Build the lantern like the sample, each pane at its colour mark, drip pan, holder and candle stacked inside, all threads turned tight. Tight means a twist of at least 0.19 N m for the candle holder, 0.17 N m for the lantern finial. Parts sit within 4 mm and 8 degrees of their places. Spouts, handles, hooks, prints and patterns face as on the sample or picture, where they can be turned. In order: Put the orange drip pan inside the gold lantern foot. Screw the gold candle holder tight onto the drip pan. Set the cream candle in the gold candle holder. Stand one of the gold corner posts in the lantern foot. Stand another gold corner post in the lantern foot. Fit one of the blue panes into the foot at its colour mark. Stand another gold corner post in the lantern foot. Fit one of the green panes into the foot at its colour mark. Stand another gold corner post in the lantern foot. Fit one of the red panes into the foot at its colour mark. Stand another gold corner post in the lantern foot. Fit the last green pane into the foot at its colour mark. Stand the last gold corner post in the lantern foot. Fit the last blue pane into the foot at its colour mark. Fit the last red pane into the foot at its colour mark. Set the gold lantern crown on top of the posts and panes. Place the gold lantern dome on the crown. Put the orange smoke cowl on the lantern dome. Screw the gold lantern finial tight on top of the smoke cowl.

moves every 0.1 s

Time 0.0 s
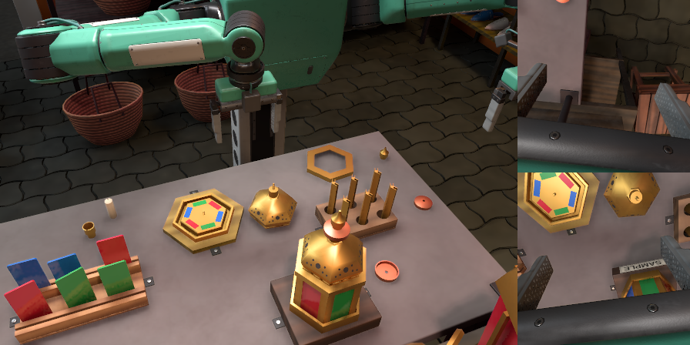C543 R490650437499600500595500530110e398607445 L631648445500600500595500530110e661608533

R499499501 L499499501
B499496499
B495486497
B489472494
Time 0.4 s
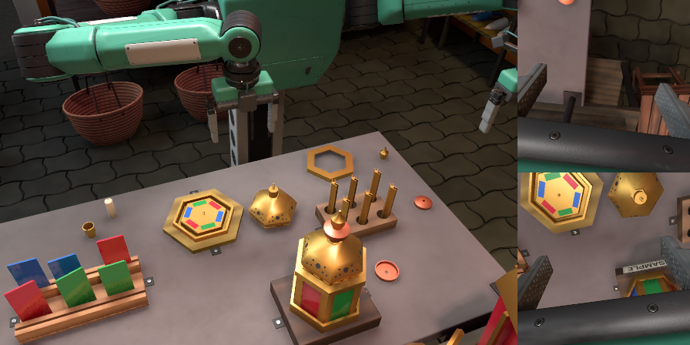C543 R487650437499600500596501529110e395607445 L627649445499600500596501529110e658608532

B484460491
B482451489
B480446488
R501500500 B480446488
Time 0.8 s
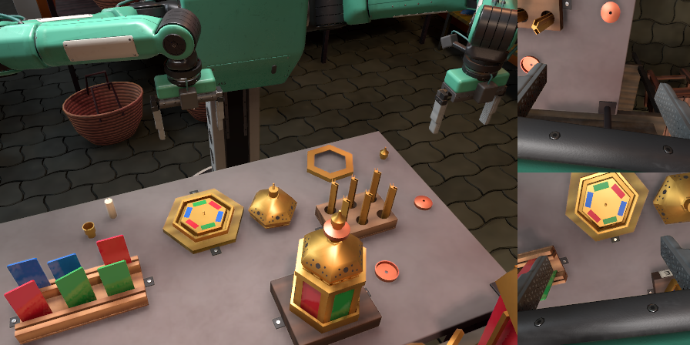C543 R458650440500600500597500526110e370607450 L598648442500600500597500526110e636608529

B481449488
B484457490
B488469493
B493481496
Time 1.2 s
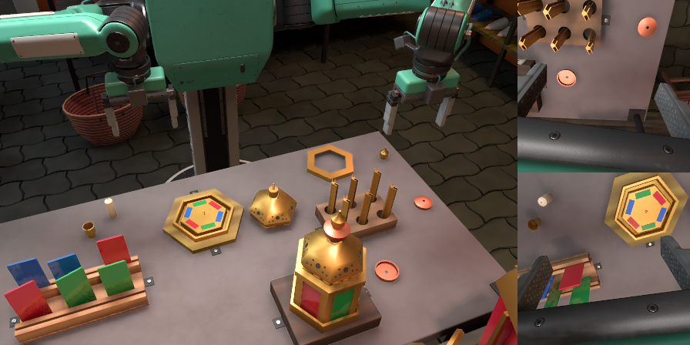C543 R437650442500600500597500523110e347607455 L578648441501600500597499523110e615608526

hold
hold
hold
hold
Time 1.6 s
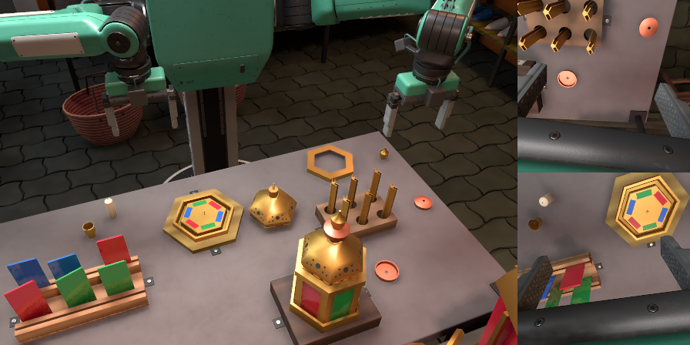C543 R437650442499600500597501523110e345607456 L578649441500600500597500523110e613608526

hold
hold
hold
hold
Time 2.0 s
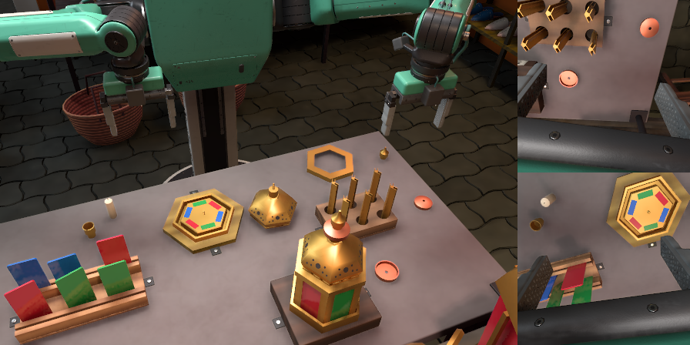C543 R436650442499600500597500523110e345607456 L577648441500600500597500523110e613608526

R497499500500500500460 L499499498500500500463
R492499499500500500460 L497499493
R482500495500500500460 L494501480
R472503490500500500468 L492504467
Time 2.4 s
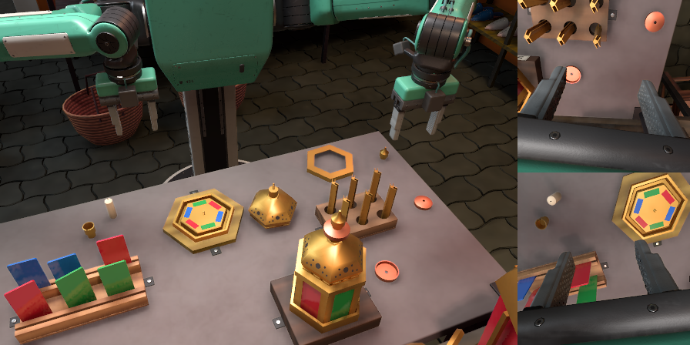C543 R433650441499600500597501523061e342608457 L576649437500600500597500523073e611608522

R463511486 L491513459
R459519485e471518521 L490522457e479504462
R460525486e472519522 L491530457e478508462
R462530487e476520520 L491534460e477513462
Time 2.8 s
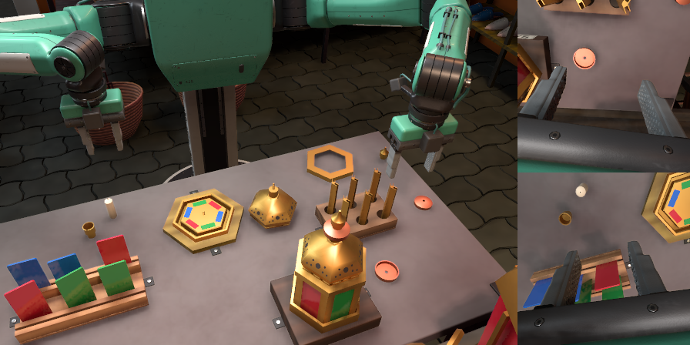C543 R414659434500600501597500523048e330616466 L572659416500600500597500523073e602610506

R465533487e479520519 L492537463e478517466
R466534487e481519519 L493539465e478519469
R468537489e484518517 L494543470e479522472
R473539491e488516514 L496546478e484524479
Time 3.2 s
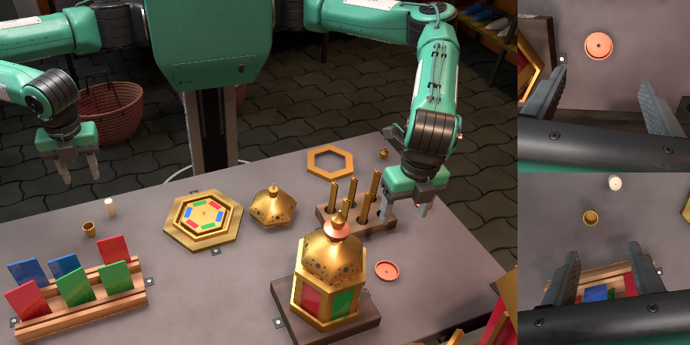C543 R400676428500600501597500523048e321624475 L569678401500600500597500523073e593617493

R481542494e492514509 L498549488e490525486
R490543496e497512504 L500548496e496525492
R496543499e500511499 L500548500e497524495
R499540500e502510497 L501545501e497522495
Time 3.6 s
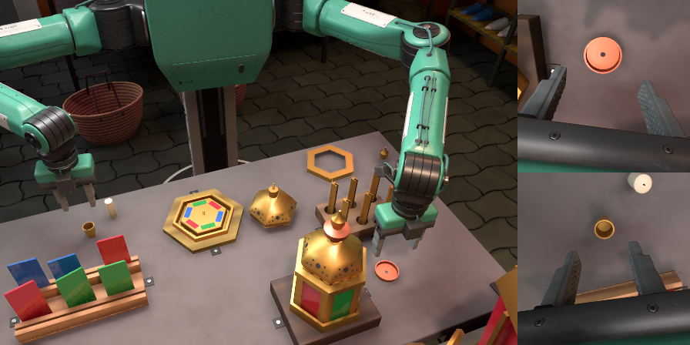C543 R395695426500600501597500523048e318630478 L568699399500600500597500523073e591628489

R500533501499500500500 L500537501e496518496
R500524501 L500527502
R500513501 L500514502
R500505501 L501506502
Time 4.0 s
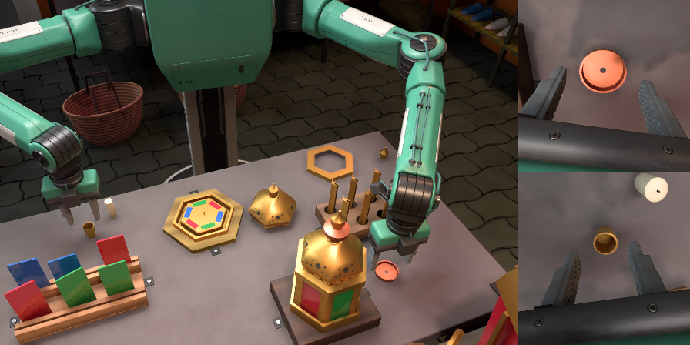C543 R395704426500600500597500523048e319632477 L568709399500600500597500523073e590634488

R501500501
hold
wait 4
R500498502 L500498502
hold
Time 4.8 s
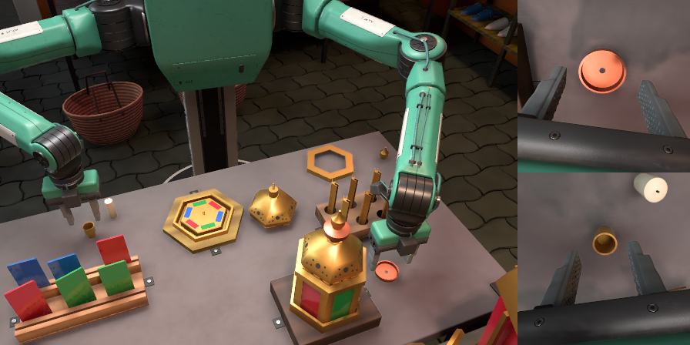C543 R395704426500600500597500523048e319632477 L568709399500600500597500523073e590634488

R501498502
hold
hold
R500499501 L500502500
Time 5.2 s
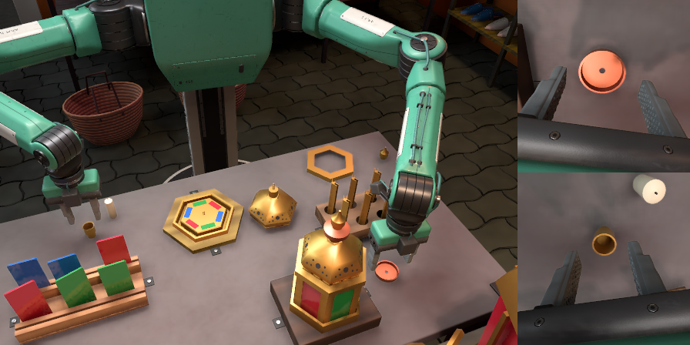C543 R396704426500600500597500523048e319632477 L568709399500600500597500523073e590634488

L500505500
L500510500
L500514500
L500514501
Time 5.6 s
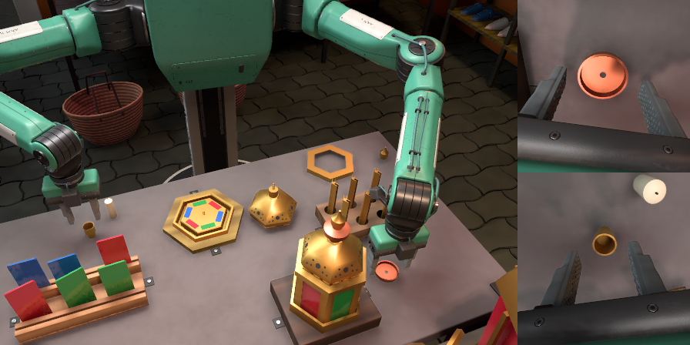C543 R396704426500600500597500523048e319632477 L568714398500600500597500523073e589636487

L500510501499500500500
L500505501
hold
hold
hold
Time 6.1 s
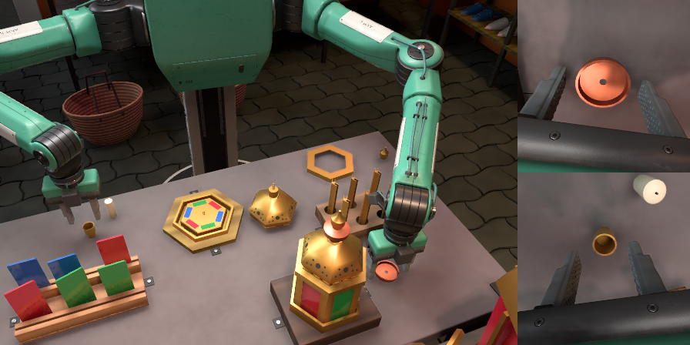C543 R396704426500600500597500523048e319632477 L568717398500600499597500523073e589638487

L500499502500500500460
L500499502500500500460
L500499501500500500460
L500499501500500500490
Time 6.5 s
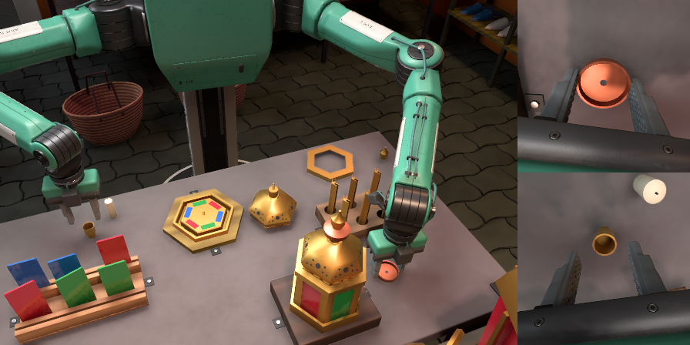C543 R396704426500600500597500523048e319632477 L568717398500600499597500523051e589638487

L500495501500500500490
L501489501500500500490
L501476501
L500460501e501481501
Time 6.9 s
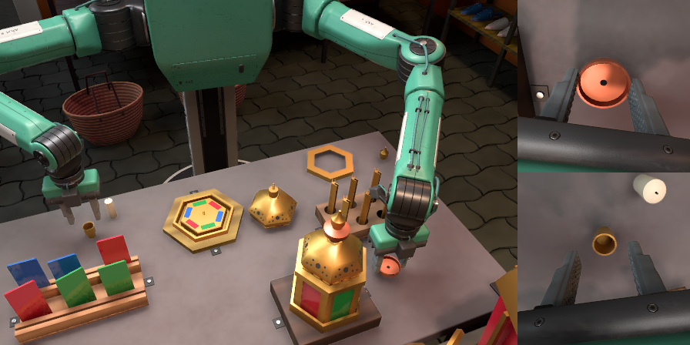C543 R396704426500600500597500523048e319632477 L568710399500600499597500523051e590636488

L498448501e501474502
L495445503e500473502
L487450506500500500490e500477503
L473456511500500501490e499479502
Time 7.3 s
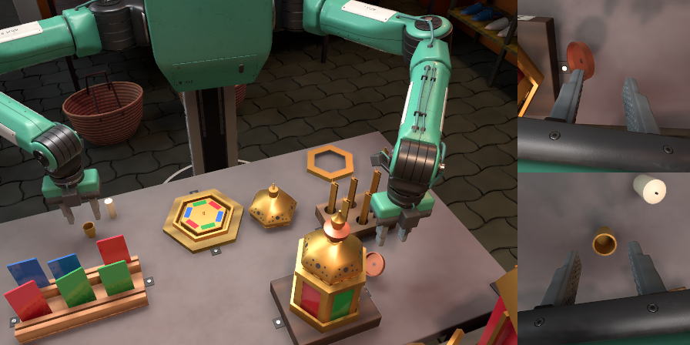C543 R396704426500600500597500523048e319632477 L564688400500600499597500523040e591624490

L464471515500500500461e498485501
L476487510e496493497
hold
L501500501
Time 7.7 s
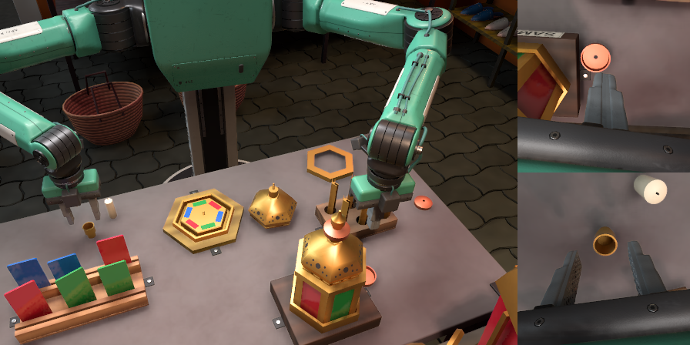C543 R395704426500600500597500523048e319633477 L555682403501600499597500523000e591619490

L501500501
hold
L500499502500500500540
L500499501500500500540
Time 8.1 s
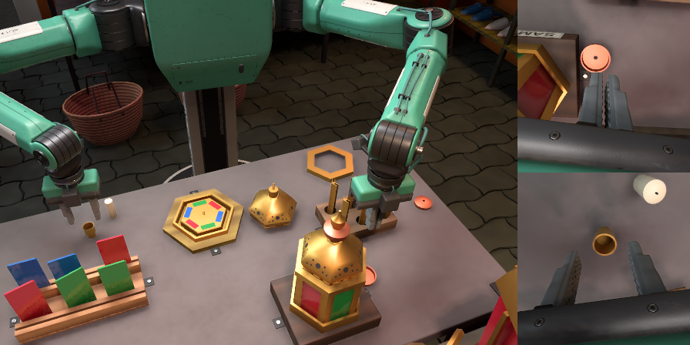C543 R396704426500600500597500523048e319633477 L555682403500600499597500523015e591620490

L501499501500500500540
L501499501500500500538
hold
hold
L500498501
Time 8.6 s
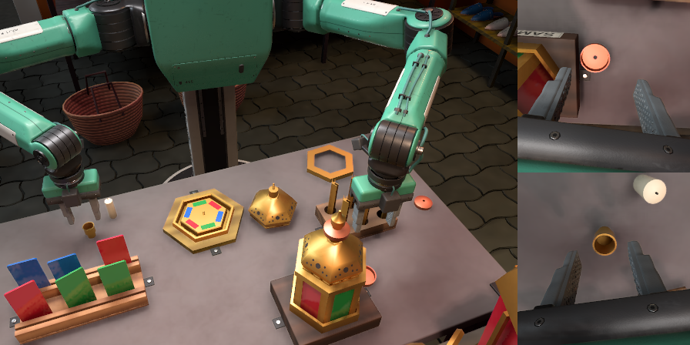C543 R396704426500600500597500523048e319633477 L555682403500600499597500523064e591620490

L500495501
L500493501499501500500
L500493501499504500500
L500495500500508501500
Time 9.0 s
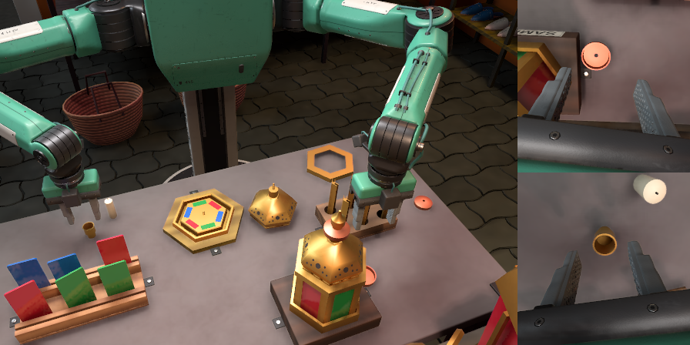C543 R396704426500600500597500523048e319633477 L555680403501600498598500522064e591619491

L500498498499513502500
L500500497499517502500
L501499497499518501500
L500499497498518501500
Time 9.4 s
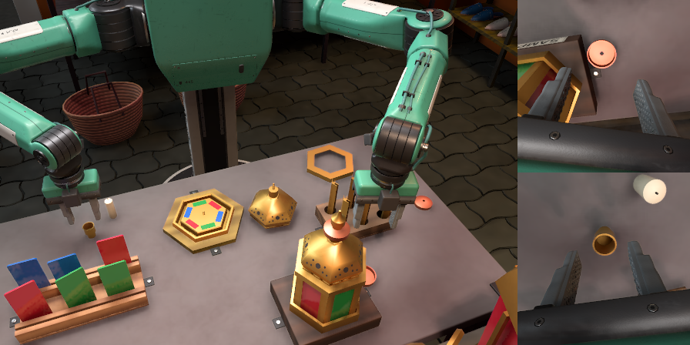C543 R396704426500600500597500523048e319633477 L555680402498600498600502498064e591620490

L500499497498518501500e498502498
L500499497498519501500
L500499497498519501500
L500500497498518501500
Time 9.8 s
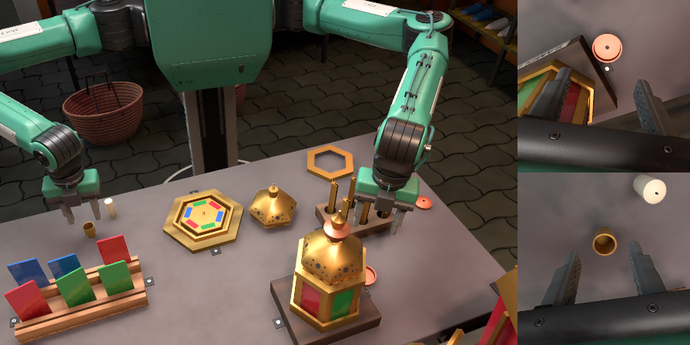C543 R395704426500600500597500523048e319632477 L555680400495600496595503470064e591621490

L500500497498518501500
L500503497497519501500
L500511498497518501500e499507498
L500522498497518501500e498510496
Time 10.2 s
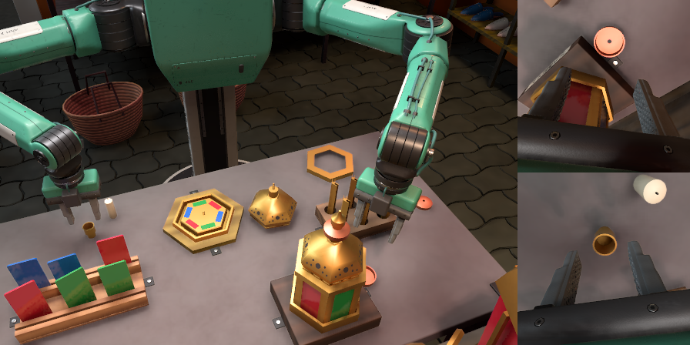C543 R395704426500600500597500523048e319633477 L555681398493600494585503447064e591624490

L500534497497518501500
L500543497497518501500
L500546497497517501500
L500542498497515500500
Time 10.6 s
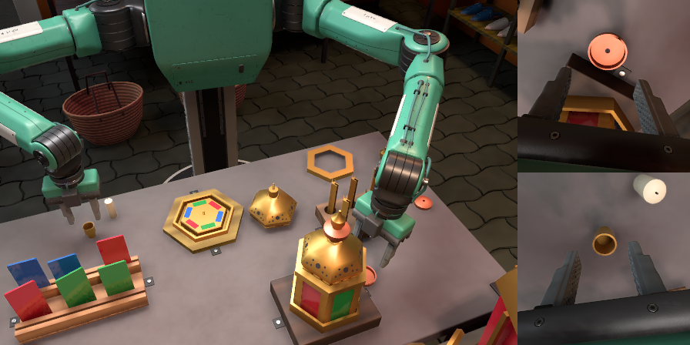C543 R396704426500600500597500523048e319633477 L555700396489599493565501424064e591633488

L501534499498511500500e495518496
L500524500499507500500e495510497
L500512501499503500500e497507498
L500504501499501500500
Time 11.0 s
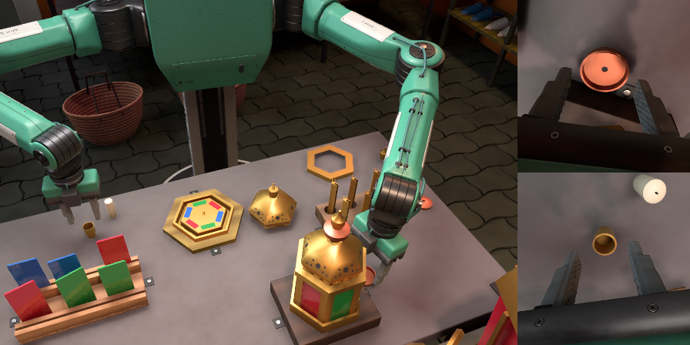C543 R395704426500600500597500523048e319632477 L555711396489599492555500417064e590639488

hold
hold
L500501501
L500504501
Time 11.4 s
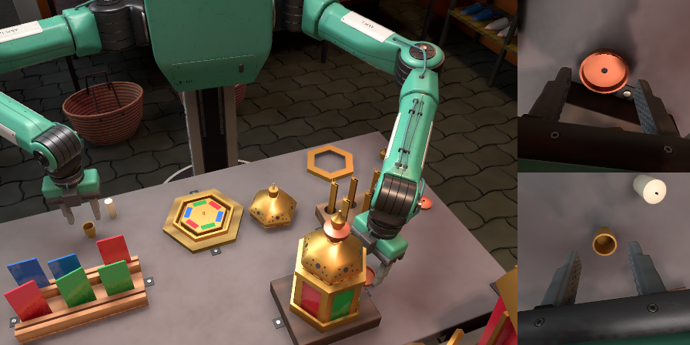C543 R396704426500600500597500523048e319632477 L555712395489599492555499417064e590639488

L500507501
L501509501
L501508501
L500505501
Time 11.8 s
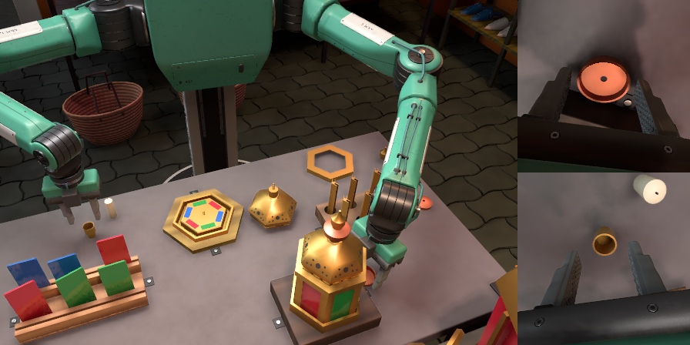C543 R396704426500600500597500523048e319632477 L555715395489599492555499417064e589641487

L500502501500500500500
L500500501
hold
hold
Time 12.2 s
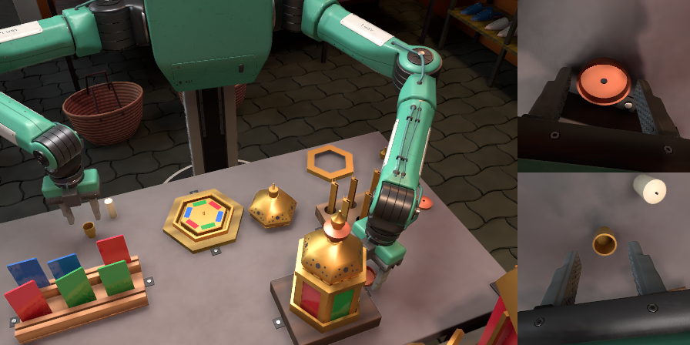C543 R396704426500600500597500523048e319632477 L555716395489599492555500417064e589642487

L500499501500500500460
L500499501500500500460
L500499501500500500460
L501499501500500500490
L501498501500500500490
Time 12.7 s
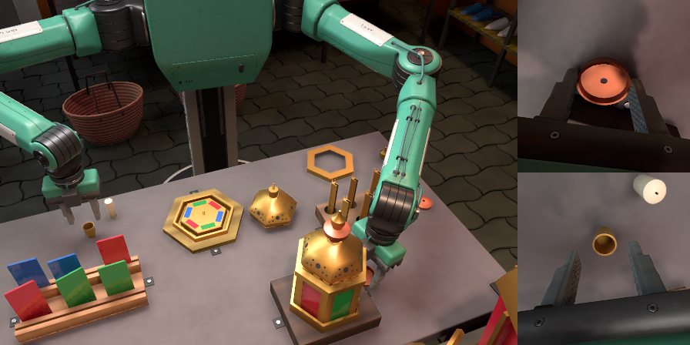C543 R396704426500600500597500523048e319632477 L555716395489599492555500417051e589642487

L500493501500500500490
L500484501
L500468501e501483500
L500455502
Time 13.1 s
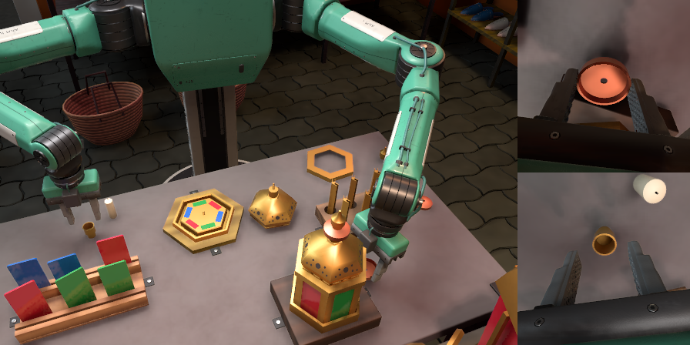C543 R396704426500600500597500523048e319632477 L555710395489599492555500417051e590638488

L496451506
L491457511
L481471520
L471485528e507488508
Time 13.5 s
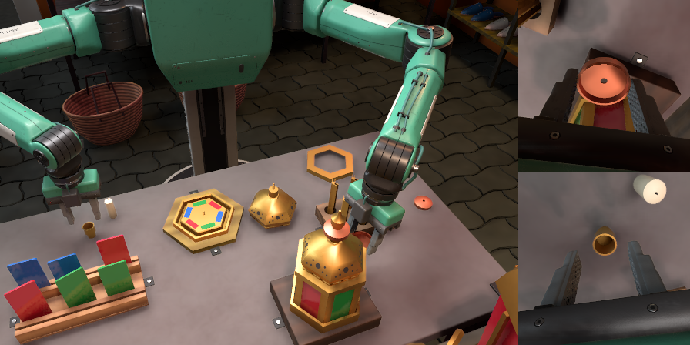C543 R395704427500600500597500523048e319632477 L550692400489599492555499417051e593630491

L464493532
L459497534
L457499533
L456500532
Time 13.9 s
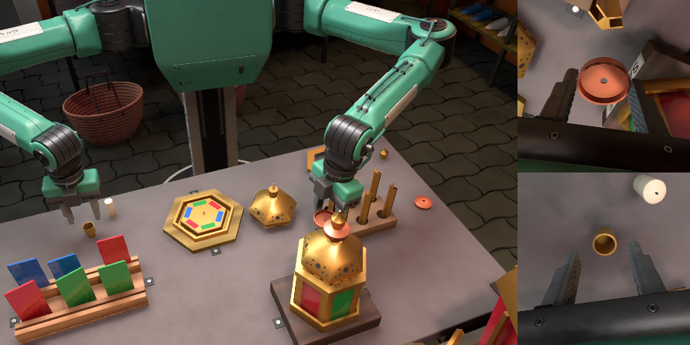C543 R396704426500600500597500523048e318633477 L530691415489599492555499417051e595627493

L455500529e492497492
L453500527e487494488
L452499524
L453499522
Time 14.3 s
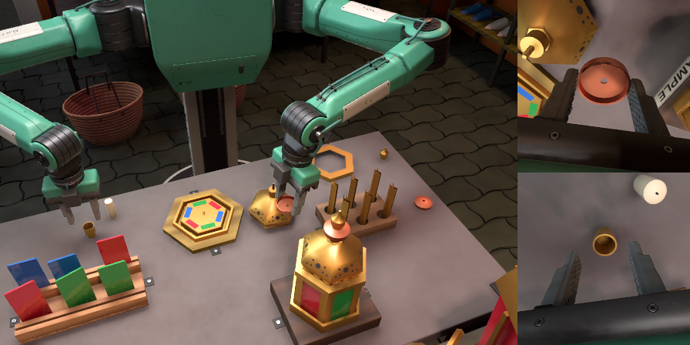C543 R395704427500600500597500523048e319633477 L512691425489599492555499417051e590625489

L452498520
L451499518e473496479
L449499515
L449499513
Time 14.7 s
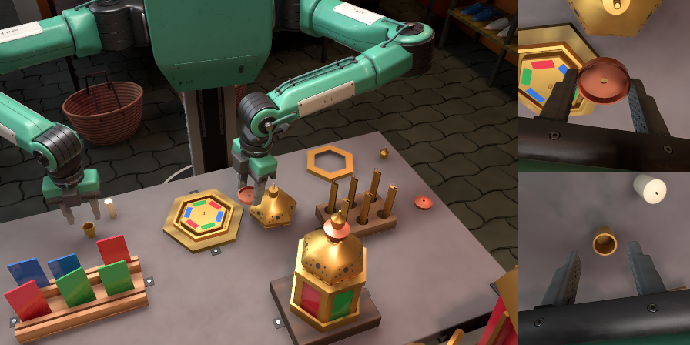C543 R395704426500600500597500523048e319633477 L488691433489599492555499417051e579623480

L449501511
L450504509e462503479
L457514506e464506482
L465524504
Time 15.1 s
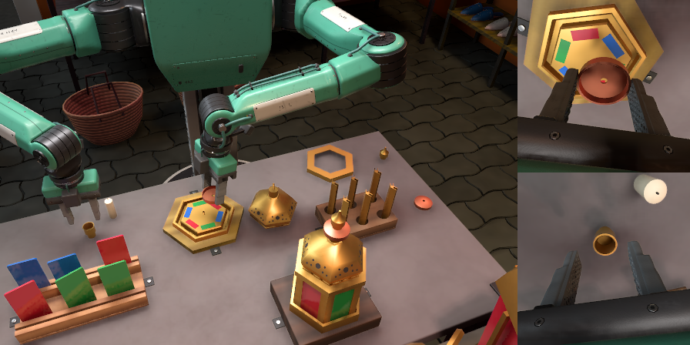C543 R395704427500600500597500523048e319632477 L467695436489599492555499417051e562624471

L478528503
L489526502
L497516501
L500506502
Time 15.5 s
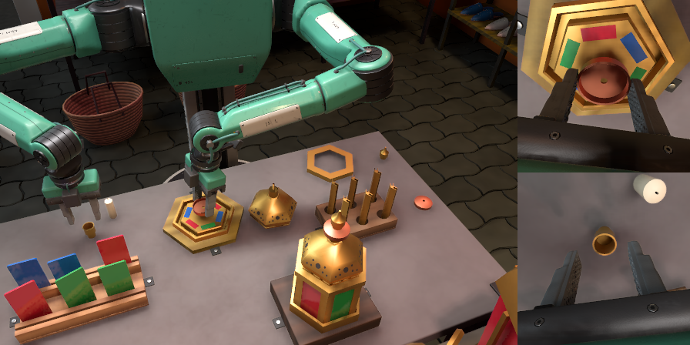C543 R396704426500600500597500523048e319633477 L462705436489599492555500417051e556631468

L501501501
L501500501
hold
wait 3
R501502501 L500500501
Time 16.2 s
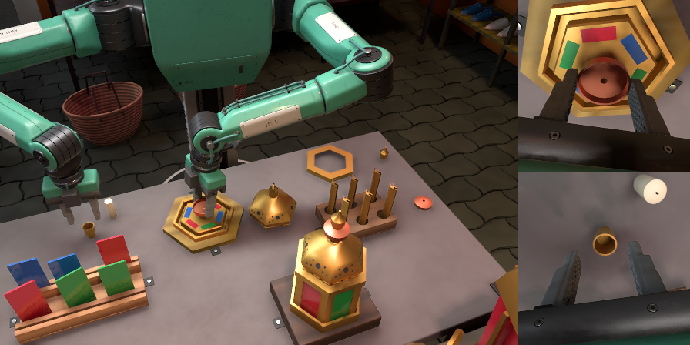C543 R395704426500600500597500523048e319633477 L462705436489599492555500417051e556631468

R502505501 L499502501
R501509500 L499504501
R501511500 L500506501
R501514501 L501507501
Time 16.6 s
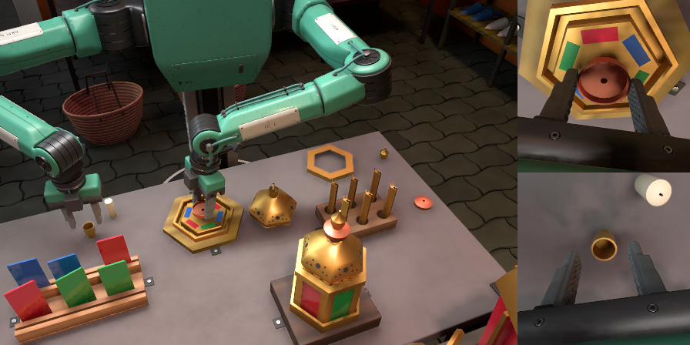C543 R396708426500600500597500523048e319634476 L462707436489599492555500417051e555633468

R501514501 L501507501
R500512501 L501506501
R500508501 L501504501
R501503501 L501502501
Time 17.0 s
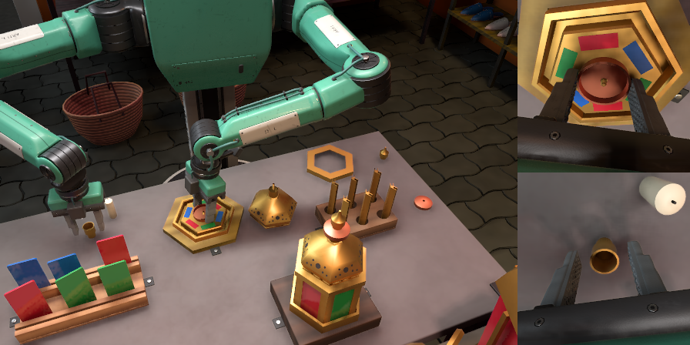C543 R396713426500600500597500523048e320635476 L462710436489599492555500417051e555635468

R501500501
hold
hold
R500499501500500500460 L500500501500500500514
R500499501500500500460
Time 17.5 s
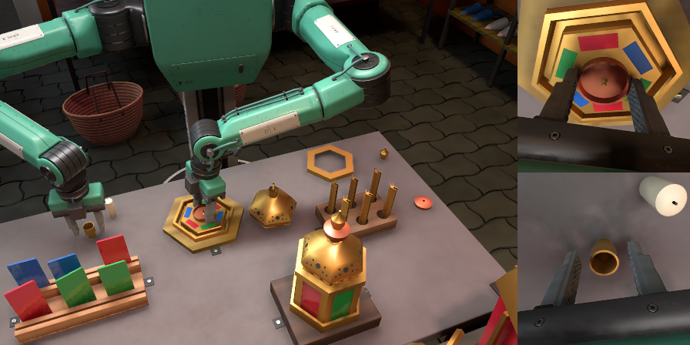C543 R396714426500600500597500523046e320635476 L462710436489599492555499417055e555635467

R501499501500500500460
R501499502500500500474
hold
hold
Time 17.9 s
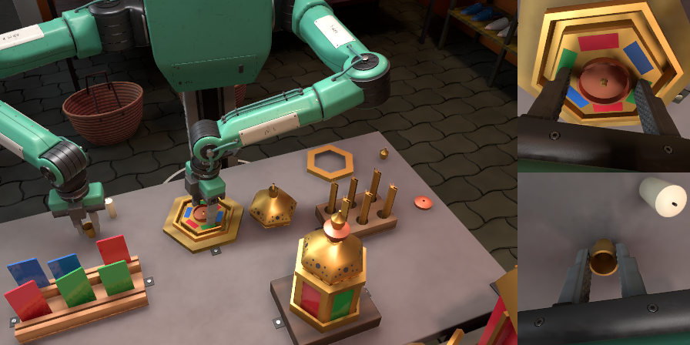C543 R396714426500600500597500523025e320635476 L462711436489599492555499417065e555635467

R501497501 L501496501
R501494501e501499498 L501490501e501493500
R502487501e501496498 L505478501500498500500e505485502
R505479502500499500500e501493498 L510463500500496500500e509480504
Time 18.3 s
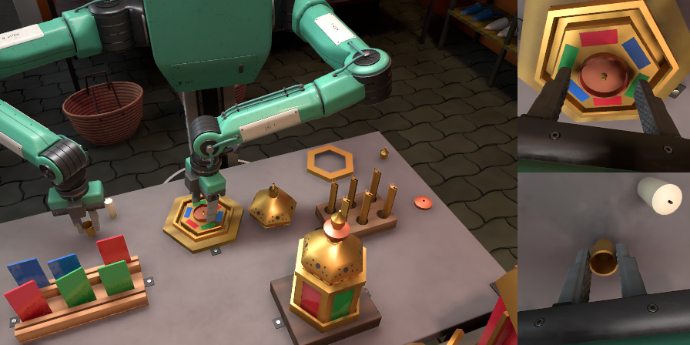C543 R396713426500600501597500523025e320635476 L462708436489599492555500417065e556631468

R511473503500497500500 L517454499501493500500e515477507
R518473504500496500500 L524453498502489500500e519475510
R525479505500495501500 L531458496503486500500e521477512
R532486506500493500500 L536464495503484500500
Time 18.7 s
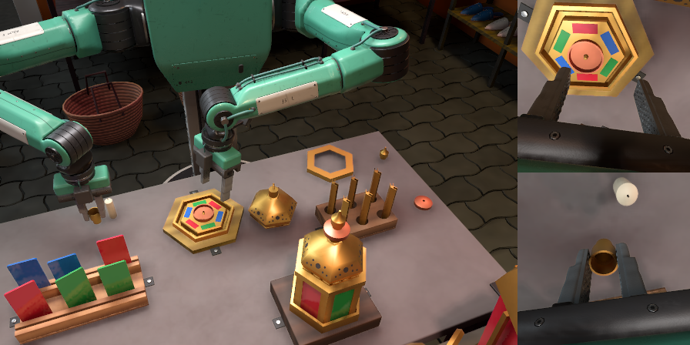C543 R403702428500600500596500529025e323631472 L472687435490599493568502427065e565620472

R536492506500492500500 L538475496503483500500
R538497507500492500500 L539487496503482499500
R539499508500491500500 L540495496502482499500
R538499508500491499500 L540499496502482499500e523498515
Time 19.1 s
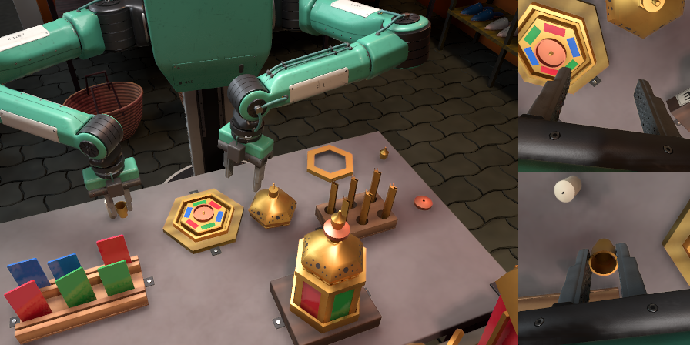C543 R417700430499600501592500539025e332631461 L487680433492599494583504445065e576617479

R538498507500492499500 L540499496502482499500e521498515
R538499507500492500500 L539499495502482499500e520499515
R538499508499492500500 L540500495502482499500e518501514
R538499508499492500500 L540500496502482499500e519502515
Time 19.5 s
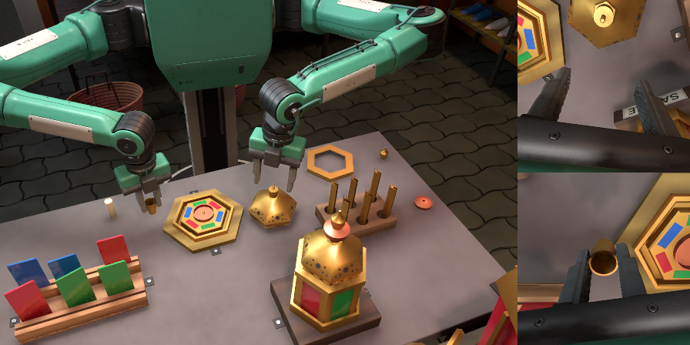C543 R436700433500600500586500552025e345630451 L506680430495600496596504473065e586616486

R537499508500492500500 L539499496502482499500e518502515
R538499507500491500500 L539499496502482499500e516499515
R536499507500492499500 L539499496502482499500
R533499507500493499500e531498486 L539499495502481498500
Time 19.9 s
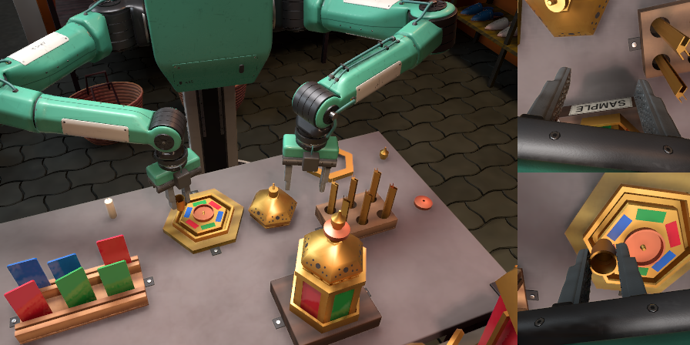C543 R452700436500600500578500562025e360630443 L524680428497600498600503500065e593616493

R528499506500494500500 L538499495501482498500
R522498504500495500500 L537499496501483498500
R516499504500496500500 L533500497501485499500
R509501503500497499500 L526500497501488499500
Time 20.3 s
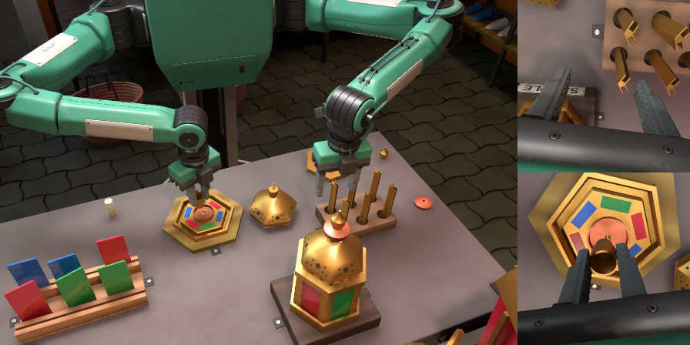C543 R462700438500600500573500568025e370629439 L540680426499600499597501526065e599617499

R504504501 L518501498500491499500
R501506501 L509502500500496499500
R500506501 L503503501500498499500
R499503501 L500503501
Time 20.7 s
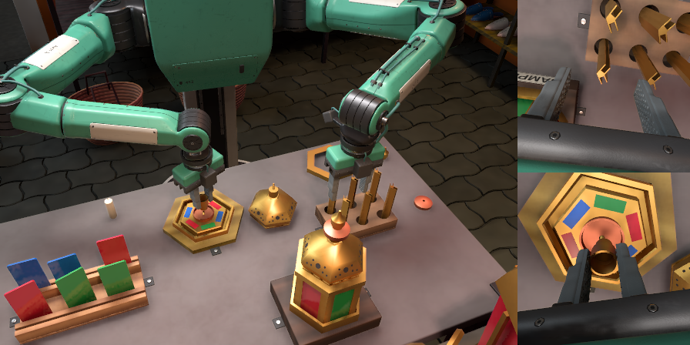C543 R463702438500600501572499569025e371631438 L545681425500600499594500534065e600618501

R499501501 L499502501
hold
hold
hold
R499500501499500501500
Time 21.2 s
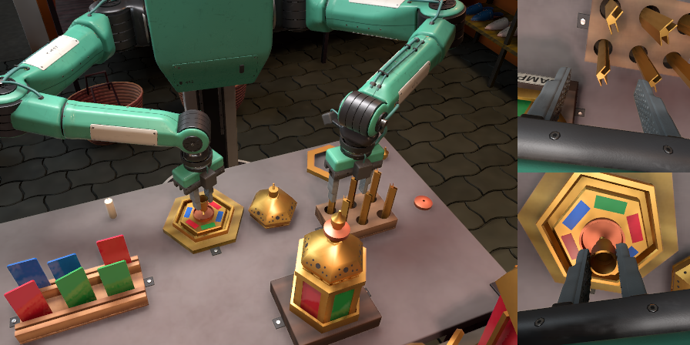C543 R463703438500600501572499569025e371631438 L545682425500600499594500535065e600618501

R499502501
R499505501
R499507500
R499506500
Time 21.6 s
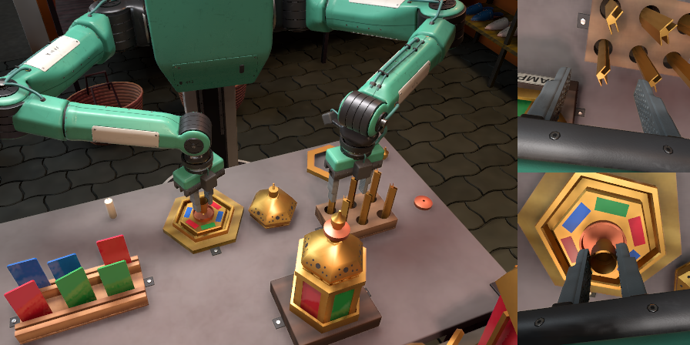C543 R463705438499600500572501569025e371632438 L545682425500600499594500535065e600618501

R500505501500504500500
R500502501500522500500
R500501501500542500500
R500501501500552500500e502503500
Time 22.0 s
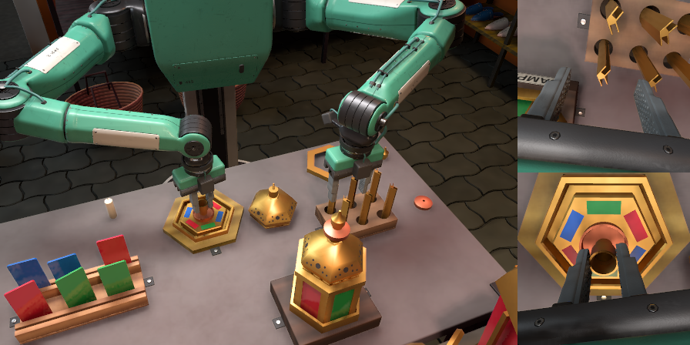C543 R463706438499600500591501542025e371634438 L545682425500600499594500534065e600618500

R500501501500554500500
R500501501500553500500
R500501501500553500500
R500501501499554500500e500502499
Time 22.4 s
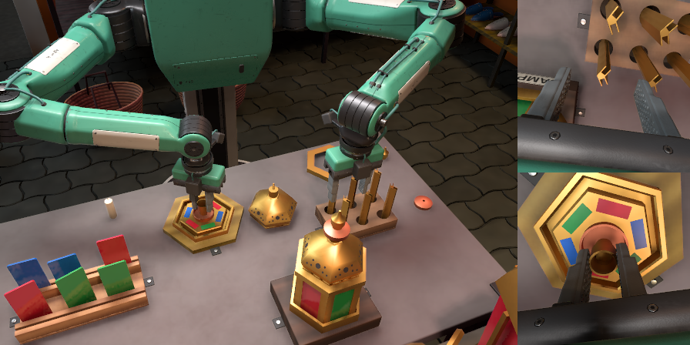C543 R463706438499600500594501465025e371635438 L545682425500600499594500534065e600618500

R500501501499554500500 Le498498498
R500501501499554499500
R500501501499554499500
R500501501499554500500
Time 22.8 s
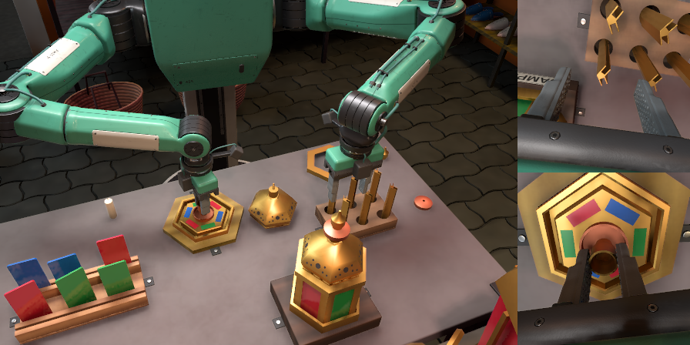C543 R463706438499600500540501408025e371636438 L545682425500600499594500535065e600617500

R500501501499554500500
R501501501499555499500e501504500
R501501501499554500500
R500501501499554500500
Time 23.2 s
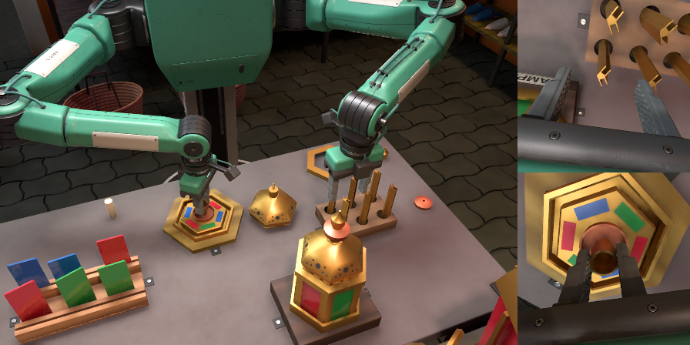C543 R463706438499600501461500408025e371637438 L545682425500600499594500534065e600617500

R500501501499554500500
R500501501499554500500e501505500
R500501500499554500500
R500501500499554500500
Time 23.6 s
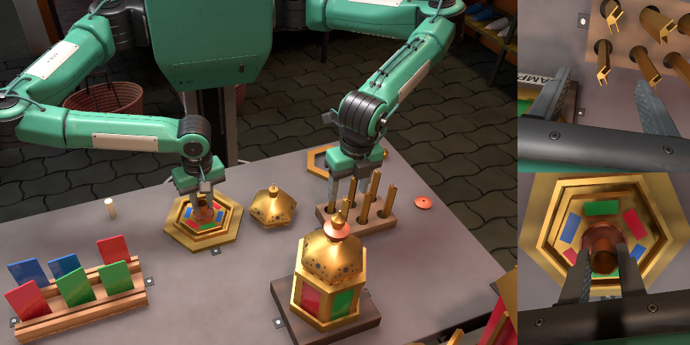C543 R463706438500600500407500464025e370639439 L545682425500600499594500535065e600617500

R500501500499554500500e502504500
R500501500500554500500
R500501500500554500500
R500501500500553500500e503503499
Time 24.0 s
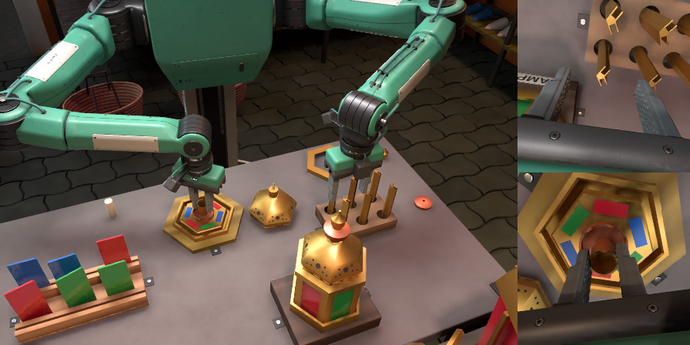C543 R463706438500600500409500542025e370641439 L545682425500600499594500535065e600617500

R500501500500554500500
R500501500500555500500
R500501500500550500500 L500498500
R500501500500531500500
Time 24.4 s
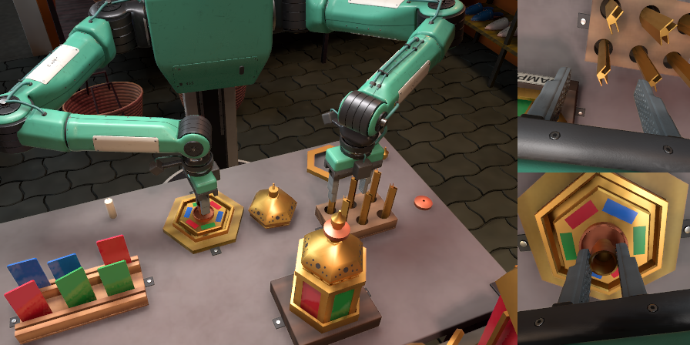C543 R463707438500600500465500594025e370643439 L545682425500600499594500534065e600618501

hold
R500501501500502500500
hold
hold
R500501500500500500510
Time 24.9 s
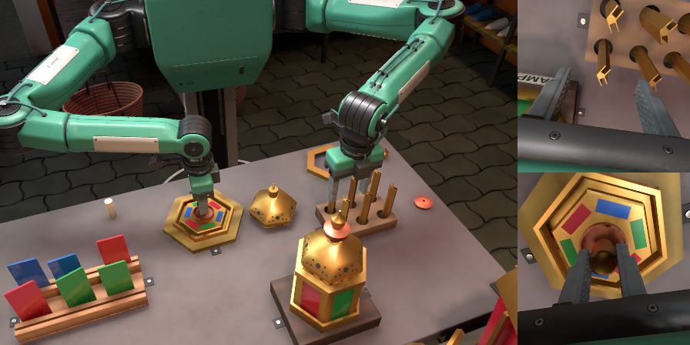C543 R463707438500600500475500597025e370643439 L545682425500600499594500534065e600618501

hold
hold
hold
hold
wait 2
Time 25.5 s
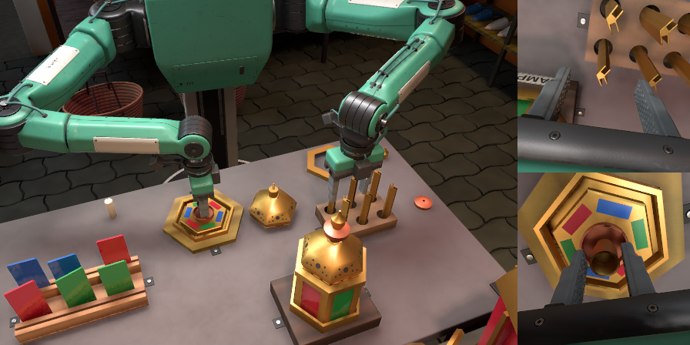C543 R463707438500600500475500597035e370643439 L545682425500600499594500535065e600618501

R499499502
R499499502500496500500
R499499501500477500500
R500499501500456500500
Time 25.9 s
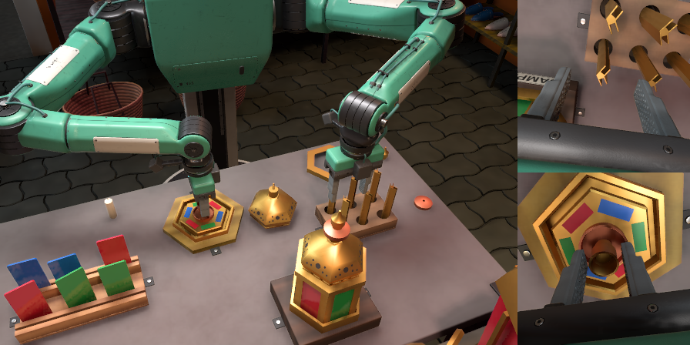C543 R463707438499600500462499592035e370643439 L545682425500600499594500534065e600618501

R500499501500446500500
R500499501500444500500e501494499
R500499500500445500500
R500498500500445500500
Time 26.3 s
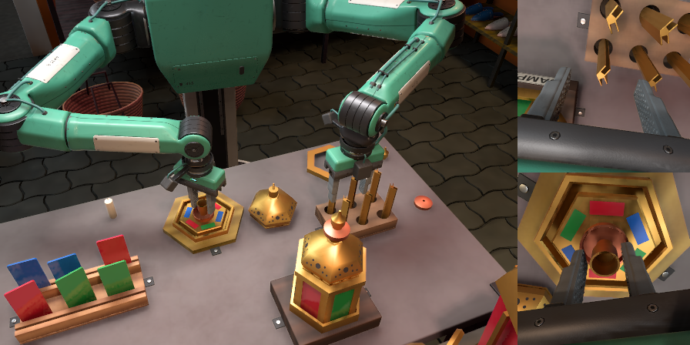C543 R463707438499600500406499534035e371641438 L545682425500600499594500535065e600618501

R499499501500445500500
R499499501500444500500e500496500
R499499501500444500500 Le499502498
R500500501500445500500e501495499
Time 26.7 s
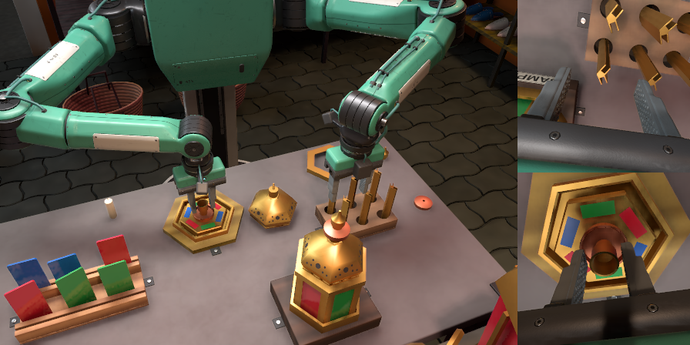C543 R463707438499600500412499453035e371639438 L545682425500600499594500534065e600618500

R500500501500445500500
R500497501500445500500
R499499502500445500500
R499499501500444500500
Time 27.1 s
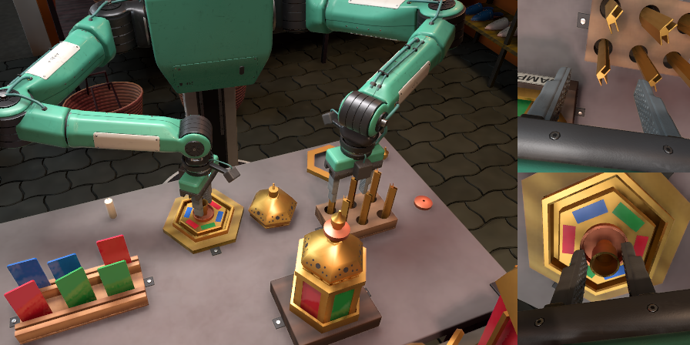C543 R463707438499600500475500403035e371638438 L545682425500600499594500535065e600619501

R500499500501445500500e503495499
R500499500501445500500
R500498501500444500500
R499499502500445500500
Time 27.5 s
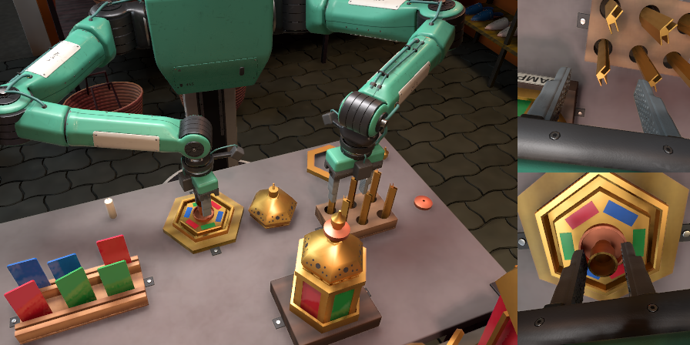C543 R463707438499600500546501411035e371636438 L545682425500600499594500535065e600619501

R499499501500445500500
R500499500500445500500e502496499
R500499501500445500500
R500499501500444500500
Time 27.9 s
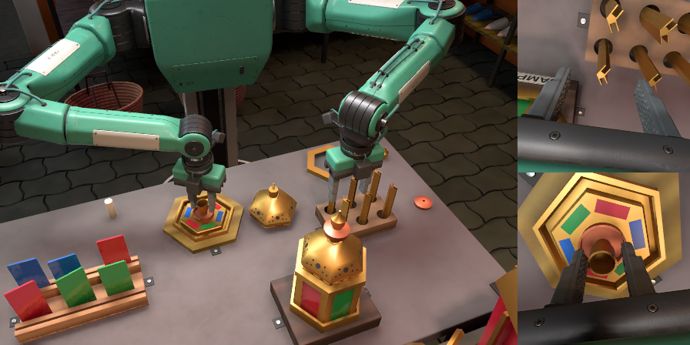C543 R463706438500600500597500474035e371635438 L545682425500600499594500535065e600618501

R499500501500445500500
R499499500500445500500
R499499501500444501500e503496499 Le499501499
R500499501500445501500
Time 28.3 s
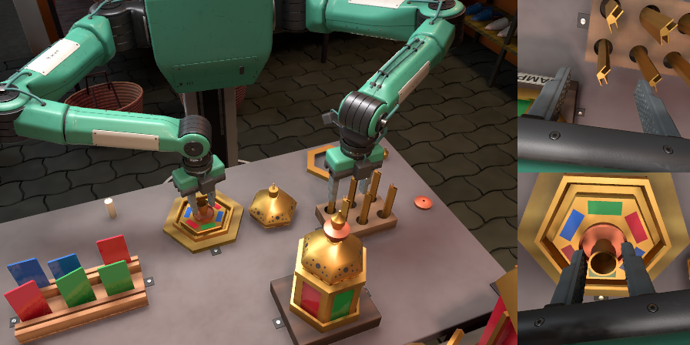C543 R463707438499600500578501563035e371634438 L545682425500600499594500535065e600618501

R500498501500445500500
R499499501500449500500
R499499501500468500500
R500499501500488500500
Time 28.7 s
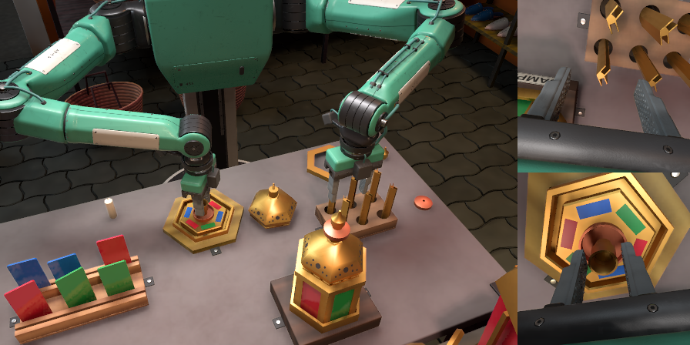C543 R463706438499600500520500598035e371634438 L545682425500600499594500535065e600618501

hold
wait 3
R499500501
hold
R499500500
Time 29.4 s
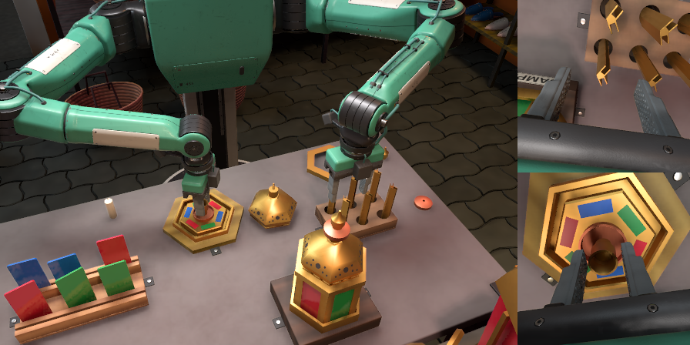C543 R463706438499600500518500598035e371634438 L545682425500600499594500534065e600618501

hold
hold
hold
R499499501500500500465
hold
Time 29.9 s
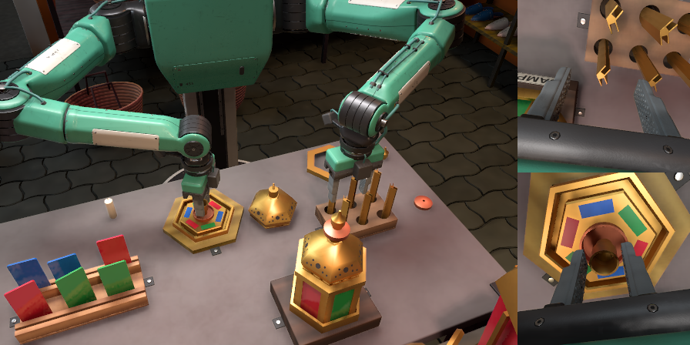C543 R463706438499600500518500598027e371634438 L545682425500600499594500534065e600618501

R500499501
hold
R500499501500513500500e502499499
R500499501500535500500
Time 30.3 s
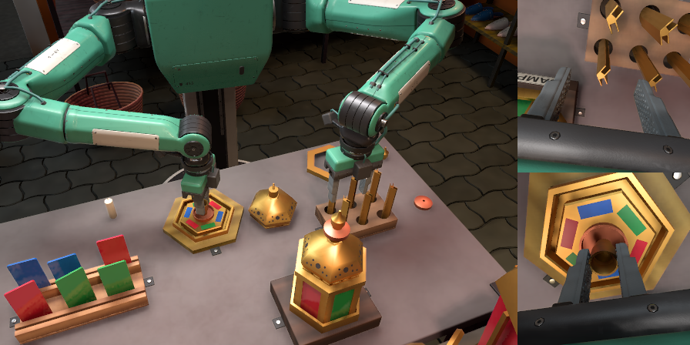C543 R463706438499600500521500598025e371634438 L545682425500600499594500534065e600618501

R500499501500550500500
R500499501500555500500e500502499
R500499501500555500500
R500499501499556500500
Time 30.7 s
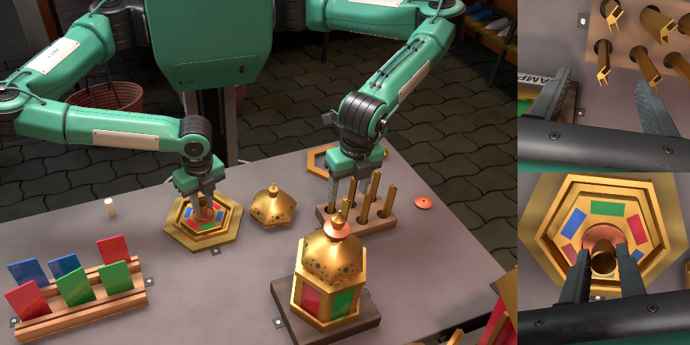C543 R463707438499600500587501550025e371635438 L545682425500600499594500534065e600618500

R500499501499555500500e500502499
R500499501500555500500
R500499501499556500500
R500499501499555500500e501501499
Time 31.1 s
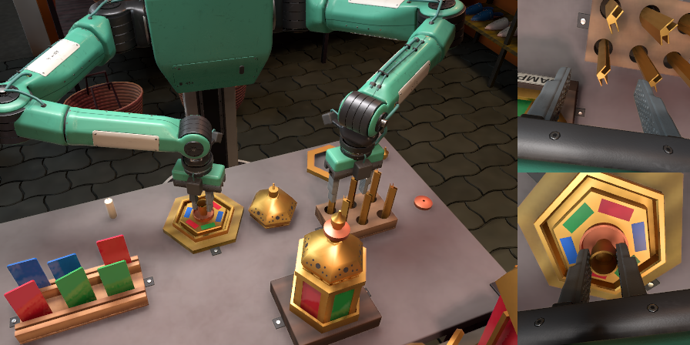C543 R463707438499600500595501470025e371636438 L545682425500600499594500534065e600618501

R500500501500556500500
R500500501500555500500
R500500501499555500500
R500500501499555500500
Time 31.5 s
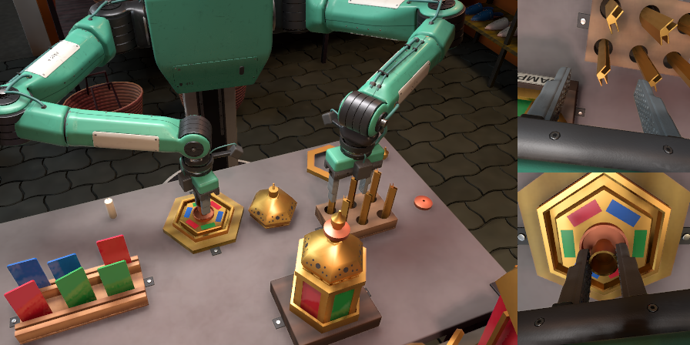C543 R463707438499600500541501409025e371637438 L545682425500600499594500535065e600618501

R500500501499555500500e499503500
R500500501499555500500
R500500501499556500500e501502499
R500500500499555500500
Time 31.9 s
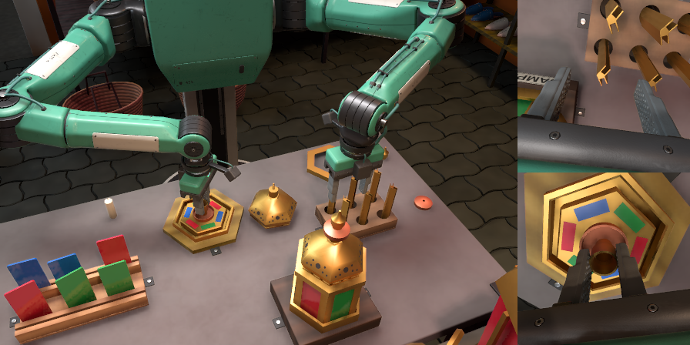C543 R463707438499600501461500408025e371638438 L545682425500600499594500534065e600619501

R500500500499556500500
R500500501499555500500
R500500500499555500500
R500500500499556500500e500501500
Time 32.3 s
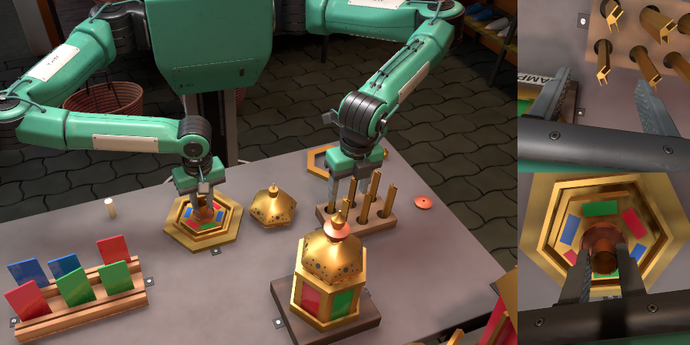C543 R463707438500600501405500467025e370640438 L545682425500600499594500535065e600619501

R499500500499555501500
R499500501499555501500
R499500501499556501500
R499500501500555500500
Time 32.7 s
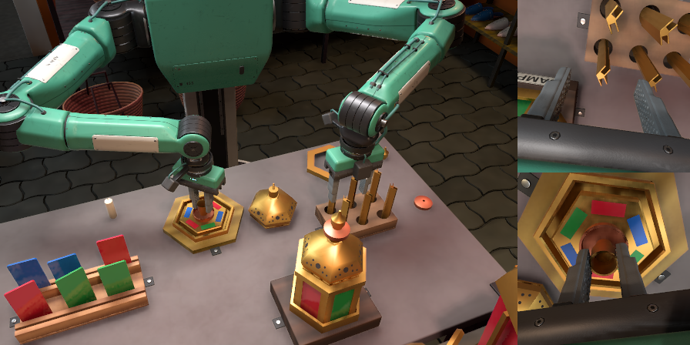C543 R463707438500600500412500548025e370641439 L545682425500600499594500535065e600618501

R500500501500556500500e501504500
R500500501500556500500
R500500501500543500500
R500500501500521500500
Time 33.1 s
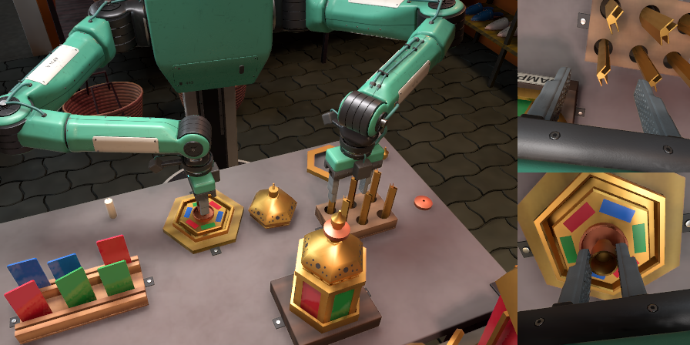C543 R463707438500600500470500595025e370643439 L545682425500600499594500534065e600618501

hold
hold
R499500501500500500510
hold
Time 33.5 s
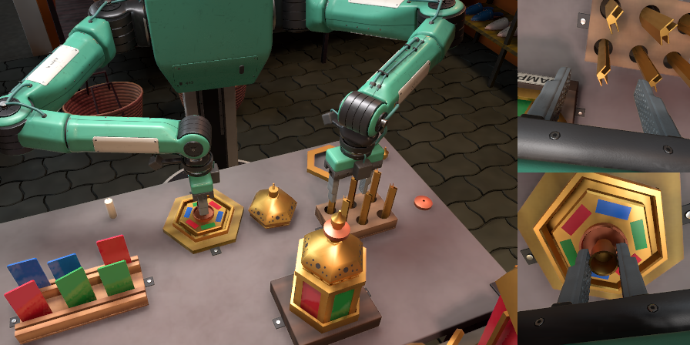C543 R463707438500600500475500597035e370643439 L545682425500600499594500534065e600618501

hold
hold
R500499501500496500500
R500499500500478500500
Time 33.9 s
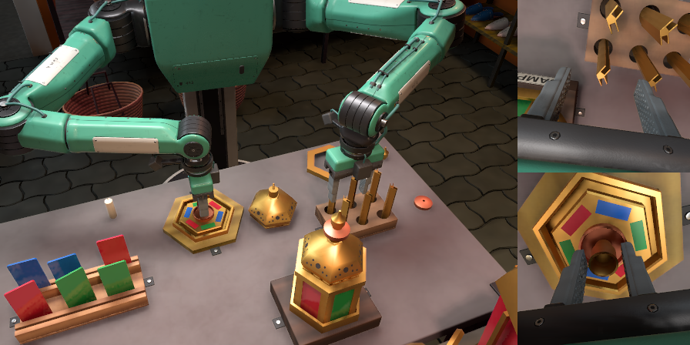C543 R463707438500600500474500597035e370643439 L545682425500600499594500535065e600618501

R500499500500458500500e502496499
R500499501500449500500
R500499501500448500500
R500499501500448500500e502495499
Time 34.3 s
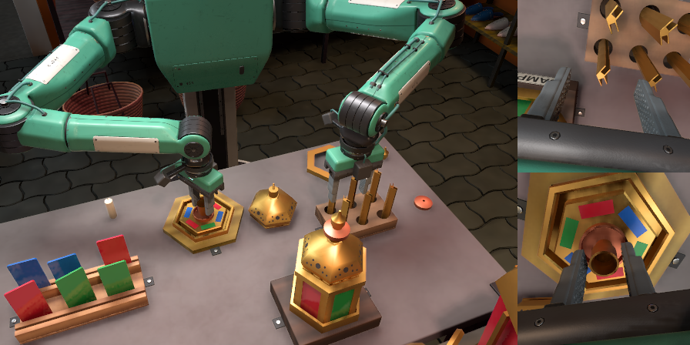C543 R463707438499600500417499556035e370642439 L545682425500600499594500534065e600618501

R499499501500448500500
R499499501500449500500
R499499501500448500500
R500499501500447500500
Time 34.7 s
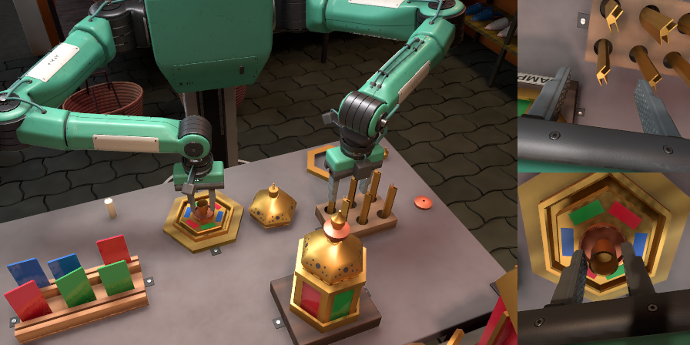C543 R463707438499600500402499482035e370640439 L545682425500600499594500535065e600618501

R500499501500448500500e502494499
R500499500500448500500
R500499500500448500500
R499500501500447500500
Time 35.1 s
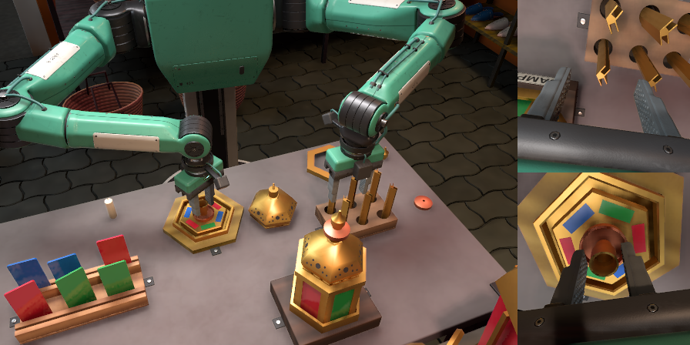C543 R463707438499600500435499424035e371638438 L545682425500600499594500535065e600618501

R499499501500448500500
R499499501500448500500e501495499
R500499501501448500500 Le499500499
R500499501500447500500
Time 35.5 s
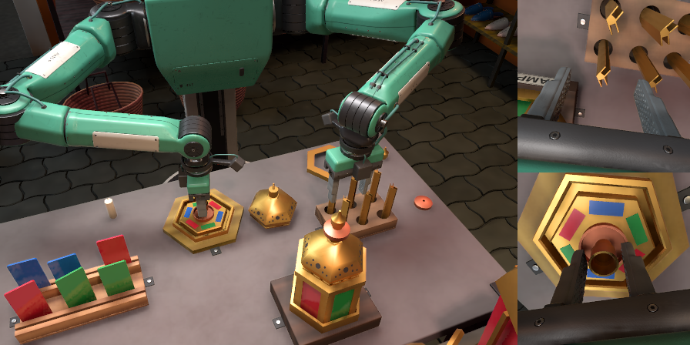C543 R463707438499600500518500402035e371636438 L545682425500600500594500535065e600619501

R500499501500448500500
R499500501500448500500
R500499500500448500500
R499499501500447500500
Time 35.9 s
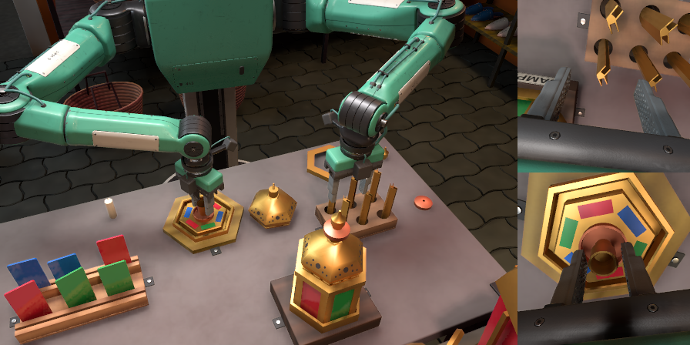C543 R463707438500600500582500443035e371636438 L545682425500600499594500534065e600618501

R499499501500447501500
R500499501500448501500
R500499501500448500500e502497499
R500499501501448500500
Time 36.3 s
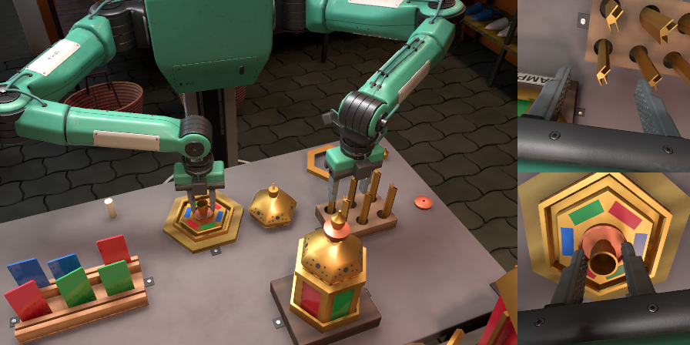C543 R463707438499600500598501519035e371635438 L545682425500600499594500534065e600618501

R499499500500448500500
R499500501500448500500
R499499501500448500500
R500499501500448500500e502496499 Le498501498
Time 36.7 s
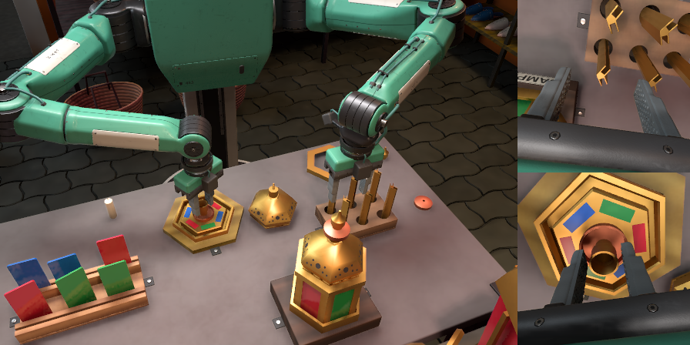C543 R463707438500600500556500583035e371635438 L545682425500600499594500534065e600618501

R500499501500451500500
R500499501500470500500
R499499501500489500500
hold
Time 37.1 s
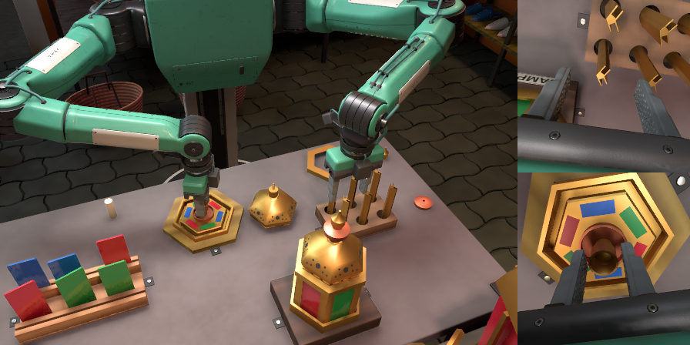C543 R463707438500600500513500599035e371633438 L545682425500600499594500534065e600618501

hold
R500499501500501500465
hold
hold
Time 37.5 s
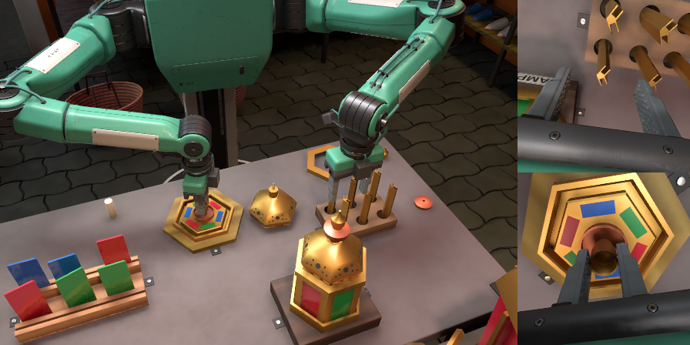C543 R463707438500600500513500599026e371633438 L545682425500600499594500534065e600618501

hold
R500499501500503500500
R500499501500521500500
R500499501500542500500
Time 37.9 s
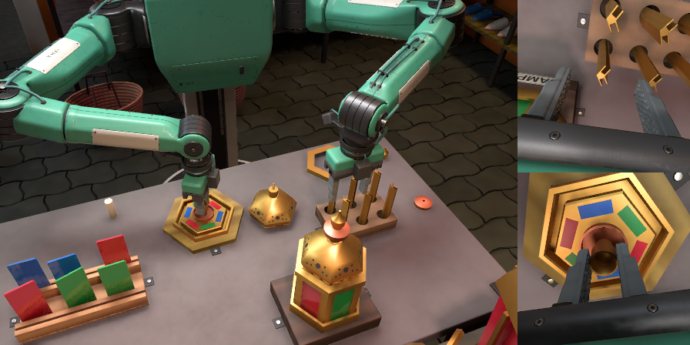C543 R463707438500600500526500596025e371634438 L545682425500600499594500534065e600618501

R500499501500550500500
R500499501499551500500e501501499
R500499501499553500500 Le499503498
R500500501500552500500e500502500
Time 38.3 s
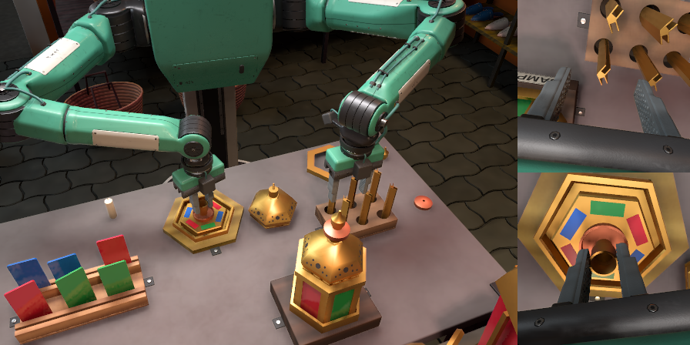C543 R463707438500600500586500551025e371635438 L545682425500600499594500534065e600617501

R500500501500552500500
R500500501500553500500
R500500501500552500500
R500500501500552500500e501500499
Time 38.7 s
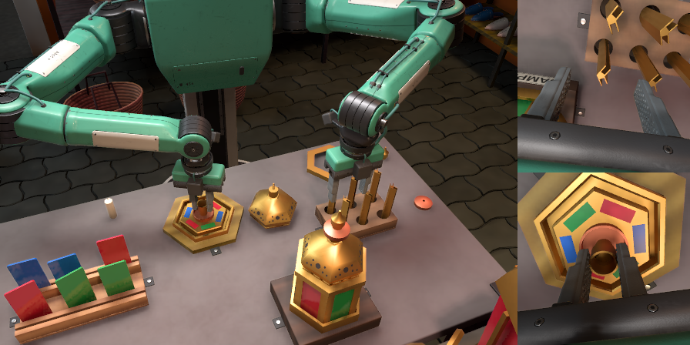C543 R463707438500600500597500476025e371636438 L545682425500600499594500535065e600618501

R500500501500553500500
R500500501499552500500
R500500501500552500500
R500500501500552500500
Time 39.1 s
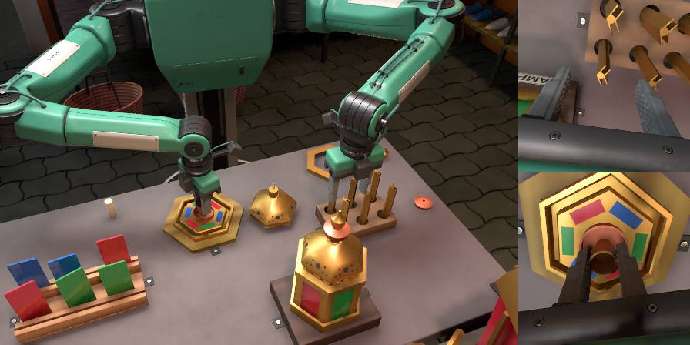C543 R463707438499600500550500414025e371637438 L545682425500600499594500535065e600618501

R500500501500552500500
R500500501500552500500e501503500
R500500501500552500500
R500500501499553500500
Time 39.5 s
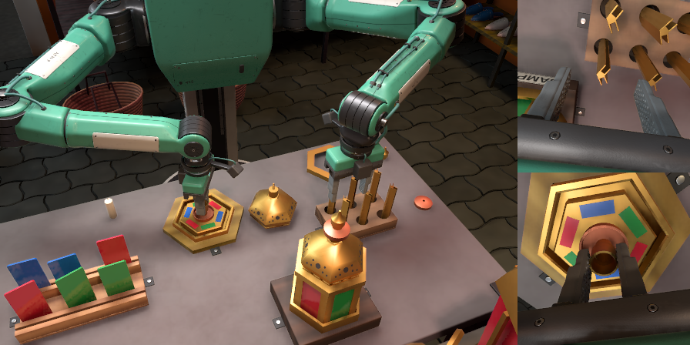C543 R463707438499600500485500401025e371638438 L545682425500600499594500534065e600617500

R500500501499553500500e501503499
R500500501499552500500
R499500501499552500500
R499500501499552500500
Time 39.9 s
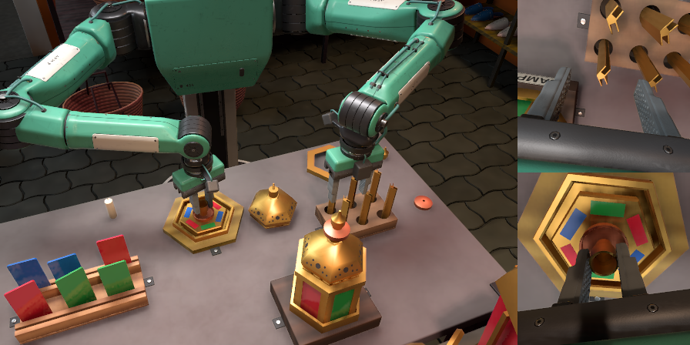C543 R463707438500600500414500449025e370640438 L545682425500600499594500534065e600619501

R499500501500553500500e502502500
R500500501500552500500
R500500501500553500500
R500500501500552500500
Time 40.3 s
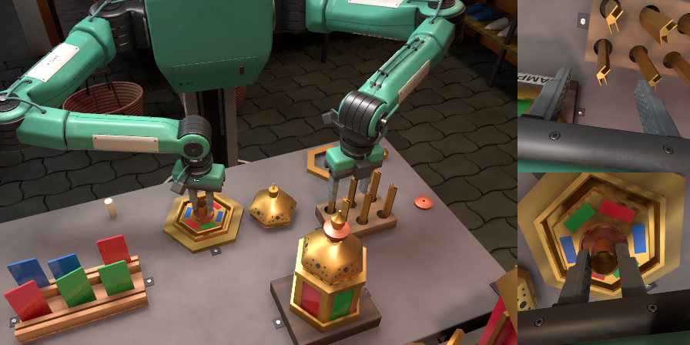C543 R463707438500600500403500526025e370641439 L545682425500600499594500535065e600618501

R500500501500552500500
R500500501500552500500e500503500
R500500501500553500500
R500500501500549500500
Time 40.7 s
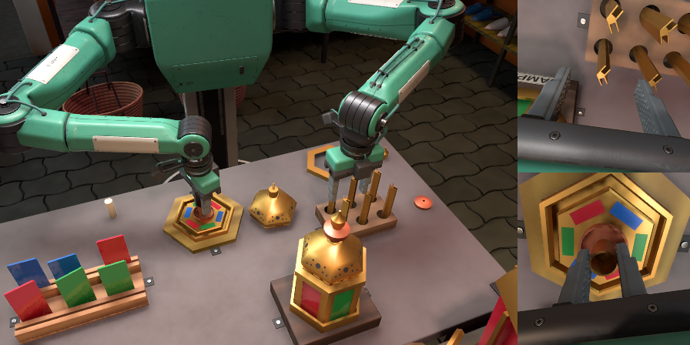C543 R463707438500600500441500581025e370642439 L545682425500600499594500534065e600618501

R500500501500530500500
R500500501500510500500
R500500501500502500500
hold
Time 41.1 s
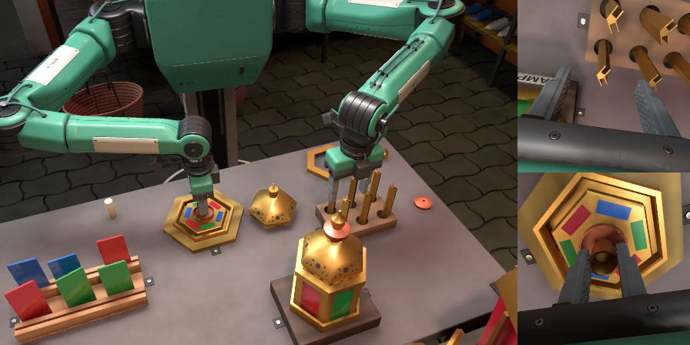C543 R463707438500600500475500597025e370643439 L545682425500600499594500534065e600618501

R500500501500500500510
hold
hold
hold
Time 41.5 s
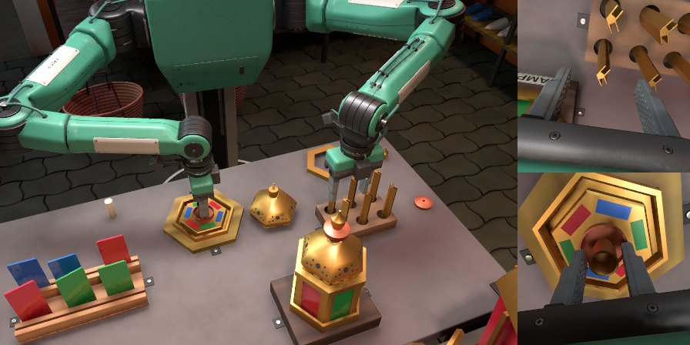C543 R463707438500600500475500597035e370644439 L545682425500600499594500535065e600618501

R499499501500496500500
R499499501500478500500
R499499500500459500500
R500499500500450500500e501494499
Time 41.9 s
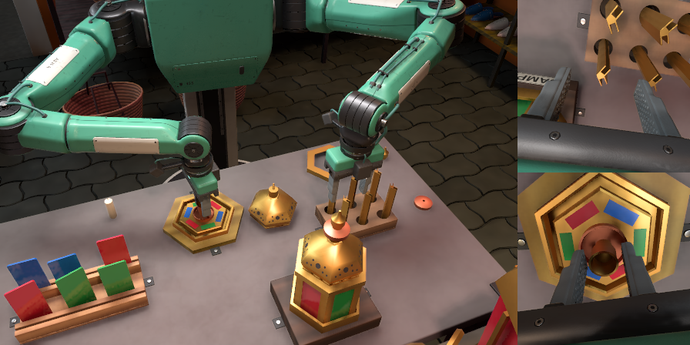C543 R463707438499600500454499589035e370643439 L545682425500600499594500534065e600618501

R500499501500448500500
R500499501500448500500
R499499501500448500500
R499499501500448500500e502494499
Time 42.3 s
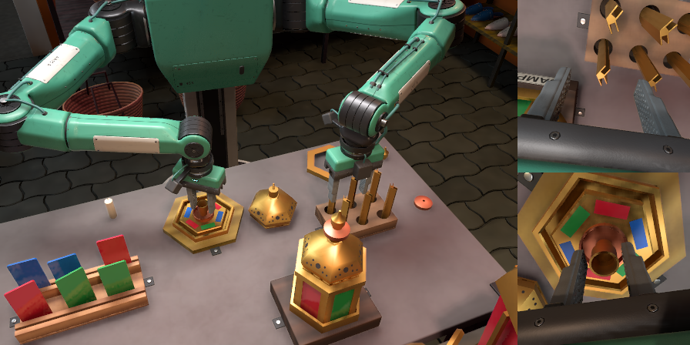C543 R463707438499600500402499521035e370641439 L545682425500600499594500534065e600618501

R499499501500448500500
R500498501500448500500
R500498500500447500500
R500500501500448500500
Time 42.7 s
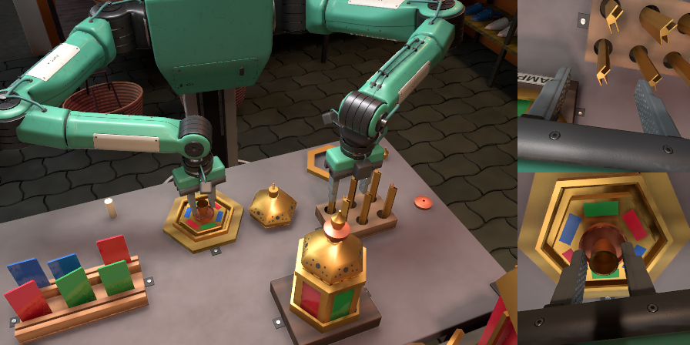C543 R463707438499600500411499454035e371639438 L545682425500600499594500535065e600619501

R500500501500448500500e501496500
R500499501500448500500 Le499499498
R499499501500448500500
R499500501501448500500e500499500
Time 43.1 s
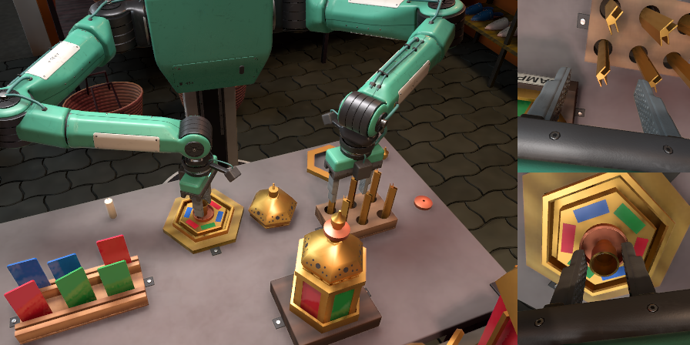C543 R463707438499600500479499402035e371638438 L545683425500600499594500534065e600618501

R500498500501448500500 Le499502498
R500500501500448500500e503496499
R499500501500448500500
R500497500500447500500
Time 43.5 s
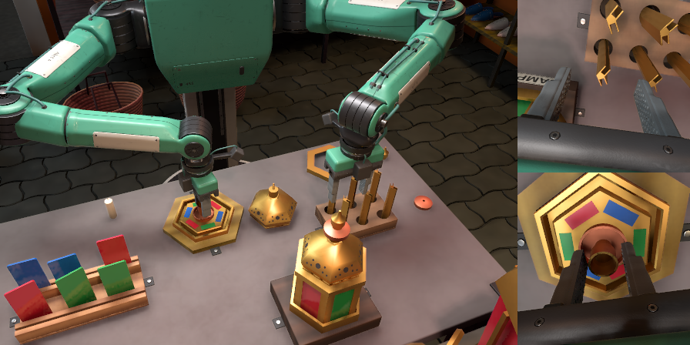C543 R463707438499600500555500416035e371636438 L545682425500600499594500535065e600619501

R499499501500448500500
R499499501500448500500
R500500501500448500500e502497499
R500499501500448500500
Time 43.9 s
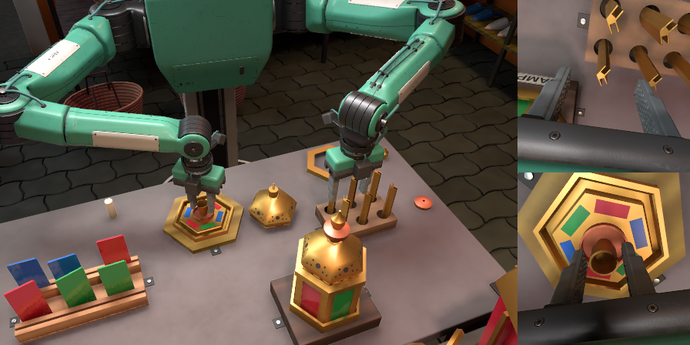C543 R463707438499600500595500470035e371636438 L545682425500600499594500534065e600618501

R500499501500448500500
R499499501500448501500
R499499501500448501500e502497499
R500499501500448500500
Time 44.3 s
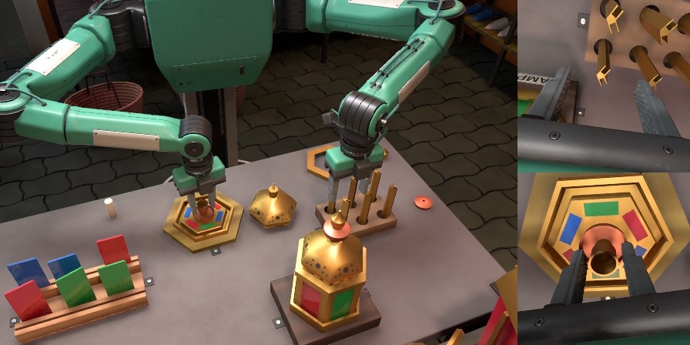C543 R463707438499600500589501546035e371634438 L545682425500600499594500535065e600618501

R500499500501447500500
R499500500500448500500
R500499501500452500500
R499499501500470500500
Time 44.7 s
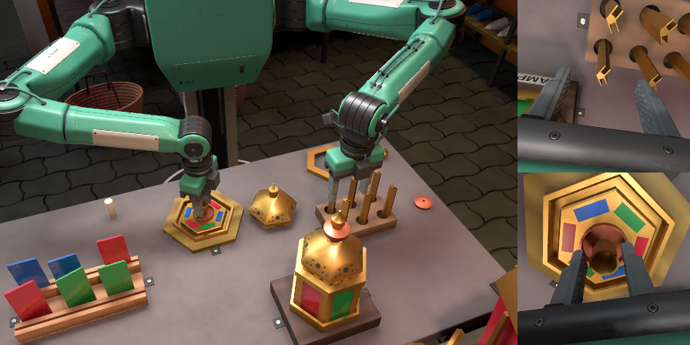C543 R463707438500600500523500597035e371634438 L545682425500600499594500534065e600618500

R500499501500489500500
hold
R500499501500500500500
hold
R499499501500500500464
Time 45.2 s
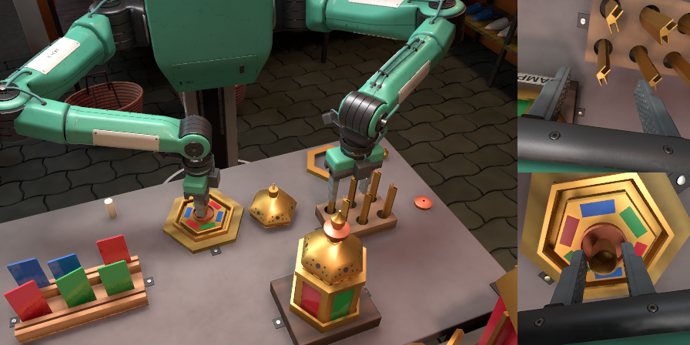C543 R463707438499600500513500599035e371634438 L545682425500600499594500534065e600618501

hold
hold
hold
R500499501500504500500
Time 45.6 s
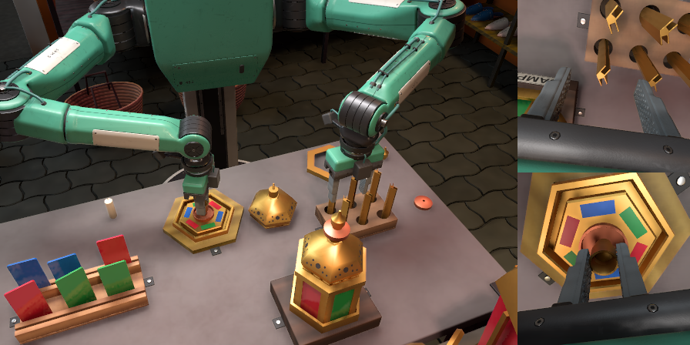C543 R463707438499600500513500599026e371634438 L545682425500600499594500535065e600618501

R500499501500522500500
R500499501499541500500
R499499501499550500500
R499499501499552500500
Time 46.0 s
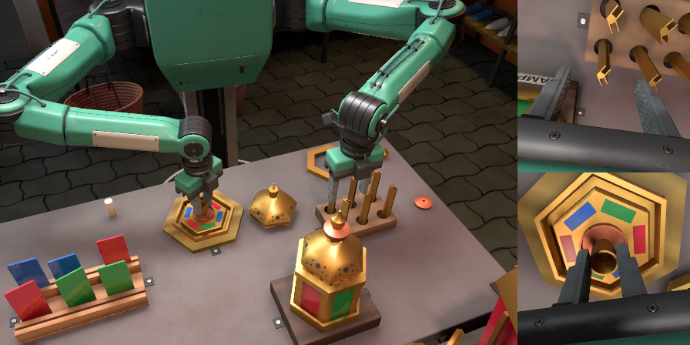C543 R463707438499600500561500579026e371635438 L545682425500600499594500534065e600618501

R499499501499552500500e500502500
R500499501499552500500
R500499501500552500500
R500499501500552500500e502502499
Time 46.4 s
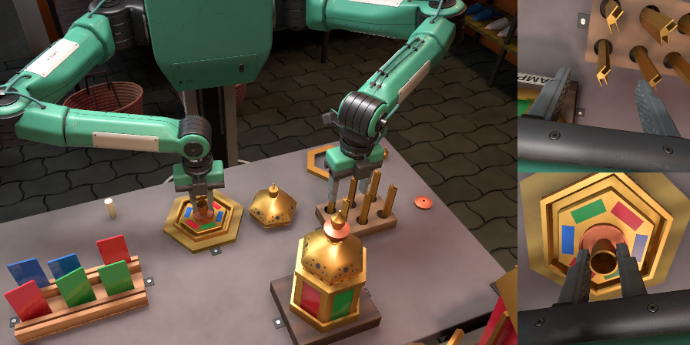C543 R463707438500600500599500514026e371637438 L545682425500600499594500534065e600617500

R500499501500552500500 Le499502499
R500499501500552500500
R500500501500552500500
R500500501500553500500
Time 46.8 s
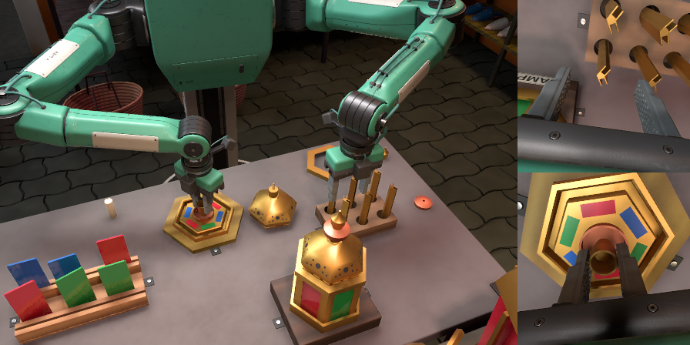C543 R463707438500600500574500432026e371637438 L545682425500600499594500534065e600618500

R500500501500552500500
R500500501500552500500
R500500501499552500500
R500500501499552500500
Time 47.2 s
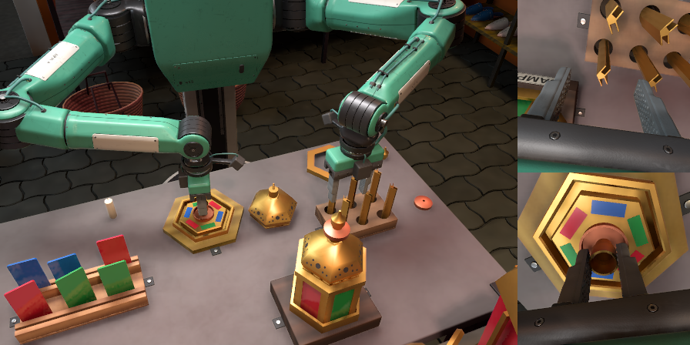C543 R463707438500600500504500400026e370639439 L545682425500600499594500534065e600618500

R500500501500551500500
R500500501499552500500e500504500
R500500500499552500500
R500500500499552500500
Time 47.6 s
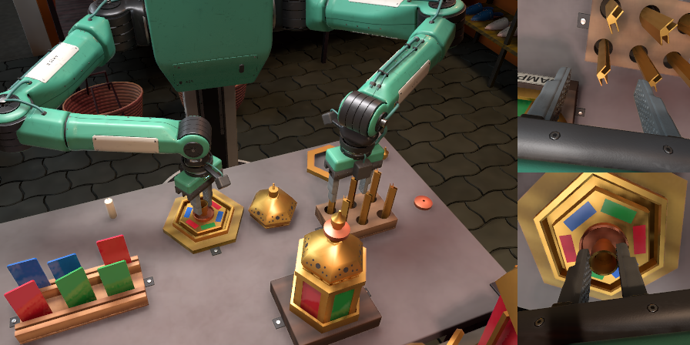C543 R463707438500600500439500420026e370641439 L545682425500600499594500534065e600618500

R500500500499552500500e500504500
R500500500499552500500
R500500500499552500500
R500500500500553500500
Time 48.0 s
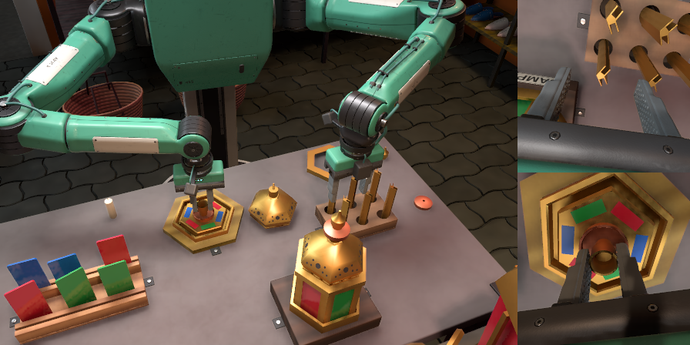C543 R463707438500600500401500486026e370643439 L545682425500600499594500535065e600618500

R500500500500552500500e501504500
R500500500500552500500
R499500500500552500500
R499500500500553500500
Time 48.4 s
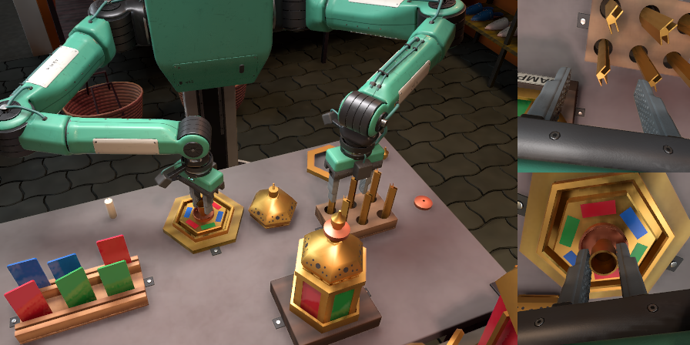C543 R463707438500600500426500567026e370646439 L545682425500600499594500535065e600618500

R499500500500552501500e501505500
R499500500500549501500
R499500500500530500500
R499500500500511500500
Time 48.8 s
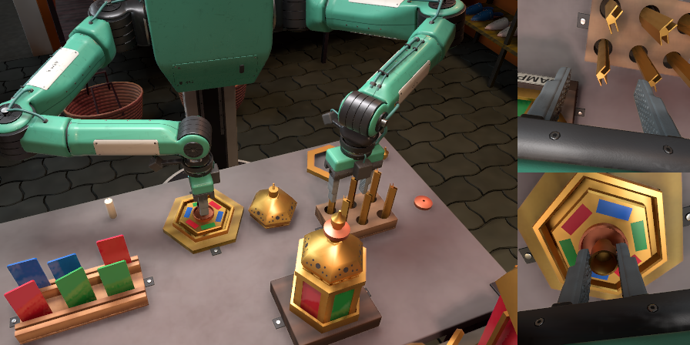C543 R463707438500600500473500596026e370647439 L545682425500600499594500534065e600618500

hold
hold
R499500500500499500510
hold
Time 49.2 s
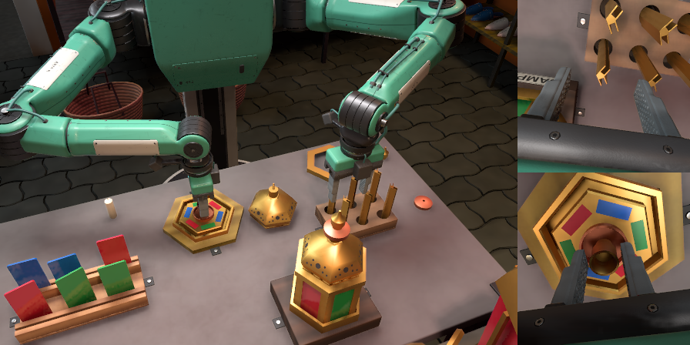C543 R463707438500600500474500597034e370648440 L545682425500600499594500535065e600618500

hold
hold
R500499502500497500500
R500499502500478500500
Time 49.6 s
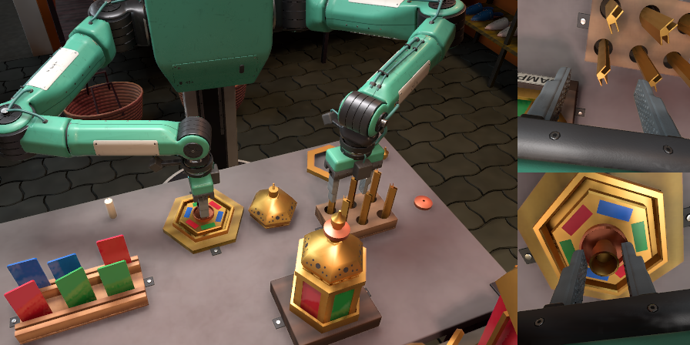C543 R463707438500600500468499595036e370648439 L545682425500600499594500534065e600618500

R500499501500459500500e503492498
R500499500500450500500
R500498500500449500500
R499499501500448500500
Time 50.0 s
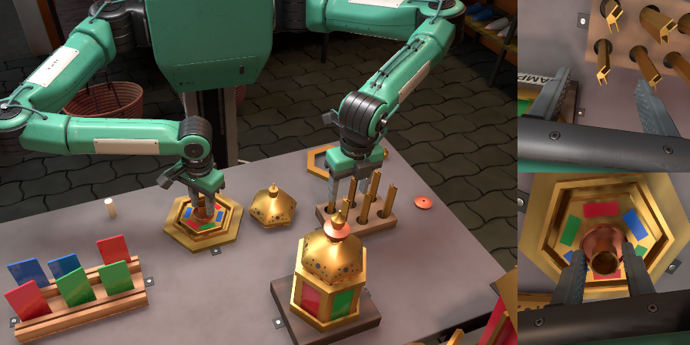C543 R463707438499600500412499548036e370645439 L545682425500600499594500535065e600618501

R499499501500448500500
R500499501500448500500
R500499501500449500500e502494499
R500499501500448500500
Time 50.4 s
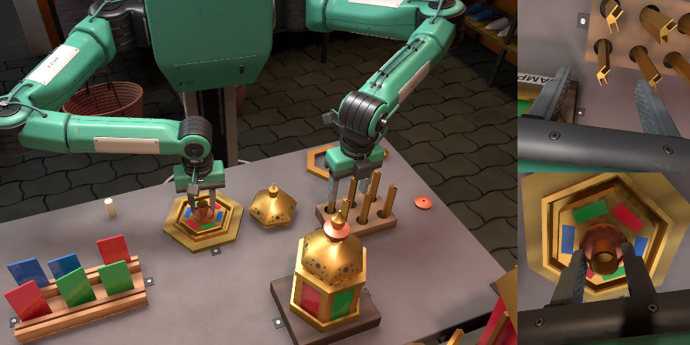C543 R463707438499600500404499472036e370643439 L545682425500600499594500535065e600618501

R499499501500448500500
R499500501500447500500
R500499501500447500500e502494499
R500499501500448500500
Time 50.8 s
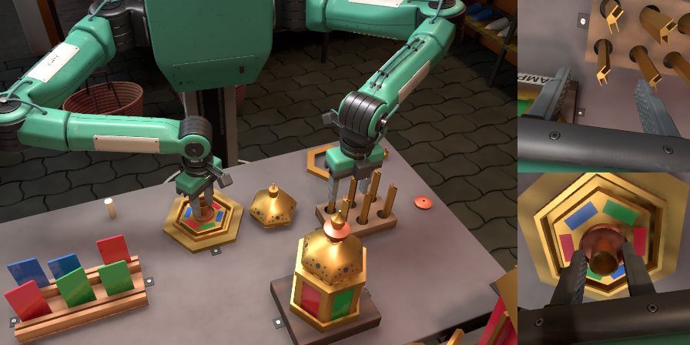C543 R463707438499600500452499412036e370641439 L545682425500600499594500534065e600618501

R500499501500448500500
R499499501501448500500
R499499500501448500500
R500499500500449500500e502494499
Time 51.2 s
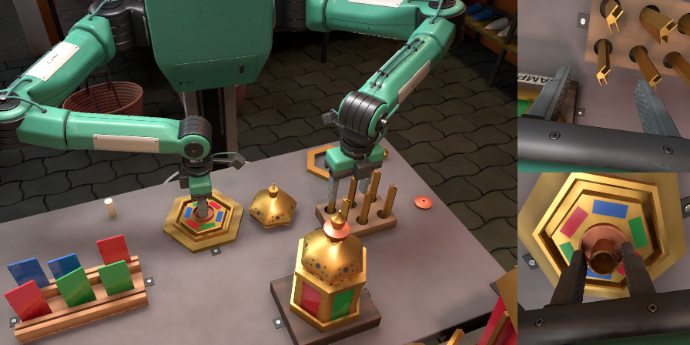C543 R463707438499600500528500404036e370640438 L545682425500600499594500534065e600618500

R500499501500447500500
R500499501500448500500
R499499501500448500500
R499499501500449500500
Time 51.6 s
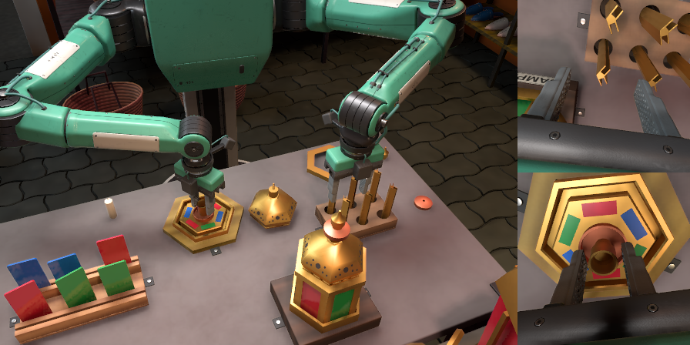C543 R463707438499600500582500443036e371638438 L545682425500600499594500534065e600618501

R500499501501448500500
R500500501501448500500e503495499
R500500501500447500500
R499499501500449500500
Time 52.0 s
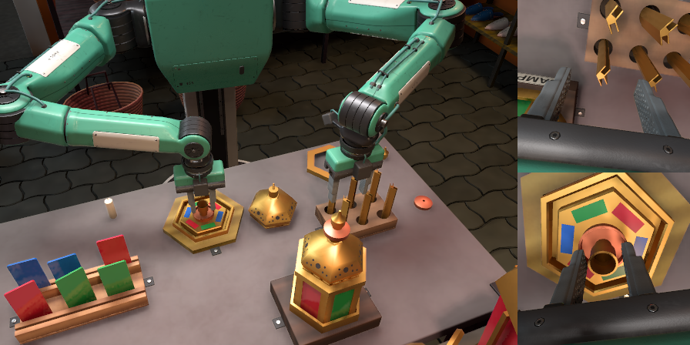C543 R463707438500600500596500527036e371636438 L545682425500600499594500534065e600618501

R499498501500448500500
R499499500500447500500
R500499500500449500500e503496499
R500499501500448500500
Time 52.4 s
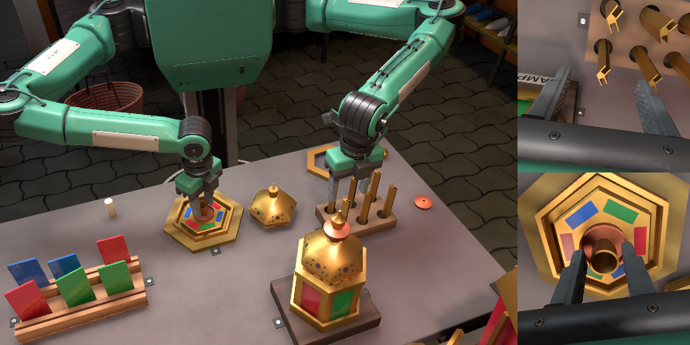C543 R463707438500600500549500587036e371635438 L545682425500600499594500535065e600618501

R500499501500452500500
R499500501500470500500
R499500501500489500500
hold
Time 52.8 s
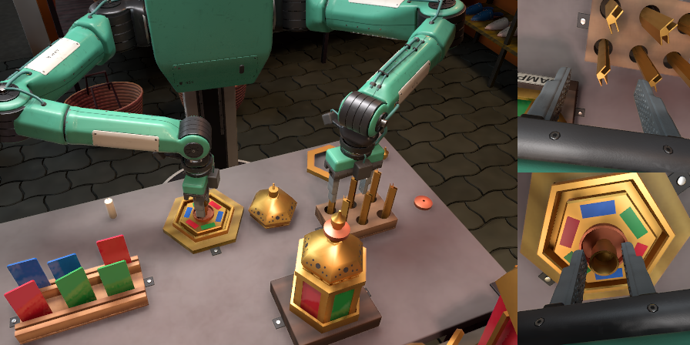C543 R463707438500600501513500599036e371634438 L545682425500600499594500534065e600618501

R500499501
hold
hold
R499499501499500500464
hold
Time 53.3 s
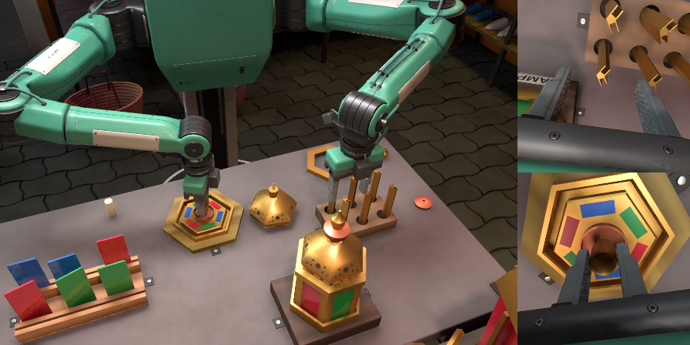C543 R463707438500600500514500599026e371634438 L545682425500600499594500534065e600618501

hold
hold
R500499501500512500500
R500499501500533500500
R500499501500547500500e501500499
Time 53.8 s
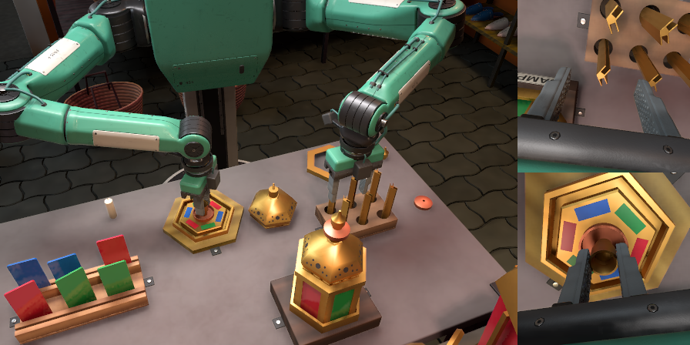C543 R463707438499600500527500596025e371635438 L545682425500600499594500534065e600618501

R499499501500551500500
R499499501500553500500
R500499501500553500500
R500499501500552500500
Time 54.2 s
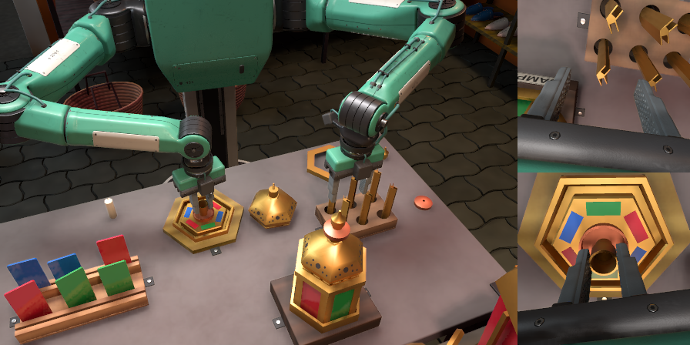C543 R463707438499600500591500542025e371636438 L545682425500600499594500535065e600618501

R500499501499552500500
R500499501499552500500e501503500
R500500501500552500500
R500500501500552500500
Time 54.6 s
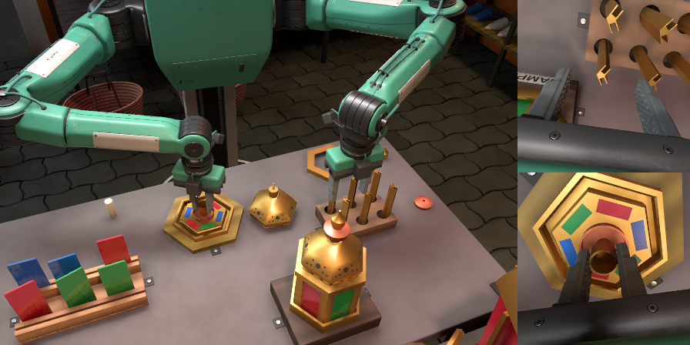C543 R463707438499600500594501466025e371637438 L545682425500600499594500535065e600617500

R500500501500553500500e499504500
R500500501500552500500
R500500501499552500500
R500500501499552500500e499504500
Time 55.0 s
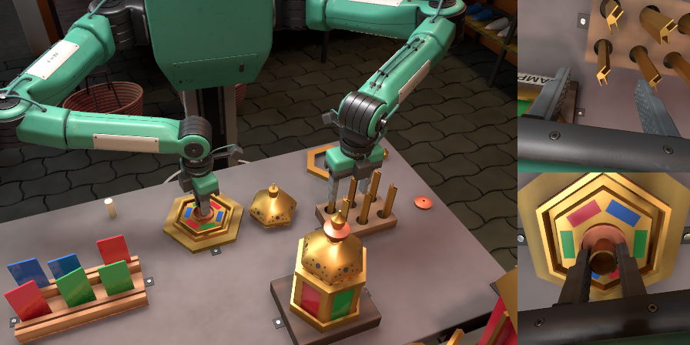C543 R463707438499600500550501413025e371639438 L545682425500600499594500534065e600617500

R500500501499552500500
R500500501499553500500
R500500500499553499500e501502500
R500500500499552500500
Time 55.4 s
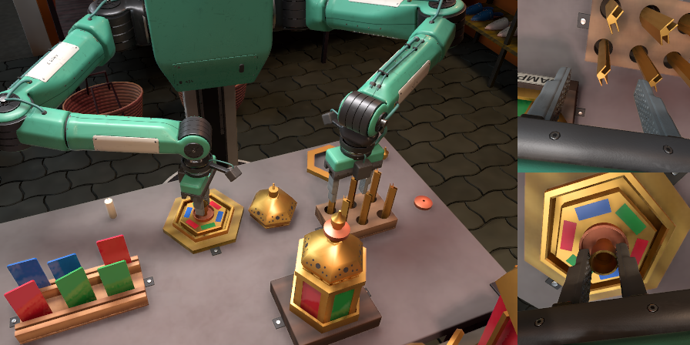C543 R463707438499600501465501406025e370640439 L545682425500600499594500534065e600618500

R500500500499552500500
R500500500499552500500
R500500500499552500500
R500500500499552501500
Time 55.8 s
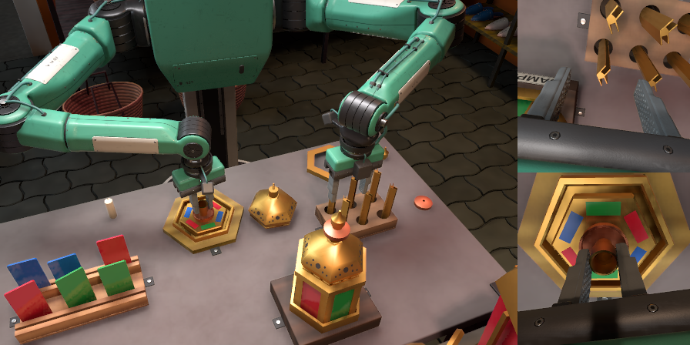C543 R463707438500600501409500458025e370643439 L545682425500600499594500535065e600618501

R500500500499552501500
R500500500499552501500e501504500
R500500500499553501500
R499500500500552500500
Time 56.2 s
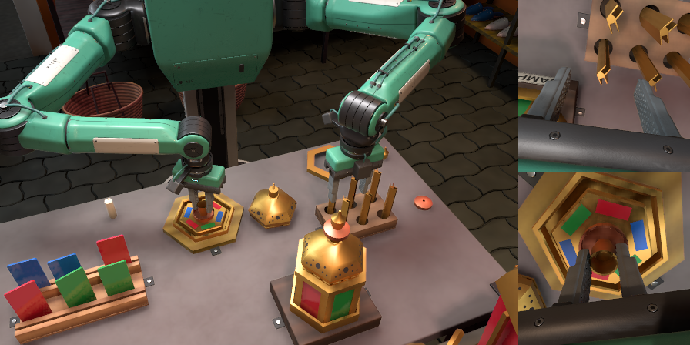C543 R463707438500600500406500535025e370645439 L545682425500600499594500535065e600617500

R499500500500552500500e501504500
R499500500500553500500
R500500500500554500500
R500500500500542500500
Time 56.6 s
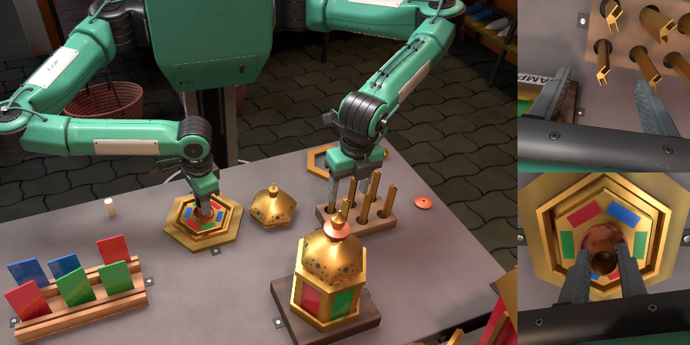C543 R463707438500600500457499590026e370647439 L545682425500600499594500534065e600618500

R500500500499521500500
hold
R500500500500503500500
hold
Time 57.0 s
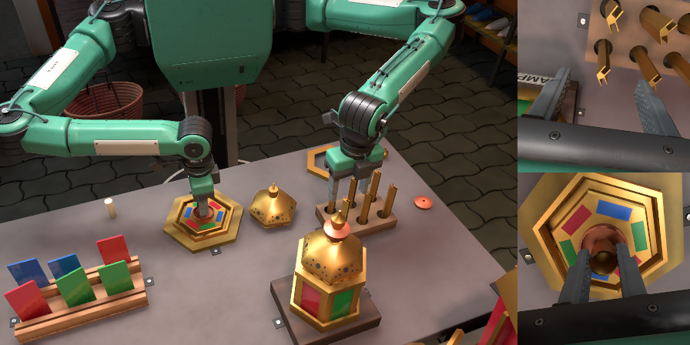C543 R463707438499600500473500596025e370648439 L545682425500600499594500534065e600618500

hold
R499500500500502500514
hold
hold
hold
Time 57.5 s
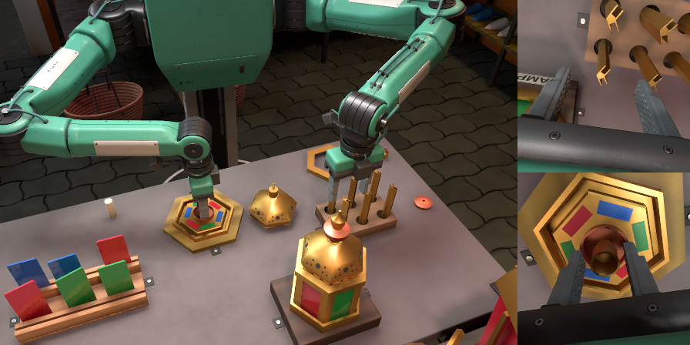C543 R463707438499600500474500597039e370648439 L545682425500600499594500535065e600618500

R500495502
R500487502
R498480501
R493477501
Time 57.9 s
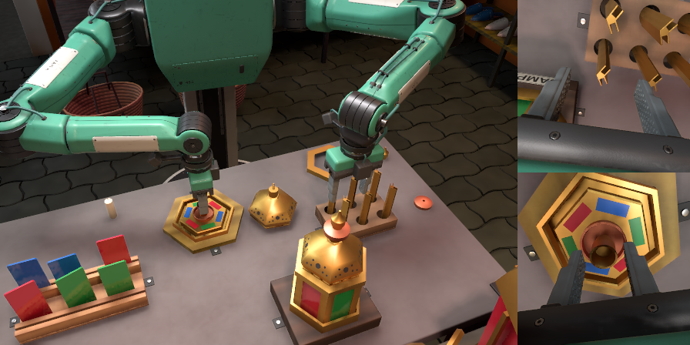C543 R463703438499600500475500597039e369646439 L545682425500600499594500534065e600618500

R482481502
R467490503e468493512
R455497504e459493518
R447499504
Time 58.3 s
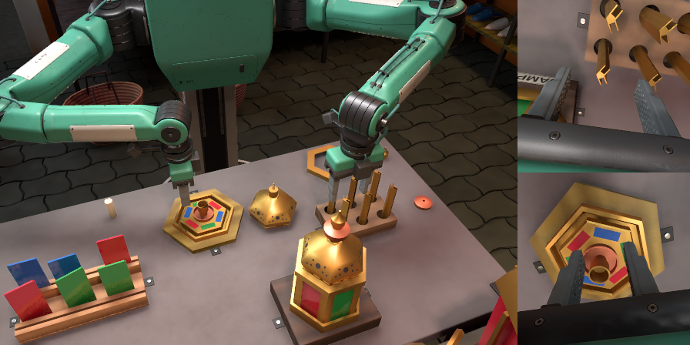C543 R453698439499600500475500597039e357642444 L545682425500600499594500534065e600618500

R444500504
R445499504
R444499505
R445499505
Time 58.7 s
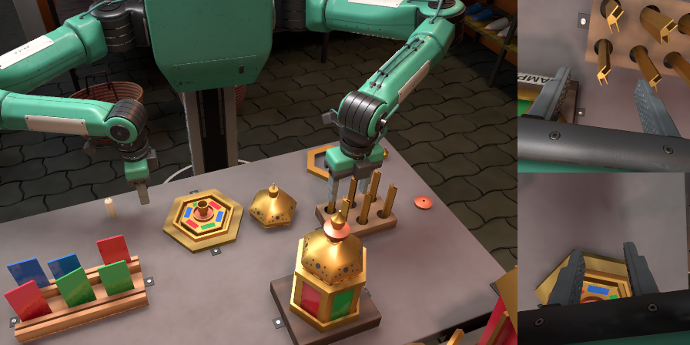C543 R426698440500600500475500597039e334641460 L545682425500600499594500535065e600618501

R450499504
R458499503
R470501503e480495525
R482504502
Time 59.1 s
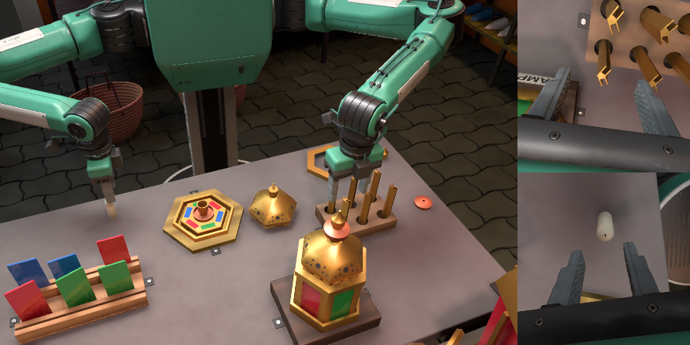C543 R407698442500600500475500597039e320639475 L545682425500600499594500535065e600618500

R492505501
R498505501
hold
R501500501
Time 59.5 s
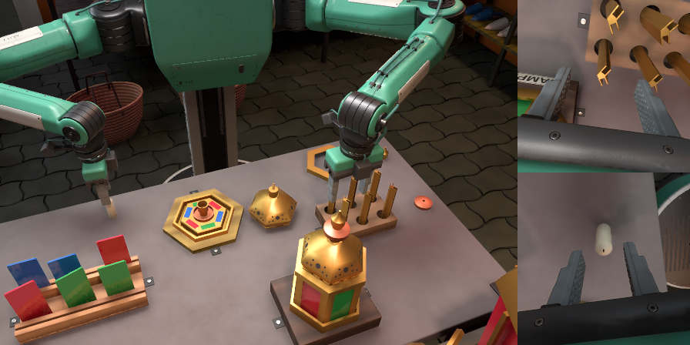C543 R405700442500600500475500597039e319639477 L545682425500600499594500535065e600618500

hold
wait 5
R501502501
R501505501500499500500
R501509501
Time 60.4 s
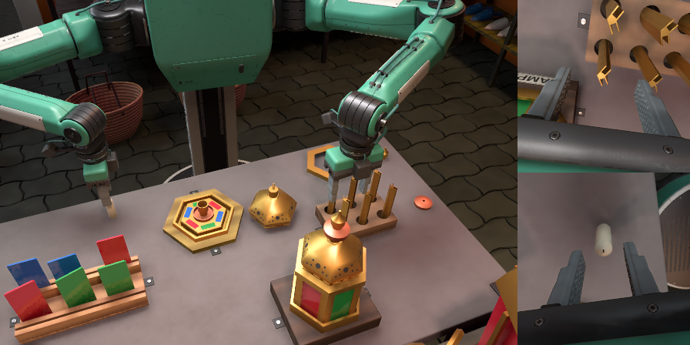C543 R405702442500600500474500597039e319640477 L545682425500600499594500534065e600618500

R500512501
R500515501
R500516500
R500513501
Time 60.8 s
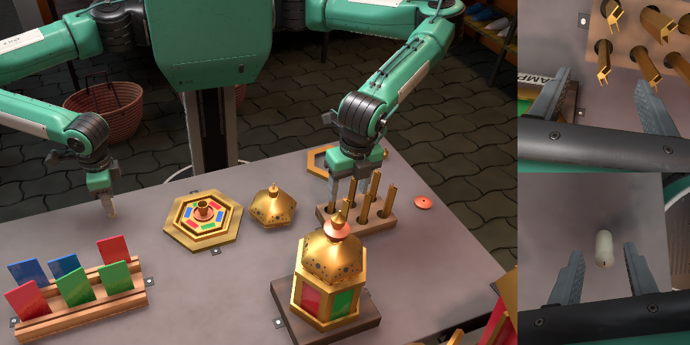C543 R405708442500600500474499597039e320642476 L545682425500600499594500535065e600618500

R500509501
hold
hold
R500499501
hold
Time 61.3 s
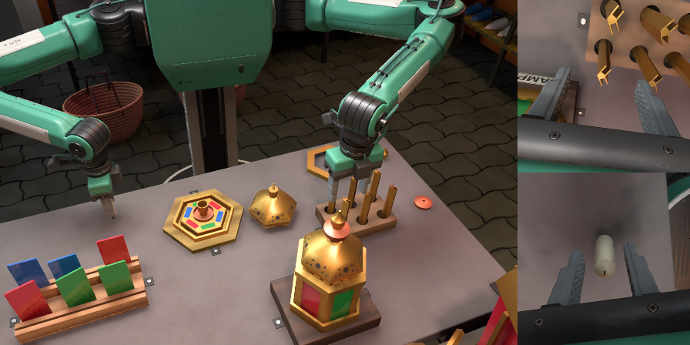C543 R405711442500600500474500597039e320642476 L545682425500600499594500535065e600618500

R500499501500500500460
hold
hold
hold
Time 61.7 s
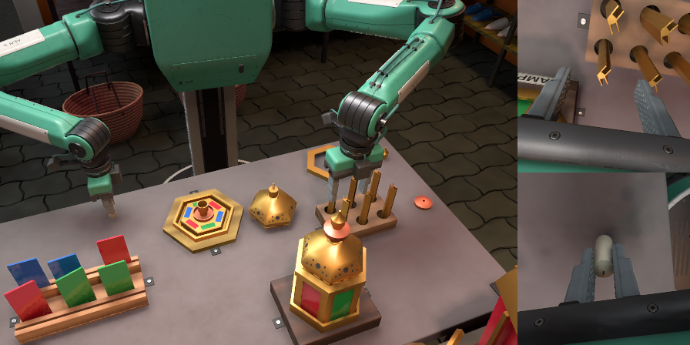C543 R405711442500600501474499597017e320642476 L545682425500600499594500535065e600618500

R500498501
R501493501
R503484501
R510469501500498500500
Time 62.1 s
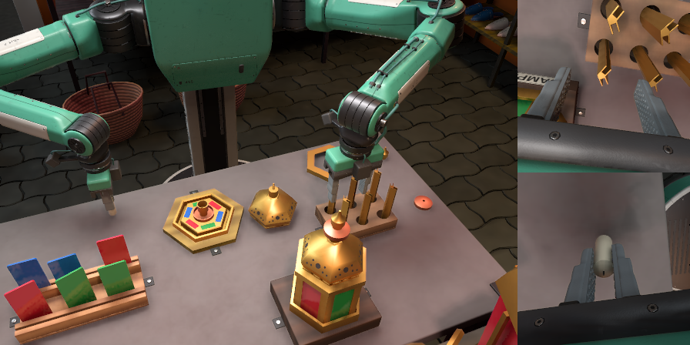C543 R406706442500600501474499597017e320642476 L545682425500600499594500535065e600618500

R519457500500495500500e511487483
R532460499500492500500
R543469498500489500500
R550482497500487500500
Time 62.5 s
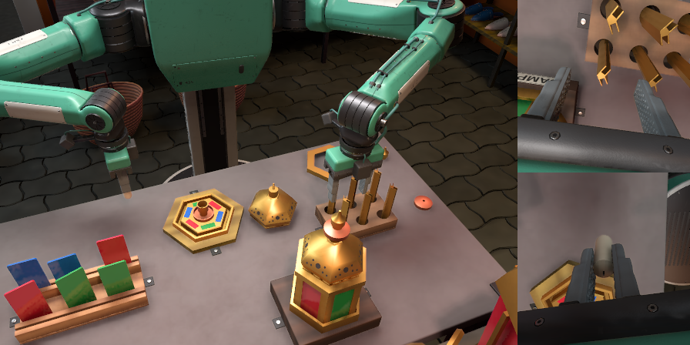C543 R421691441500600500461500592017e328637465 L545682425500600499594500535065e600618500

R555492498500486500500
R556497498500486500500
R556499498500486500500e553500464
R554499498500486499500e551499470
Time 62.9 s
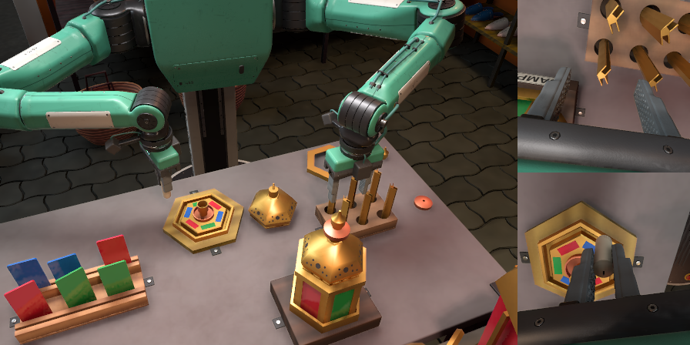C543 R442690439499600501444499583017e350638448 L545682425500600499594500534065e600618500

R551499498499486499500e550499475
R541499498499489499500
R530500499500492500500
R518502500500495500500
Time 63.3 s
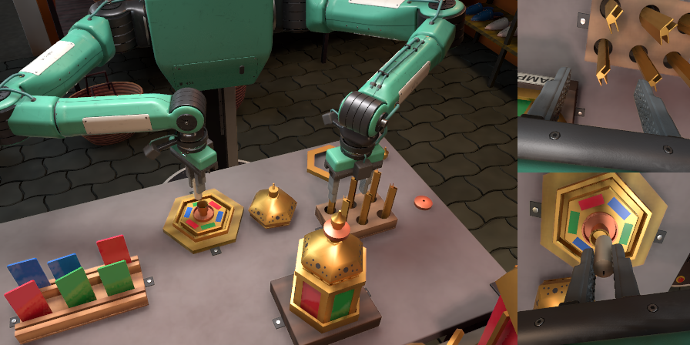C543 R462690438499600501430499572017e368637439 L545682425500600499594500534065e600618501

R507506500
R502507500
R500505501
hold
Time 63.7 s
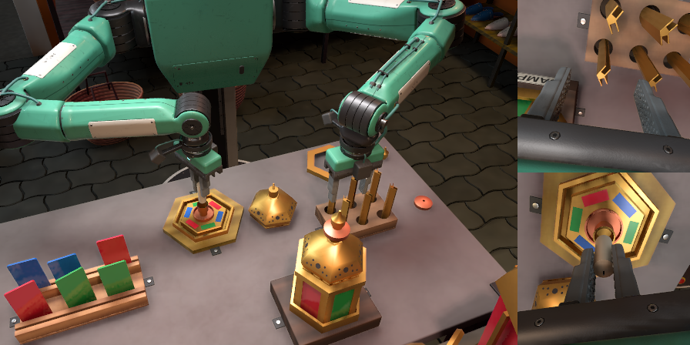C543 R463693438499600500430499571017e370639438 L545682425500600499594500534065e600618501

R499500501
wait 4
R499499501
R498499501
hold
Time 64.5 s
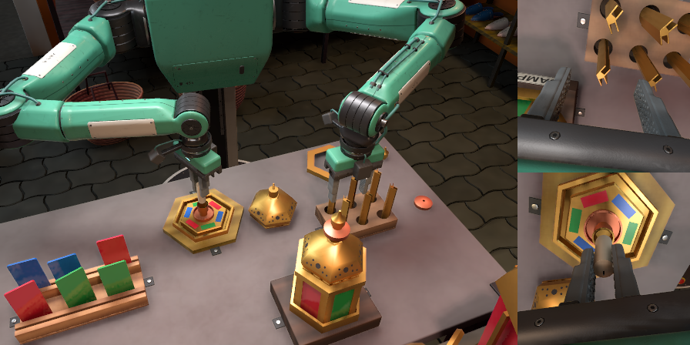C543 R463693438499600500430499571017e370639439 L545682425500600499594500535065e600618501

hold
hold
L499499501500500500469
hold
hold
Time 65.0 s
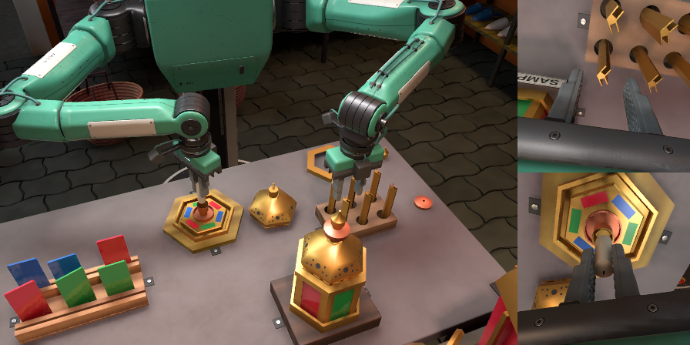C543 R463693438499600500430499571017e370639439 L545682425500600499594500535034e600618500

L500499501
hold
hold
R500500501500500499500 L499501501
R500501500 L499503501
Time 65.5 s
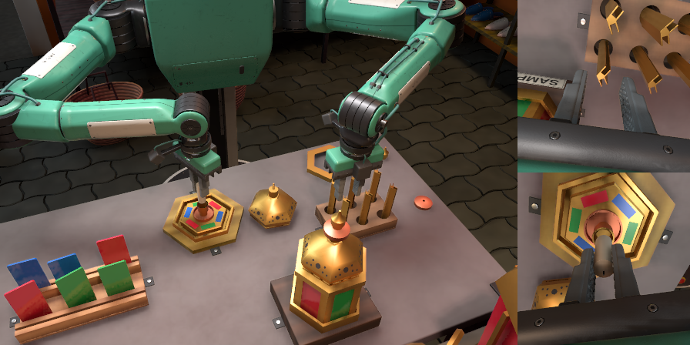C543 R463693438499600500430499571017e370639439 L545682425500600499594500535034e600618500

R499503500 L499507501
R499506500 L499510501
R499507501 L499513501
R500507501 L500514501
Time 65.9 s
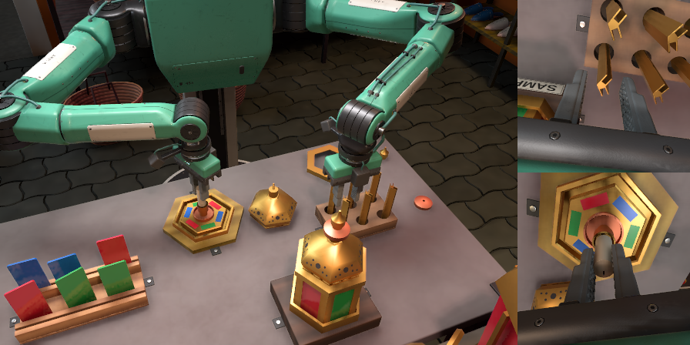C543 R463696438500600500430500571017e369640439 L545688425500600499594500534034e600620500

R500507501 L500514501
R500508501 L500511501
R499509501 L499506501
R499511500
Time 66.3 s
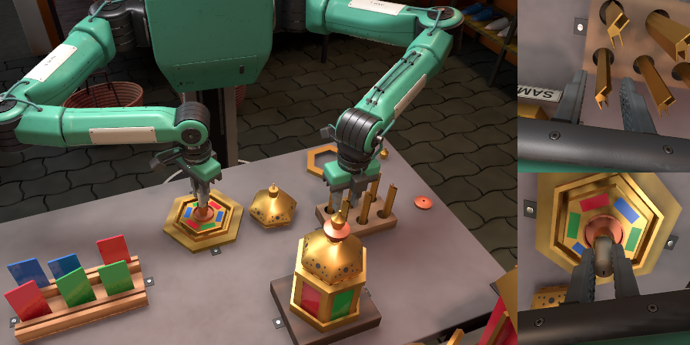C543 R463698438500600500430500571017e369642439 L545692425500600499594500535034e600623500

R499511500
R499511501
R499510501
R499513501
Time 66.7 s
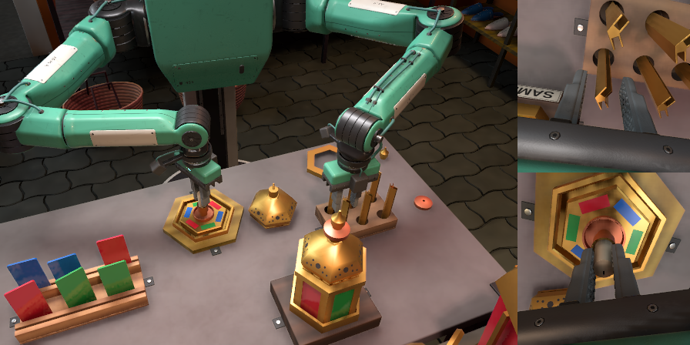C543 R463700438500600500430500571017e369643439 L545692425500600499594500535034e600623499

R499515501
hold
R499512501 L500500499
R499508501
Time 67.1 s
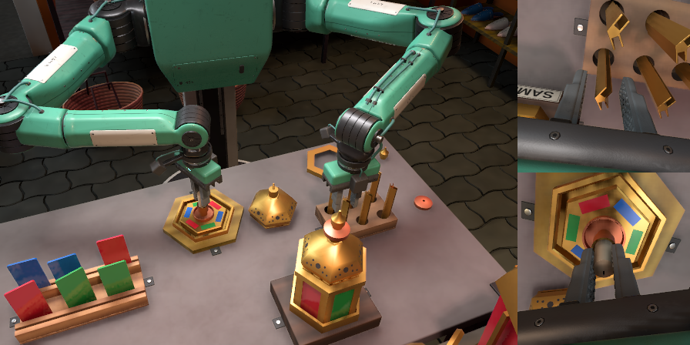C543 R463700438500600500430500571017e370643439 L545692425500600499594500535034e600623499

R499504501
R499500501
R499499501
hold
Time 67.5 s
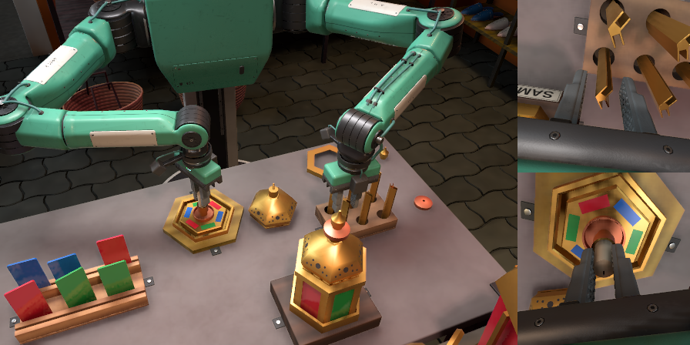C543 R463700438500600501430500571017e369643439 L545692425500600500594500535034e600623499

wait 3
R499498501
hold
hold
R499498501500500500514 L499499501500500500466
hold
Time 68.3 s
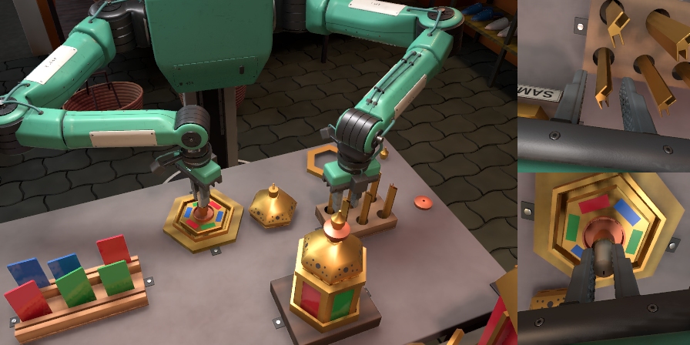C543 R463700438500600500430500571023e369643439 L545692425500600500594500535030e600623500

hold
hold
hold
hold
R500496501 L500496501
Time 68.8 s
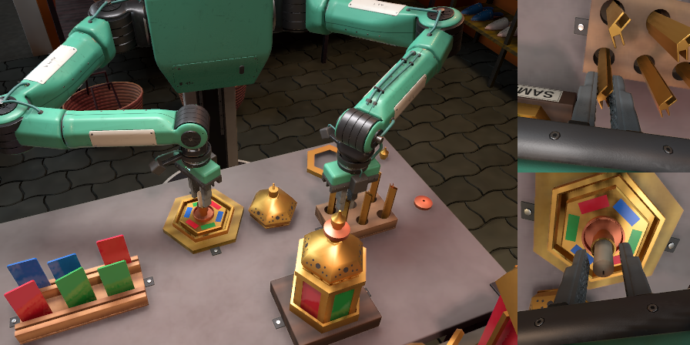C543 R463700438500600501430500571031e369643439 L545692425500600500594500534013e600623499

R500490501 L500490501e500494501
R499479500 L499476501e499487501
R497466499 L496460502500501500500e498483501
R492462495500501500500 L489450503500503500500e495480499
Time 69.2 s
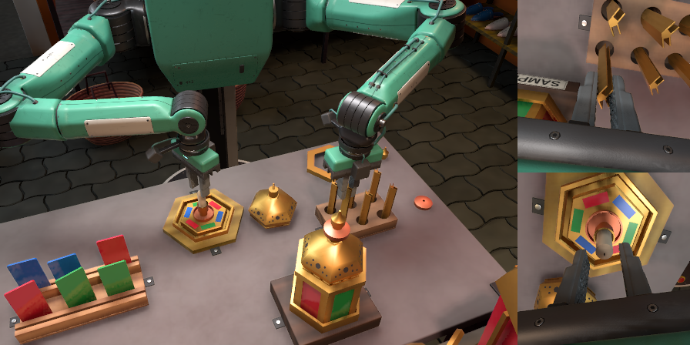C543 R462689437500600500430500571031e369638439 L544680425500600499594500534013e600618500

R484468489500502500500 L479450505500507500500e491478496
R474480481500504500500 L467459508500511500500
R465491473500505500500 L457470510500513500500
R460498470500506500500 L451482511500515500500
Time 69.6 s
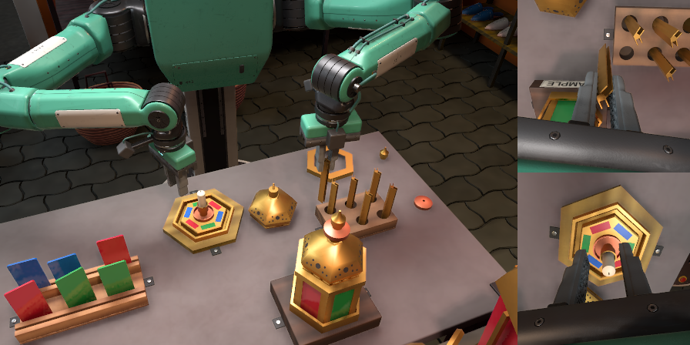C543 R452682429500600500434500575031e360634443 L531665428500600499598500520013e595610497

R459500468500507500500 L448491512500516500500
R459500469500507500500 L447498513500517500500e474493478
R459499468500506500500 L446499513500517500500
R459499468499506500500 L446499513500517500500
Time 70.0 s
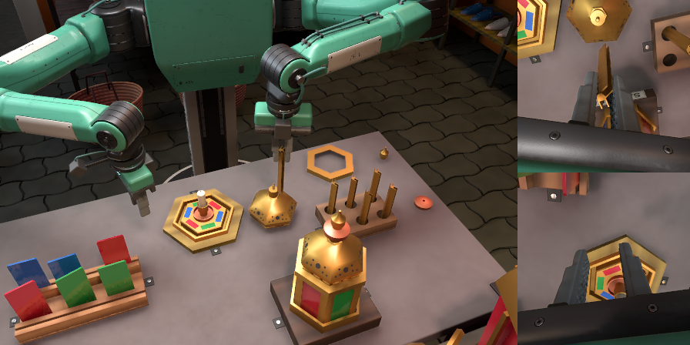C543 R434682415500600501441499581031e347635449 L508663433500600499600500495013e584606488

R459499468499507501500e483498511 L446499514500517500500
R459499468500507501500e486498509 L447499513500517501500
R460498469500506500500e488500508 L448499513500517501500
R461499470499506500500e491501506 L448500513500517500500
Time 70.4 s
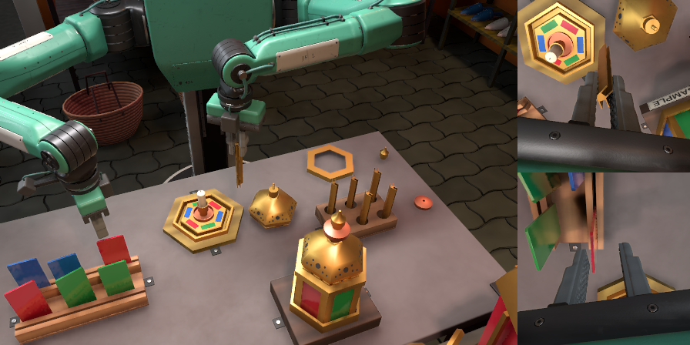C543 R414682399501600501451499587031e340634454 L482663439500600500594500466013e569606478

R462499470499506501500e494500504 L447500513500517500500
R466499473499506501500e496500503 L448505513500517501500
R473498479499505500500e498499502 L452515513500516501500
R483500487 L459526511499513500500
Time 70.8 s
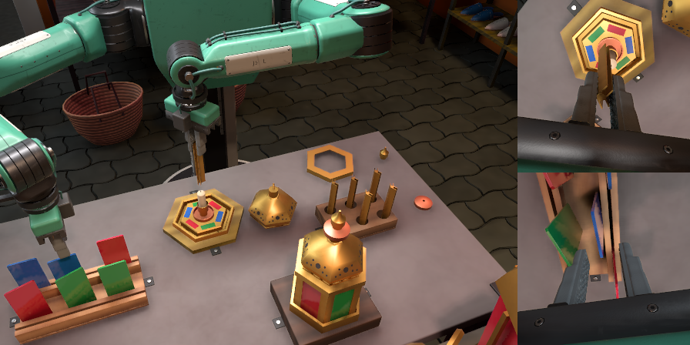C543 R400682388501600500458500591031e337634457 L459668444500600500583500444013e551607470

R492502494500501501500 L467535509499511500500
R497504498500501501500 L477536507500508501500e478520490
R500503500 L488532505500504501500
R501501501 L496522503
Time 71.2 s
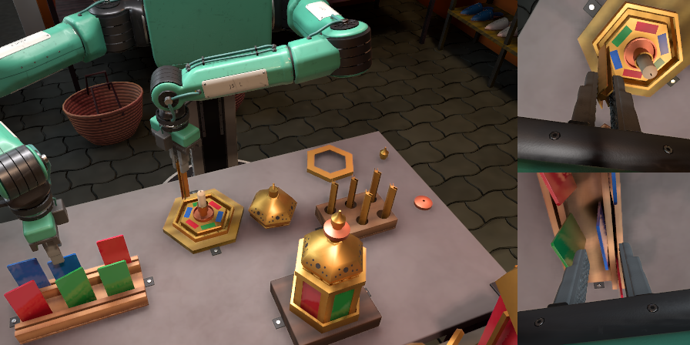C543 R399684386500600501459499591031e337634457 L450683446500600500577500436013e541615466

L499511502
hold
R501499502 L501500501
L501499501
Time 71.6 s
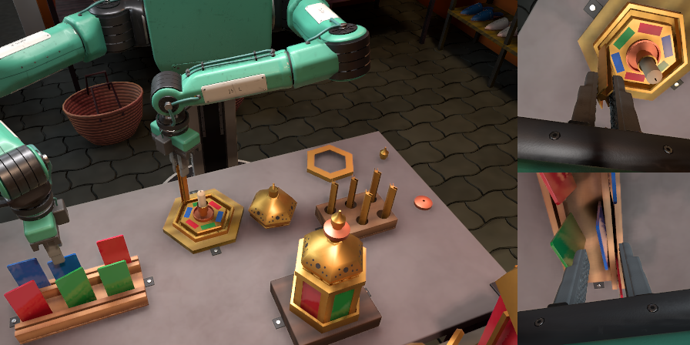C543 R399684387500600501458499591031e337634457 L450685446500600499577500436013e541617465

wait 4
R502498501
hold
hold
hold
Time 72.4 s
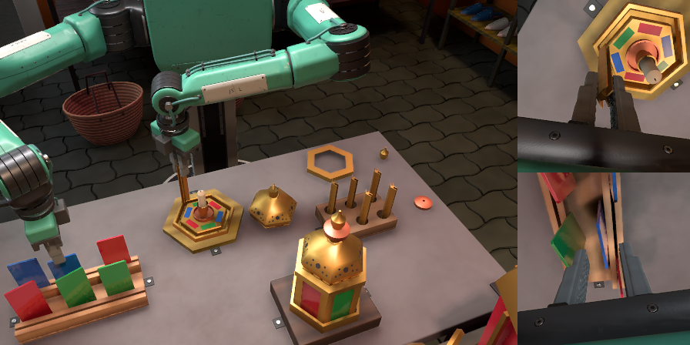C543 R399684386500600501459499591031e337634457 L450685446500600499577500436013e541617465

L501500502500501500500
L501502502
L501504502
L501505502
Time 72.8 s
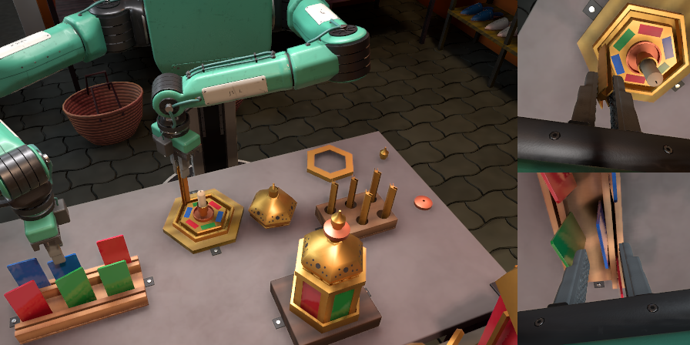C543 R399684386500600501459499591031e337634457 L450687447500600499577500436013e541617465

L500506502
L500507501
L501508501
L501507501
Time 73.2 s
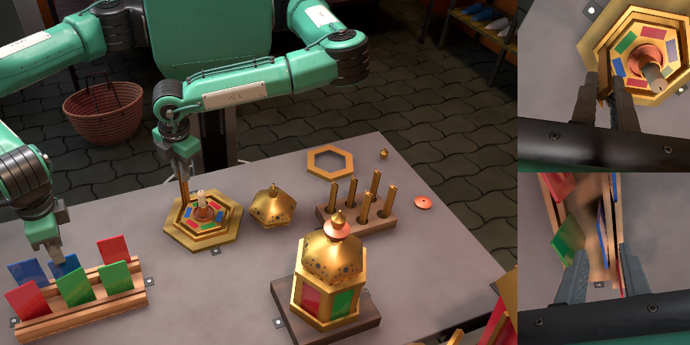C543 R399684386500600501459499591031e337634457 L450690447500600499577500436013e541620465

L501505501
L501503501
L501501501
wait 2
L500500501500500500521
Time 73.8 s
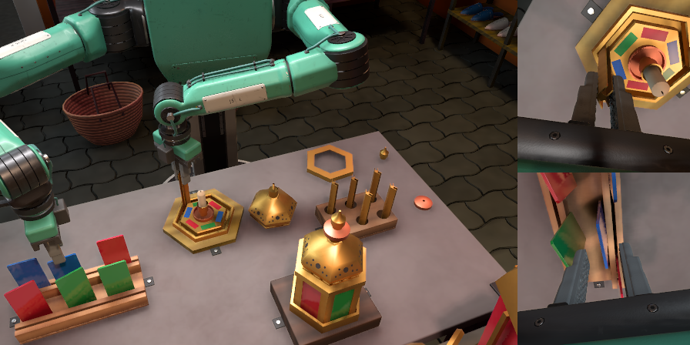C543 R399684387500600501459499591031e337634457 L450692447500600499577500436013e541621465

hold
hold
hold
L501495502
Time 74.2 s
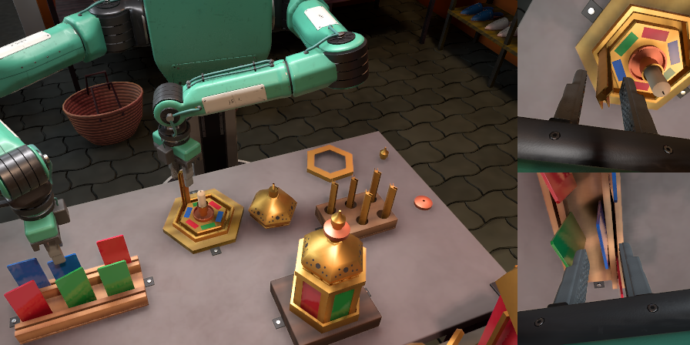C543 R399684386500600501459499591031e337634457 L450692447500600500577500436034e540621465

L501488502
L502480501e501488502
L505472500500499500500
L513474499500496500500
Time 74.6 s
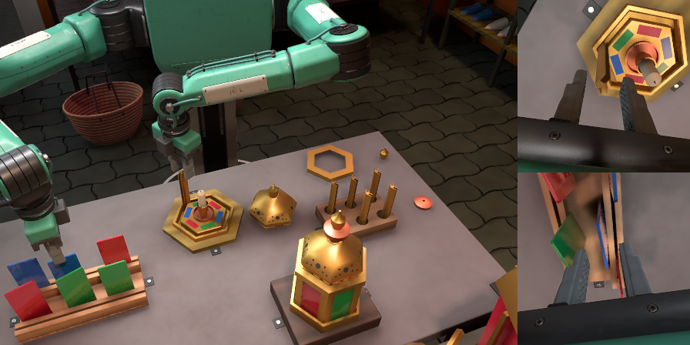C543 R399684386500600501458499591031e337634457 L451684446500600500577500436034e542616466

L525485498500493500500
L539494495500490500500
L548498493500487501500e541498513
L552499493500486500500
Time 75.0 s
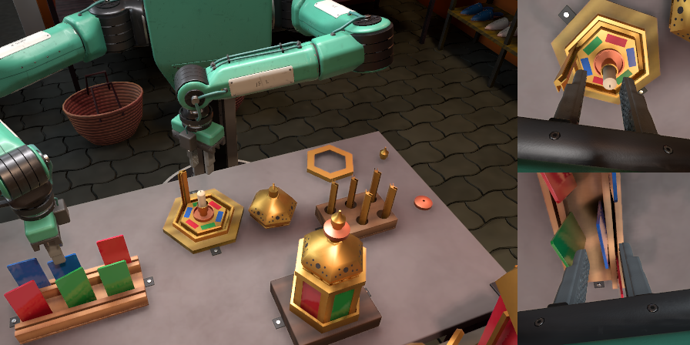C543 R399684386500600501458499591031e337634457 L463680445500600500584500446034e556614470

L554499494500485500500
L553499494500485500500
L553500493500485500500e538501521
L553500493500486499500e535500522
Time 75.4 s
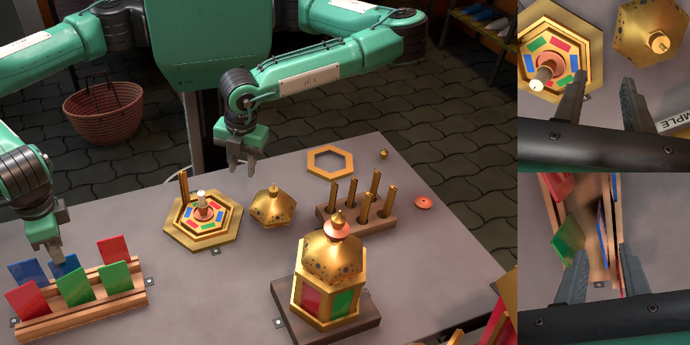C543 R399684387500600501459499591031e337634457 L489680441499600499595501469034e574614479

L553499493500486499500e534501523
L552499493500485500500e533504524
L553499492500485500500e531503525
L553500493500485500500e527504524
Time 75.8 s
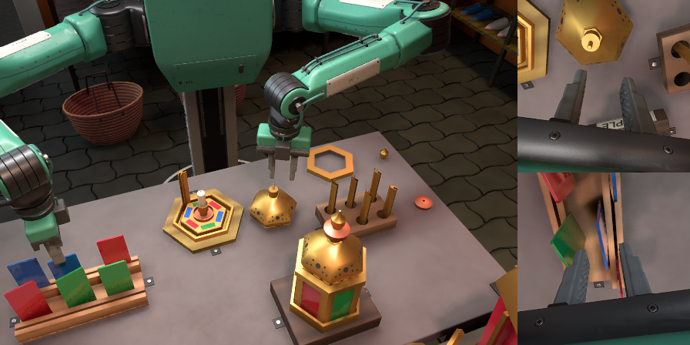C543 R399684387500600501459499591031e337634457 L512680437499600499600501490034e589615490

L553499493500485500500e526504525
L553499493500486499500e522504523
L553499492500486499500e520505522
L552499492500485500500e518505521
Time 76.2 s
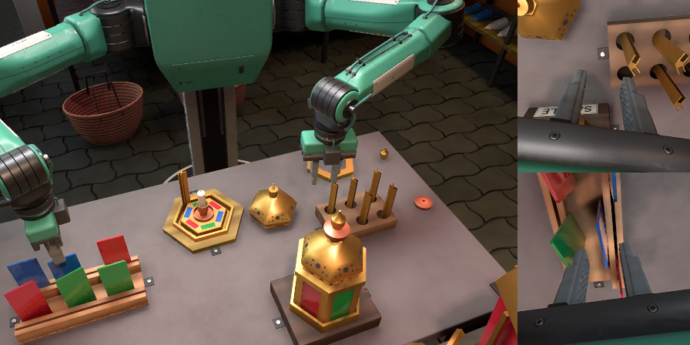C543 R399684387500600501459499591031e337635457 L536680433500600499599500513034e600616501

L551500493500486500500e516504520
L544499495500488499500e512503516
L536499496500490499500e508503511
L523501497499493500500e504502506
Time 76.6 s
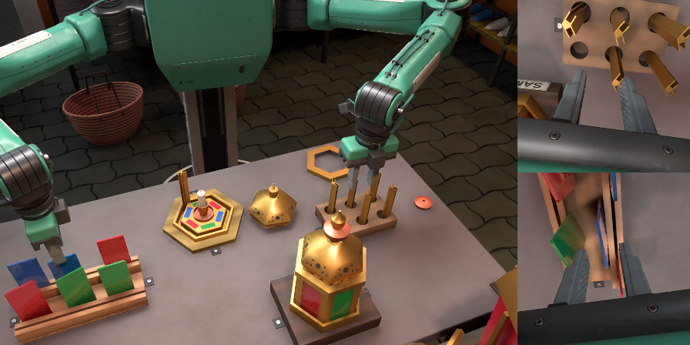C543 R399684387500600501459499591031e337634457 L555680430500600500595500531034e606617509

L512503498
L505504500500499500500
L501503501
L500502501
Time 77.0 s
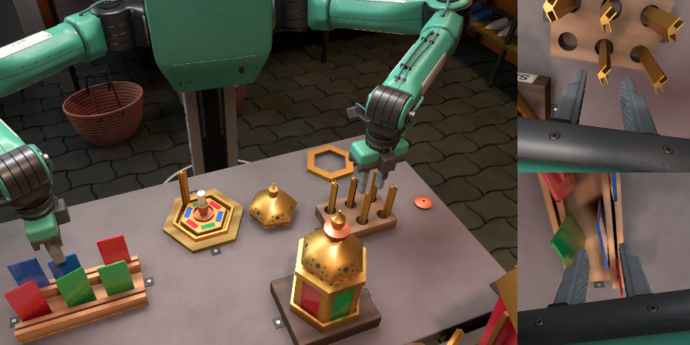C543 R399684387500600501459499591031e337635457 L558682430500600499594501534034e607618510

hold
hold
hold
L500502501
L500505501500499499500
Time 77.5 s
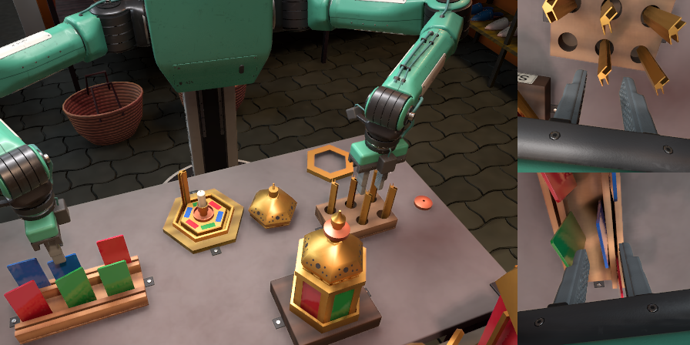C543 R399684387500600501458499591031e337635457 L558682430500600499594501534034e607619510

L500509502
L500512501
L500514501
L500514501
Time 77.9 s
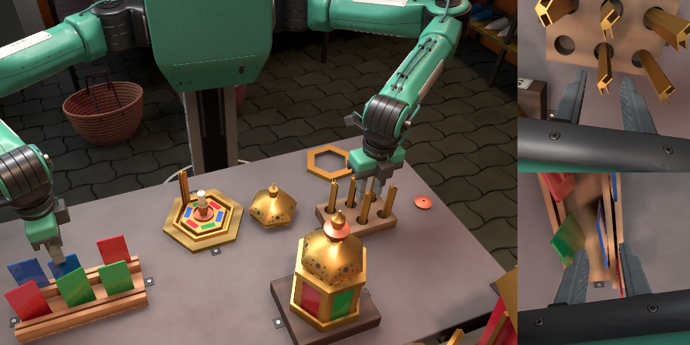C543 R399684387500600501459499591031e337635457 L558688430501600500594500535034e607621509

L500512502
L500509501
hold
hold
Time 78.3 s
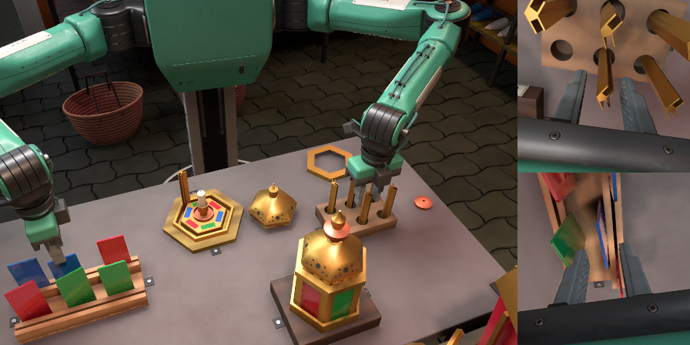C543 R399684387500600501459499591031e337635457 L558692430501600500594500535034e607623509

hold
L501499501499500500466
hold
hold
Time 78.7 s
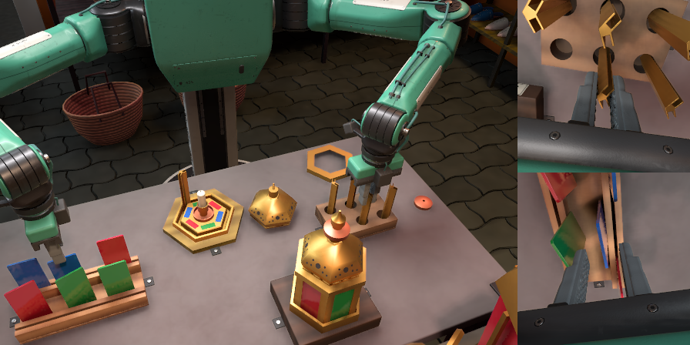C543 R399684387500600501459499591031e337635457 L558692430501600499594500535014e607623509

hold
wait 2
L499496501
L500489501
L500475501
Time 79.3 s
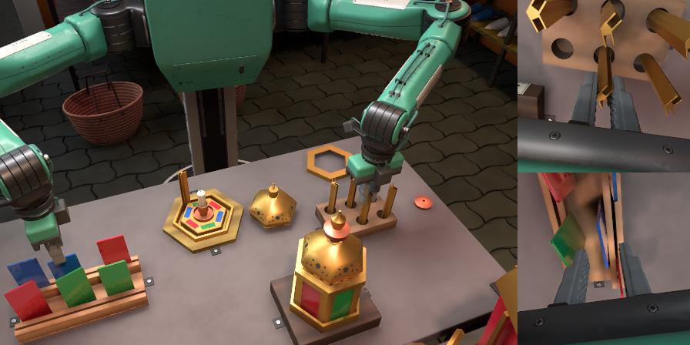C543 R399684386500600501459499591031e337635457 L558690430501600499594500535013e607622509

L500459501e498483501
L497448501e495477499
L492445501e493477497
L482451501e489480491
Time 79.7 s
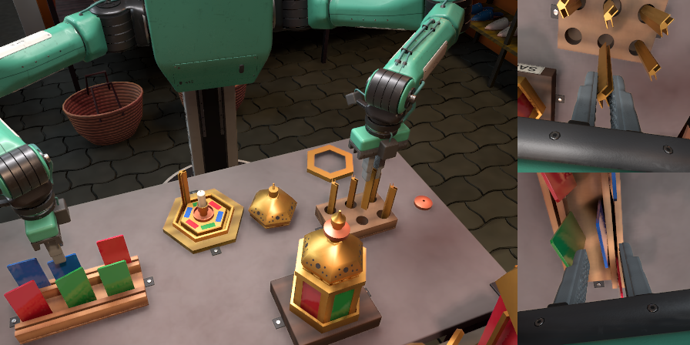C543 R399684387500600501459499591031e337634457 L557673430500600499594500535013e606613510

L468460501e485481486
L456473502e480484479
L449486502e478488476
L445494502e475491473
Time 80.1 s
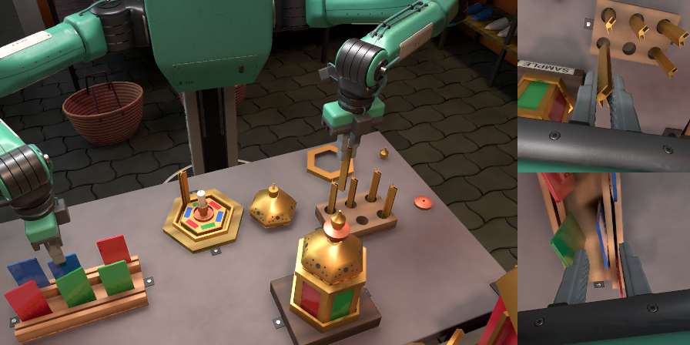C543 R399684387500600501459499591031e337634457 L539658430501600499594500535013e598606503

L445498502e473494472
L445499502e471495472
L445499502500500501500e468494472
L445499502e465494472
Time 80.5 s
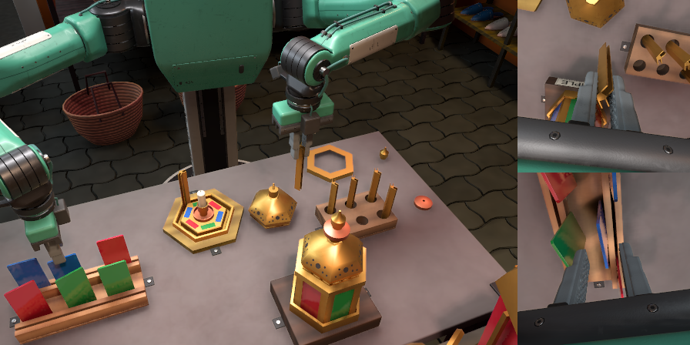C543 R399684386500600501458499591031e337634457 L515658430501600499594500535013e586602491

L446499502e464495474
L445499502e461496474
L446499502e460497476
L446499502e459498478
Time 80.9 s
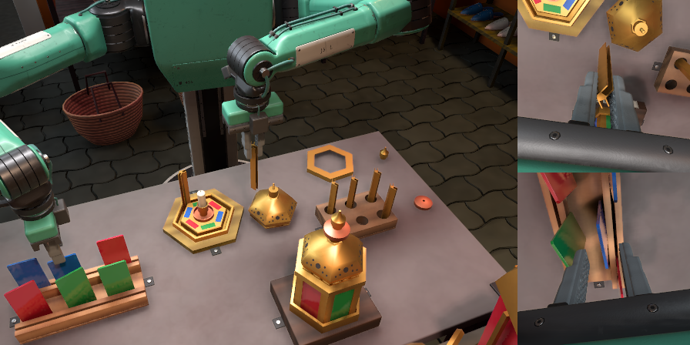C543 R399684386500600501459499591031e337634457 L490658431500600499594500535013e569600481

L446499502e456498479
L446501502e455500481
L446505502e455503483
L450514502e456508484
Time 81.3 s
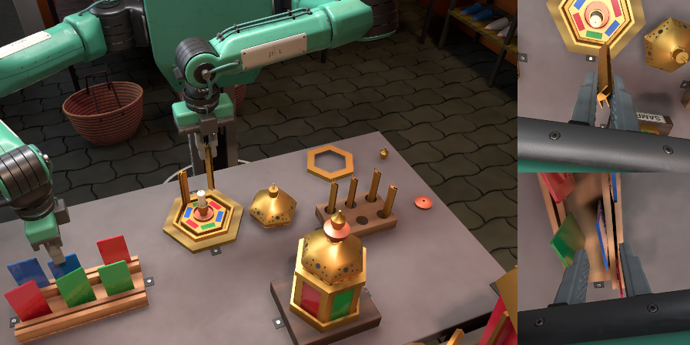C543 R399684387500600501459499591031e337634457 L466659431500600499594500535013e550599473

L455526502e459514485
L464536501e466521486
L474543501e474525488
L485541502e484523491
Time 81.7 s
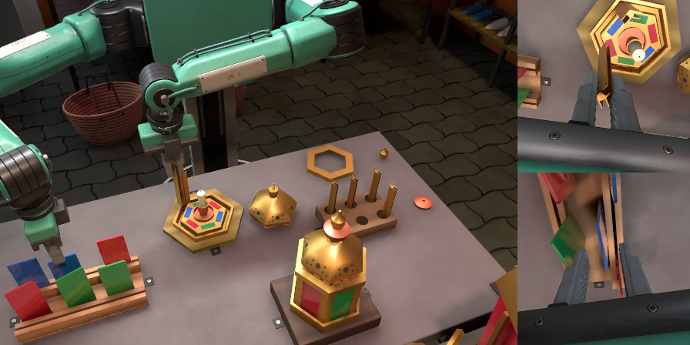C543 R399684386500600501459499591031e337634457 L449674431500600499594500535013e535607467

L494534502e492520494
L499522502e496514496
L501511501e498508498
L501502501
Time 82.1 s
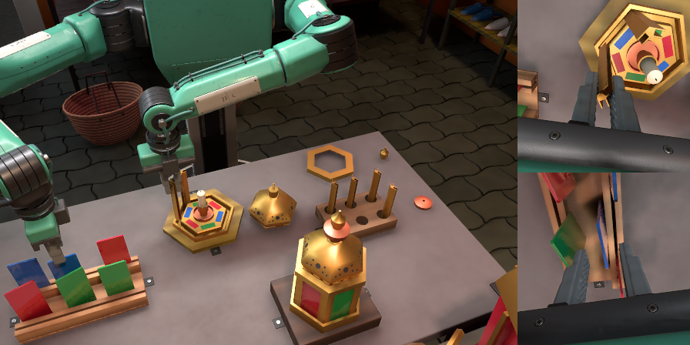C543 R399684386500600501458499591031e337634457 L447685431500600499594500535013e533612465

hold
hold
L501499501
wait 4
L502499501
hold
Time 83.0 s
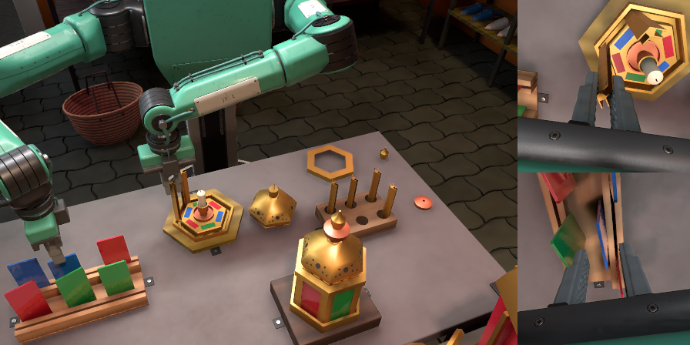C543 R399684386500600501459499591031e337635457 L448685431500600499594500535013e533612465

hold
hold
R501501501 L500500502500501500500
R502505501 L500502501
R502508501 L501505501
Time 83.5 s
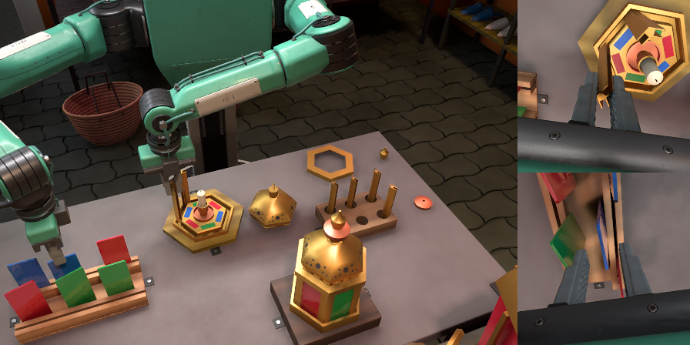C543 R399685386500600501459499591031e337635456 L448686431500600499594500534013e533613465

R501510501 L501507501
R500513501 L501509501
R500514501 L500510501
R501511501 L500509502
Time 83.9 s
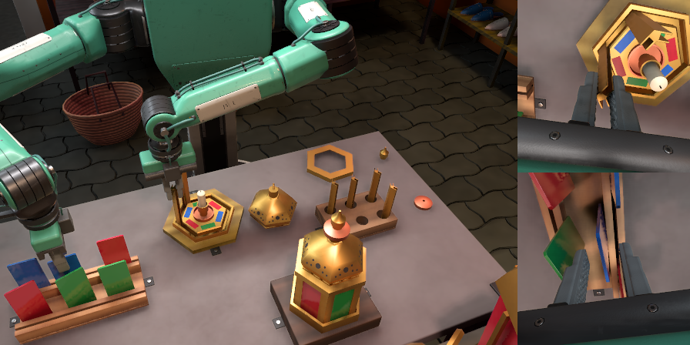C543 R399691386500600501459499591031e337637457 L448690431500600499594500534013e533615465

R501507501 L501505501
hold
L501500502
R501499501
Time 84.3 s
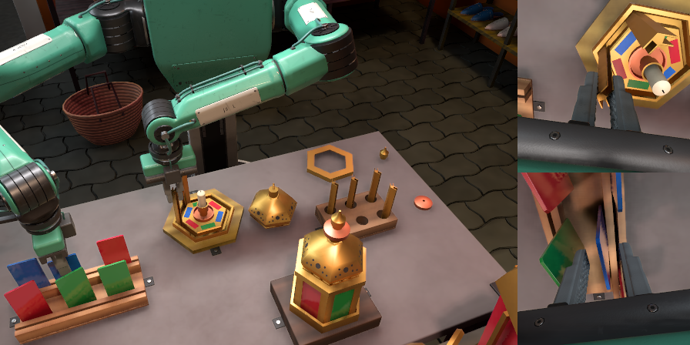C543 R399693386500600501458499591031e337638457 L448692431500600499594500534013e533616464

hold
R501499501500500500469 L501500501501500500521
hold
hold
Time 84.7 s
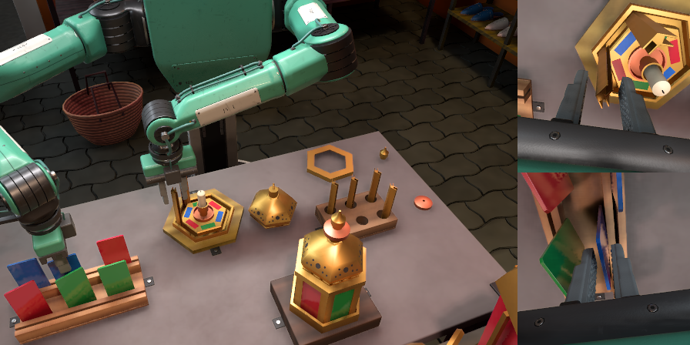C543 R399693386500600501459499591005e338638456 L448692431500600500594500534034e533616464

hold
L500498501
R500495502 L500492501
R501490502 L501484501
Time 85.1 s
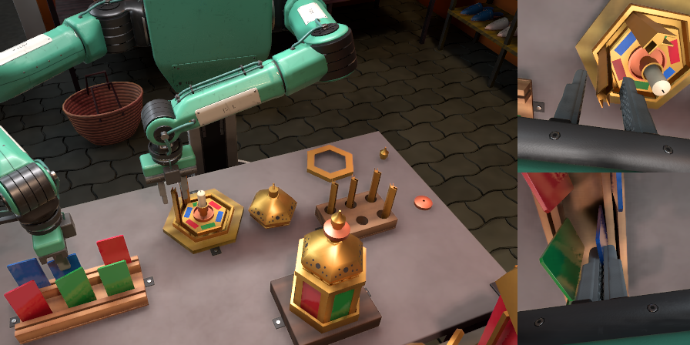C543 R399693386500600501458499591002e337638457 L448692431500600500594500534034e533616464

R502479505499498500500 L504476502e503487503
R503469509500497500500 L508471502e506484504
R504463516501495500500 L519478504e517489505
R505463523502493501500 L531489506e528494506
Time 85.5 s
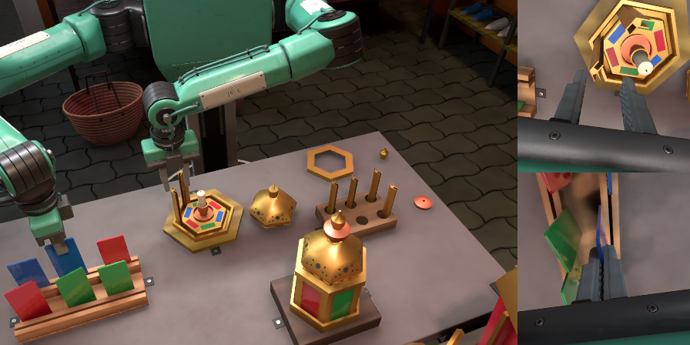C543 R400684389500600500456500590002e336634458 L450682431500600500594500534034e537610466

R509465525500492500500 L542496507e537497508
R511467526500490500500 L549498508e545498512
R512468528500489500500 L553500509e547500515
R513469528500489500500 L553500509e545500517
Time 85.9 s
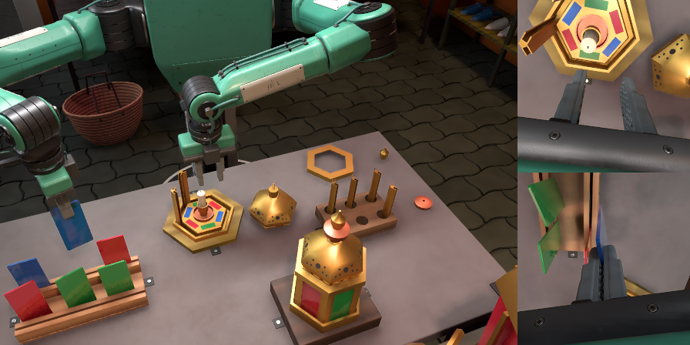C543 R404669399500600500444500583002e334629460 L469680434500600499594501534034e556608472

R515472530500489500500 L553499509e544501519
R517476531501488500500 L552499508e542501521
R520483531501486500500 L553499508e542502524
R523490531500486500500 L552499509e541503526
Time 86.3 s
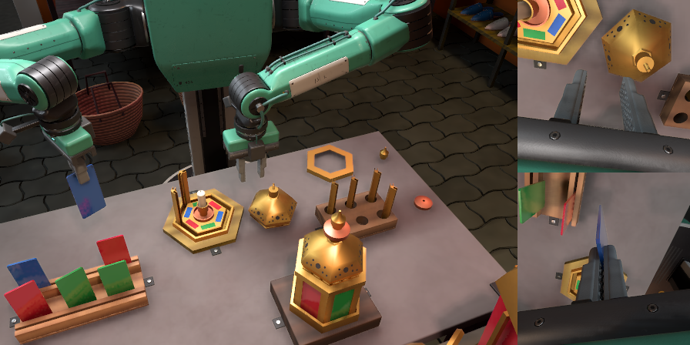C543 R412657414500600500428500569002e334626460 L495680438500600499594501534034e576608482

R525495530500486500500 L552500509e538504527
R527497529500485500500 L553500509e538505530
R529499527500485500500 L553499508e535505531
R530499526500486500500 L552499508e532505532
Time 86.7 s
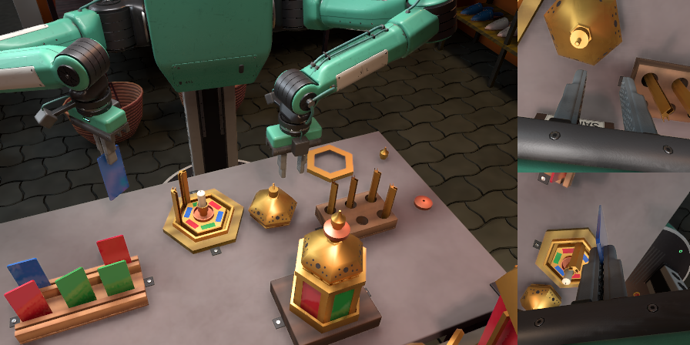C543 R423656426500600500414500552002e338625457 L518680441500600499594500534034e593610495

R532499525501486500500 L553499508e531506534
R533499523501486500500 L552499508e529507534
R534499520500486500500 L552499508e526507534
R533499518500487500500 L552500509e524508535
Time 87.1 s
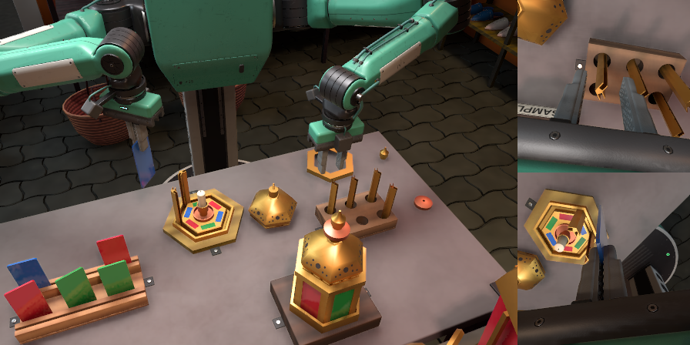C543 R437656435499600500405499532002e348623450 L541680444500600499594500534034e606612510

R530499515500488499500 L551500508e521508534
R525499511500491499500 L547499507e517507530
R517500507500494500500 L539499506e512507523
R510501505500496500500 L531499505e509506518
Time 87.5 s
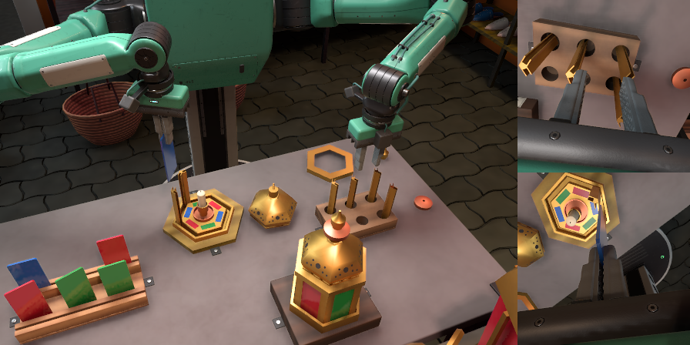C543 R448656440500600500402500520002e357622444 L560680447500600500594500534034e614616524

R504504503 L519501504e505503511
R500507501 L508503502
R499506500 L502504501
R499503500 L499503501
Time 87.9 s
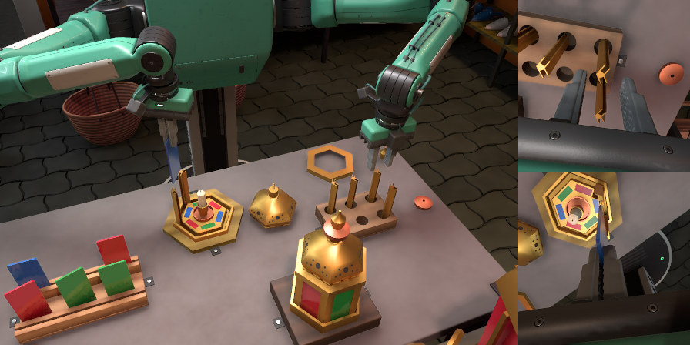C543 R449659441500600500401500517002e358623444 L567682448500600500594500534034e615617528

L499501501
hold
hold
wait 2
R498500501 L498499501
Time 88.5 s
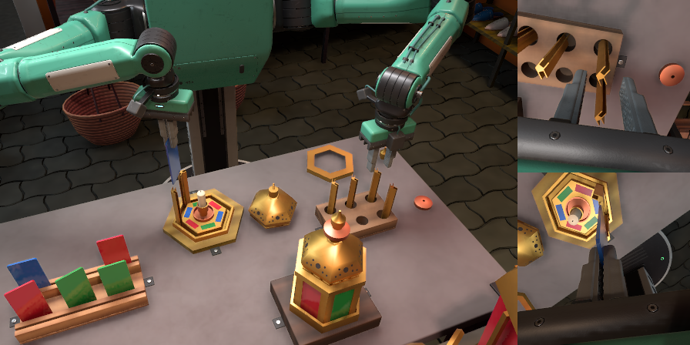C543 R449659441500600500401500517002e358624444 L567682448500600500594500534034e615617528

hold
L498499500
R499499501
hold
hold
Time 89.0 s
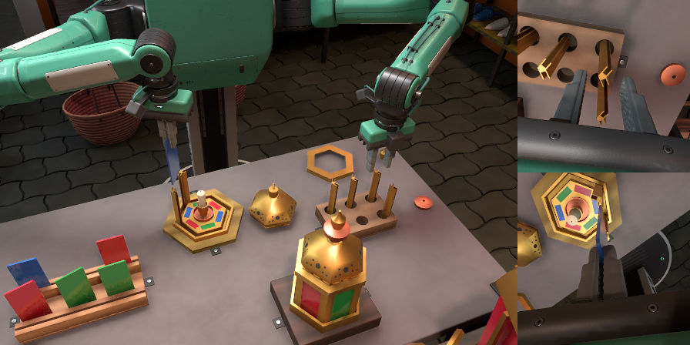C543 R449660441500600500401500517002e358624444 L567682448500600500594500534034e615617527

R499500501 L500501501
R499502500500499500500 L500505501
R500506500 L500509501
R500508500 L499511501
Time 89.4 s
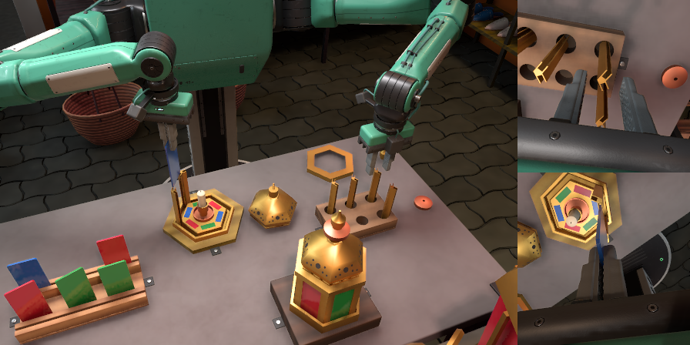C543 R449662440500600501401499516002e358625444 L567686448500600500594500534034e615618527

R499508501 L499514501
R499506501 L499514501499500500500
L499512501
L500509502
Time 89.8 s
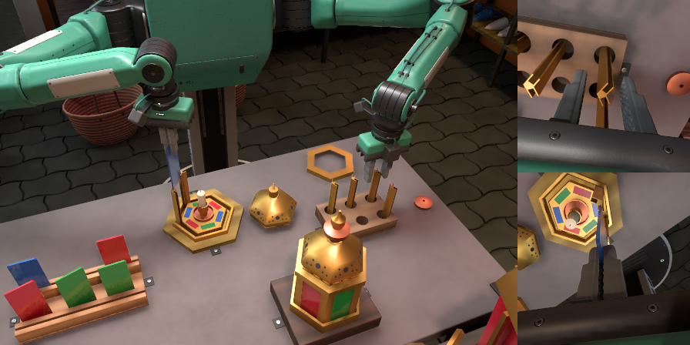C543 R449664440500600500401500516002e357626444 L567691448500600499594500534034e616621527

hold
hold
hold
R499502501
R499507501
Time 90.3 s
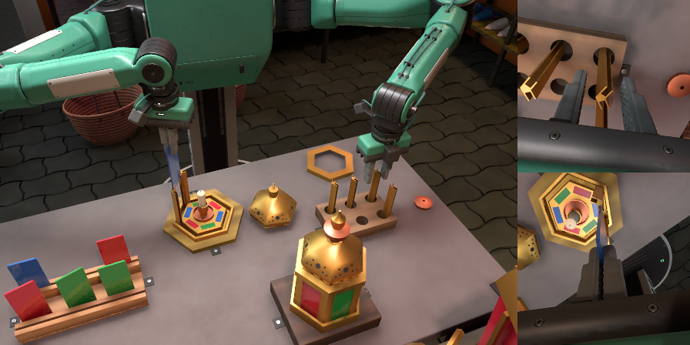C543 R449664440500600500401500516002e357626444 L567692448500600499594500534034e616621527

R499517501
R499525501
R500531501
R500534500499500500500e498515500
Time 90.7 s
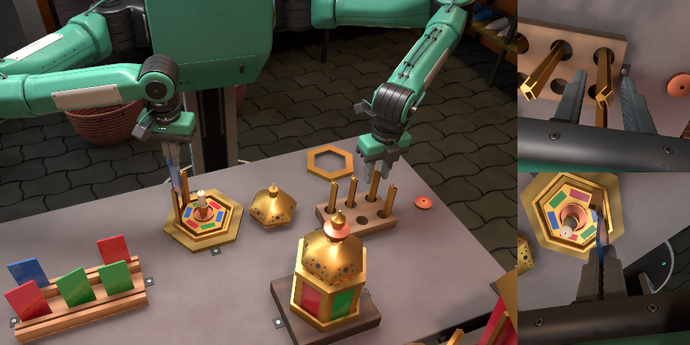C543 R449675440500600501401499516002e357632444 L567692448500600499594500534034e616621527

R499534500e498513500
R499531501 L499500501
R499527501
R500519501
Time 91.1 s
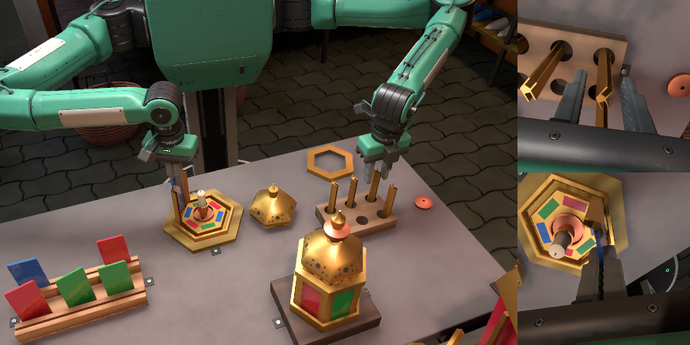C543 R449688440500600500401500516002e356638444 L567692448500600499594500534034e616621527

R500511501
R500505501
R499503501
R499502501
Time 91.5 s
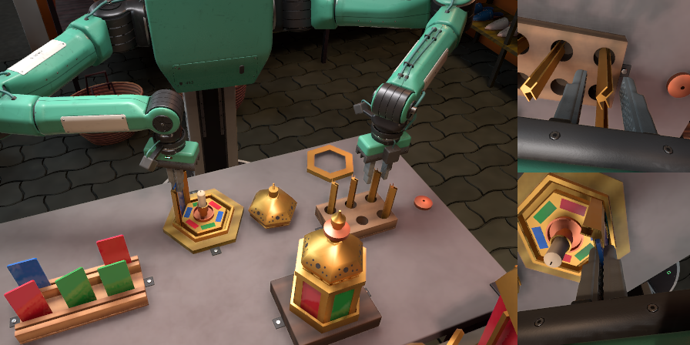C543 R449692440500600500401500516002e356640444 L567692448500600499594500534034e616621527

hold
R499500501500501500500
hold
hold
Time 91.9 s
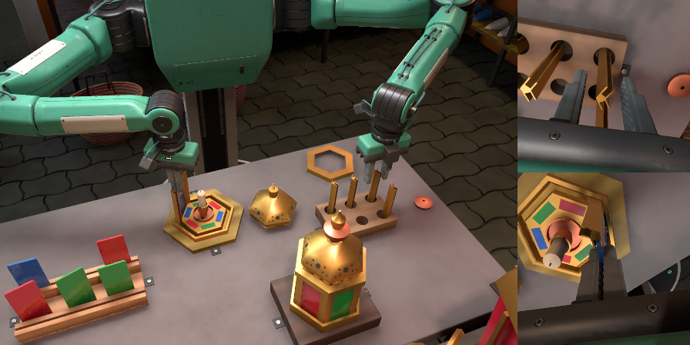C543 R449693440500600500401500517002e356640445 L567692448500600499594500534034e616621527

R500500501500500500524 L499499501500500500466
hold
hold
R499500500
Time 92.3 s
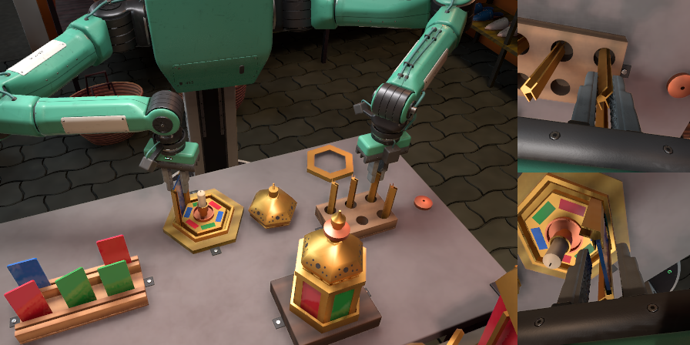C543 R449693440500600500401500517026e356640444 L567692448500600499594500534013e616621527

R499498500 L500497500
R499492501 L500491500e499494499
R499484501 L499483501
R499475500500498500500 L498475503
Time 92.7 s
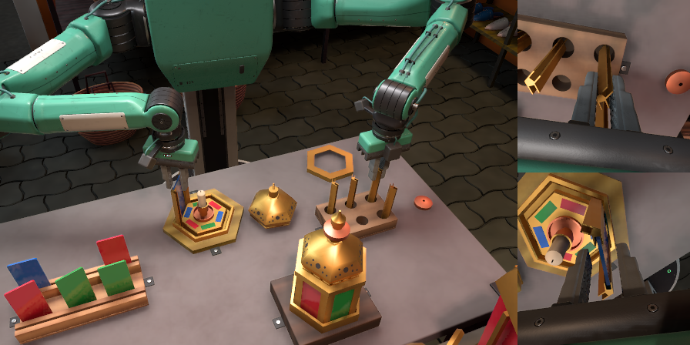C543 R449691440500600500401500517026e356638444 L567690448500600499594500534013e615619527

R499471499500497500500 L496471505500502500500
R497478495500493500500 L489478510500506500500
R495490490500488500500 L482490516500511500500
R493497485500485500500 L475496521500515500500e499496500
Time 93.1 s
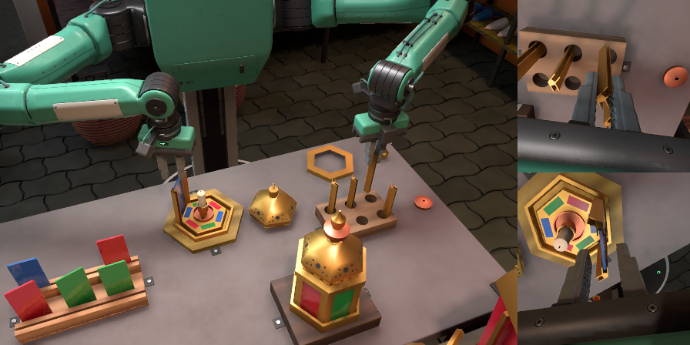C543 R448681438500600500400500506026e355634445 L562681452500600499597500525013e616617529

R492499484500483500500 L470498524500517500500
R491499483500482500500 L468499524500519500500
R491499483500481500500 L468499522501519500500
R492499483499481500500 L468499520501519500500
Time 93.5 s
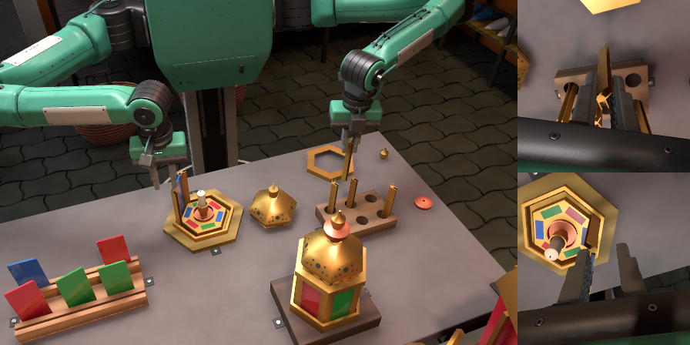C543 R445681431499600501402500483026e353635446 L551680461500600499600500502013e615616528

R492500483499481500500 L468499518500519501500
R492500483500481500500 L468499516500519501500e492494484
R492499484500481500500 L468499514500519500500
R492499484500481500500 L468499512500519500500
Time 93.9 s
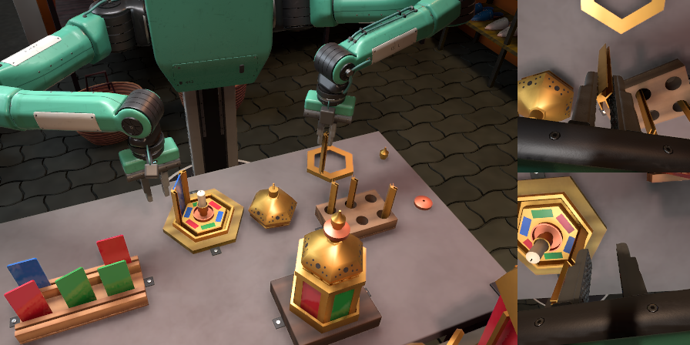C543 R442681422499600500412500452026e352635447 L535680468500600499595500470013e612613521

R492499483500481500500 L468499511500519500500
R492499483500481500500 L468499509500519500500
R492499483499481500500 L468499507500519500500
R492499483499482499500e500497500 L468498504500518501500e482494474
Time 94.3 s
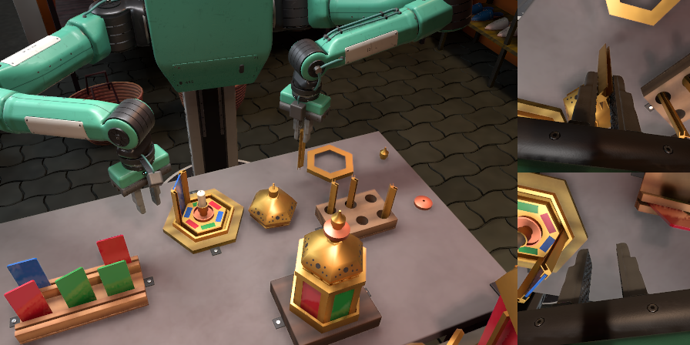C543 R439681415499600501427500432026e351635447 L523680472500600499585499447013e605612510

R493499483500481500500 L468498503500518501500e479494473
R493499483500481500500 L468499501500519500500e477497471
R493499484500481500500 L468499498500519500500e476498471
R492499484500482500500 L468499496500519500500e475499472
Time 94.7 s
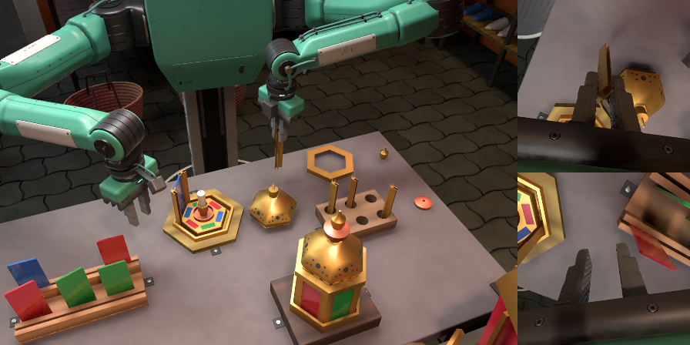C543 R435681408500600501449500414026e351634447 L509680472500600500566500425013e595609498

R492499484499481500500 L468499495500519500500e474500473
R493499483499481500500 L468499493499518501500e473501475
R493498483500482500500 L468499491499518501500e472501476
R493498484500481500500 L469499489500519500500e472501477
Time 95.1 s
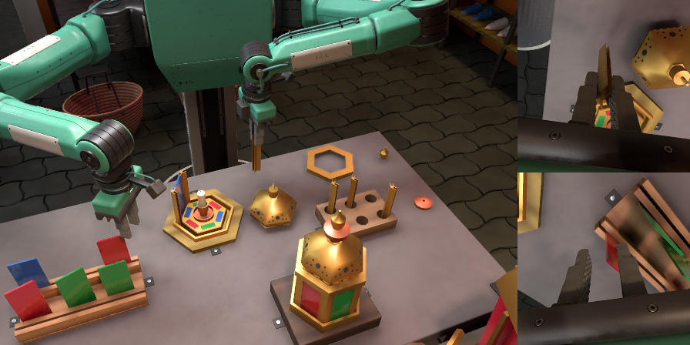C543 R432681399500600500479500402026e352634447 L493680468499600499539500408013e583609486

R493499484500481500500 L468499487500519500500
R493499483500481500500 L467499485499519501500
R493499484499481500500 L468499483499519501500
R493499484499481500500 L469499481500519500500
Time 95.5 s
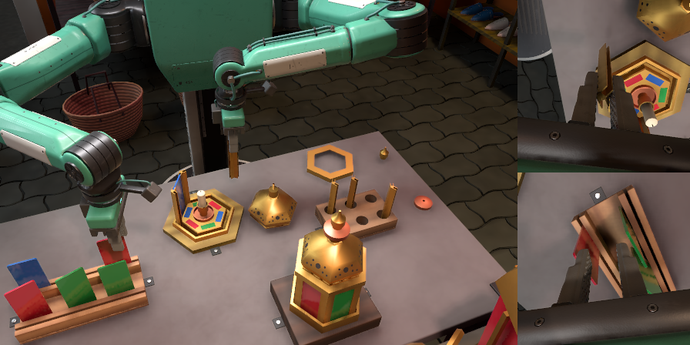C543 R428681391500600500508500400026e353634446 L479680462499600500511500401013e570611477

R493499484500482500500 L469499481500518500500
R494499485500483500500 L473499482499515500500e473503487
R495499488500485500500 L479501485499512501500e477504490
R497501492499489500500 L487506490499508501500e486507493
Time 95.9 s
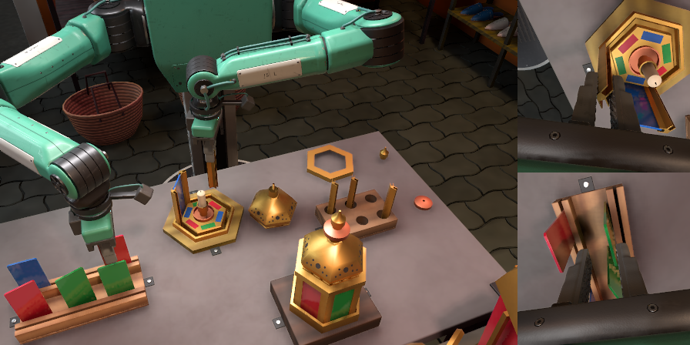C543 R425681384500600501533501406026e355634445 L466681453500600500487500401013e557613471

R498504495499494500500 L494511495499505500500e492509495
R499506498500497500500 L498510499500502500500e496508497
R500505500 L500506501e500504499
L501502501e499503499
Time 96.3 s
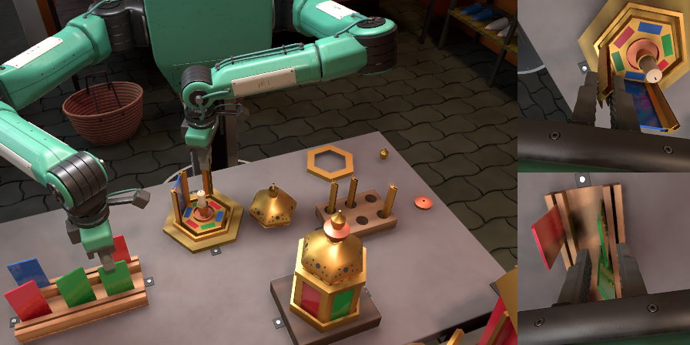C543 R425684382500600501539501408026e355635445 L464685452499600500483500401013e555615470

hold
hold
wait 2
L501499502
R502498502 L502499502
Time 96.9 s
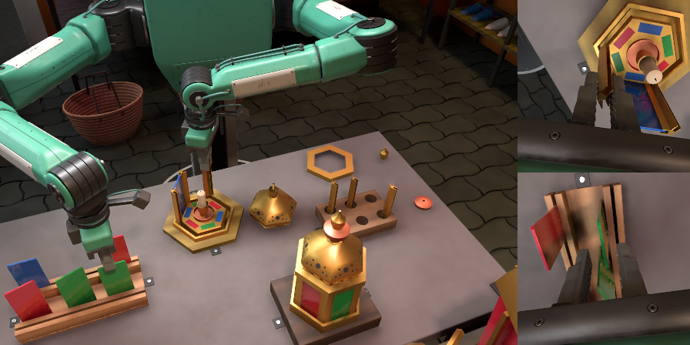C543 R425684382500600501539501408026e355635445 L465685452499600500483500401013e555615469

hold
hold
hold
R501502501 L501501501
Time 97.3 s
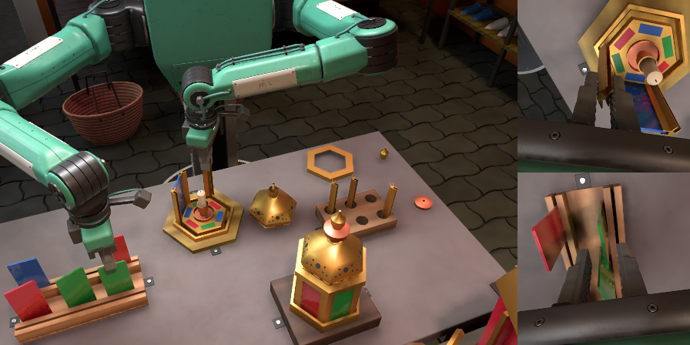C543 R425684383500600501539500408026e355635445 L465685452499600500483500401013e556615470

R501505501 L501503501499500500500
R501508501 L501505501
R501510502 L501507502
R501513502 L501509502
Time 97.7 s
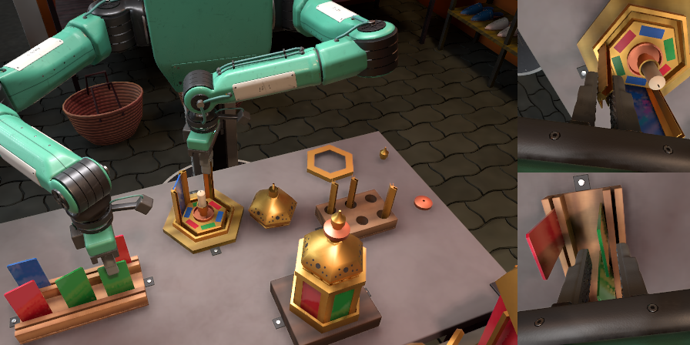C543 R425688383500600501539500408026e355637445 L465688452499600499483499401013e556617469

R500514501499500501500 L500510501
R500511501 L500508501
R501507501 L501505501
R501503501 L501502501
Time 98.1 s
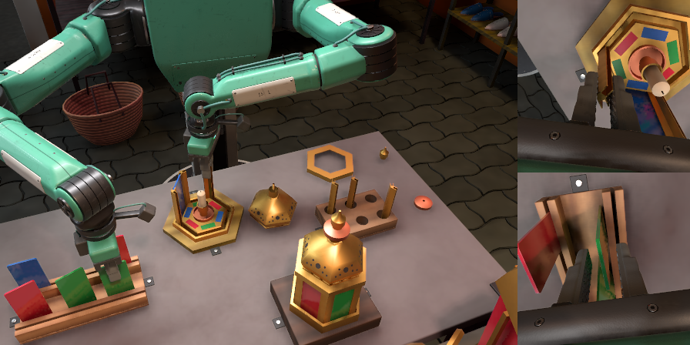C543 R425693383499600500539500408026e355639445 L465691452499600499483499401013e555619469

hold
R500499501
hold
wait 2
R501498501500500500474 L501501501500500500513
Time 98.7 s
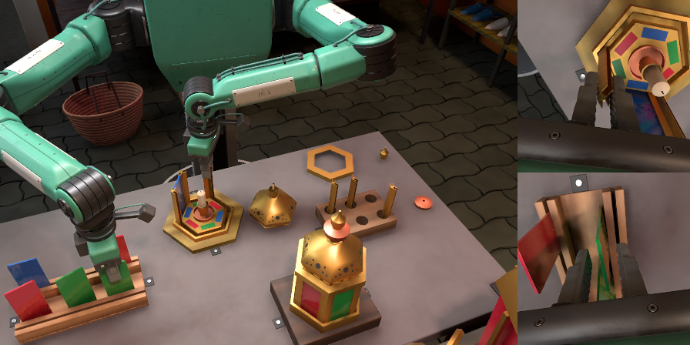C543 R425693383499600500539500408024e355639445 L465691452499600499483499401013e555619469

hold
R501499501
hold
R501496502 L501495502
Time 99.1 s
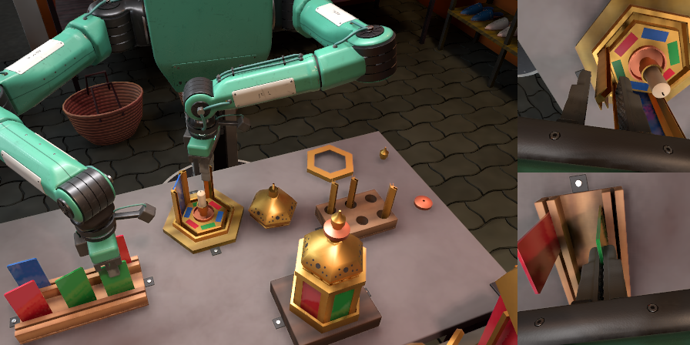C543 R425693383500600500539500408002e355639445 L465692452500600499483499401026e555619469

R501490502 L501488501
R500476501 L502479501
R500460501 L504472500500501500500e505484505
R502449505 L512474499500505500500
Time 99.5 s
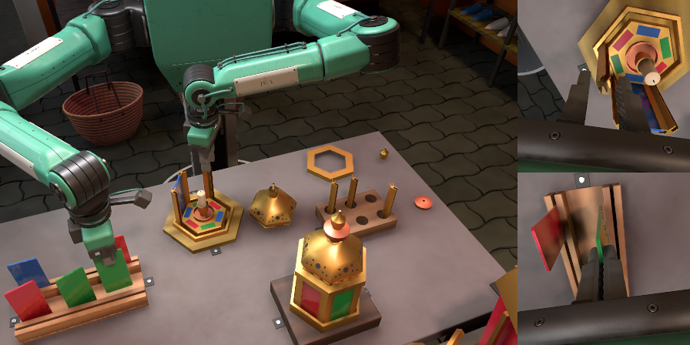C543 R425684382500600500539500408002e355635445 L466684452499600499482499402026e556615470

R505447510 L523485498500509500500
R510451518 L534494496500513500500
R515457527 L542499493500516500500
R518465536500501500500e499484502 L546500493500518500500
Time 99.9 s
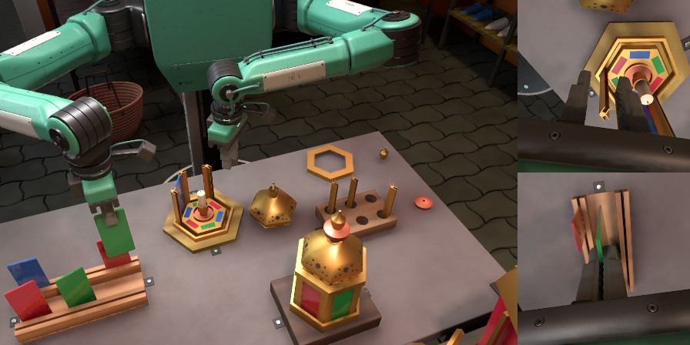C543 R429663390499600500539500408002e356627445 L479680449499600499465499406026e568615475

R521477544 L546499493500519500500
R522488548 L545499493499519500500e533503521
R523495549501501500500 L546500493499519499500
R524498550e503488500 L547500493500519499500
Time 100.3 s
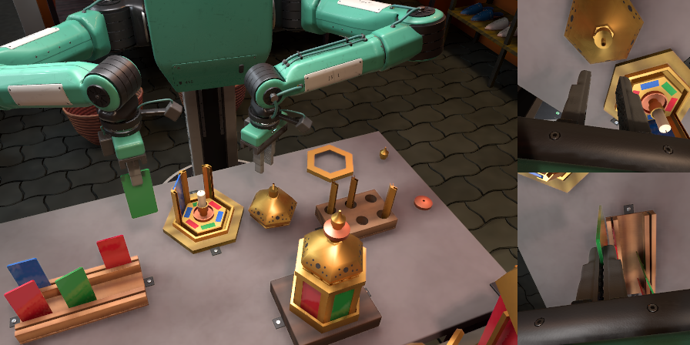C543 R439657412499600499537500407002e355623446 L502680445500600499437499423026e584616485

R525500550501501500500e504485500 L546499493500519500500
R525500550e509490497 L547499492500519500500
R524500549501501500500 L546499493500519500500
R524500549 L545500492500519499500
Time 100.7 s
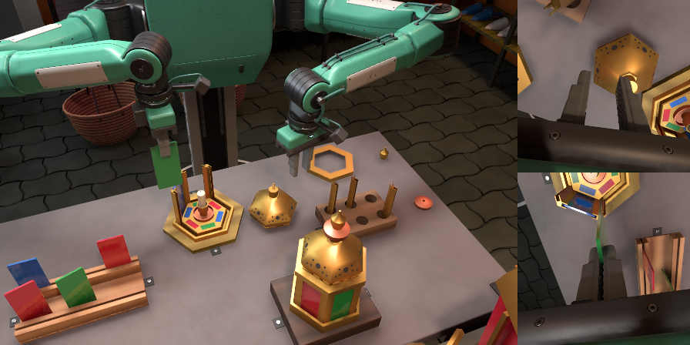C543 R449657433499600500536500407002e358618445 L522680442499600500417499444026e596619496

R523500548 L544500493499518499500
R520500541500501500500 L539499494499516500500e515502519
R516499533 L532499495500513500500
R510501523 L521500497500509500500
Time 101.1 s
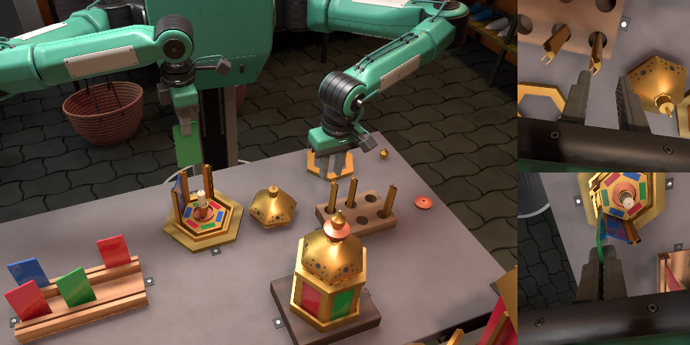C543 R457657449499600499535500406002e365616442 L538680439499600499407499463026e604621505

R505505513 L511503498500506500500
R501507505 L504504499
R500506502 L501503500
R500503501 L500501501
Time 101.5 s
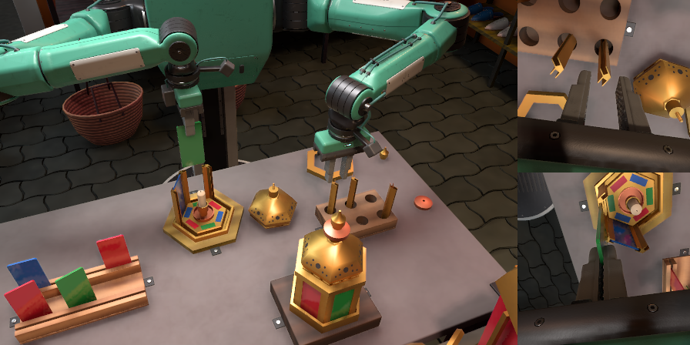C543 R458659451499600500535501406002e367617441 L540682438499600500406499467026e605622506

R500501501
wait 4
R499499501 L499499501
R498499501 L498499501
hold
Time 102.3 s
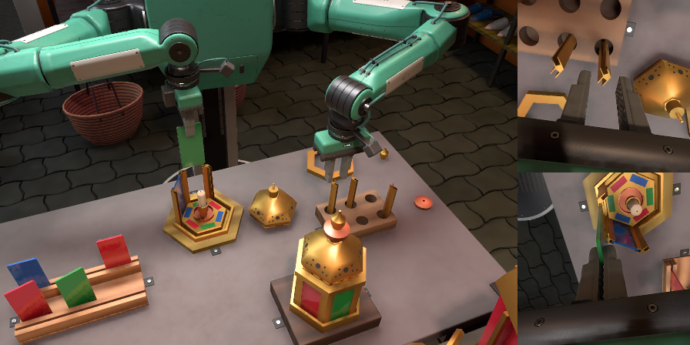C543 R458660451499600500535500406002e367617441 L540682438499600499406499467026e605622506

hold
hold
R500501500 L499502500
R499503500500499500500 L499506500500499499500
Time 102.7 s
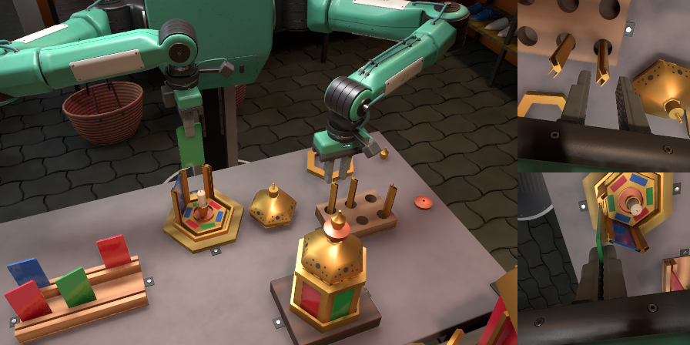C543 R458660451499600500535500406002e367617441 L540683438500600499406499467026e605623506

R499506501 L500509501
R499507501e499502500 L500511501
R500507501 L500514501
R500506501 L500515501
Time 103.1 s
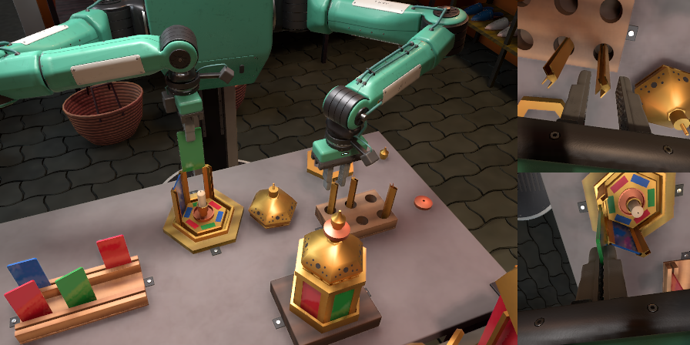C543 R458663451499600500536500407002e366618441 L540688438500600500406500466026e605625505

L499512501
R499500501 L499508501
L500504501
hold
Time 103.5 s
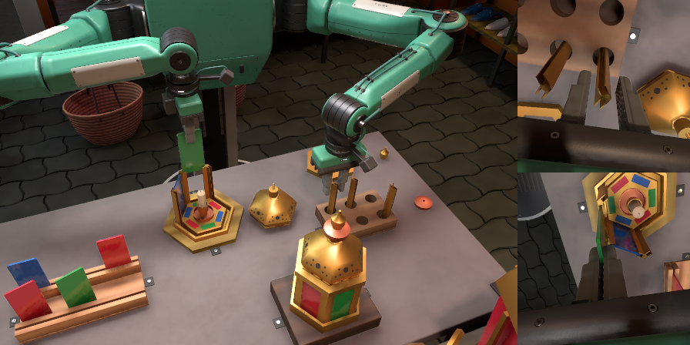C543 R458664451499600500536501407002e366619441 L540692438500600500406500466026e605627505

hold
hold
R500502501
R500506501
R499516501 L499499501
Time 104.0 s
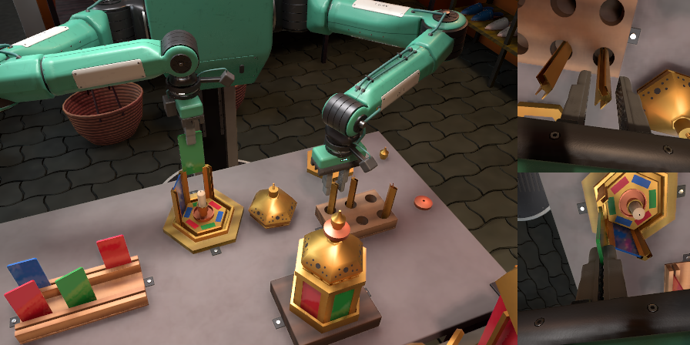C543 R458666451499600500536500407002e366620441 L540692438500600500406500466026e605627505

R499525501
R499532501
R500534501
R500534501
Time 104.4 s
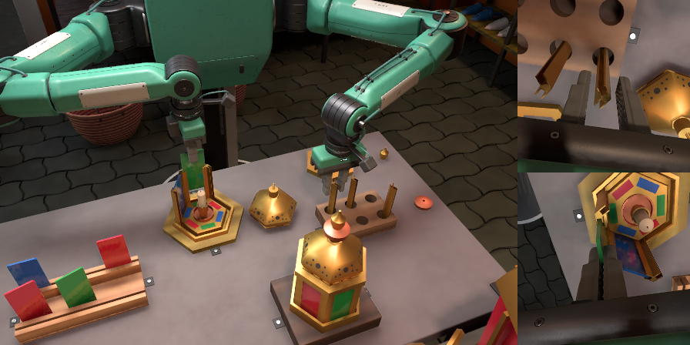C543 R458681451499600500536501407002e366627440 L540692438500600500406500466026e605627505

R499532501e499517499
R499527501e499512500
R500520501
R500512500
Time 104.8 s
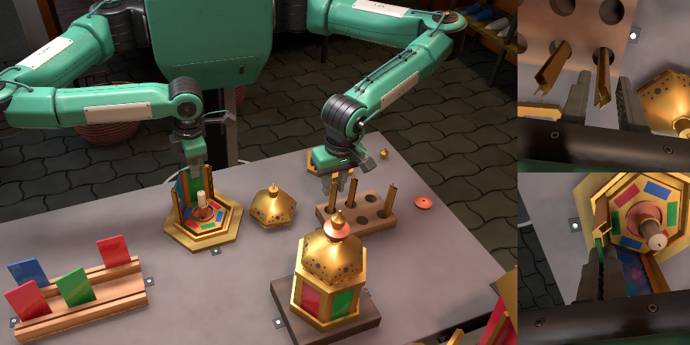C543 R458692451499600500536501407002e366633440 L540693438500600500406500466026e605628505

R500503500
R499502501
R499502501
hold
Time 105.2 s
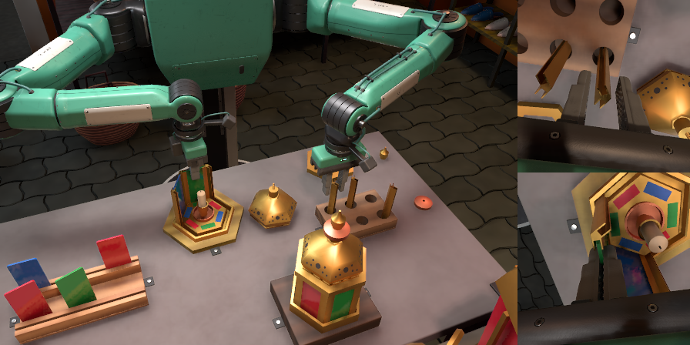C543 R458693451499600500536500407002e366634440 L540692438500600499406500466026e605627505

hold
R500501501500500500513 L500499501500500500474
hold
hold
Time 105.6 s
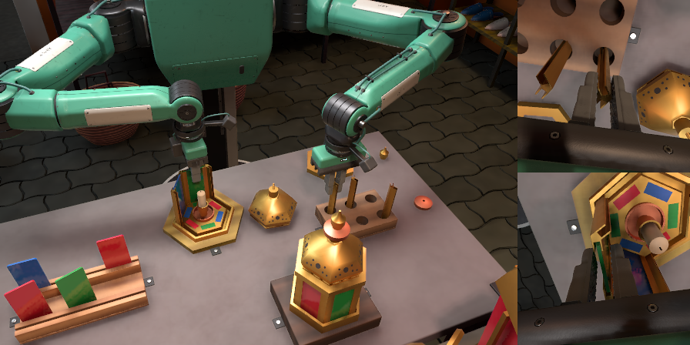C543 R458693451499600500536501407015e366634440 L540692438500600500406500466013e605627505

hold
R499496501 L499495501
R499490501 L499489501
R499479501 L498477500e499487500
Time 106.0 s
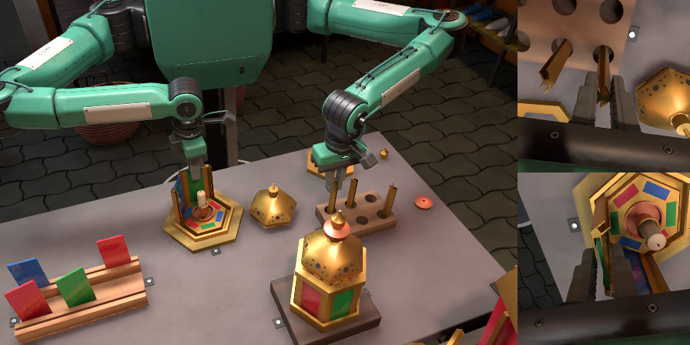C543 R458690451499600500536501407015e366633440 L540689438500600500406500466013e605627505

R498466500 L497463500499499500500
R491463497 L490458499500496500500
R482471492 L478465497500492500500
R471483485 L466478493500488500500
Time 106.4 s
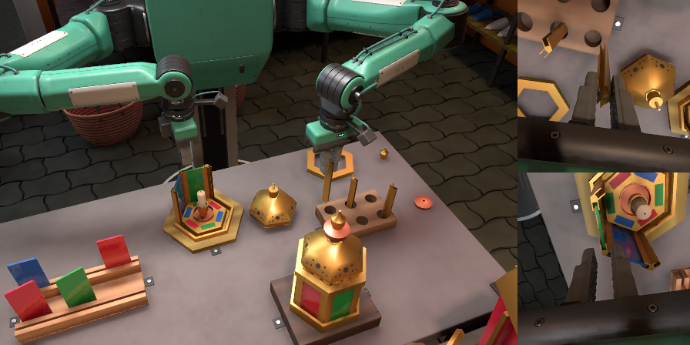C543 R453677448499600500536500407015e361627442 L534674437500600499409500458013e602619503

R462492479 L457490491500484500500e474490471
R456498476 L451496491500482500500e469491468
R453500476 L449498491500482500500e465492467
R454500476 L450499491500482500500
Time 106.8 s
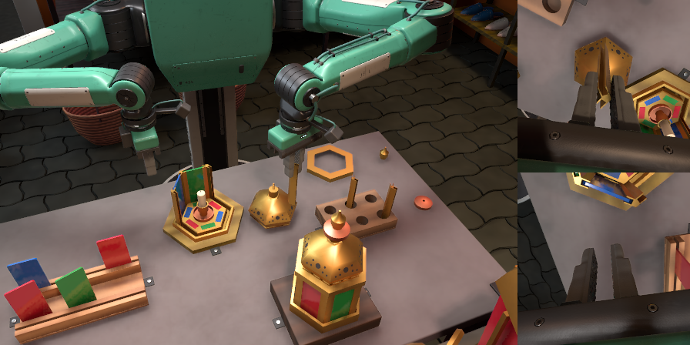C543 R436676439500600500536501407015e344628452 L515673433500600499421500438013e589615490

R455499476 L452499491500481500500
R455499476499500500500 L452500491500481501500
R456499476e473502525 L451499491499482501500e460496475
R457499477e478501523 L451499491499482500500e458494477
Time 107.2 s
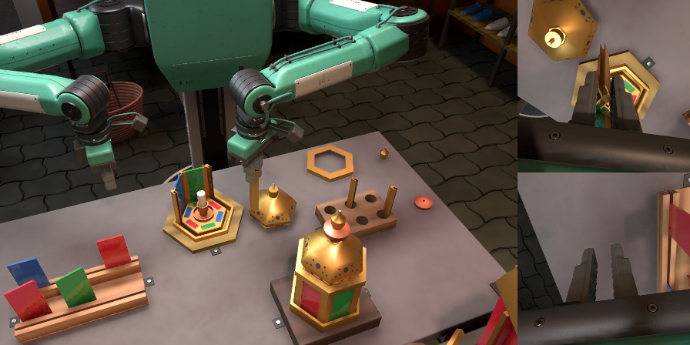C543 R414676426500600500536500407015e330630463 L491673428500600499445499417013e573613478

R458499478e482502520 L452498491500482500500e457496479
R462499480e485502516 L452499491500481501500e455500480
R471499484500500500500 L453499491499481501500e455499483
R481500490 L458505492499484500500e459503486
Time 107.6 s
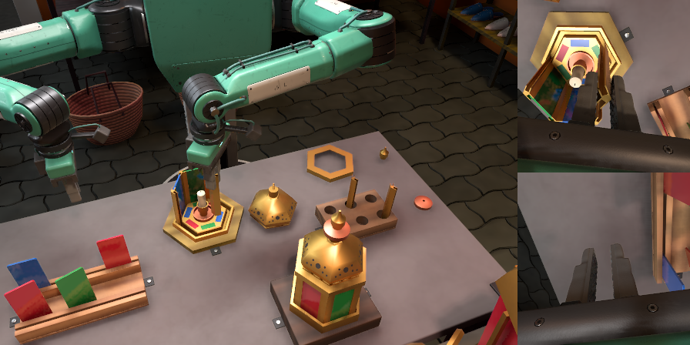C543 R399677418501600500536500407015e323630471 L469673424500600499470499405013e554612470

R490502495 L465513493500487500500e464509488
R497503498 L475521496500490501500e474512491
R501503500 L486525498499494501500
L494521500499497500500
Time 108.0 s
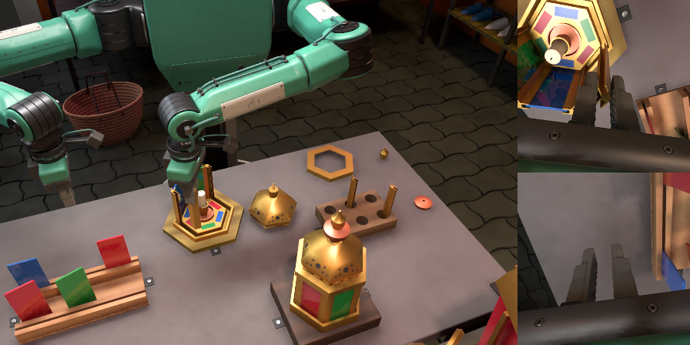C543 R397678417500600500536500407015e322631473 L459683421500600499483499402013e542616466

L499512501500499500500
R501499502 L500504501
hold
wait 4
R502498502 L502498502
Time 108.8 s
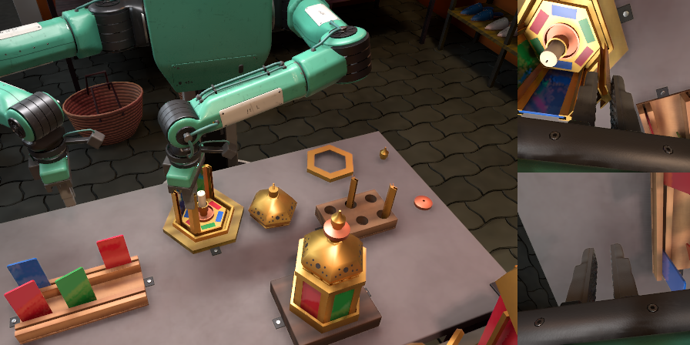C543 R397678417500600500536500407015e322631473 L459685421500600499483499401013e541618465

hold
hold
L501499501
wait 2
R501499501 L501500502
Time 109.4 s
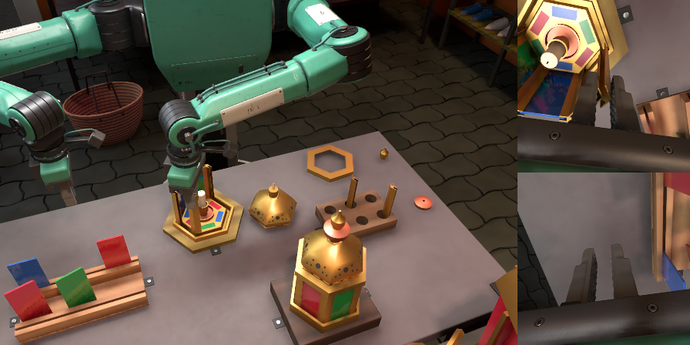C543 R397678417500600500536500407015e322631472 L459685421500600499483499401013e542618465

L501502502
L501504501
L501505501
L500506502
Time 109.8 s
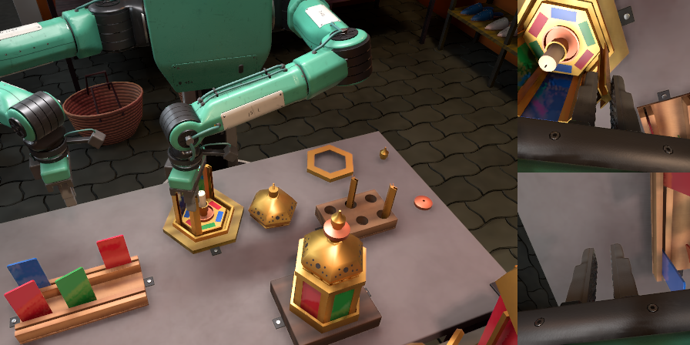C543 R398678417500600500536500407015e322631472 L460687422500600499483499401013e542619465

L500507502
L501508501
L501507501
L501505501
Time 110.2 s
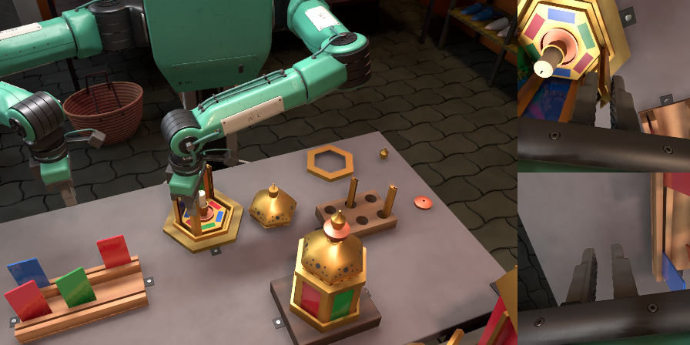C543 R398678417500600500536500407015e322631472 L460691422500600499483499401013e542621465

L501504501
hold
hold
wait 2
R501499501500500500511 L501500502500500500521
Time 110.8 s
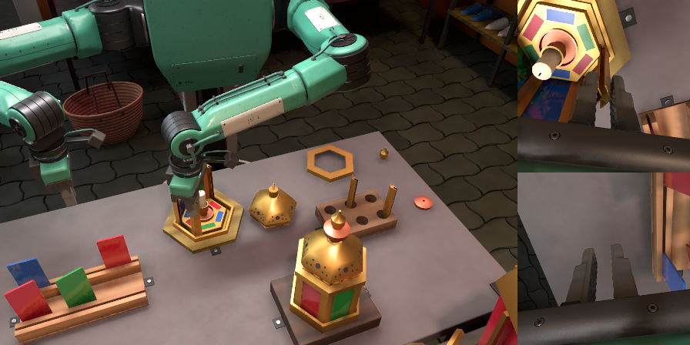C543 R398678417500600500536500407015e322631472 L460692422500600499483499401013e542622465

hold
hold
L500499501
L500495501
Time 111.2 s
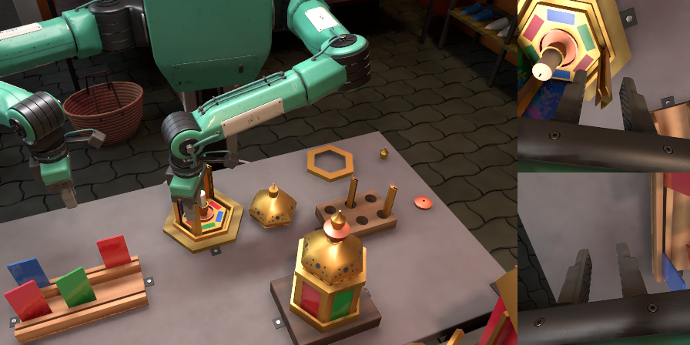C543 R398678417500600500536500407026e322631472 L460692422500600500483500401034e542622465

R501498501 L500487501
R503498499 L503478501e501488502
R506499497 L506471502500501500500e503484503
R509499494 L515474503500504500500e512486505
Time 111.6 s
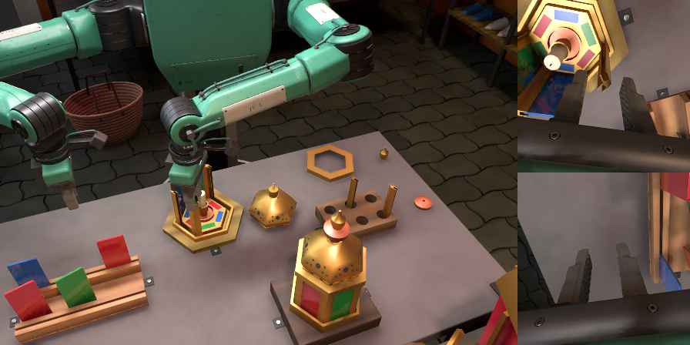C543 R399678416500600500536500407026e323631471 L461682422500600500481500402034e543617466

R513499491 L528485504500507500500
R518499488 L541494505500510500500
R521499486 L550498507500513500500
R522498485 L554500508500514500500e544500517
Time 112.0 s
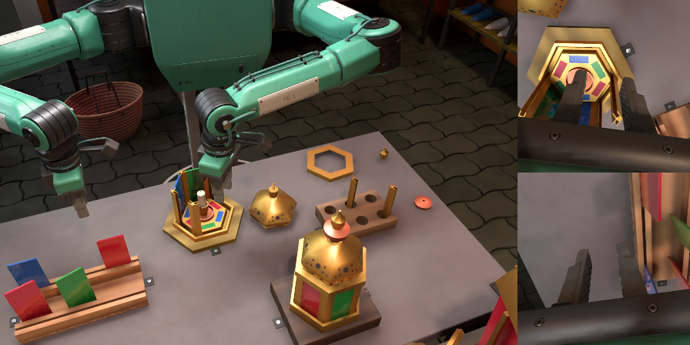C543 R406678411500600500536500407026e329631464 L477680424500600499468499405034e558616470

R522498484 L555500508500514500500
R521499484500501500500 L554499508500514500500
R520499485 L555499508500515500500
R518500487 L555499508500515500500e540504526
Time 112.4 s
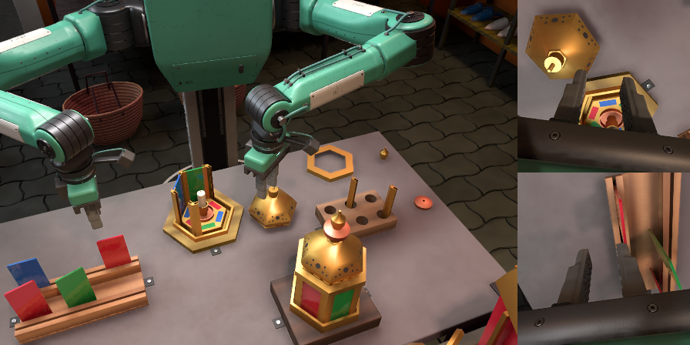C543 R415678403500600501535501406026e338630456 L501680426500600499448499415034e578617480

R515502490 L555499508500514500500e536501527
R511505493 L554499508500514499500e534502528
R508509495 L555499507500514499500e533506529
R505510497 L555499507500514500500e530507529
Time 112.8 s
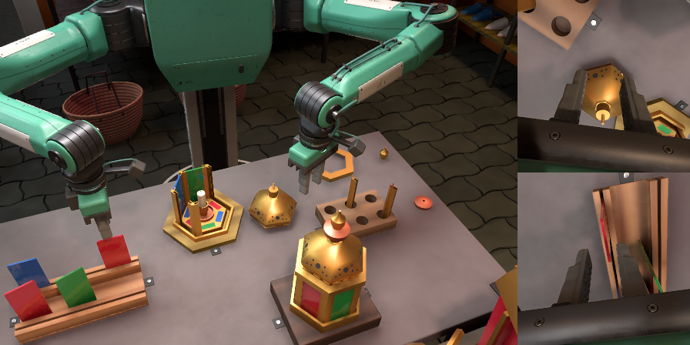C543 R420682399500600501535501406026e343631452 L528680430500600499429499430034e594618493

R503508499 L554499507500514500500e527507529
R501505501 L555499508500514500500e525505530
R500503501 L555499508500514499500e523506530
L554499507500514499500e520504529
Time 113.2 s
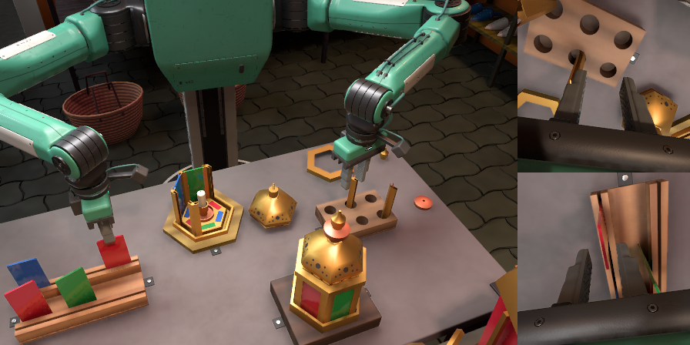C543 R421684399500600500535500406026e343632452 L552680433500600499416500446034e606620507

L553500507500514500500
L547499506500513500500
L539500506500510499500
L527501504500507499500
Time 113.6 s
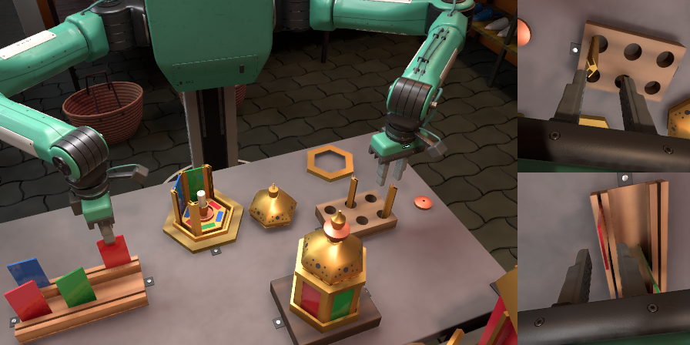C543 R421684399500600500535500406026e343632452 L571680435500600499408500462034e612623518

L515503502500504500500
L506503501500502500500
L501503501
hold
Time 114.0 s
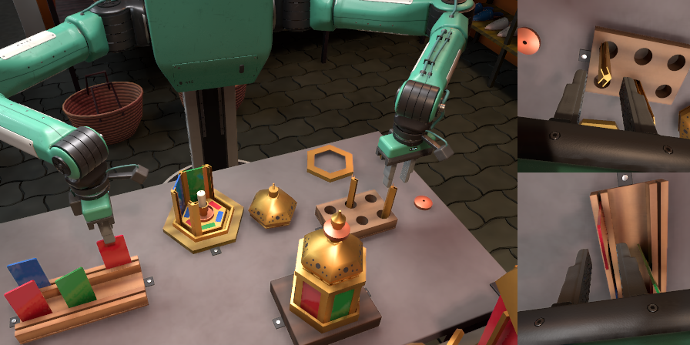C543 R421684399500600500535500406026e343632452 L574682435500600499407500464034e613624520

L499500501
hold
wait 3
R499499501 L498499501
hold
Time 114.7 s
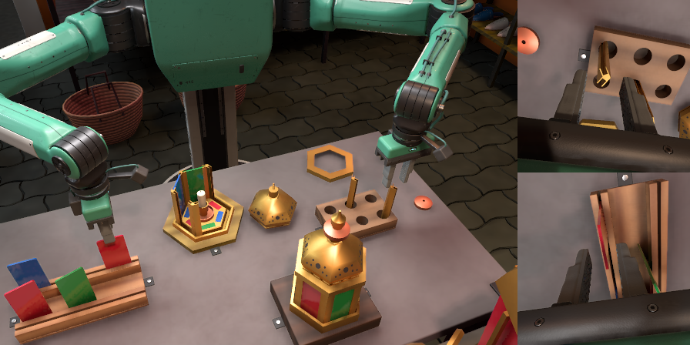C543 R421684399500600500535500406026e343632452 L573682435500600499407500464034e613624520

hold
hold
R499502501
R499506501
R499509501
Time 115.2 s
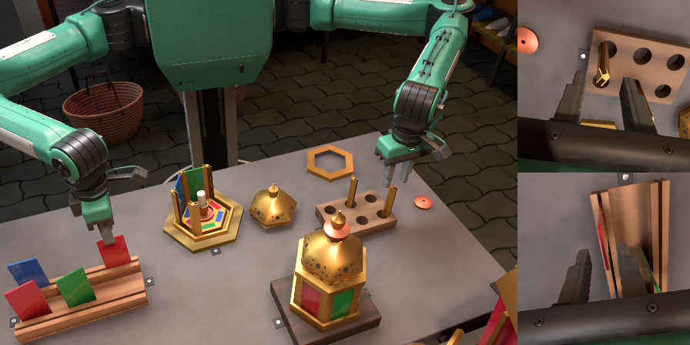C543 R420685399500600500535500406026e343633452 L573682435500600499407500464034e613624520

R500511501
R500512501
R500513501
R500512501
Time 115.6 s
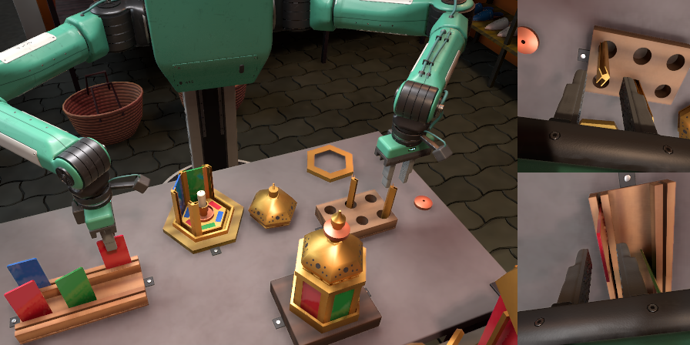C543 R420691399500600501535500406026e343635452 L573682435500600499407500464034e613624520

R500508501
hold
R500500501
hold
hold
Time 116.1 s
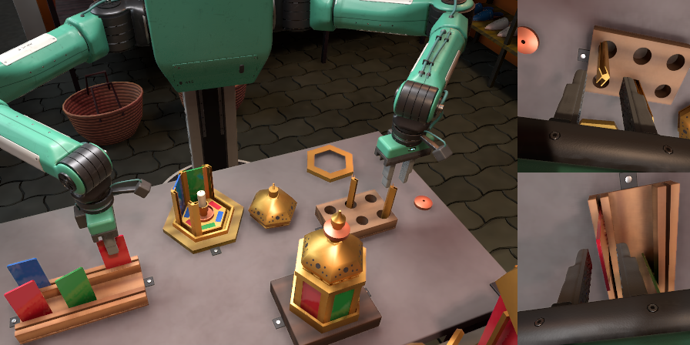C543 R420693399500600501535500406026e343636452 L573682435500600499407500464034e613624520

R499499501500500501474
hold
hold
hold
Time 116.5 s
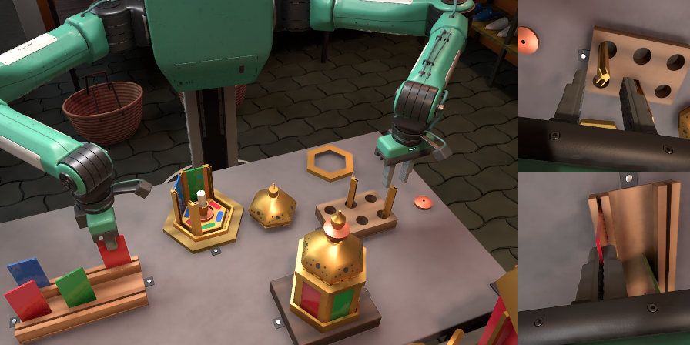C543 R420693399499600501535501406002e343636452 L573682435500600499407500464034e613624520

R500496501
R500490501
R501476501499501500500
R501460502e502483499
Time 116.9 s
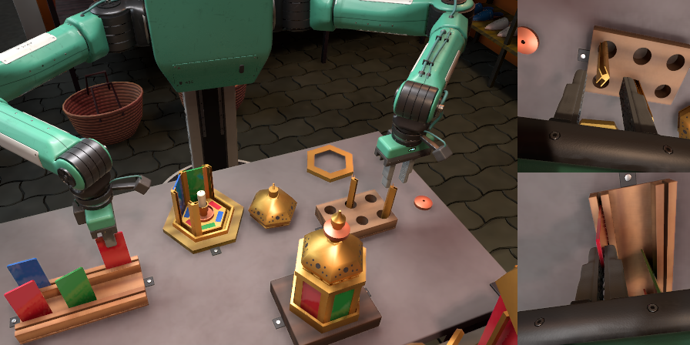C543 R420689399499600500535500406003e343634452 L573682435500600499407500464034e613624520

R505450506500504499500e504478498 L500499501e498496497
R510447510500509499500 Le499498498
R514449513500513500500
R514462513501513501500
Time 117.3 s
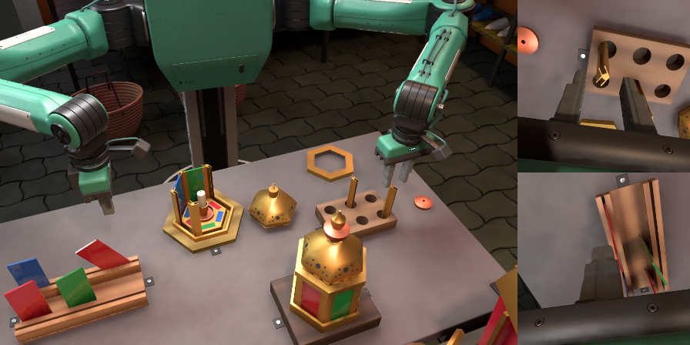C543 R424667402500600500523500403000e345625451 L573682435500600499407500464034e613623520

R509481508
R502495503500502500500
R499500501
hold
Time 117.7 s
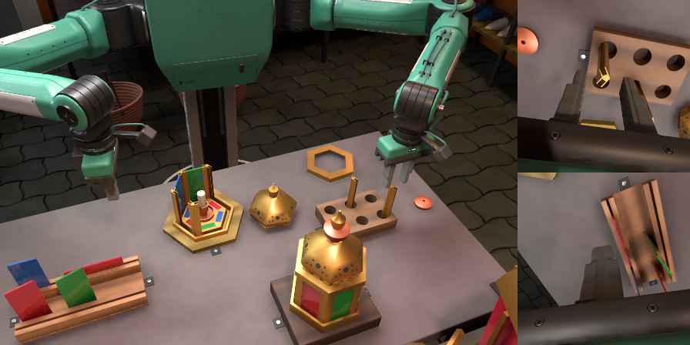C543 R427662404499600500517500401000e347623451 L573682435500600499407500464034e613624520

hold
R499502501499500501526
R498506500499499503500
R497514499498498508500
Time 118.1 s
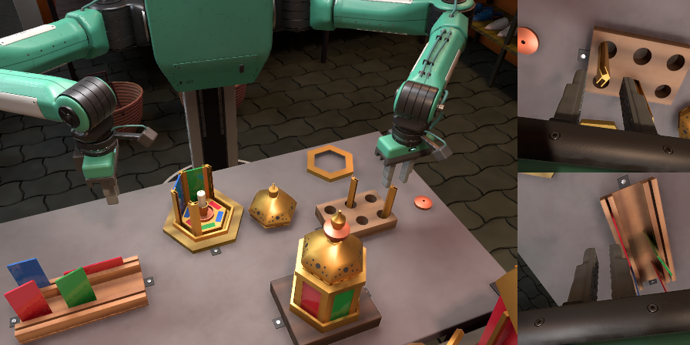C543 R426664404497600499517500401023e347623450 L573682435500600499407500464034e613624520

R495522497496497512500
R494527497495496515500
R493529496495496516500
R494530496495495516500
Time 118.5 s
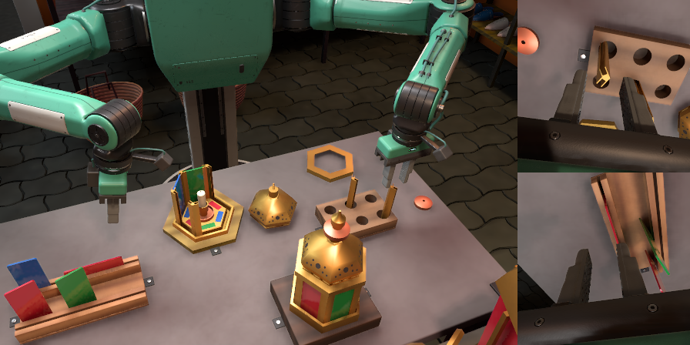C543 R424675402477597492523498403026e352625447 L573682435500600499407500464034e613624520

R494529497495495516500e518503490
R494529497495496517500e520496490
R494528496495496517500e524495489
R494528496496496516500e526496489
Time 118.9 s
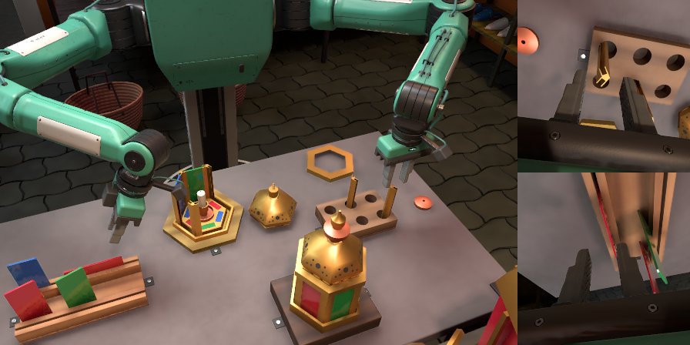C543 R422687400457589484529497404026e360624443 L573682435500600499407500464034e613623520

R494526497497497515500e526494490
R495521497497498513500e524498491
R496516498498498510500e518504493
R497510500499498506500
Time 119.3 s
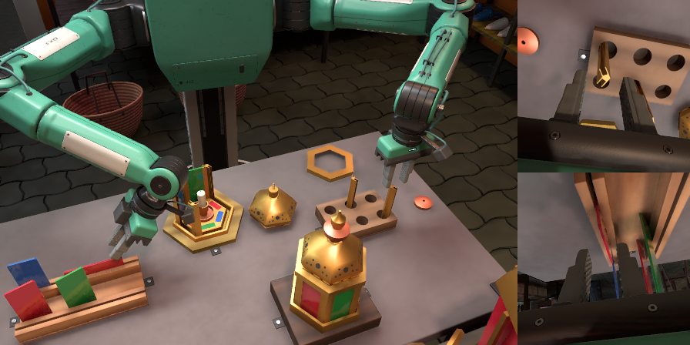C543 R419697399440577478534500406026e369623439 L574682435500600499407500464034e613624520

R499504501
R500501501
R499500501500500500500
R499499501
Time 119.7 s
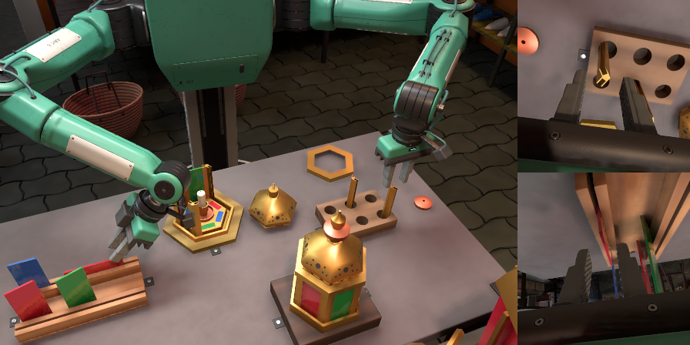C543 R419700399437574477535501406026e370624439 L573682435500600499407500464034e613623520

hold
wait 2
R500500500
R500502500
R499506501
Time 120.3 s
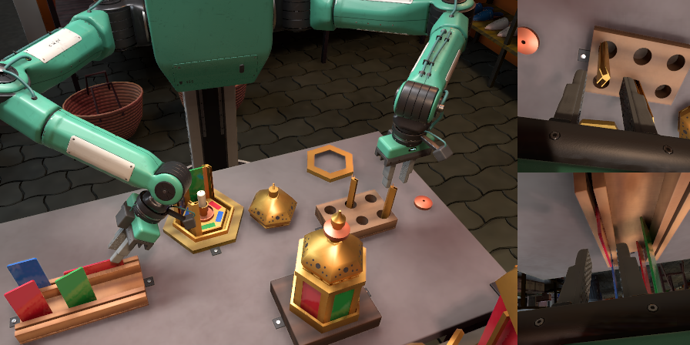C543 R419700398437575477535501406026e371624439 L574682435500600499407500464034e613624520

R499509501
R499511500499500500500
R499512500
R499510501
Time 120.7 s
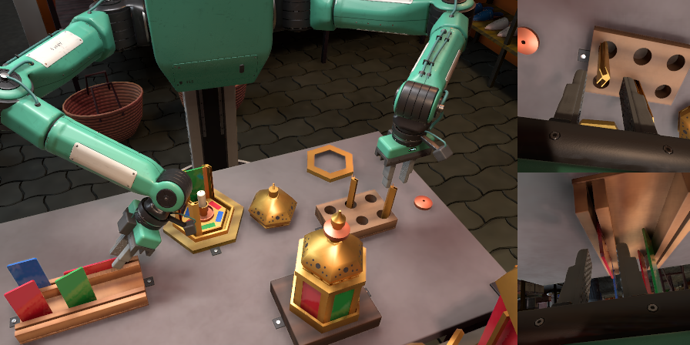C543 R419705398437574477535500406026e371627438 L573682435500600499407500464034e613624520

R499506500
R499503500
hold
R500500501
hold
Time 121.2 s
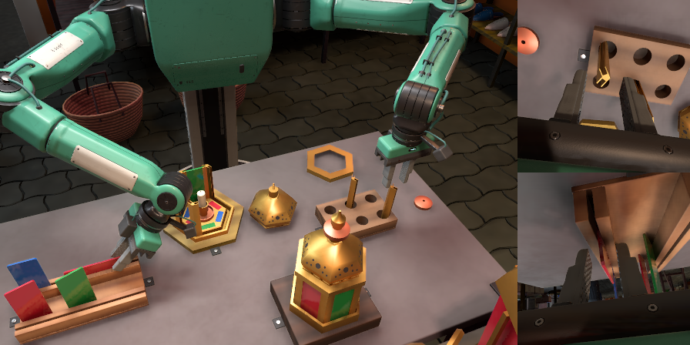C543 R419707398437574476535500406026e372628438 L573682435500600499407500464034e613624520

hold
hold
R499499501500500500474
hold
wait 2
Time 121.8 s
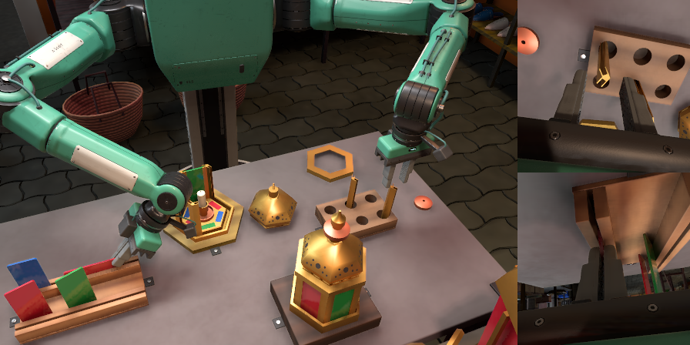C543 R419707398437574477535500406002e372628438 L573682435500600499407500464034e613624520

R500498501
R500496501
R500493501501500498500
R499490500502500496500
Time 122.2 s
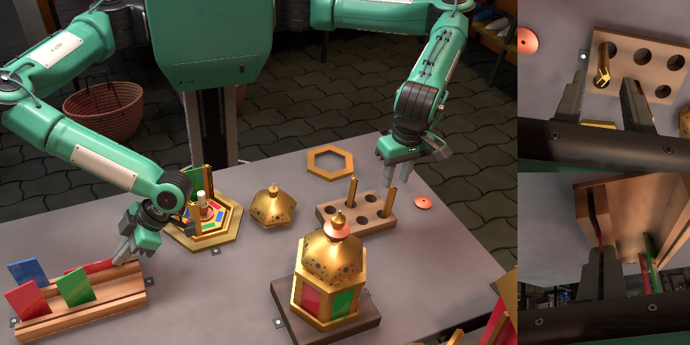C543 R419706398438575477535500406002e371627438 L574682435500600499407500464034e613624520

R499487500503500492500
R499485501504500487500
R499484501505500484500
R499485501506500483500
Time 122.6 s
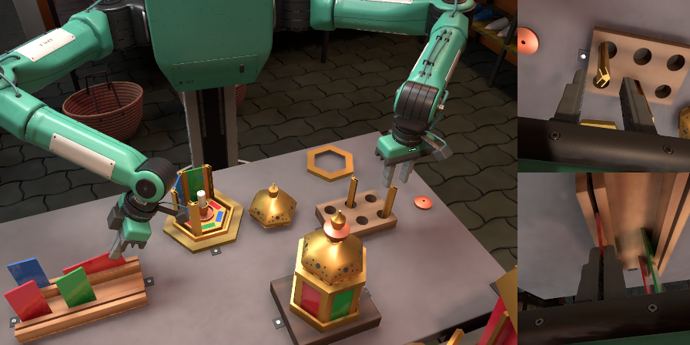C543 R419701398450584481535500406002e362625442 L574682435500600499407500464034e613624520

R499485500506500483500
R499485500506500482500
R499486501506500482500
R499487501506500482500
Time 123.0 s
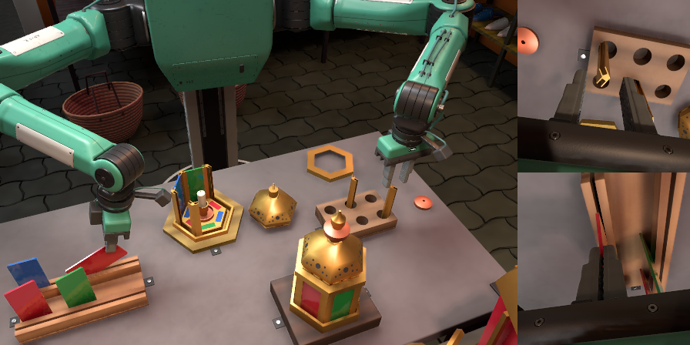C543 R419695398474596490535500406002e350625448 L573682435500600499407500464034e613624520

R499489500506500483500
R499490500507500483500
R500491501507500482500
R500492501506500482500
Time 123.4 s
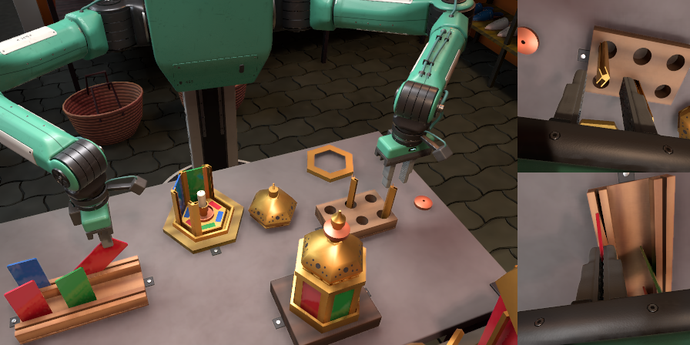C543 R419690398500600501535501406002e342628453 L573682435500600499407500464034e613624520

R499493501506500482500e487505510
R499495501506500483500e488508509
R499495501506500483500e490510508
R499497501506500482500
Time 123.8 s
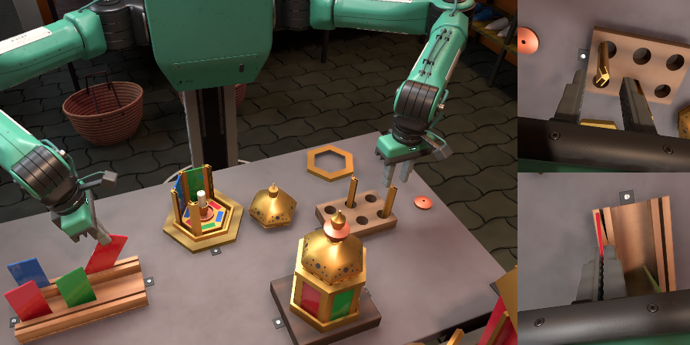C543 R419688398529595511535501406002e336631458 L573682435500600499407500464034e613623520

R499499501506500482500
R500499501506500483500
R500502501506500483500
R500503501506500483500
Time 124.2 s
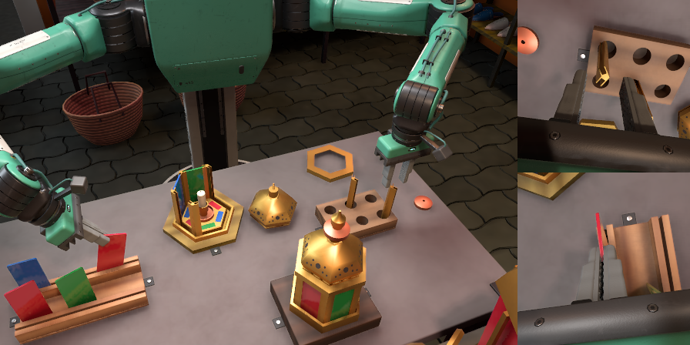C543 R419688398553582520535500406002e332637462 L573682435500600499407500464034e613624520

R499504501506500484500
R499503501504500487500
R500502501503500491500
R501501501502500495500
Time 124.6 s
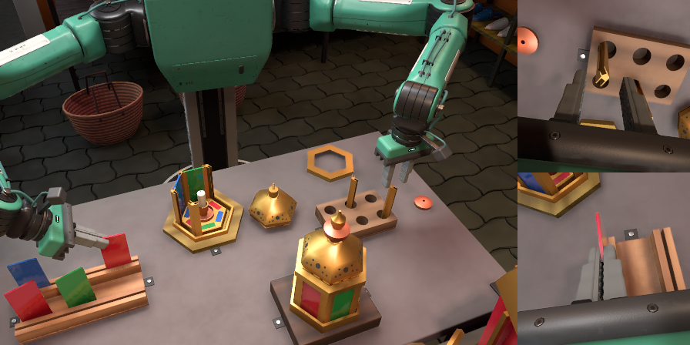C543 R418690398568569525535500406002e330642463 L573682435500600499407500464034e613624520

R501500501
hold
hold
R500501501
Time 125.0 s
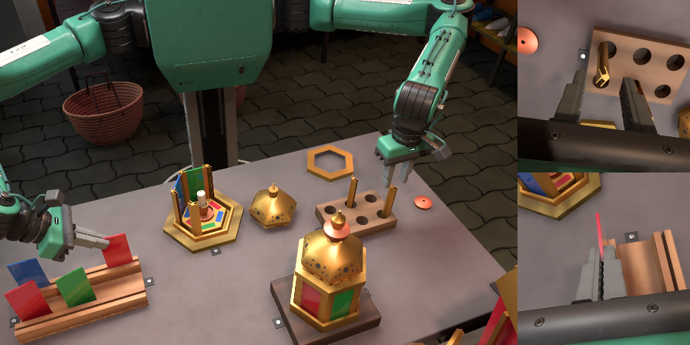C543 R418690398569567526535500406002e331643463 L573682435500600499407500464034e613624520

R500502501500500499500
R500502501
hold
hold
R500499501500500500526
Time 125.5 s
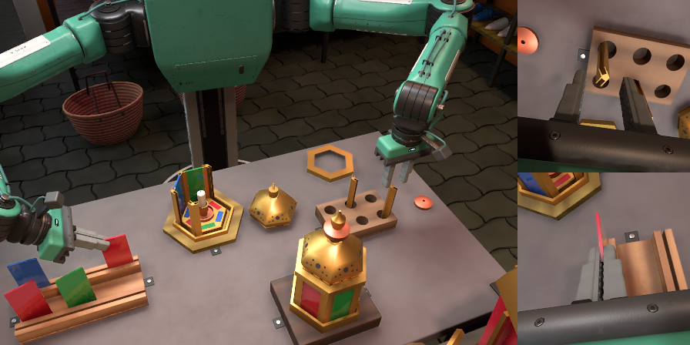C543 R418691398570567526535500406002e331644463 L573682435500600499407500464034e613624520

hold
hold
hold
hold
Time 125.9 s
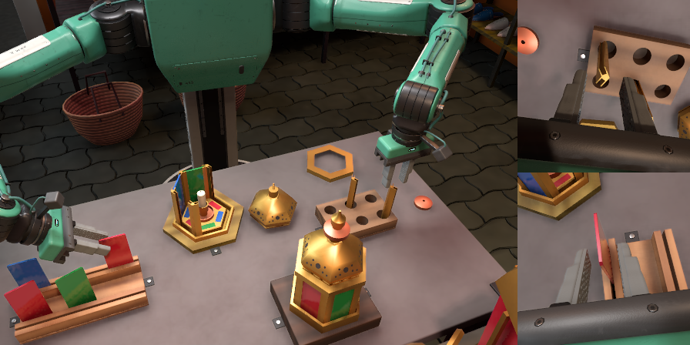C543 R418691398570567526535500406028e331644463 L573682435500600499407500464034e613624520

R500500501499500502500
R500500501498500504500
R501499501496500509500
R502500502495500514500
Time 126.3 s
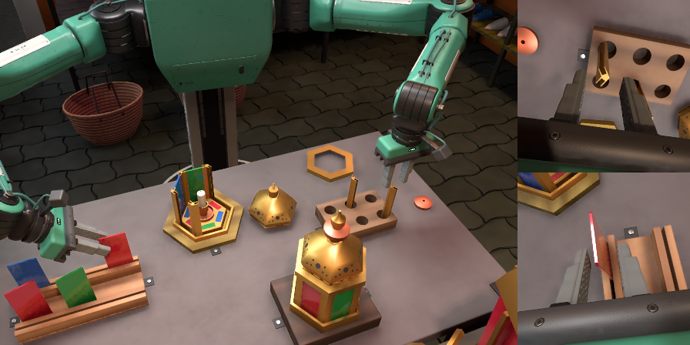C543 R418691398565572524535500406028e331642463 L573682435500600499407500464034e613624520

R503500502494500517500
R503501502494500518500e508484492
R503501502493500518500
R502501502493500518500
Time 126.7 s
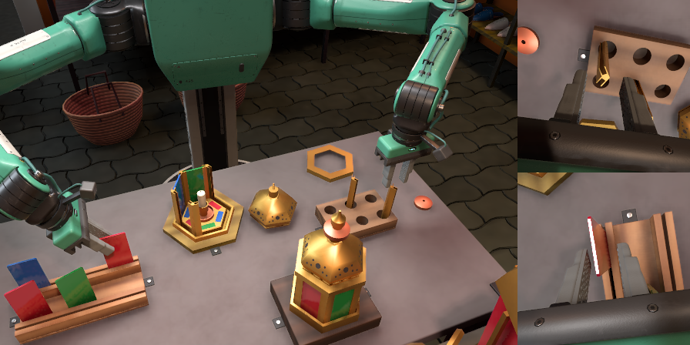C543 R419692398547587518535500406028e334636460 L573682435500600499407500464034e613623520

R502501502494500518500
R502500501494500518500
R503501502493500518500
R502500502493500517500
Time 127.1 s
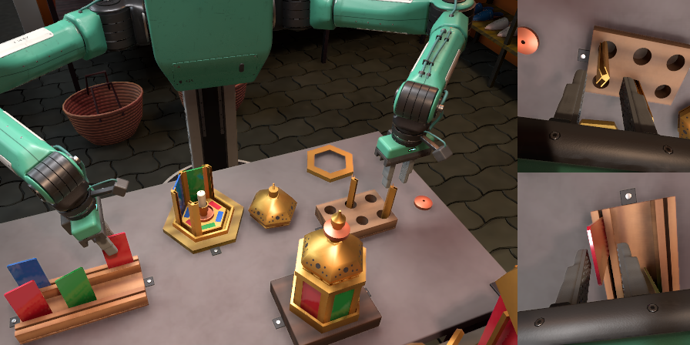C543 R421693399518598507535500406028e339631455 L573682435500600499407500464034e613623520

R502500502495500514500
R502500501496500512500
R501500501497500508500
R500499501
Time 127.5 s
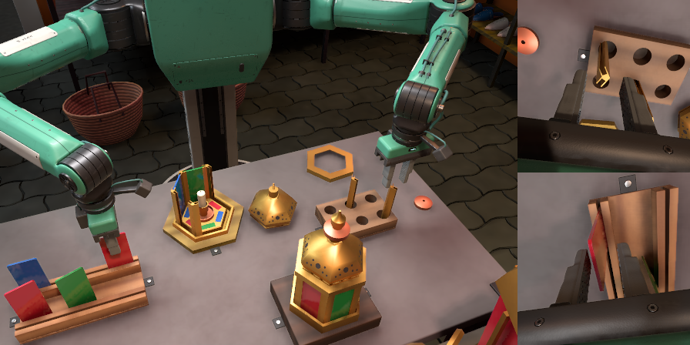C543 R421693399501600501535500406028e344628452 L573682435500600499407500464034e613623520

hold
R499500501500500500500
hold
hold
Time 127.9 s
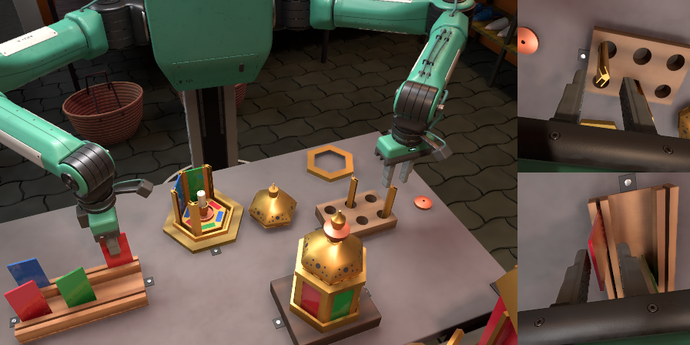C543 R421693399500600500535500406028e344628452 L573682435500600499407500464034e613623520

R500499501500500500472
hold
hold
hold
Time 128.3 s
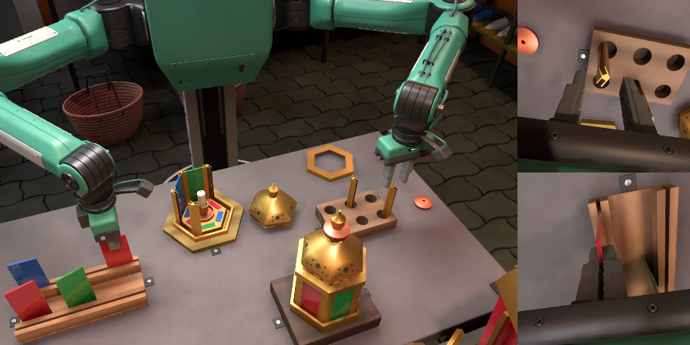C543 R421693399500600500535500406002e344628452 L573682435500600499407500464034e613623520

R499498501e502497499
R499492501e501494500
R500483501
R501468502500501500500
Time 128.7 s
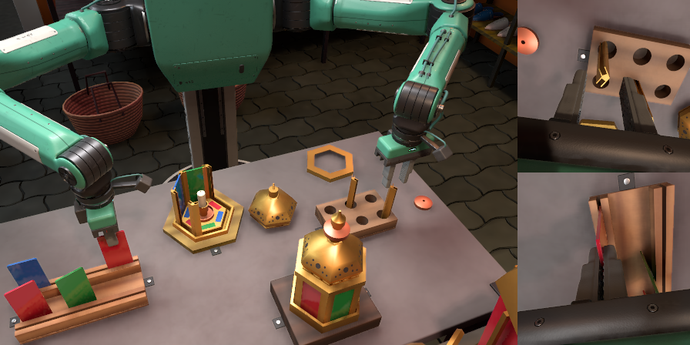C543 R421690399500600500535500406002e344626452 L573682435500600499407500464034e613624520

R503455504500503500500
R508447508500507500500
R512448512500510500500
R516452515500514500500e510476498
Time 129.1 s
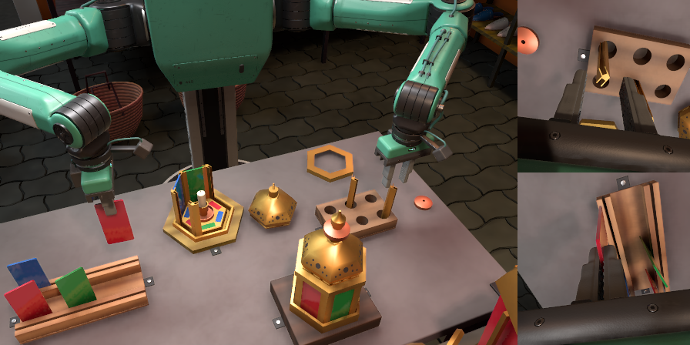C543 R425667403500600500523500403002e345619452 L573682435500600499407500464034e613624520

R519459517500517500500
R520472518500518500500
R520486518500518500500
R520494518500519500500
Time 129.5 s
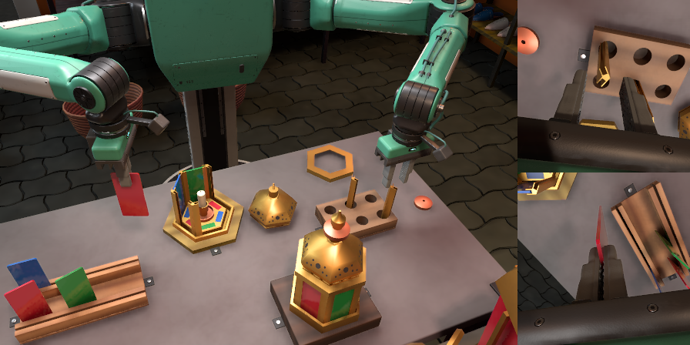C543 R434657410500600500495500400002e349611451 L573682435500600499407500464034e613624520

R520498518500519500500
R520499519500519499500
R520499519500519499500
R520499519500519500500
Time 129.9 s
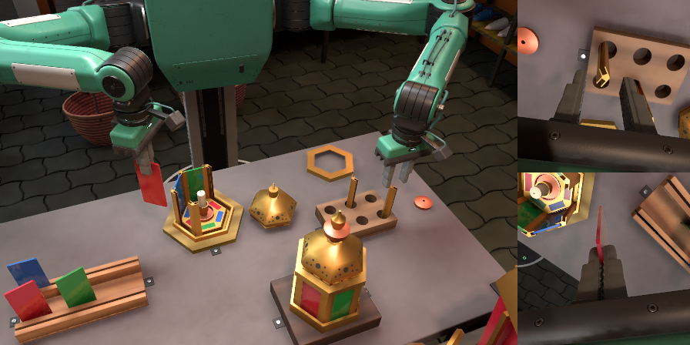C543 R443657418500600500467500406002e354609449 L573682435500600499407500464034e613624520

R520500518500518500500
R520500518500518500500e515492495
R519499517501518499500e515490496
R515498514500514499500e512494496
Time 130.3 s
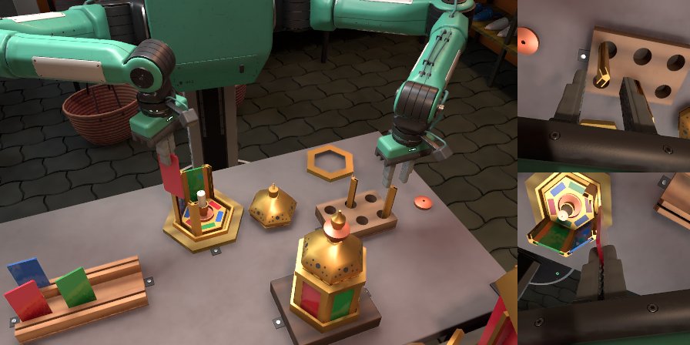C543 R451657425500600500443500418002e360605447 L574682435500600499407500464034e613624520

R511500511500511500500e510497496
R507503507500507500500
R503506504500503500500
R500506502
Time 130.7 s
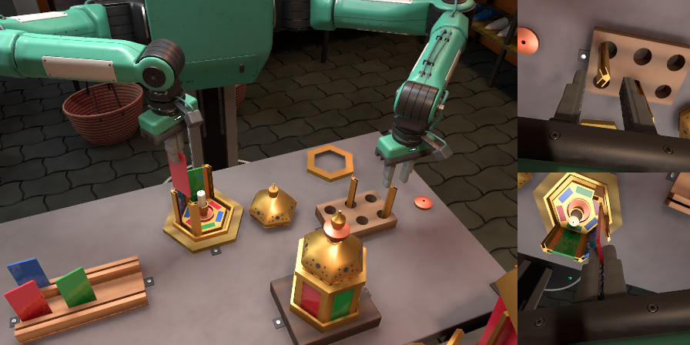C543 R454659427500600500436500423002e362604446 L574682435500600499407500464034e613623520

R499505501
hold
hold
hold
R499500501 L499502501
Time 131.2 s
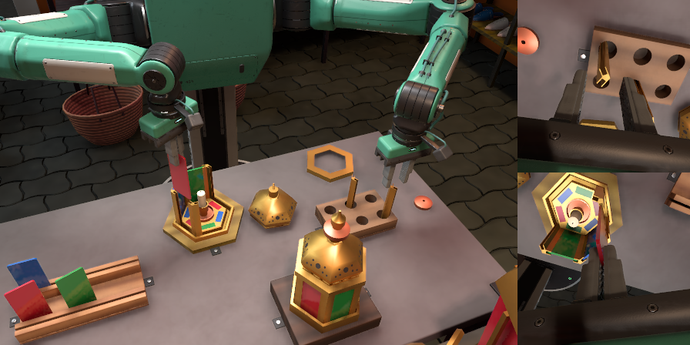C543 R454660427500600500437500423002e362605446 L573682435500600499407500464034e613623520

R499502501500499500500 L499505501
R499506501 L499509501
R499508501 L499511501
R499508501 L499513501
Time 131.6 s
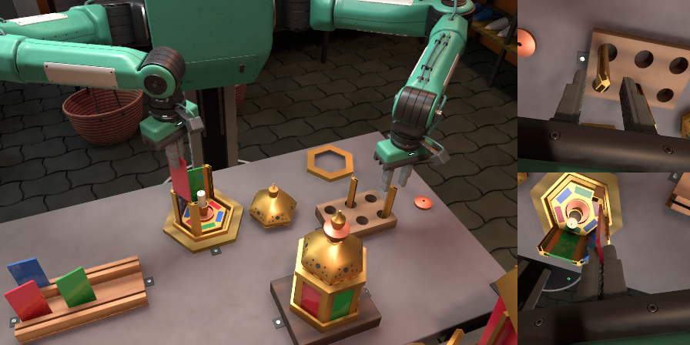C543 R454663427500600500437500422002e362606446 L573686435500600499407500464034e613625520

R499506501 L500514501
L500512501
L499508501
L499504501
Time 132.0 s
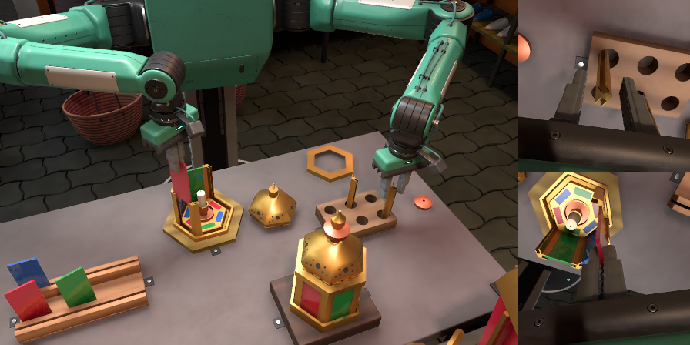C543 R454664427500600500437500422002e362607445 L573691435500600499407500464034e613627520

hold
hold
hold
R500502500
R500507500
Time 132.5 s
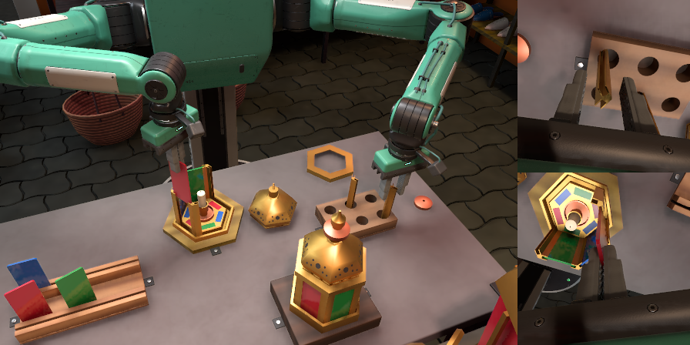C543 R454665427500600500437500422002e362607445 L573692435500600499407500464034e613628520

R499517501
R499525501
R499531501
R499534501
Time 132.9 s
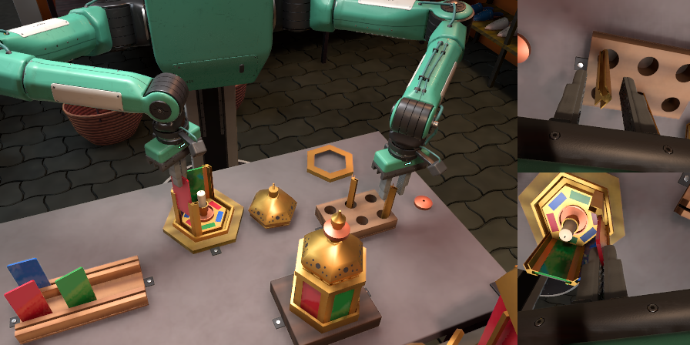C543 R454677427500600500437500422002e362612444 L573692435500600499407500464034e613628520

R499534501e502514496
R499532501
R500526501
R500520501
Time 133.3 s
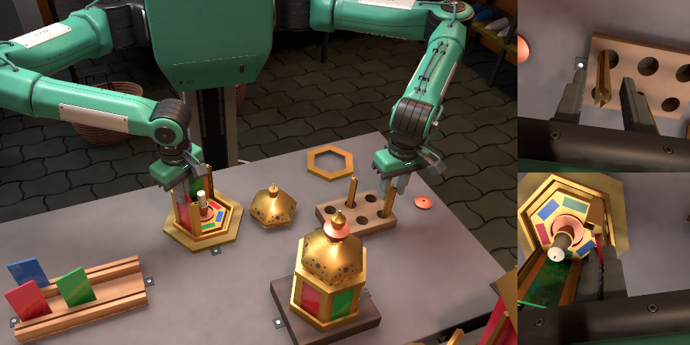C543 R454689427500600500437500422002e363618442 L573692435500600499407500464034e613628520

R499511500
R499505501
R499502501
R499502501
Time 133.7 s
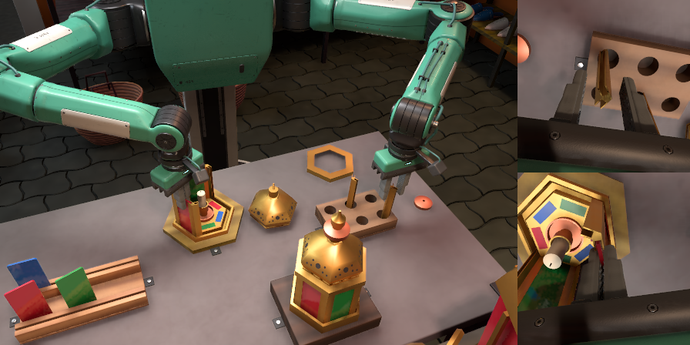C543 R454693427500600500437500422002e363620442 L573692435500600499407500464034e613628520

hold
hold
R499501501500500500524 L499499501500500500466
hold
hold
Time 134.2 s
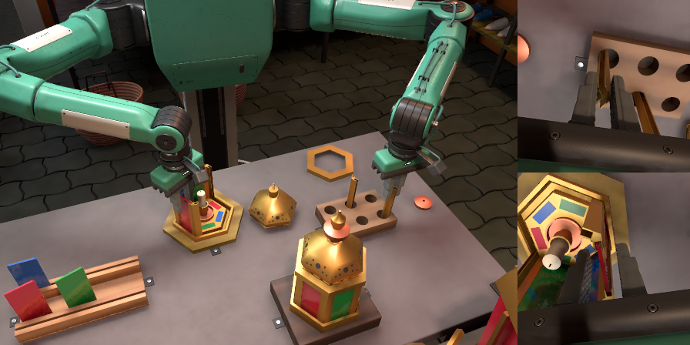C543 R454693427500600500437500422026e363621442 L573692435500600499407500464014e613628520

hold
R500495501 L499495501
R500488501 L499488501
R499480500 L499479500500499500500
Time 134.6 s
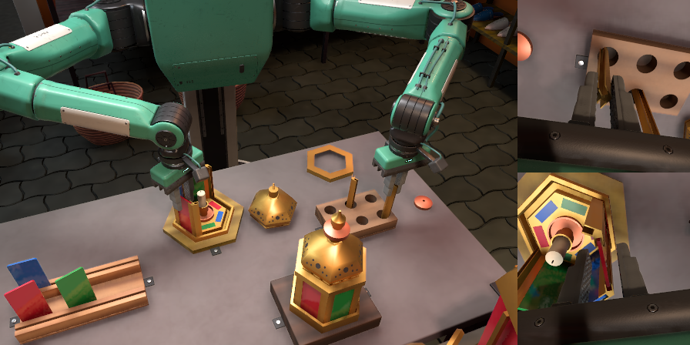C543 R454691427500600500437500422026e363620442 L573690435500600499407500464013e613627520

R498472500500499499500 L497471500500498500500e497489496
R494473496500496500500 L492473497500496500500e495486493
R489482491500492500500 L484482494500491500500e492491486
R484493485500488500500 L478493491500487500500
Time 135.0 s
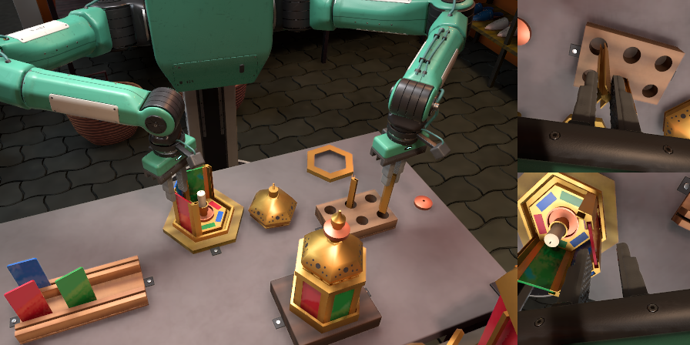C543 R451681424500600500444500417026e361616444 L569680433500600499411499455013e612622518

R480498480500485500500 L473498488500484500500
R477499478500483500500 L470499488500482500500
R476499478500481500500e488501506 L468499489500481500500
R476499477499481500500e488502506 L469498491500481500500
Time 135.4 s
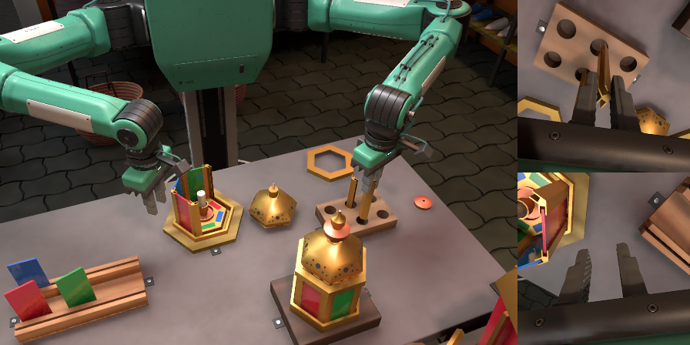C543 R443681415500600501465501406026e355617447 L558680428500600500424500435013e607622508

R477499477499482500500 L470498492500482500500
R477500478500482500500 L469499492499482500500e483495478
R477499477500482500500 L469499492500481500500
R476499477499482500500 L470498493500481500500
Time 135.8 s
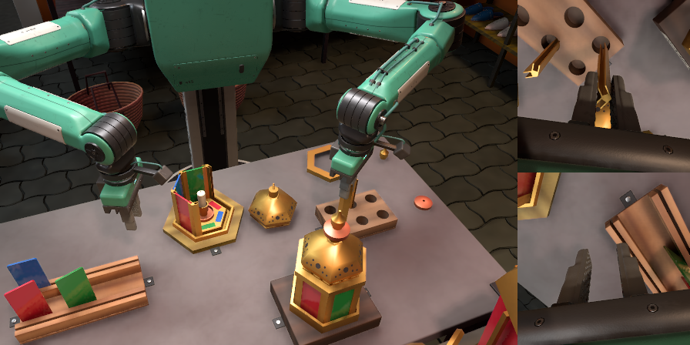C543 R431681404501600500495500400026e350619449 L542680424500600500448500414013e600620500

R477499477499482500500 L470499495500482500500
R477499478500482501500 L470499496500482500500
R477499478500481501500 L469499496500481500500e481497481
R477499477500481500500 L469499497500481500500e481496482
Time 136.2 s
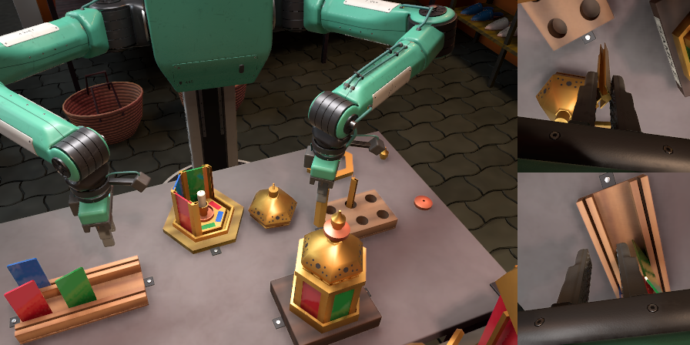C543 R423681395500600501519501402026e347621450 L531680422500600500470500404013e593619492

R477499477499481500500 L469498498499481500500e481496483
R477499478499482500500 L469499499500481500500e481497484
R477499478500482500500 L469499500500481501500e480498484
R479499479500483500500 L470499500500482501500
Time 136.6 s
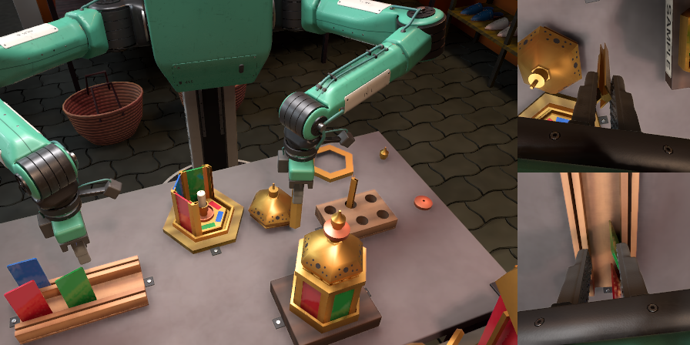C543 R411681383500600501548500412026e346622451 L515680421500600499502499400013e585617485

R482499482499485500500 L470499501500482500500
R487500487499489501500 L470498503500482500500
R491503492500493501500 L469498504500481500500
R496505496500496500500 L469499504500481500500e478496487
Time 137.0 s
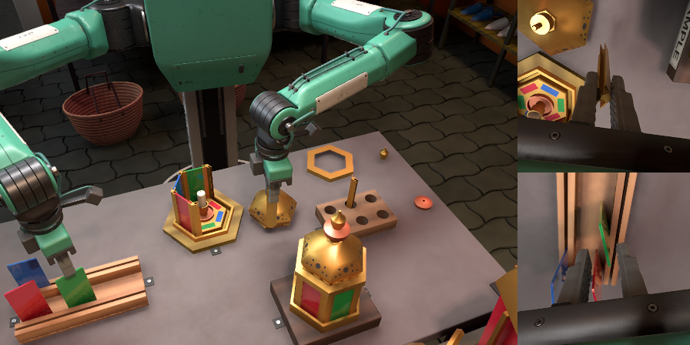C543 R406683377500600501561501421026e347624450 L502680421500600500530500405013e576616479

R499505499 L469499505500481500500e478495488
R500503501 L469498506499481500500e479496489
L470498506499482501500e479498489
L470499507500482501500e479498490
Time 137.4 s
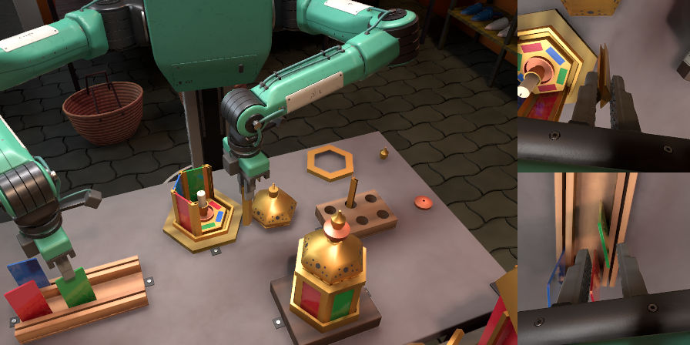C543 R406684377500600501561500421026e347624450 L489680423500600499552499415013e567613475

L470499508500481500500e477498490
L471499508500483500500e478498491
L475499508500486501500e482498493
R501498501 L482503507500489501500
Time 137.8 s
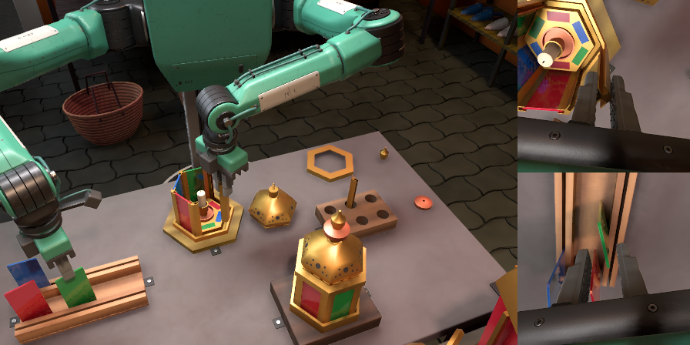C543 R405684377500600501561500421026e347624450 L477680426500600499572500431013e558612471

L490509505500493500500
L496512503500496500500
L498509502
L500504501
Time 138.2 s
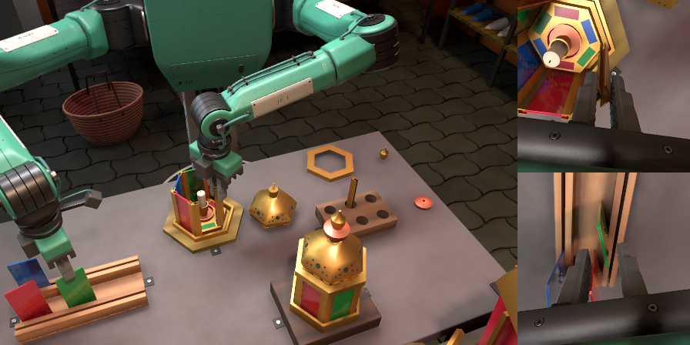C543 R406684377500600501561500421026e347624450 L474685427500600499577500436013e556614470

hold
L501499501
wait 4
R502498502 L502499502
hold
hold
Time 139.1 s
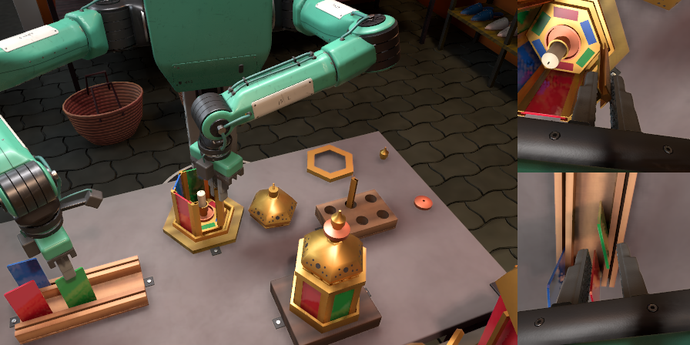C543 R406684377500600501561500421026e347624450 L474685427500600499577500436013e556614470

hold
R500502501500499501500 L501500501
R500505501 L501502500
R500508501 L501504500500499500500
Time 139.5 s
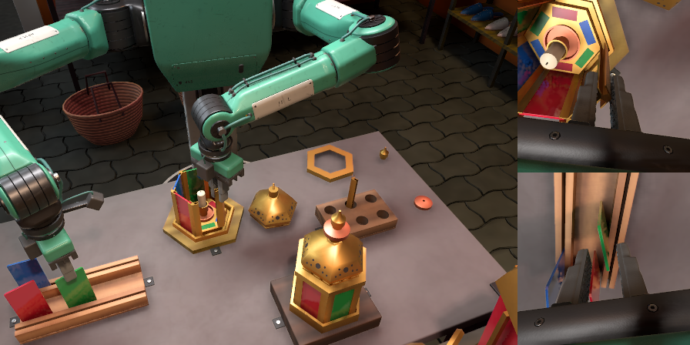C543 R406685377500600501562501421026e347625450 L474686427500600499577500436013e556614470

R500510501 L500505501
R500513501 L500506502
R501514502 L500507502
R501511502 L501508502
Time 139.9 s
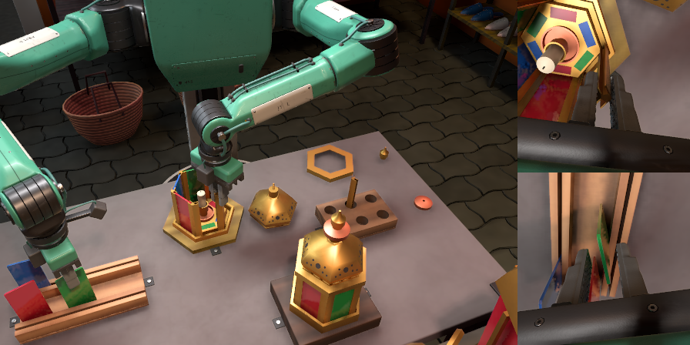C543 R406691377499600501562501421026e347627450 L474689427500600499577500437013e556616469

R501507501 L501507501
L501505501
L500503501
hold
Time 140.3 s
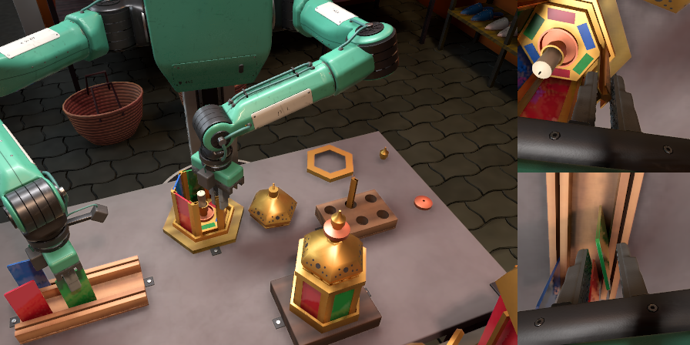C543 R406693377500600501562501421026e347628450 L474692427500600500577500437013e556618469

hold
hold
R501499501499500500474 L501500501500500500521
hold
R500499501500500500500
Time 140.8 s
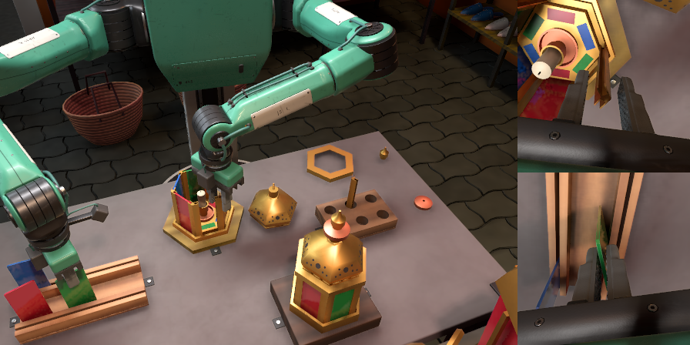C543 R406693377500600500562500421007e347628450 L474692427500600500577500437031e555618469

hold
R501496502 L501495501
R501490502e503493499 L501487501
R501476502 L502478502e501487503
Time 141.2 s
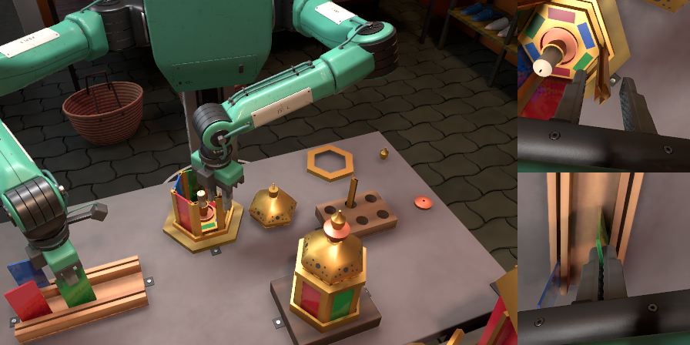C543 R406692377500600500562501421002e347627450 L474690427500600500577500437034e556617469

R503460503 L506471503500499500500
R508451507500501500500 L516474504500495500500
R515451513500502500500 L529486507500490500500
R523454518500503500500 L542495509500485500500
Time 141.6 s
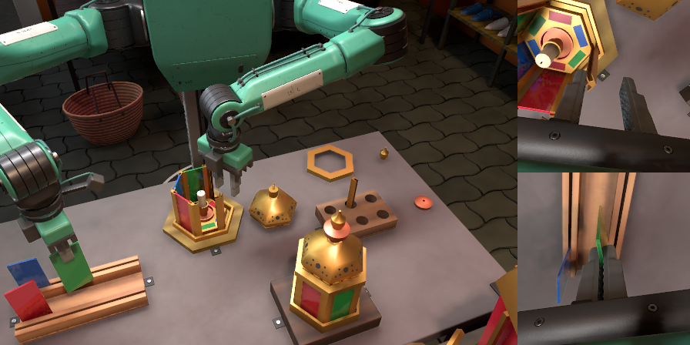C543 R409673380500600500561500421002e347619451 L481680428500600499582500443034e562611473

R529458522500504500500 L551498511500482500500e539496521
R533465526500505500500 L554499512500481500500e541496525
R536473529500505500500 L555499513500481500500e542498528
R539483531500505500500 L554500512500481500500e539500529
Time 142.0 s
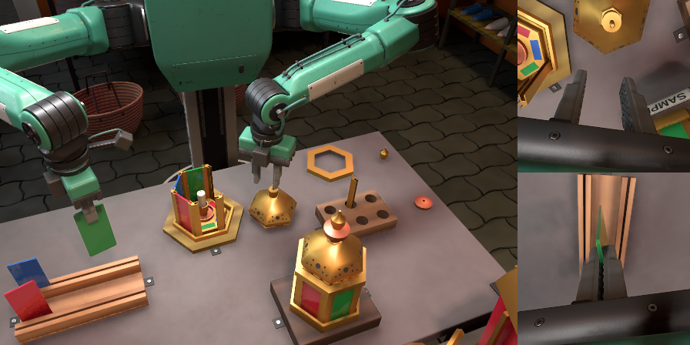C543 R423659390500600500555500417002e351612450 L503680433500600499595500468034e580609484

R542491533501506500500 L555500512500481500500e537500531
R542497533501506500500 L554499512501481500500
R543499533500506500500 L555499512501481500500
R543500534500506500500 L554499512500481500500
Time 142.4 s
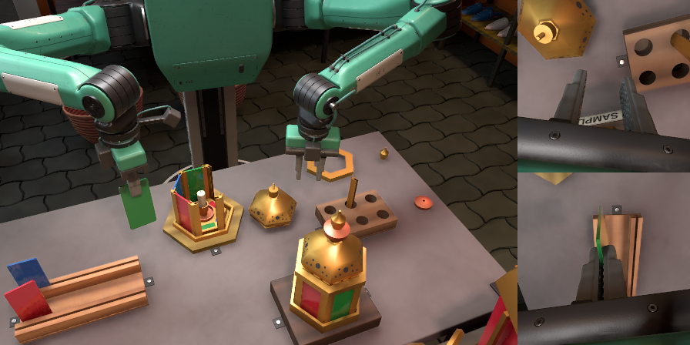C543 R438657402499600500548500413002e358609447 L524680437500600499600500493034e597610499

R543499534500506500500e525491491 L554499511500481499500e527503534
R541498533500506500500 L547500510500483499500e521503529
R540499532500506499500 L539499509500486500500e517502526
R534500527500505499500 L526500506500491500500e510503516
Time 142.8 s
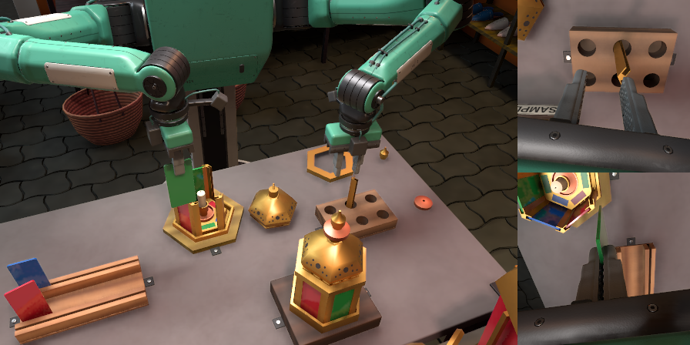C543 R457657417499600500540500408002e369605443 L546680441500600499598501520034e607611513

R526499521500504500500 L513502503500495499500
R517501515500503500500 L505504502
R508505508 L501504501
R502506504 L499502501500500500500
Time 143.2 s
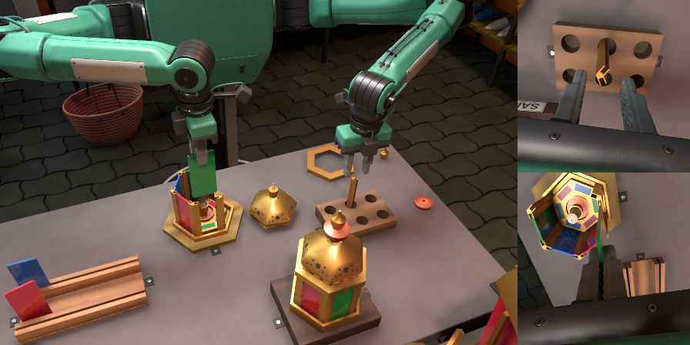C543 R467658425499600500535500406002e376604442 L553682442500600499597500526034e609613516

R500505502
R499503501
hold
hold
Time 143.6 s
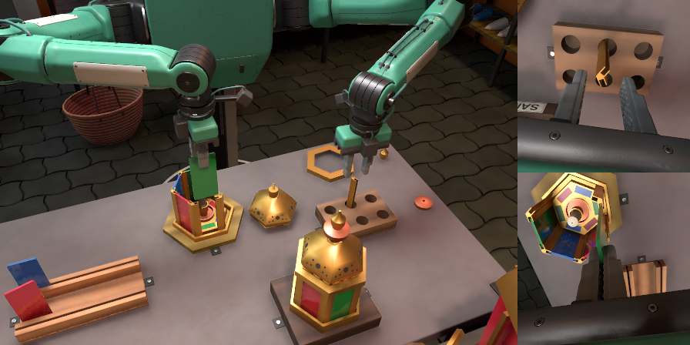C543 R468660425499600500535500406002e376605441 L552682442500600499596500526034e609613516

hold
hold
hold
R498500500 L498499500
R497500500
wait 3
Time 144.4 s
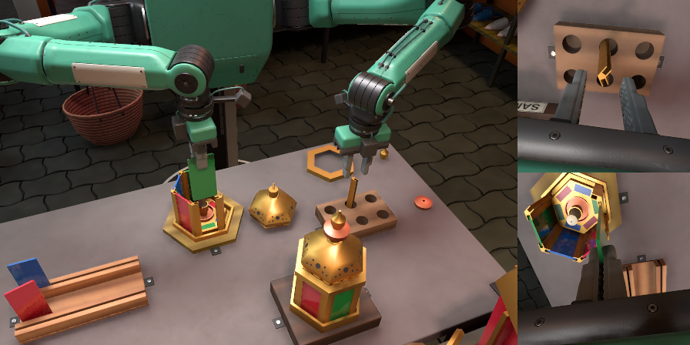C543 R467660425499600500535500406002e375605441 L552682442500600499597500526034e609613515

R500500501 L499502501
R500502501500499499500 L499505501
R500506501 L499509501
R499508501500499500500 L499511500
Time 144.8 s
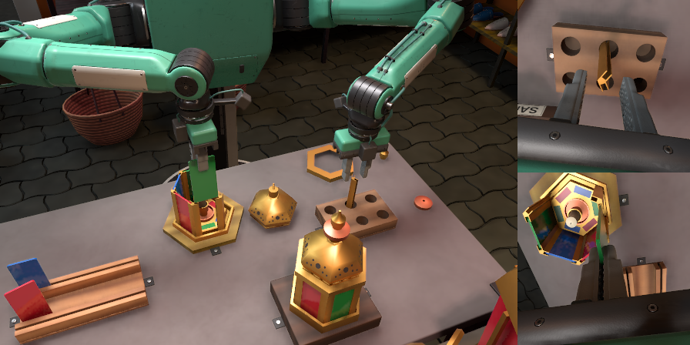C543 R467662425500600500536500407002e375606441 L552685442500600499597500526034e609614515

R499507501 L499514501
R500505501 L500515501
R500503501 L500512501
R499501501 L499508501
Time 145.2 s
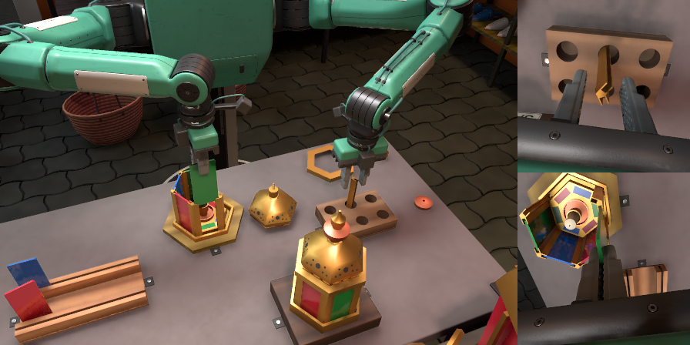C543 R468664425499600500536500407002e375607441 L552691442500600499596500526034e609617514

hold
L499500501
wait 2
R499502501
R499506501
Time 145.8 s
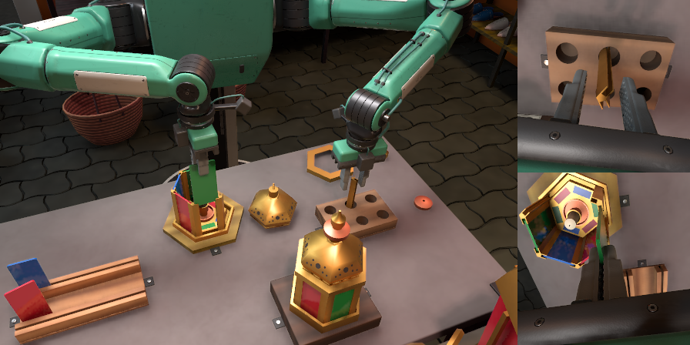C543 R467665425499600500536500407002e375607441 L552692442500600499597500526034e609617514

R499516501
R500525501
R500531501e502513496
R499533501
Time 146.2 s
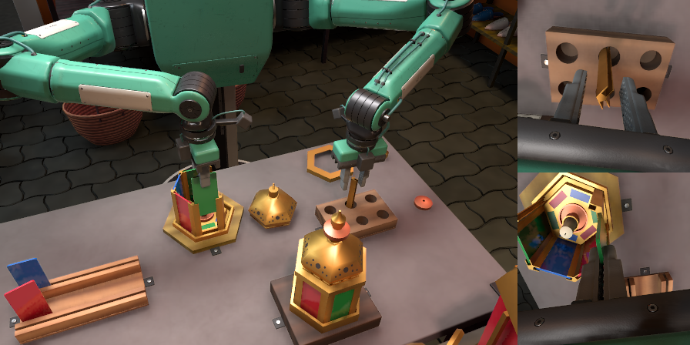C543 R468673425500600500536500407002e376612439 L552692442500600499597500526034e609617514

R499534501
R499532500
R499526500
R499520501
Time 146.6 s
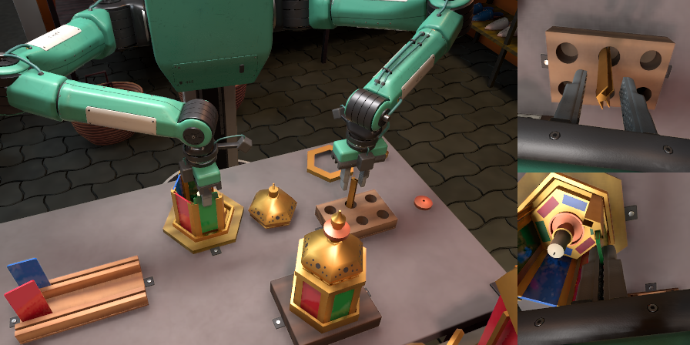C543 R467689425500600500536500407002e376619438 L552692442500600499597500526034e609617514

R499512502
R500505501
R500502501
R499502501
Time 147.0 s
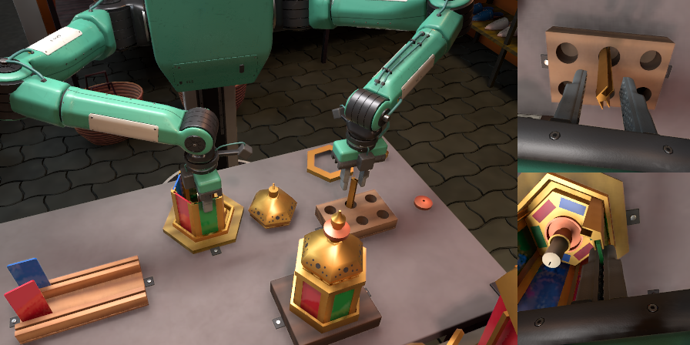C543 R468693425499600500536500407002e376621438 L552692442500600499597500526034e609617514

hold
hold
R499501500501500500524 L499499500500500500466
hold
R499502501
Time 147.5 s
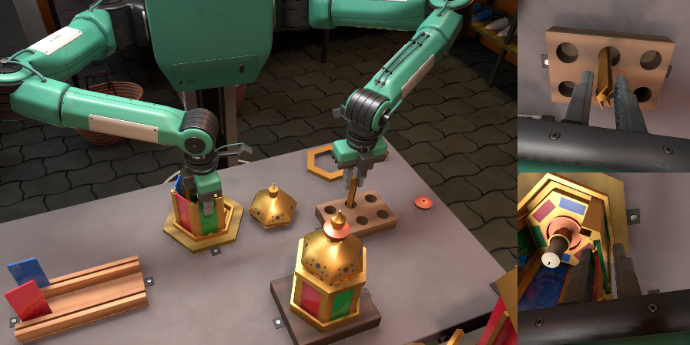C543 R467693425499600501536501407026e376621437 L552692442500600499597500526014e609617514

L500499501
hold
hold
R499495501 L499495501
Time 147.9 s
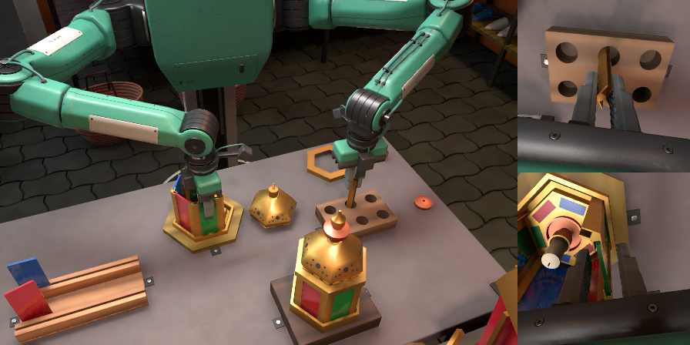C543 R467693425499600501536501407026e376621437 L552692442500600499597500526013e609617514

R499488501 L499489501
R496479500 L498475501e498488501
R491471497 L497459501500502500500e497482502
R480472492 L493449501500507499500e495481500
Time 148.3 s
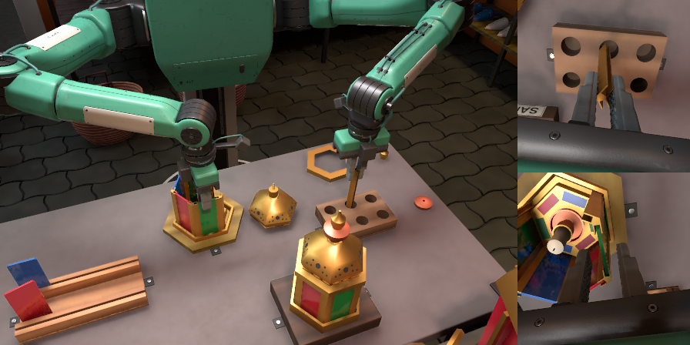C543 R466685424499600501536501407026e374617439 L552682442500600499597500525013e609612515

R467483486e473493510 L489448500500512500500e493481498
R457494481500501500500e467499512 L486458500500516500500e492484495
R451499478e464504514 L484472500500518500500e492489492
R450500478e465506515 L483486501500519499500
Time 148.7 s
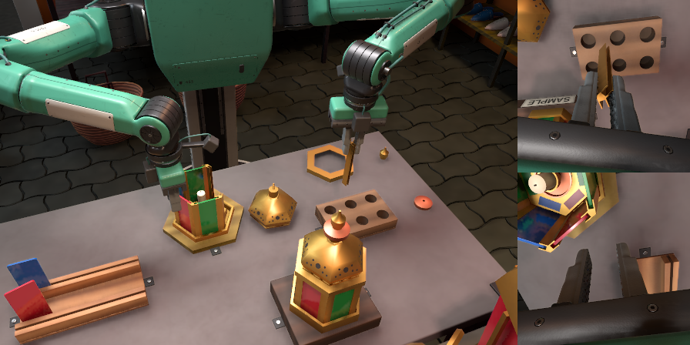C543 R449681416500600501536501407026e360616444 L546664442500600499600500503013e606606514

R450499478e467506516 L483494500500519500500
R451499478e470505516 L483498501500519500500
R451499478 L484499501500519500500
R451499479 L483499501500519500500
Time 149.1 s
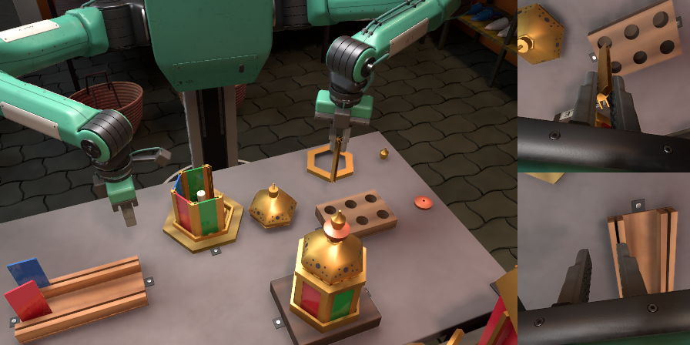C543 R430681407500600501536501407026e346619452 L540663442500600499597500477013e603605510

R450499478 L484500501500519500500
R450499478499501500500 L484500501500519500500
R451499479e484502513 L484499501500518500500
R451499478 L484499501500519500500
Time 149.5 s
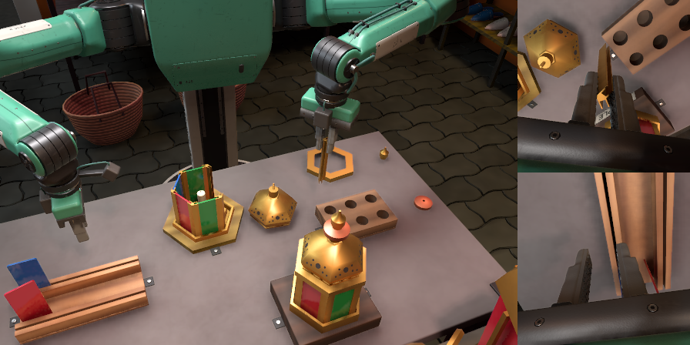C543 R406681396500600500535500406026e336621459 L532663442500600500585499448013e600605505

R451498478 L484499501500520501500e491499489
R454500480 L484499501500519501500
R459500482 L484498501499519500500
R470501487 L484499501499519500500
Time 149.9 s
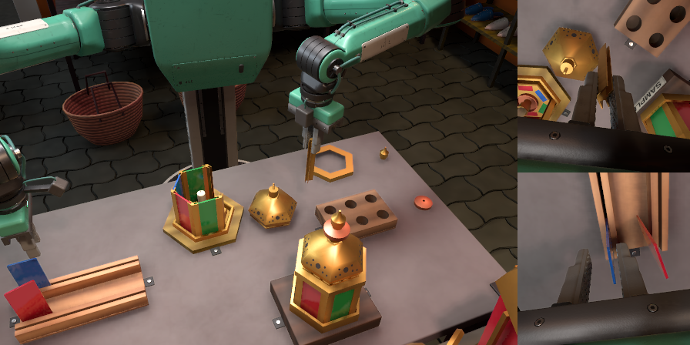C543 R386681387500600500535500406026e331623463 L524663442500600499566499425013e597605501

R481503492 L484499502500519500500
R491505496 L485499502500519500500
R497505499 L485499501500519500500
R500503501 L484499501500519500500e490500489
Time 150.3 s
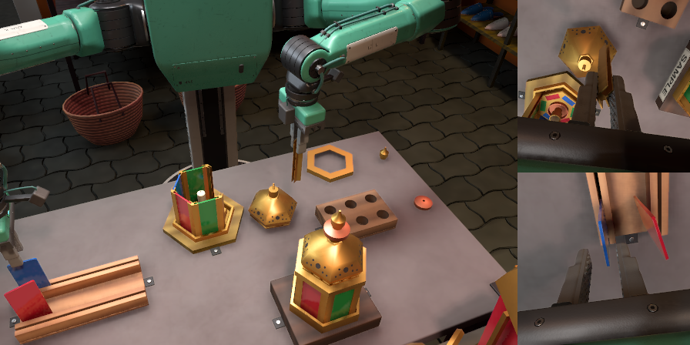C543 R380684384500600500535500406026e330624464 L517663442500600499542499409013e593606497

L484499501500519500500e490499490
L485499501500519500500e490500490
L485499501500518500500
L484499501500519501500
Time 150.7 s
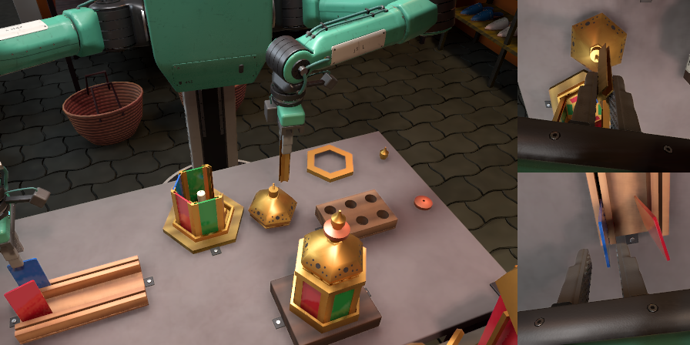C543 R380684384500600500535500406026e330624464 L510663442500600500514500401013e589606492

L485499501500519501500
L485499502499519500500
L484499502499519500500
L484499501500519500500
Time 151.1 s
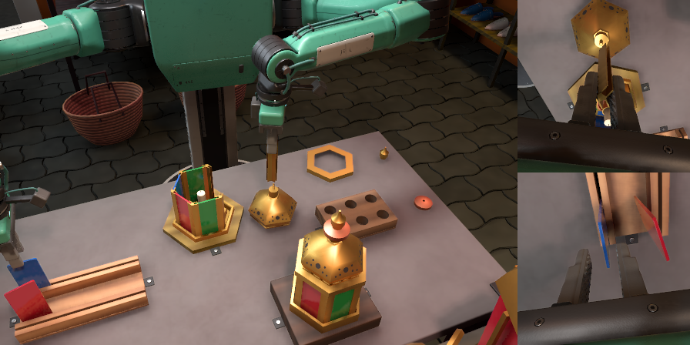C543 R380684384500600500535500406026e330624464 L504663442500600499488499401013e584607488

L485499501500519500500e488501490
L484499501500519500500e487500490
L484499501500519500500e487501490
L484499501500519500500
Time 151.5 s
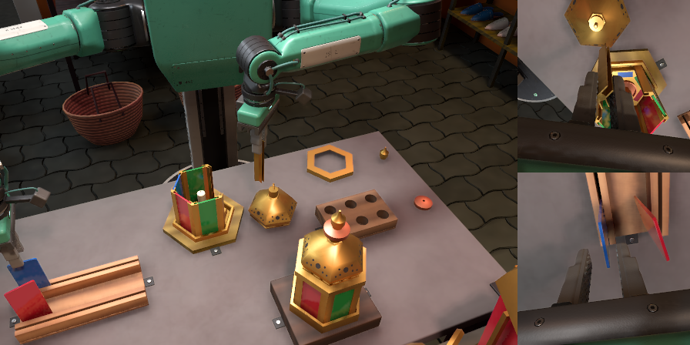C543 R380684384500600500535500406026e330624464 L495663442500600500457500410013e579607484

L485499501499519501500
L485499502499519501500
L485499502500519500500
L484499501500519500500
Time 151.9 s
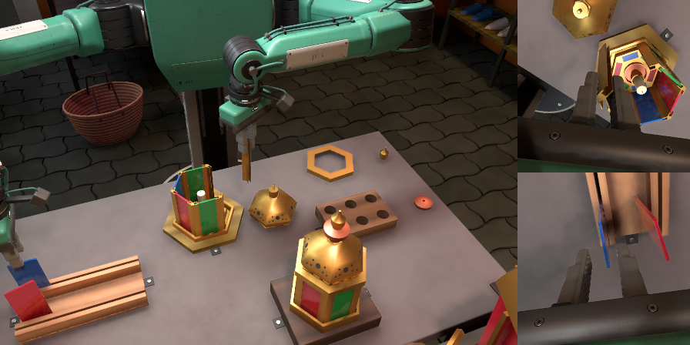C543 R380684384500600500535500406026e330624464 L488663442500600499433499426013e574609480

L484499501500519500500e485501491
L484504501500519500500e486503491
L484513501500519500500e487510490
L486526502500517500500e488518489
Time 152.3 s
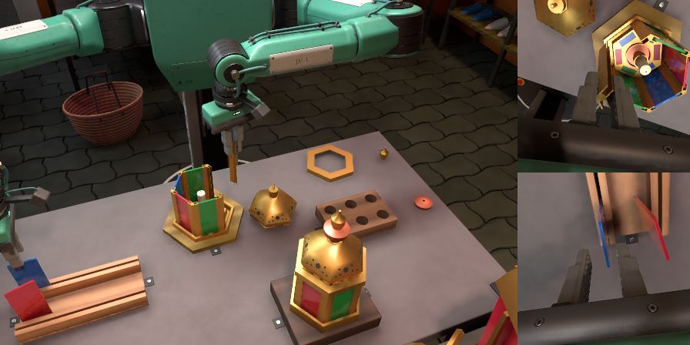C543 R380684384500600500535500406026e330624464 L481666442500600500414500448013e568611476

L488536501499515500500e490522490
L491538502499512501500e493522492
L495533502500507501500e495520494
L498522502500503500500e496513496
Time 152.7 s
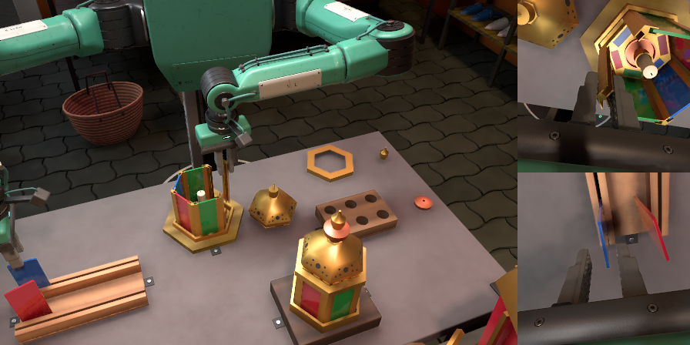C543 R380684384500600500535500406026e330624464 L477680442500600499407500464013e565619473

L499512501
L500503501
hold
hold
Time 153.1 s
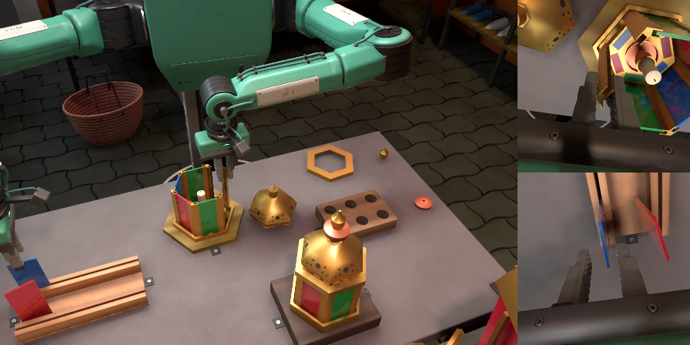C543 R380684384500600500535500406026e330624464 L476685442500600499406500465013e564621472

hold
L501499501500501500500
R502498502 L502499501
R503498502
hold
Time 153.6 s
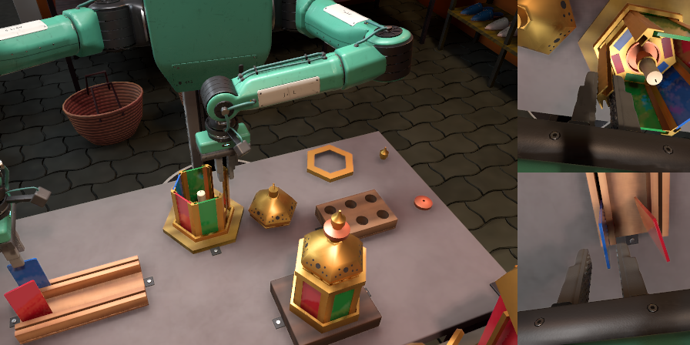C543 R380684384500600500535500406026e330624464 L477685442500600499406500466013e565621472

L501499502
hold
R500499501
R500502501 L500500501500499500500
R500505501 L500502501
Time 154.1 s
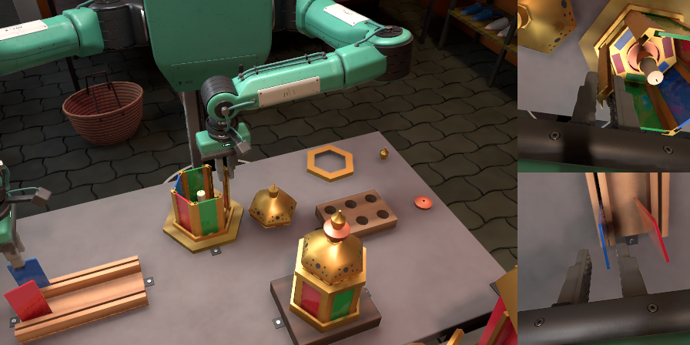C543 R380684384500600500535500406026e330624464 L477685442500600499406500466013e565621472

R500508501 L501504501
R501510501 L501505502
R501512501 L501506502
R501513501 L501507501
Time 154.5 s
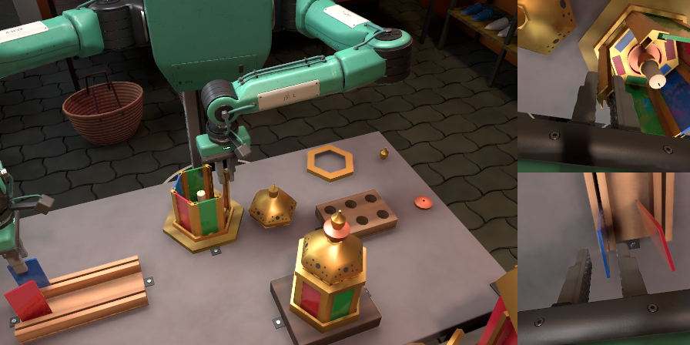C543 R380689384500600500535500406026e331626463 L477688442500600500406500465013e565623472

R500511501 L500507501
R501507501 L501508501
L501506501
R501500502 L501504501
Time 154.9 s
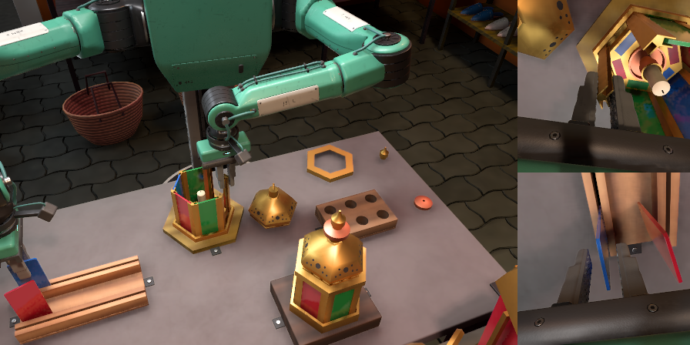C543 R380693384500600500535500406026e331627463 L477691442500600500406500465013e565625472

hold
hold
hold
R500498501500500500474 L501500501500500500527
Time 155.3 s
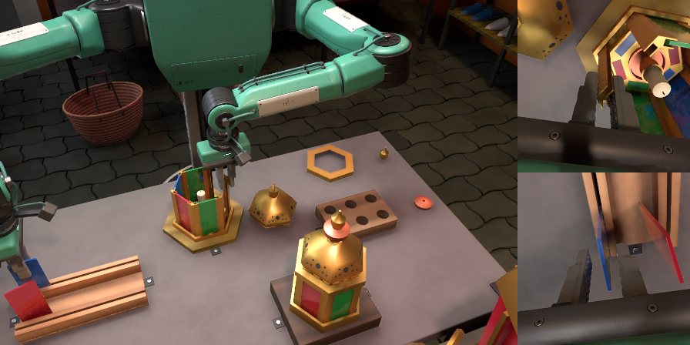C543 R380693384500600500535500406024e331627463 L477692442500600499406500465015e565625472

hold
R501498501
hold
R501495501 L500495502
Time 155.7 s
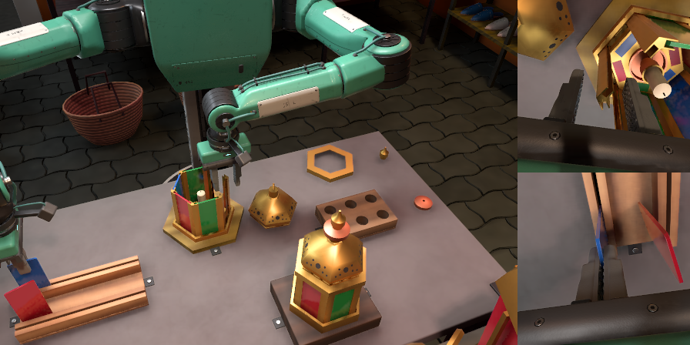C543 R380693384500600500535500406002e331627463 L477692442500600500406500465040e565625472

R501490501 L500489502
R501478502e503489498 L503481502
R503462503e503484499 L507474504499498500500
R509451505500498500500 L515475509499496500500
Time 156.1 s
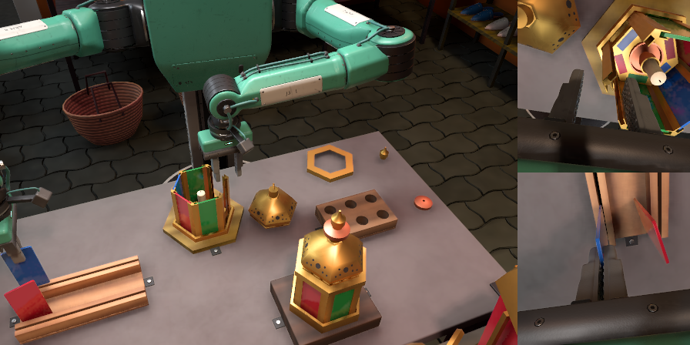C543 R381682384500600500535500406002e331623464 L479683443500600499407500463040e566621473

R516451510500495500500 L525486517500493500500e524491514
R524455513500493500500 L536495522500490500500e533495520
R530458517500491501500 L543498525501488500500e541498526
R535464520500489500500 L546499527501488500500e542500530
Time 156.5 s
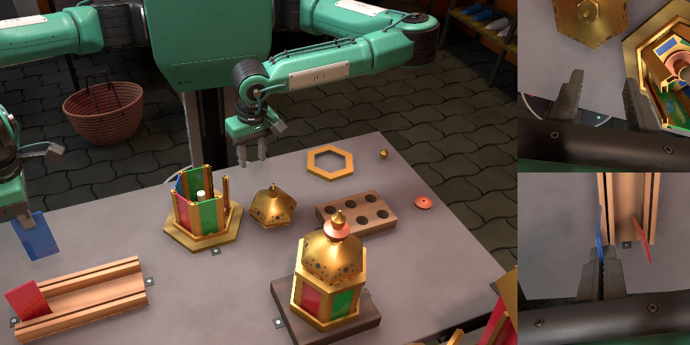C543 R392663390500600500546500411002e332617463 L495681452500600499414499449040e580619482

R539473522500488500500 L545499528500488500500e541501533
R543483524501487500500 L545501529500488500500e541503537
R546491524501486500500 L544503527500488500500e539505539
R546497525500486500500 L543509526501488500500e534508539
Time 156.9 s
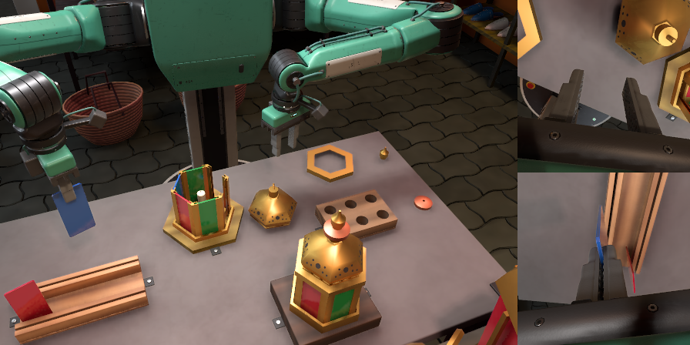C543 R411657400499600500563501422002e338612460 L514682464500600499424499435040e598619498

R547499526500485500500 L542518525501488500500e533512541
R547499526500486500500 L538526524500489500500
R547499526500486499500 L535532522500490499500
R546499525500486499500 L531536520500492499500
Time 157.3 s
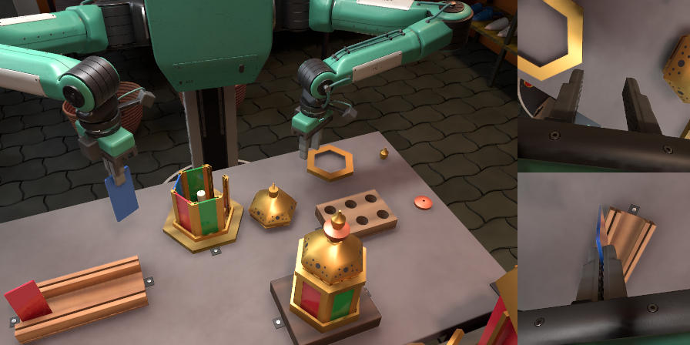C543 R431657411500600500578500438002e346610454 L531695473500600499436499423040e611626515

R546499525500485500500 L527538517500493500500
R546499525500485500500e532492484 L521535514500494500500
R546499525500486500500e533492485 L513529509500496500500
R545499525500486500500e535494485 L506519505
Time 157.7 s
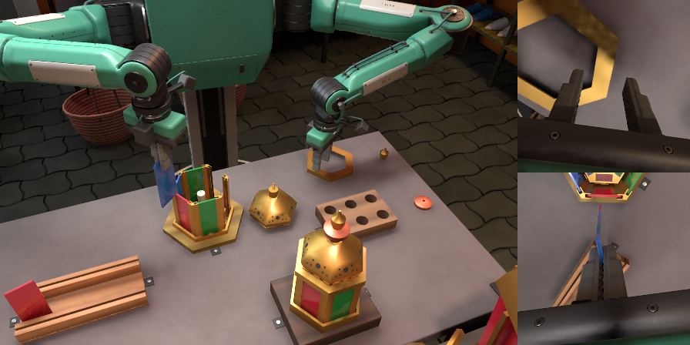C543 R451657422499600500590501456002e359607447 L539709478500600499442499419040e616634526

R545499526500486499500e537495486 L502509502
R544499525500486499500e538497487 L500503500
R542499523500487500500e537496489
R535499520501489500500
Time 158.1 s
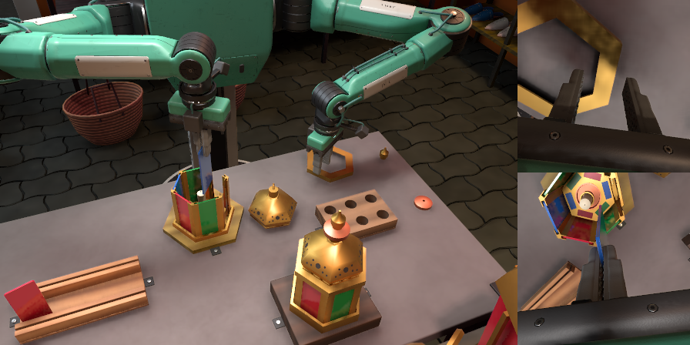C543 R470657432499600500597501476002e376604441 L539711478500600499442499419040e616635526

R527499516500491500500
R516501510500494499500
R507505505
R501506502
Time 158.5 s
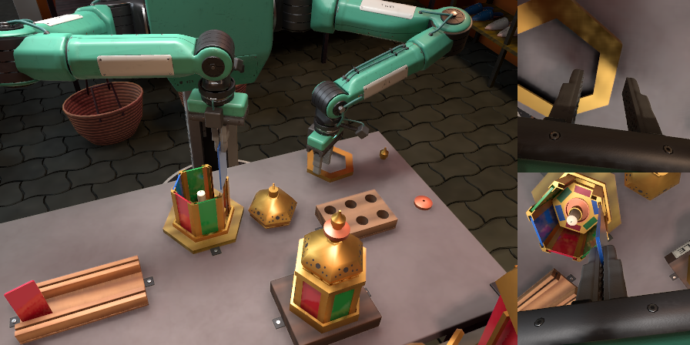C543 R477659436500600500598500483002e383605440 L539711478500600499442499419040e616635526

R499505501500500500500
R499503501 L499499501
hold
hold
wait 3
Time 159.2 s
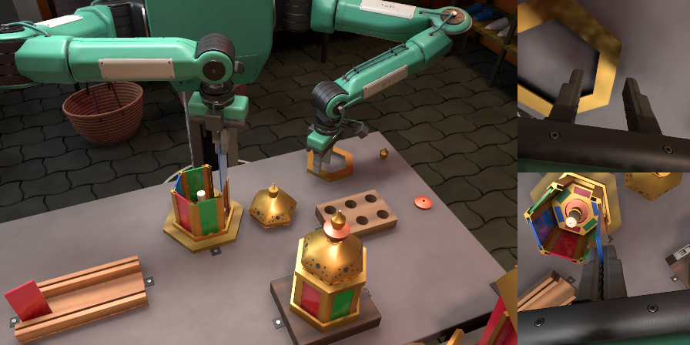C543 R477660436499600500599501483002e384605439 L539711478500600499442499419040e616635526

R497500500 L498499500
hold
hold
hold
R499500501 L499499501
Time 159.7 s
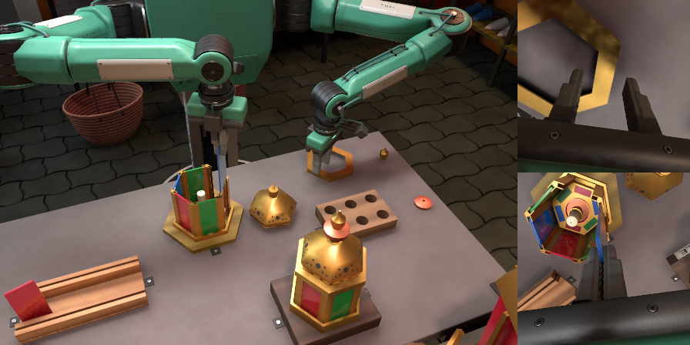C543 R476660435500600500598501483002e383606439 L539711478500600499442499419040e616635526

R499502501500501500500
R498505501
R499506501
R499506501
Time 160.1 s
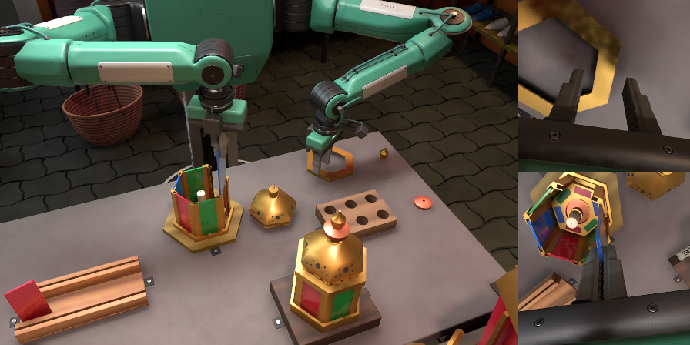C543 R476662435499600500598501482002e383607439 L539711478500600499442499419040e616635526

R499504501
R499502501
hold
hold
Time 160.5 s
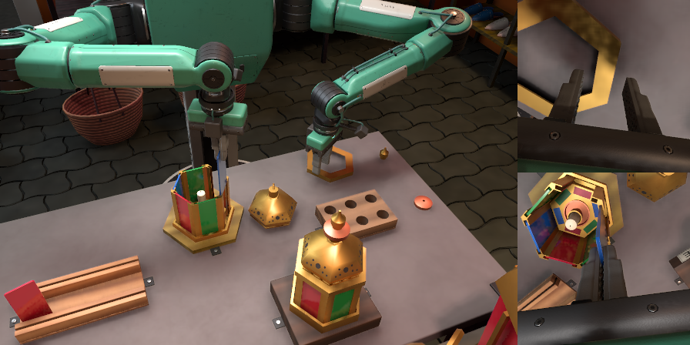C543 R476664436499600501598501482002e383608439 L539711478500600499442499419040e616635526

hold
R499502501
R499506501
R499516500
R499525500e501511497
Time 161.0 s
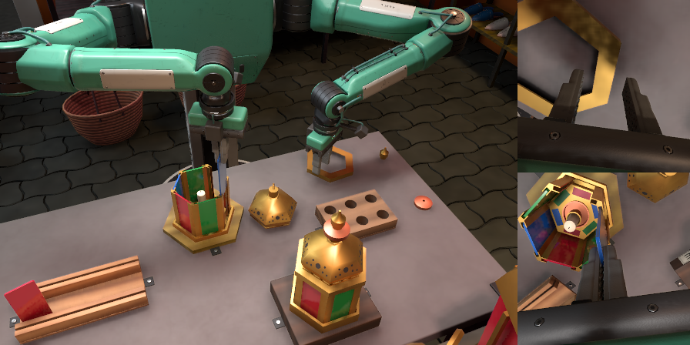C543 R476666436499600500598501482002e383609438 L539711478500600499442499419040e616635526

R499532501e503515496
R499533501e502516496
R499534501
R499532501
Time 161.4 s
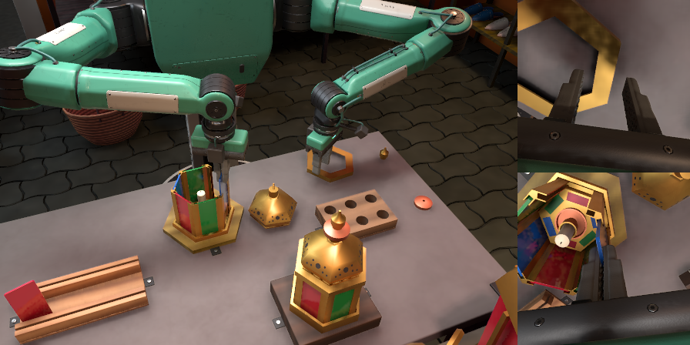C543 R476682435499600501598501482002e384616437 L539711478500600499442499419040e616635526

R499527501
R499519500
R499511501
R499506501
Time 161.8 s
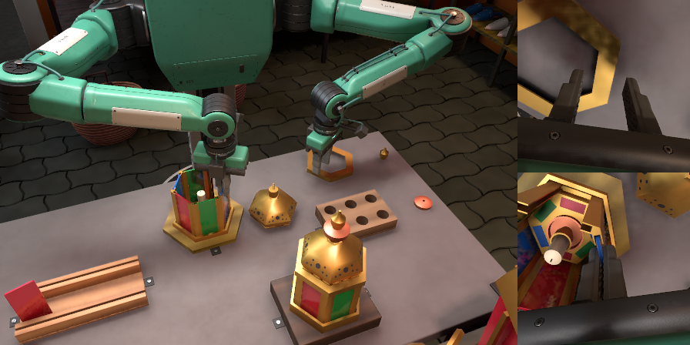C543 R476691435500600501598501482002e384621436 L539711478500600499442499419040e616635526

R499502501
R499501500
hold
hold
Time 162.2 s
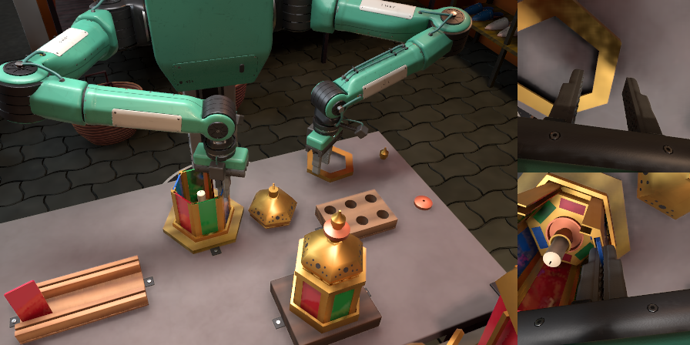C543 R476692435500600501598501482002e384622436 L539711478500600499442499419040e616635526

R499501501499500500500
hold
R499502501499500500524
hold
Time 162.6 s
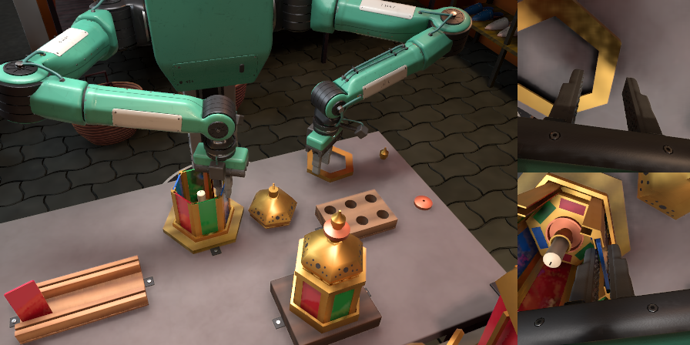C543 R476693436499600500598501482021e384621436 L539711478500600499442499419040e616635526

hold
hold
R499497500 L499499501
R499492500
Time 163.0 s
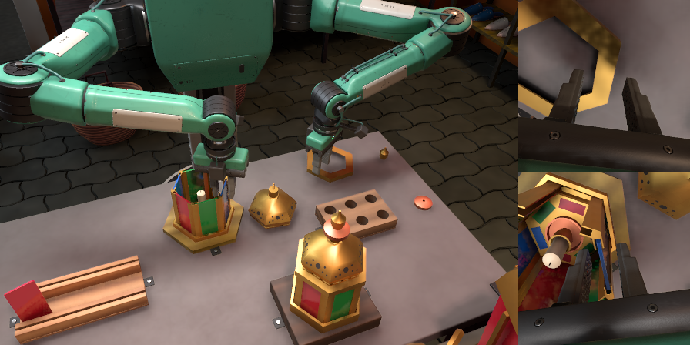C543 R476692435500600500598500482026e384622436 L539711478500600499442499419040e616635526

R499485500
R495476498500501500500
R489471494500503500500
R478478486500505500500e480490506
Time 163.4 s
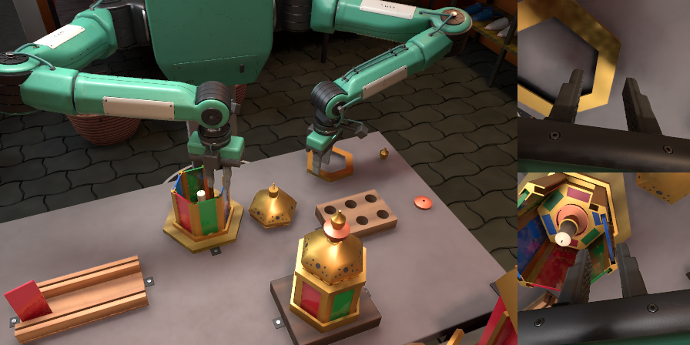C543 R473682433500600500598500479026e381617437 L539711478500600499442499419040e616635526

R468490480500507500500e471495508
R461496474500509500500e467501509
R458498471500510500500e467504510
R457500470500510500500e468504511
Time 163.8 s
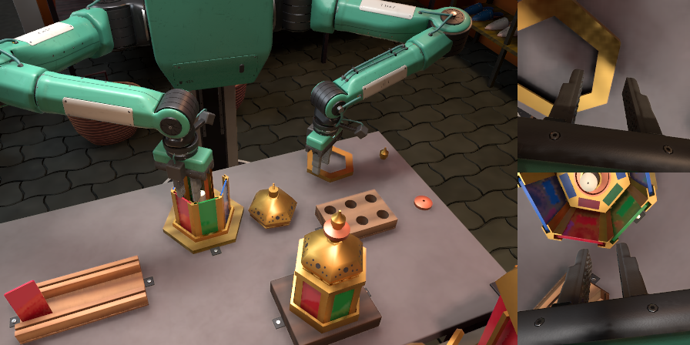C543 R456681421500600500594500466026e367617441 L538711478500600499442499419040e616635526

R457500471500510500500
R456499471500510500500
R456500470500510500500
R457500470500510500500
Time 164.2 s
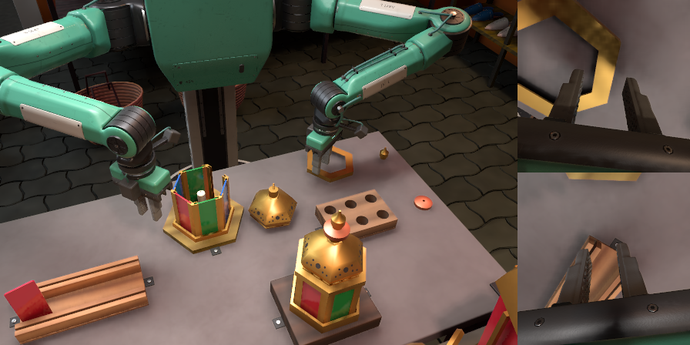C543 R438681408500600501588500452026e354619447 L538711478500600499442499419040e616635526

R457499470500510500500e482502510
R457499471499510501500
R458498471499510501500
R457499471500510500500
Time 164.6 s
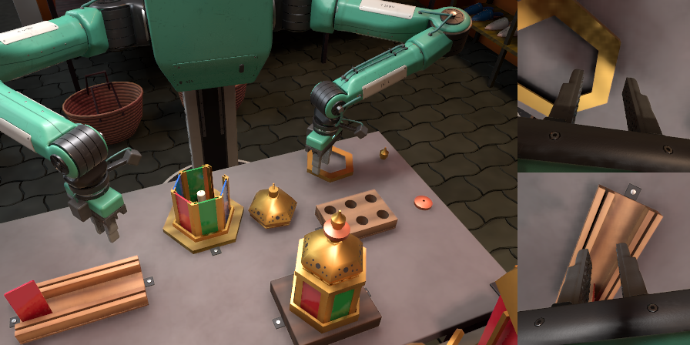C543 R419681394500600500579500439026e346620451 L538711478500600499442499419040e616635526

R457499471500510500500
R457500470500510500500
R457499470499511500500e496499503
R459499472499510500500e499498501
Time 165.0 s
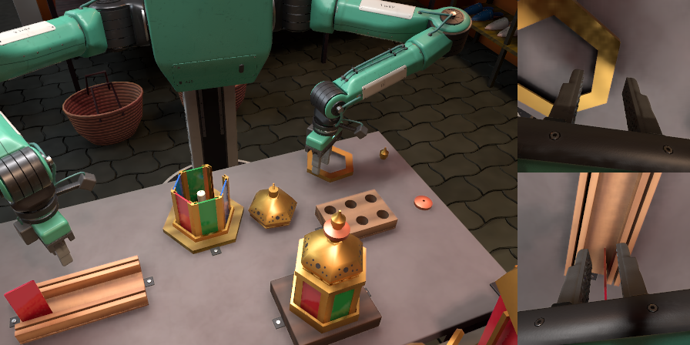C543 R400681381500600501569500427026e342621454 L538711478500600499442499419040e616635526

R459498472499510501500e501502499
R465499476500508501500
R471500480500507500500
R481502487499505500500
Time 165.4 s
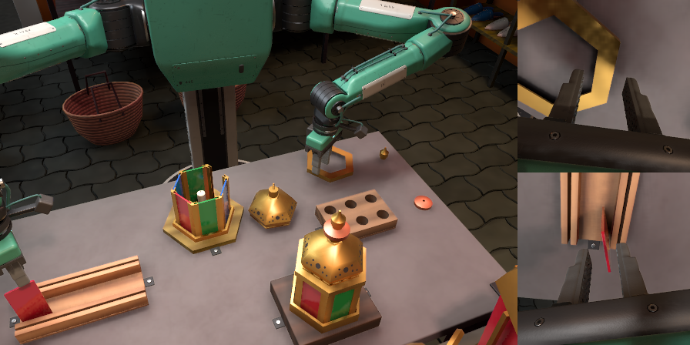C543 R386682371500600501560500420026e342622454 L538711478500600499442499419040e616635526

R490505493
R496505498
R499504500
hold
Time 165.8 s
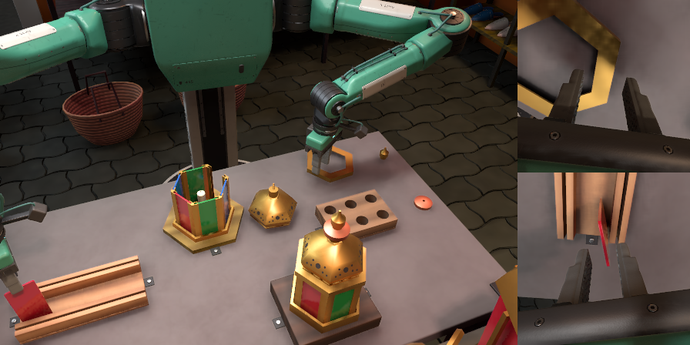C543 R384684369500600500559500419026e342624453 L538711478500600499442499419040e616635526

R501500501500501500500
hold
hold
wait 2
R501498502
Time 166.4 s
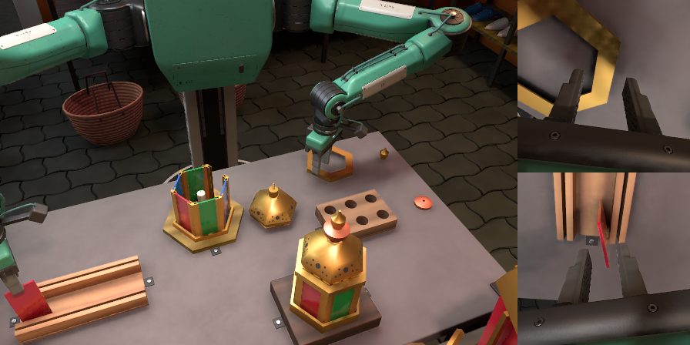C543 R384684369500600500558500419026e342624453 L538711478500600499442499419040e616635526

R502498502
hold
hold
hold
R500502501500499500500
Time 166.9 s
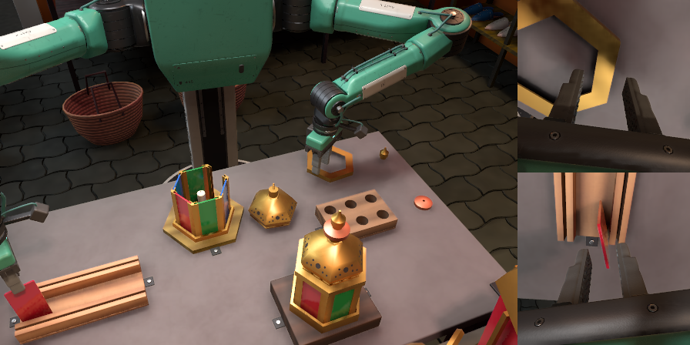C543 R385684369500600500558500419026e342624453 L538711478500600499442499419040e616635526

R500505501
R500508501
R500510501
R500513502
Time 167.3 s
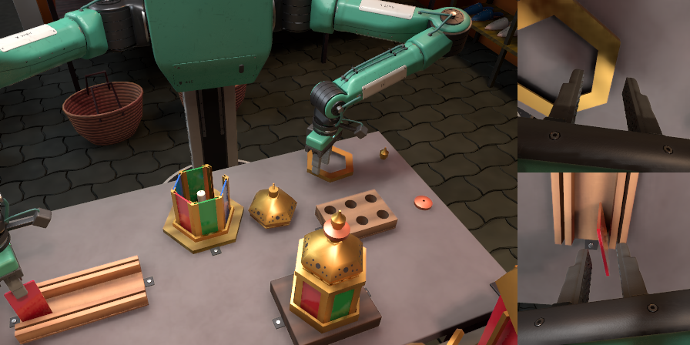C543 R385688369500600500559500419026e343625453 L538711478500600499442499419040e616635526

R500514501
R500511501
R500507501
R500504502
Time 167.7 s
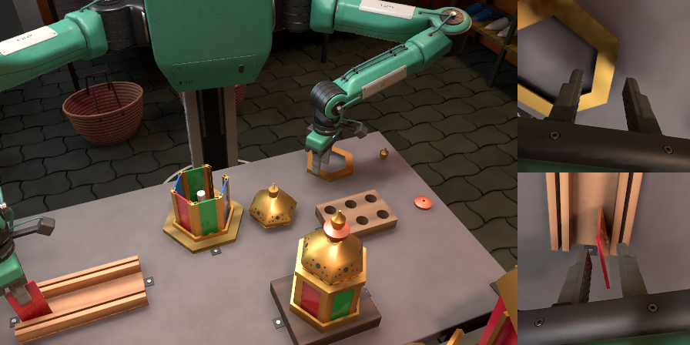C543 R385693369500600500559500419026e343627453 L538711478500600499442499419040e616635526

hold
hold
hold
R500498501500500500474
hold
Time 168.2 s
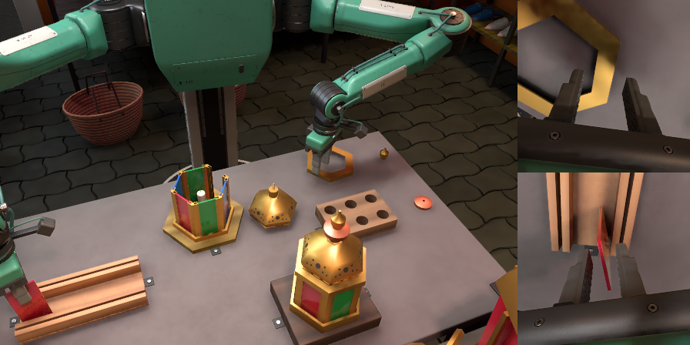C543 R385693370500600501559500419013e342628453 L538711478500600499442499419040e616635526

hold
hold
R501495501
R501489501
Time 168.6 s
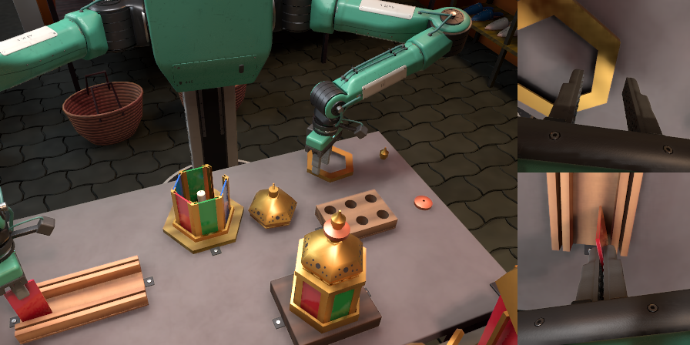C543 R385692370500600501559500419002e342627453 L538711478500600499442499419040e616635526

R501476502
R502460503500501500500e502483501
R508450508500504500500
R515449515500507501500
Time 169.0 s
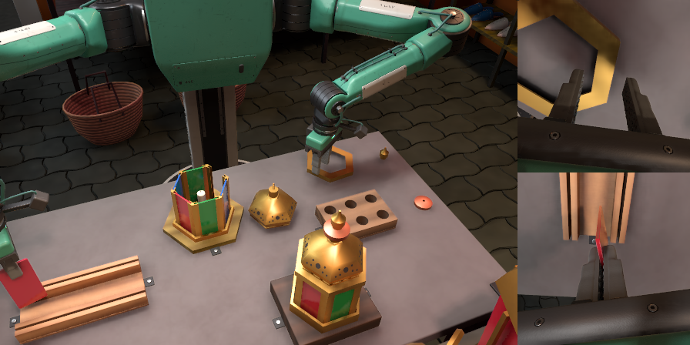C543 R387675372500600500556500417002e342621454 L538711478500600499442499419040e616635526

R522454521500509501500
R527459525500511500500
R532467529500514499500
R536476533500516500500
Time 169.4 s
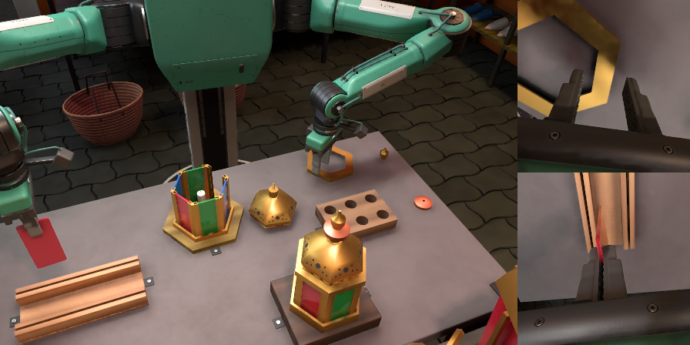C543 R398660381500600500542500409002e341614456 L538711478500600499442499419040e616635526

R539485536501516500500e504488500
R540493537501517499500e505490499
R541498538500518499500e507493497
R541500538500518500500e509494495
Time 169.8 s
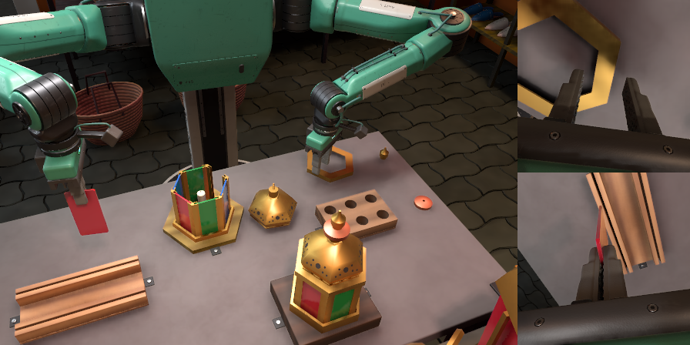C543 R417657399500600500514500401002e343610456 L538711478500600499442499419040e616635526

R541499538500518500500e513492493
R542499538500518499500e515492492
R541499538501518499500e518491491
R541499538501518500500e521489490
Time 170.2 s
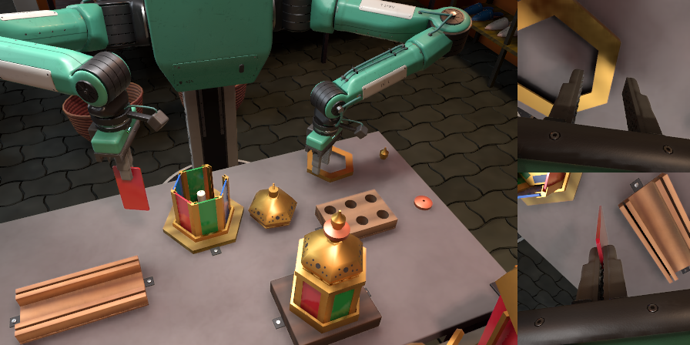C543 R435657415500600500487500401002e348606454 L538711478500600499442499419040e616635526

R541499538500517500500e524489489
R541499538500517500500e526489489
R540499538500518499500e529487490
R540499537500518499500e532485491
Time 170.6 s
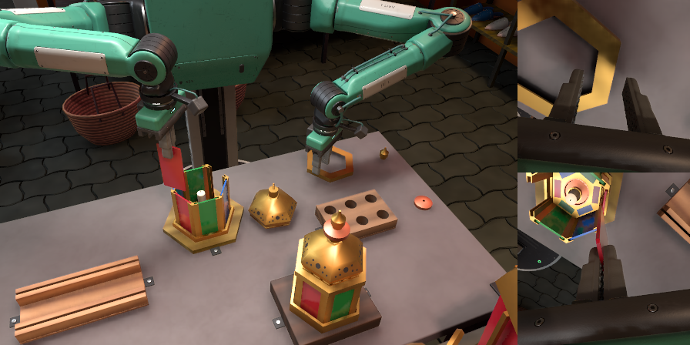C543 R453657431499600500461500408002e359600449 L538711478500600499442499419040e616635526

R540499537500518499500
R539499536500517500500
R533499532501515500500
R525499524501512499500
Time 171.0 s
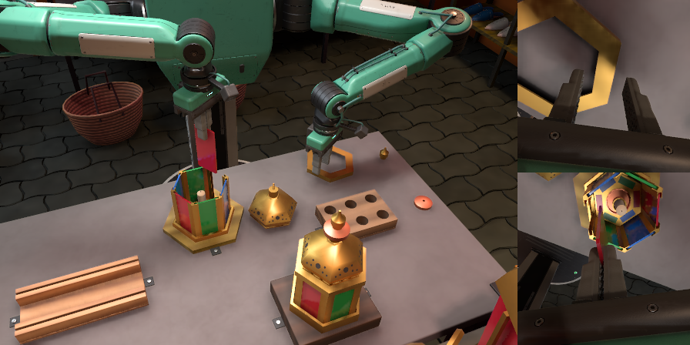C543 R467657444499600500443499418002e374594446 L539711478500600499442499419040e616635526

R516501515500508499500
R507505508
R502506504500501500500
R500505502
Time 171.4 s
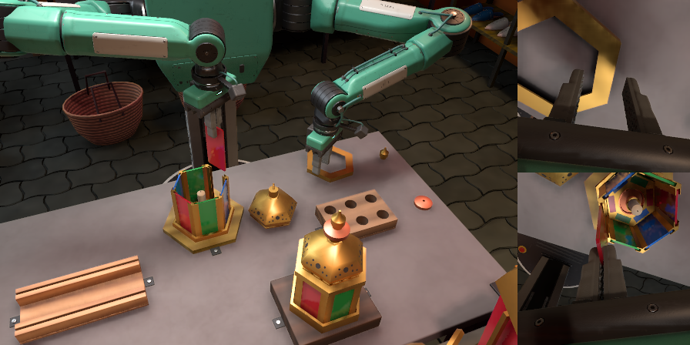C543 R472659449500600500436500423002e379593445 L539711478500600499442499419040e616635526

R499504501
hold
hold
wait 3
R498499500
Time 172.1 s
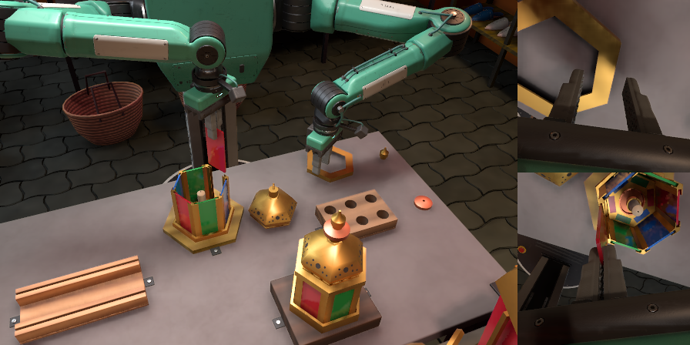C543 R472660449499600500437500423002e379594445 L539711478500600499442499419040e616635526

hold
hold
R498500501
hold
hold
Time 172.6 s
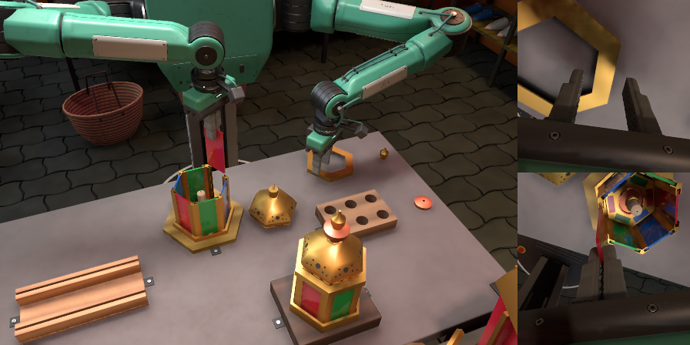C543 R471660449499600500437500423002e379594445 L539711478500600499442499419040e616635526

R499500501 L499502500
R499502501 L500505500500499499500
R499505501 L500509500
R499508501 L499511501500500500500
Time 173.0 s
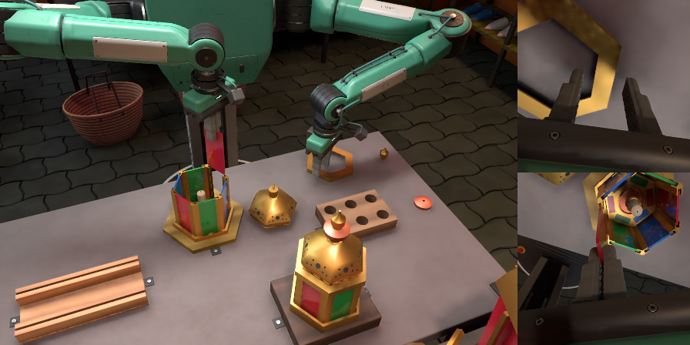C543 R471662449499600500437500423002e379594444 L539713478501600499442500418040e616637525

R499508501e501502499 L499510501
R499505501 L500507501e499499497
R499502501 L499503501e500498498
hold
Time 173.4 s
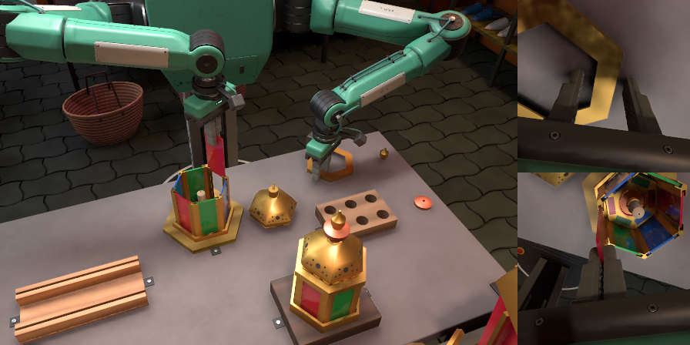C543 R471664449499600500437500423002e379595444 L539717478500600499442499418040e616637524

hold
hold
R499502501
R499506501
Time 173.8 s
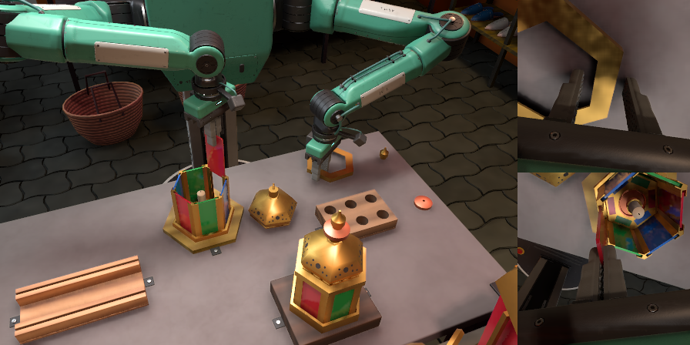C543 R471665449499600500437500423002e379595444 L539717478500600499442499418040e616637524

R499516500
R500525500
R499532501
R499534501
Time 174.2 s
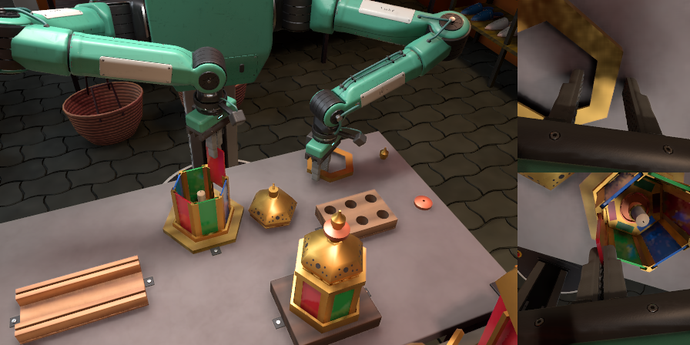C543 R471675448499600500437500423002e380600442 L539717478500600499442499418040e616637524

R499533501499499499500
R499532501
R499527501e506511496
R499520501e506508497
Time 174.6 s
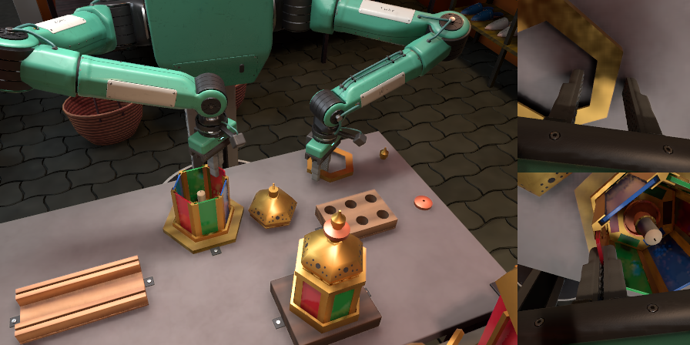C543 R471689449500600500437500422002e382607439 L539717478500600499442499418040e616637524

R500511501
R499505501
R499502500
R499502500
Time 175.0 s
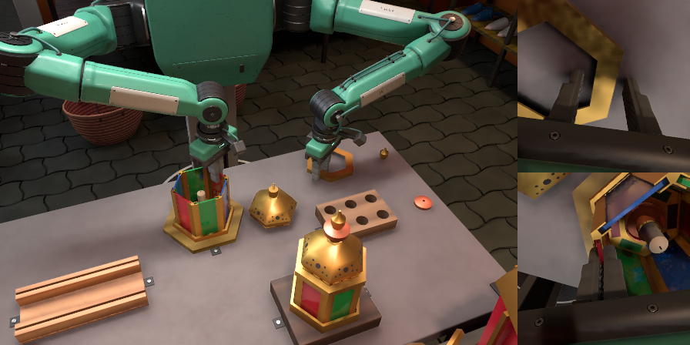C543 R471693449500600500437500422002e383608439 L539717478500600499442499418040e616637524

R499502501500500500500
hold
hold
R499502501500500500513 L500499500500500500460
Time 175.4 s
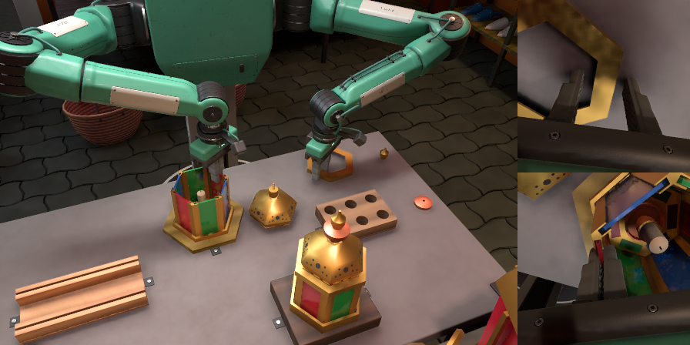C543 R471693449500600500437500422004e383608438 L539717478500600499442499418038e616637524

hold
L499499501
hold
R499495501 L499496501
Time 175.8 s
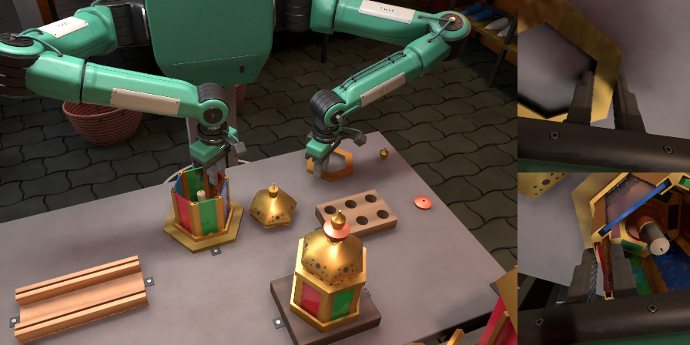C543 R471694449500600500437500422015e383609438 L539717478500600499442499418019e616637524

R499489501 L499491500
R498478500 L496479498500499500500
R495465499 L490464494500497499500
R488463496 L484455489500494499500
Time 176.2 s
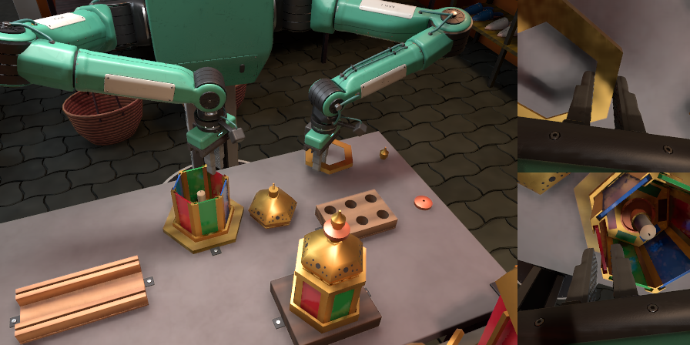C543 R470682448500600499437499422015e381605440 L536706476500600499445499417019e615634523

R477472491 L477456484501491500500e488479474
R465483486 L473459480501490500500e483478468
R456493482 L470462479500490499500e479479465
R452498480 L469464478500488499500e476481465
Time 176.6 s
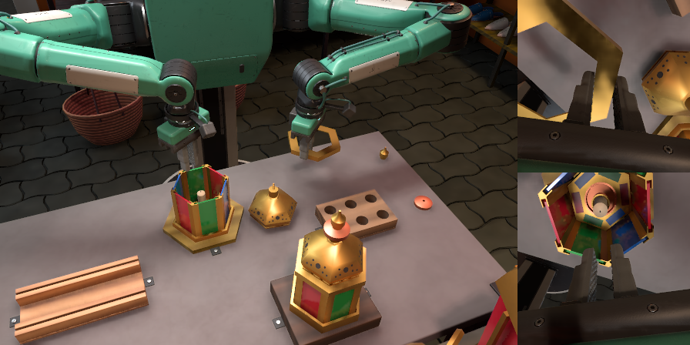C543 R455676441500600500437500422015e366603445 L524689467500600499459499409019e608625511

R451499479 L467466476500487500500e472482464
R450500480 L465474474500487500500e470485464
R450500479 L461483472500485500500e466488462
R451500479 L459492470500484500500e461493461
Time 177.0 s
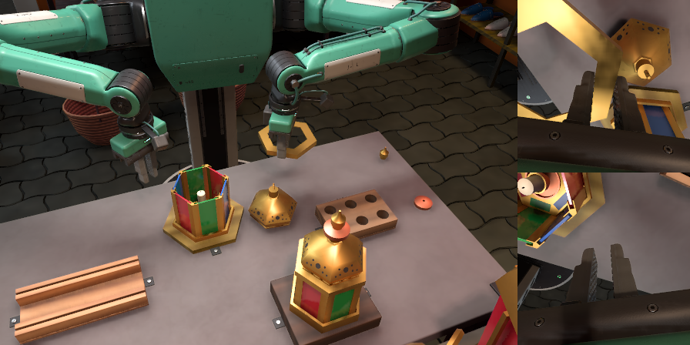C543 R436676433500600500437500422015e346608455 L510679457500600500477500403019e595618495

R452499479 L459496469500484500500e461496464
R452499480 L459499469500484500500e459498466
R454499481 L459499470499484500500e459498470
R460499483 L459499470499484501500e457501472
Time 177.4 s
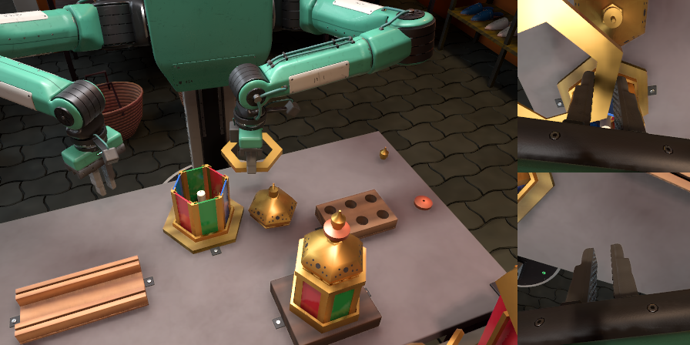C543 R413677422500600500437500422015e331613465 L490679442501600499504499400019e577616480

R468499487 L459499470500485501500e457502475
R478500492 L461500471500485501500e457502478
R489502496 L463500472499485500500
R497503499 L469499476499487500500
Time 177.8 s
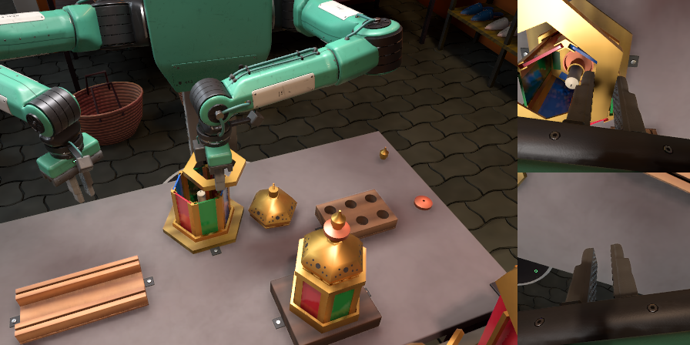C543 R404677419500600500437500422015e326615470 L474679430500600500525500403019e558616470

R500503500 L477499482500491500500
R501502501 L485501489500494501500
L493504495
L499505499
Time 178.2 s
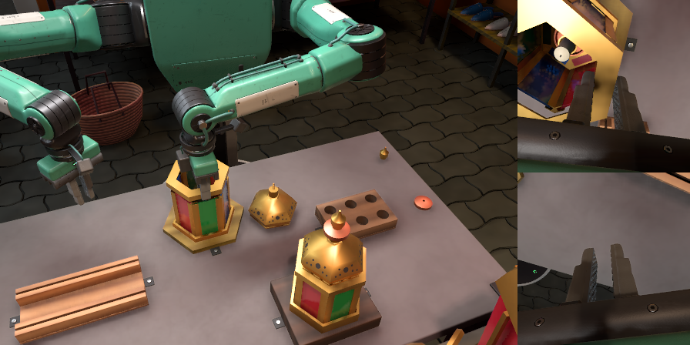C543 R404679419500600500437500422015e326616470 L466680424500600500534500406019e549618467

L501505500500500500500
L501503501
hold
hold
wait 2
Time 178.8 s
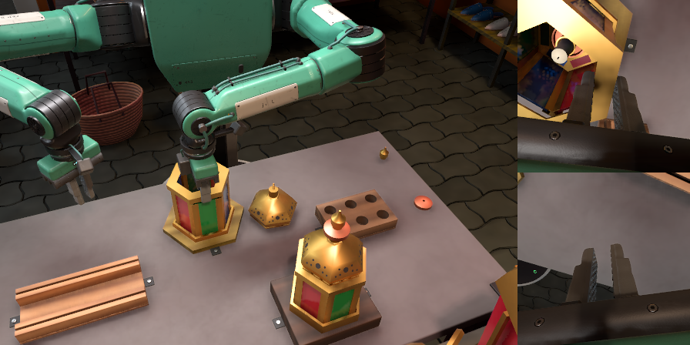C543 R404679419500600500437500422015e326616470 L466682424500600499534499406019e549619467

hold
R502498502 L502498502
hold
L502498502
R501499501
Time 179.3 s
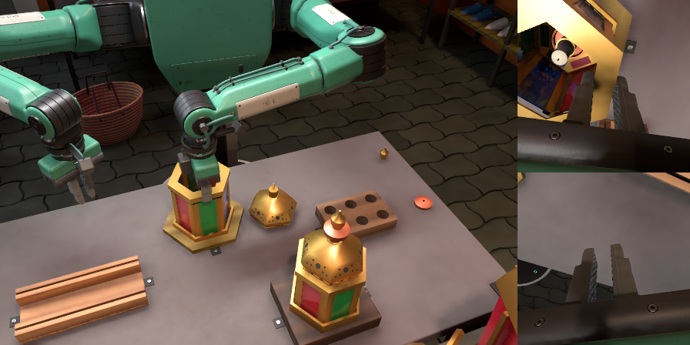C543 R405678419500600500437500422015e326616470 L467682424500600499534499406019e550619467

hold
hold
L501500501500499501500
L501502501
L501504502
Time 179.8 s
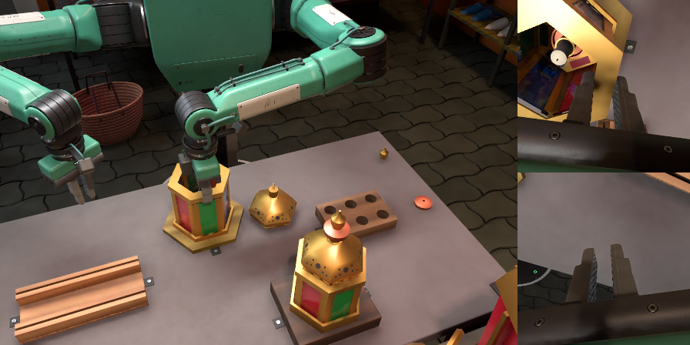C543 R405678419500600500437500422015e326616470 L467682424500600499535499406019e550619467

L500505502e497501499
L500506501
L501506501
L501506502
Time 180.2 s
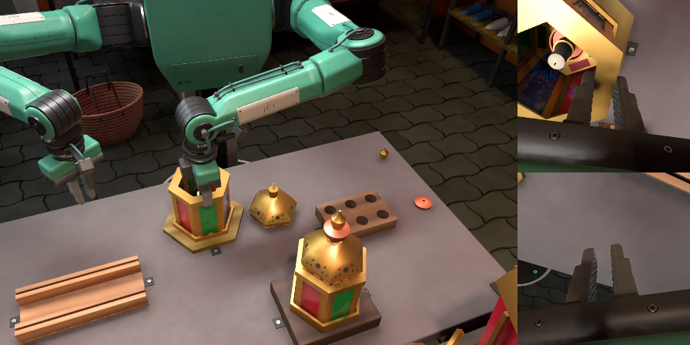C543 R405678419500600500437500422015e326616470 L467686424500600499535499406019e550620467

L501504502
hold
hold
R501499501500500500528 L501501501500500500540
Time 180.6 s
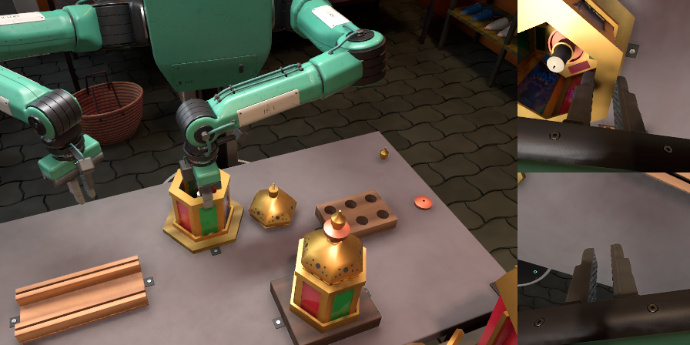C543 R405678419500600500437500422015e326616470 L467687424500600499535499406019e550621467

L501501501500500500540
L500500501500500500540
hold
hold
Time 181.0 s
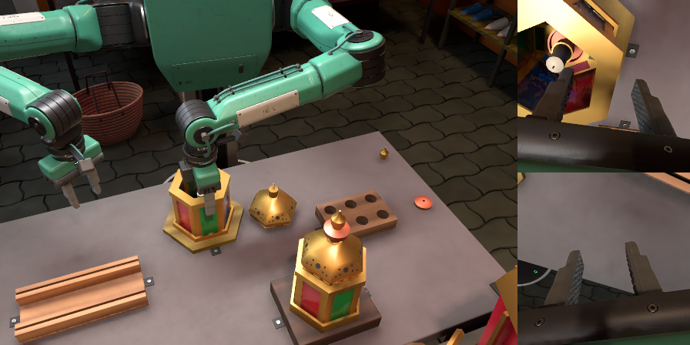C543 R405678419500600500437500422043e327616470 L467687424500600499535499406059e550621467

hold
hold
hold
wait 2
L501496501
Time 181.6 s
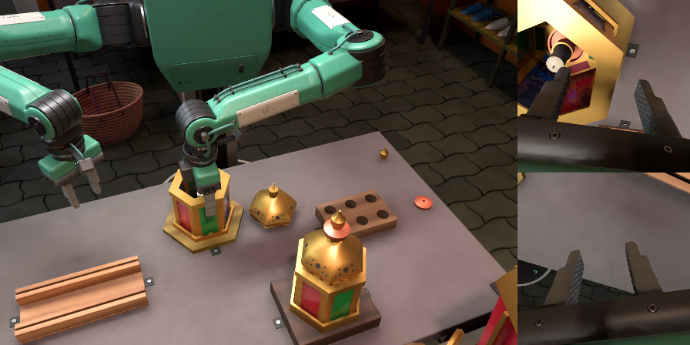C543 R405678419500600500437500422043e327616470 L467687424500600499535499406066e550621467

R502499502 L501489501
R507499503 L505484502500499500500
R514498504 L511483504500498500500
R522498506e514492487 L522488506500495500500
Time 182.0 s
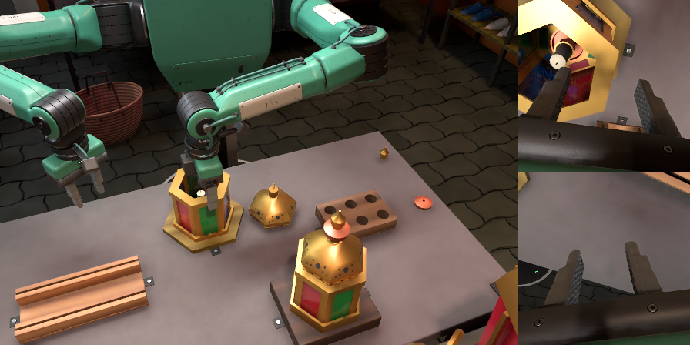C543 R406678419500600500437500422043e328615468 L468683424500600499536499407066e552618468

R530499509e518489484 L537494508500492500500
R535499510 L548498510500490500500
R538499511 L552499512500489500500e543499520
R539499511 L552499512500488500500e542496523
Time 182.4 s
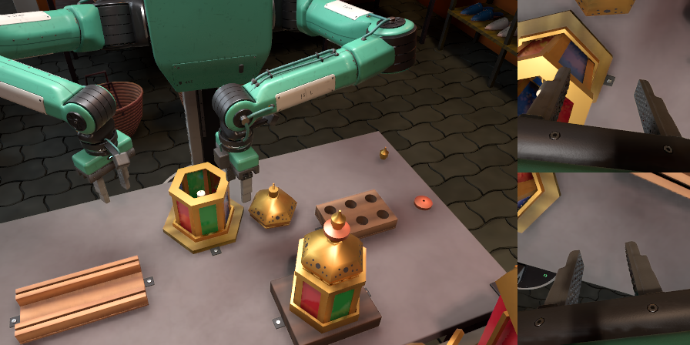C543 R422678423500600500437500422043e337611461 L488681428500600499549499413066e569617475

R540498511 L553499512500488500500e542497526
R540499511 L553499512501488500500
R540499511 L554499512501488500500
R540499511 L553499512500489500500
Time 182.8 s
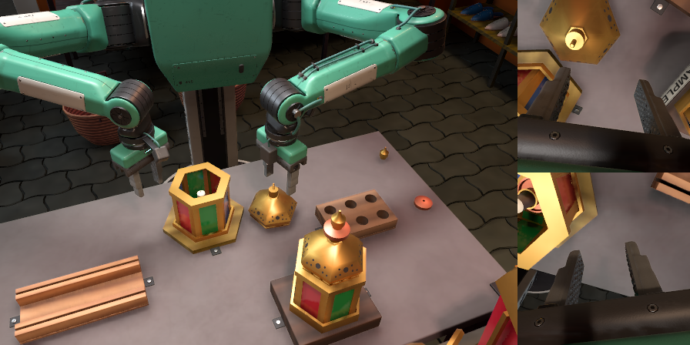C543 R439678427500600500437500422043e350608452 L511680433500600499564500423066e587617487

R540499511 L554499512500488500500e535502533
R539499511 L553499512500488500500e532501534
R539499511 L552499512500489500500e529503534
R539499511 L553500512500488499500e527504535
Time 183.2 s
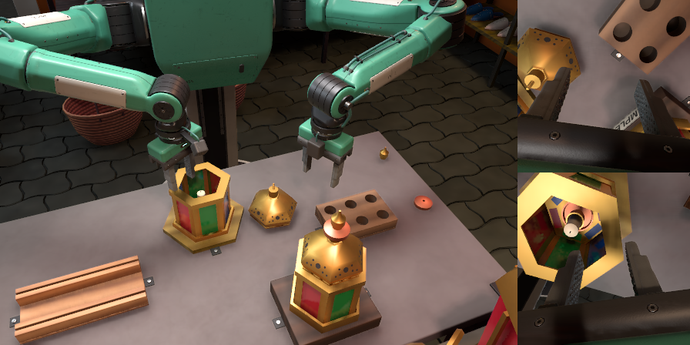C543 R454678431500600500437500422043e366605445 L531680437499600499575500434066e602618503

R539499510 L553500512500488499500e524503535
R539499511 L552499511501488500500
R539499511e540495492 L552498511501488500500
R538499511 L552500511500488500500
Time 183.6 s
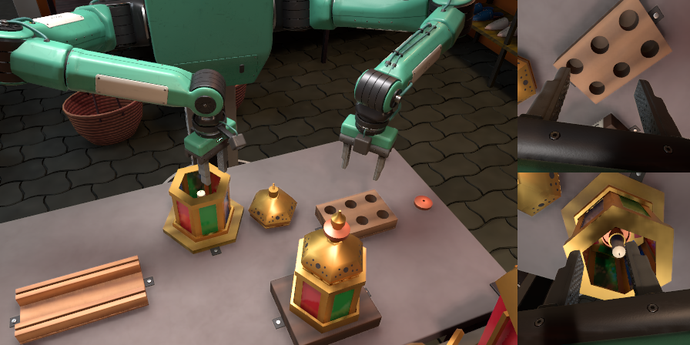C543 R472678436499600500437500422043e383603440 L555680442499600499586500449066e612620519

R538499510500500500500 L552502511500489499500
R538499510 L551508511500489499500
R538499510 L547517510500489500500e510507526
R536501510 L544525510500490500500
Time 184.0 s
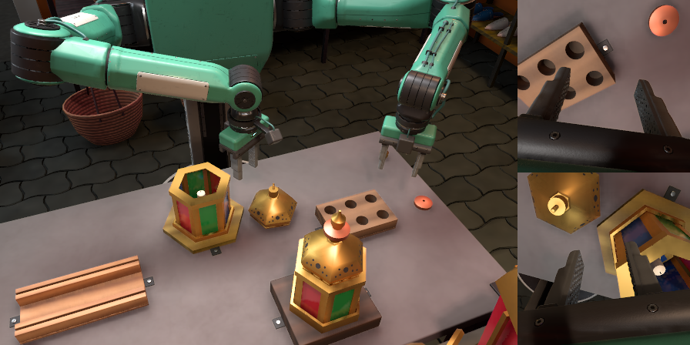C543 R489678440499600500437499422043e400603439 L578684446500600499594500465066e618623533

R532505509 L540531509500491499500
R527511508 L536536509500491499500
R520517506 L533538507500492499500
R513519504 L527536506500494499500
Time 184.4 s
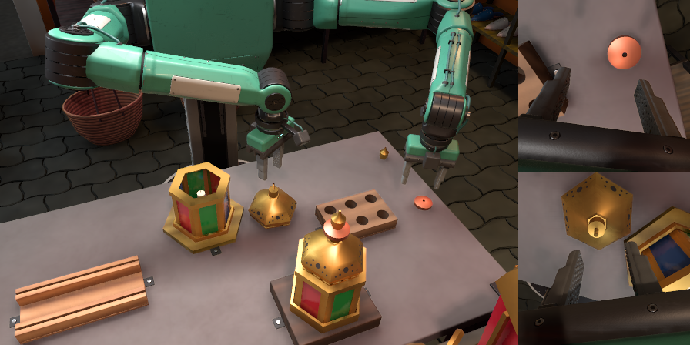C543 R504683444499600500437499422043e413606438 L598701450500600500598500480066e621629540

R506516502 L517531505500496500500
R502512502 L508522503
R500507501 L502511501
R499502501 L499503501
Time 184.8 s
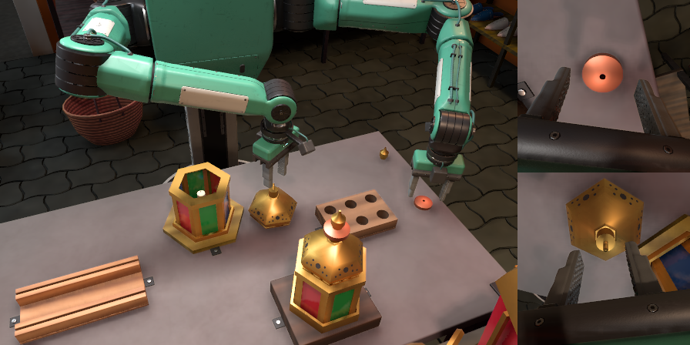C543 R506689444499600500437500422043e416609438 L603711451500600500599500483066e621633541

L499500501
hold
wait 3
R498499500 L498498500
R497499500 L497498500
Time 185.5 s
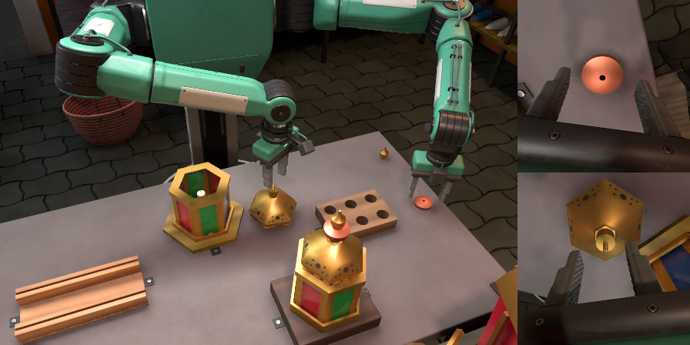C543 R506689444499600500437500422043e416609438 L603711451500600500599500483066e621633541

L497498500
hold
hold
hold
R498502501
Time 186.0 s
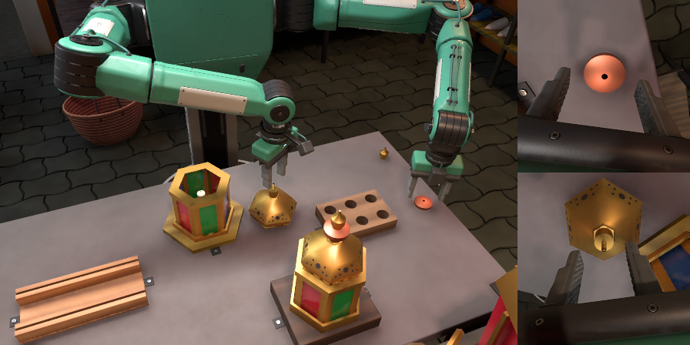C543 R505689444499600500437500422043e415609438 L602711451500600500599500483066e621633540

R498506501
R498510501
R499514501
R499517501
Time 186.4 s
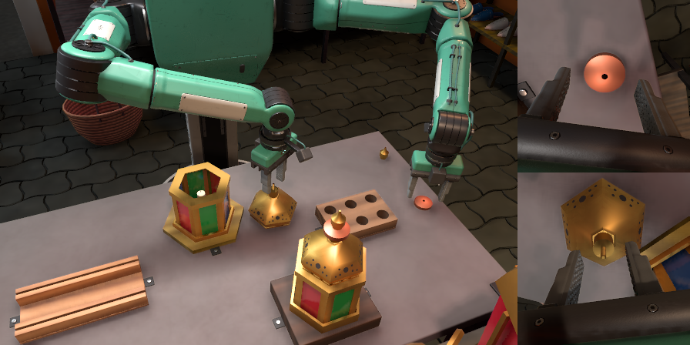C543 R505695444499600500437500422043e416612437 L602711451500600500599500483066e621633540

R499519500
R499515500
R499511501
R499505501e503502500
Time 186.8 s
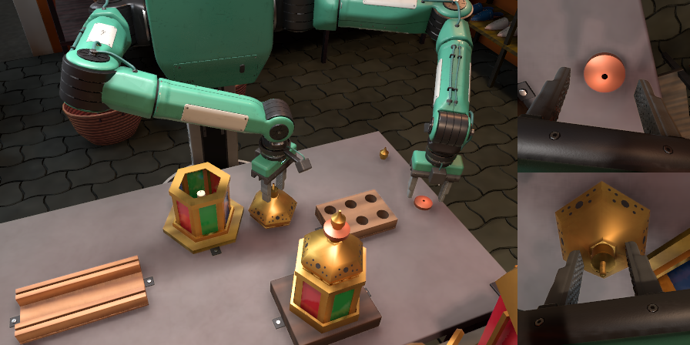C543 R505701444499600500437500422043e417616436 L602711451500600500599500483066e621633540

Re501500500
hold
hold
R499499501500500500460
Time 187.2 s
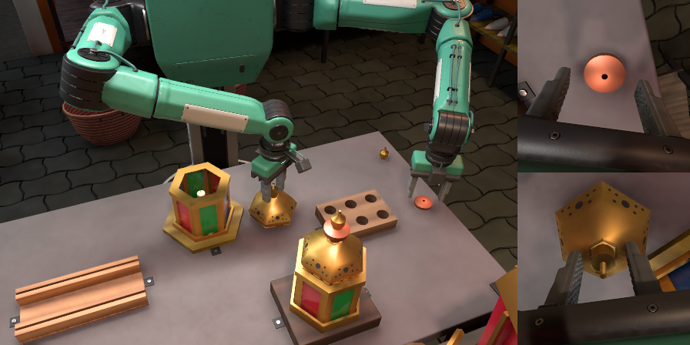C543 R505701444500600500437500422039e417615436 L602711451500600500599500483066e621633540

R499499501500500500460
R499499501500500500472
hold
R499498501
R499493501
R499484501
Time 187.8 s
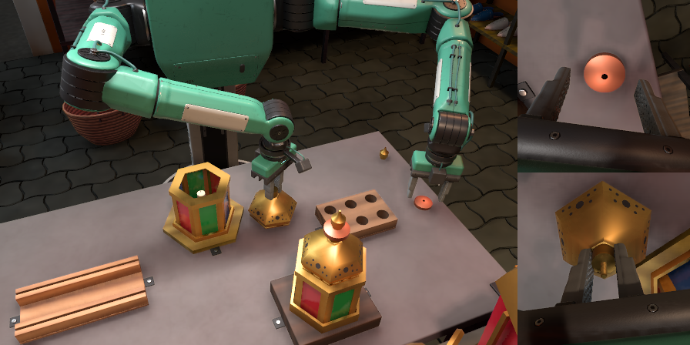C543 R505701444499600500437500422021e417615436 L602711451500600500599500483066e621633540

R499467501
R499452501
R499443501
R498443500
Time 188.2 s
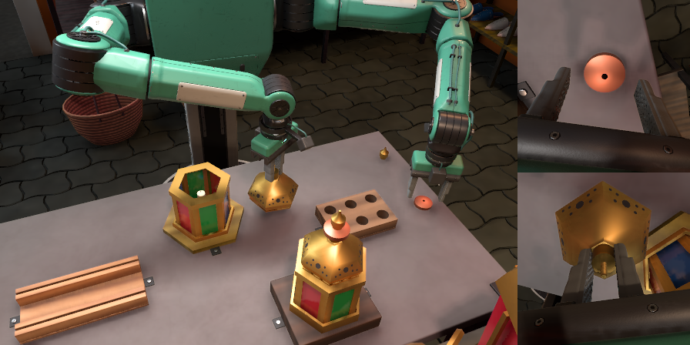C543 R505683444499600500437500422021e414606438 L602711451500600500599500483066e621633540

R493447499e489475507
R485454499500498499500e483479506
R471468497500497499500e472485504
R459481494500496500500
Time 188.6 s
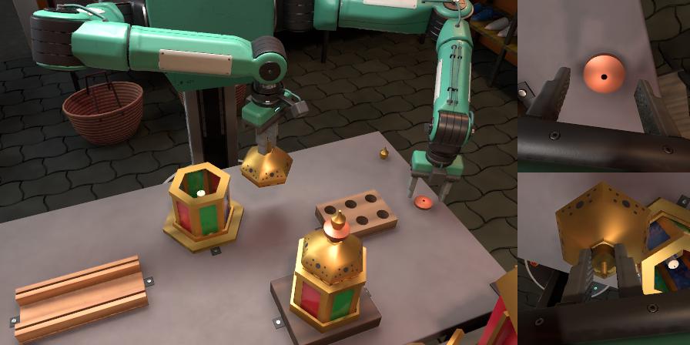C543 R499664443500600500439500421021e405597441 L602711451500600500599500483066e621633540

R450491493500495500500
R447496493500495500500
R448498493500495500500
R451498494500495500500 L499499501
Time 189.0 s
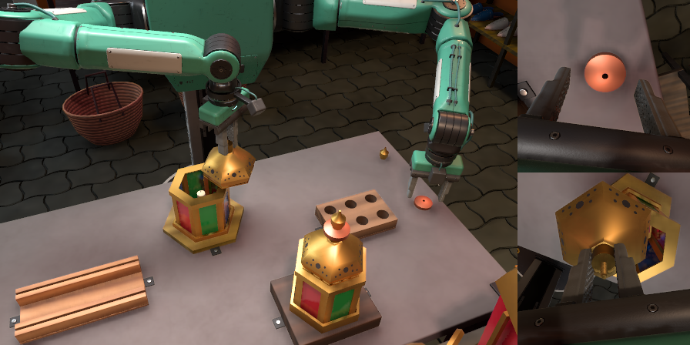C543 R477662440500600500445500416021e384597442 L602711451500600500599500483066e621633540

R459499495500496500500
R469499497e473503507
R481502498500499501500e485502504 Le499497497
R492504499e495503500
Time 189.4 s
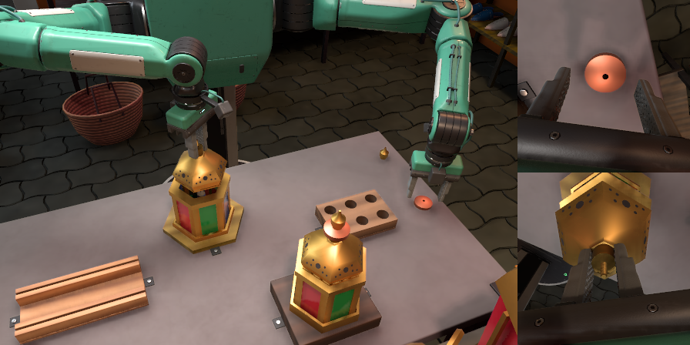C543 R463663438500600500449500414021e370599445 L602711451500600500599500483066e621632540

R497505500500499500500e499504499
R498504501e500503499
hold
R499498501
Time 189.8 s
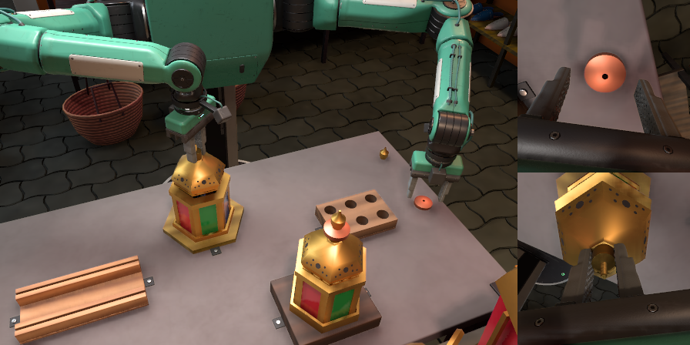C543 R463665438500600500450500414021e370600445 L602711451500600500599500483066e621632540

hold
hold
R499499501 L500502501
R499501501 L500505501499499499500
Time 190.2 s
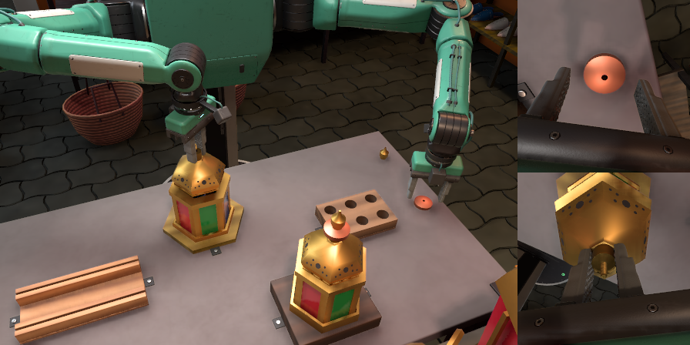C543 R463666438500600500450500414021e370600445 L602712451500600500599500483066e621632540

R499504501 L499507501
R499506501 L499509501500500500500
R498506501 L499509501
R498505501 L499506500
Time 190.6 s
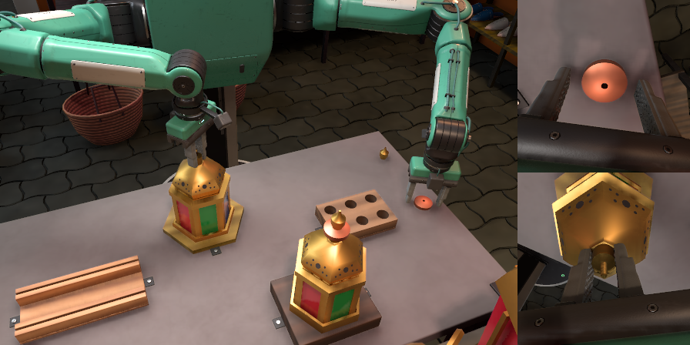C543 R463669438500600500450500414021e370602444 L602716451500600499599500484066e621634539

L499502500
hold
hold
R499500501500500500513 L500499501500500500460
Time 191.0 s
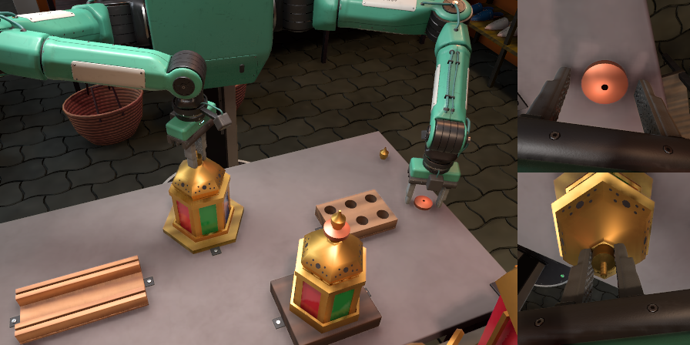C543 R463669438500600500450500414022e370602444 L602717451500600499599500484066e620634539

L500499501500500500460
L499498501500500500460
L499499501500500500460
L499498500500500500490
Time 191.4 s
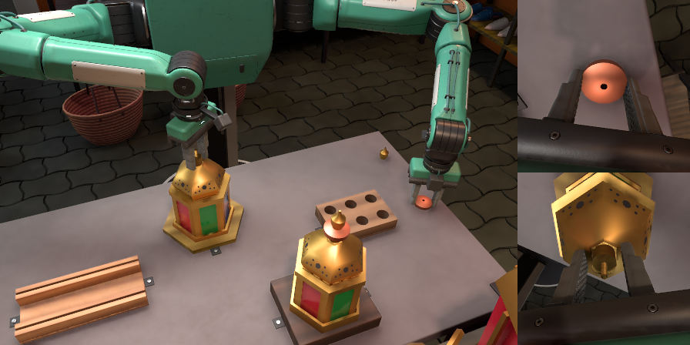C543 R463670438499600500450500414034e370602444 L603717451500600499599500484041e620634539

R499492501 L499492501500500500490
R498484500 L497484500500499500490
R494473499 L491470500500498499500
R487466498 L483457499500496499500
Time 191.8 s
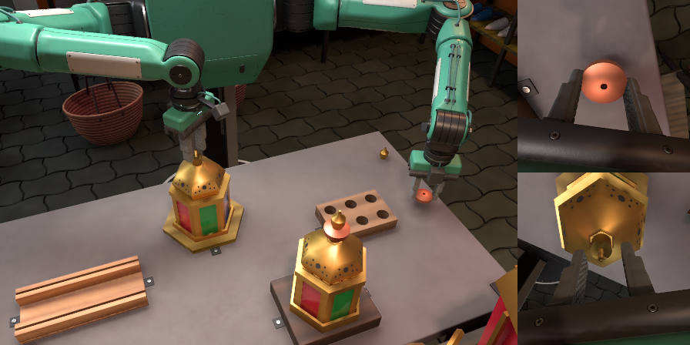C543 R462663437499600500449500414034e369600445 L601711451500600499599500485041e621632540

R474472493 L473453498500494500500e498486494
R461485489 L466456497500492500500e497483491
R452495485e461506517 L463459496500491500500
R448498484 L462461496500491500500
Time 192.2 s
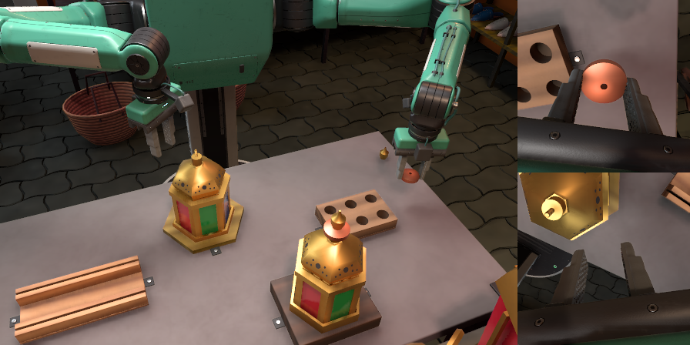C543 R444655432500600500450500414034e355600452 L586690449501600499600499498041e620626537

R448499484 L462461497500491500500
R447500484 L462461497500491501500
R447500484 L462461497500491501500
R448500484e468512523 L462461497500491500500
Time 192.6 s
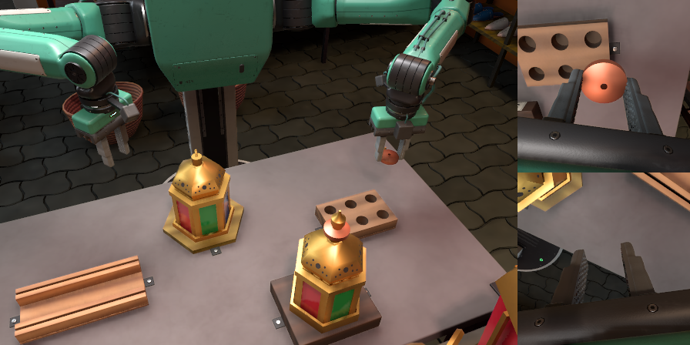C543 R422656424500600500450500414034e338607461 L570673448500600499599500512041e617620530

R452500485 L462461496500491500500
R458502488 L462462496500490500500e485478475
R470510492 L461466497501490500500e483476475
R481517495499501500500 L458469497500489500500
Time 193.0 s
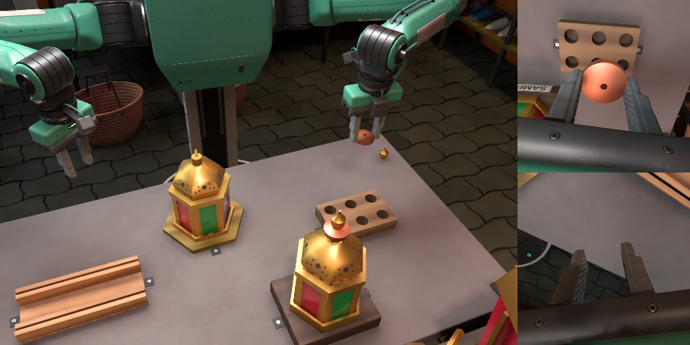C543 R406659419500600500449500414034e328612469 L552657446501600500596499527041e611610521

R491515498 L453479496500488501500
R498508500500500500500 L450488495500488501500
L449495495500487500500e474486467
R500500501 L448498496500487500500e471485468
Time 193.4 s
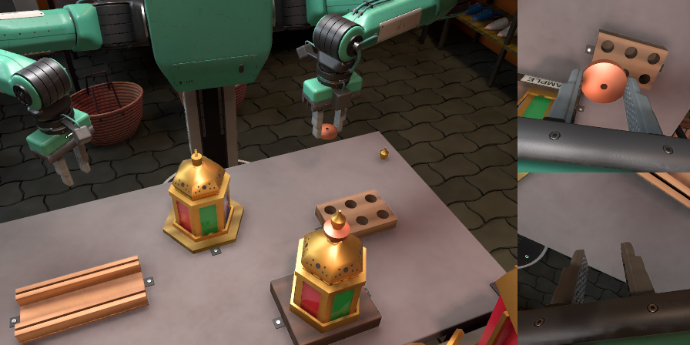C543 R404662419500600500449500414034e326614470 L530653444501600500589499545041e601603508

L447499496500487501500e469487468
L448499496499487501500e467489469
L448499496499487500500e465490470
L448499495500487500500e462491470
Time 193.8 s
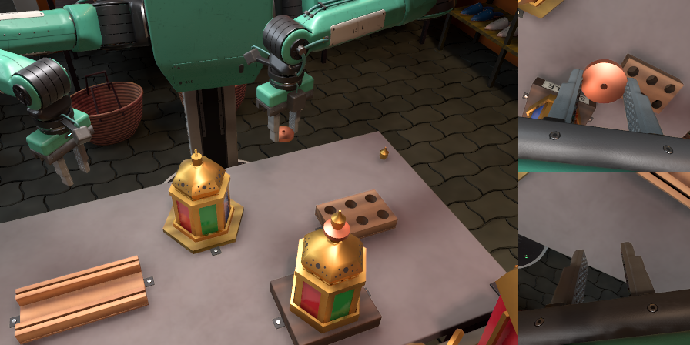C543 R404662419500600500449500414034e326614471 L510653442501600499580500560041e587597494

L447499495500486501500e460491472
L448499496499486501500e459491475
L449499496499487500500e458493477
L448499496500487501500e455494478
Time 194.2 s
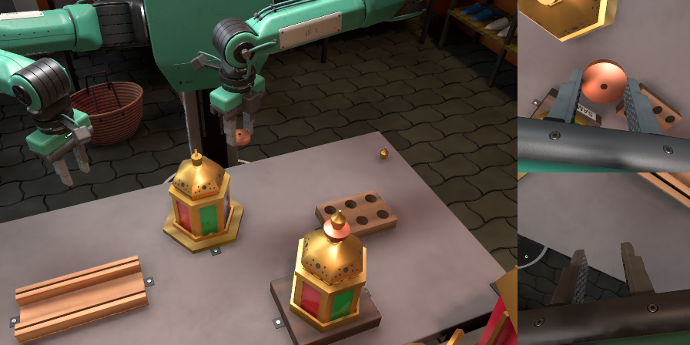C543 R404662419500600500449500414034e326614471 L486653439501600499566500575041e568593483

L450499496500488501500
L455499496499489500500
L463499497499490500500
L473499498500493501500
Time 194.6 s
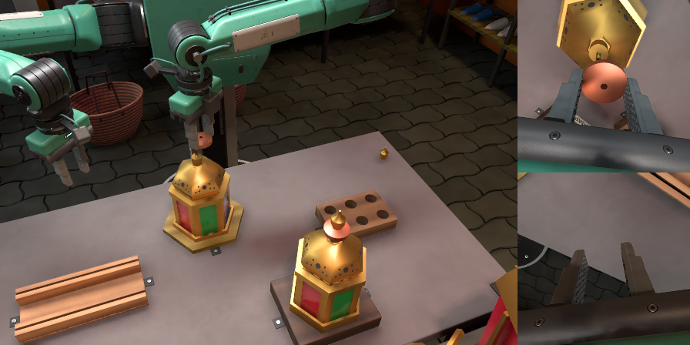C543 R404662419500600500449500414034e326614470 L464653437501600500551500586041e550591476

L486502500500496501500
L495506501
L500506501
R501499501 L501504501
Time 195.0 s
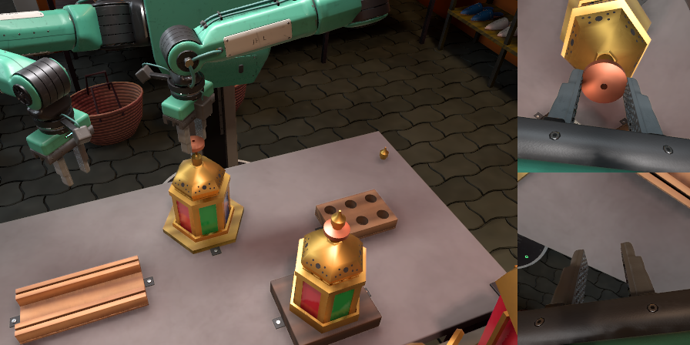C543 R404662419500600500449500414034e326614470 L462655436500600500549500587041e547592475

hold
L501500502
hold
L501499501
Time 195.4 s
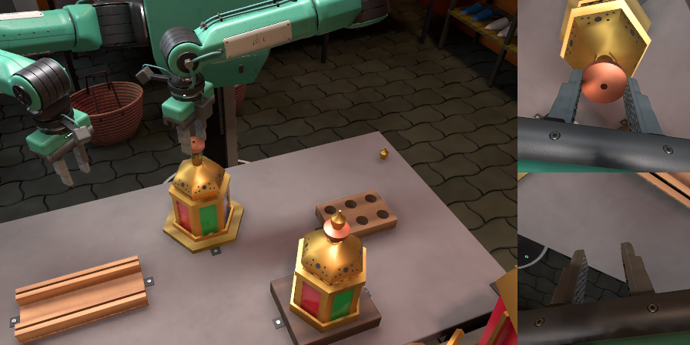C543 R404662419500600500449500414034e326614470 L462656437500600500549500587041e547593475

hold
hold
R502499502 L502499502
R503498502 L503499502
hold
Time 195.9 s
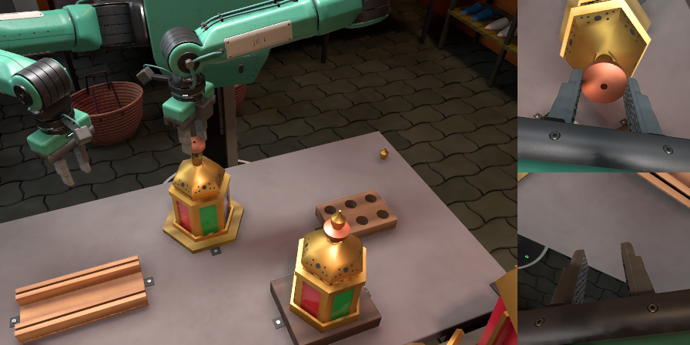C543 R404663419500600500449500414034e327614470 L462656437500600500549500587041e547593475

hold
hold
L500500502e498498500
L501502502
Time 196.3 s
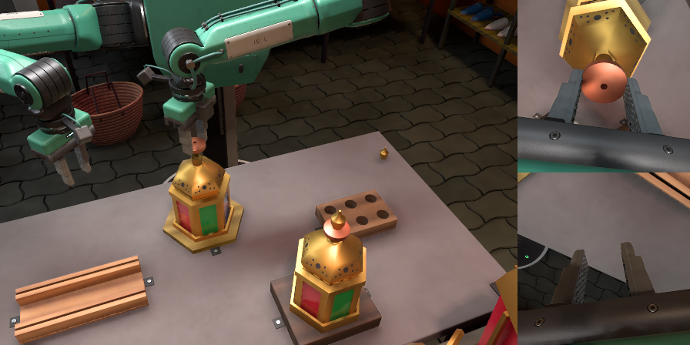C543 R405662419500600500449500414034e327614470 L462657437500600500549500587041e547592475

L501504501
L501506501
L501507501
L501508502
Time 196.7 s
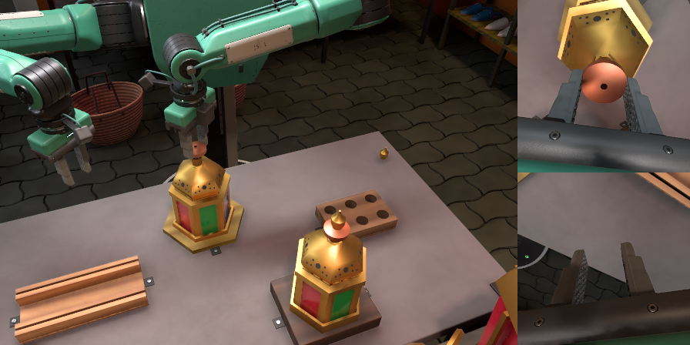C543 R405662419500600500449500414034e327614470 L462659437500600500549500587041e547593474

L500508502
L500508501
L501506501
L501504502
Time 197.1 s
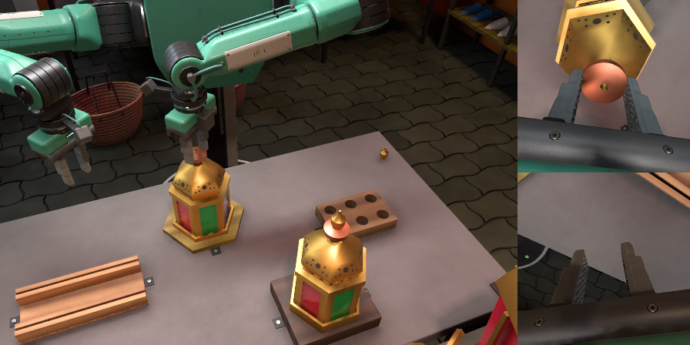C543 R405662419500600500449500414034e327614470 L462663437500600500549500587041e547595473

hold
hold
hold
L501501501500500500516
hold
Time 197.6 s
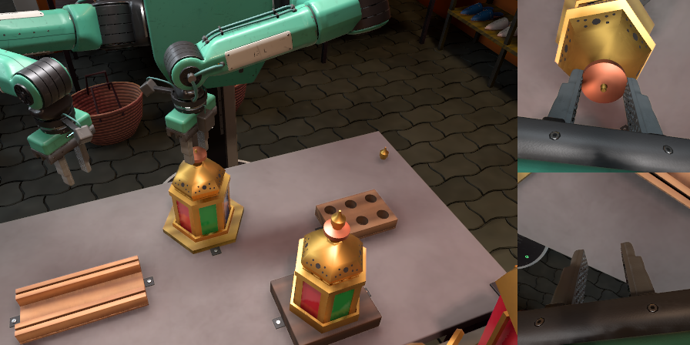C543 R405662419500600500449500414034e327614470 L462663437500600499549501587041e548595473

hold
hold
L501497501
L501490501
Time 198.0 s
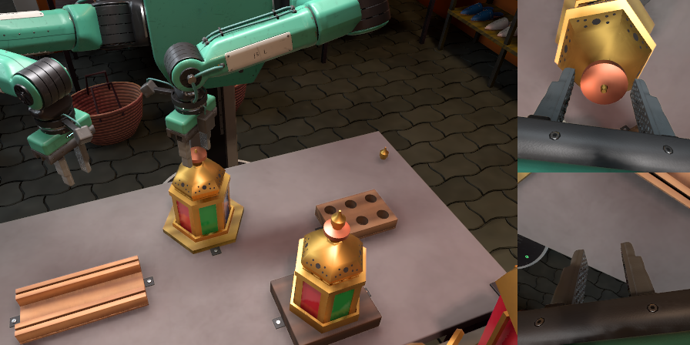C543 R405662419500600500449500414034e327614470 L462664437500600500549500587057e548595473

L503484502
L510481506
L519482511
L532488517e530491515
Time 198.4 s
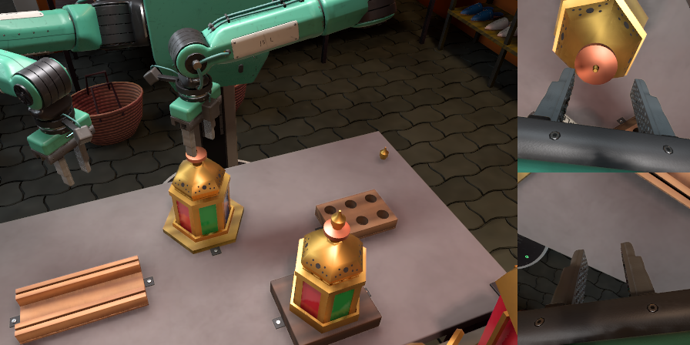C543 R405662419500600500449500414034e327614470 L466657439500600499549500587057e552592476

L543495522
L549498525
L551499526
L551499526e546502529
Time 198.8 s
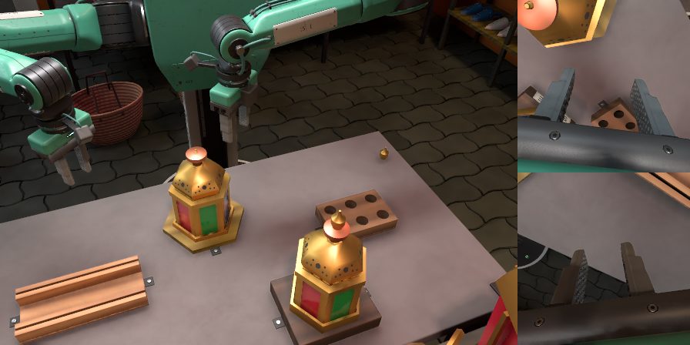C543 R405662419500600500449500414034e327614470 L486656448500600499549501587057e572591486

L551499526e544503532
L551499526e544506535
L551500526e543509537
L551500525e541511539
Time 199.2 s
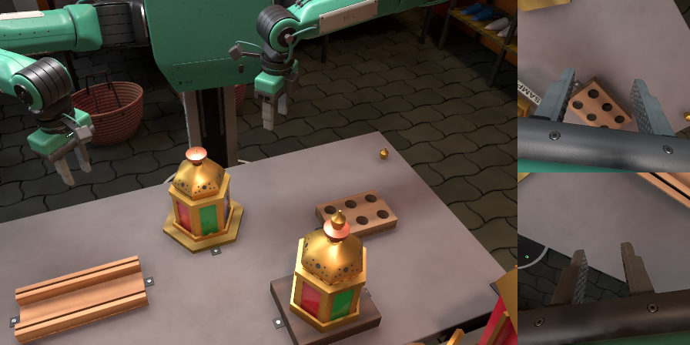C543 R405662419500600500449500414034e327614470 L508656459500600499549501587057e591593502

L551499526e539513542
L550499526e536515545
L550500525e533517547
L550502525e531520549
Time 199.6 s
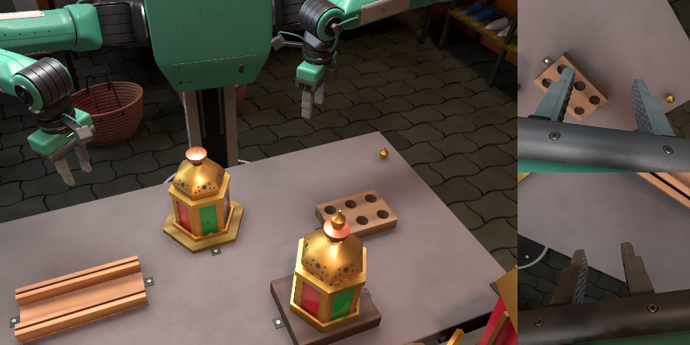C543 R405662419500600500449500414034e327614470 L530656470500600499549501587057e608599522

L550505525e527523549
L546515523e524528547
L542524521e520531544
L540531520e515531542
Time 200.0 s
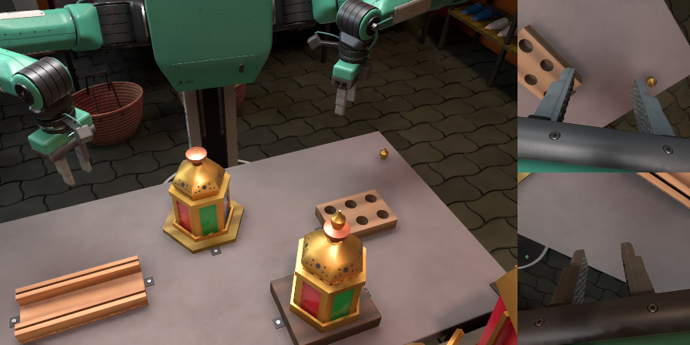C543 R405662419500600500449500414034e327614470 L551662479500600499549501587057e619612544

L538535520e511530541
L537536519e509530542
L537536519e505527542
L536537519
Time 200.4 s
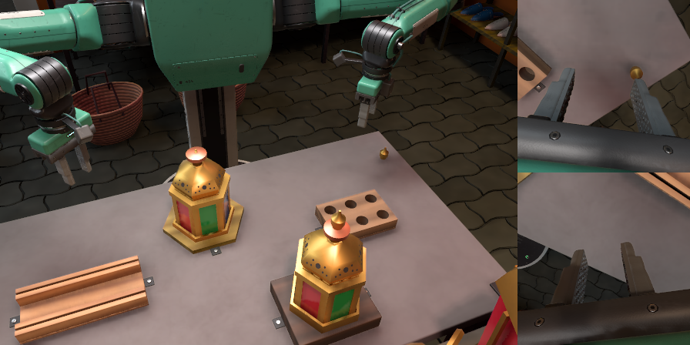C543 R405662419500600500449500414034e327614470 L568678488500600500549500587057e623625563

L535536518
L533538517
L530540515
L521536511
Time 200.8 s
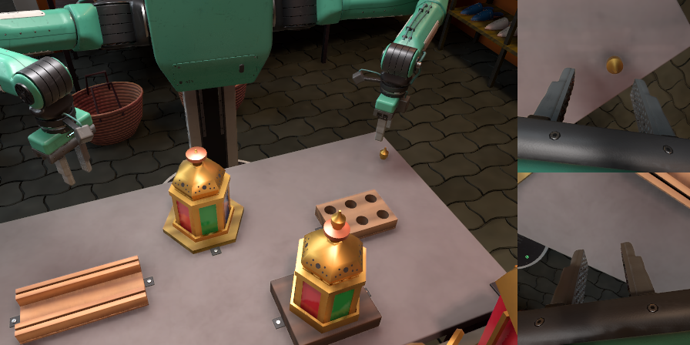C543 R405662419500600500449500414034e327614470 L582695495500600500549500587057e622634579

L513529507
L505517504
R499500501 L501507502
hold
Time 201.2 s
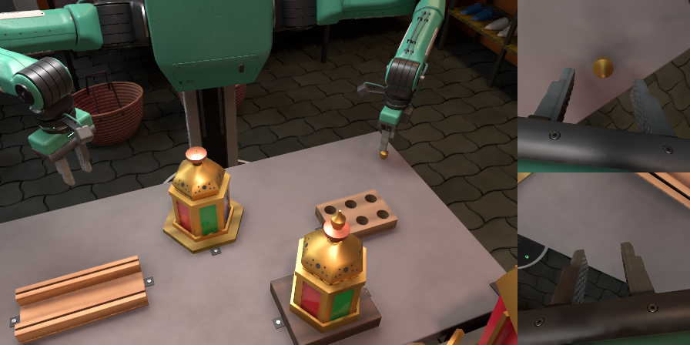C543 R405662419500600500449500414034e327614470 L586704497500600500549500587057e621636582

hold
L499499500
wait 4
L499499501
hold
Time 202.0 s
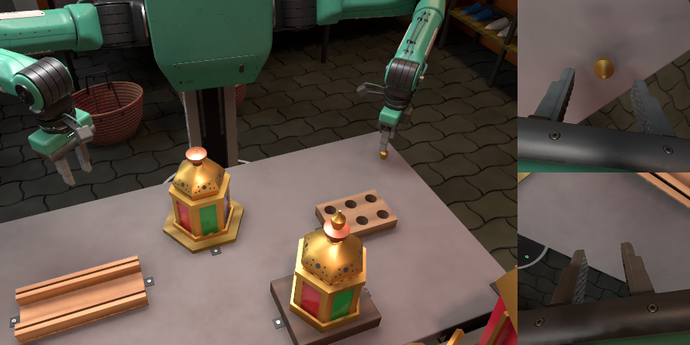C543 R405662419500600500449500414034e327614470 L586705496501600500549500587057e621636582

hold
L500502501
L500506501
L500510501
L500513501
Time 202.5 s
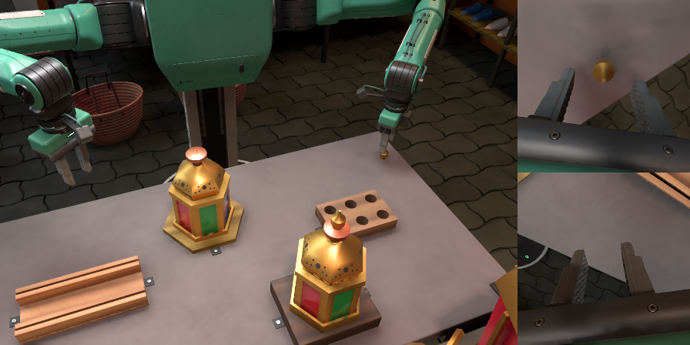C543 R405662419500600500449500414034e327614470 L586707497501600500549500587057e621636581

L500516501
L500517500499500500500
L500514500
L499510501
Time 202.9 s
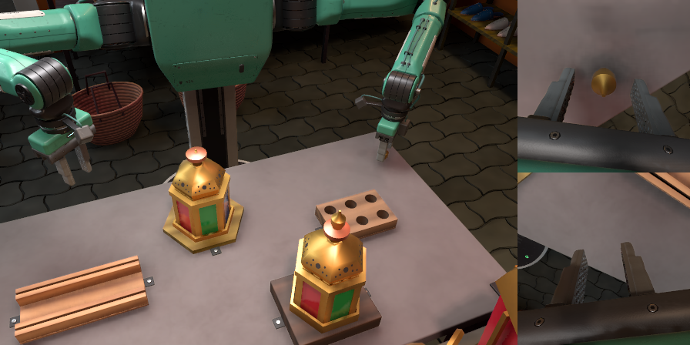C543 R405662419500600500449500414034e327614470 L586714496501600499549500587057e622636580

L499505501
L500501501
hold
hold
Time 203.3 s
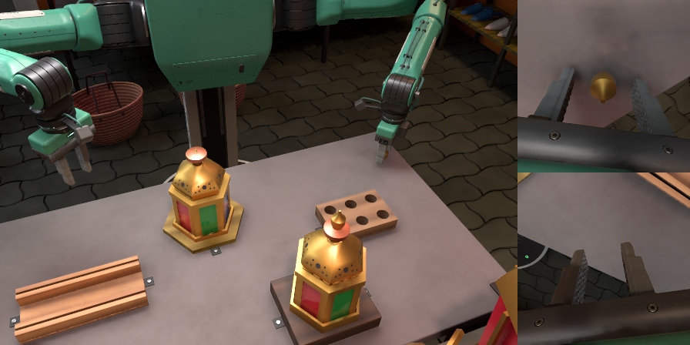C543 R405662419500600500449500414034e327614470 L586716496501600499549500587057e622636579

L499499501500500500493
hold
L499499501500500500493
L500499501500500500493
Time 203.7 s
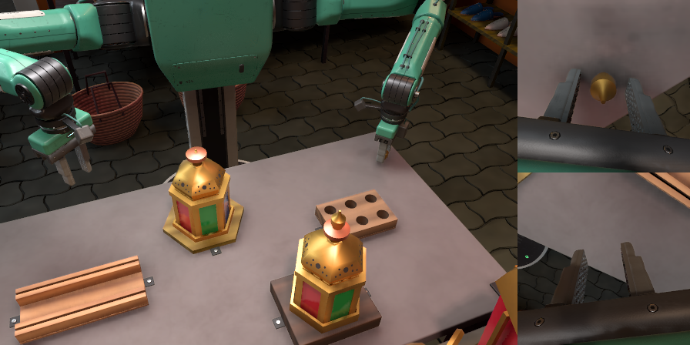C543 R405662419500600500449500414034e327614470 L586716497501600499549500587043e622636579

L500499501500500500493
L500499501500500500493
L499499500500500500493
L499499500500500500493
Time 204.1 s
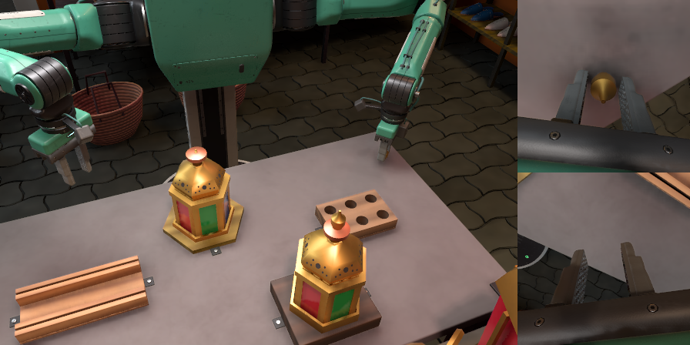C543 R405662419500600500449500414034e327614470 L586716496500600499549500587032e622636579

L500500501500500500493
L500500501500500500493
L500499501500500500493
hold
L499498501
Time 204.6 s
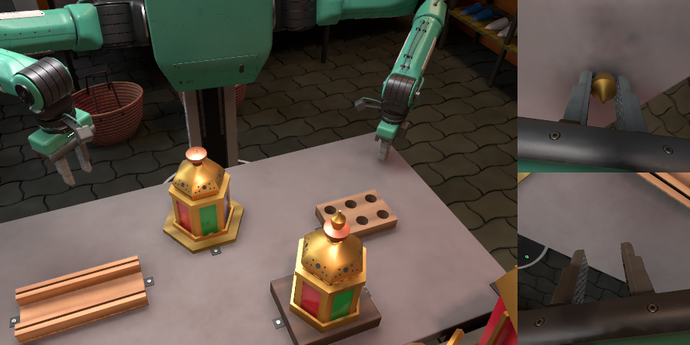C543 R405662419500600500449500414034e327614470 L586716497500600500549500587024e622636579

L499492500500500500493
L498484499
L492469497
L484457493
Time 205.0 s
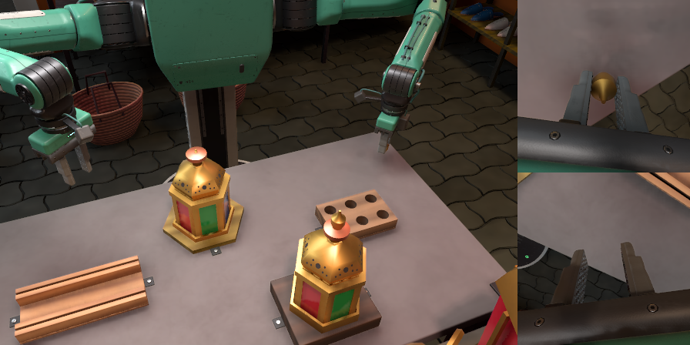C543 R405662419500600500449500414034e327614470 L584706495500600499549500587023e622635580

L476454489
L469456486e503484469
L466459484e503478463
L465460484
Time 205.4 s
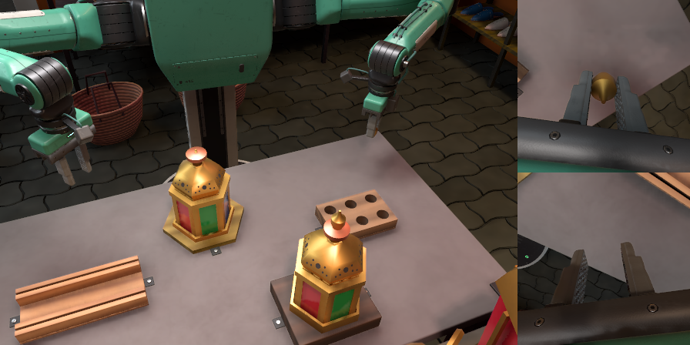C543 R405662419500600500449500414034e327614470 L570688489501600499549500587023e623629568

L464460484
L464460484
L465460484
L465461483e489470458
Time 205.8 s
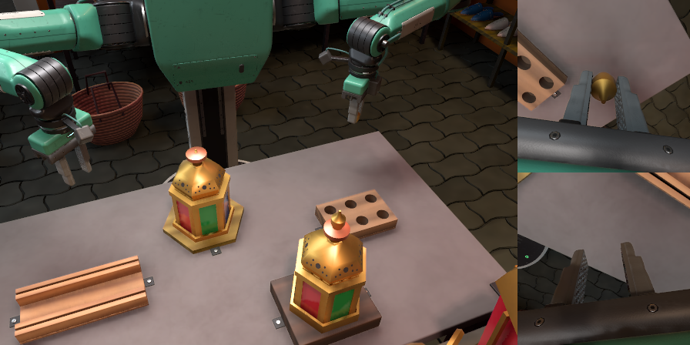C543 R405662419500600500449500414034e327614470 L555670482500600499549500587023e621618550

L464461483e485465459
L463461483
L461466482
L458474480
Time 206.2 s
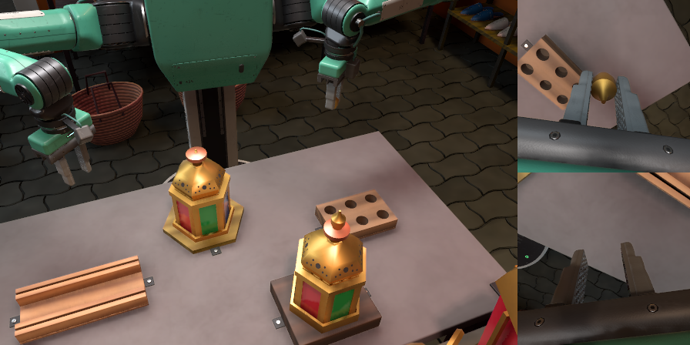C543 R405662419500600500449500414034e327614470 L540656474500600499549500587023e613603532

L454484478
L452493478e467479452
L452498478e464482454
L451499477499500500500e463486456
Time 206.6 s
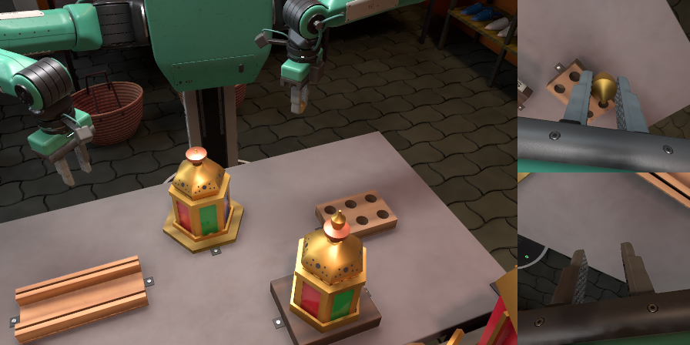C543 R405662419500600500449500414034e327614470 L519652464500600500549500587023e599594512

L450500476e459489456
L451500477e458491460
L452500477e457494463
L452499477e456496466
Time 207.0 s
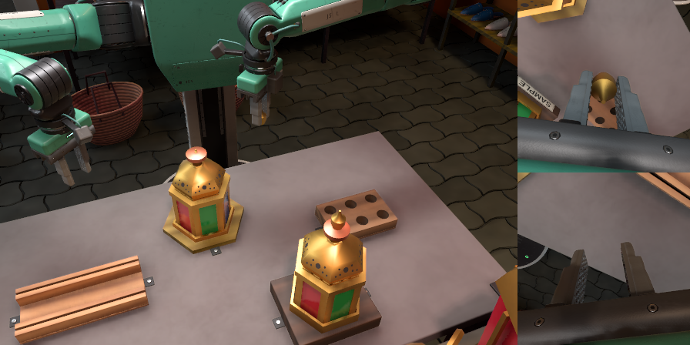C543 R405662419500600500449500414034e327614470 L494652452501600500549500587023e581589494

L451499476e453498468
L452499477e453499472
L453499477e453502474
L456499478e455503478
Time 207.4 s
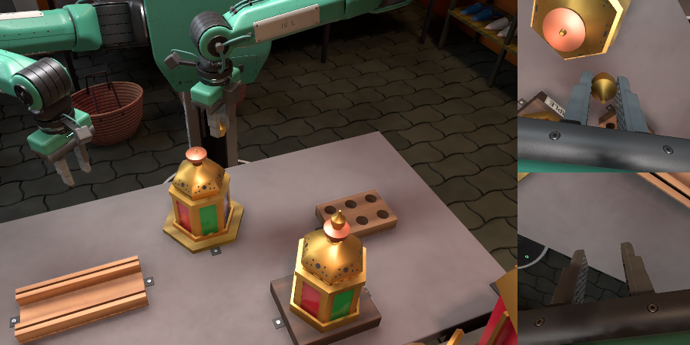C543 R405662419500600500449500414034e327614470 L473652442501600500549500587023e560588482

L463499482
L473499487
L486502493
L495506497
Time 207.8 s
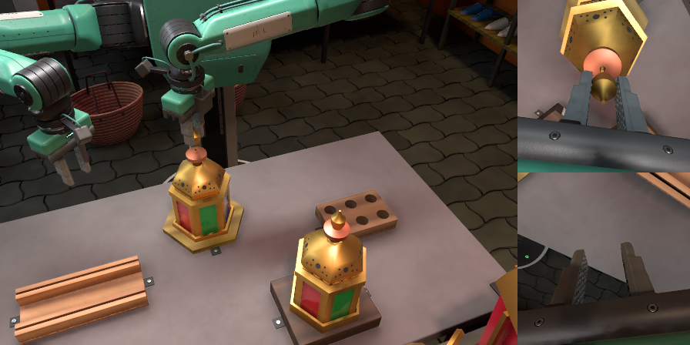C543 R405662419500600500449500414034e327614470 L462653437500600499549500587023e547589476

L500506499
L501504501
L501502501
L501500501
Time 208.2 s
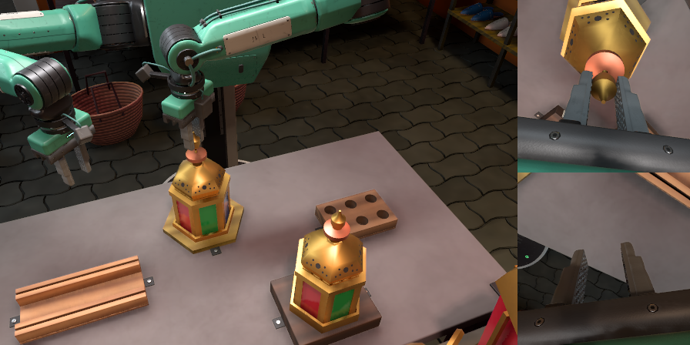C543 R405662419500600500449500414034e327614470 L462655437500600499549500587023e547591475

hold
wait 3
L502499502
hold
hold
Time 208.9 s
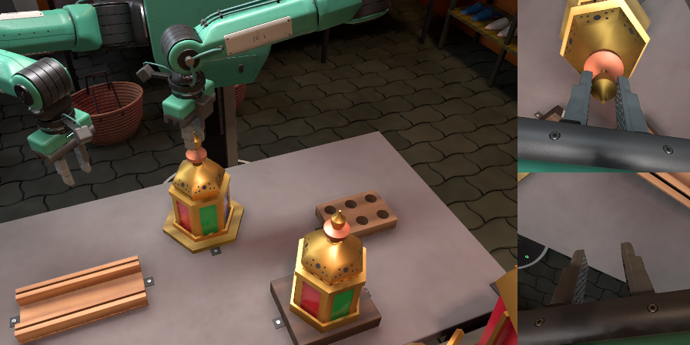C543 R405662419500600500449500414034e327614470 L462655437500600499549501587023e547591475

hold
L500500501
L500502501
L501504502
L501505502
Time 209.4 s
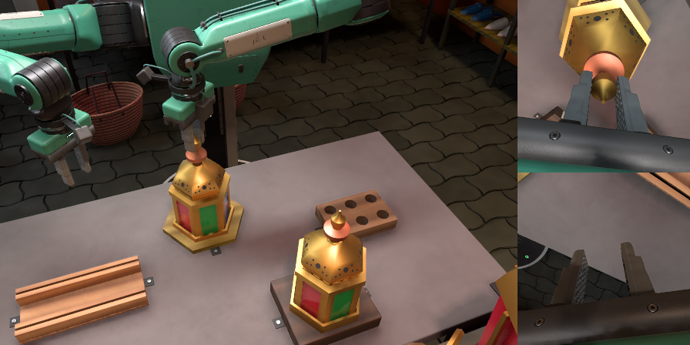C543 R405662419500600500449500414034e327614470 L462657437500600499549501587023e547591475

L501505501
L501504502500504500500
L501502502500522500500e501507497
L501501502500542500500
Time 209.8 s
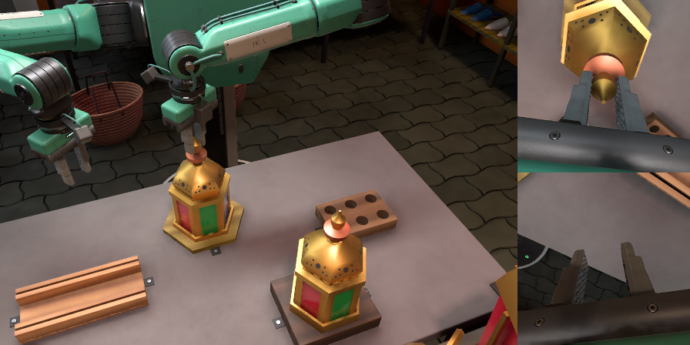C543 R405662419500600500449500414034e327614470 L462658437500600499568501574023e547593474

L501501502500552500500
L501501501500553500500e503517494
L501501501500553500500
L501501502500554500500e501515494
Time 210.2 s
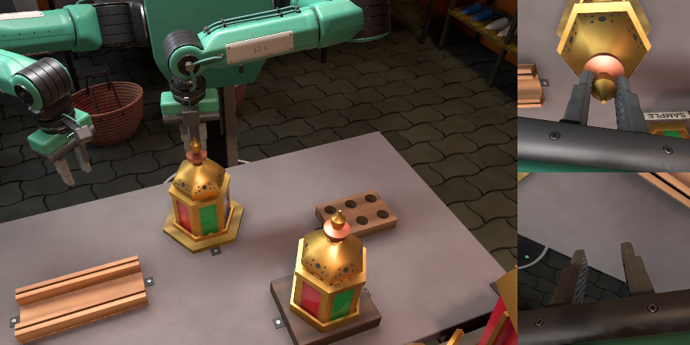C543 R405662419500600500449500414034e327614470 L462658437500600499599500513023e549599472

L501501502500554500500
L501501501500555500500e500515495
L500501501500555500500
L500501501500554500500e500513496
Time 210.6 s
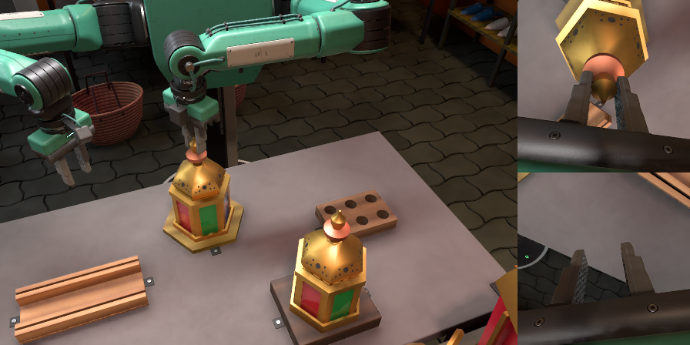C543 R405662419500600500449500414034e327614470 L462658437500600499578500438023e550605470

L500501501500554500500
L501501501500554500500
L501501501500555500500e498512496
L501501501500553500500
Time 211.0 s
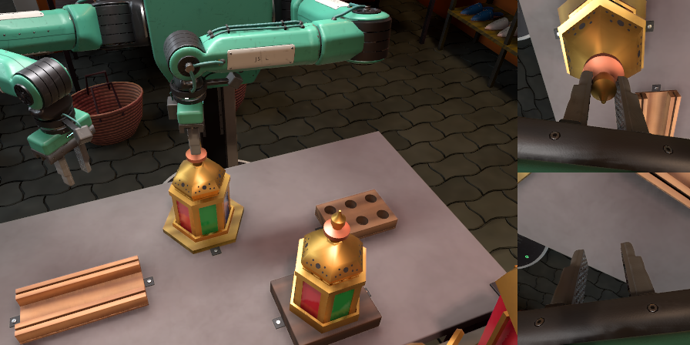C543 R405662419500600500449500414034e327614470 L462658437499600500510500400023e550610469

L500501501499554500500
L500501501499554500500e498510497
L500501501500554500500
L500501501500555500500
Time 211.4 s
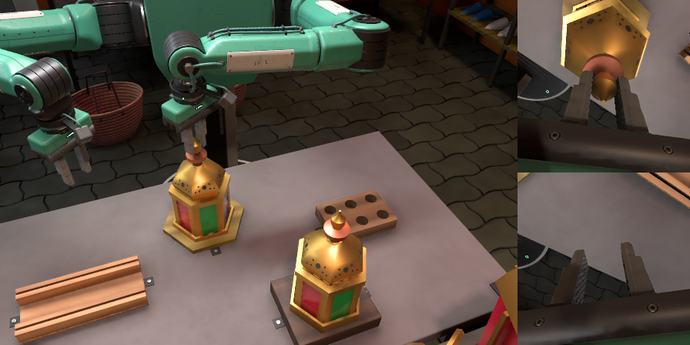C543 R405662419500600500449500414034e327614470 L462658437500600500436500423023e550614468

L500501501499554500500e499509498
L500501502499554500500
L500501502500554500500
L500501501500554500500e498507498
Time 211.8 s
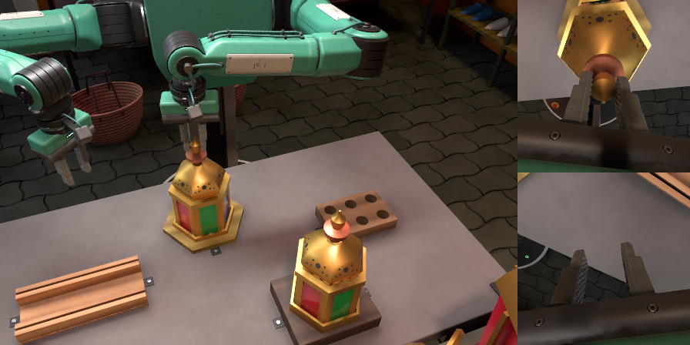C543 R405662419500600500449500414034e327614470 L462658437500600500400500504023e550618467

L500501501500554500500
L500501502500553500500
L500501502499554500500e500508499
L500501502499550500500
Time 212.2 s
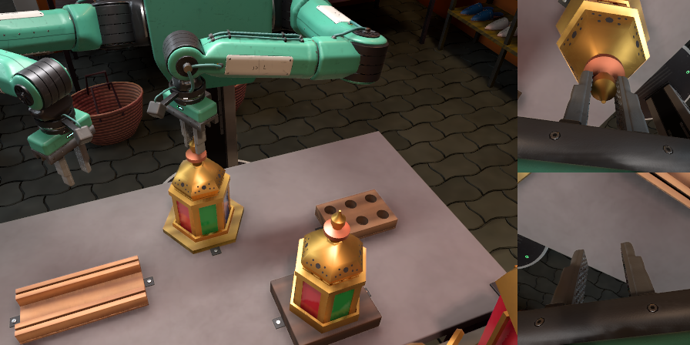C543 R405663419500600500449500414034e327614470 L462658437500600499426500567023e549620467

L501501502500532500500
hold
L501501501500502500500
hold
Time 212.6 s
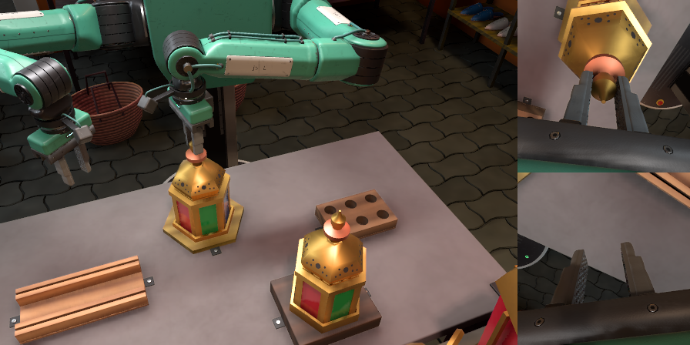C543 R405662419500600500449500414034e327614470 L462658437500600499447500585023e549621467

L501501501500500500510
hold
hold
hold
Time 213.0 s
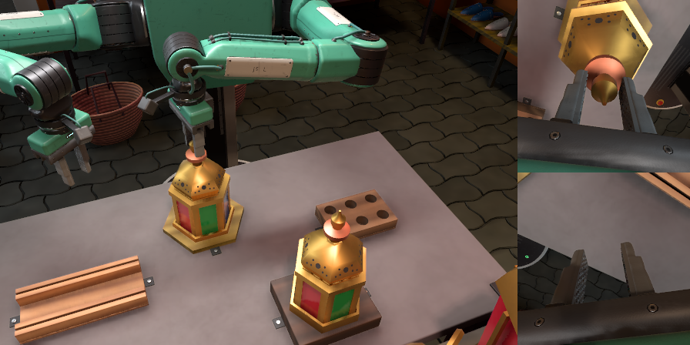C543 R405662419500600500449500414034e327614470 L462659437500600499447500585033e549621467

L501499502500497500500
L501499502500477500500
L501499501500456500500e500493501
L500498501500447500500
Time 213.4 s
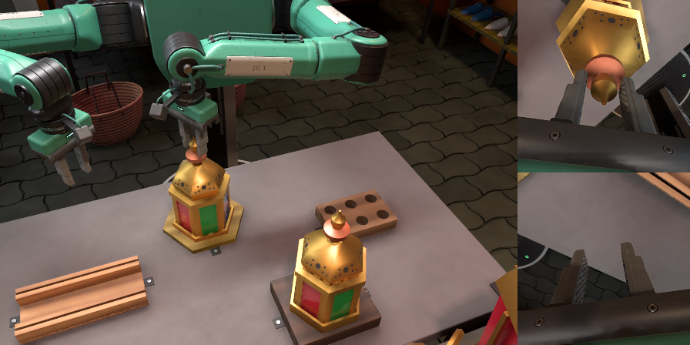C543 R405662419500600500449500414034e327614470 L462659437500600500422500563033e549620467

L500498501500444500500
L501499502500445500500e500494501
L501499502500445500500
L501499502500445500500
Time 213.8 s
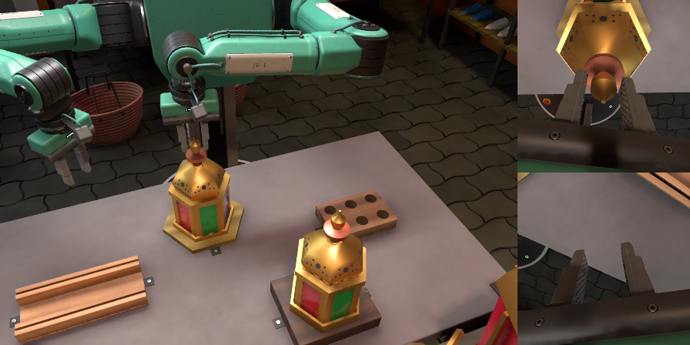C543 R405662419500600500449500414034e327614470 L462658437500600500401500484033e550617467

L501500501500445500500e499493501
L501499501500444500500
L501498501500445500500
L501499502500444500500e499491502
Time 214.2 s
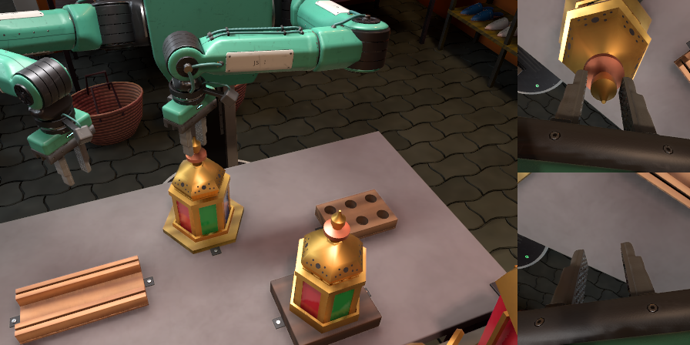C543 R405662419500600500449500414034e327614470 L462659437500600500454500411033e550614468

L501499501500445500500
L500499501500444500500
L500499502500445500500e499490502
L501499502500445500500
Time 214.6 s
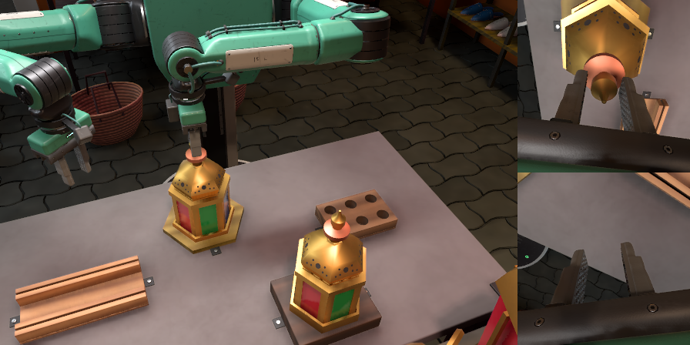C543 R405662419500600500449500414034e327614470 L462658437500600500535500406033e550609469

L501498501500445500500
L501499501500444500500e499489503
L501499501500445500500
L501499502500444500500
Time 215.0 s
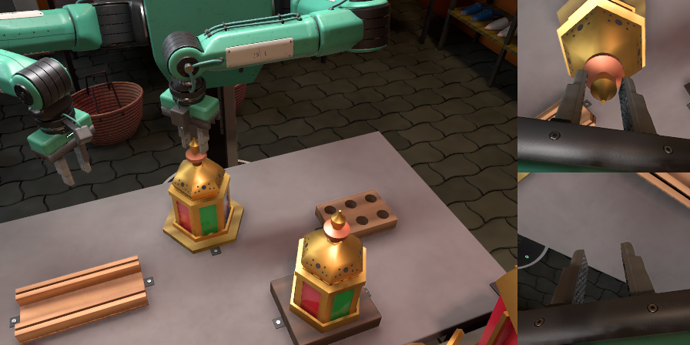C543 R405662419500600500449500414034e327614470 L462658437500600500588500453033e549604470

L501499502500445500500e498487504
L501499501500445500500
L501499501499444500500
L500499502499444500500e497487505
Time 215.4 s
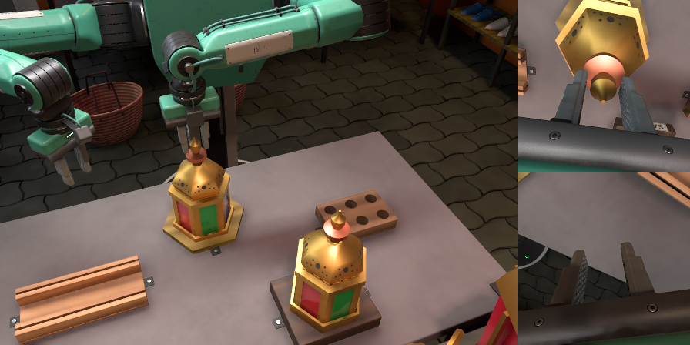C543 R405662419500600500449500414034e327614470 L462659437500600499590500544033e549598472

L501499502500445500500
L501498501500445501500e496484506
L501498501500444501500
L501499502500444500500
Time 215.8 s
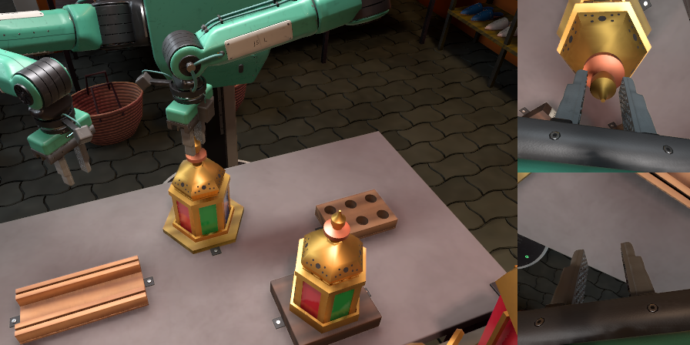C543 R405662419500600500449500414034e327614470 L462658437500600499538501593033e547591475

L501500501500448500500e493486506
L501499501500469500500
L501498501500489500500
L501499501
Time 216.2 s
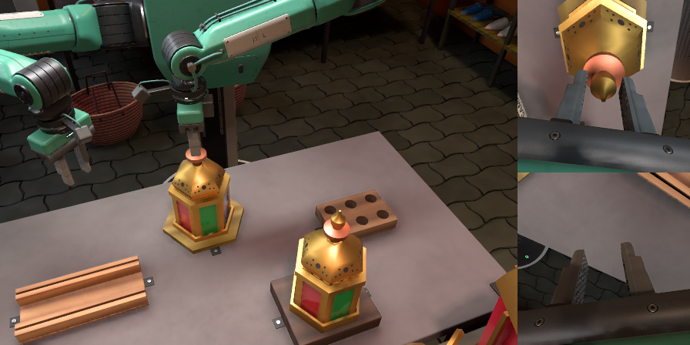C543 R405662419500600500449500414034e327614470 L462658437500600500488500599033e545587477

hold
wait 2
L501499502500501500493
hold
hold
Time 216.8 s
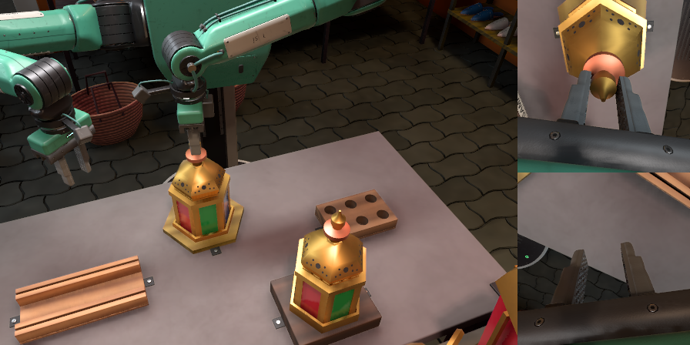C543 R405662419500600500449500414034e327614470 L462658437500600500489500599026e545587477

L500499501499500500493
hold
L501499501500500500493
hold
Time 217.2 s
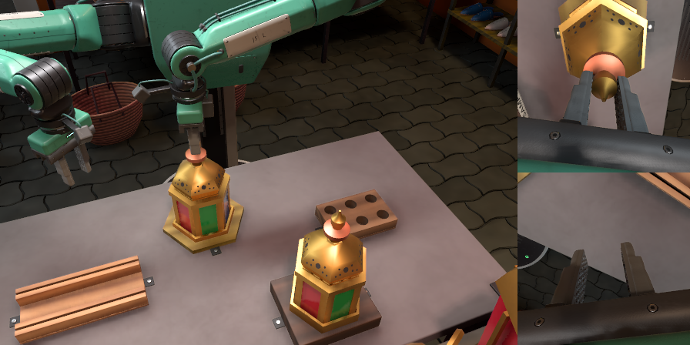C543 R405662419500600500449500414034e327614470 L462658437500600499489501599023e545587477

L501499501500500500493
L501499502500511500500
L500499502500532500500
L500499501500547500500e504515493
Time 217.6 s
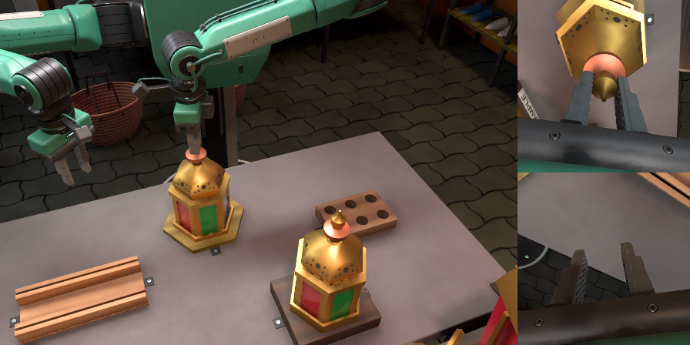C543 R405662419500600500449500414034e327614470 L462658437500600499512501599022e546589476

L501500501500552501500
L501500501500553501500
L501500501500553500500e504516494
L501500501500552500500
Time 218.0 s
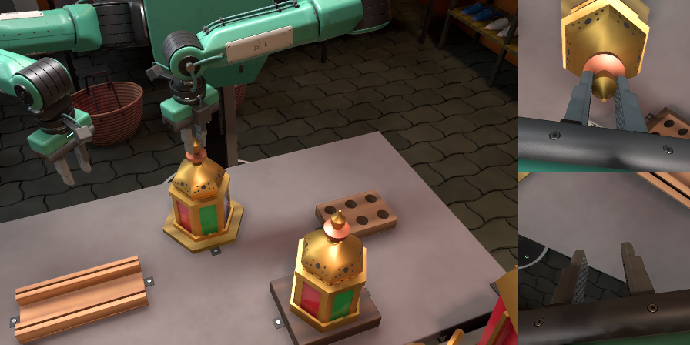C543 R405662419500600500449500414034e327614470 L462658437500600499578500562022e548596473

L500500502500552500500
L500500502500553500500e501514495
L501500502500553500500
L501500502500552500500
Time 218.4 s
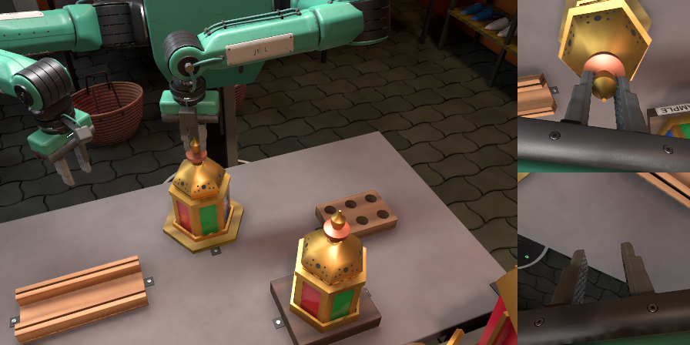C543 R405662419500600500449500414034e327614470 L462658437500600499600500498022e549602471

L501500501500552500500e499513495
L501500501500553500500
L500500501500553500500
L500500501500551500500e500511497
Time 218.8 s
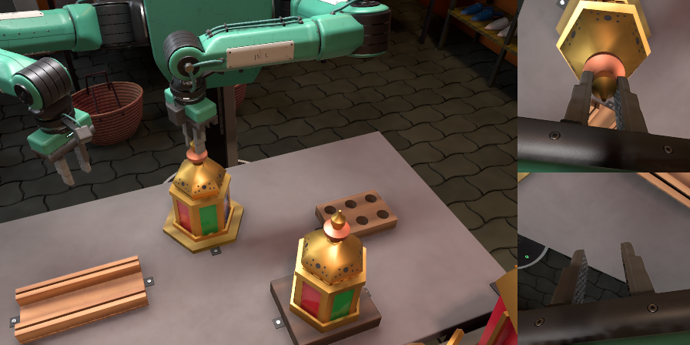C543 R405662419500600500449500414034e327614470 L462658437500600500561500421022e550607470

L501500501500551500500
L501500502500552500500
L501500502500552500500e499510497
L501500501500553500500
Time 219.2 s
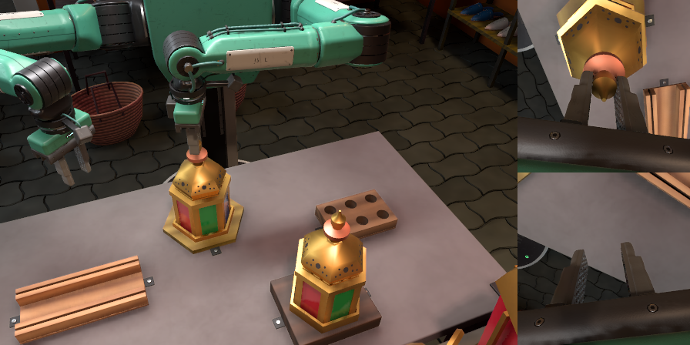C543 R405662419500600500449500414034e327614470 L462658437500600500488500401022e550611469

L501500501500552500500
L501500501500552500500e499509498
L501500501500552500500
L501500501500552500500
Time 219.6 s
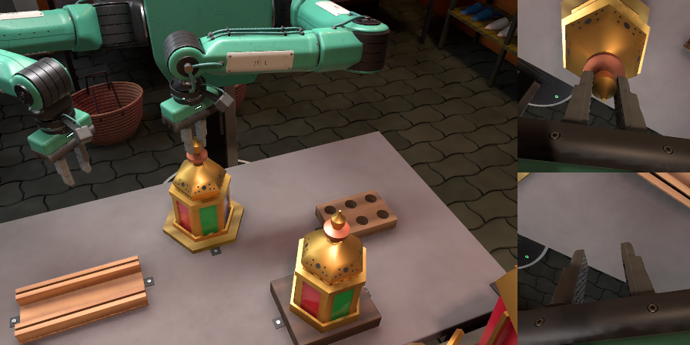C543 R405662419500600500449500414034e327614470 L462658437500600500428500431022e550615468

L500500501500553500500e498507498
L500500501500552500500
L500500501500552500500
L501500501500552500500e500507499
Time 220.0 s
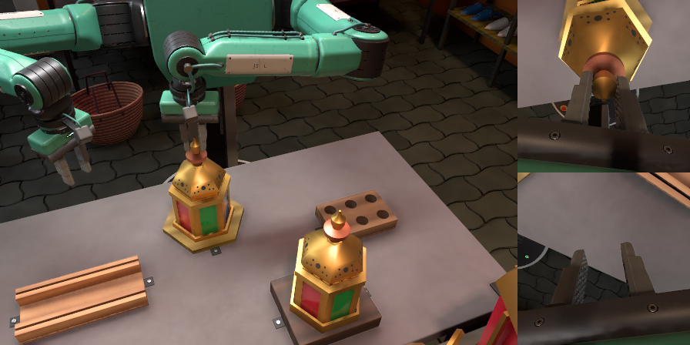C543 R405662419500600500449500414034e327614470 L462658437500600500401500511022e549618467

L501500501500553500500
L501500501500552500500
L501500501500552500500e499506499
L500500502500541500500
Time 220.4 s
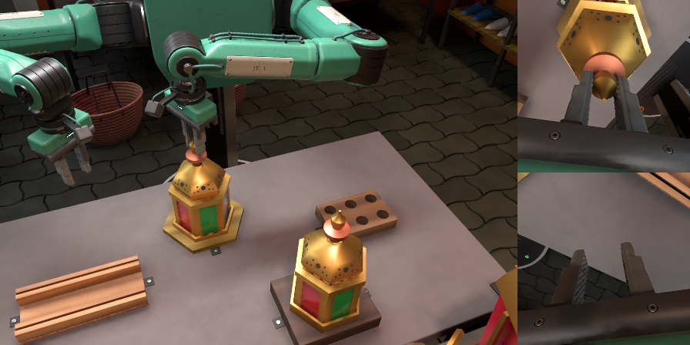C543 R405662419500600500449500414034e327614470 L462659437500600500438500579022e549621467

L500500502500520500500
hold
hold
L501500501500499500511
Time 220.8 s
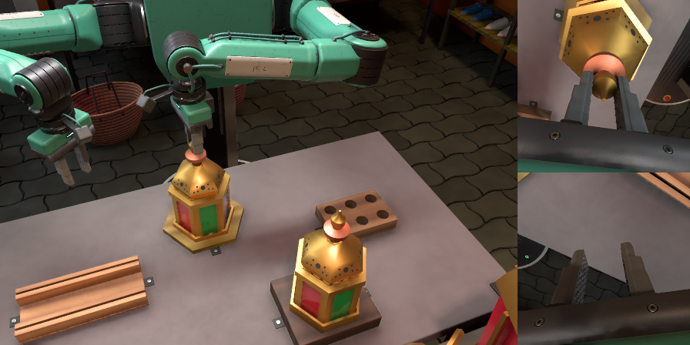C543 R405662419500600500449500414034e327614470 L462659437500600500453500589022e549621467

hold
hold
hold
L501499502499496500500
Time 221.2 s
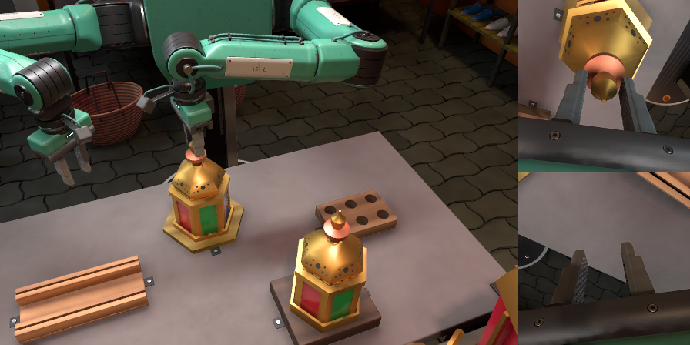C543 R405662419500600500449500414034e327614470 L462659437500600500453500588033e549621467

L501499502499477500500
L501499501500456501500e499496500
L501499501500447501500
L501499501500445500500
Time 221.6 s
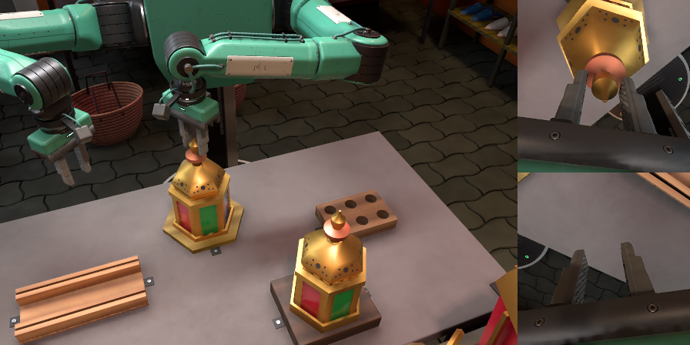C543 R405662419500600500449500414034e327614470 L462659437500600499414500551033e550620467

L500499502500445500500e499493501
L500499502500445500500
L501499501500444500500
L501499501500444500500e499492501
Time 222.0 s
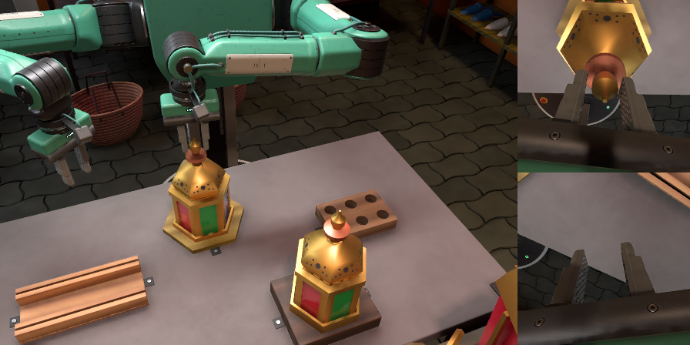C543 R405662419500600500449500414034e327614470 L462659437500600499402500481033e550617467

L501499501500445500500
L501499501500445500500
L501499502500445501500e500491502
L500499502500444500500
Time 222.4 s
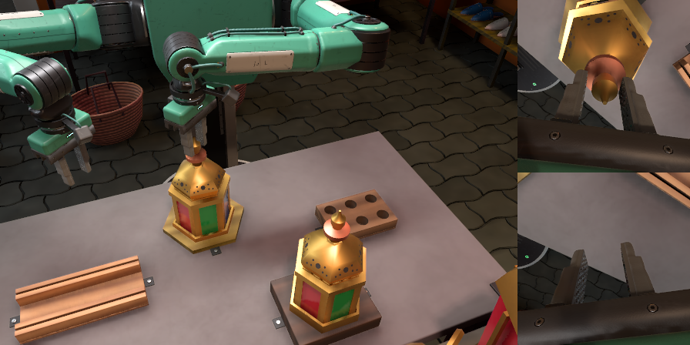C543 R405662419500600500449500414034e327614470 L462659437500600500457500410033e550613468

L500498501500444500500
L500499501500445500500e499491502
L501499501500445500500
L501499501500445500500
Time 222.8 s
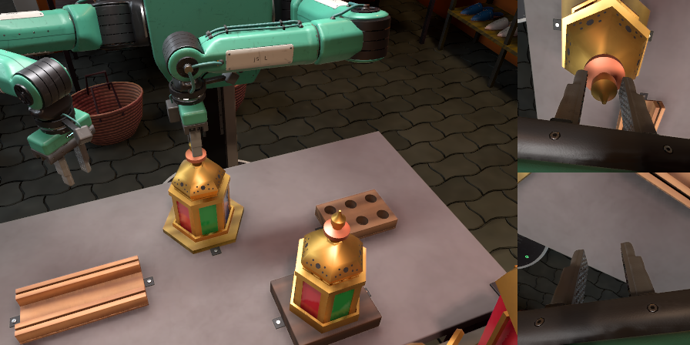C543 R405662419500600500449500414034e327614470 L462659437500600499539499408033e550609469

L501499502500445500500e500490503
L501499502500445500500
L501499501500444500500
L500499501500445501500e498489503
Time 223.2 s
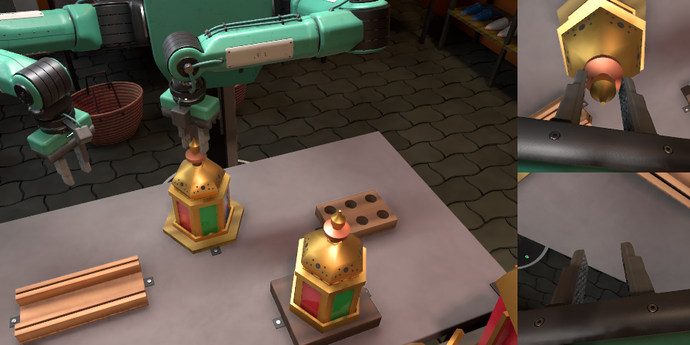C543 R405662419500600500449500414034e327614470 L462659437500600500594500467033e550604470

L501499501499445500500
L501499502500445500500
L501499502500444500500e496486504
L501499501500445500500
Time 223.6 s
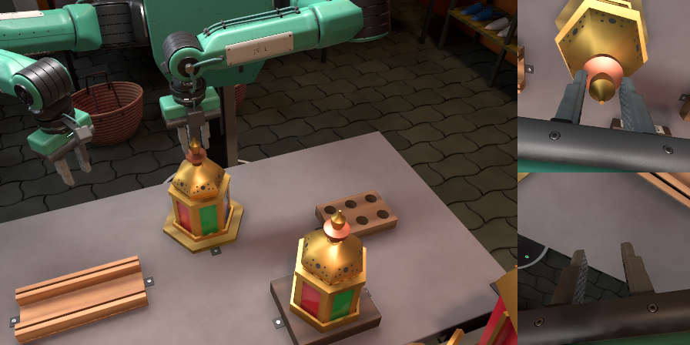C543 R405662419500600500449500414034e327614470 L462659437500600500588500547033e549598472

L501498501500444500500
L501499501500444501500e495485506
L501499501499444500500
L501499502500449500500
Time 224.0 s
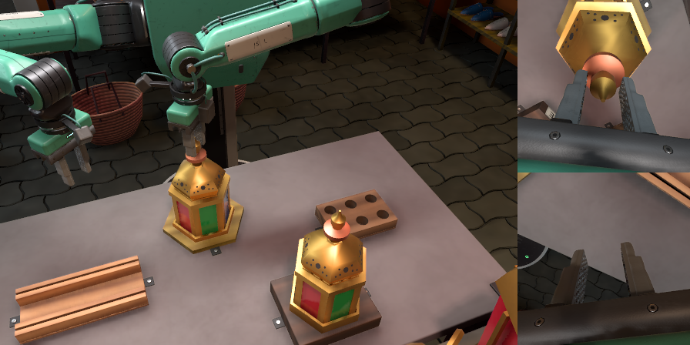C543 R405662419500600500449500414034e327614470 L462659437500600499524501597033e547591475

L500499502500467500500
L501499501
hold
hold
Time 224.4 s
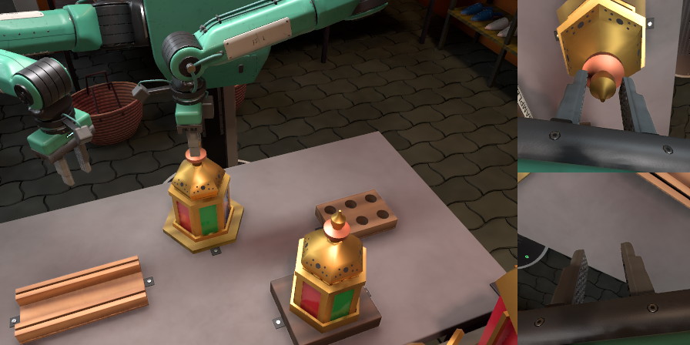C543 R405662419500600500449500414034e327614470 L462659437500600500495500600033e546589476

L500499501500500500493
hold
L501499501500500500493
hold
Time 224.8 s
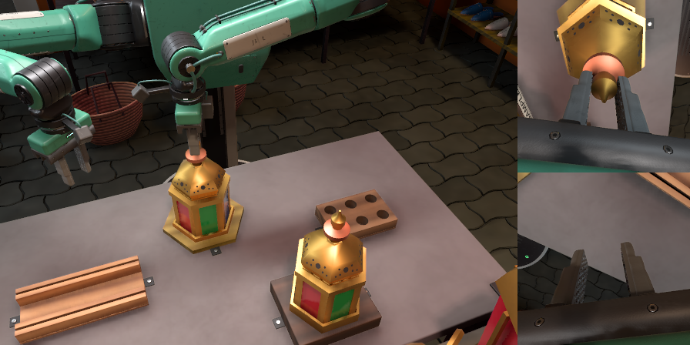C543 R405662419500600500449500414034e327614470 L462659437500600500495500600024e546589476

L501499502499500501493
hold
L501499501500504500493
L501499501500522500500e500507496
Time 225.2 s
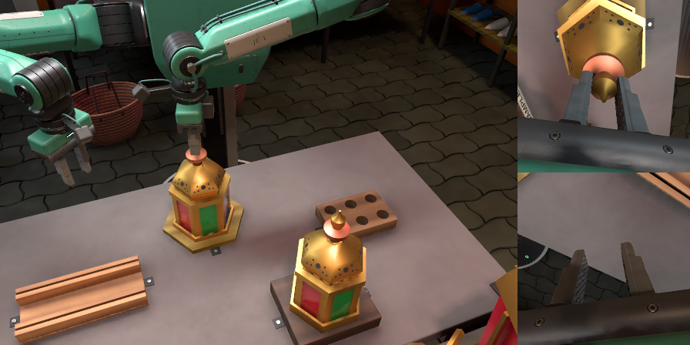C543 R405662419500600500449500414034e327614470 L462659437500600499496501600024e546589476

L500499501500541500500
L501499502500550500500e503516493
L501499501500552500500
L501499501500552500500
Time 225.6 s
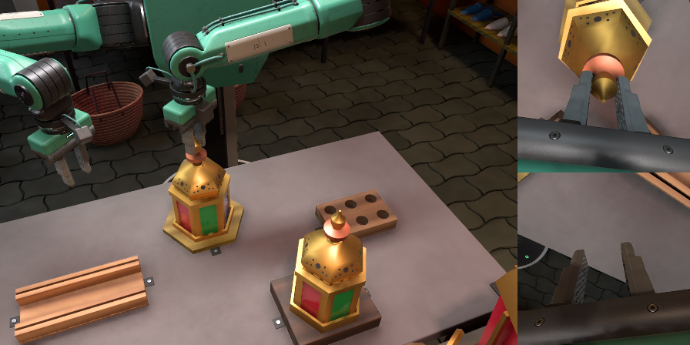C543 R405662419500600500449500414034e327614470 L462659437500600499562500579024e548595474

L500499502500551500500e503514495
L500500502500552500500
L500500502500552500500
L501500501500551500500e502513496
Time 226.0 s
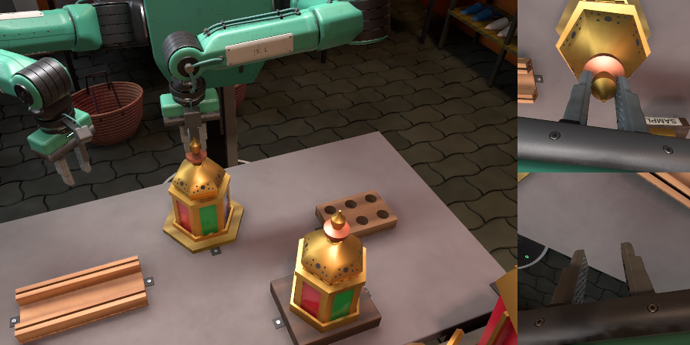C543 R405662419500600500449500414034e327614470 L462659437500600500599500513024e549601471

L501500501500551500500
L501500502500551500500
L501500502500552500500e500512496
L500500501500552500500
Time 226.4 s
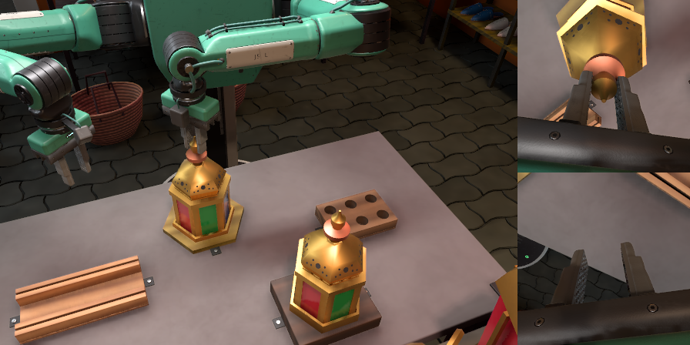C543 R405662419500600500449500414034e327614470 L462659437500600500580500440024e550606470

L500500501500552500500
L501500501500552500500e500512497
L501500501500552500500
L501500501500551500500e500509498
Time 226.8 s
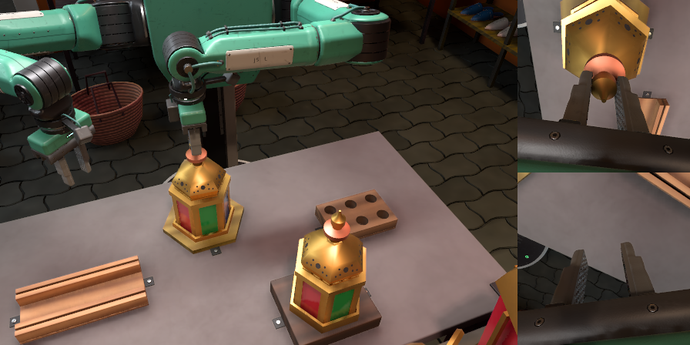C543 R405662419500600500449500414034e327614470 L462659437500600500514500401024e550611469

L501500501500552500500
L501500502500552500500
L501500502500552500500e500509498
L501500501500551500500
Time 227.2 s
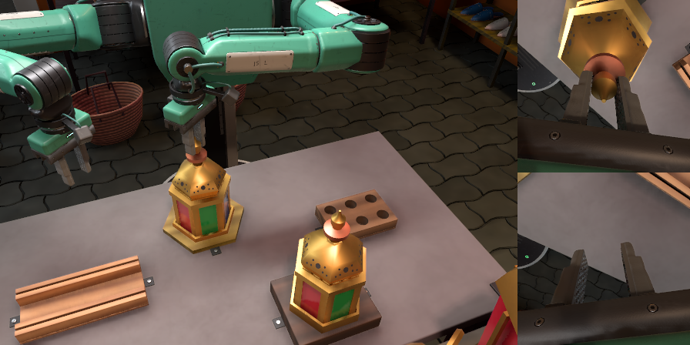C543 R405662419500600500449500414034e327614470 L462659437500600499441500419024e550614468

L501500501500552500500
L501500501500551500500e498507498
L500500501500552500500
L500500501500553500500
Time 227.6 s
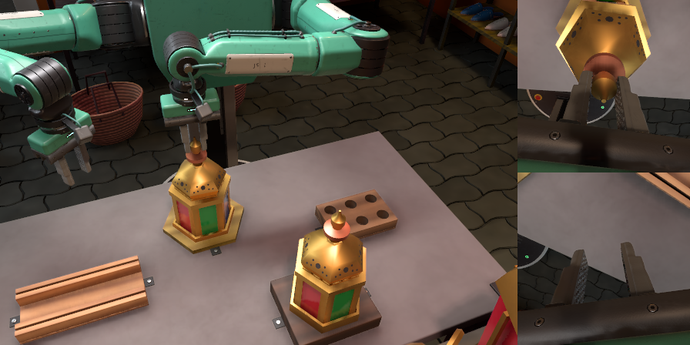C543 R405662419500600500449500414034e327614470 L462659437500600499401500485024e550618467

L501500501500551500500e500507499
L501500502500551500500
L501500502500552500500
L501500501500552500500e499506499
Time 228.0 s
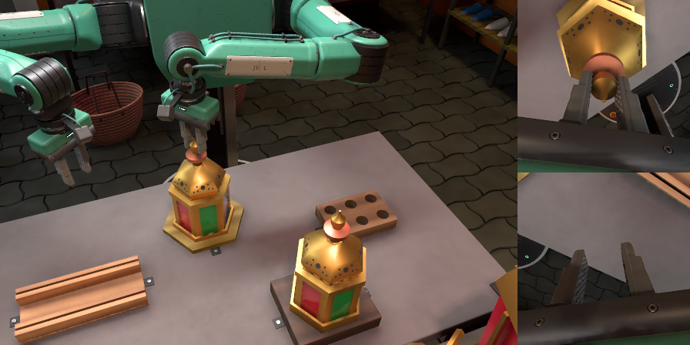C543 R405662419500600500449500414034e327614470 L462659437500600499414500550024e549621467

L501500501500548500500
L501500501500530500500
L500500501500511500500
hold
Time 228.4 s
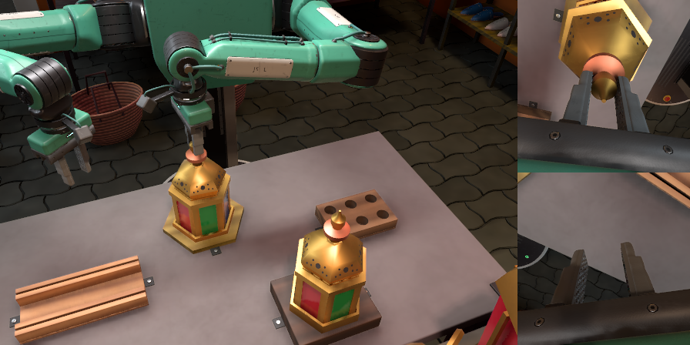C543 R405662419500600500449500414034e327614470 L462659437500600500454500589024e549622466

hold
L501500501500499500510
L501500501500499500509
hold
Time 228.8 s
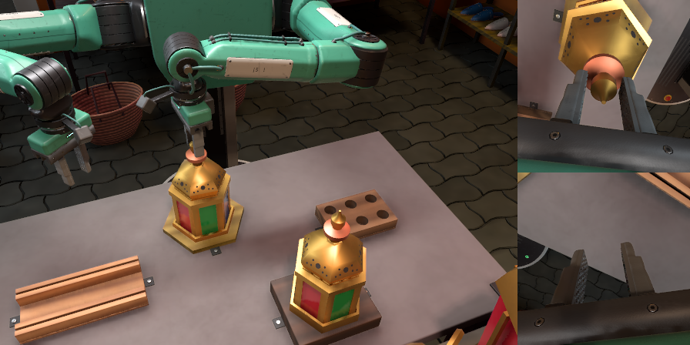C543 R405662419500600500449500414034e327614470 L462659437500600500454500589033e549622466

L501499502
L501499502500496500500
L501499501500477500500
L501499501500456500500e501494501
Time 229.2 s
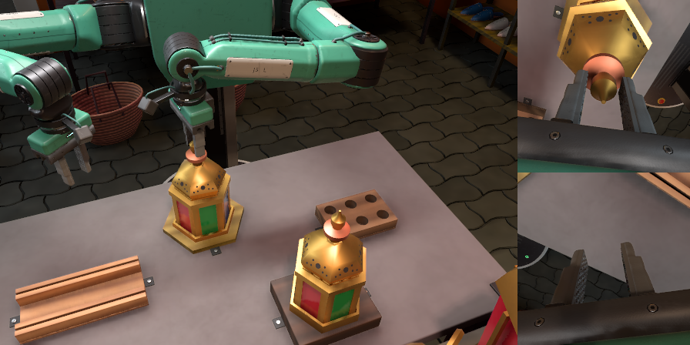C543 R405662419500600500449500414034e327614470 L462659437500600500442500581033e549622466

L501499501500446500500
L501498502499445500500
L500499502499445500500e500494501
L500499501500445500500
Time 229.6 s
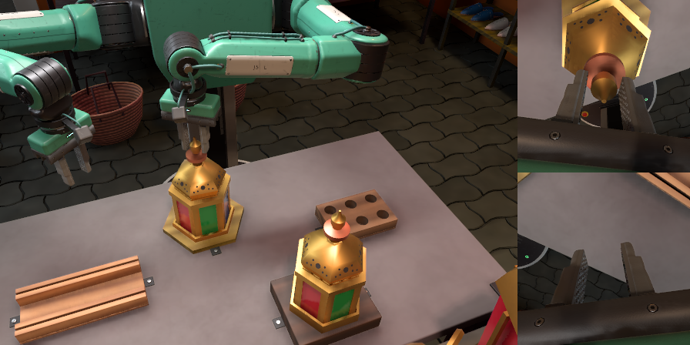C543 R405662419500600500449500414034e327614470 L462659437500600499401500513033e550619467

L501499501500444500500
L501499501500445500500e499493501
L501499501500445501500
L500499502500444501500e501492502
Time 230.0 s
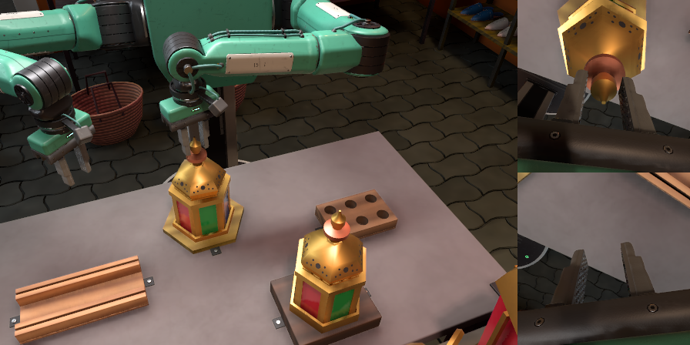C543 R405662419500600500449500414034e327614470 L462659437500600499424499435033e550616468

L501499502500444500500
L501499501500445500500
L500499501500445500500e499491502
L501498501500445500500
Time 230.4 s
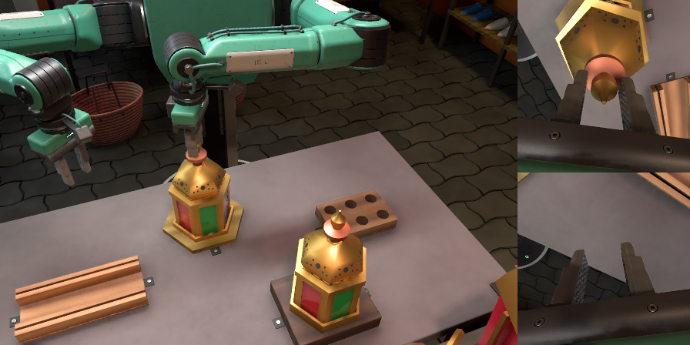C543 R405662419500600500449500414034e327614470 L462659437500600499497499400033e550612469

L501498502500445500500
L501499502500445500500e499491502
L501499501500444500500
L500499501500445501500e497489502
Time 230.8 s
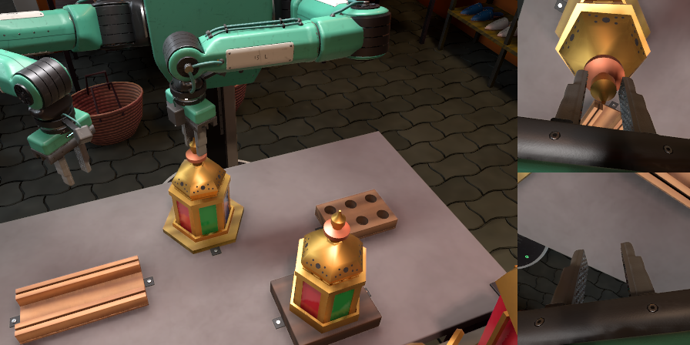C543 R405662419500600500449500414034e327614470 L462659437500600499572499431033e550607470

L500499501500445501500
L501499502500445500500
L501499502500445500500e497488503
L501499501500445500500
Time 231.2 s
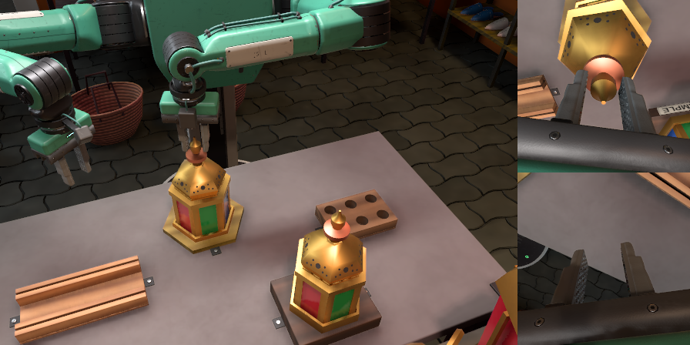C543 R405662419500600500449500414034e327614470 L462659437500600499600500506033e549602471

L501499501500444500500e498486505
L501499501500445500500
L500499501500444500500
L500499501500445501500e496485505
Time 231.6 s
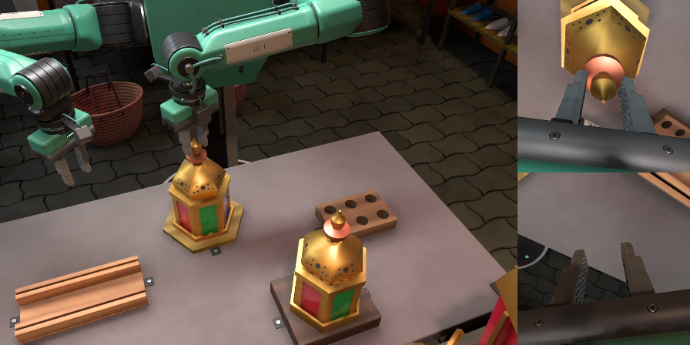C543 R405662419500600500449500414034e327614470 L462659437500600500570500571033e548596473

L501499501499444500500
L501498502500449500500
L501499502500468500500
L501499501500488500500
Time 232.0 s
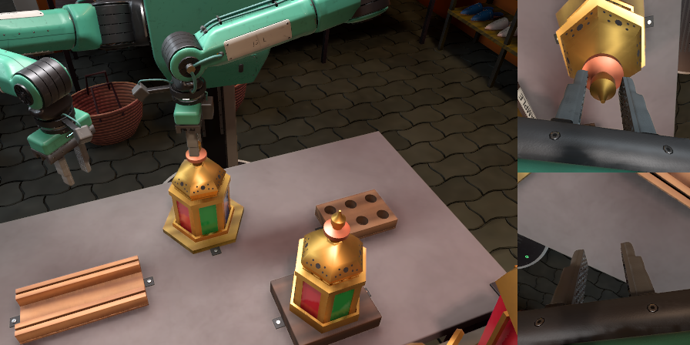C543 R405662419500600500449500414034e327614470 L462659437500600500498500600033e546590475

hold
hold
L501499501499501500493
hold
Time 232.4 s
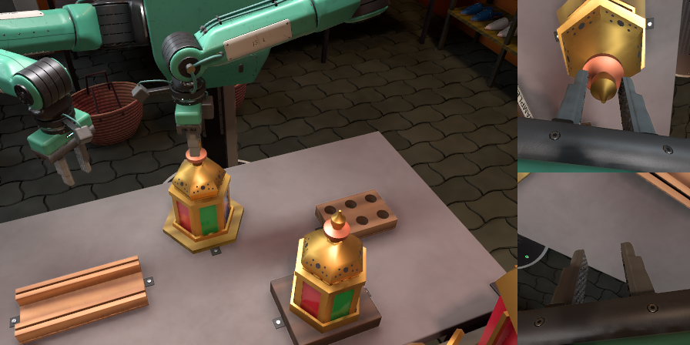C543 R405662419500600500449500414034e327614470 L462659437500600500496500600032e546590476

L501499501500500500493
hold
L501499502500500500493
hold
L501499501500504500493
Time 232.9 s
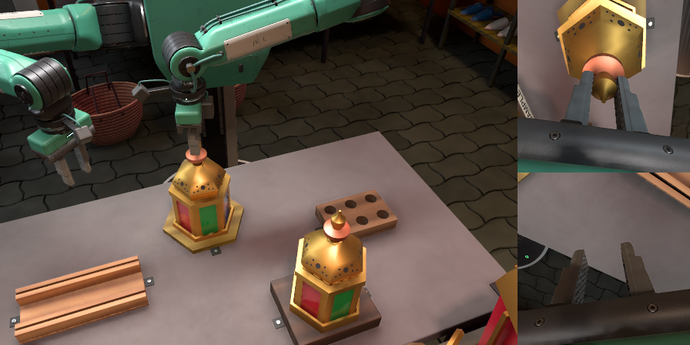C543 R405662419500600500449500414034e327614470 L462659437500600499496501600022e546590476

L501499501500522500500e501507497
L501499502500541500500
L501499502500550500500e503516494
L501499501500552500500
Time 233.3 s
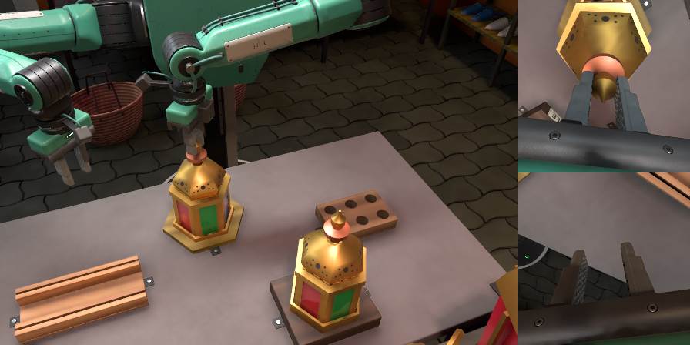C543 R405662419500600500449500414034e327614470 L462659437500600499545501589022e548594474

L500499501500552500500e502516494
L500499501500552500500
L500499502500552500500e501515494
L501500502500551500500
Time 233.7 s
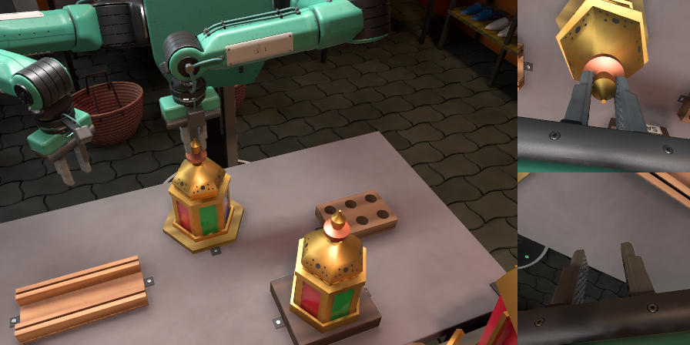C543 R405662419500600500449500414034e327614470 L462659437500600499592500540022e549600472

L501500502500551500500e502513496
L501500501500552500500
L500500501500552500500e499512496
L500500501500552500500
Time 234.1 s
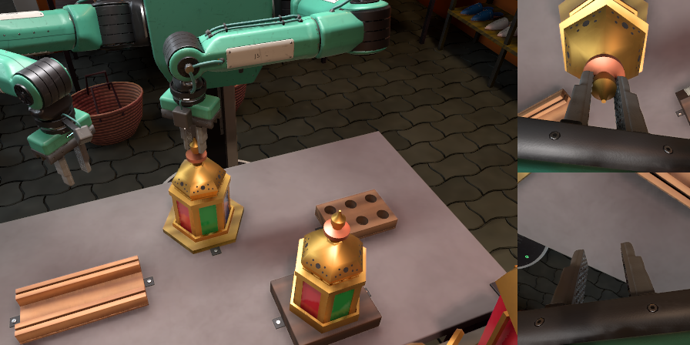C543 R405662419500600500449500414034e327614470 L462659437500600499593500464022e550606470

L501500502500551500500
L501500502500552500500e500510497
L501500501500552500500
L500500502500551500500
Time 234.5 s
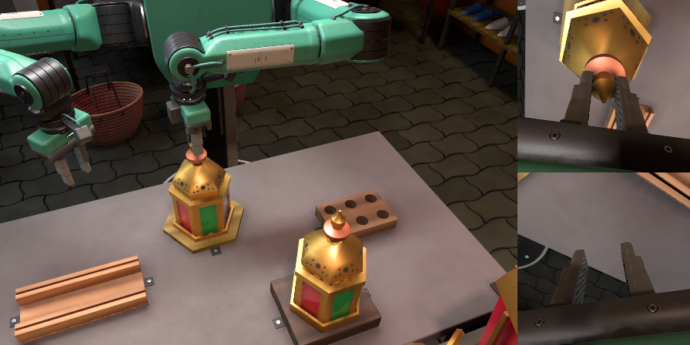C543 R405662419500600500449500414034e327614470 L462659437500600500532500405022e550610469

L501500502500552500500e498510497
L501500501500553500500
L501500501499551500500
L500500501499551500500e499508498
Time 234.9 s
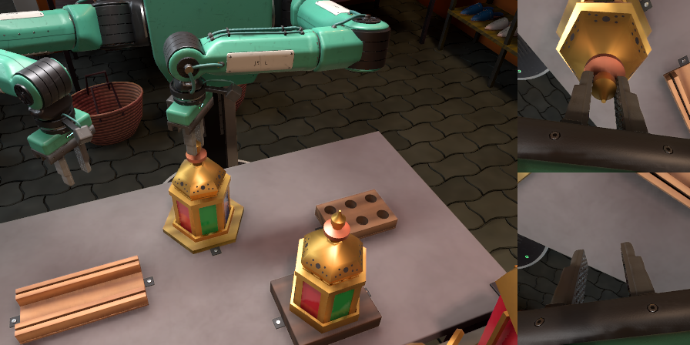C543 R405662419500600500449500414034e327614470 L462659437500600500465500407022e550614468

L500500501500551500500
L501500502499552500500
L501500502499552500500e499509498
L501500501500552500500
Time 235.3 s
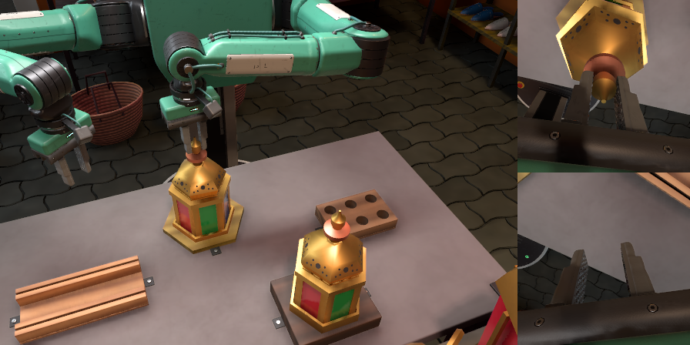C543 R405662419500600500449500414034e327614470 L462659437500600500406500466022e550617467

L501500501500553500500e500506499
L501500501500552500500
L501500501500551500500
L501500501500552500500e499506499
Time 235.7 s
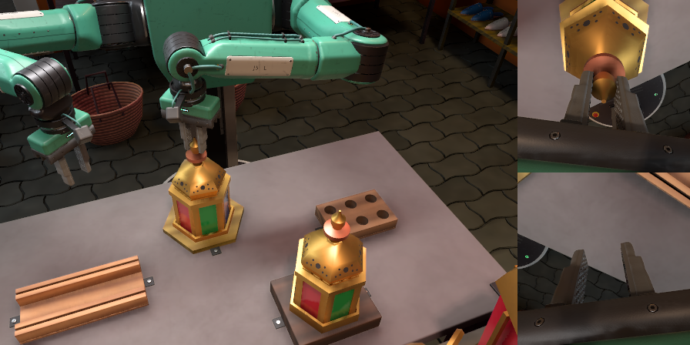C543 R405662419500600500449500414034e327614470 L462659437500600500410500543022e549620467

L501500501500552500500
L501500501500549500500
L501500501500530500500
hold
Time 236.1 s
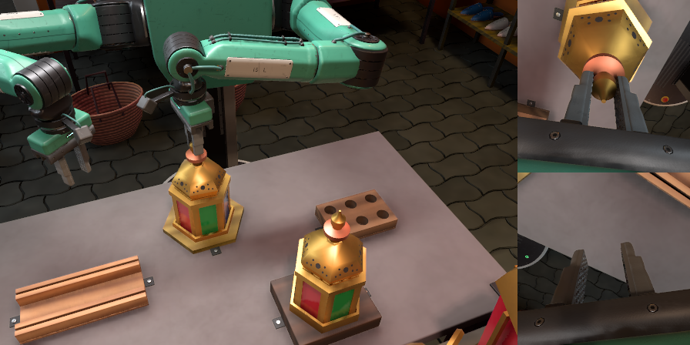C543 R405662419500600500449500414034e327614470 L462659437500600500454500589022e549622466

hold
hold
L501500501500500500511
hold
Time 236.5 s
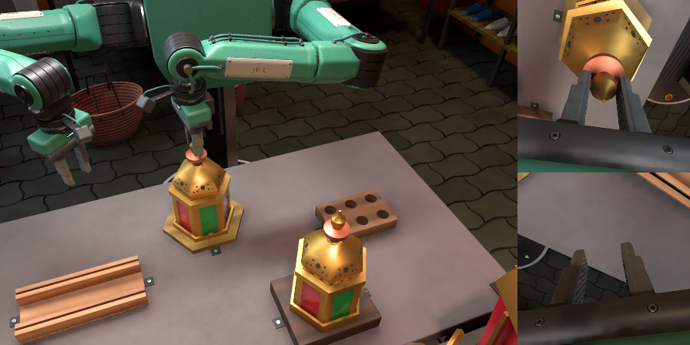C543 R405662419500600500449500414034e327614470 L462659437500600500455500589033e549622466

hold
hold
L500499502499487500500
L500499502499465500500e501495501
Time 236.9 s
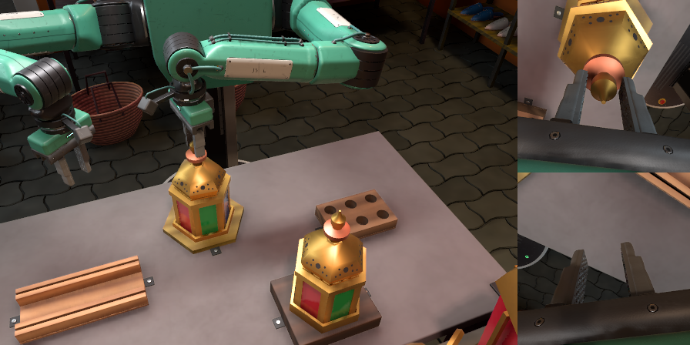C543 R405662419500600500449500414034e327614470 L462659437500600499442501582033e549622466

L501499501500450500500
L501498501500446501500
L501499502500445501500e501494501
L501499502500444500500
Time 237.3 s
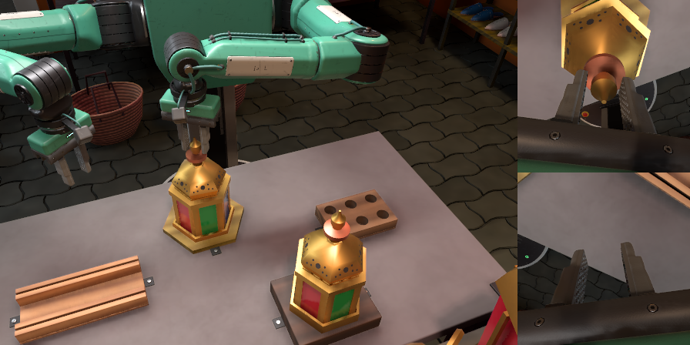C543 R405662419500600500449500414034e327614470 L462659437500600499401500514033e550620467

L501499501500445500500
L500499501500444500500e499493501
L501499501500444500500
L501498502500444500500
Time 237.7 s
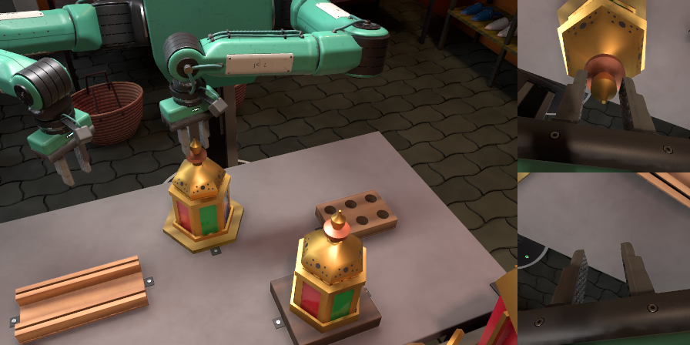C543 R405662419500600500449500414034e327614470 L462659437500600499423500436033e550616468

L501499502500445500500e501492502
L500499501500445500500
L500499501500445500500
L500499501500445501500e500492502
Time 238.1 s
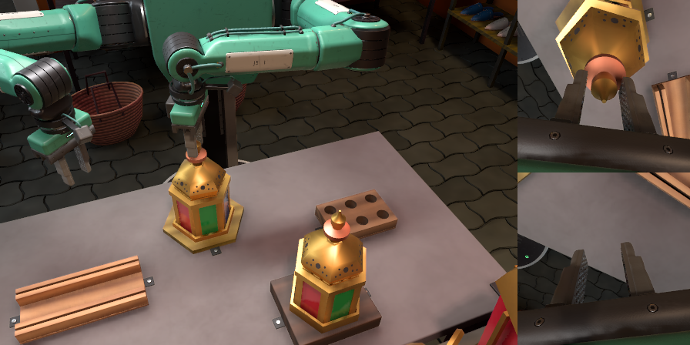C543 R405662419500600500449500414034e327614470 L462659437500600500496500400033e550613468

L501499501500444500500
L501499502500444500500
L501499502500445500500e499490502
L501498501500445500500
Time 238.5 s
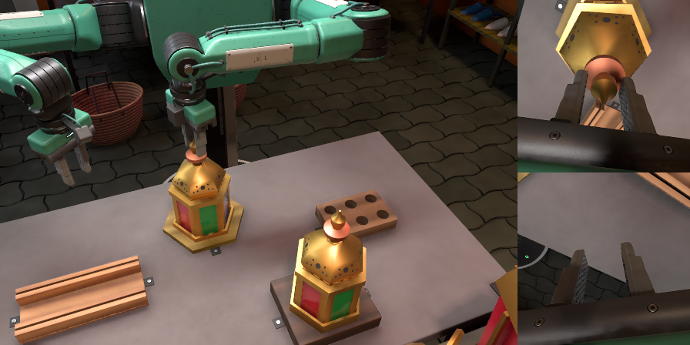C543 R405662419500600500449500414034e327614470 L462659437500600499571499430033e550608469

L501499501500445500500
L501499501500445500500e498489503
L501499501500445501500
L500499502500444501500
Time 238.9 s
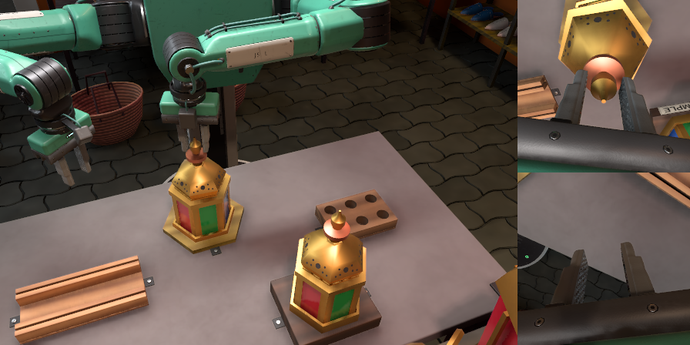C543 R405662419500600500449500414034e327614470 L462659437500600500600500506033e550603471

L501499502500445500500e497487504
L501499501500445500500
L500498501500445500500
L501499501500444500500e495485505
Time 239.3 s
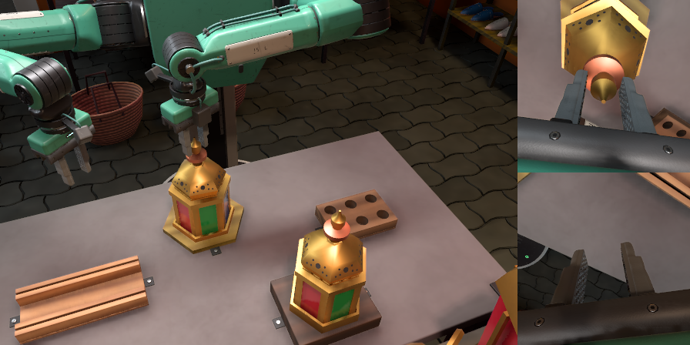C543 R405662419500600500449500414034e327614470 L462659437500600500571500571033e549598473

L501499501500457500500
L501499502500479500500
hold
L501499501
hold
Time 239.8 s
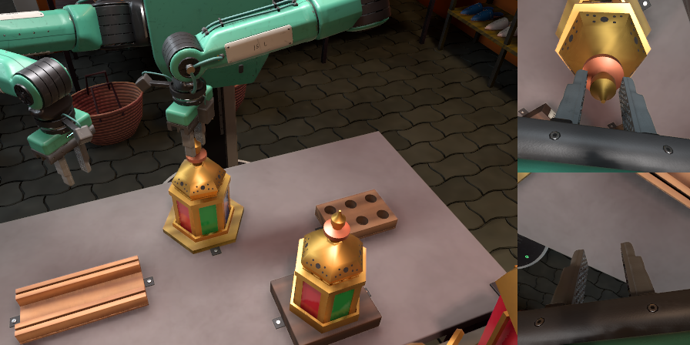C543 R405662419500600500449500414034e327614470 L462659437500600500538500592033e548594474

L501499501499500500493
hold
L501499501500500500493
hold
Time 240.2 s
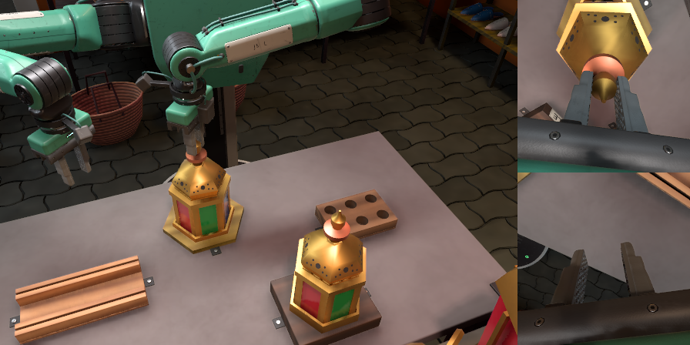C543 R405662419500600500449500414034e327614470 L462659437500600499538501593023e548594474

L501499502500500500493
hold
L501499501500512500493
L500499501500532500500
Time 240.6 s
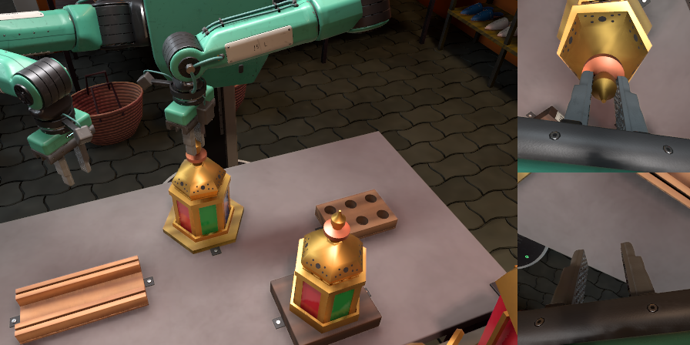C543 R405662419500600500449500414034e327614470 L462659437500600499544501590022e548595474

L500499501500546500500e502514494
L501500502500551500500
L501500502500552500500e502514495
L501500502500551500500
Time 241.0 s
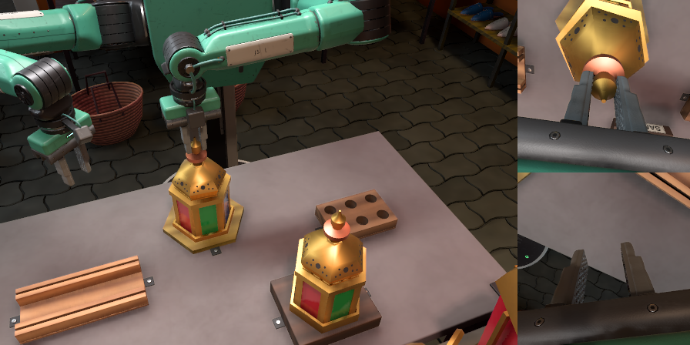C543 R405662419500600500449500414034e327614470 L462659437500600499596500528022e549600472

L500500501500551500500
L500500501500551500500e500513496
L500500502500551500500
L501501502500552500500
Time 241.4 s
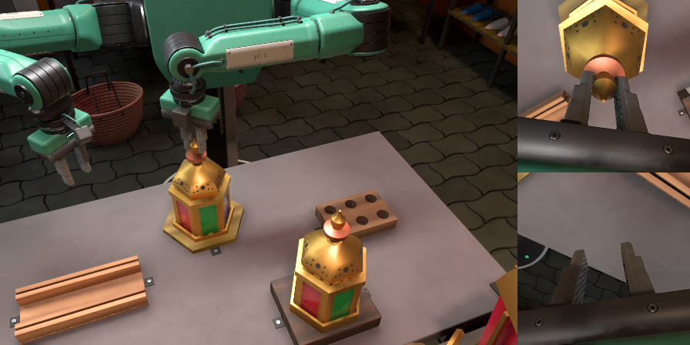C543 R405662419500600500449500414034e327614470 L462659437500600499588500453022e550606470

L501501502500552500500e501511497
L501501501500551500500
L501501501500552500500
L500501501500551500500e499511497
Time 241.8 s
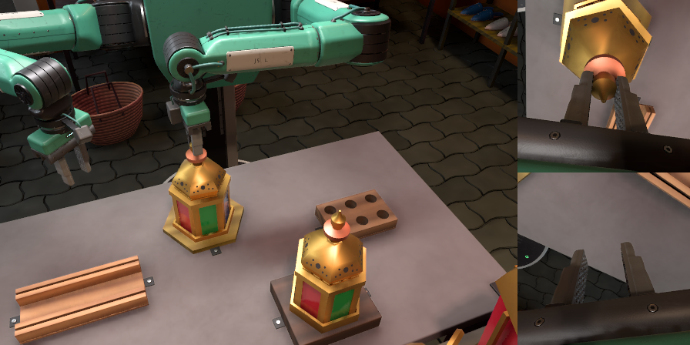C543 R405662419500600500449500414034e327614470 L462659437500600500540500408022e550611469

L501501501500552500500
L501502502500552500500
L501502502500551500500e499508498
L500502501500551500500
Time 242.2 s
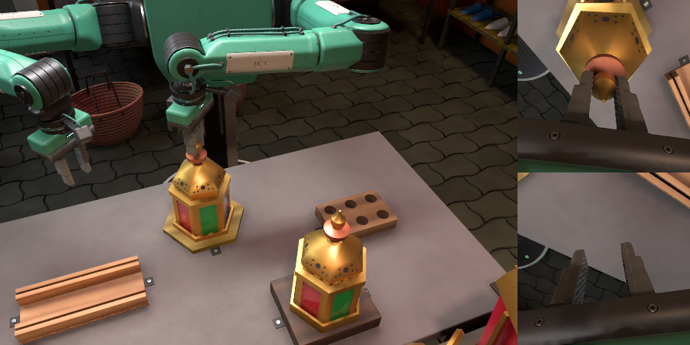C543 R405662419500600500449500414034e327614470 L462659437500600500455500411022e550614468

L500502501500551500500
L501502502500551500500e499509498
L501502502500552500500
L501503501500552500500
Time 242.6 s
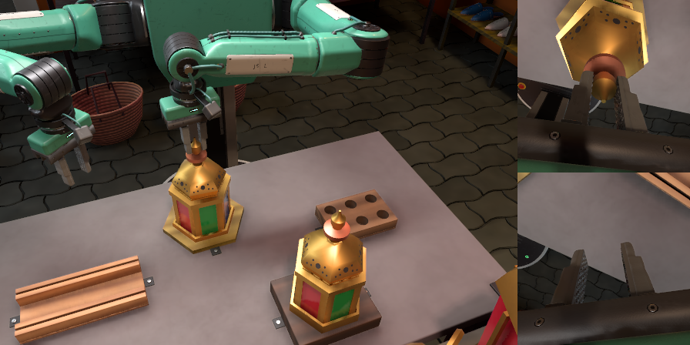C543 R405662419500600500449500414034e327614470 L462659437500600500405500468022e550617467

L501503501500552500500e498508498
L501503501500551500500
L501503501500551500500
L500503501500552500500e499506499
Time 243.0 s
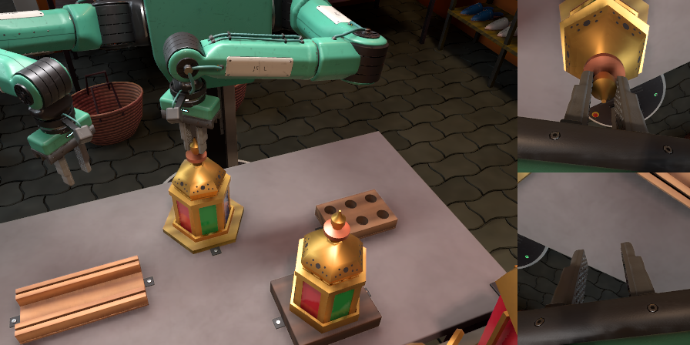C543 R405662419500600500449500414034e327614470 L462659437500600500406500534022e549620467

L500503501500541500500
L501503502500520500500
hold
hold
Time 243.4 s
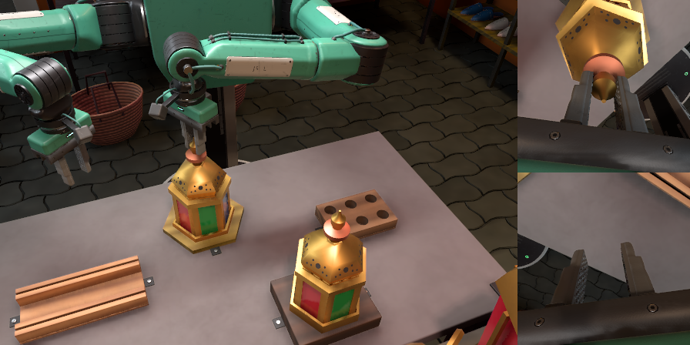C543 R405662419500600500449500414034e327614470 L462659437500600500424500565022e549621467

L501504501500517500500
L501504501500529500500
L501504501500522500500
hold
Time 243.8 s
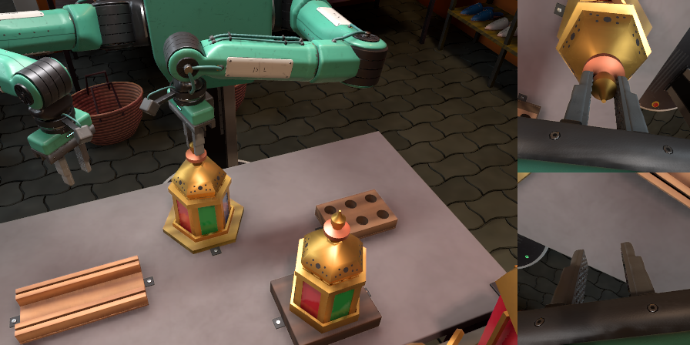C543 R405662419500600500449500414034e327614470 L462659437500600499444500583023e549622466

hold
hold
L501503502500496500500
L501502502500489500500
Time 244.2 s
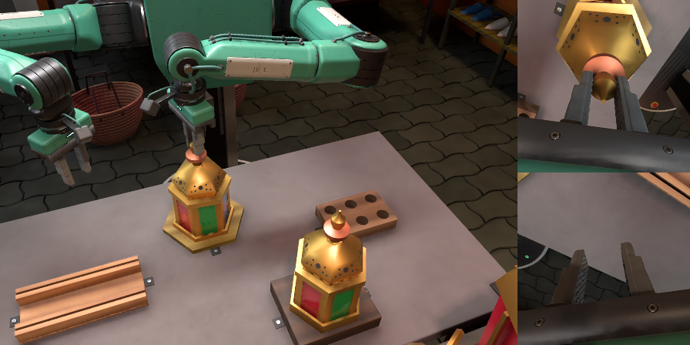C543 R405662419500600500449500414034e327614470 L462659437500600499442500582022e549622466

L501500501500486500500
L501499501500486500500
L500499502500491500500
hold
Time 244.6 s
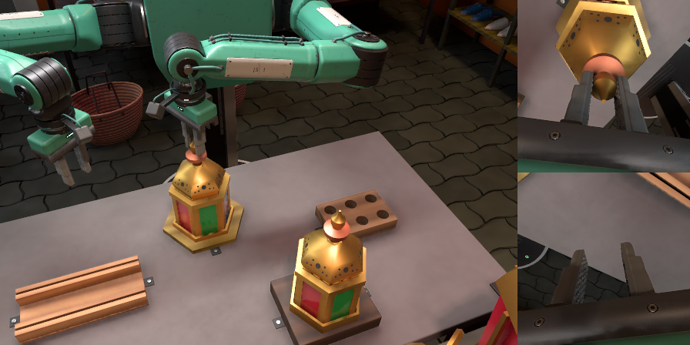C543 R405662419500600500449500414034e327614470 L462659437500600500429500570022e549622466

hold
L501499501
L501499501500500500538
hold
hold
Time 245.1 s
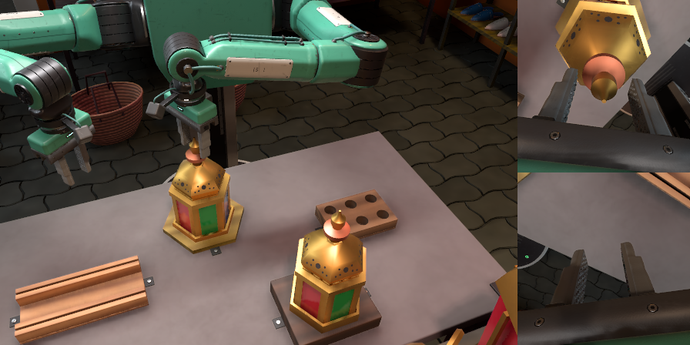C543 R405662419500600500449500414034e327614470 L462659437500600500429500570052e549622466

hold
L501498501
L501493502
L503486502e502490502
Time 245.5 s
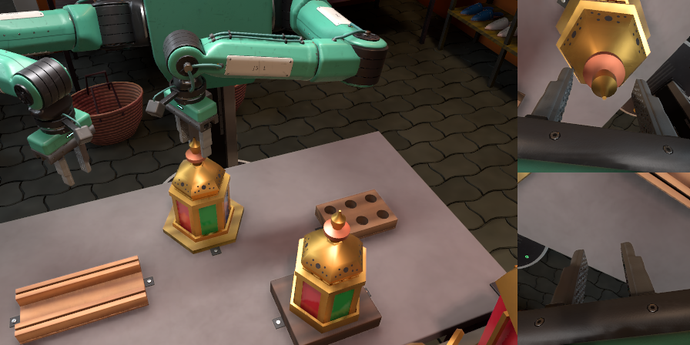C543 R405662419500600500449500414034e327614470 L462657437500600500429500570060e549621467

L509474504
L518467508e514475509
L530472513e527473515
L541481516e538484518
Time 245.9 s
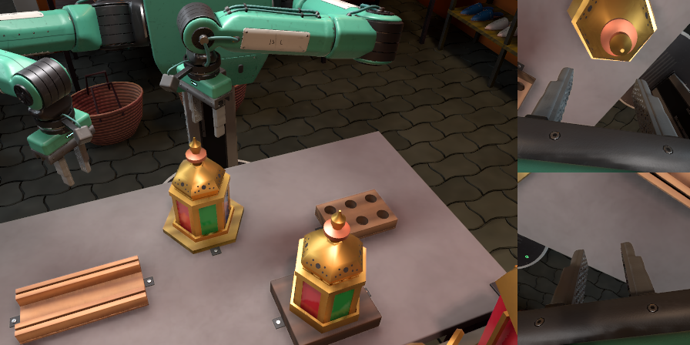C543 R405662419500600500449500414034e327614470 L472646441500600499429500570060e556611471

L546491517e541498518
L548497518e541505519
L547500518e541507521
L544500518e538507522
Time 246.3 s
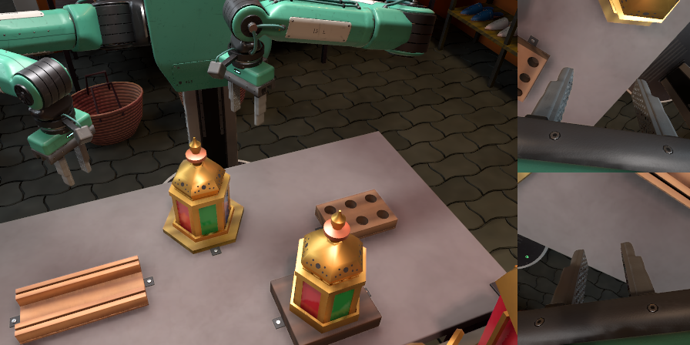C543 R405662419500600500449500414034e327614470 L492645448500600499429500570060e575612480

L535499515e530506519
L526500511e521504515
L516502506e513504509
L508504504
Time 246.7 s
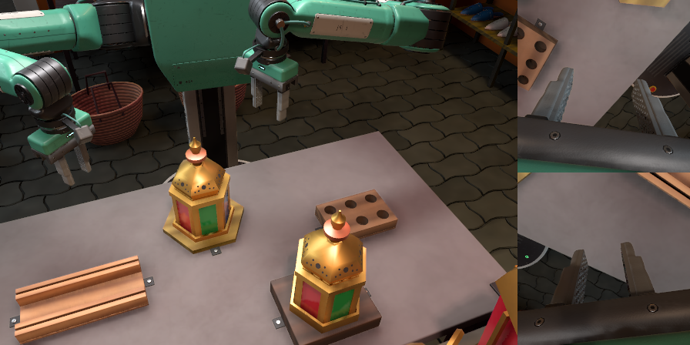C543 R405662419500600500449500414034e327614470 L502645452500600499429500570060e585613487

L503504502
L501503501
hold
hold
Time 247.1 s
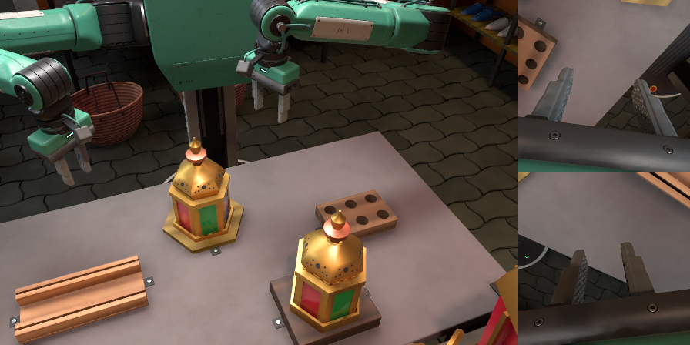C543 R405662419500600500449500414034e327614470 L502647452500600500429500570060e586614487

hold
hold
hold
hold
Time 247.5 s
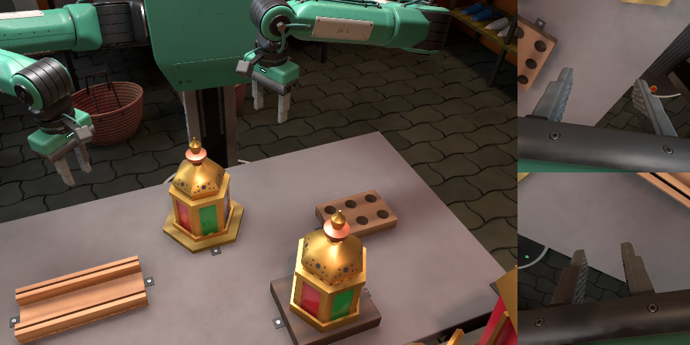C543 R405662419500600500449500414034e327614470 L502647452500600500429500570060e586614487

hold
hold
hold
hold
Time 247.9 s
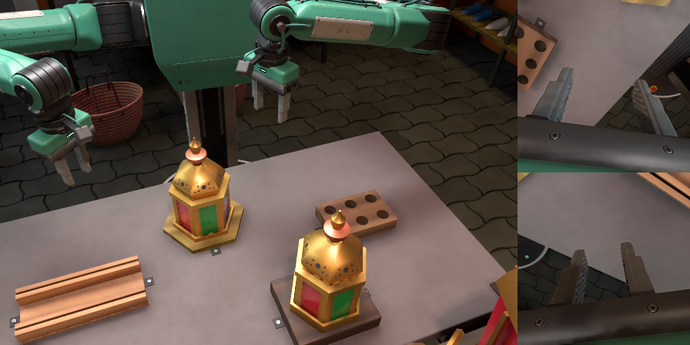C543 R405662419500600500449500414034e327614470 L502647452500600500429500570060e586614487

done
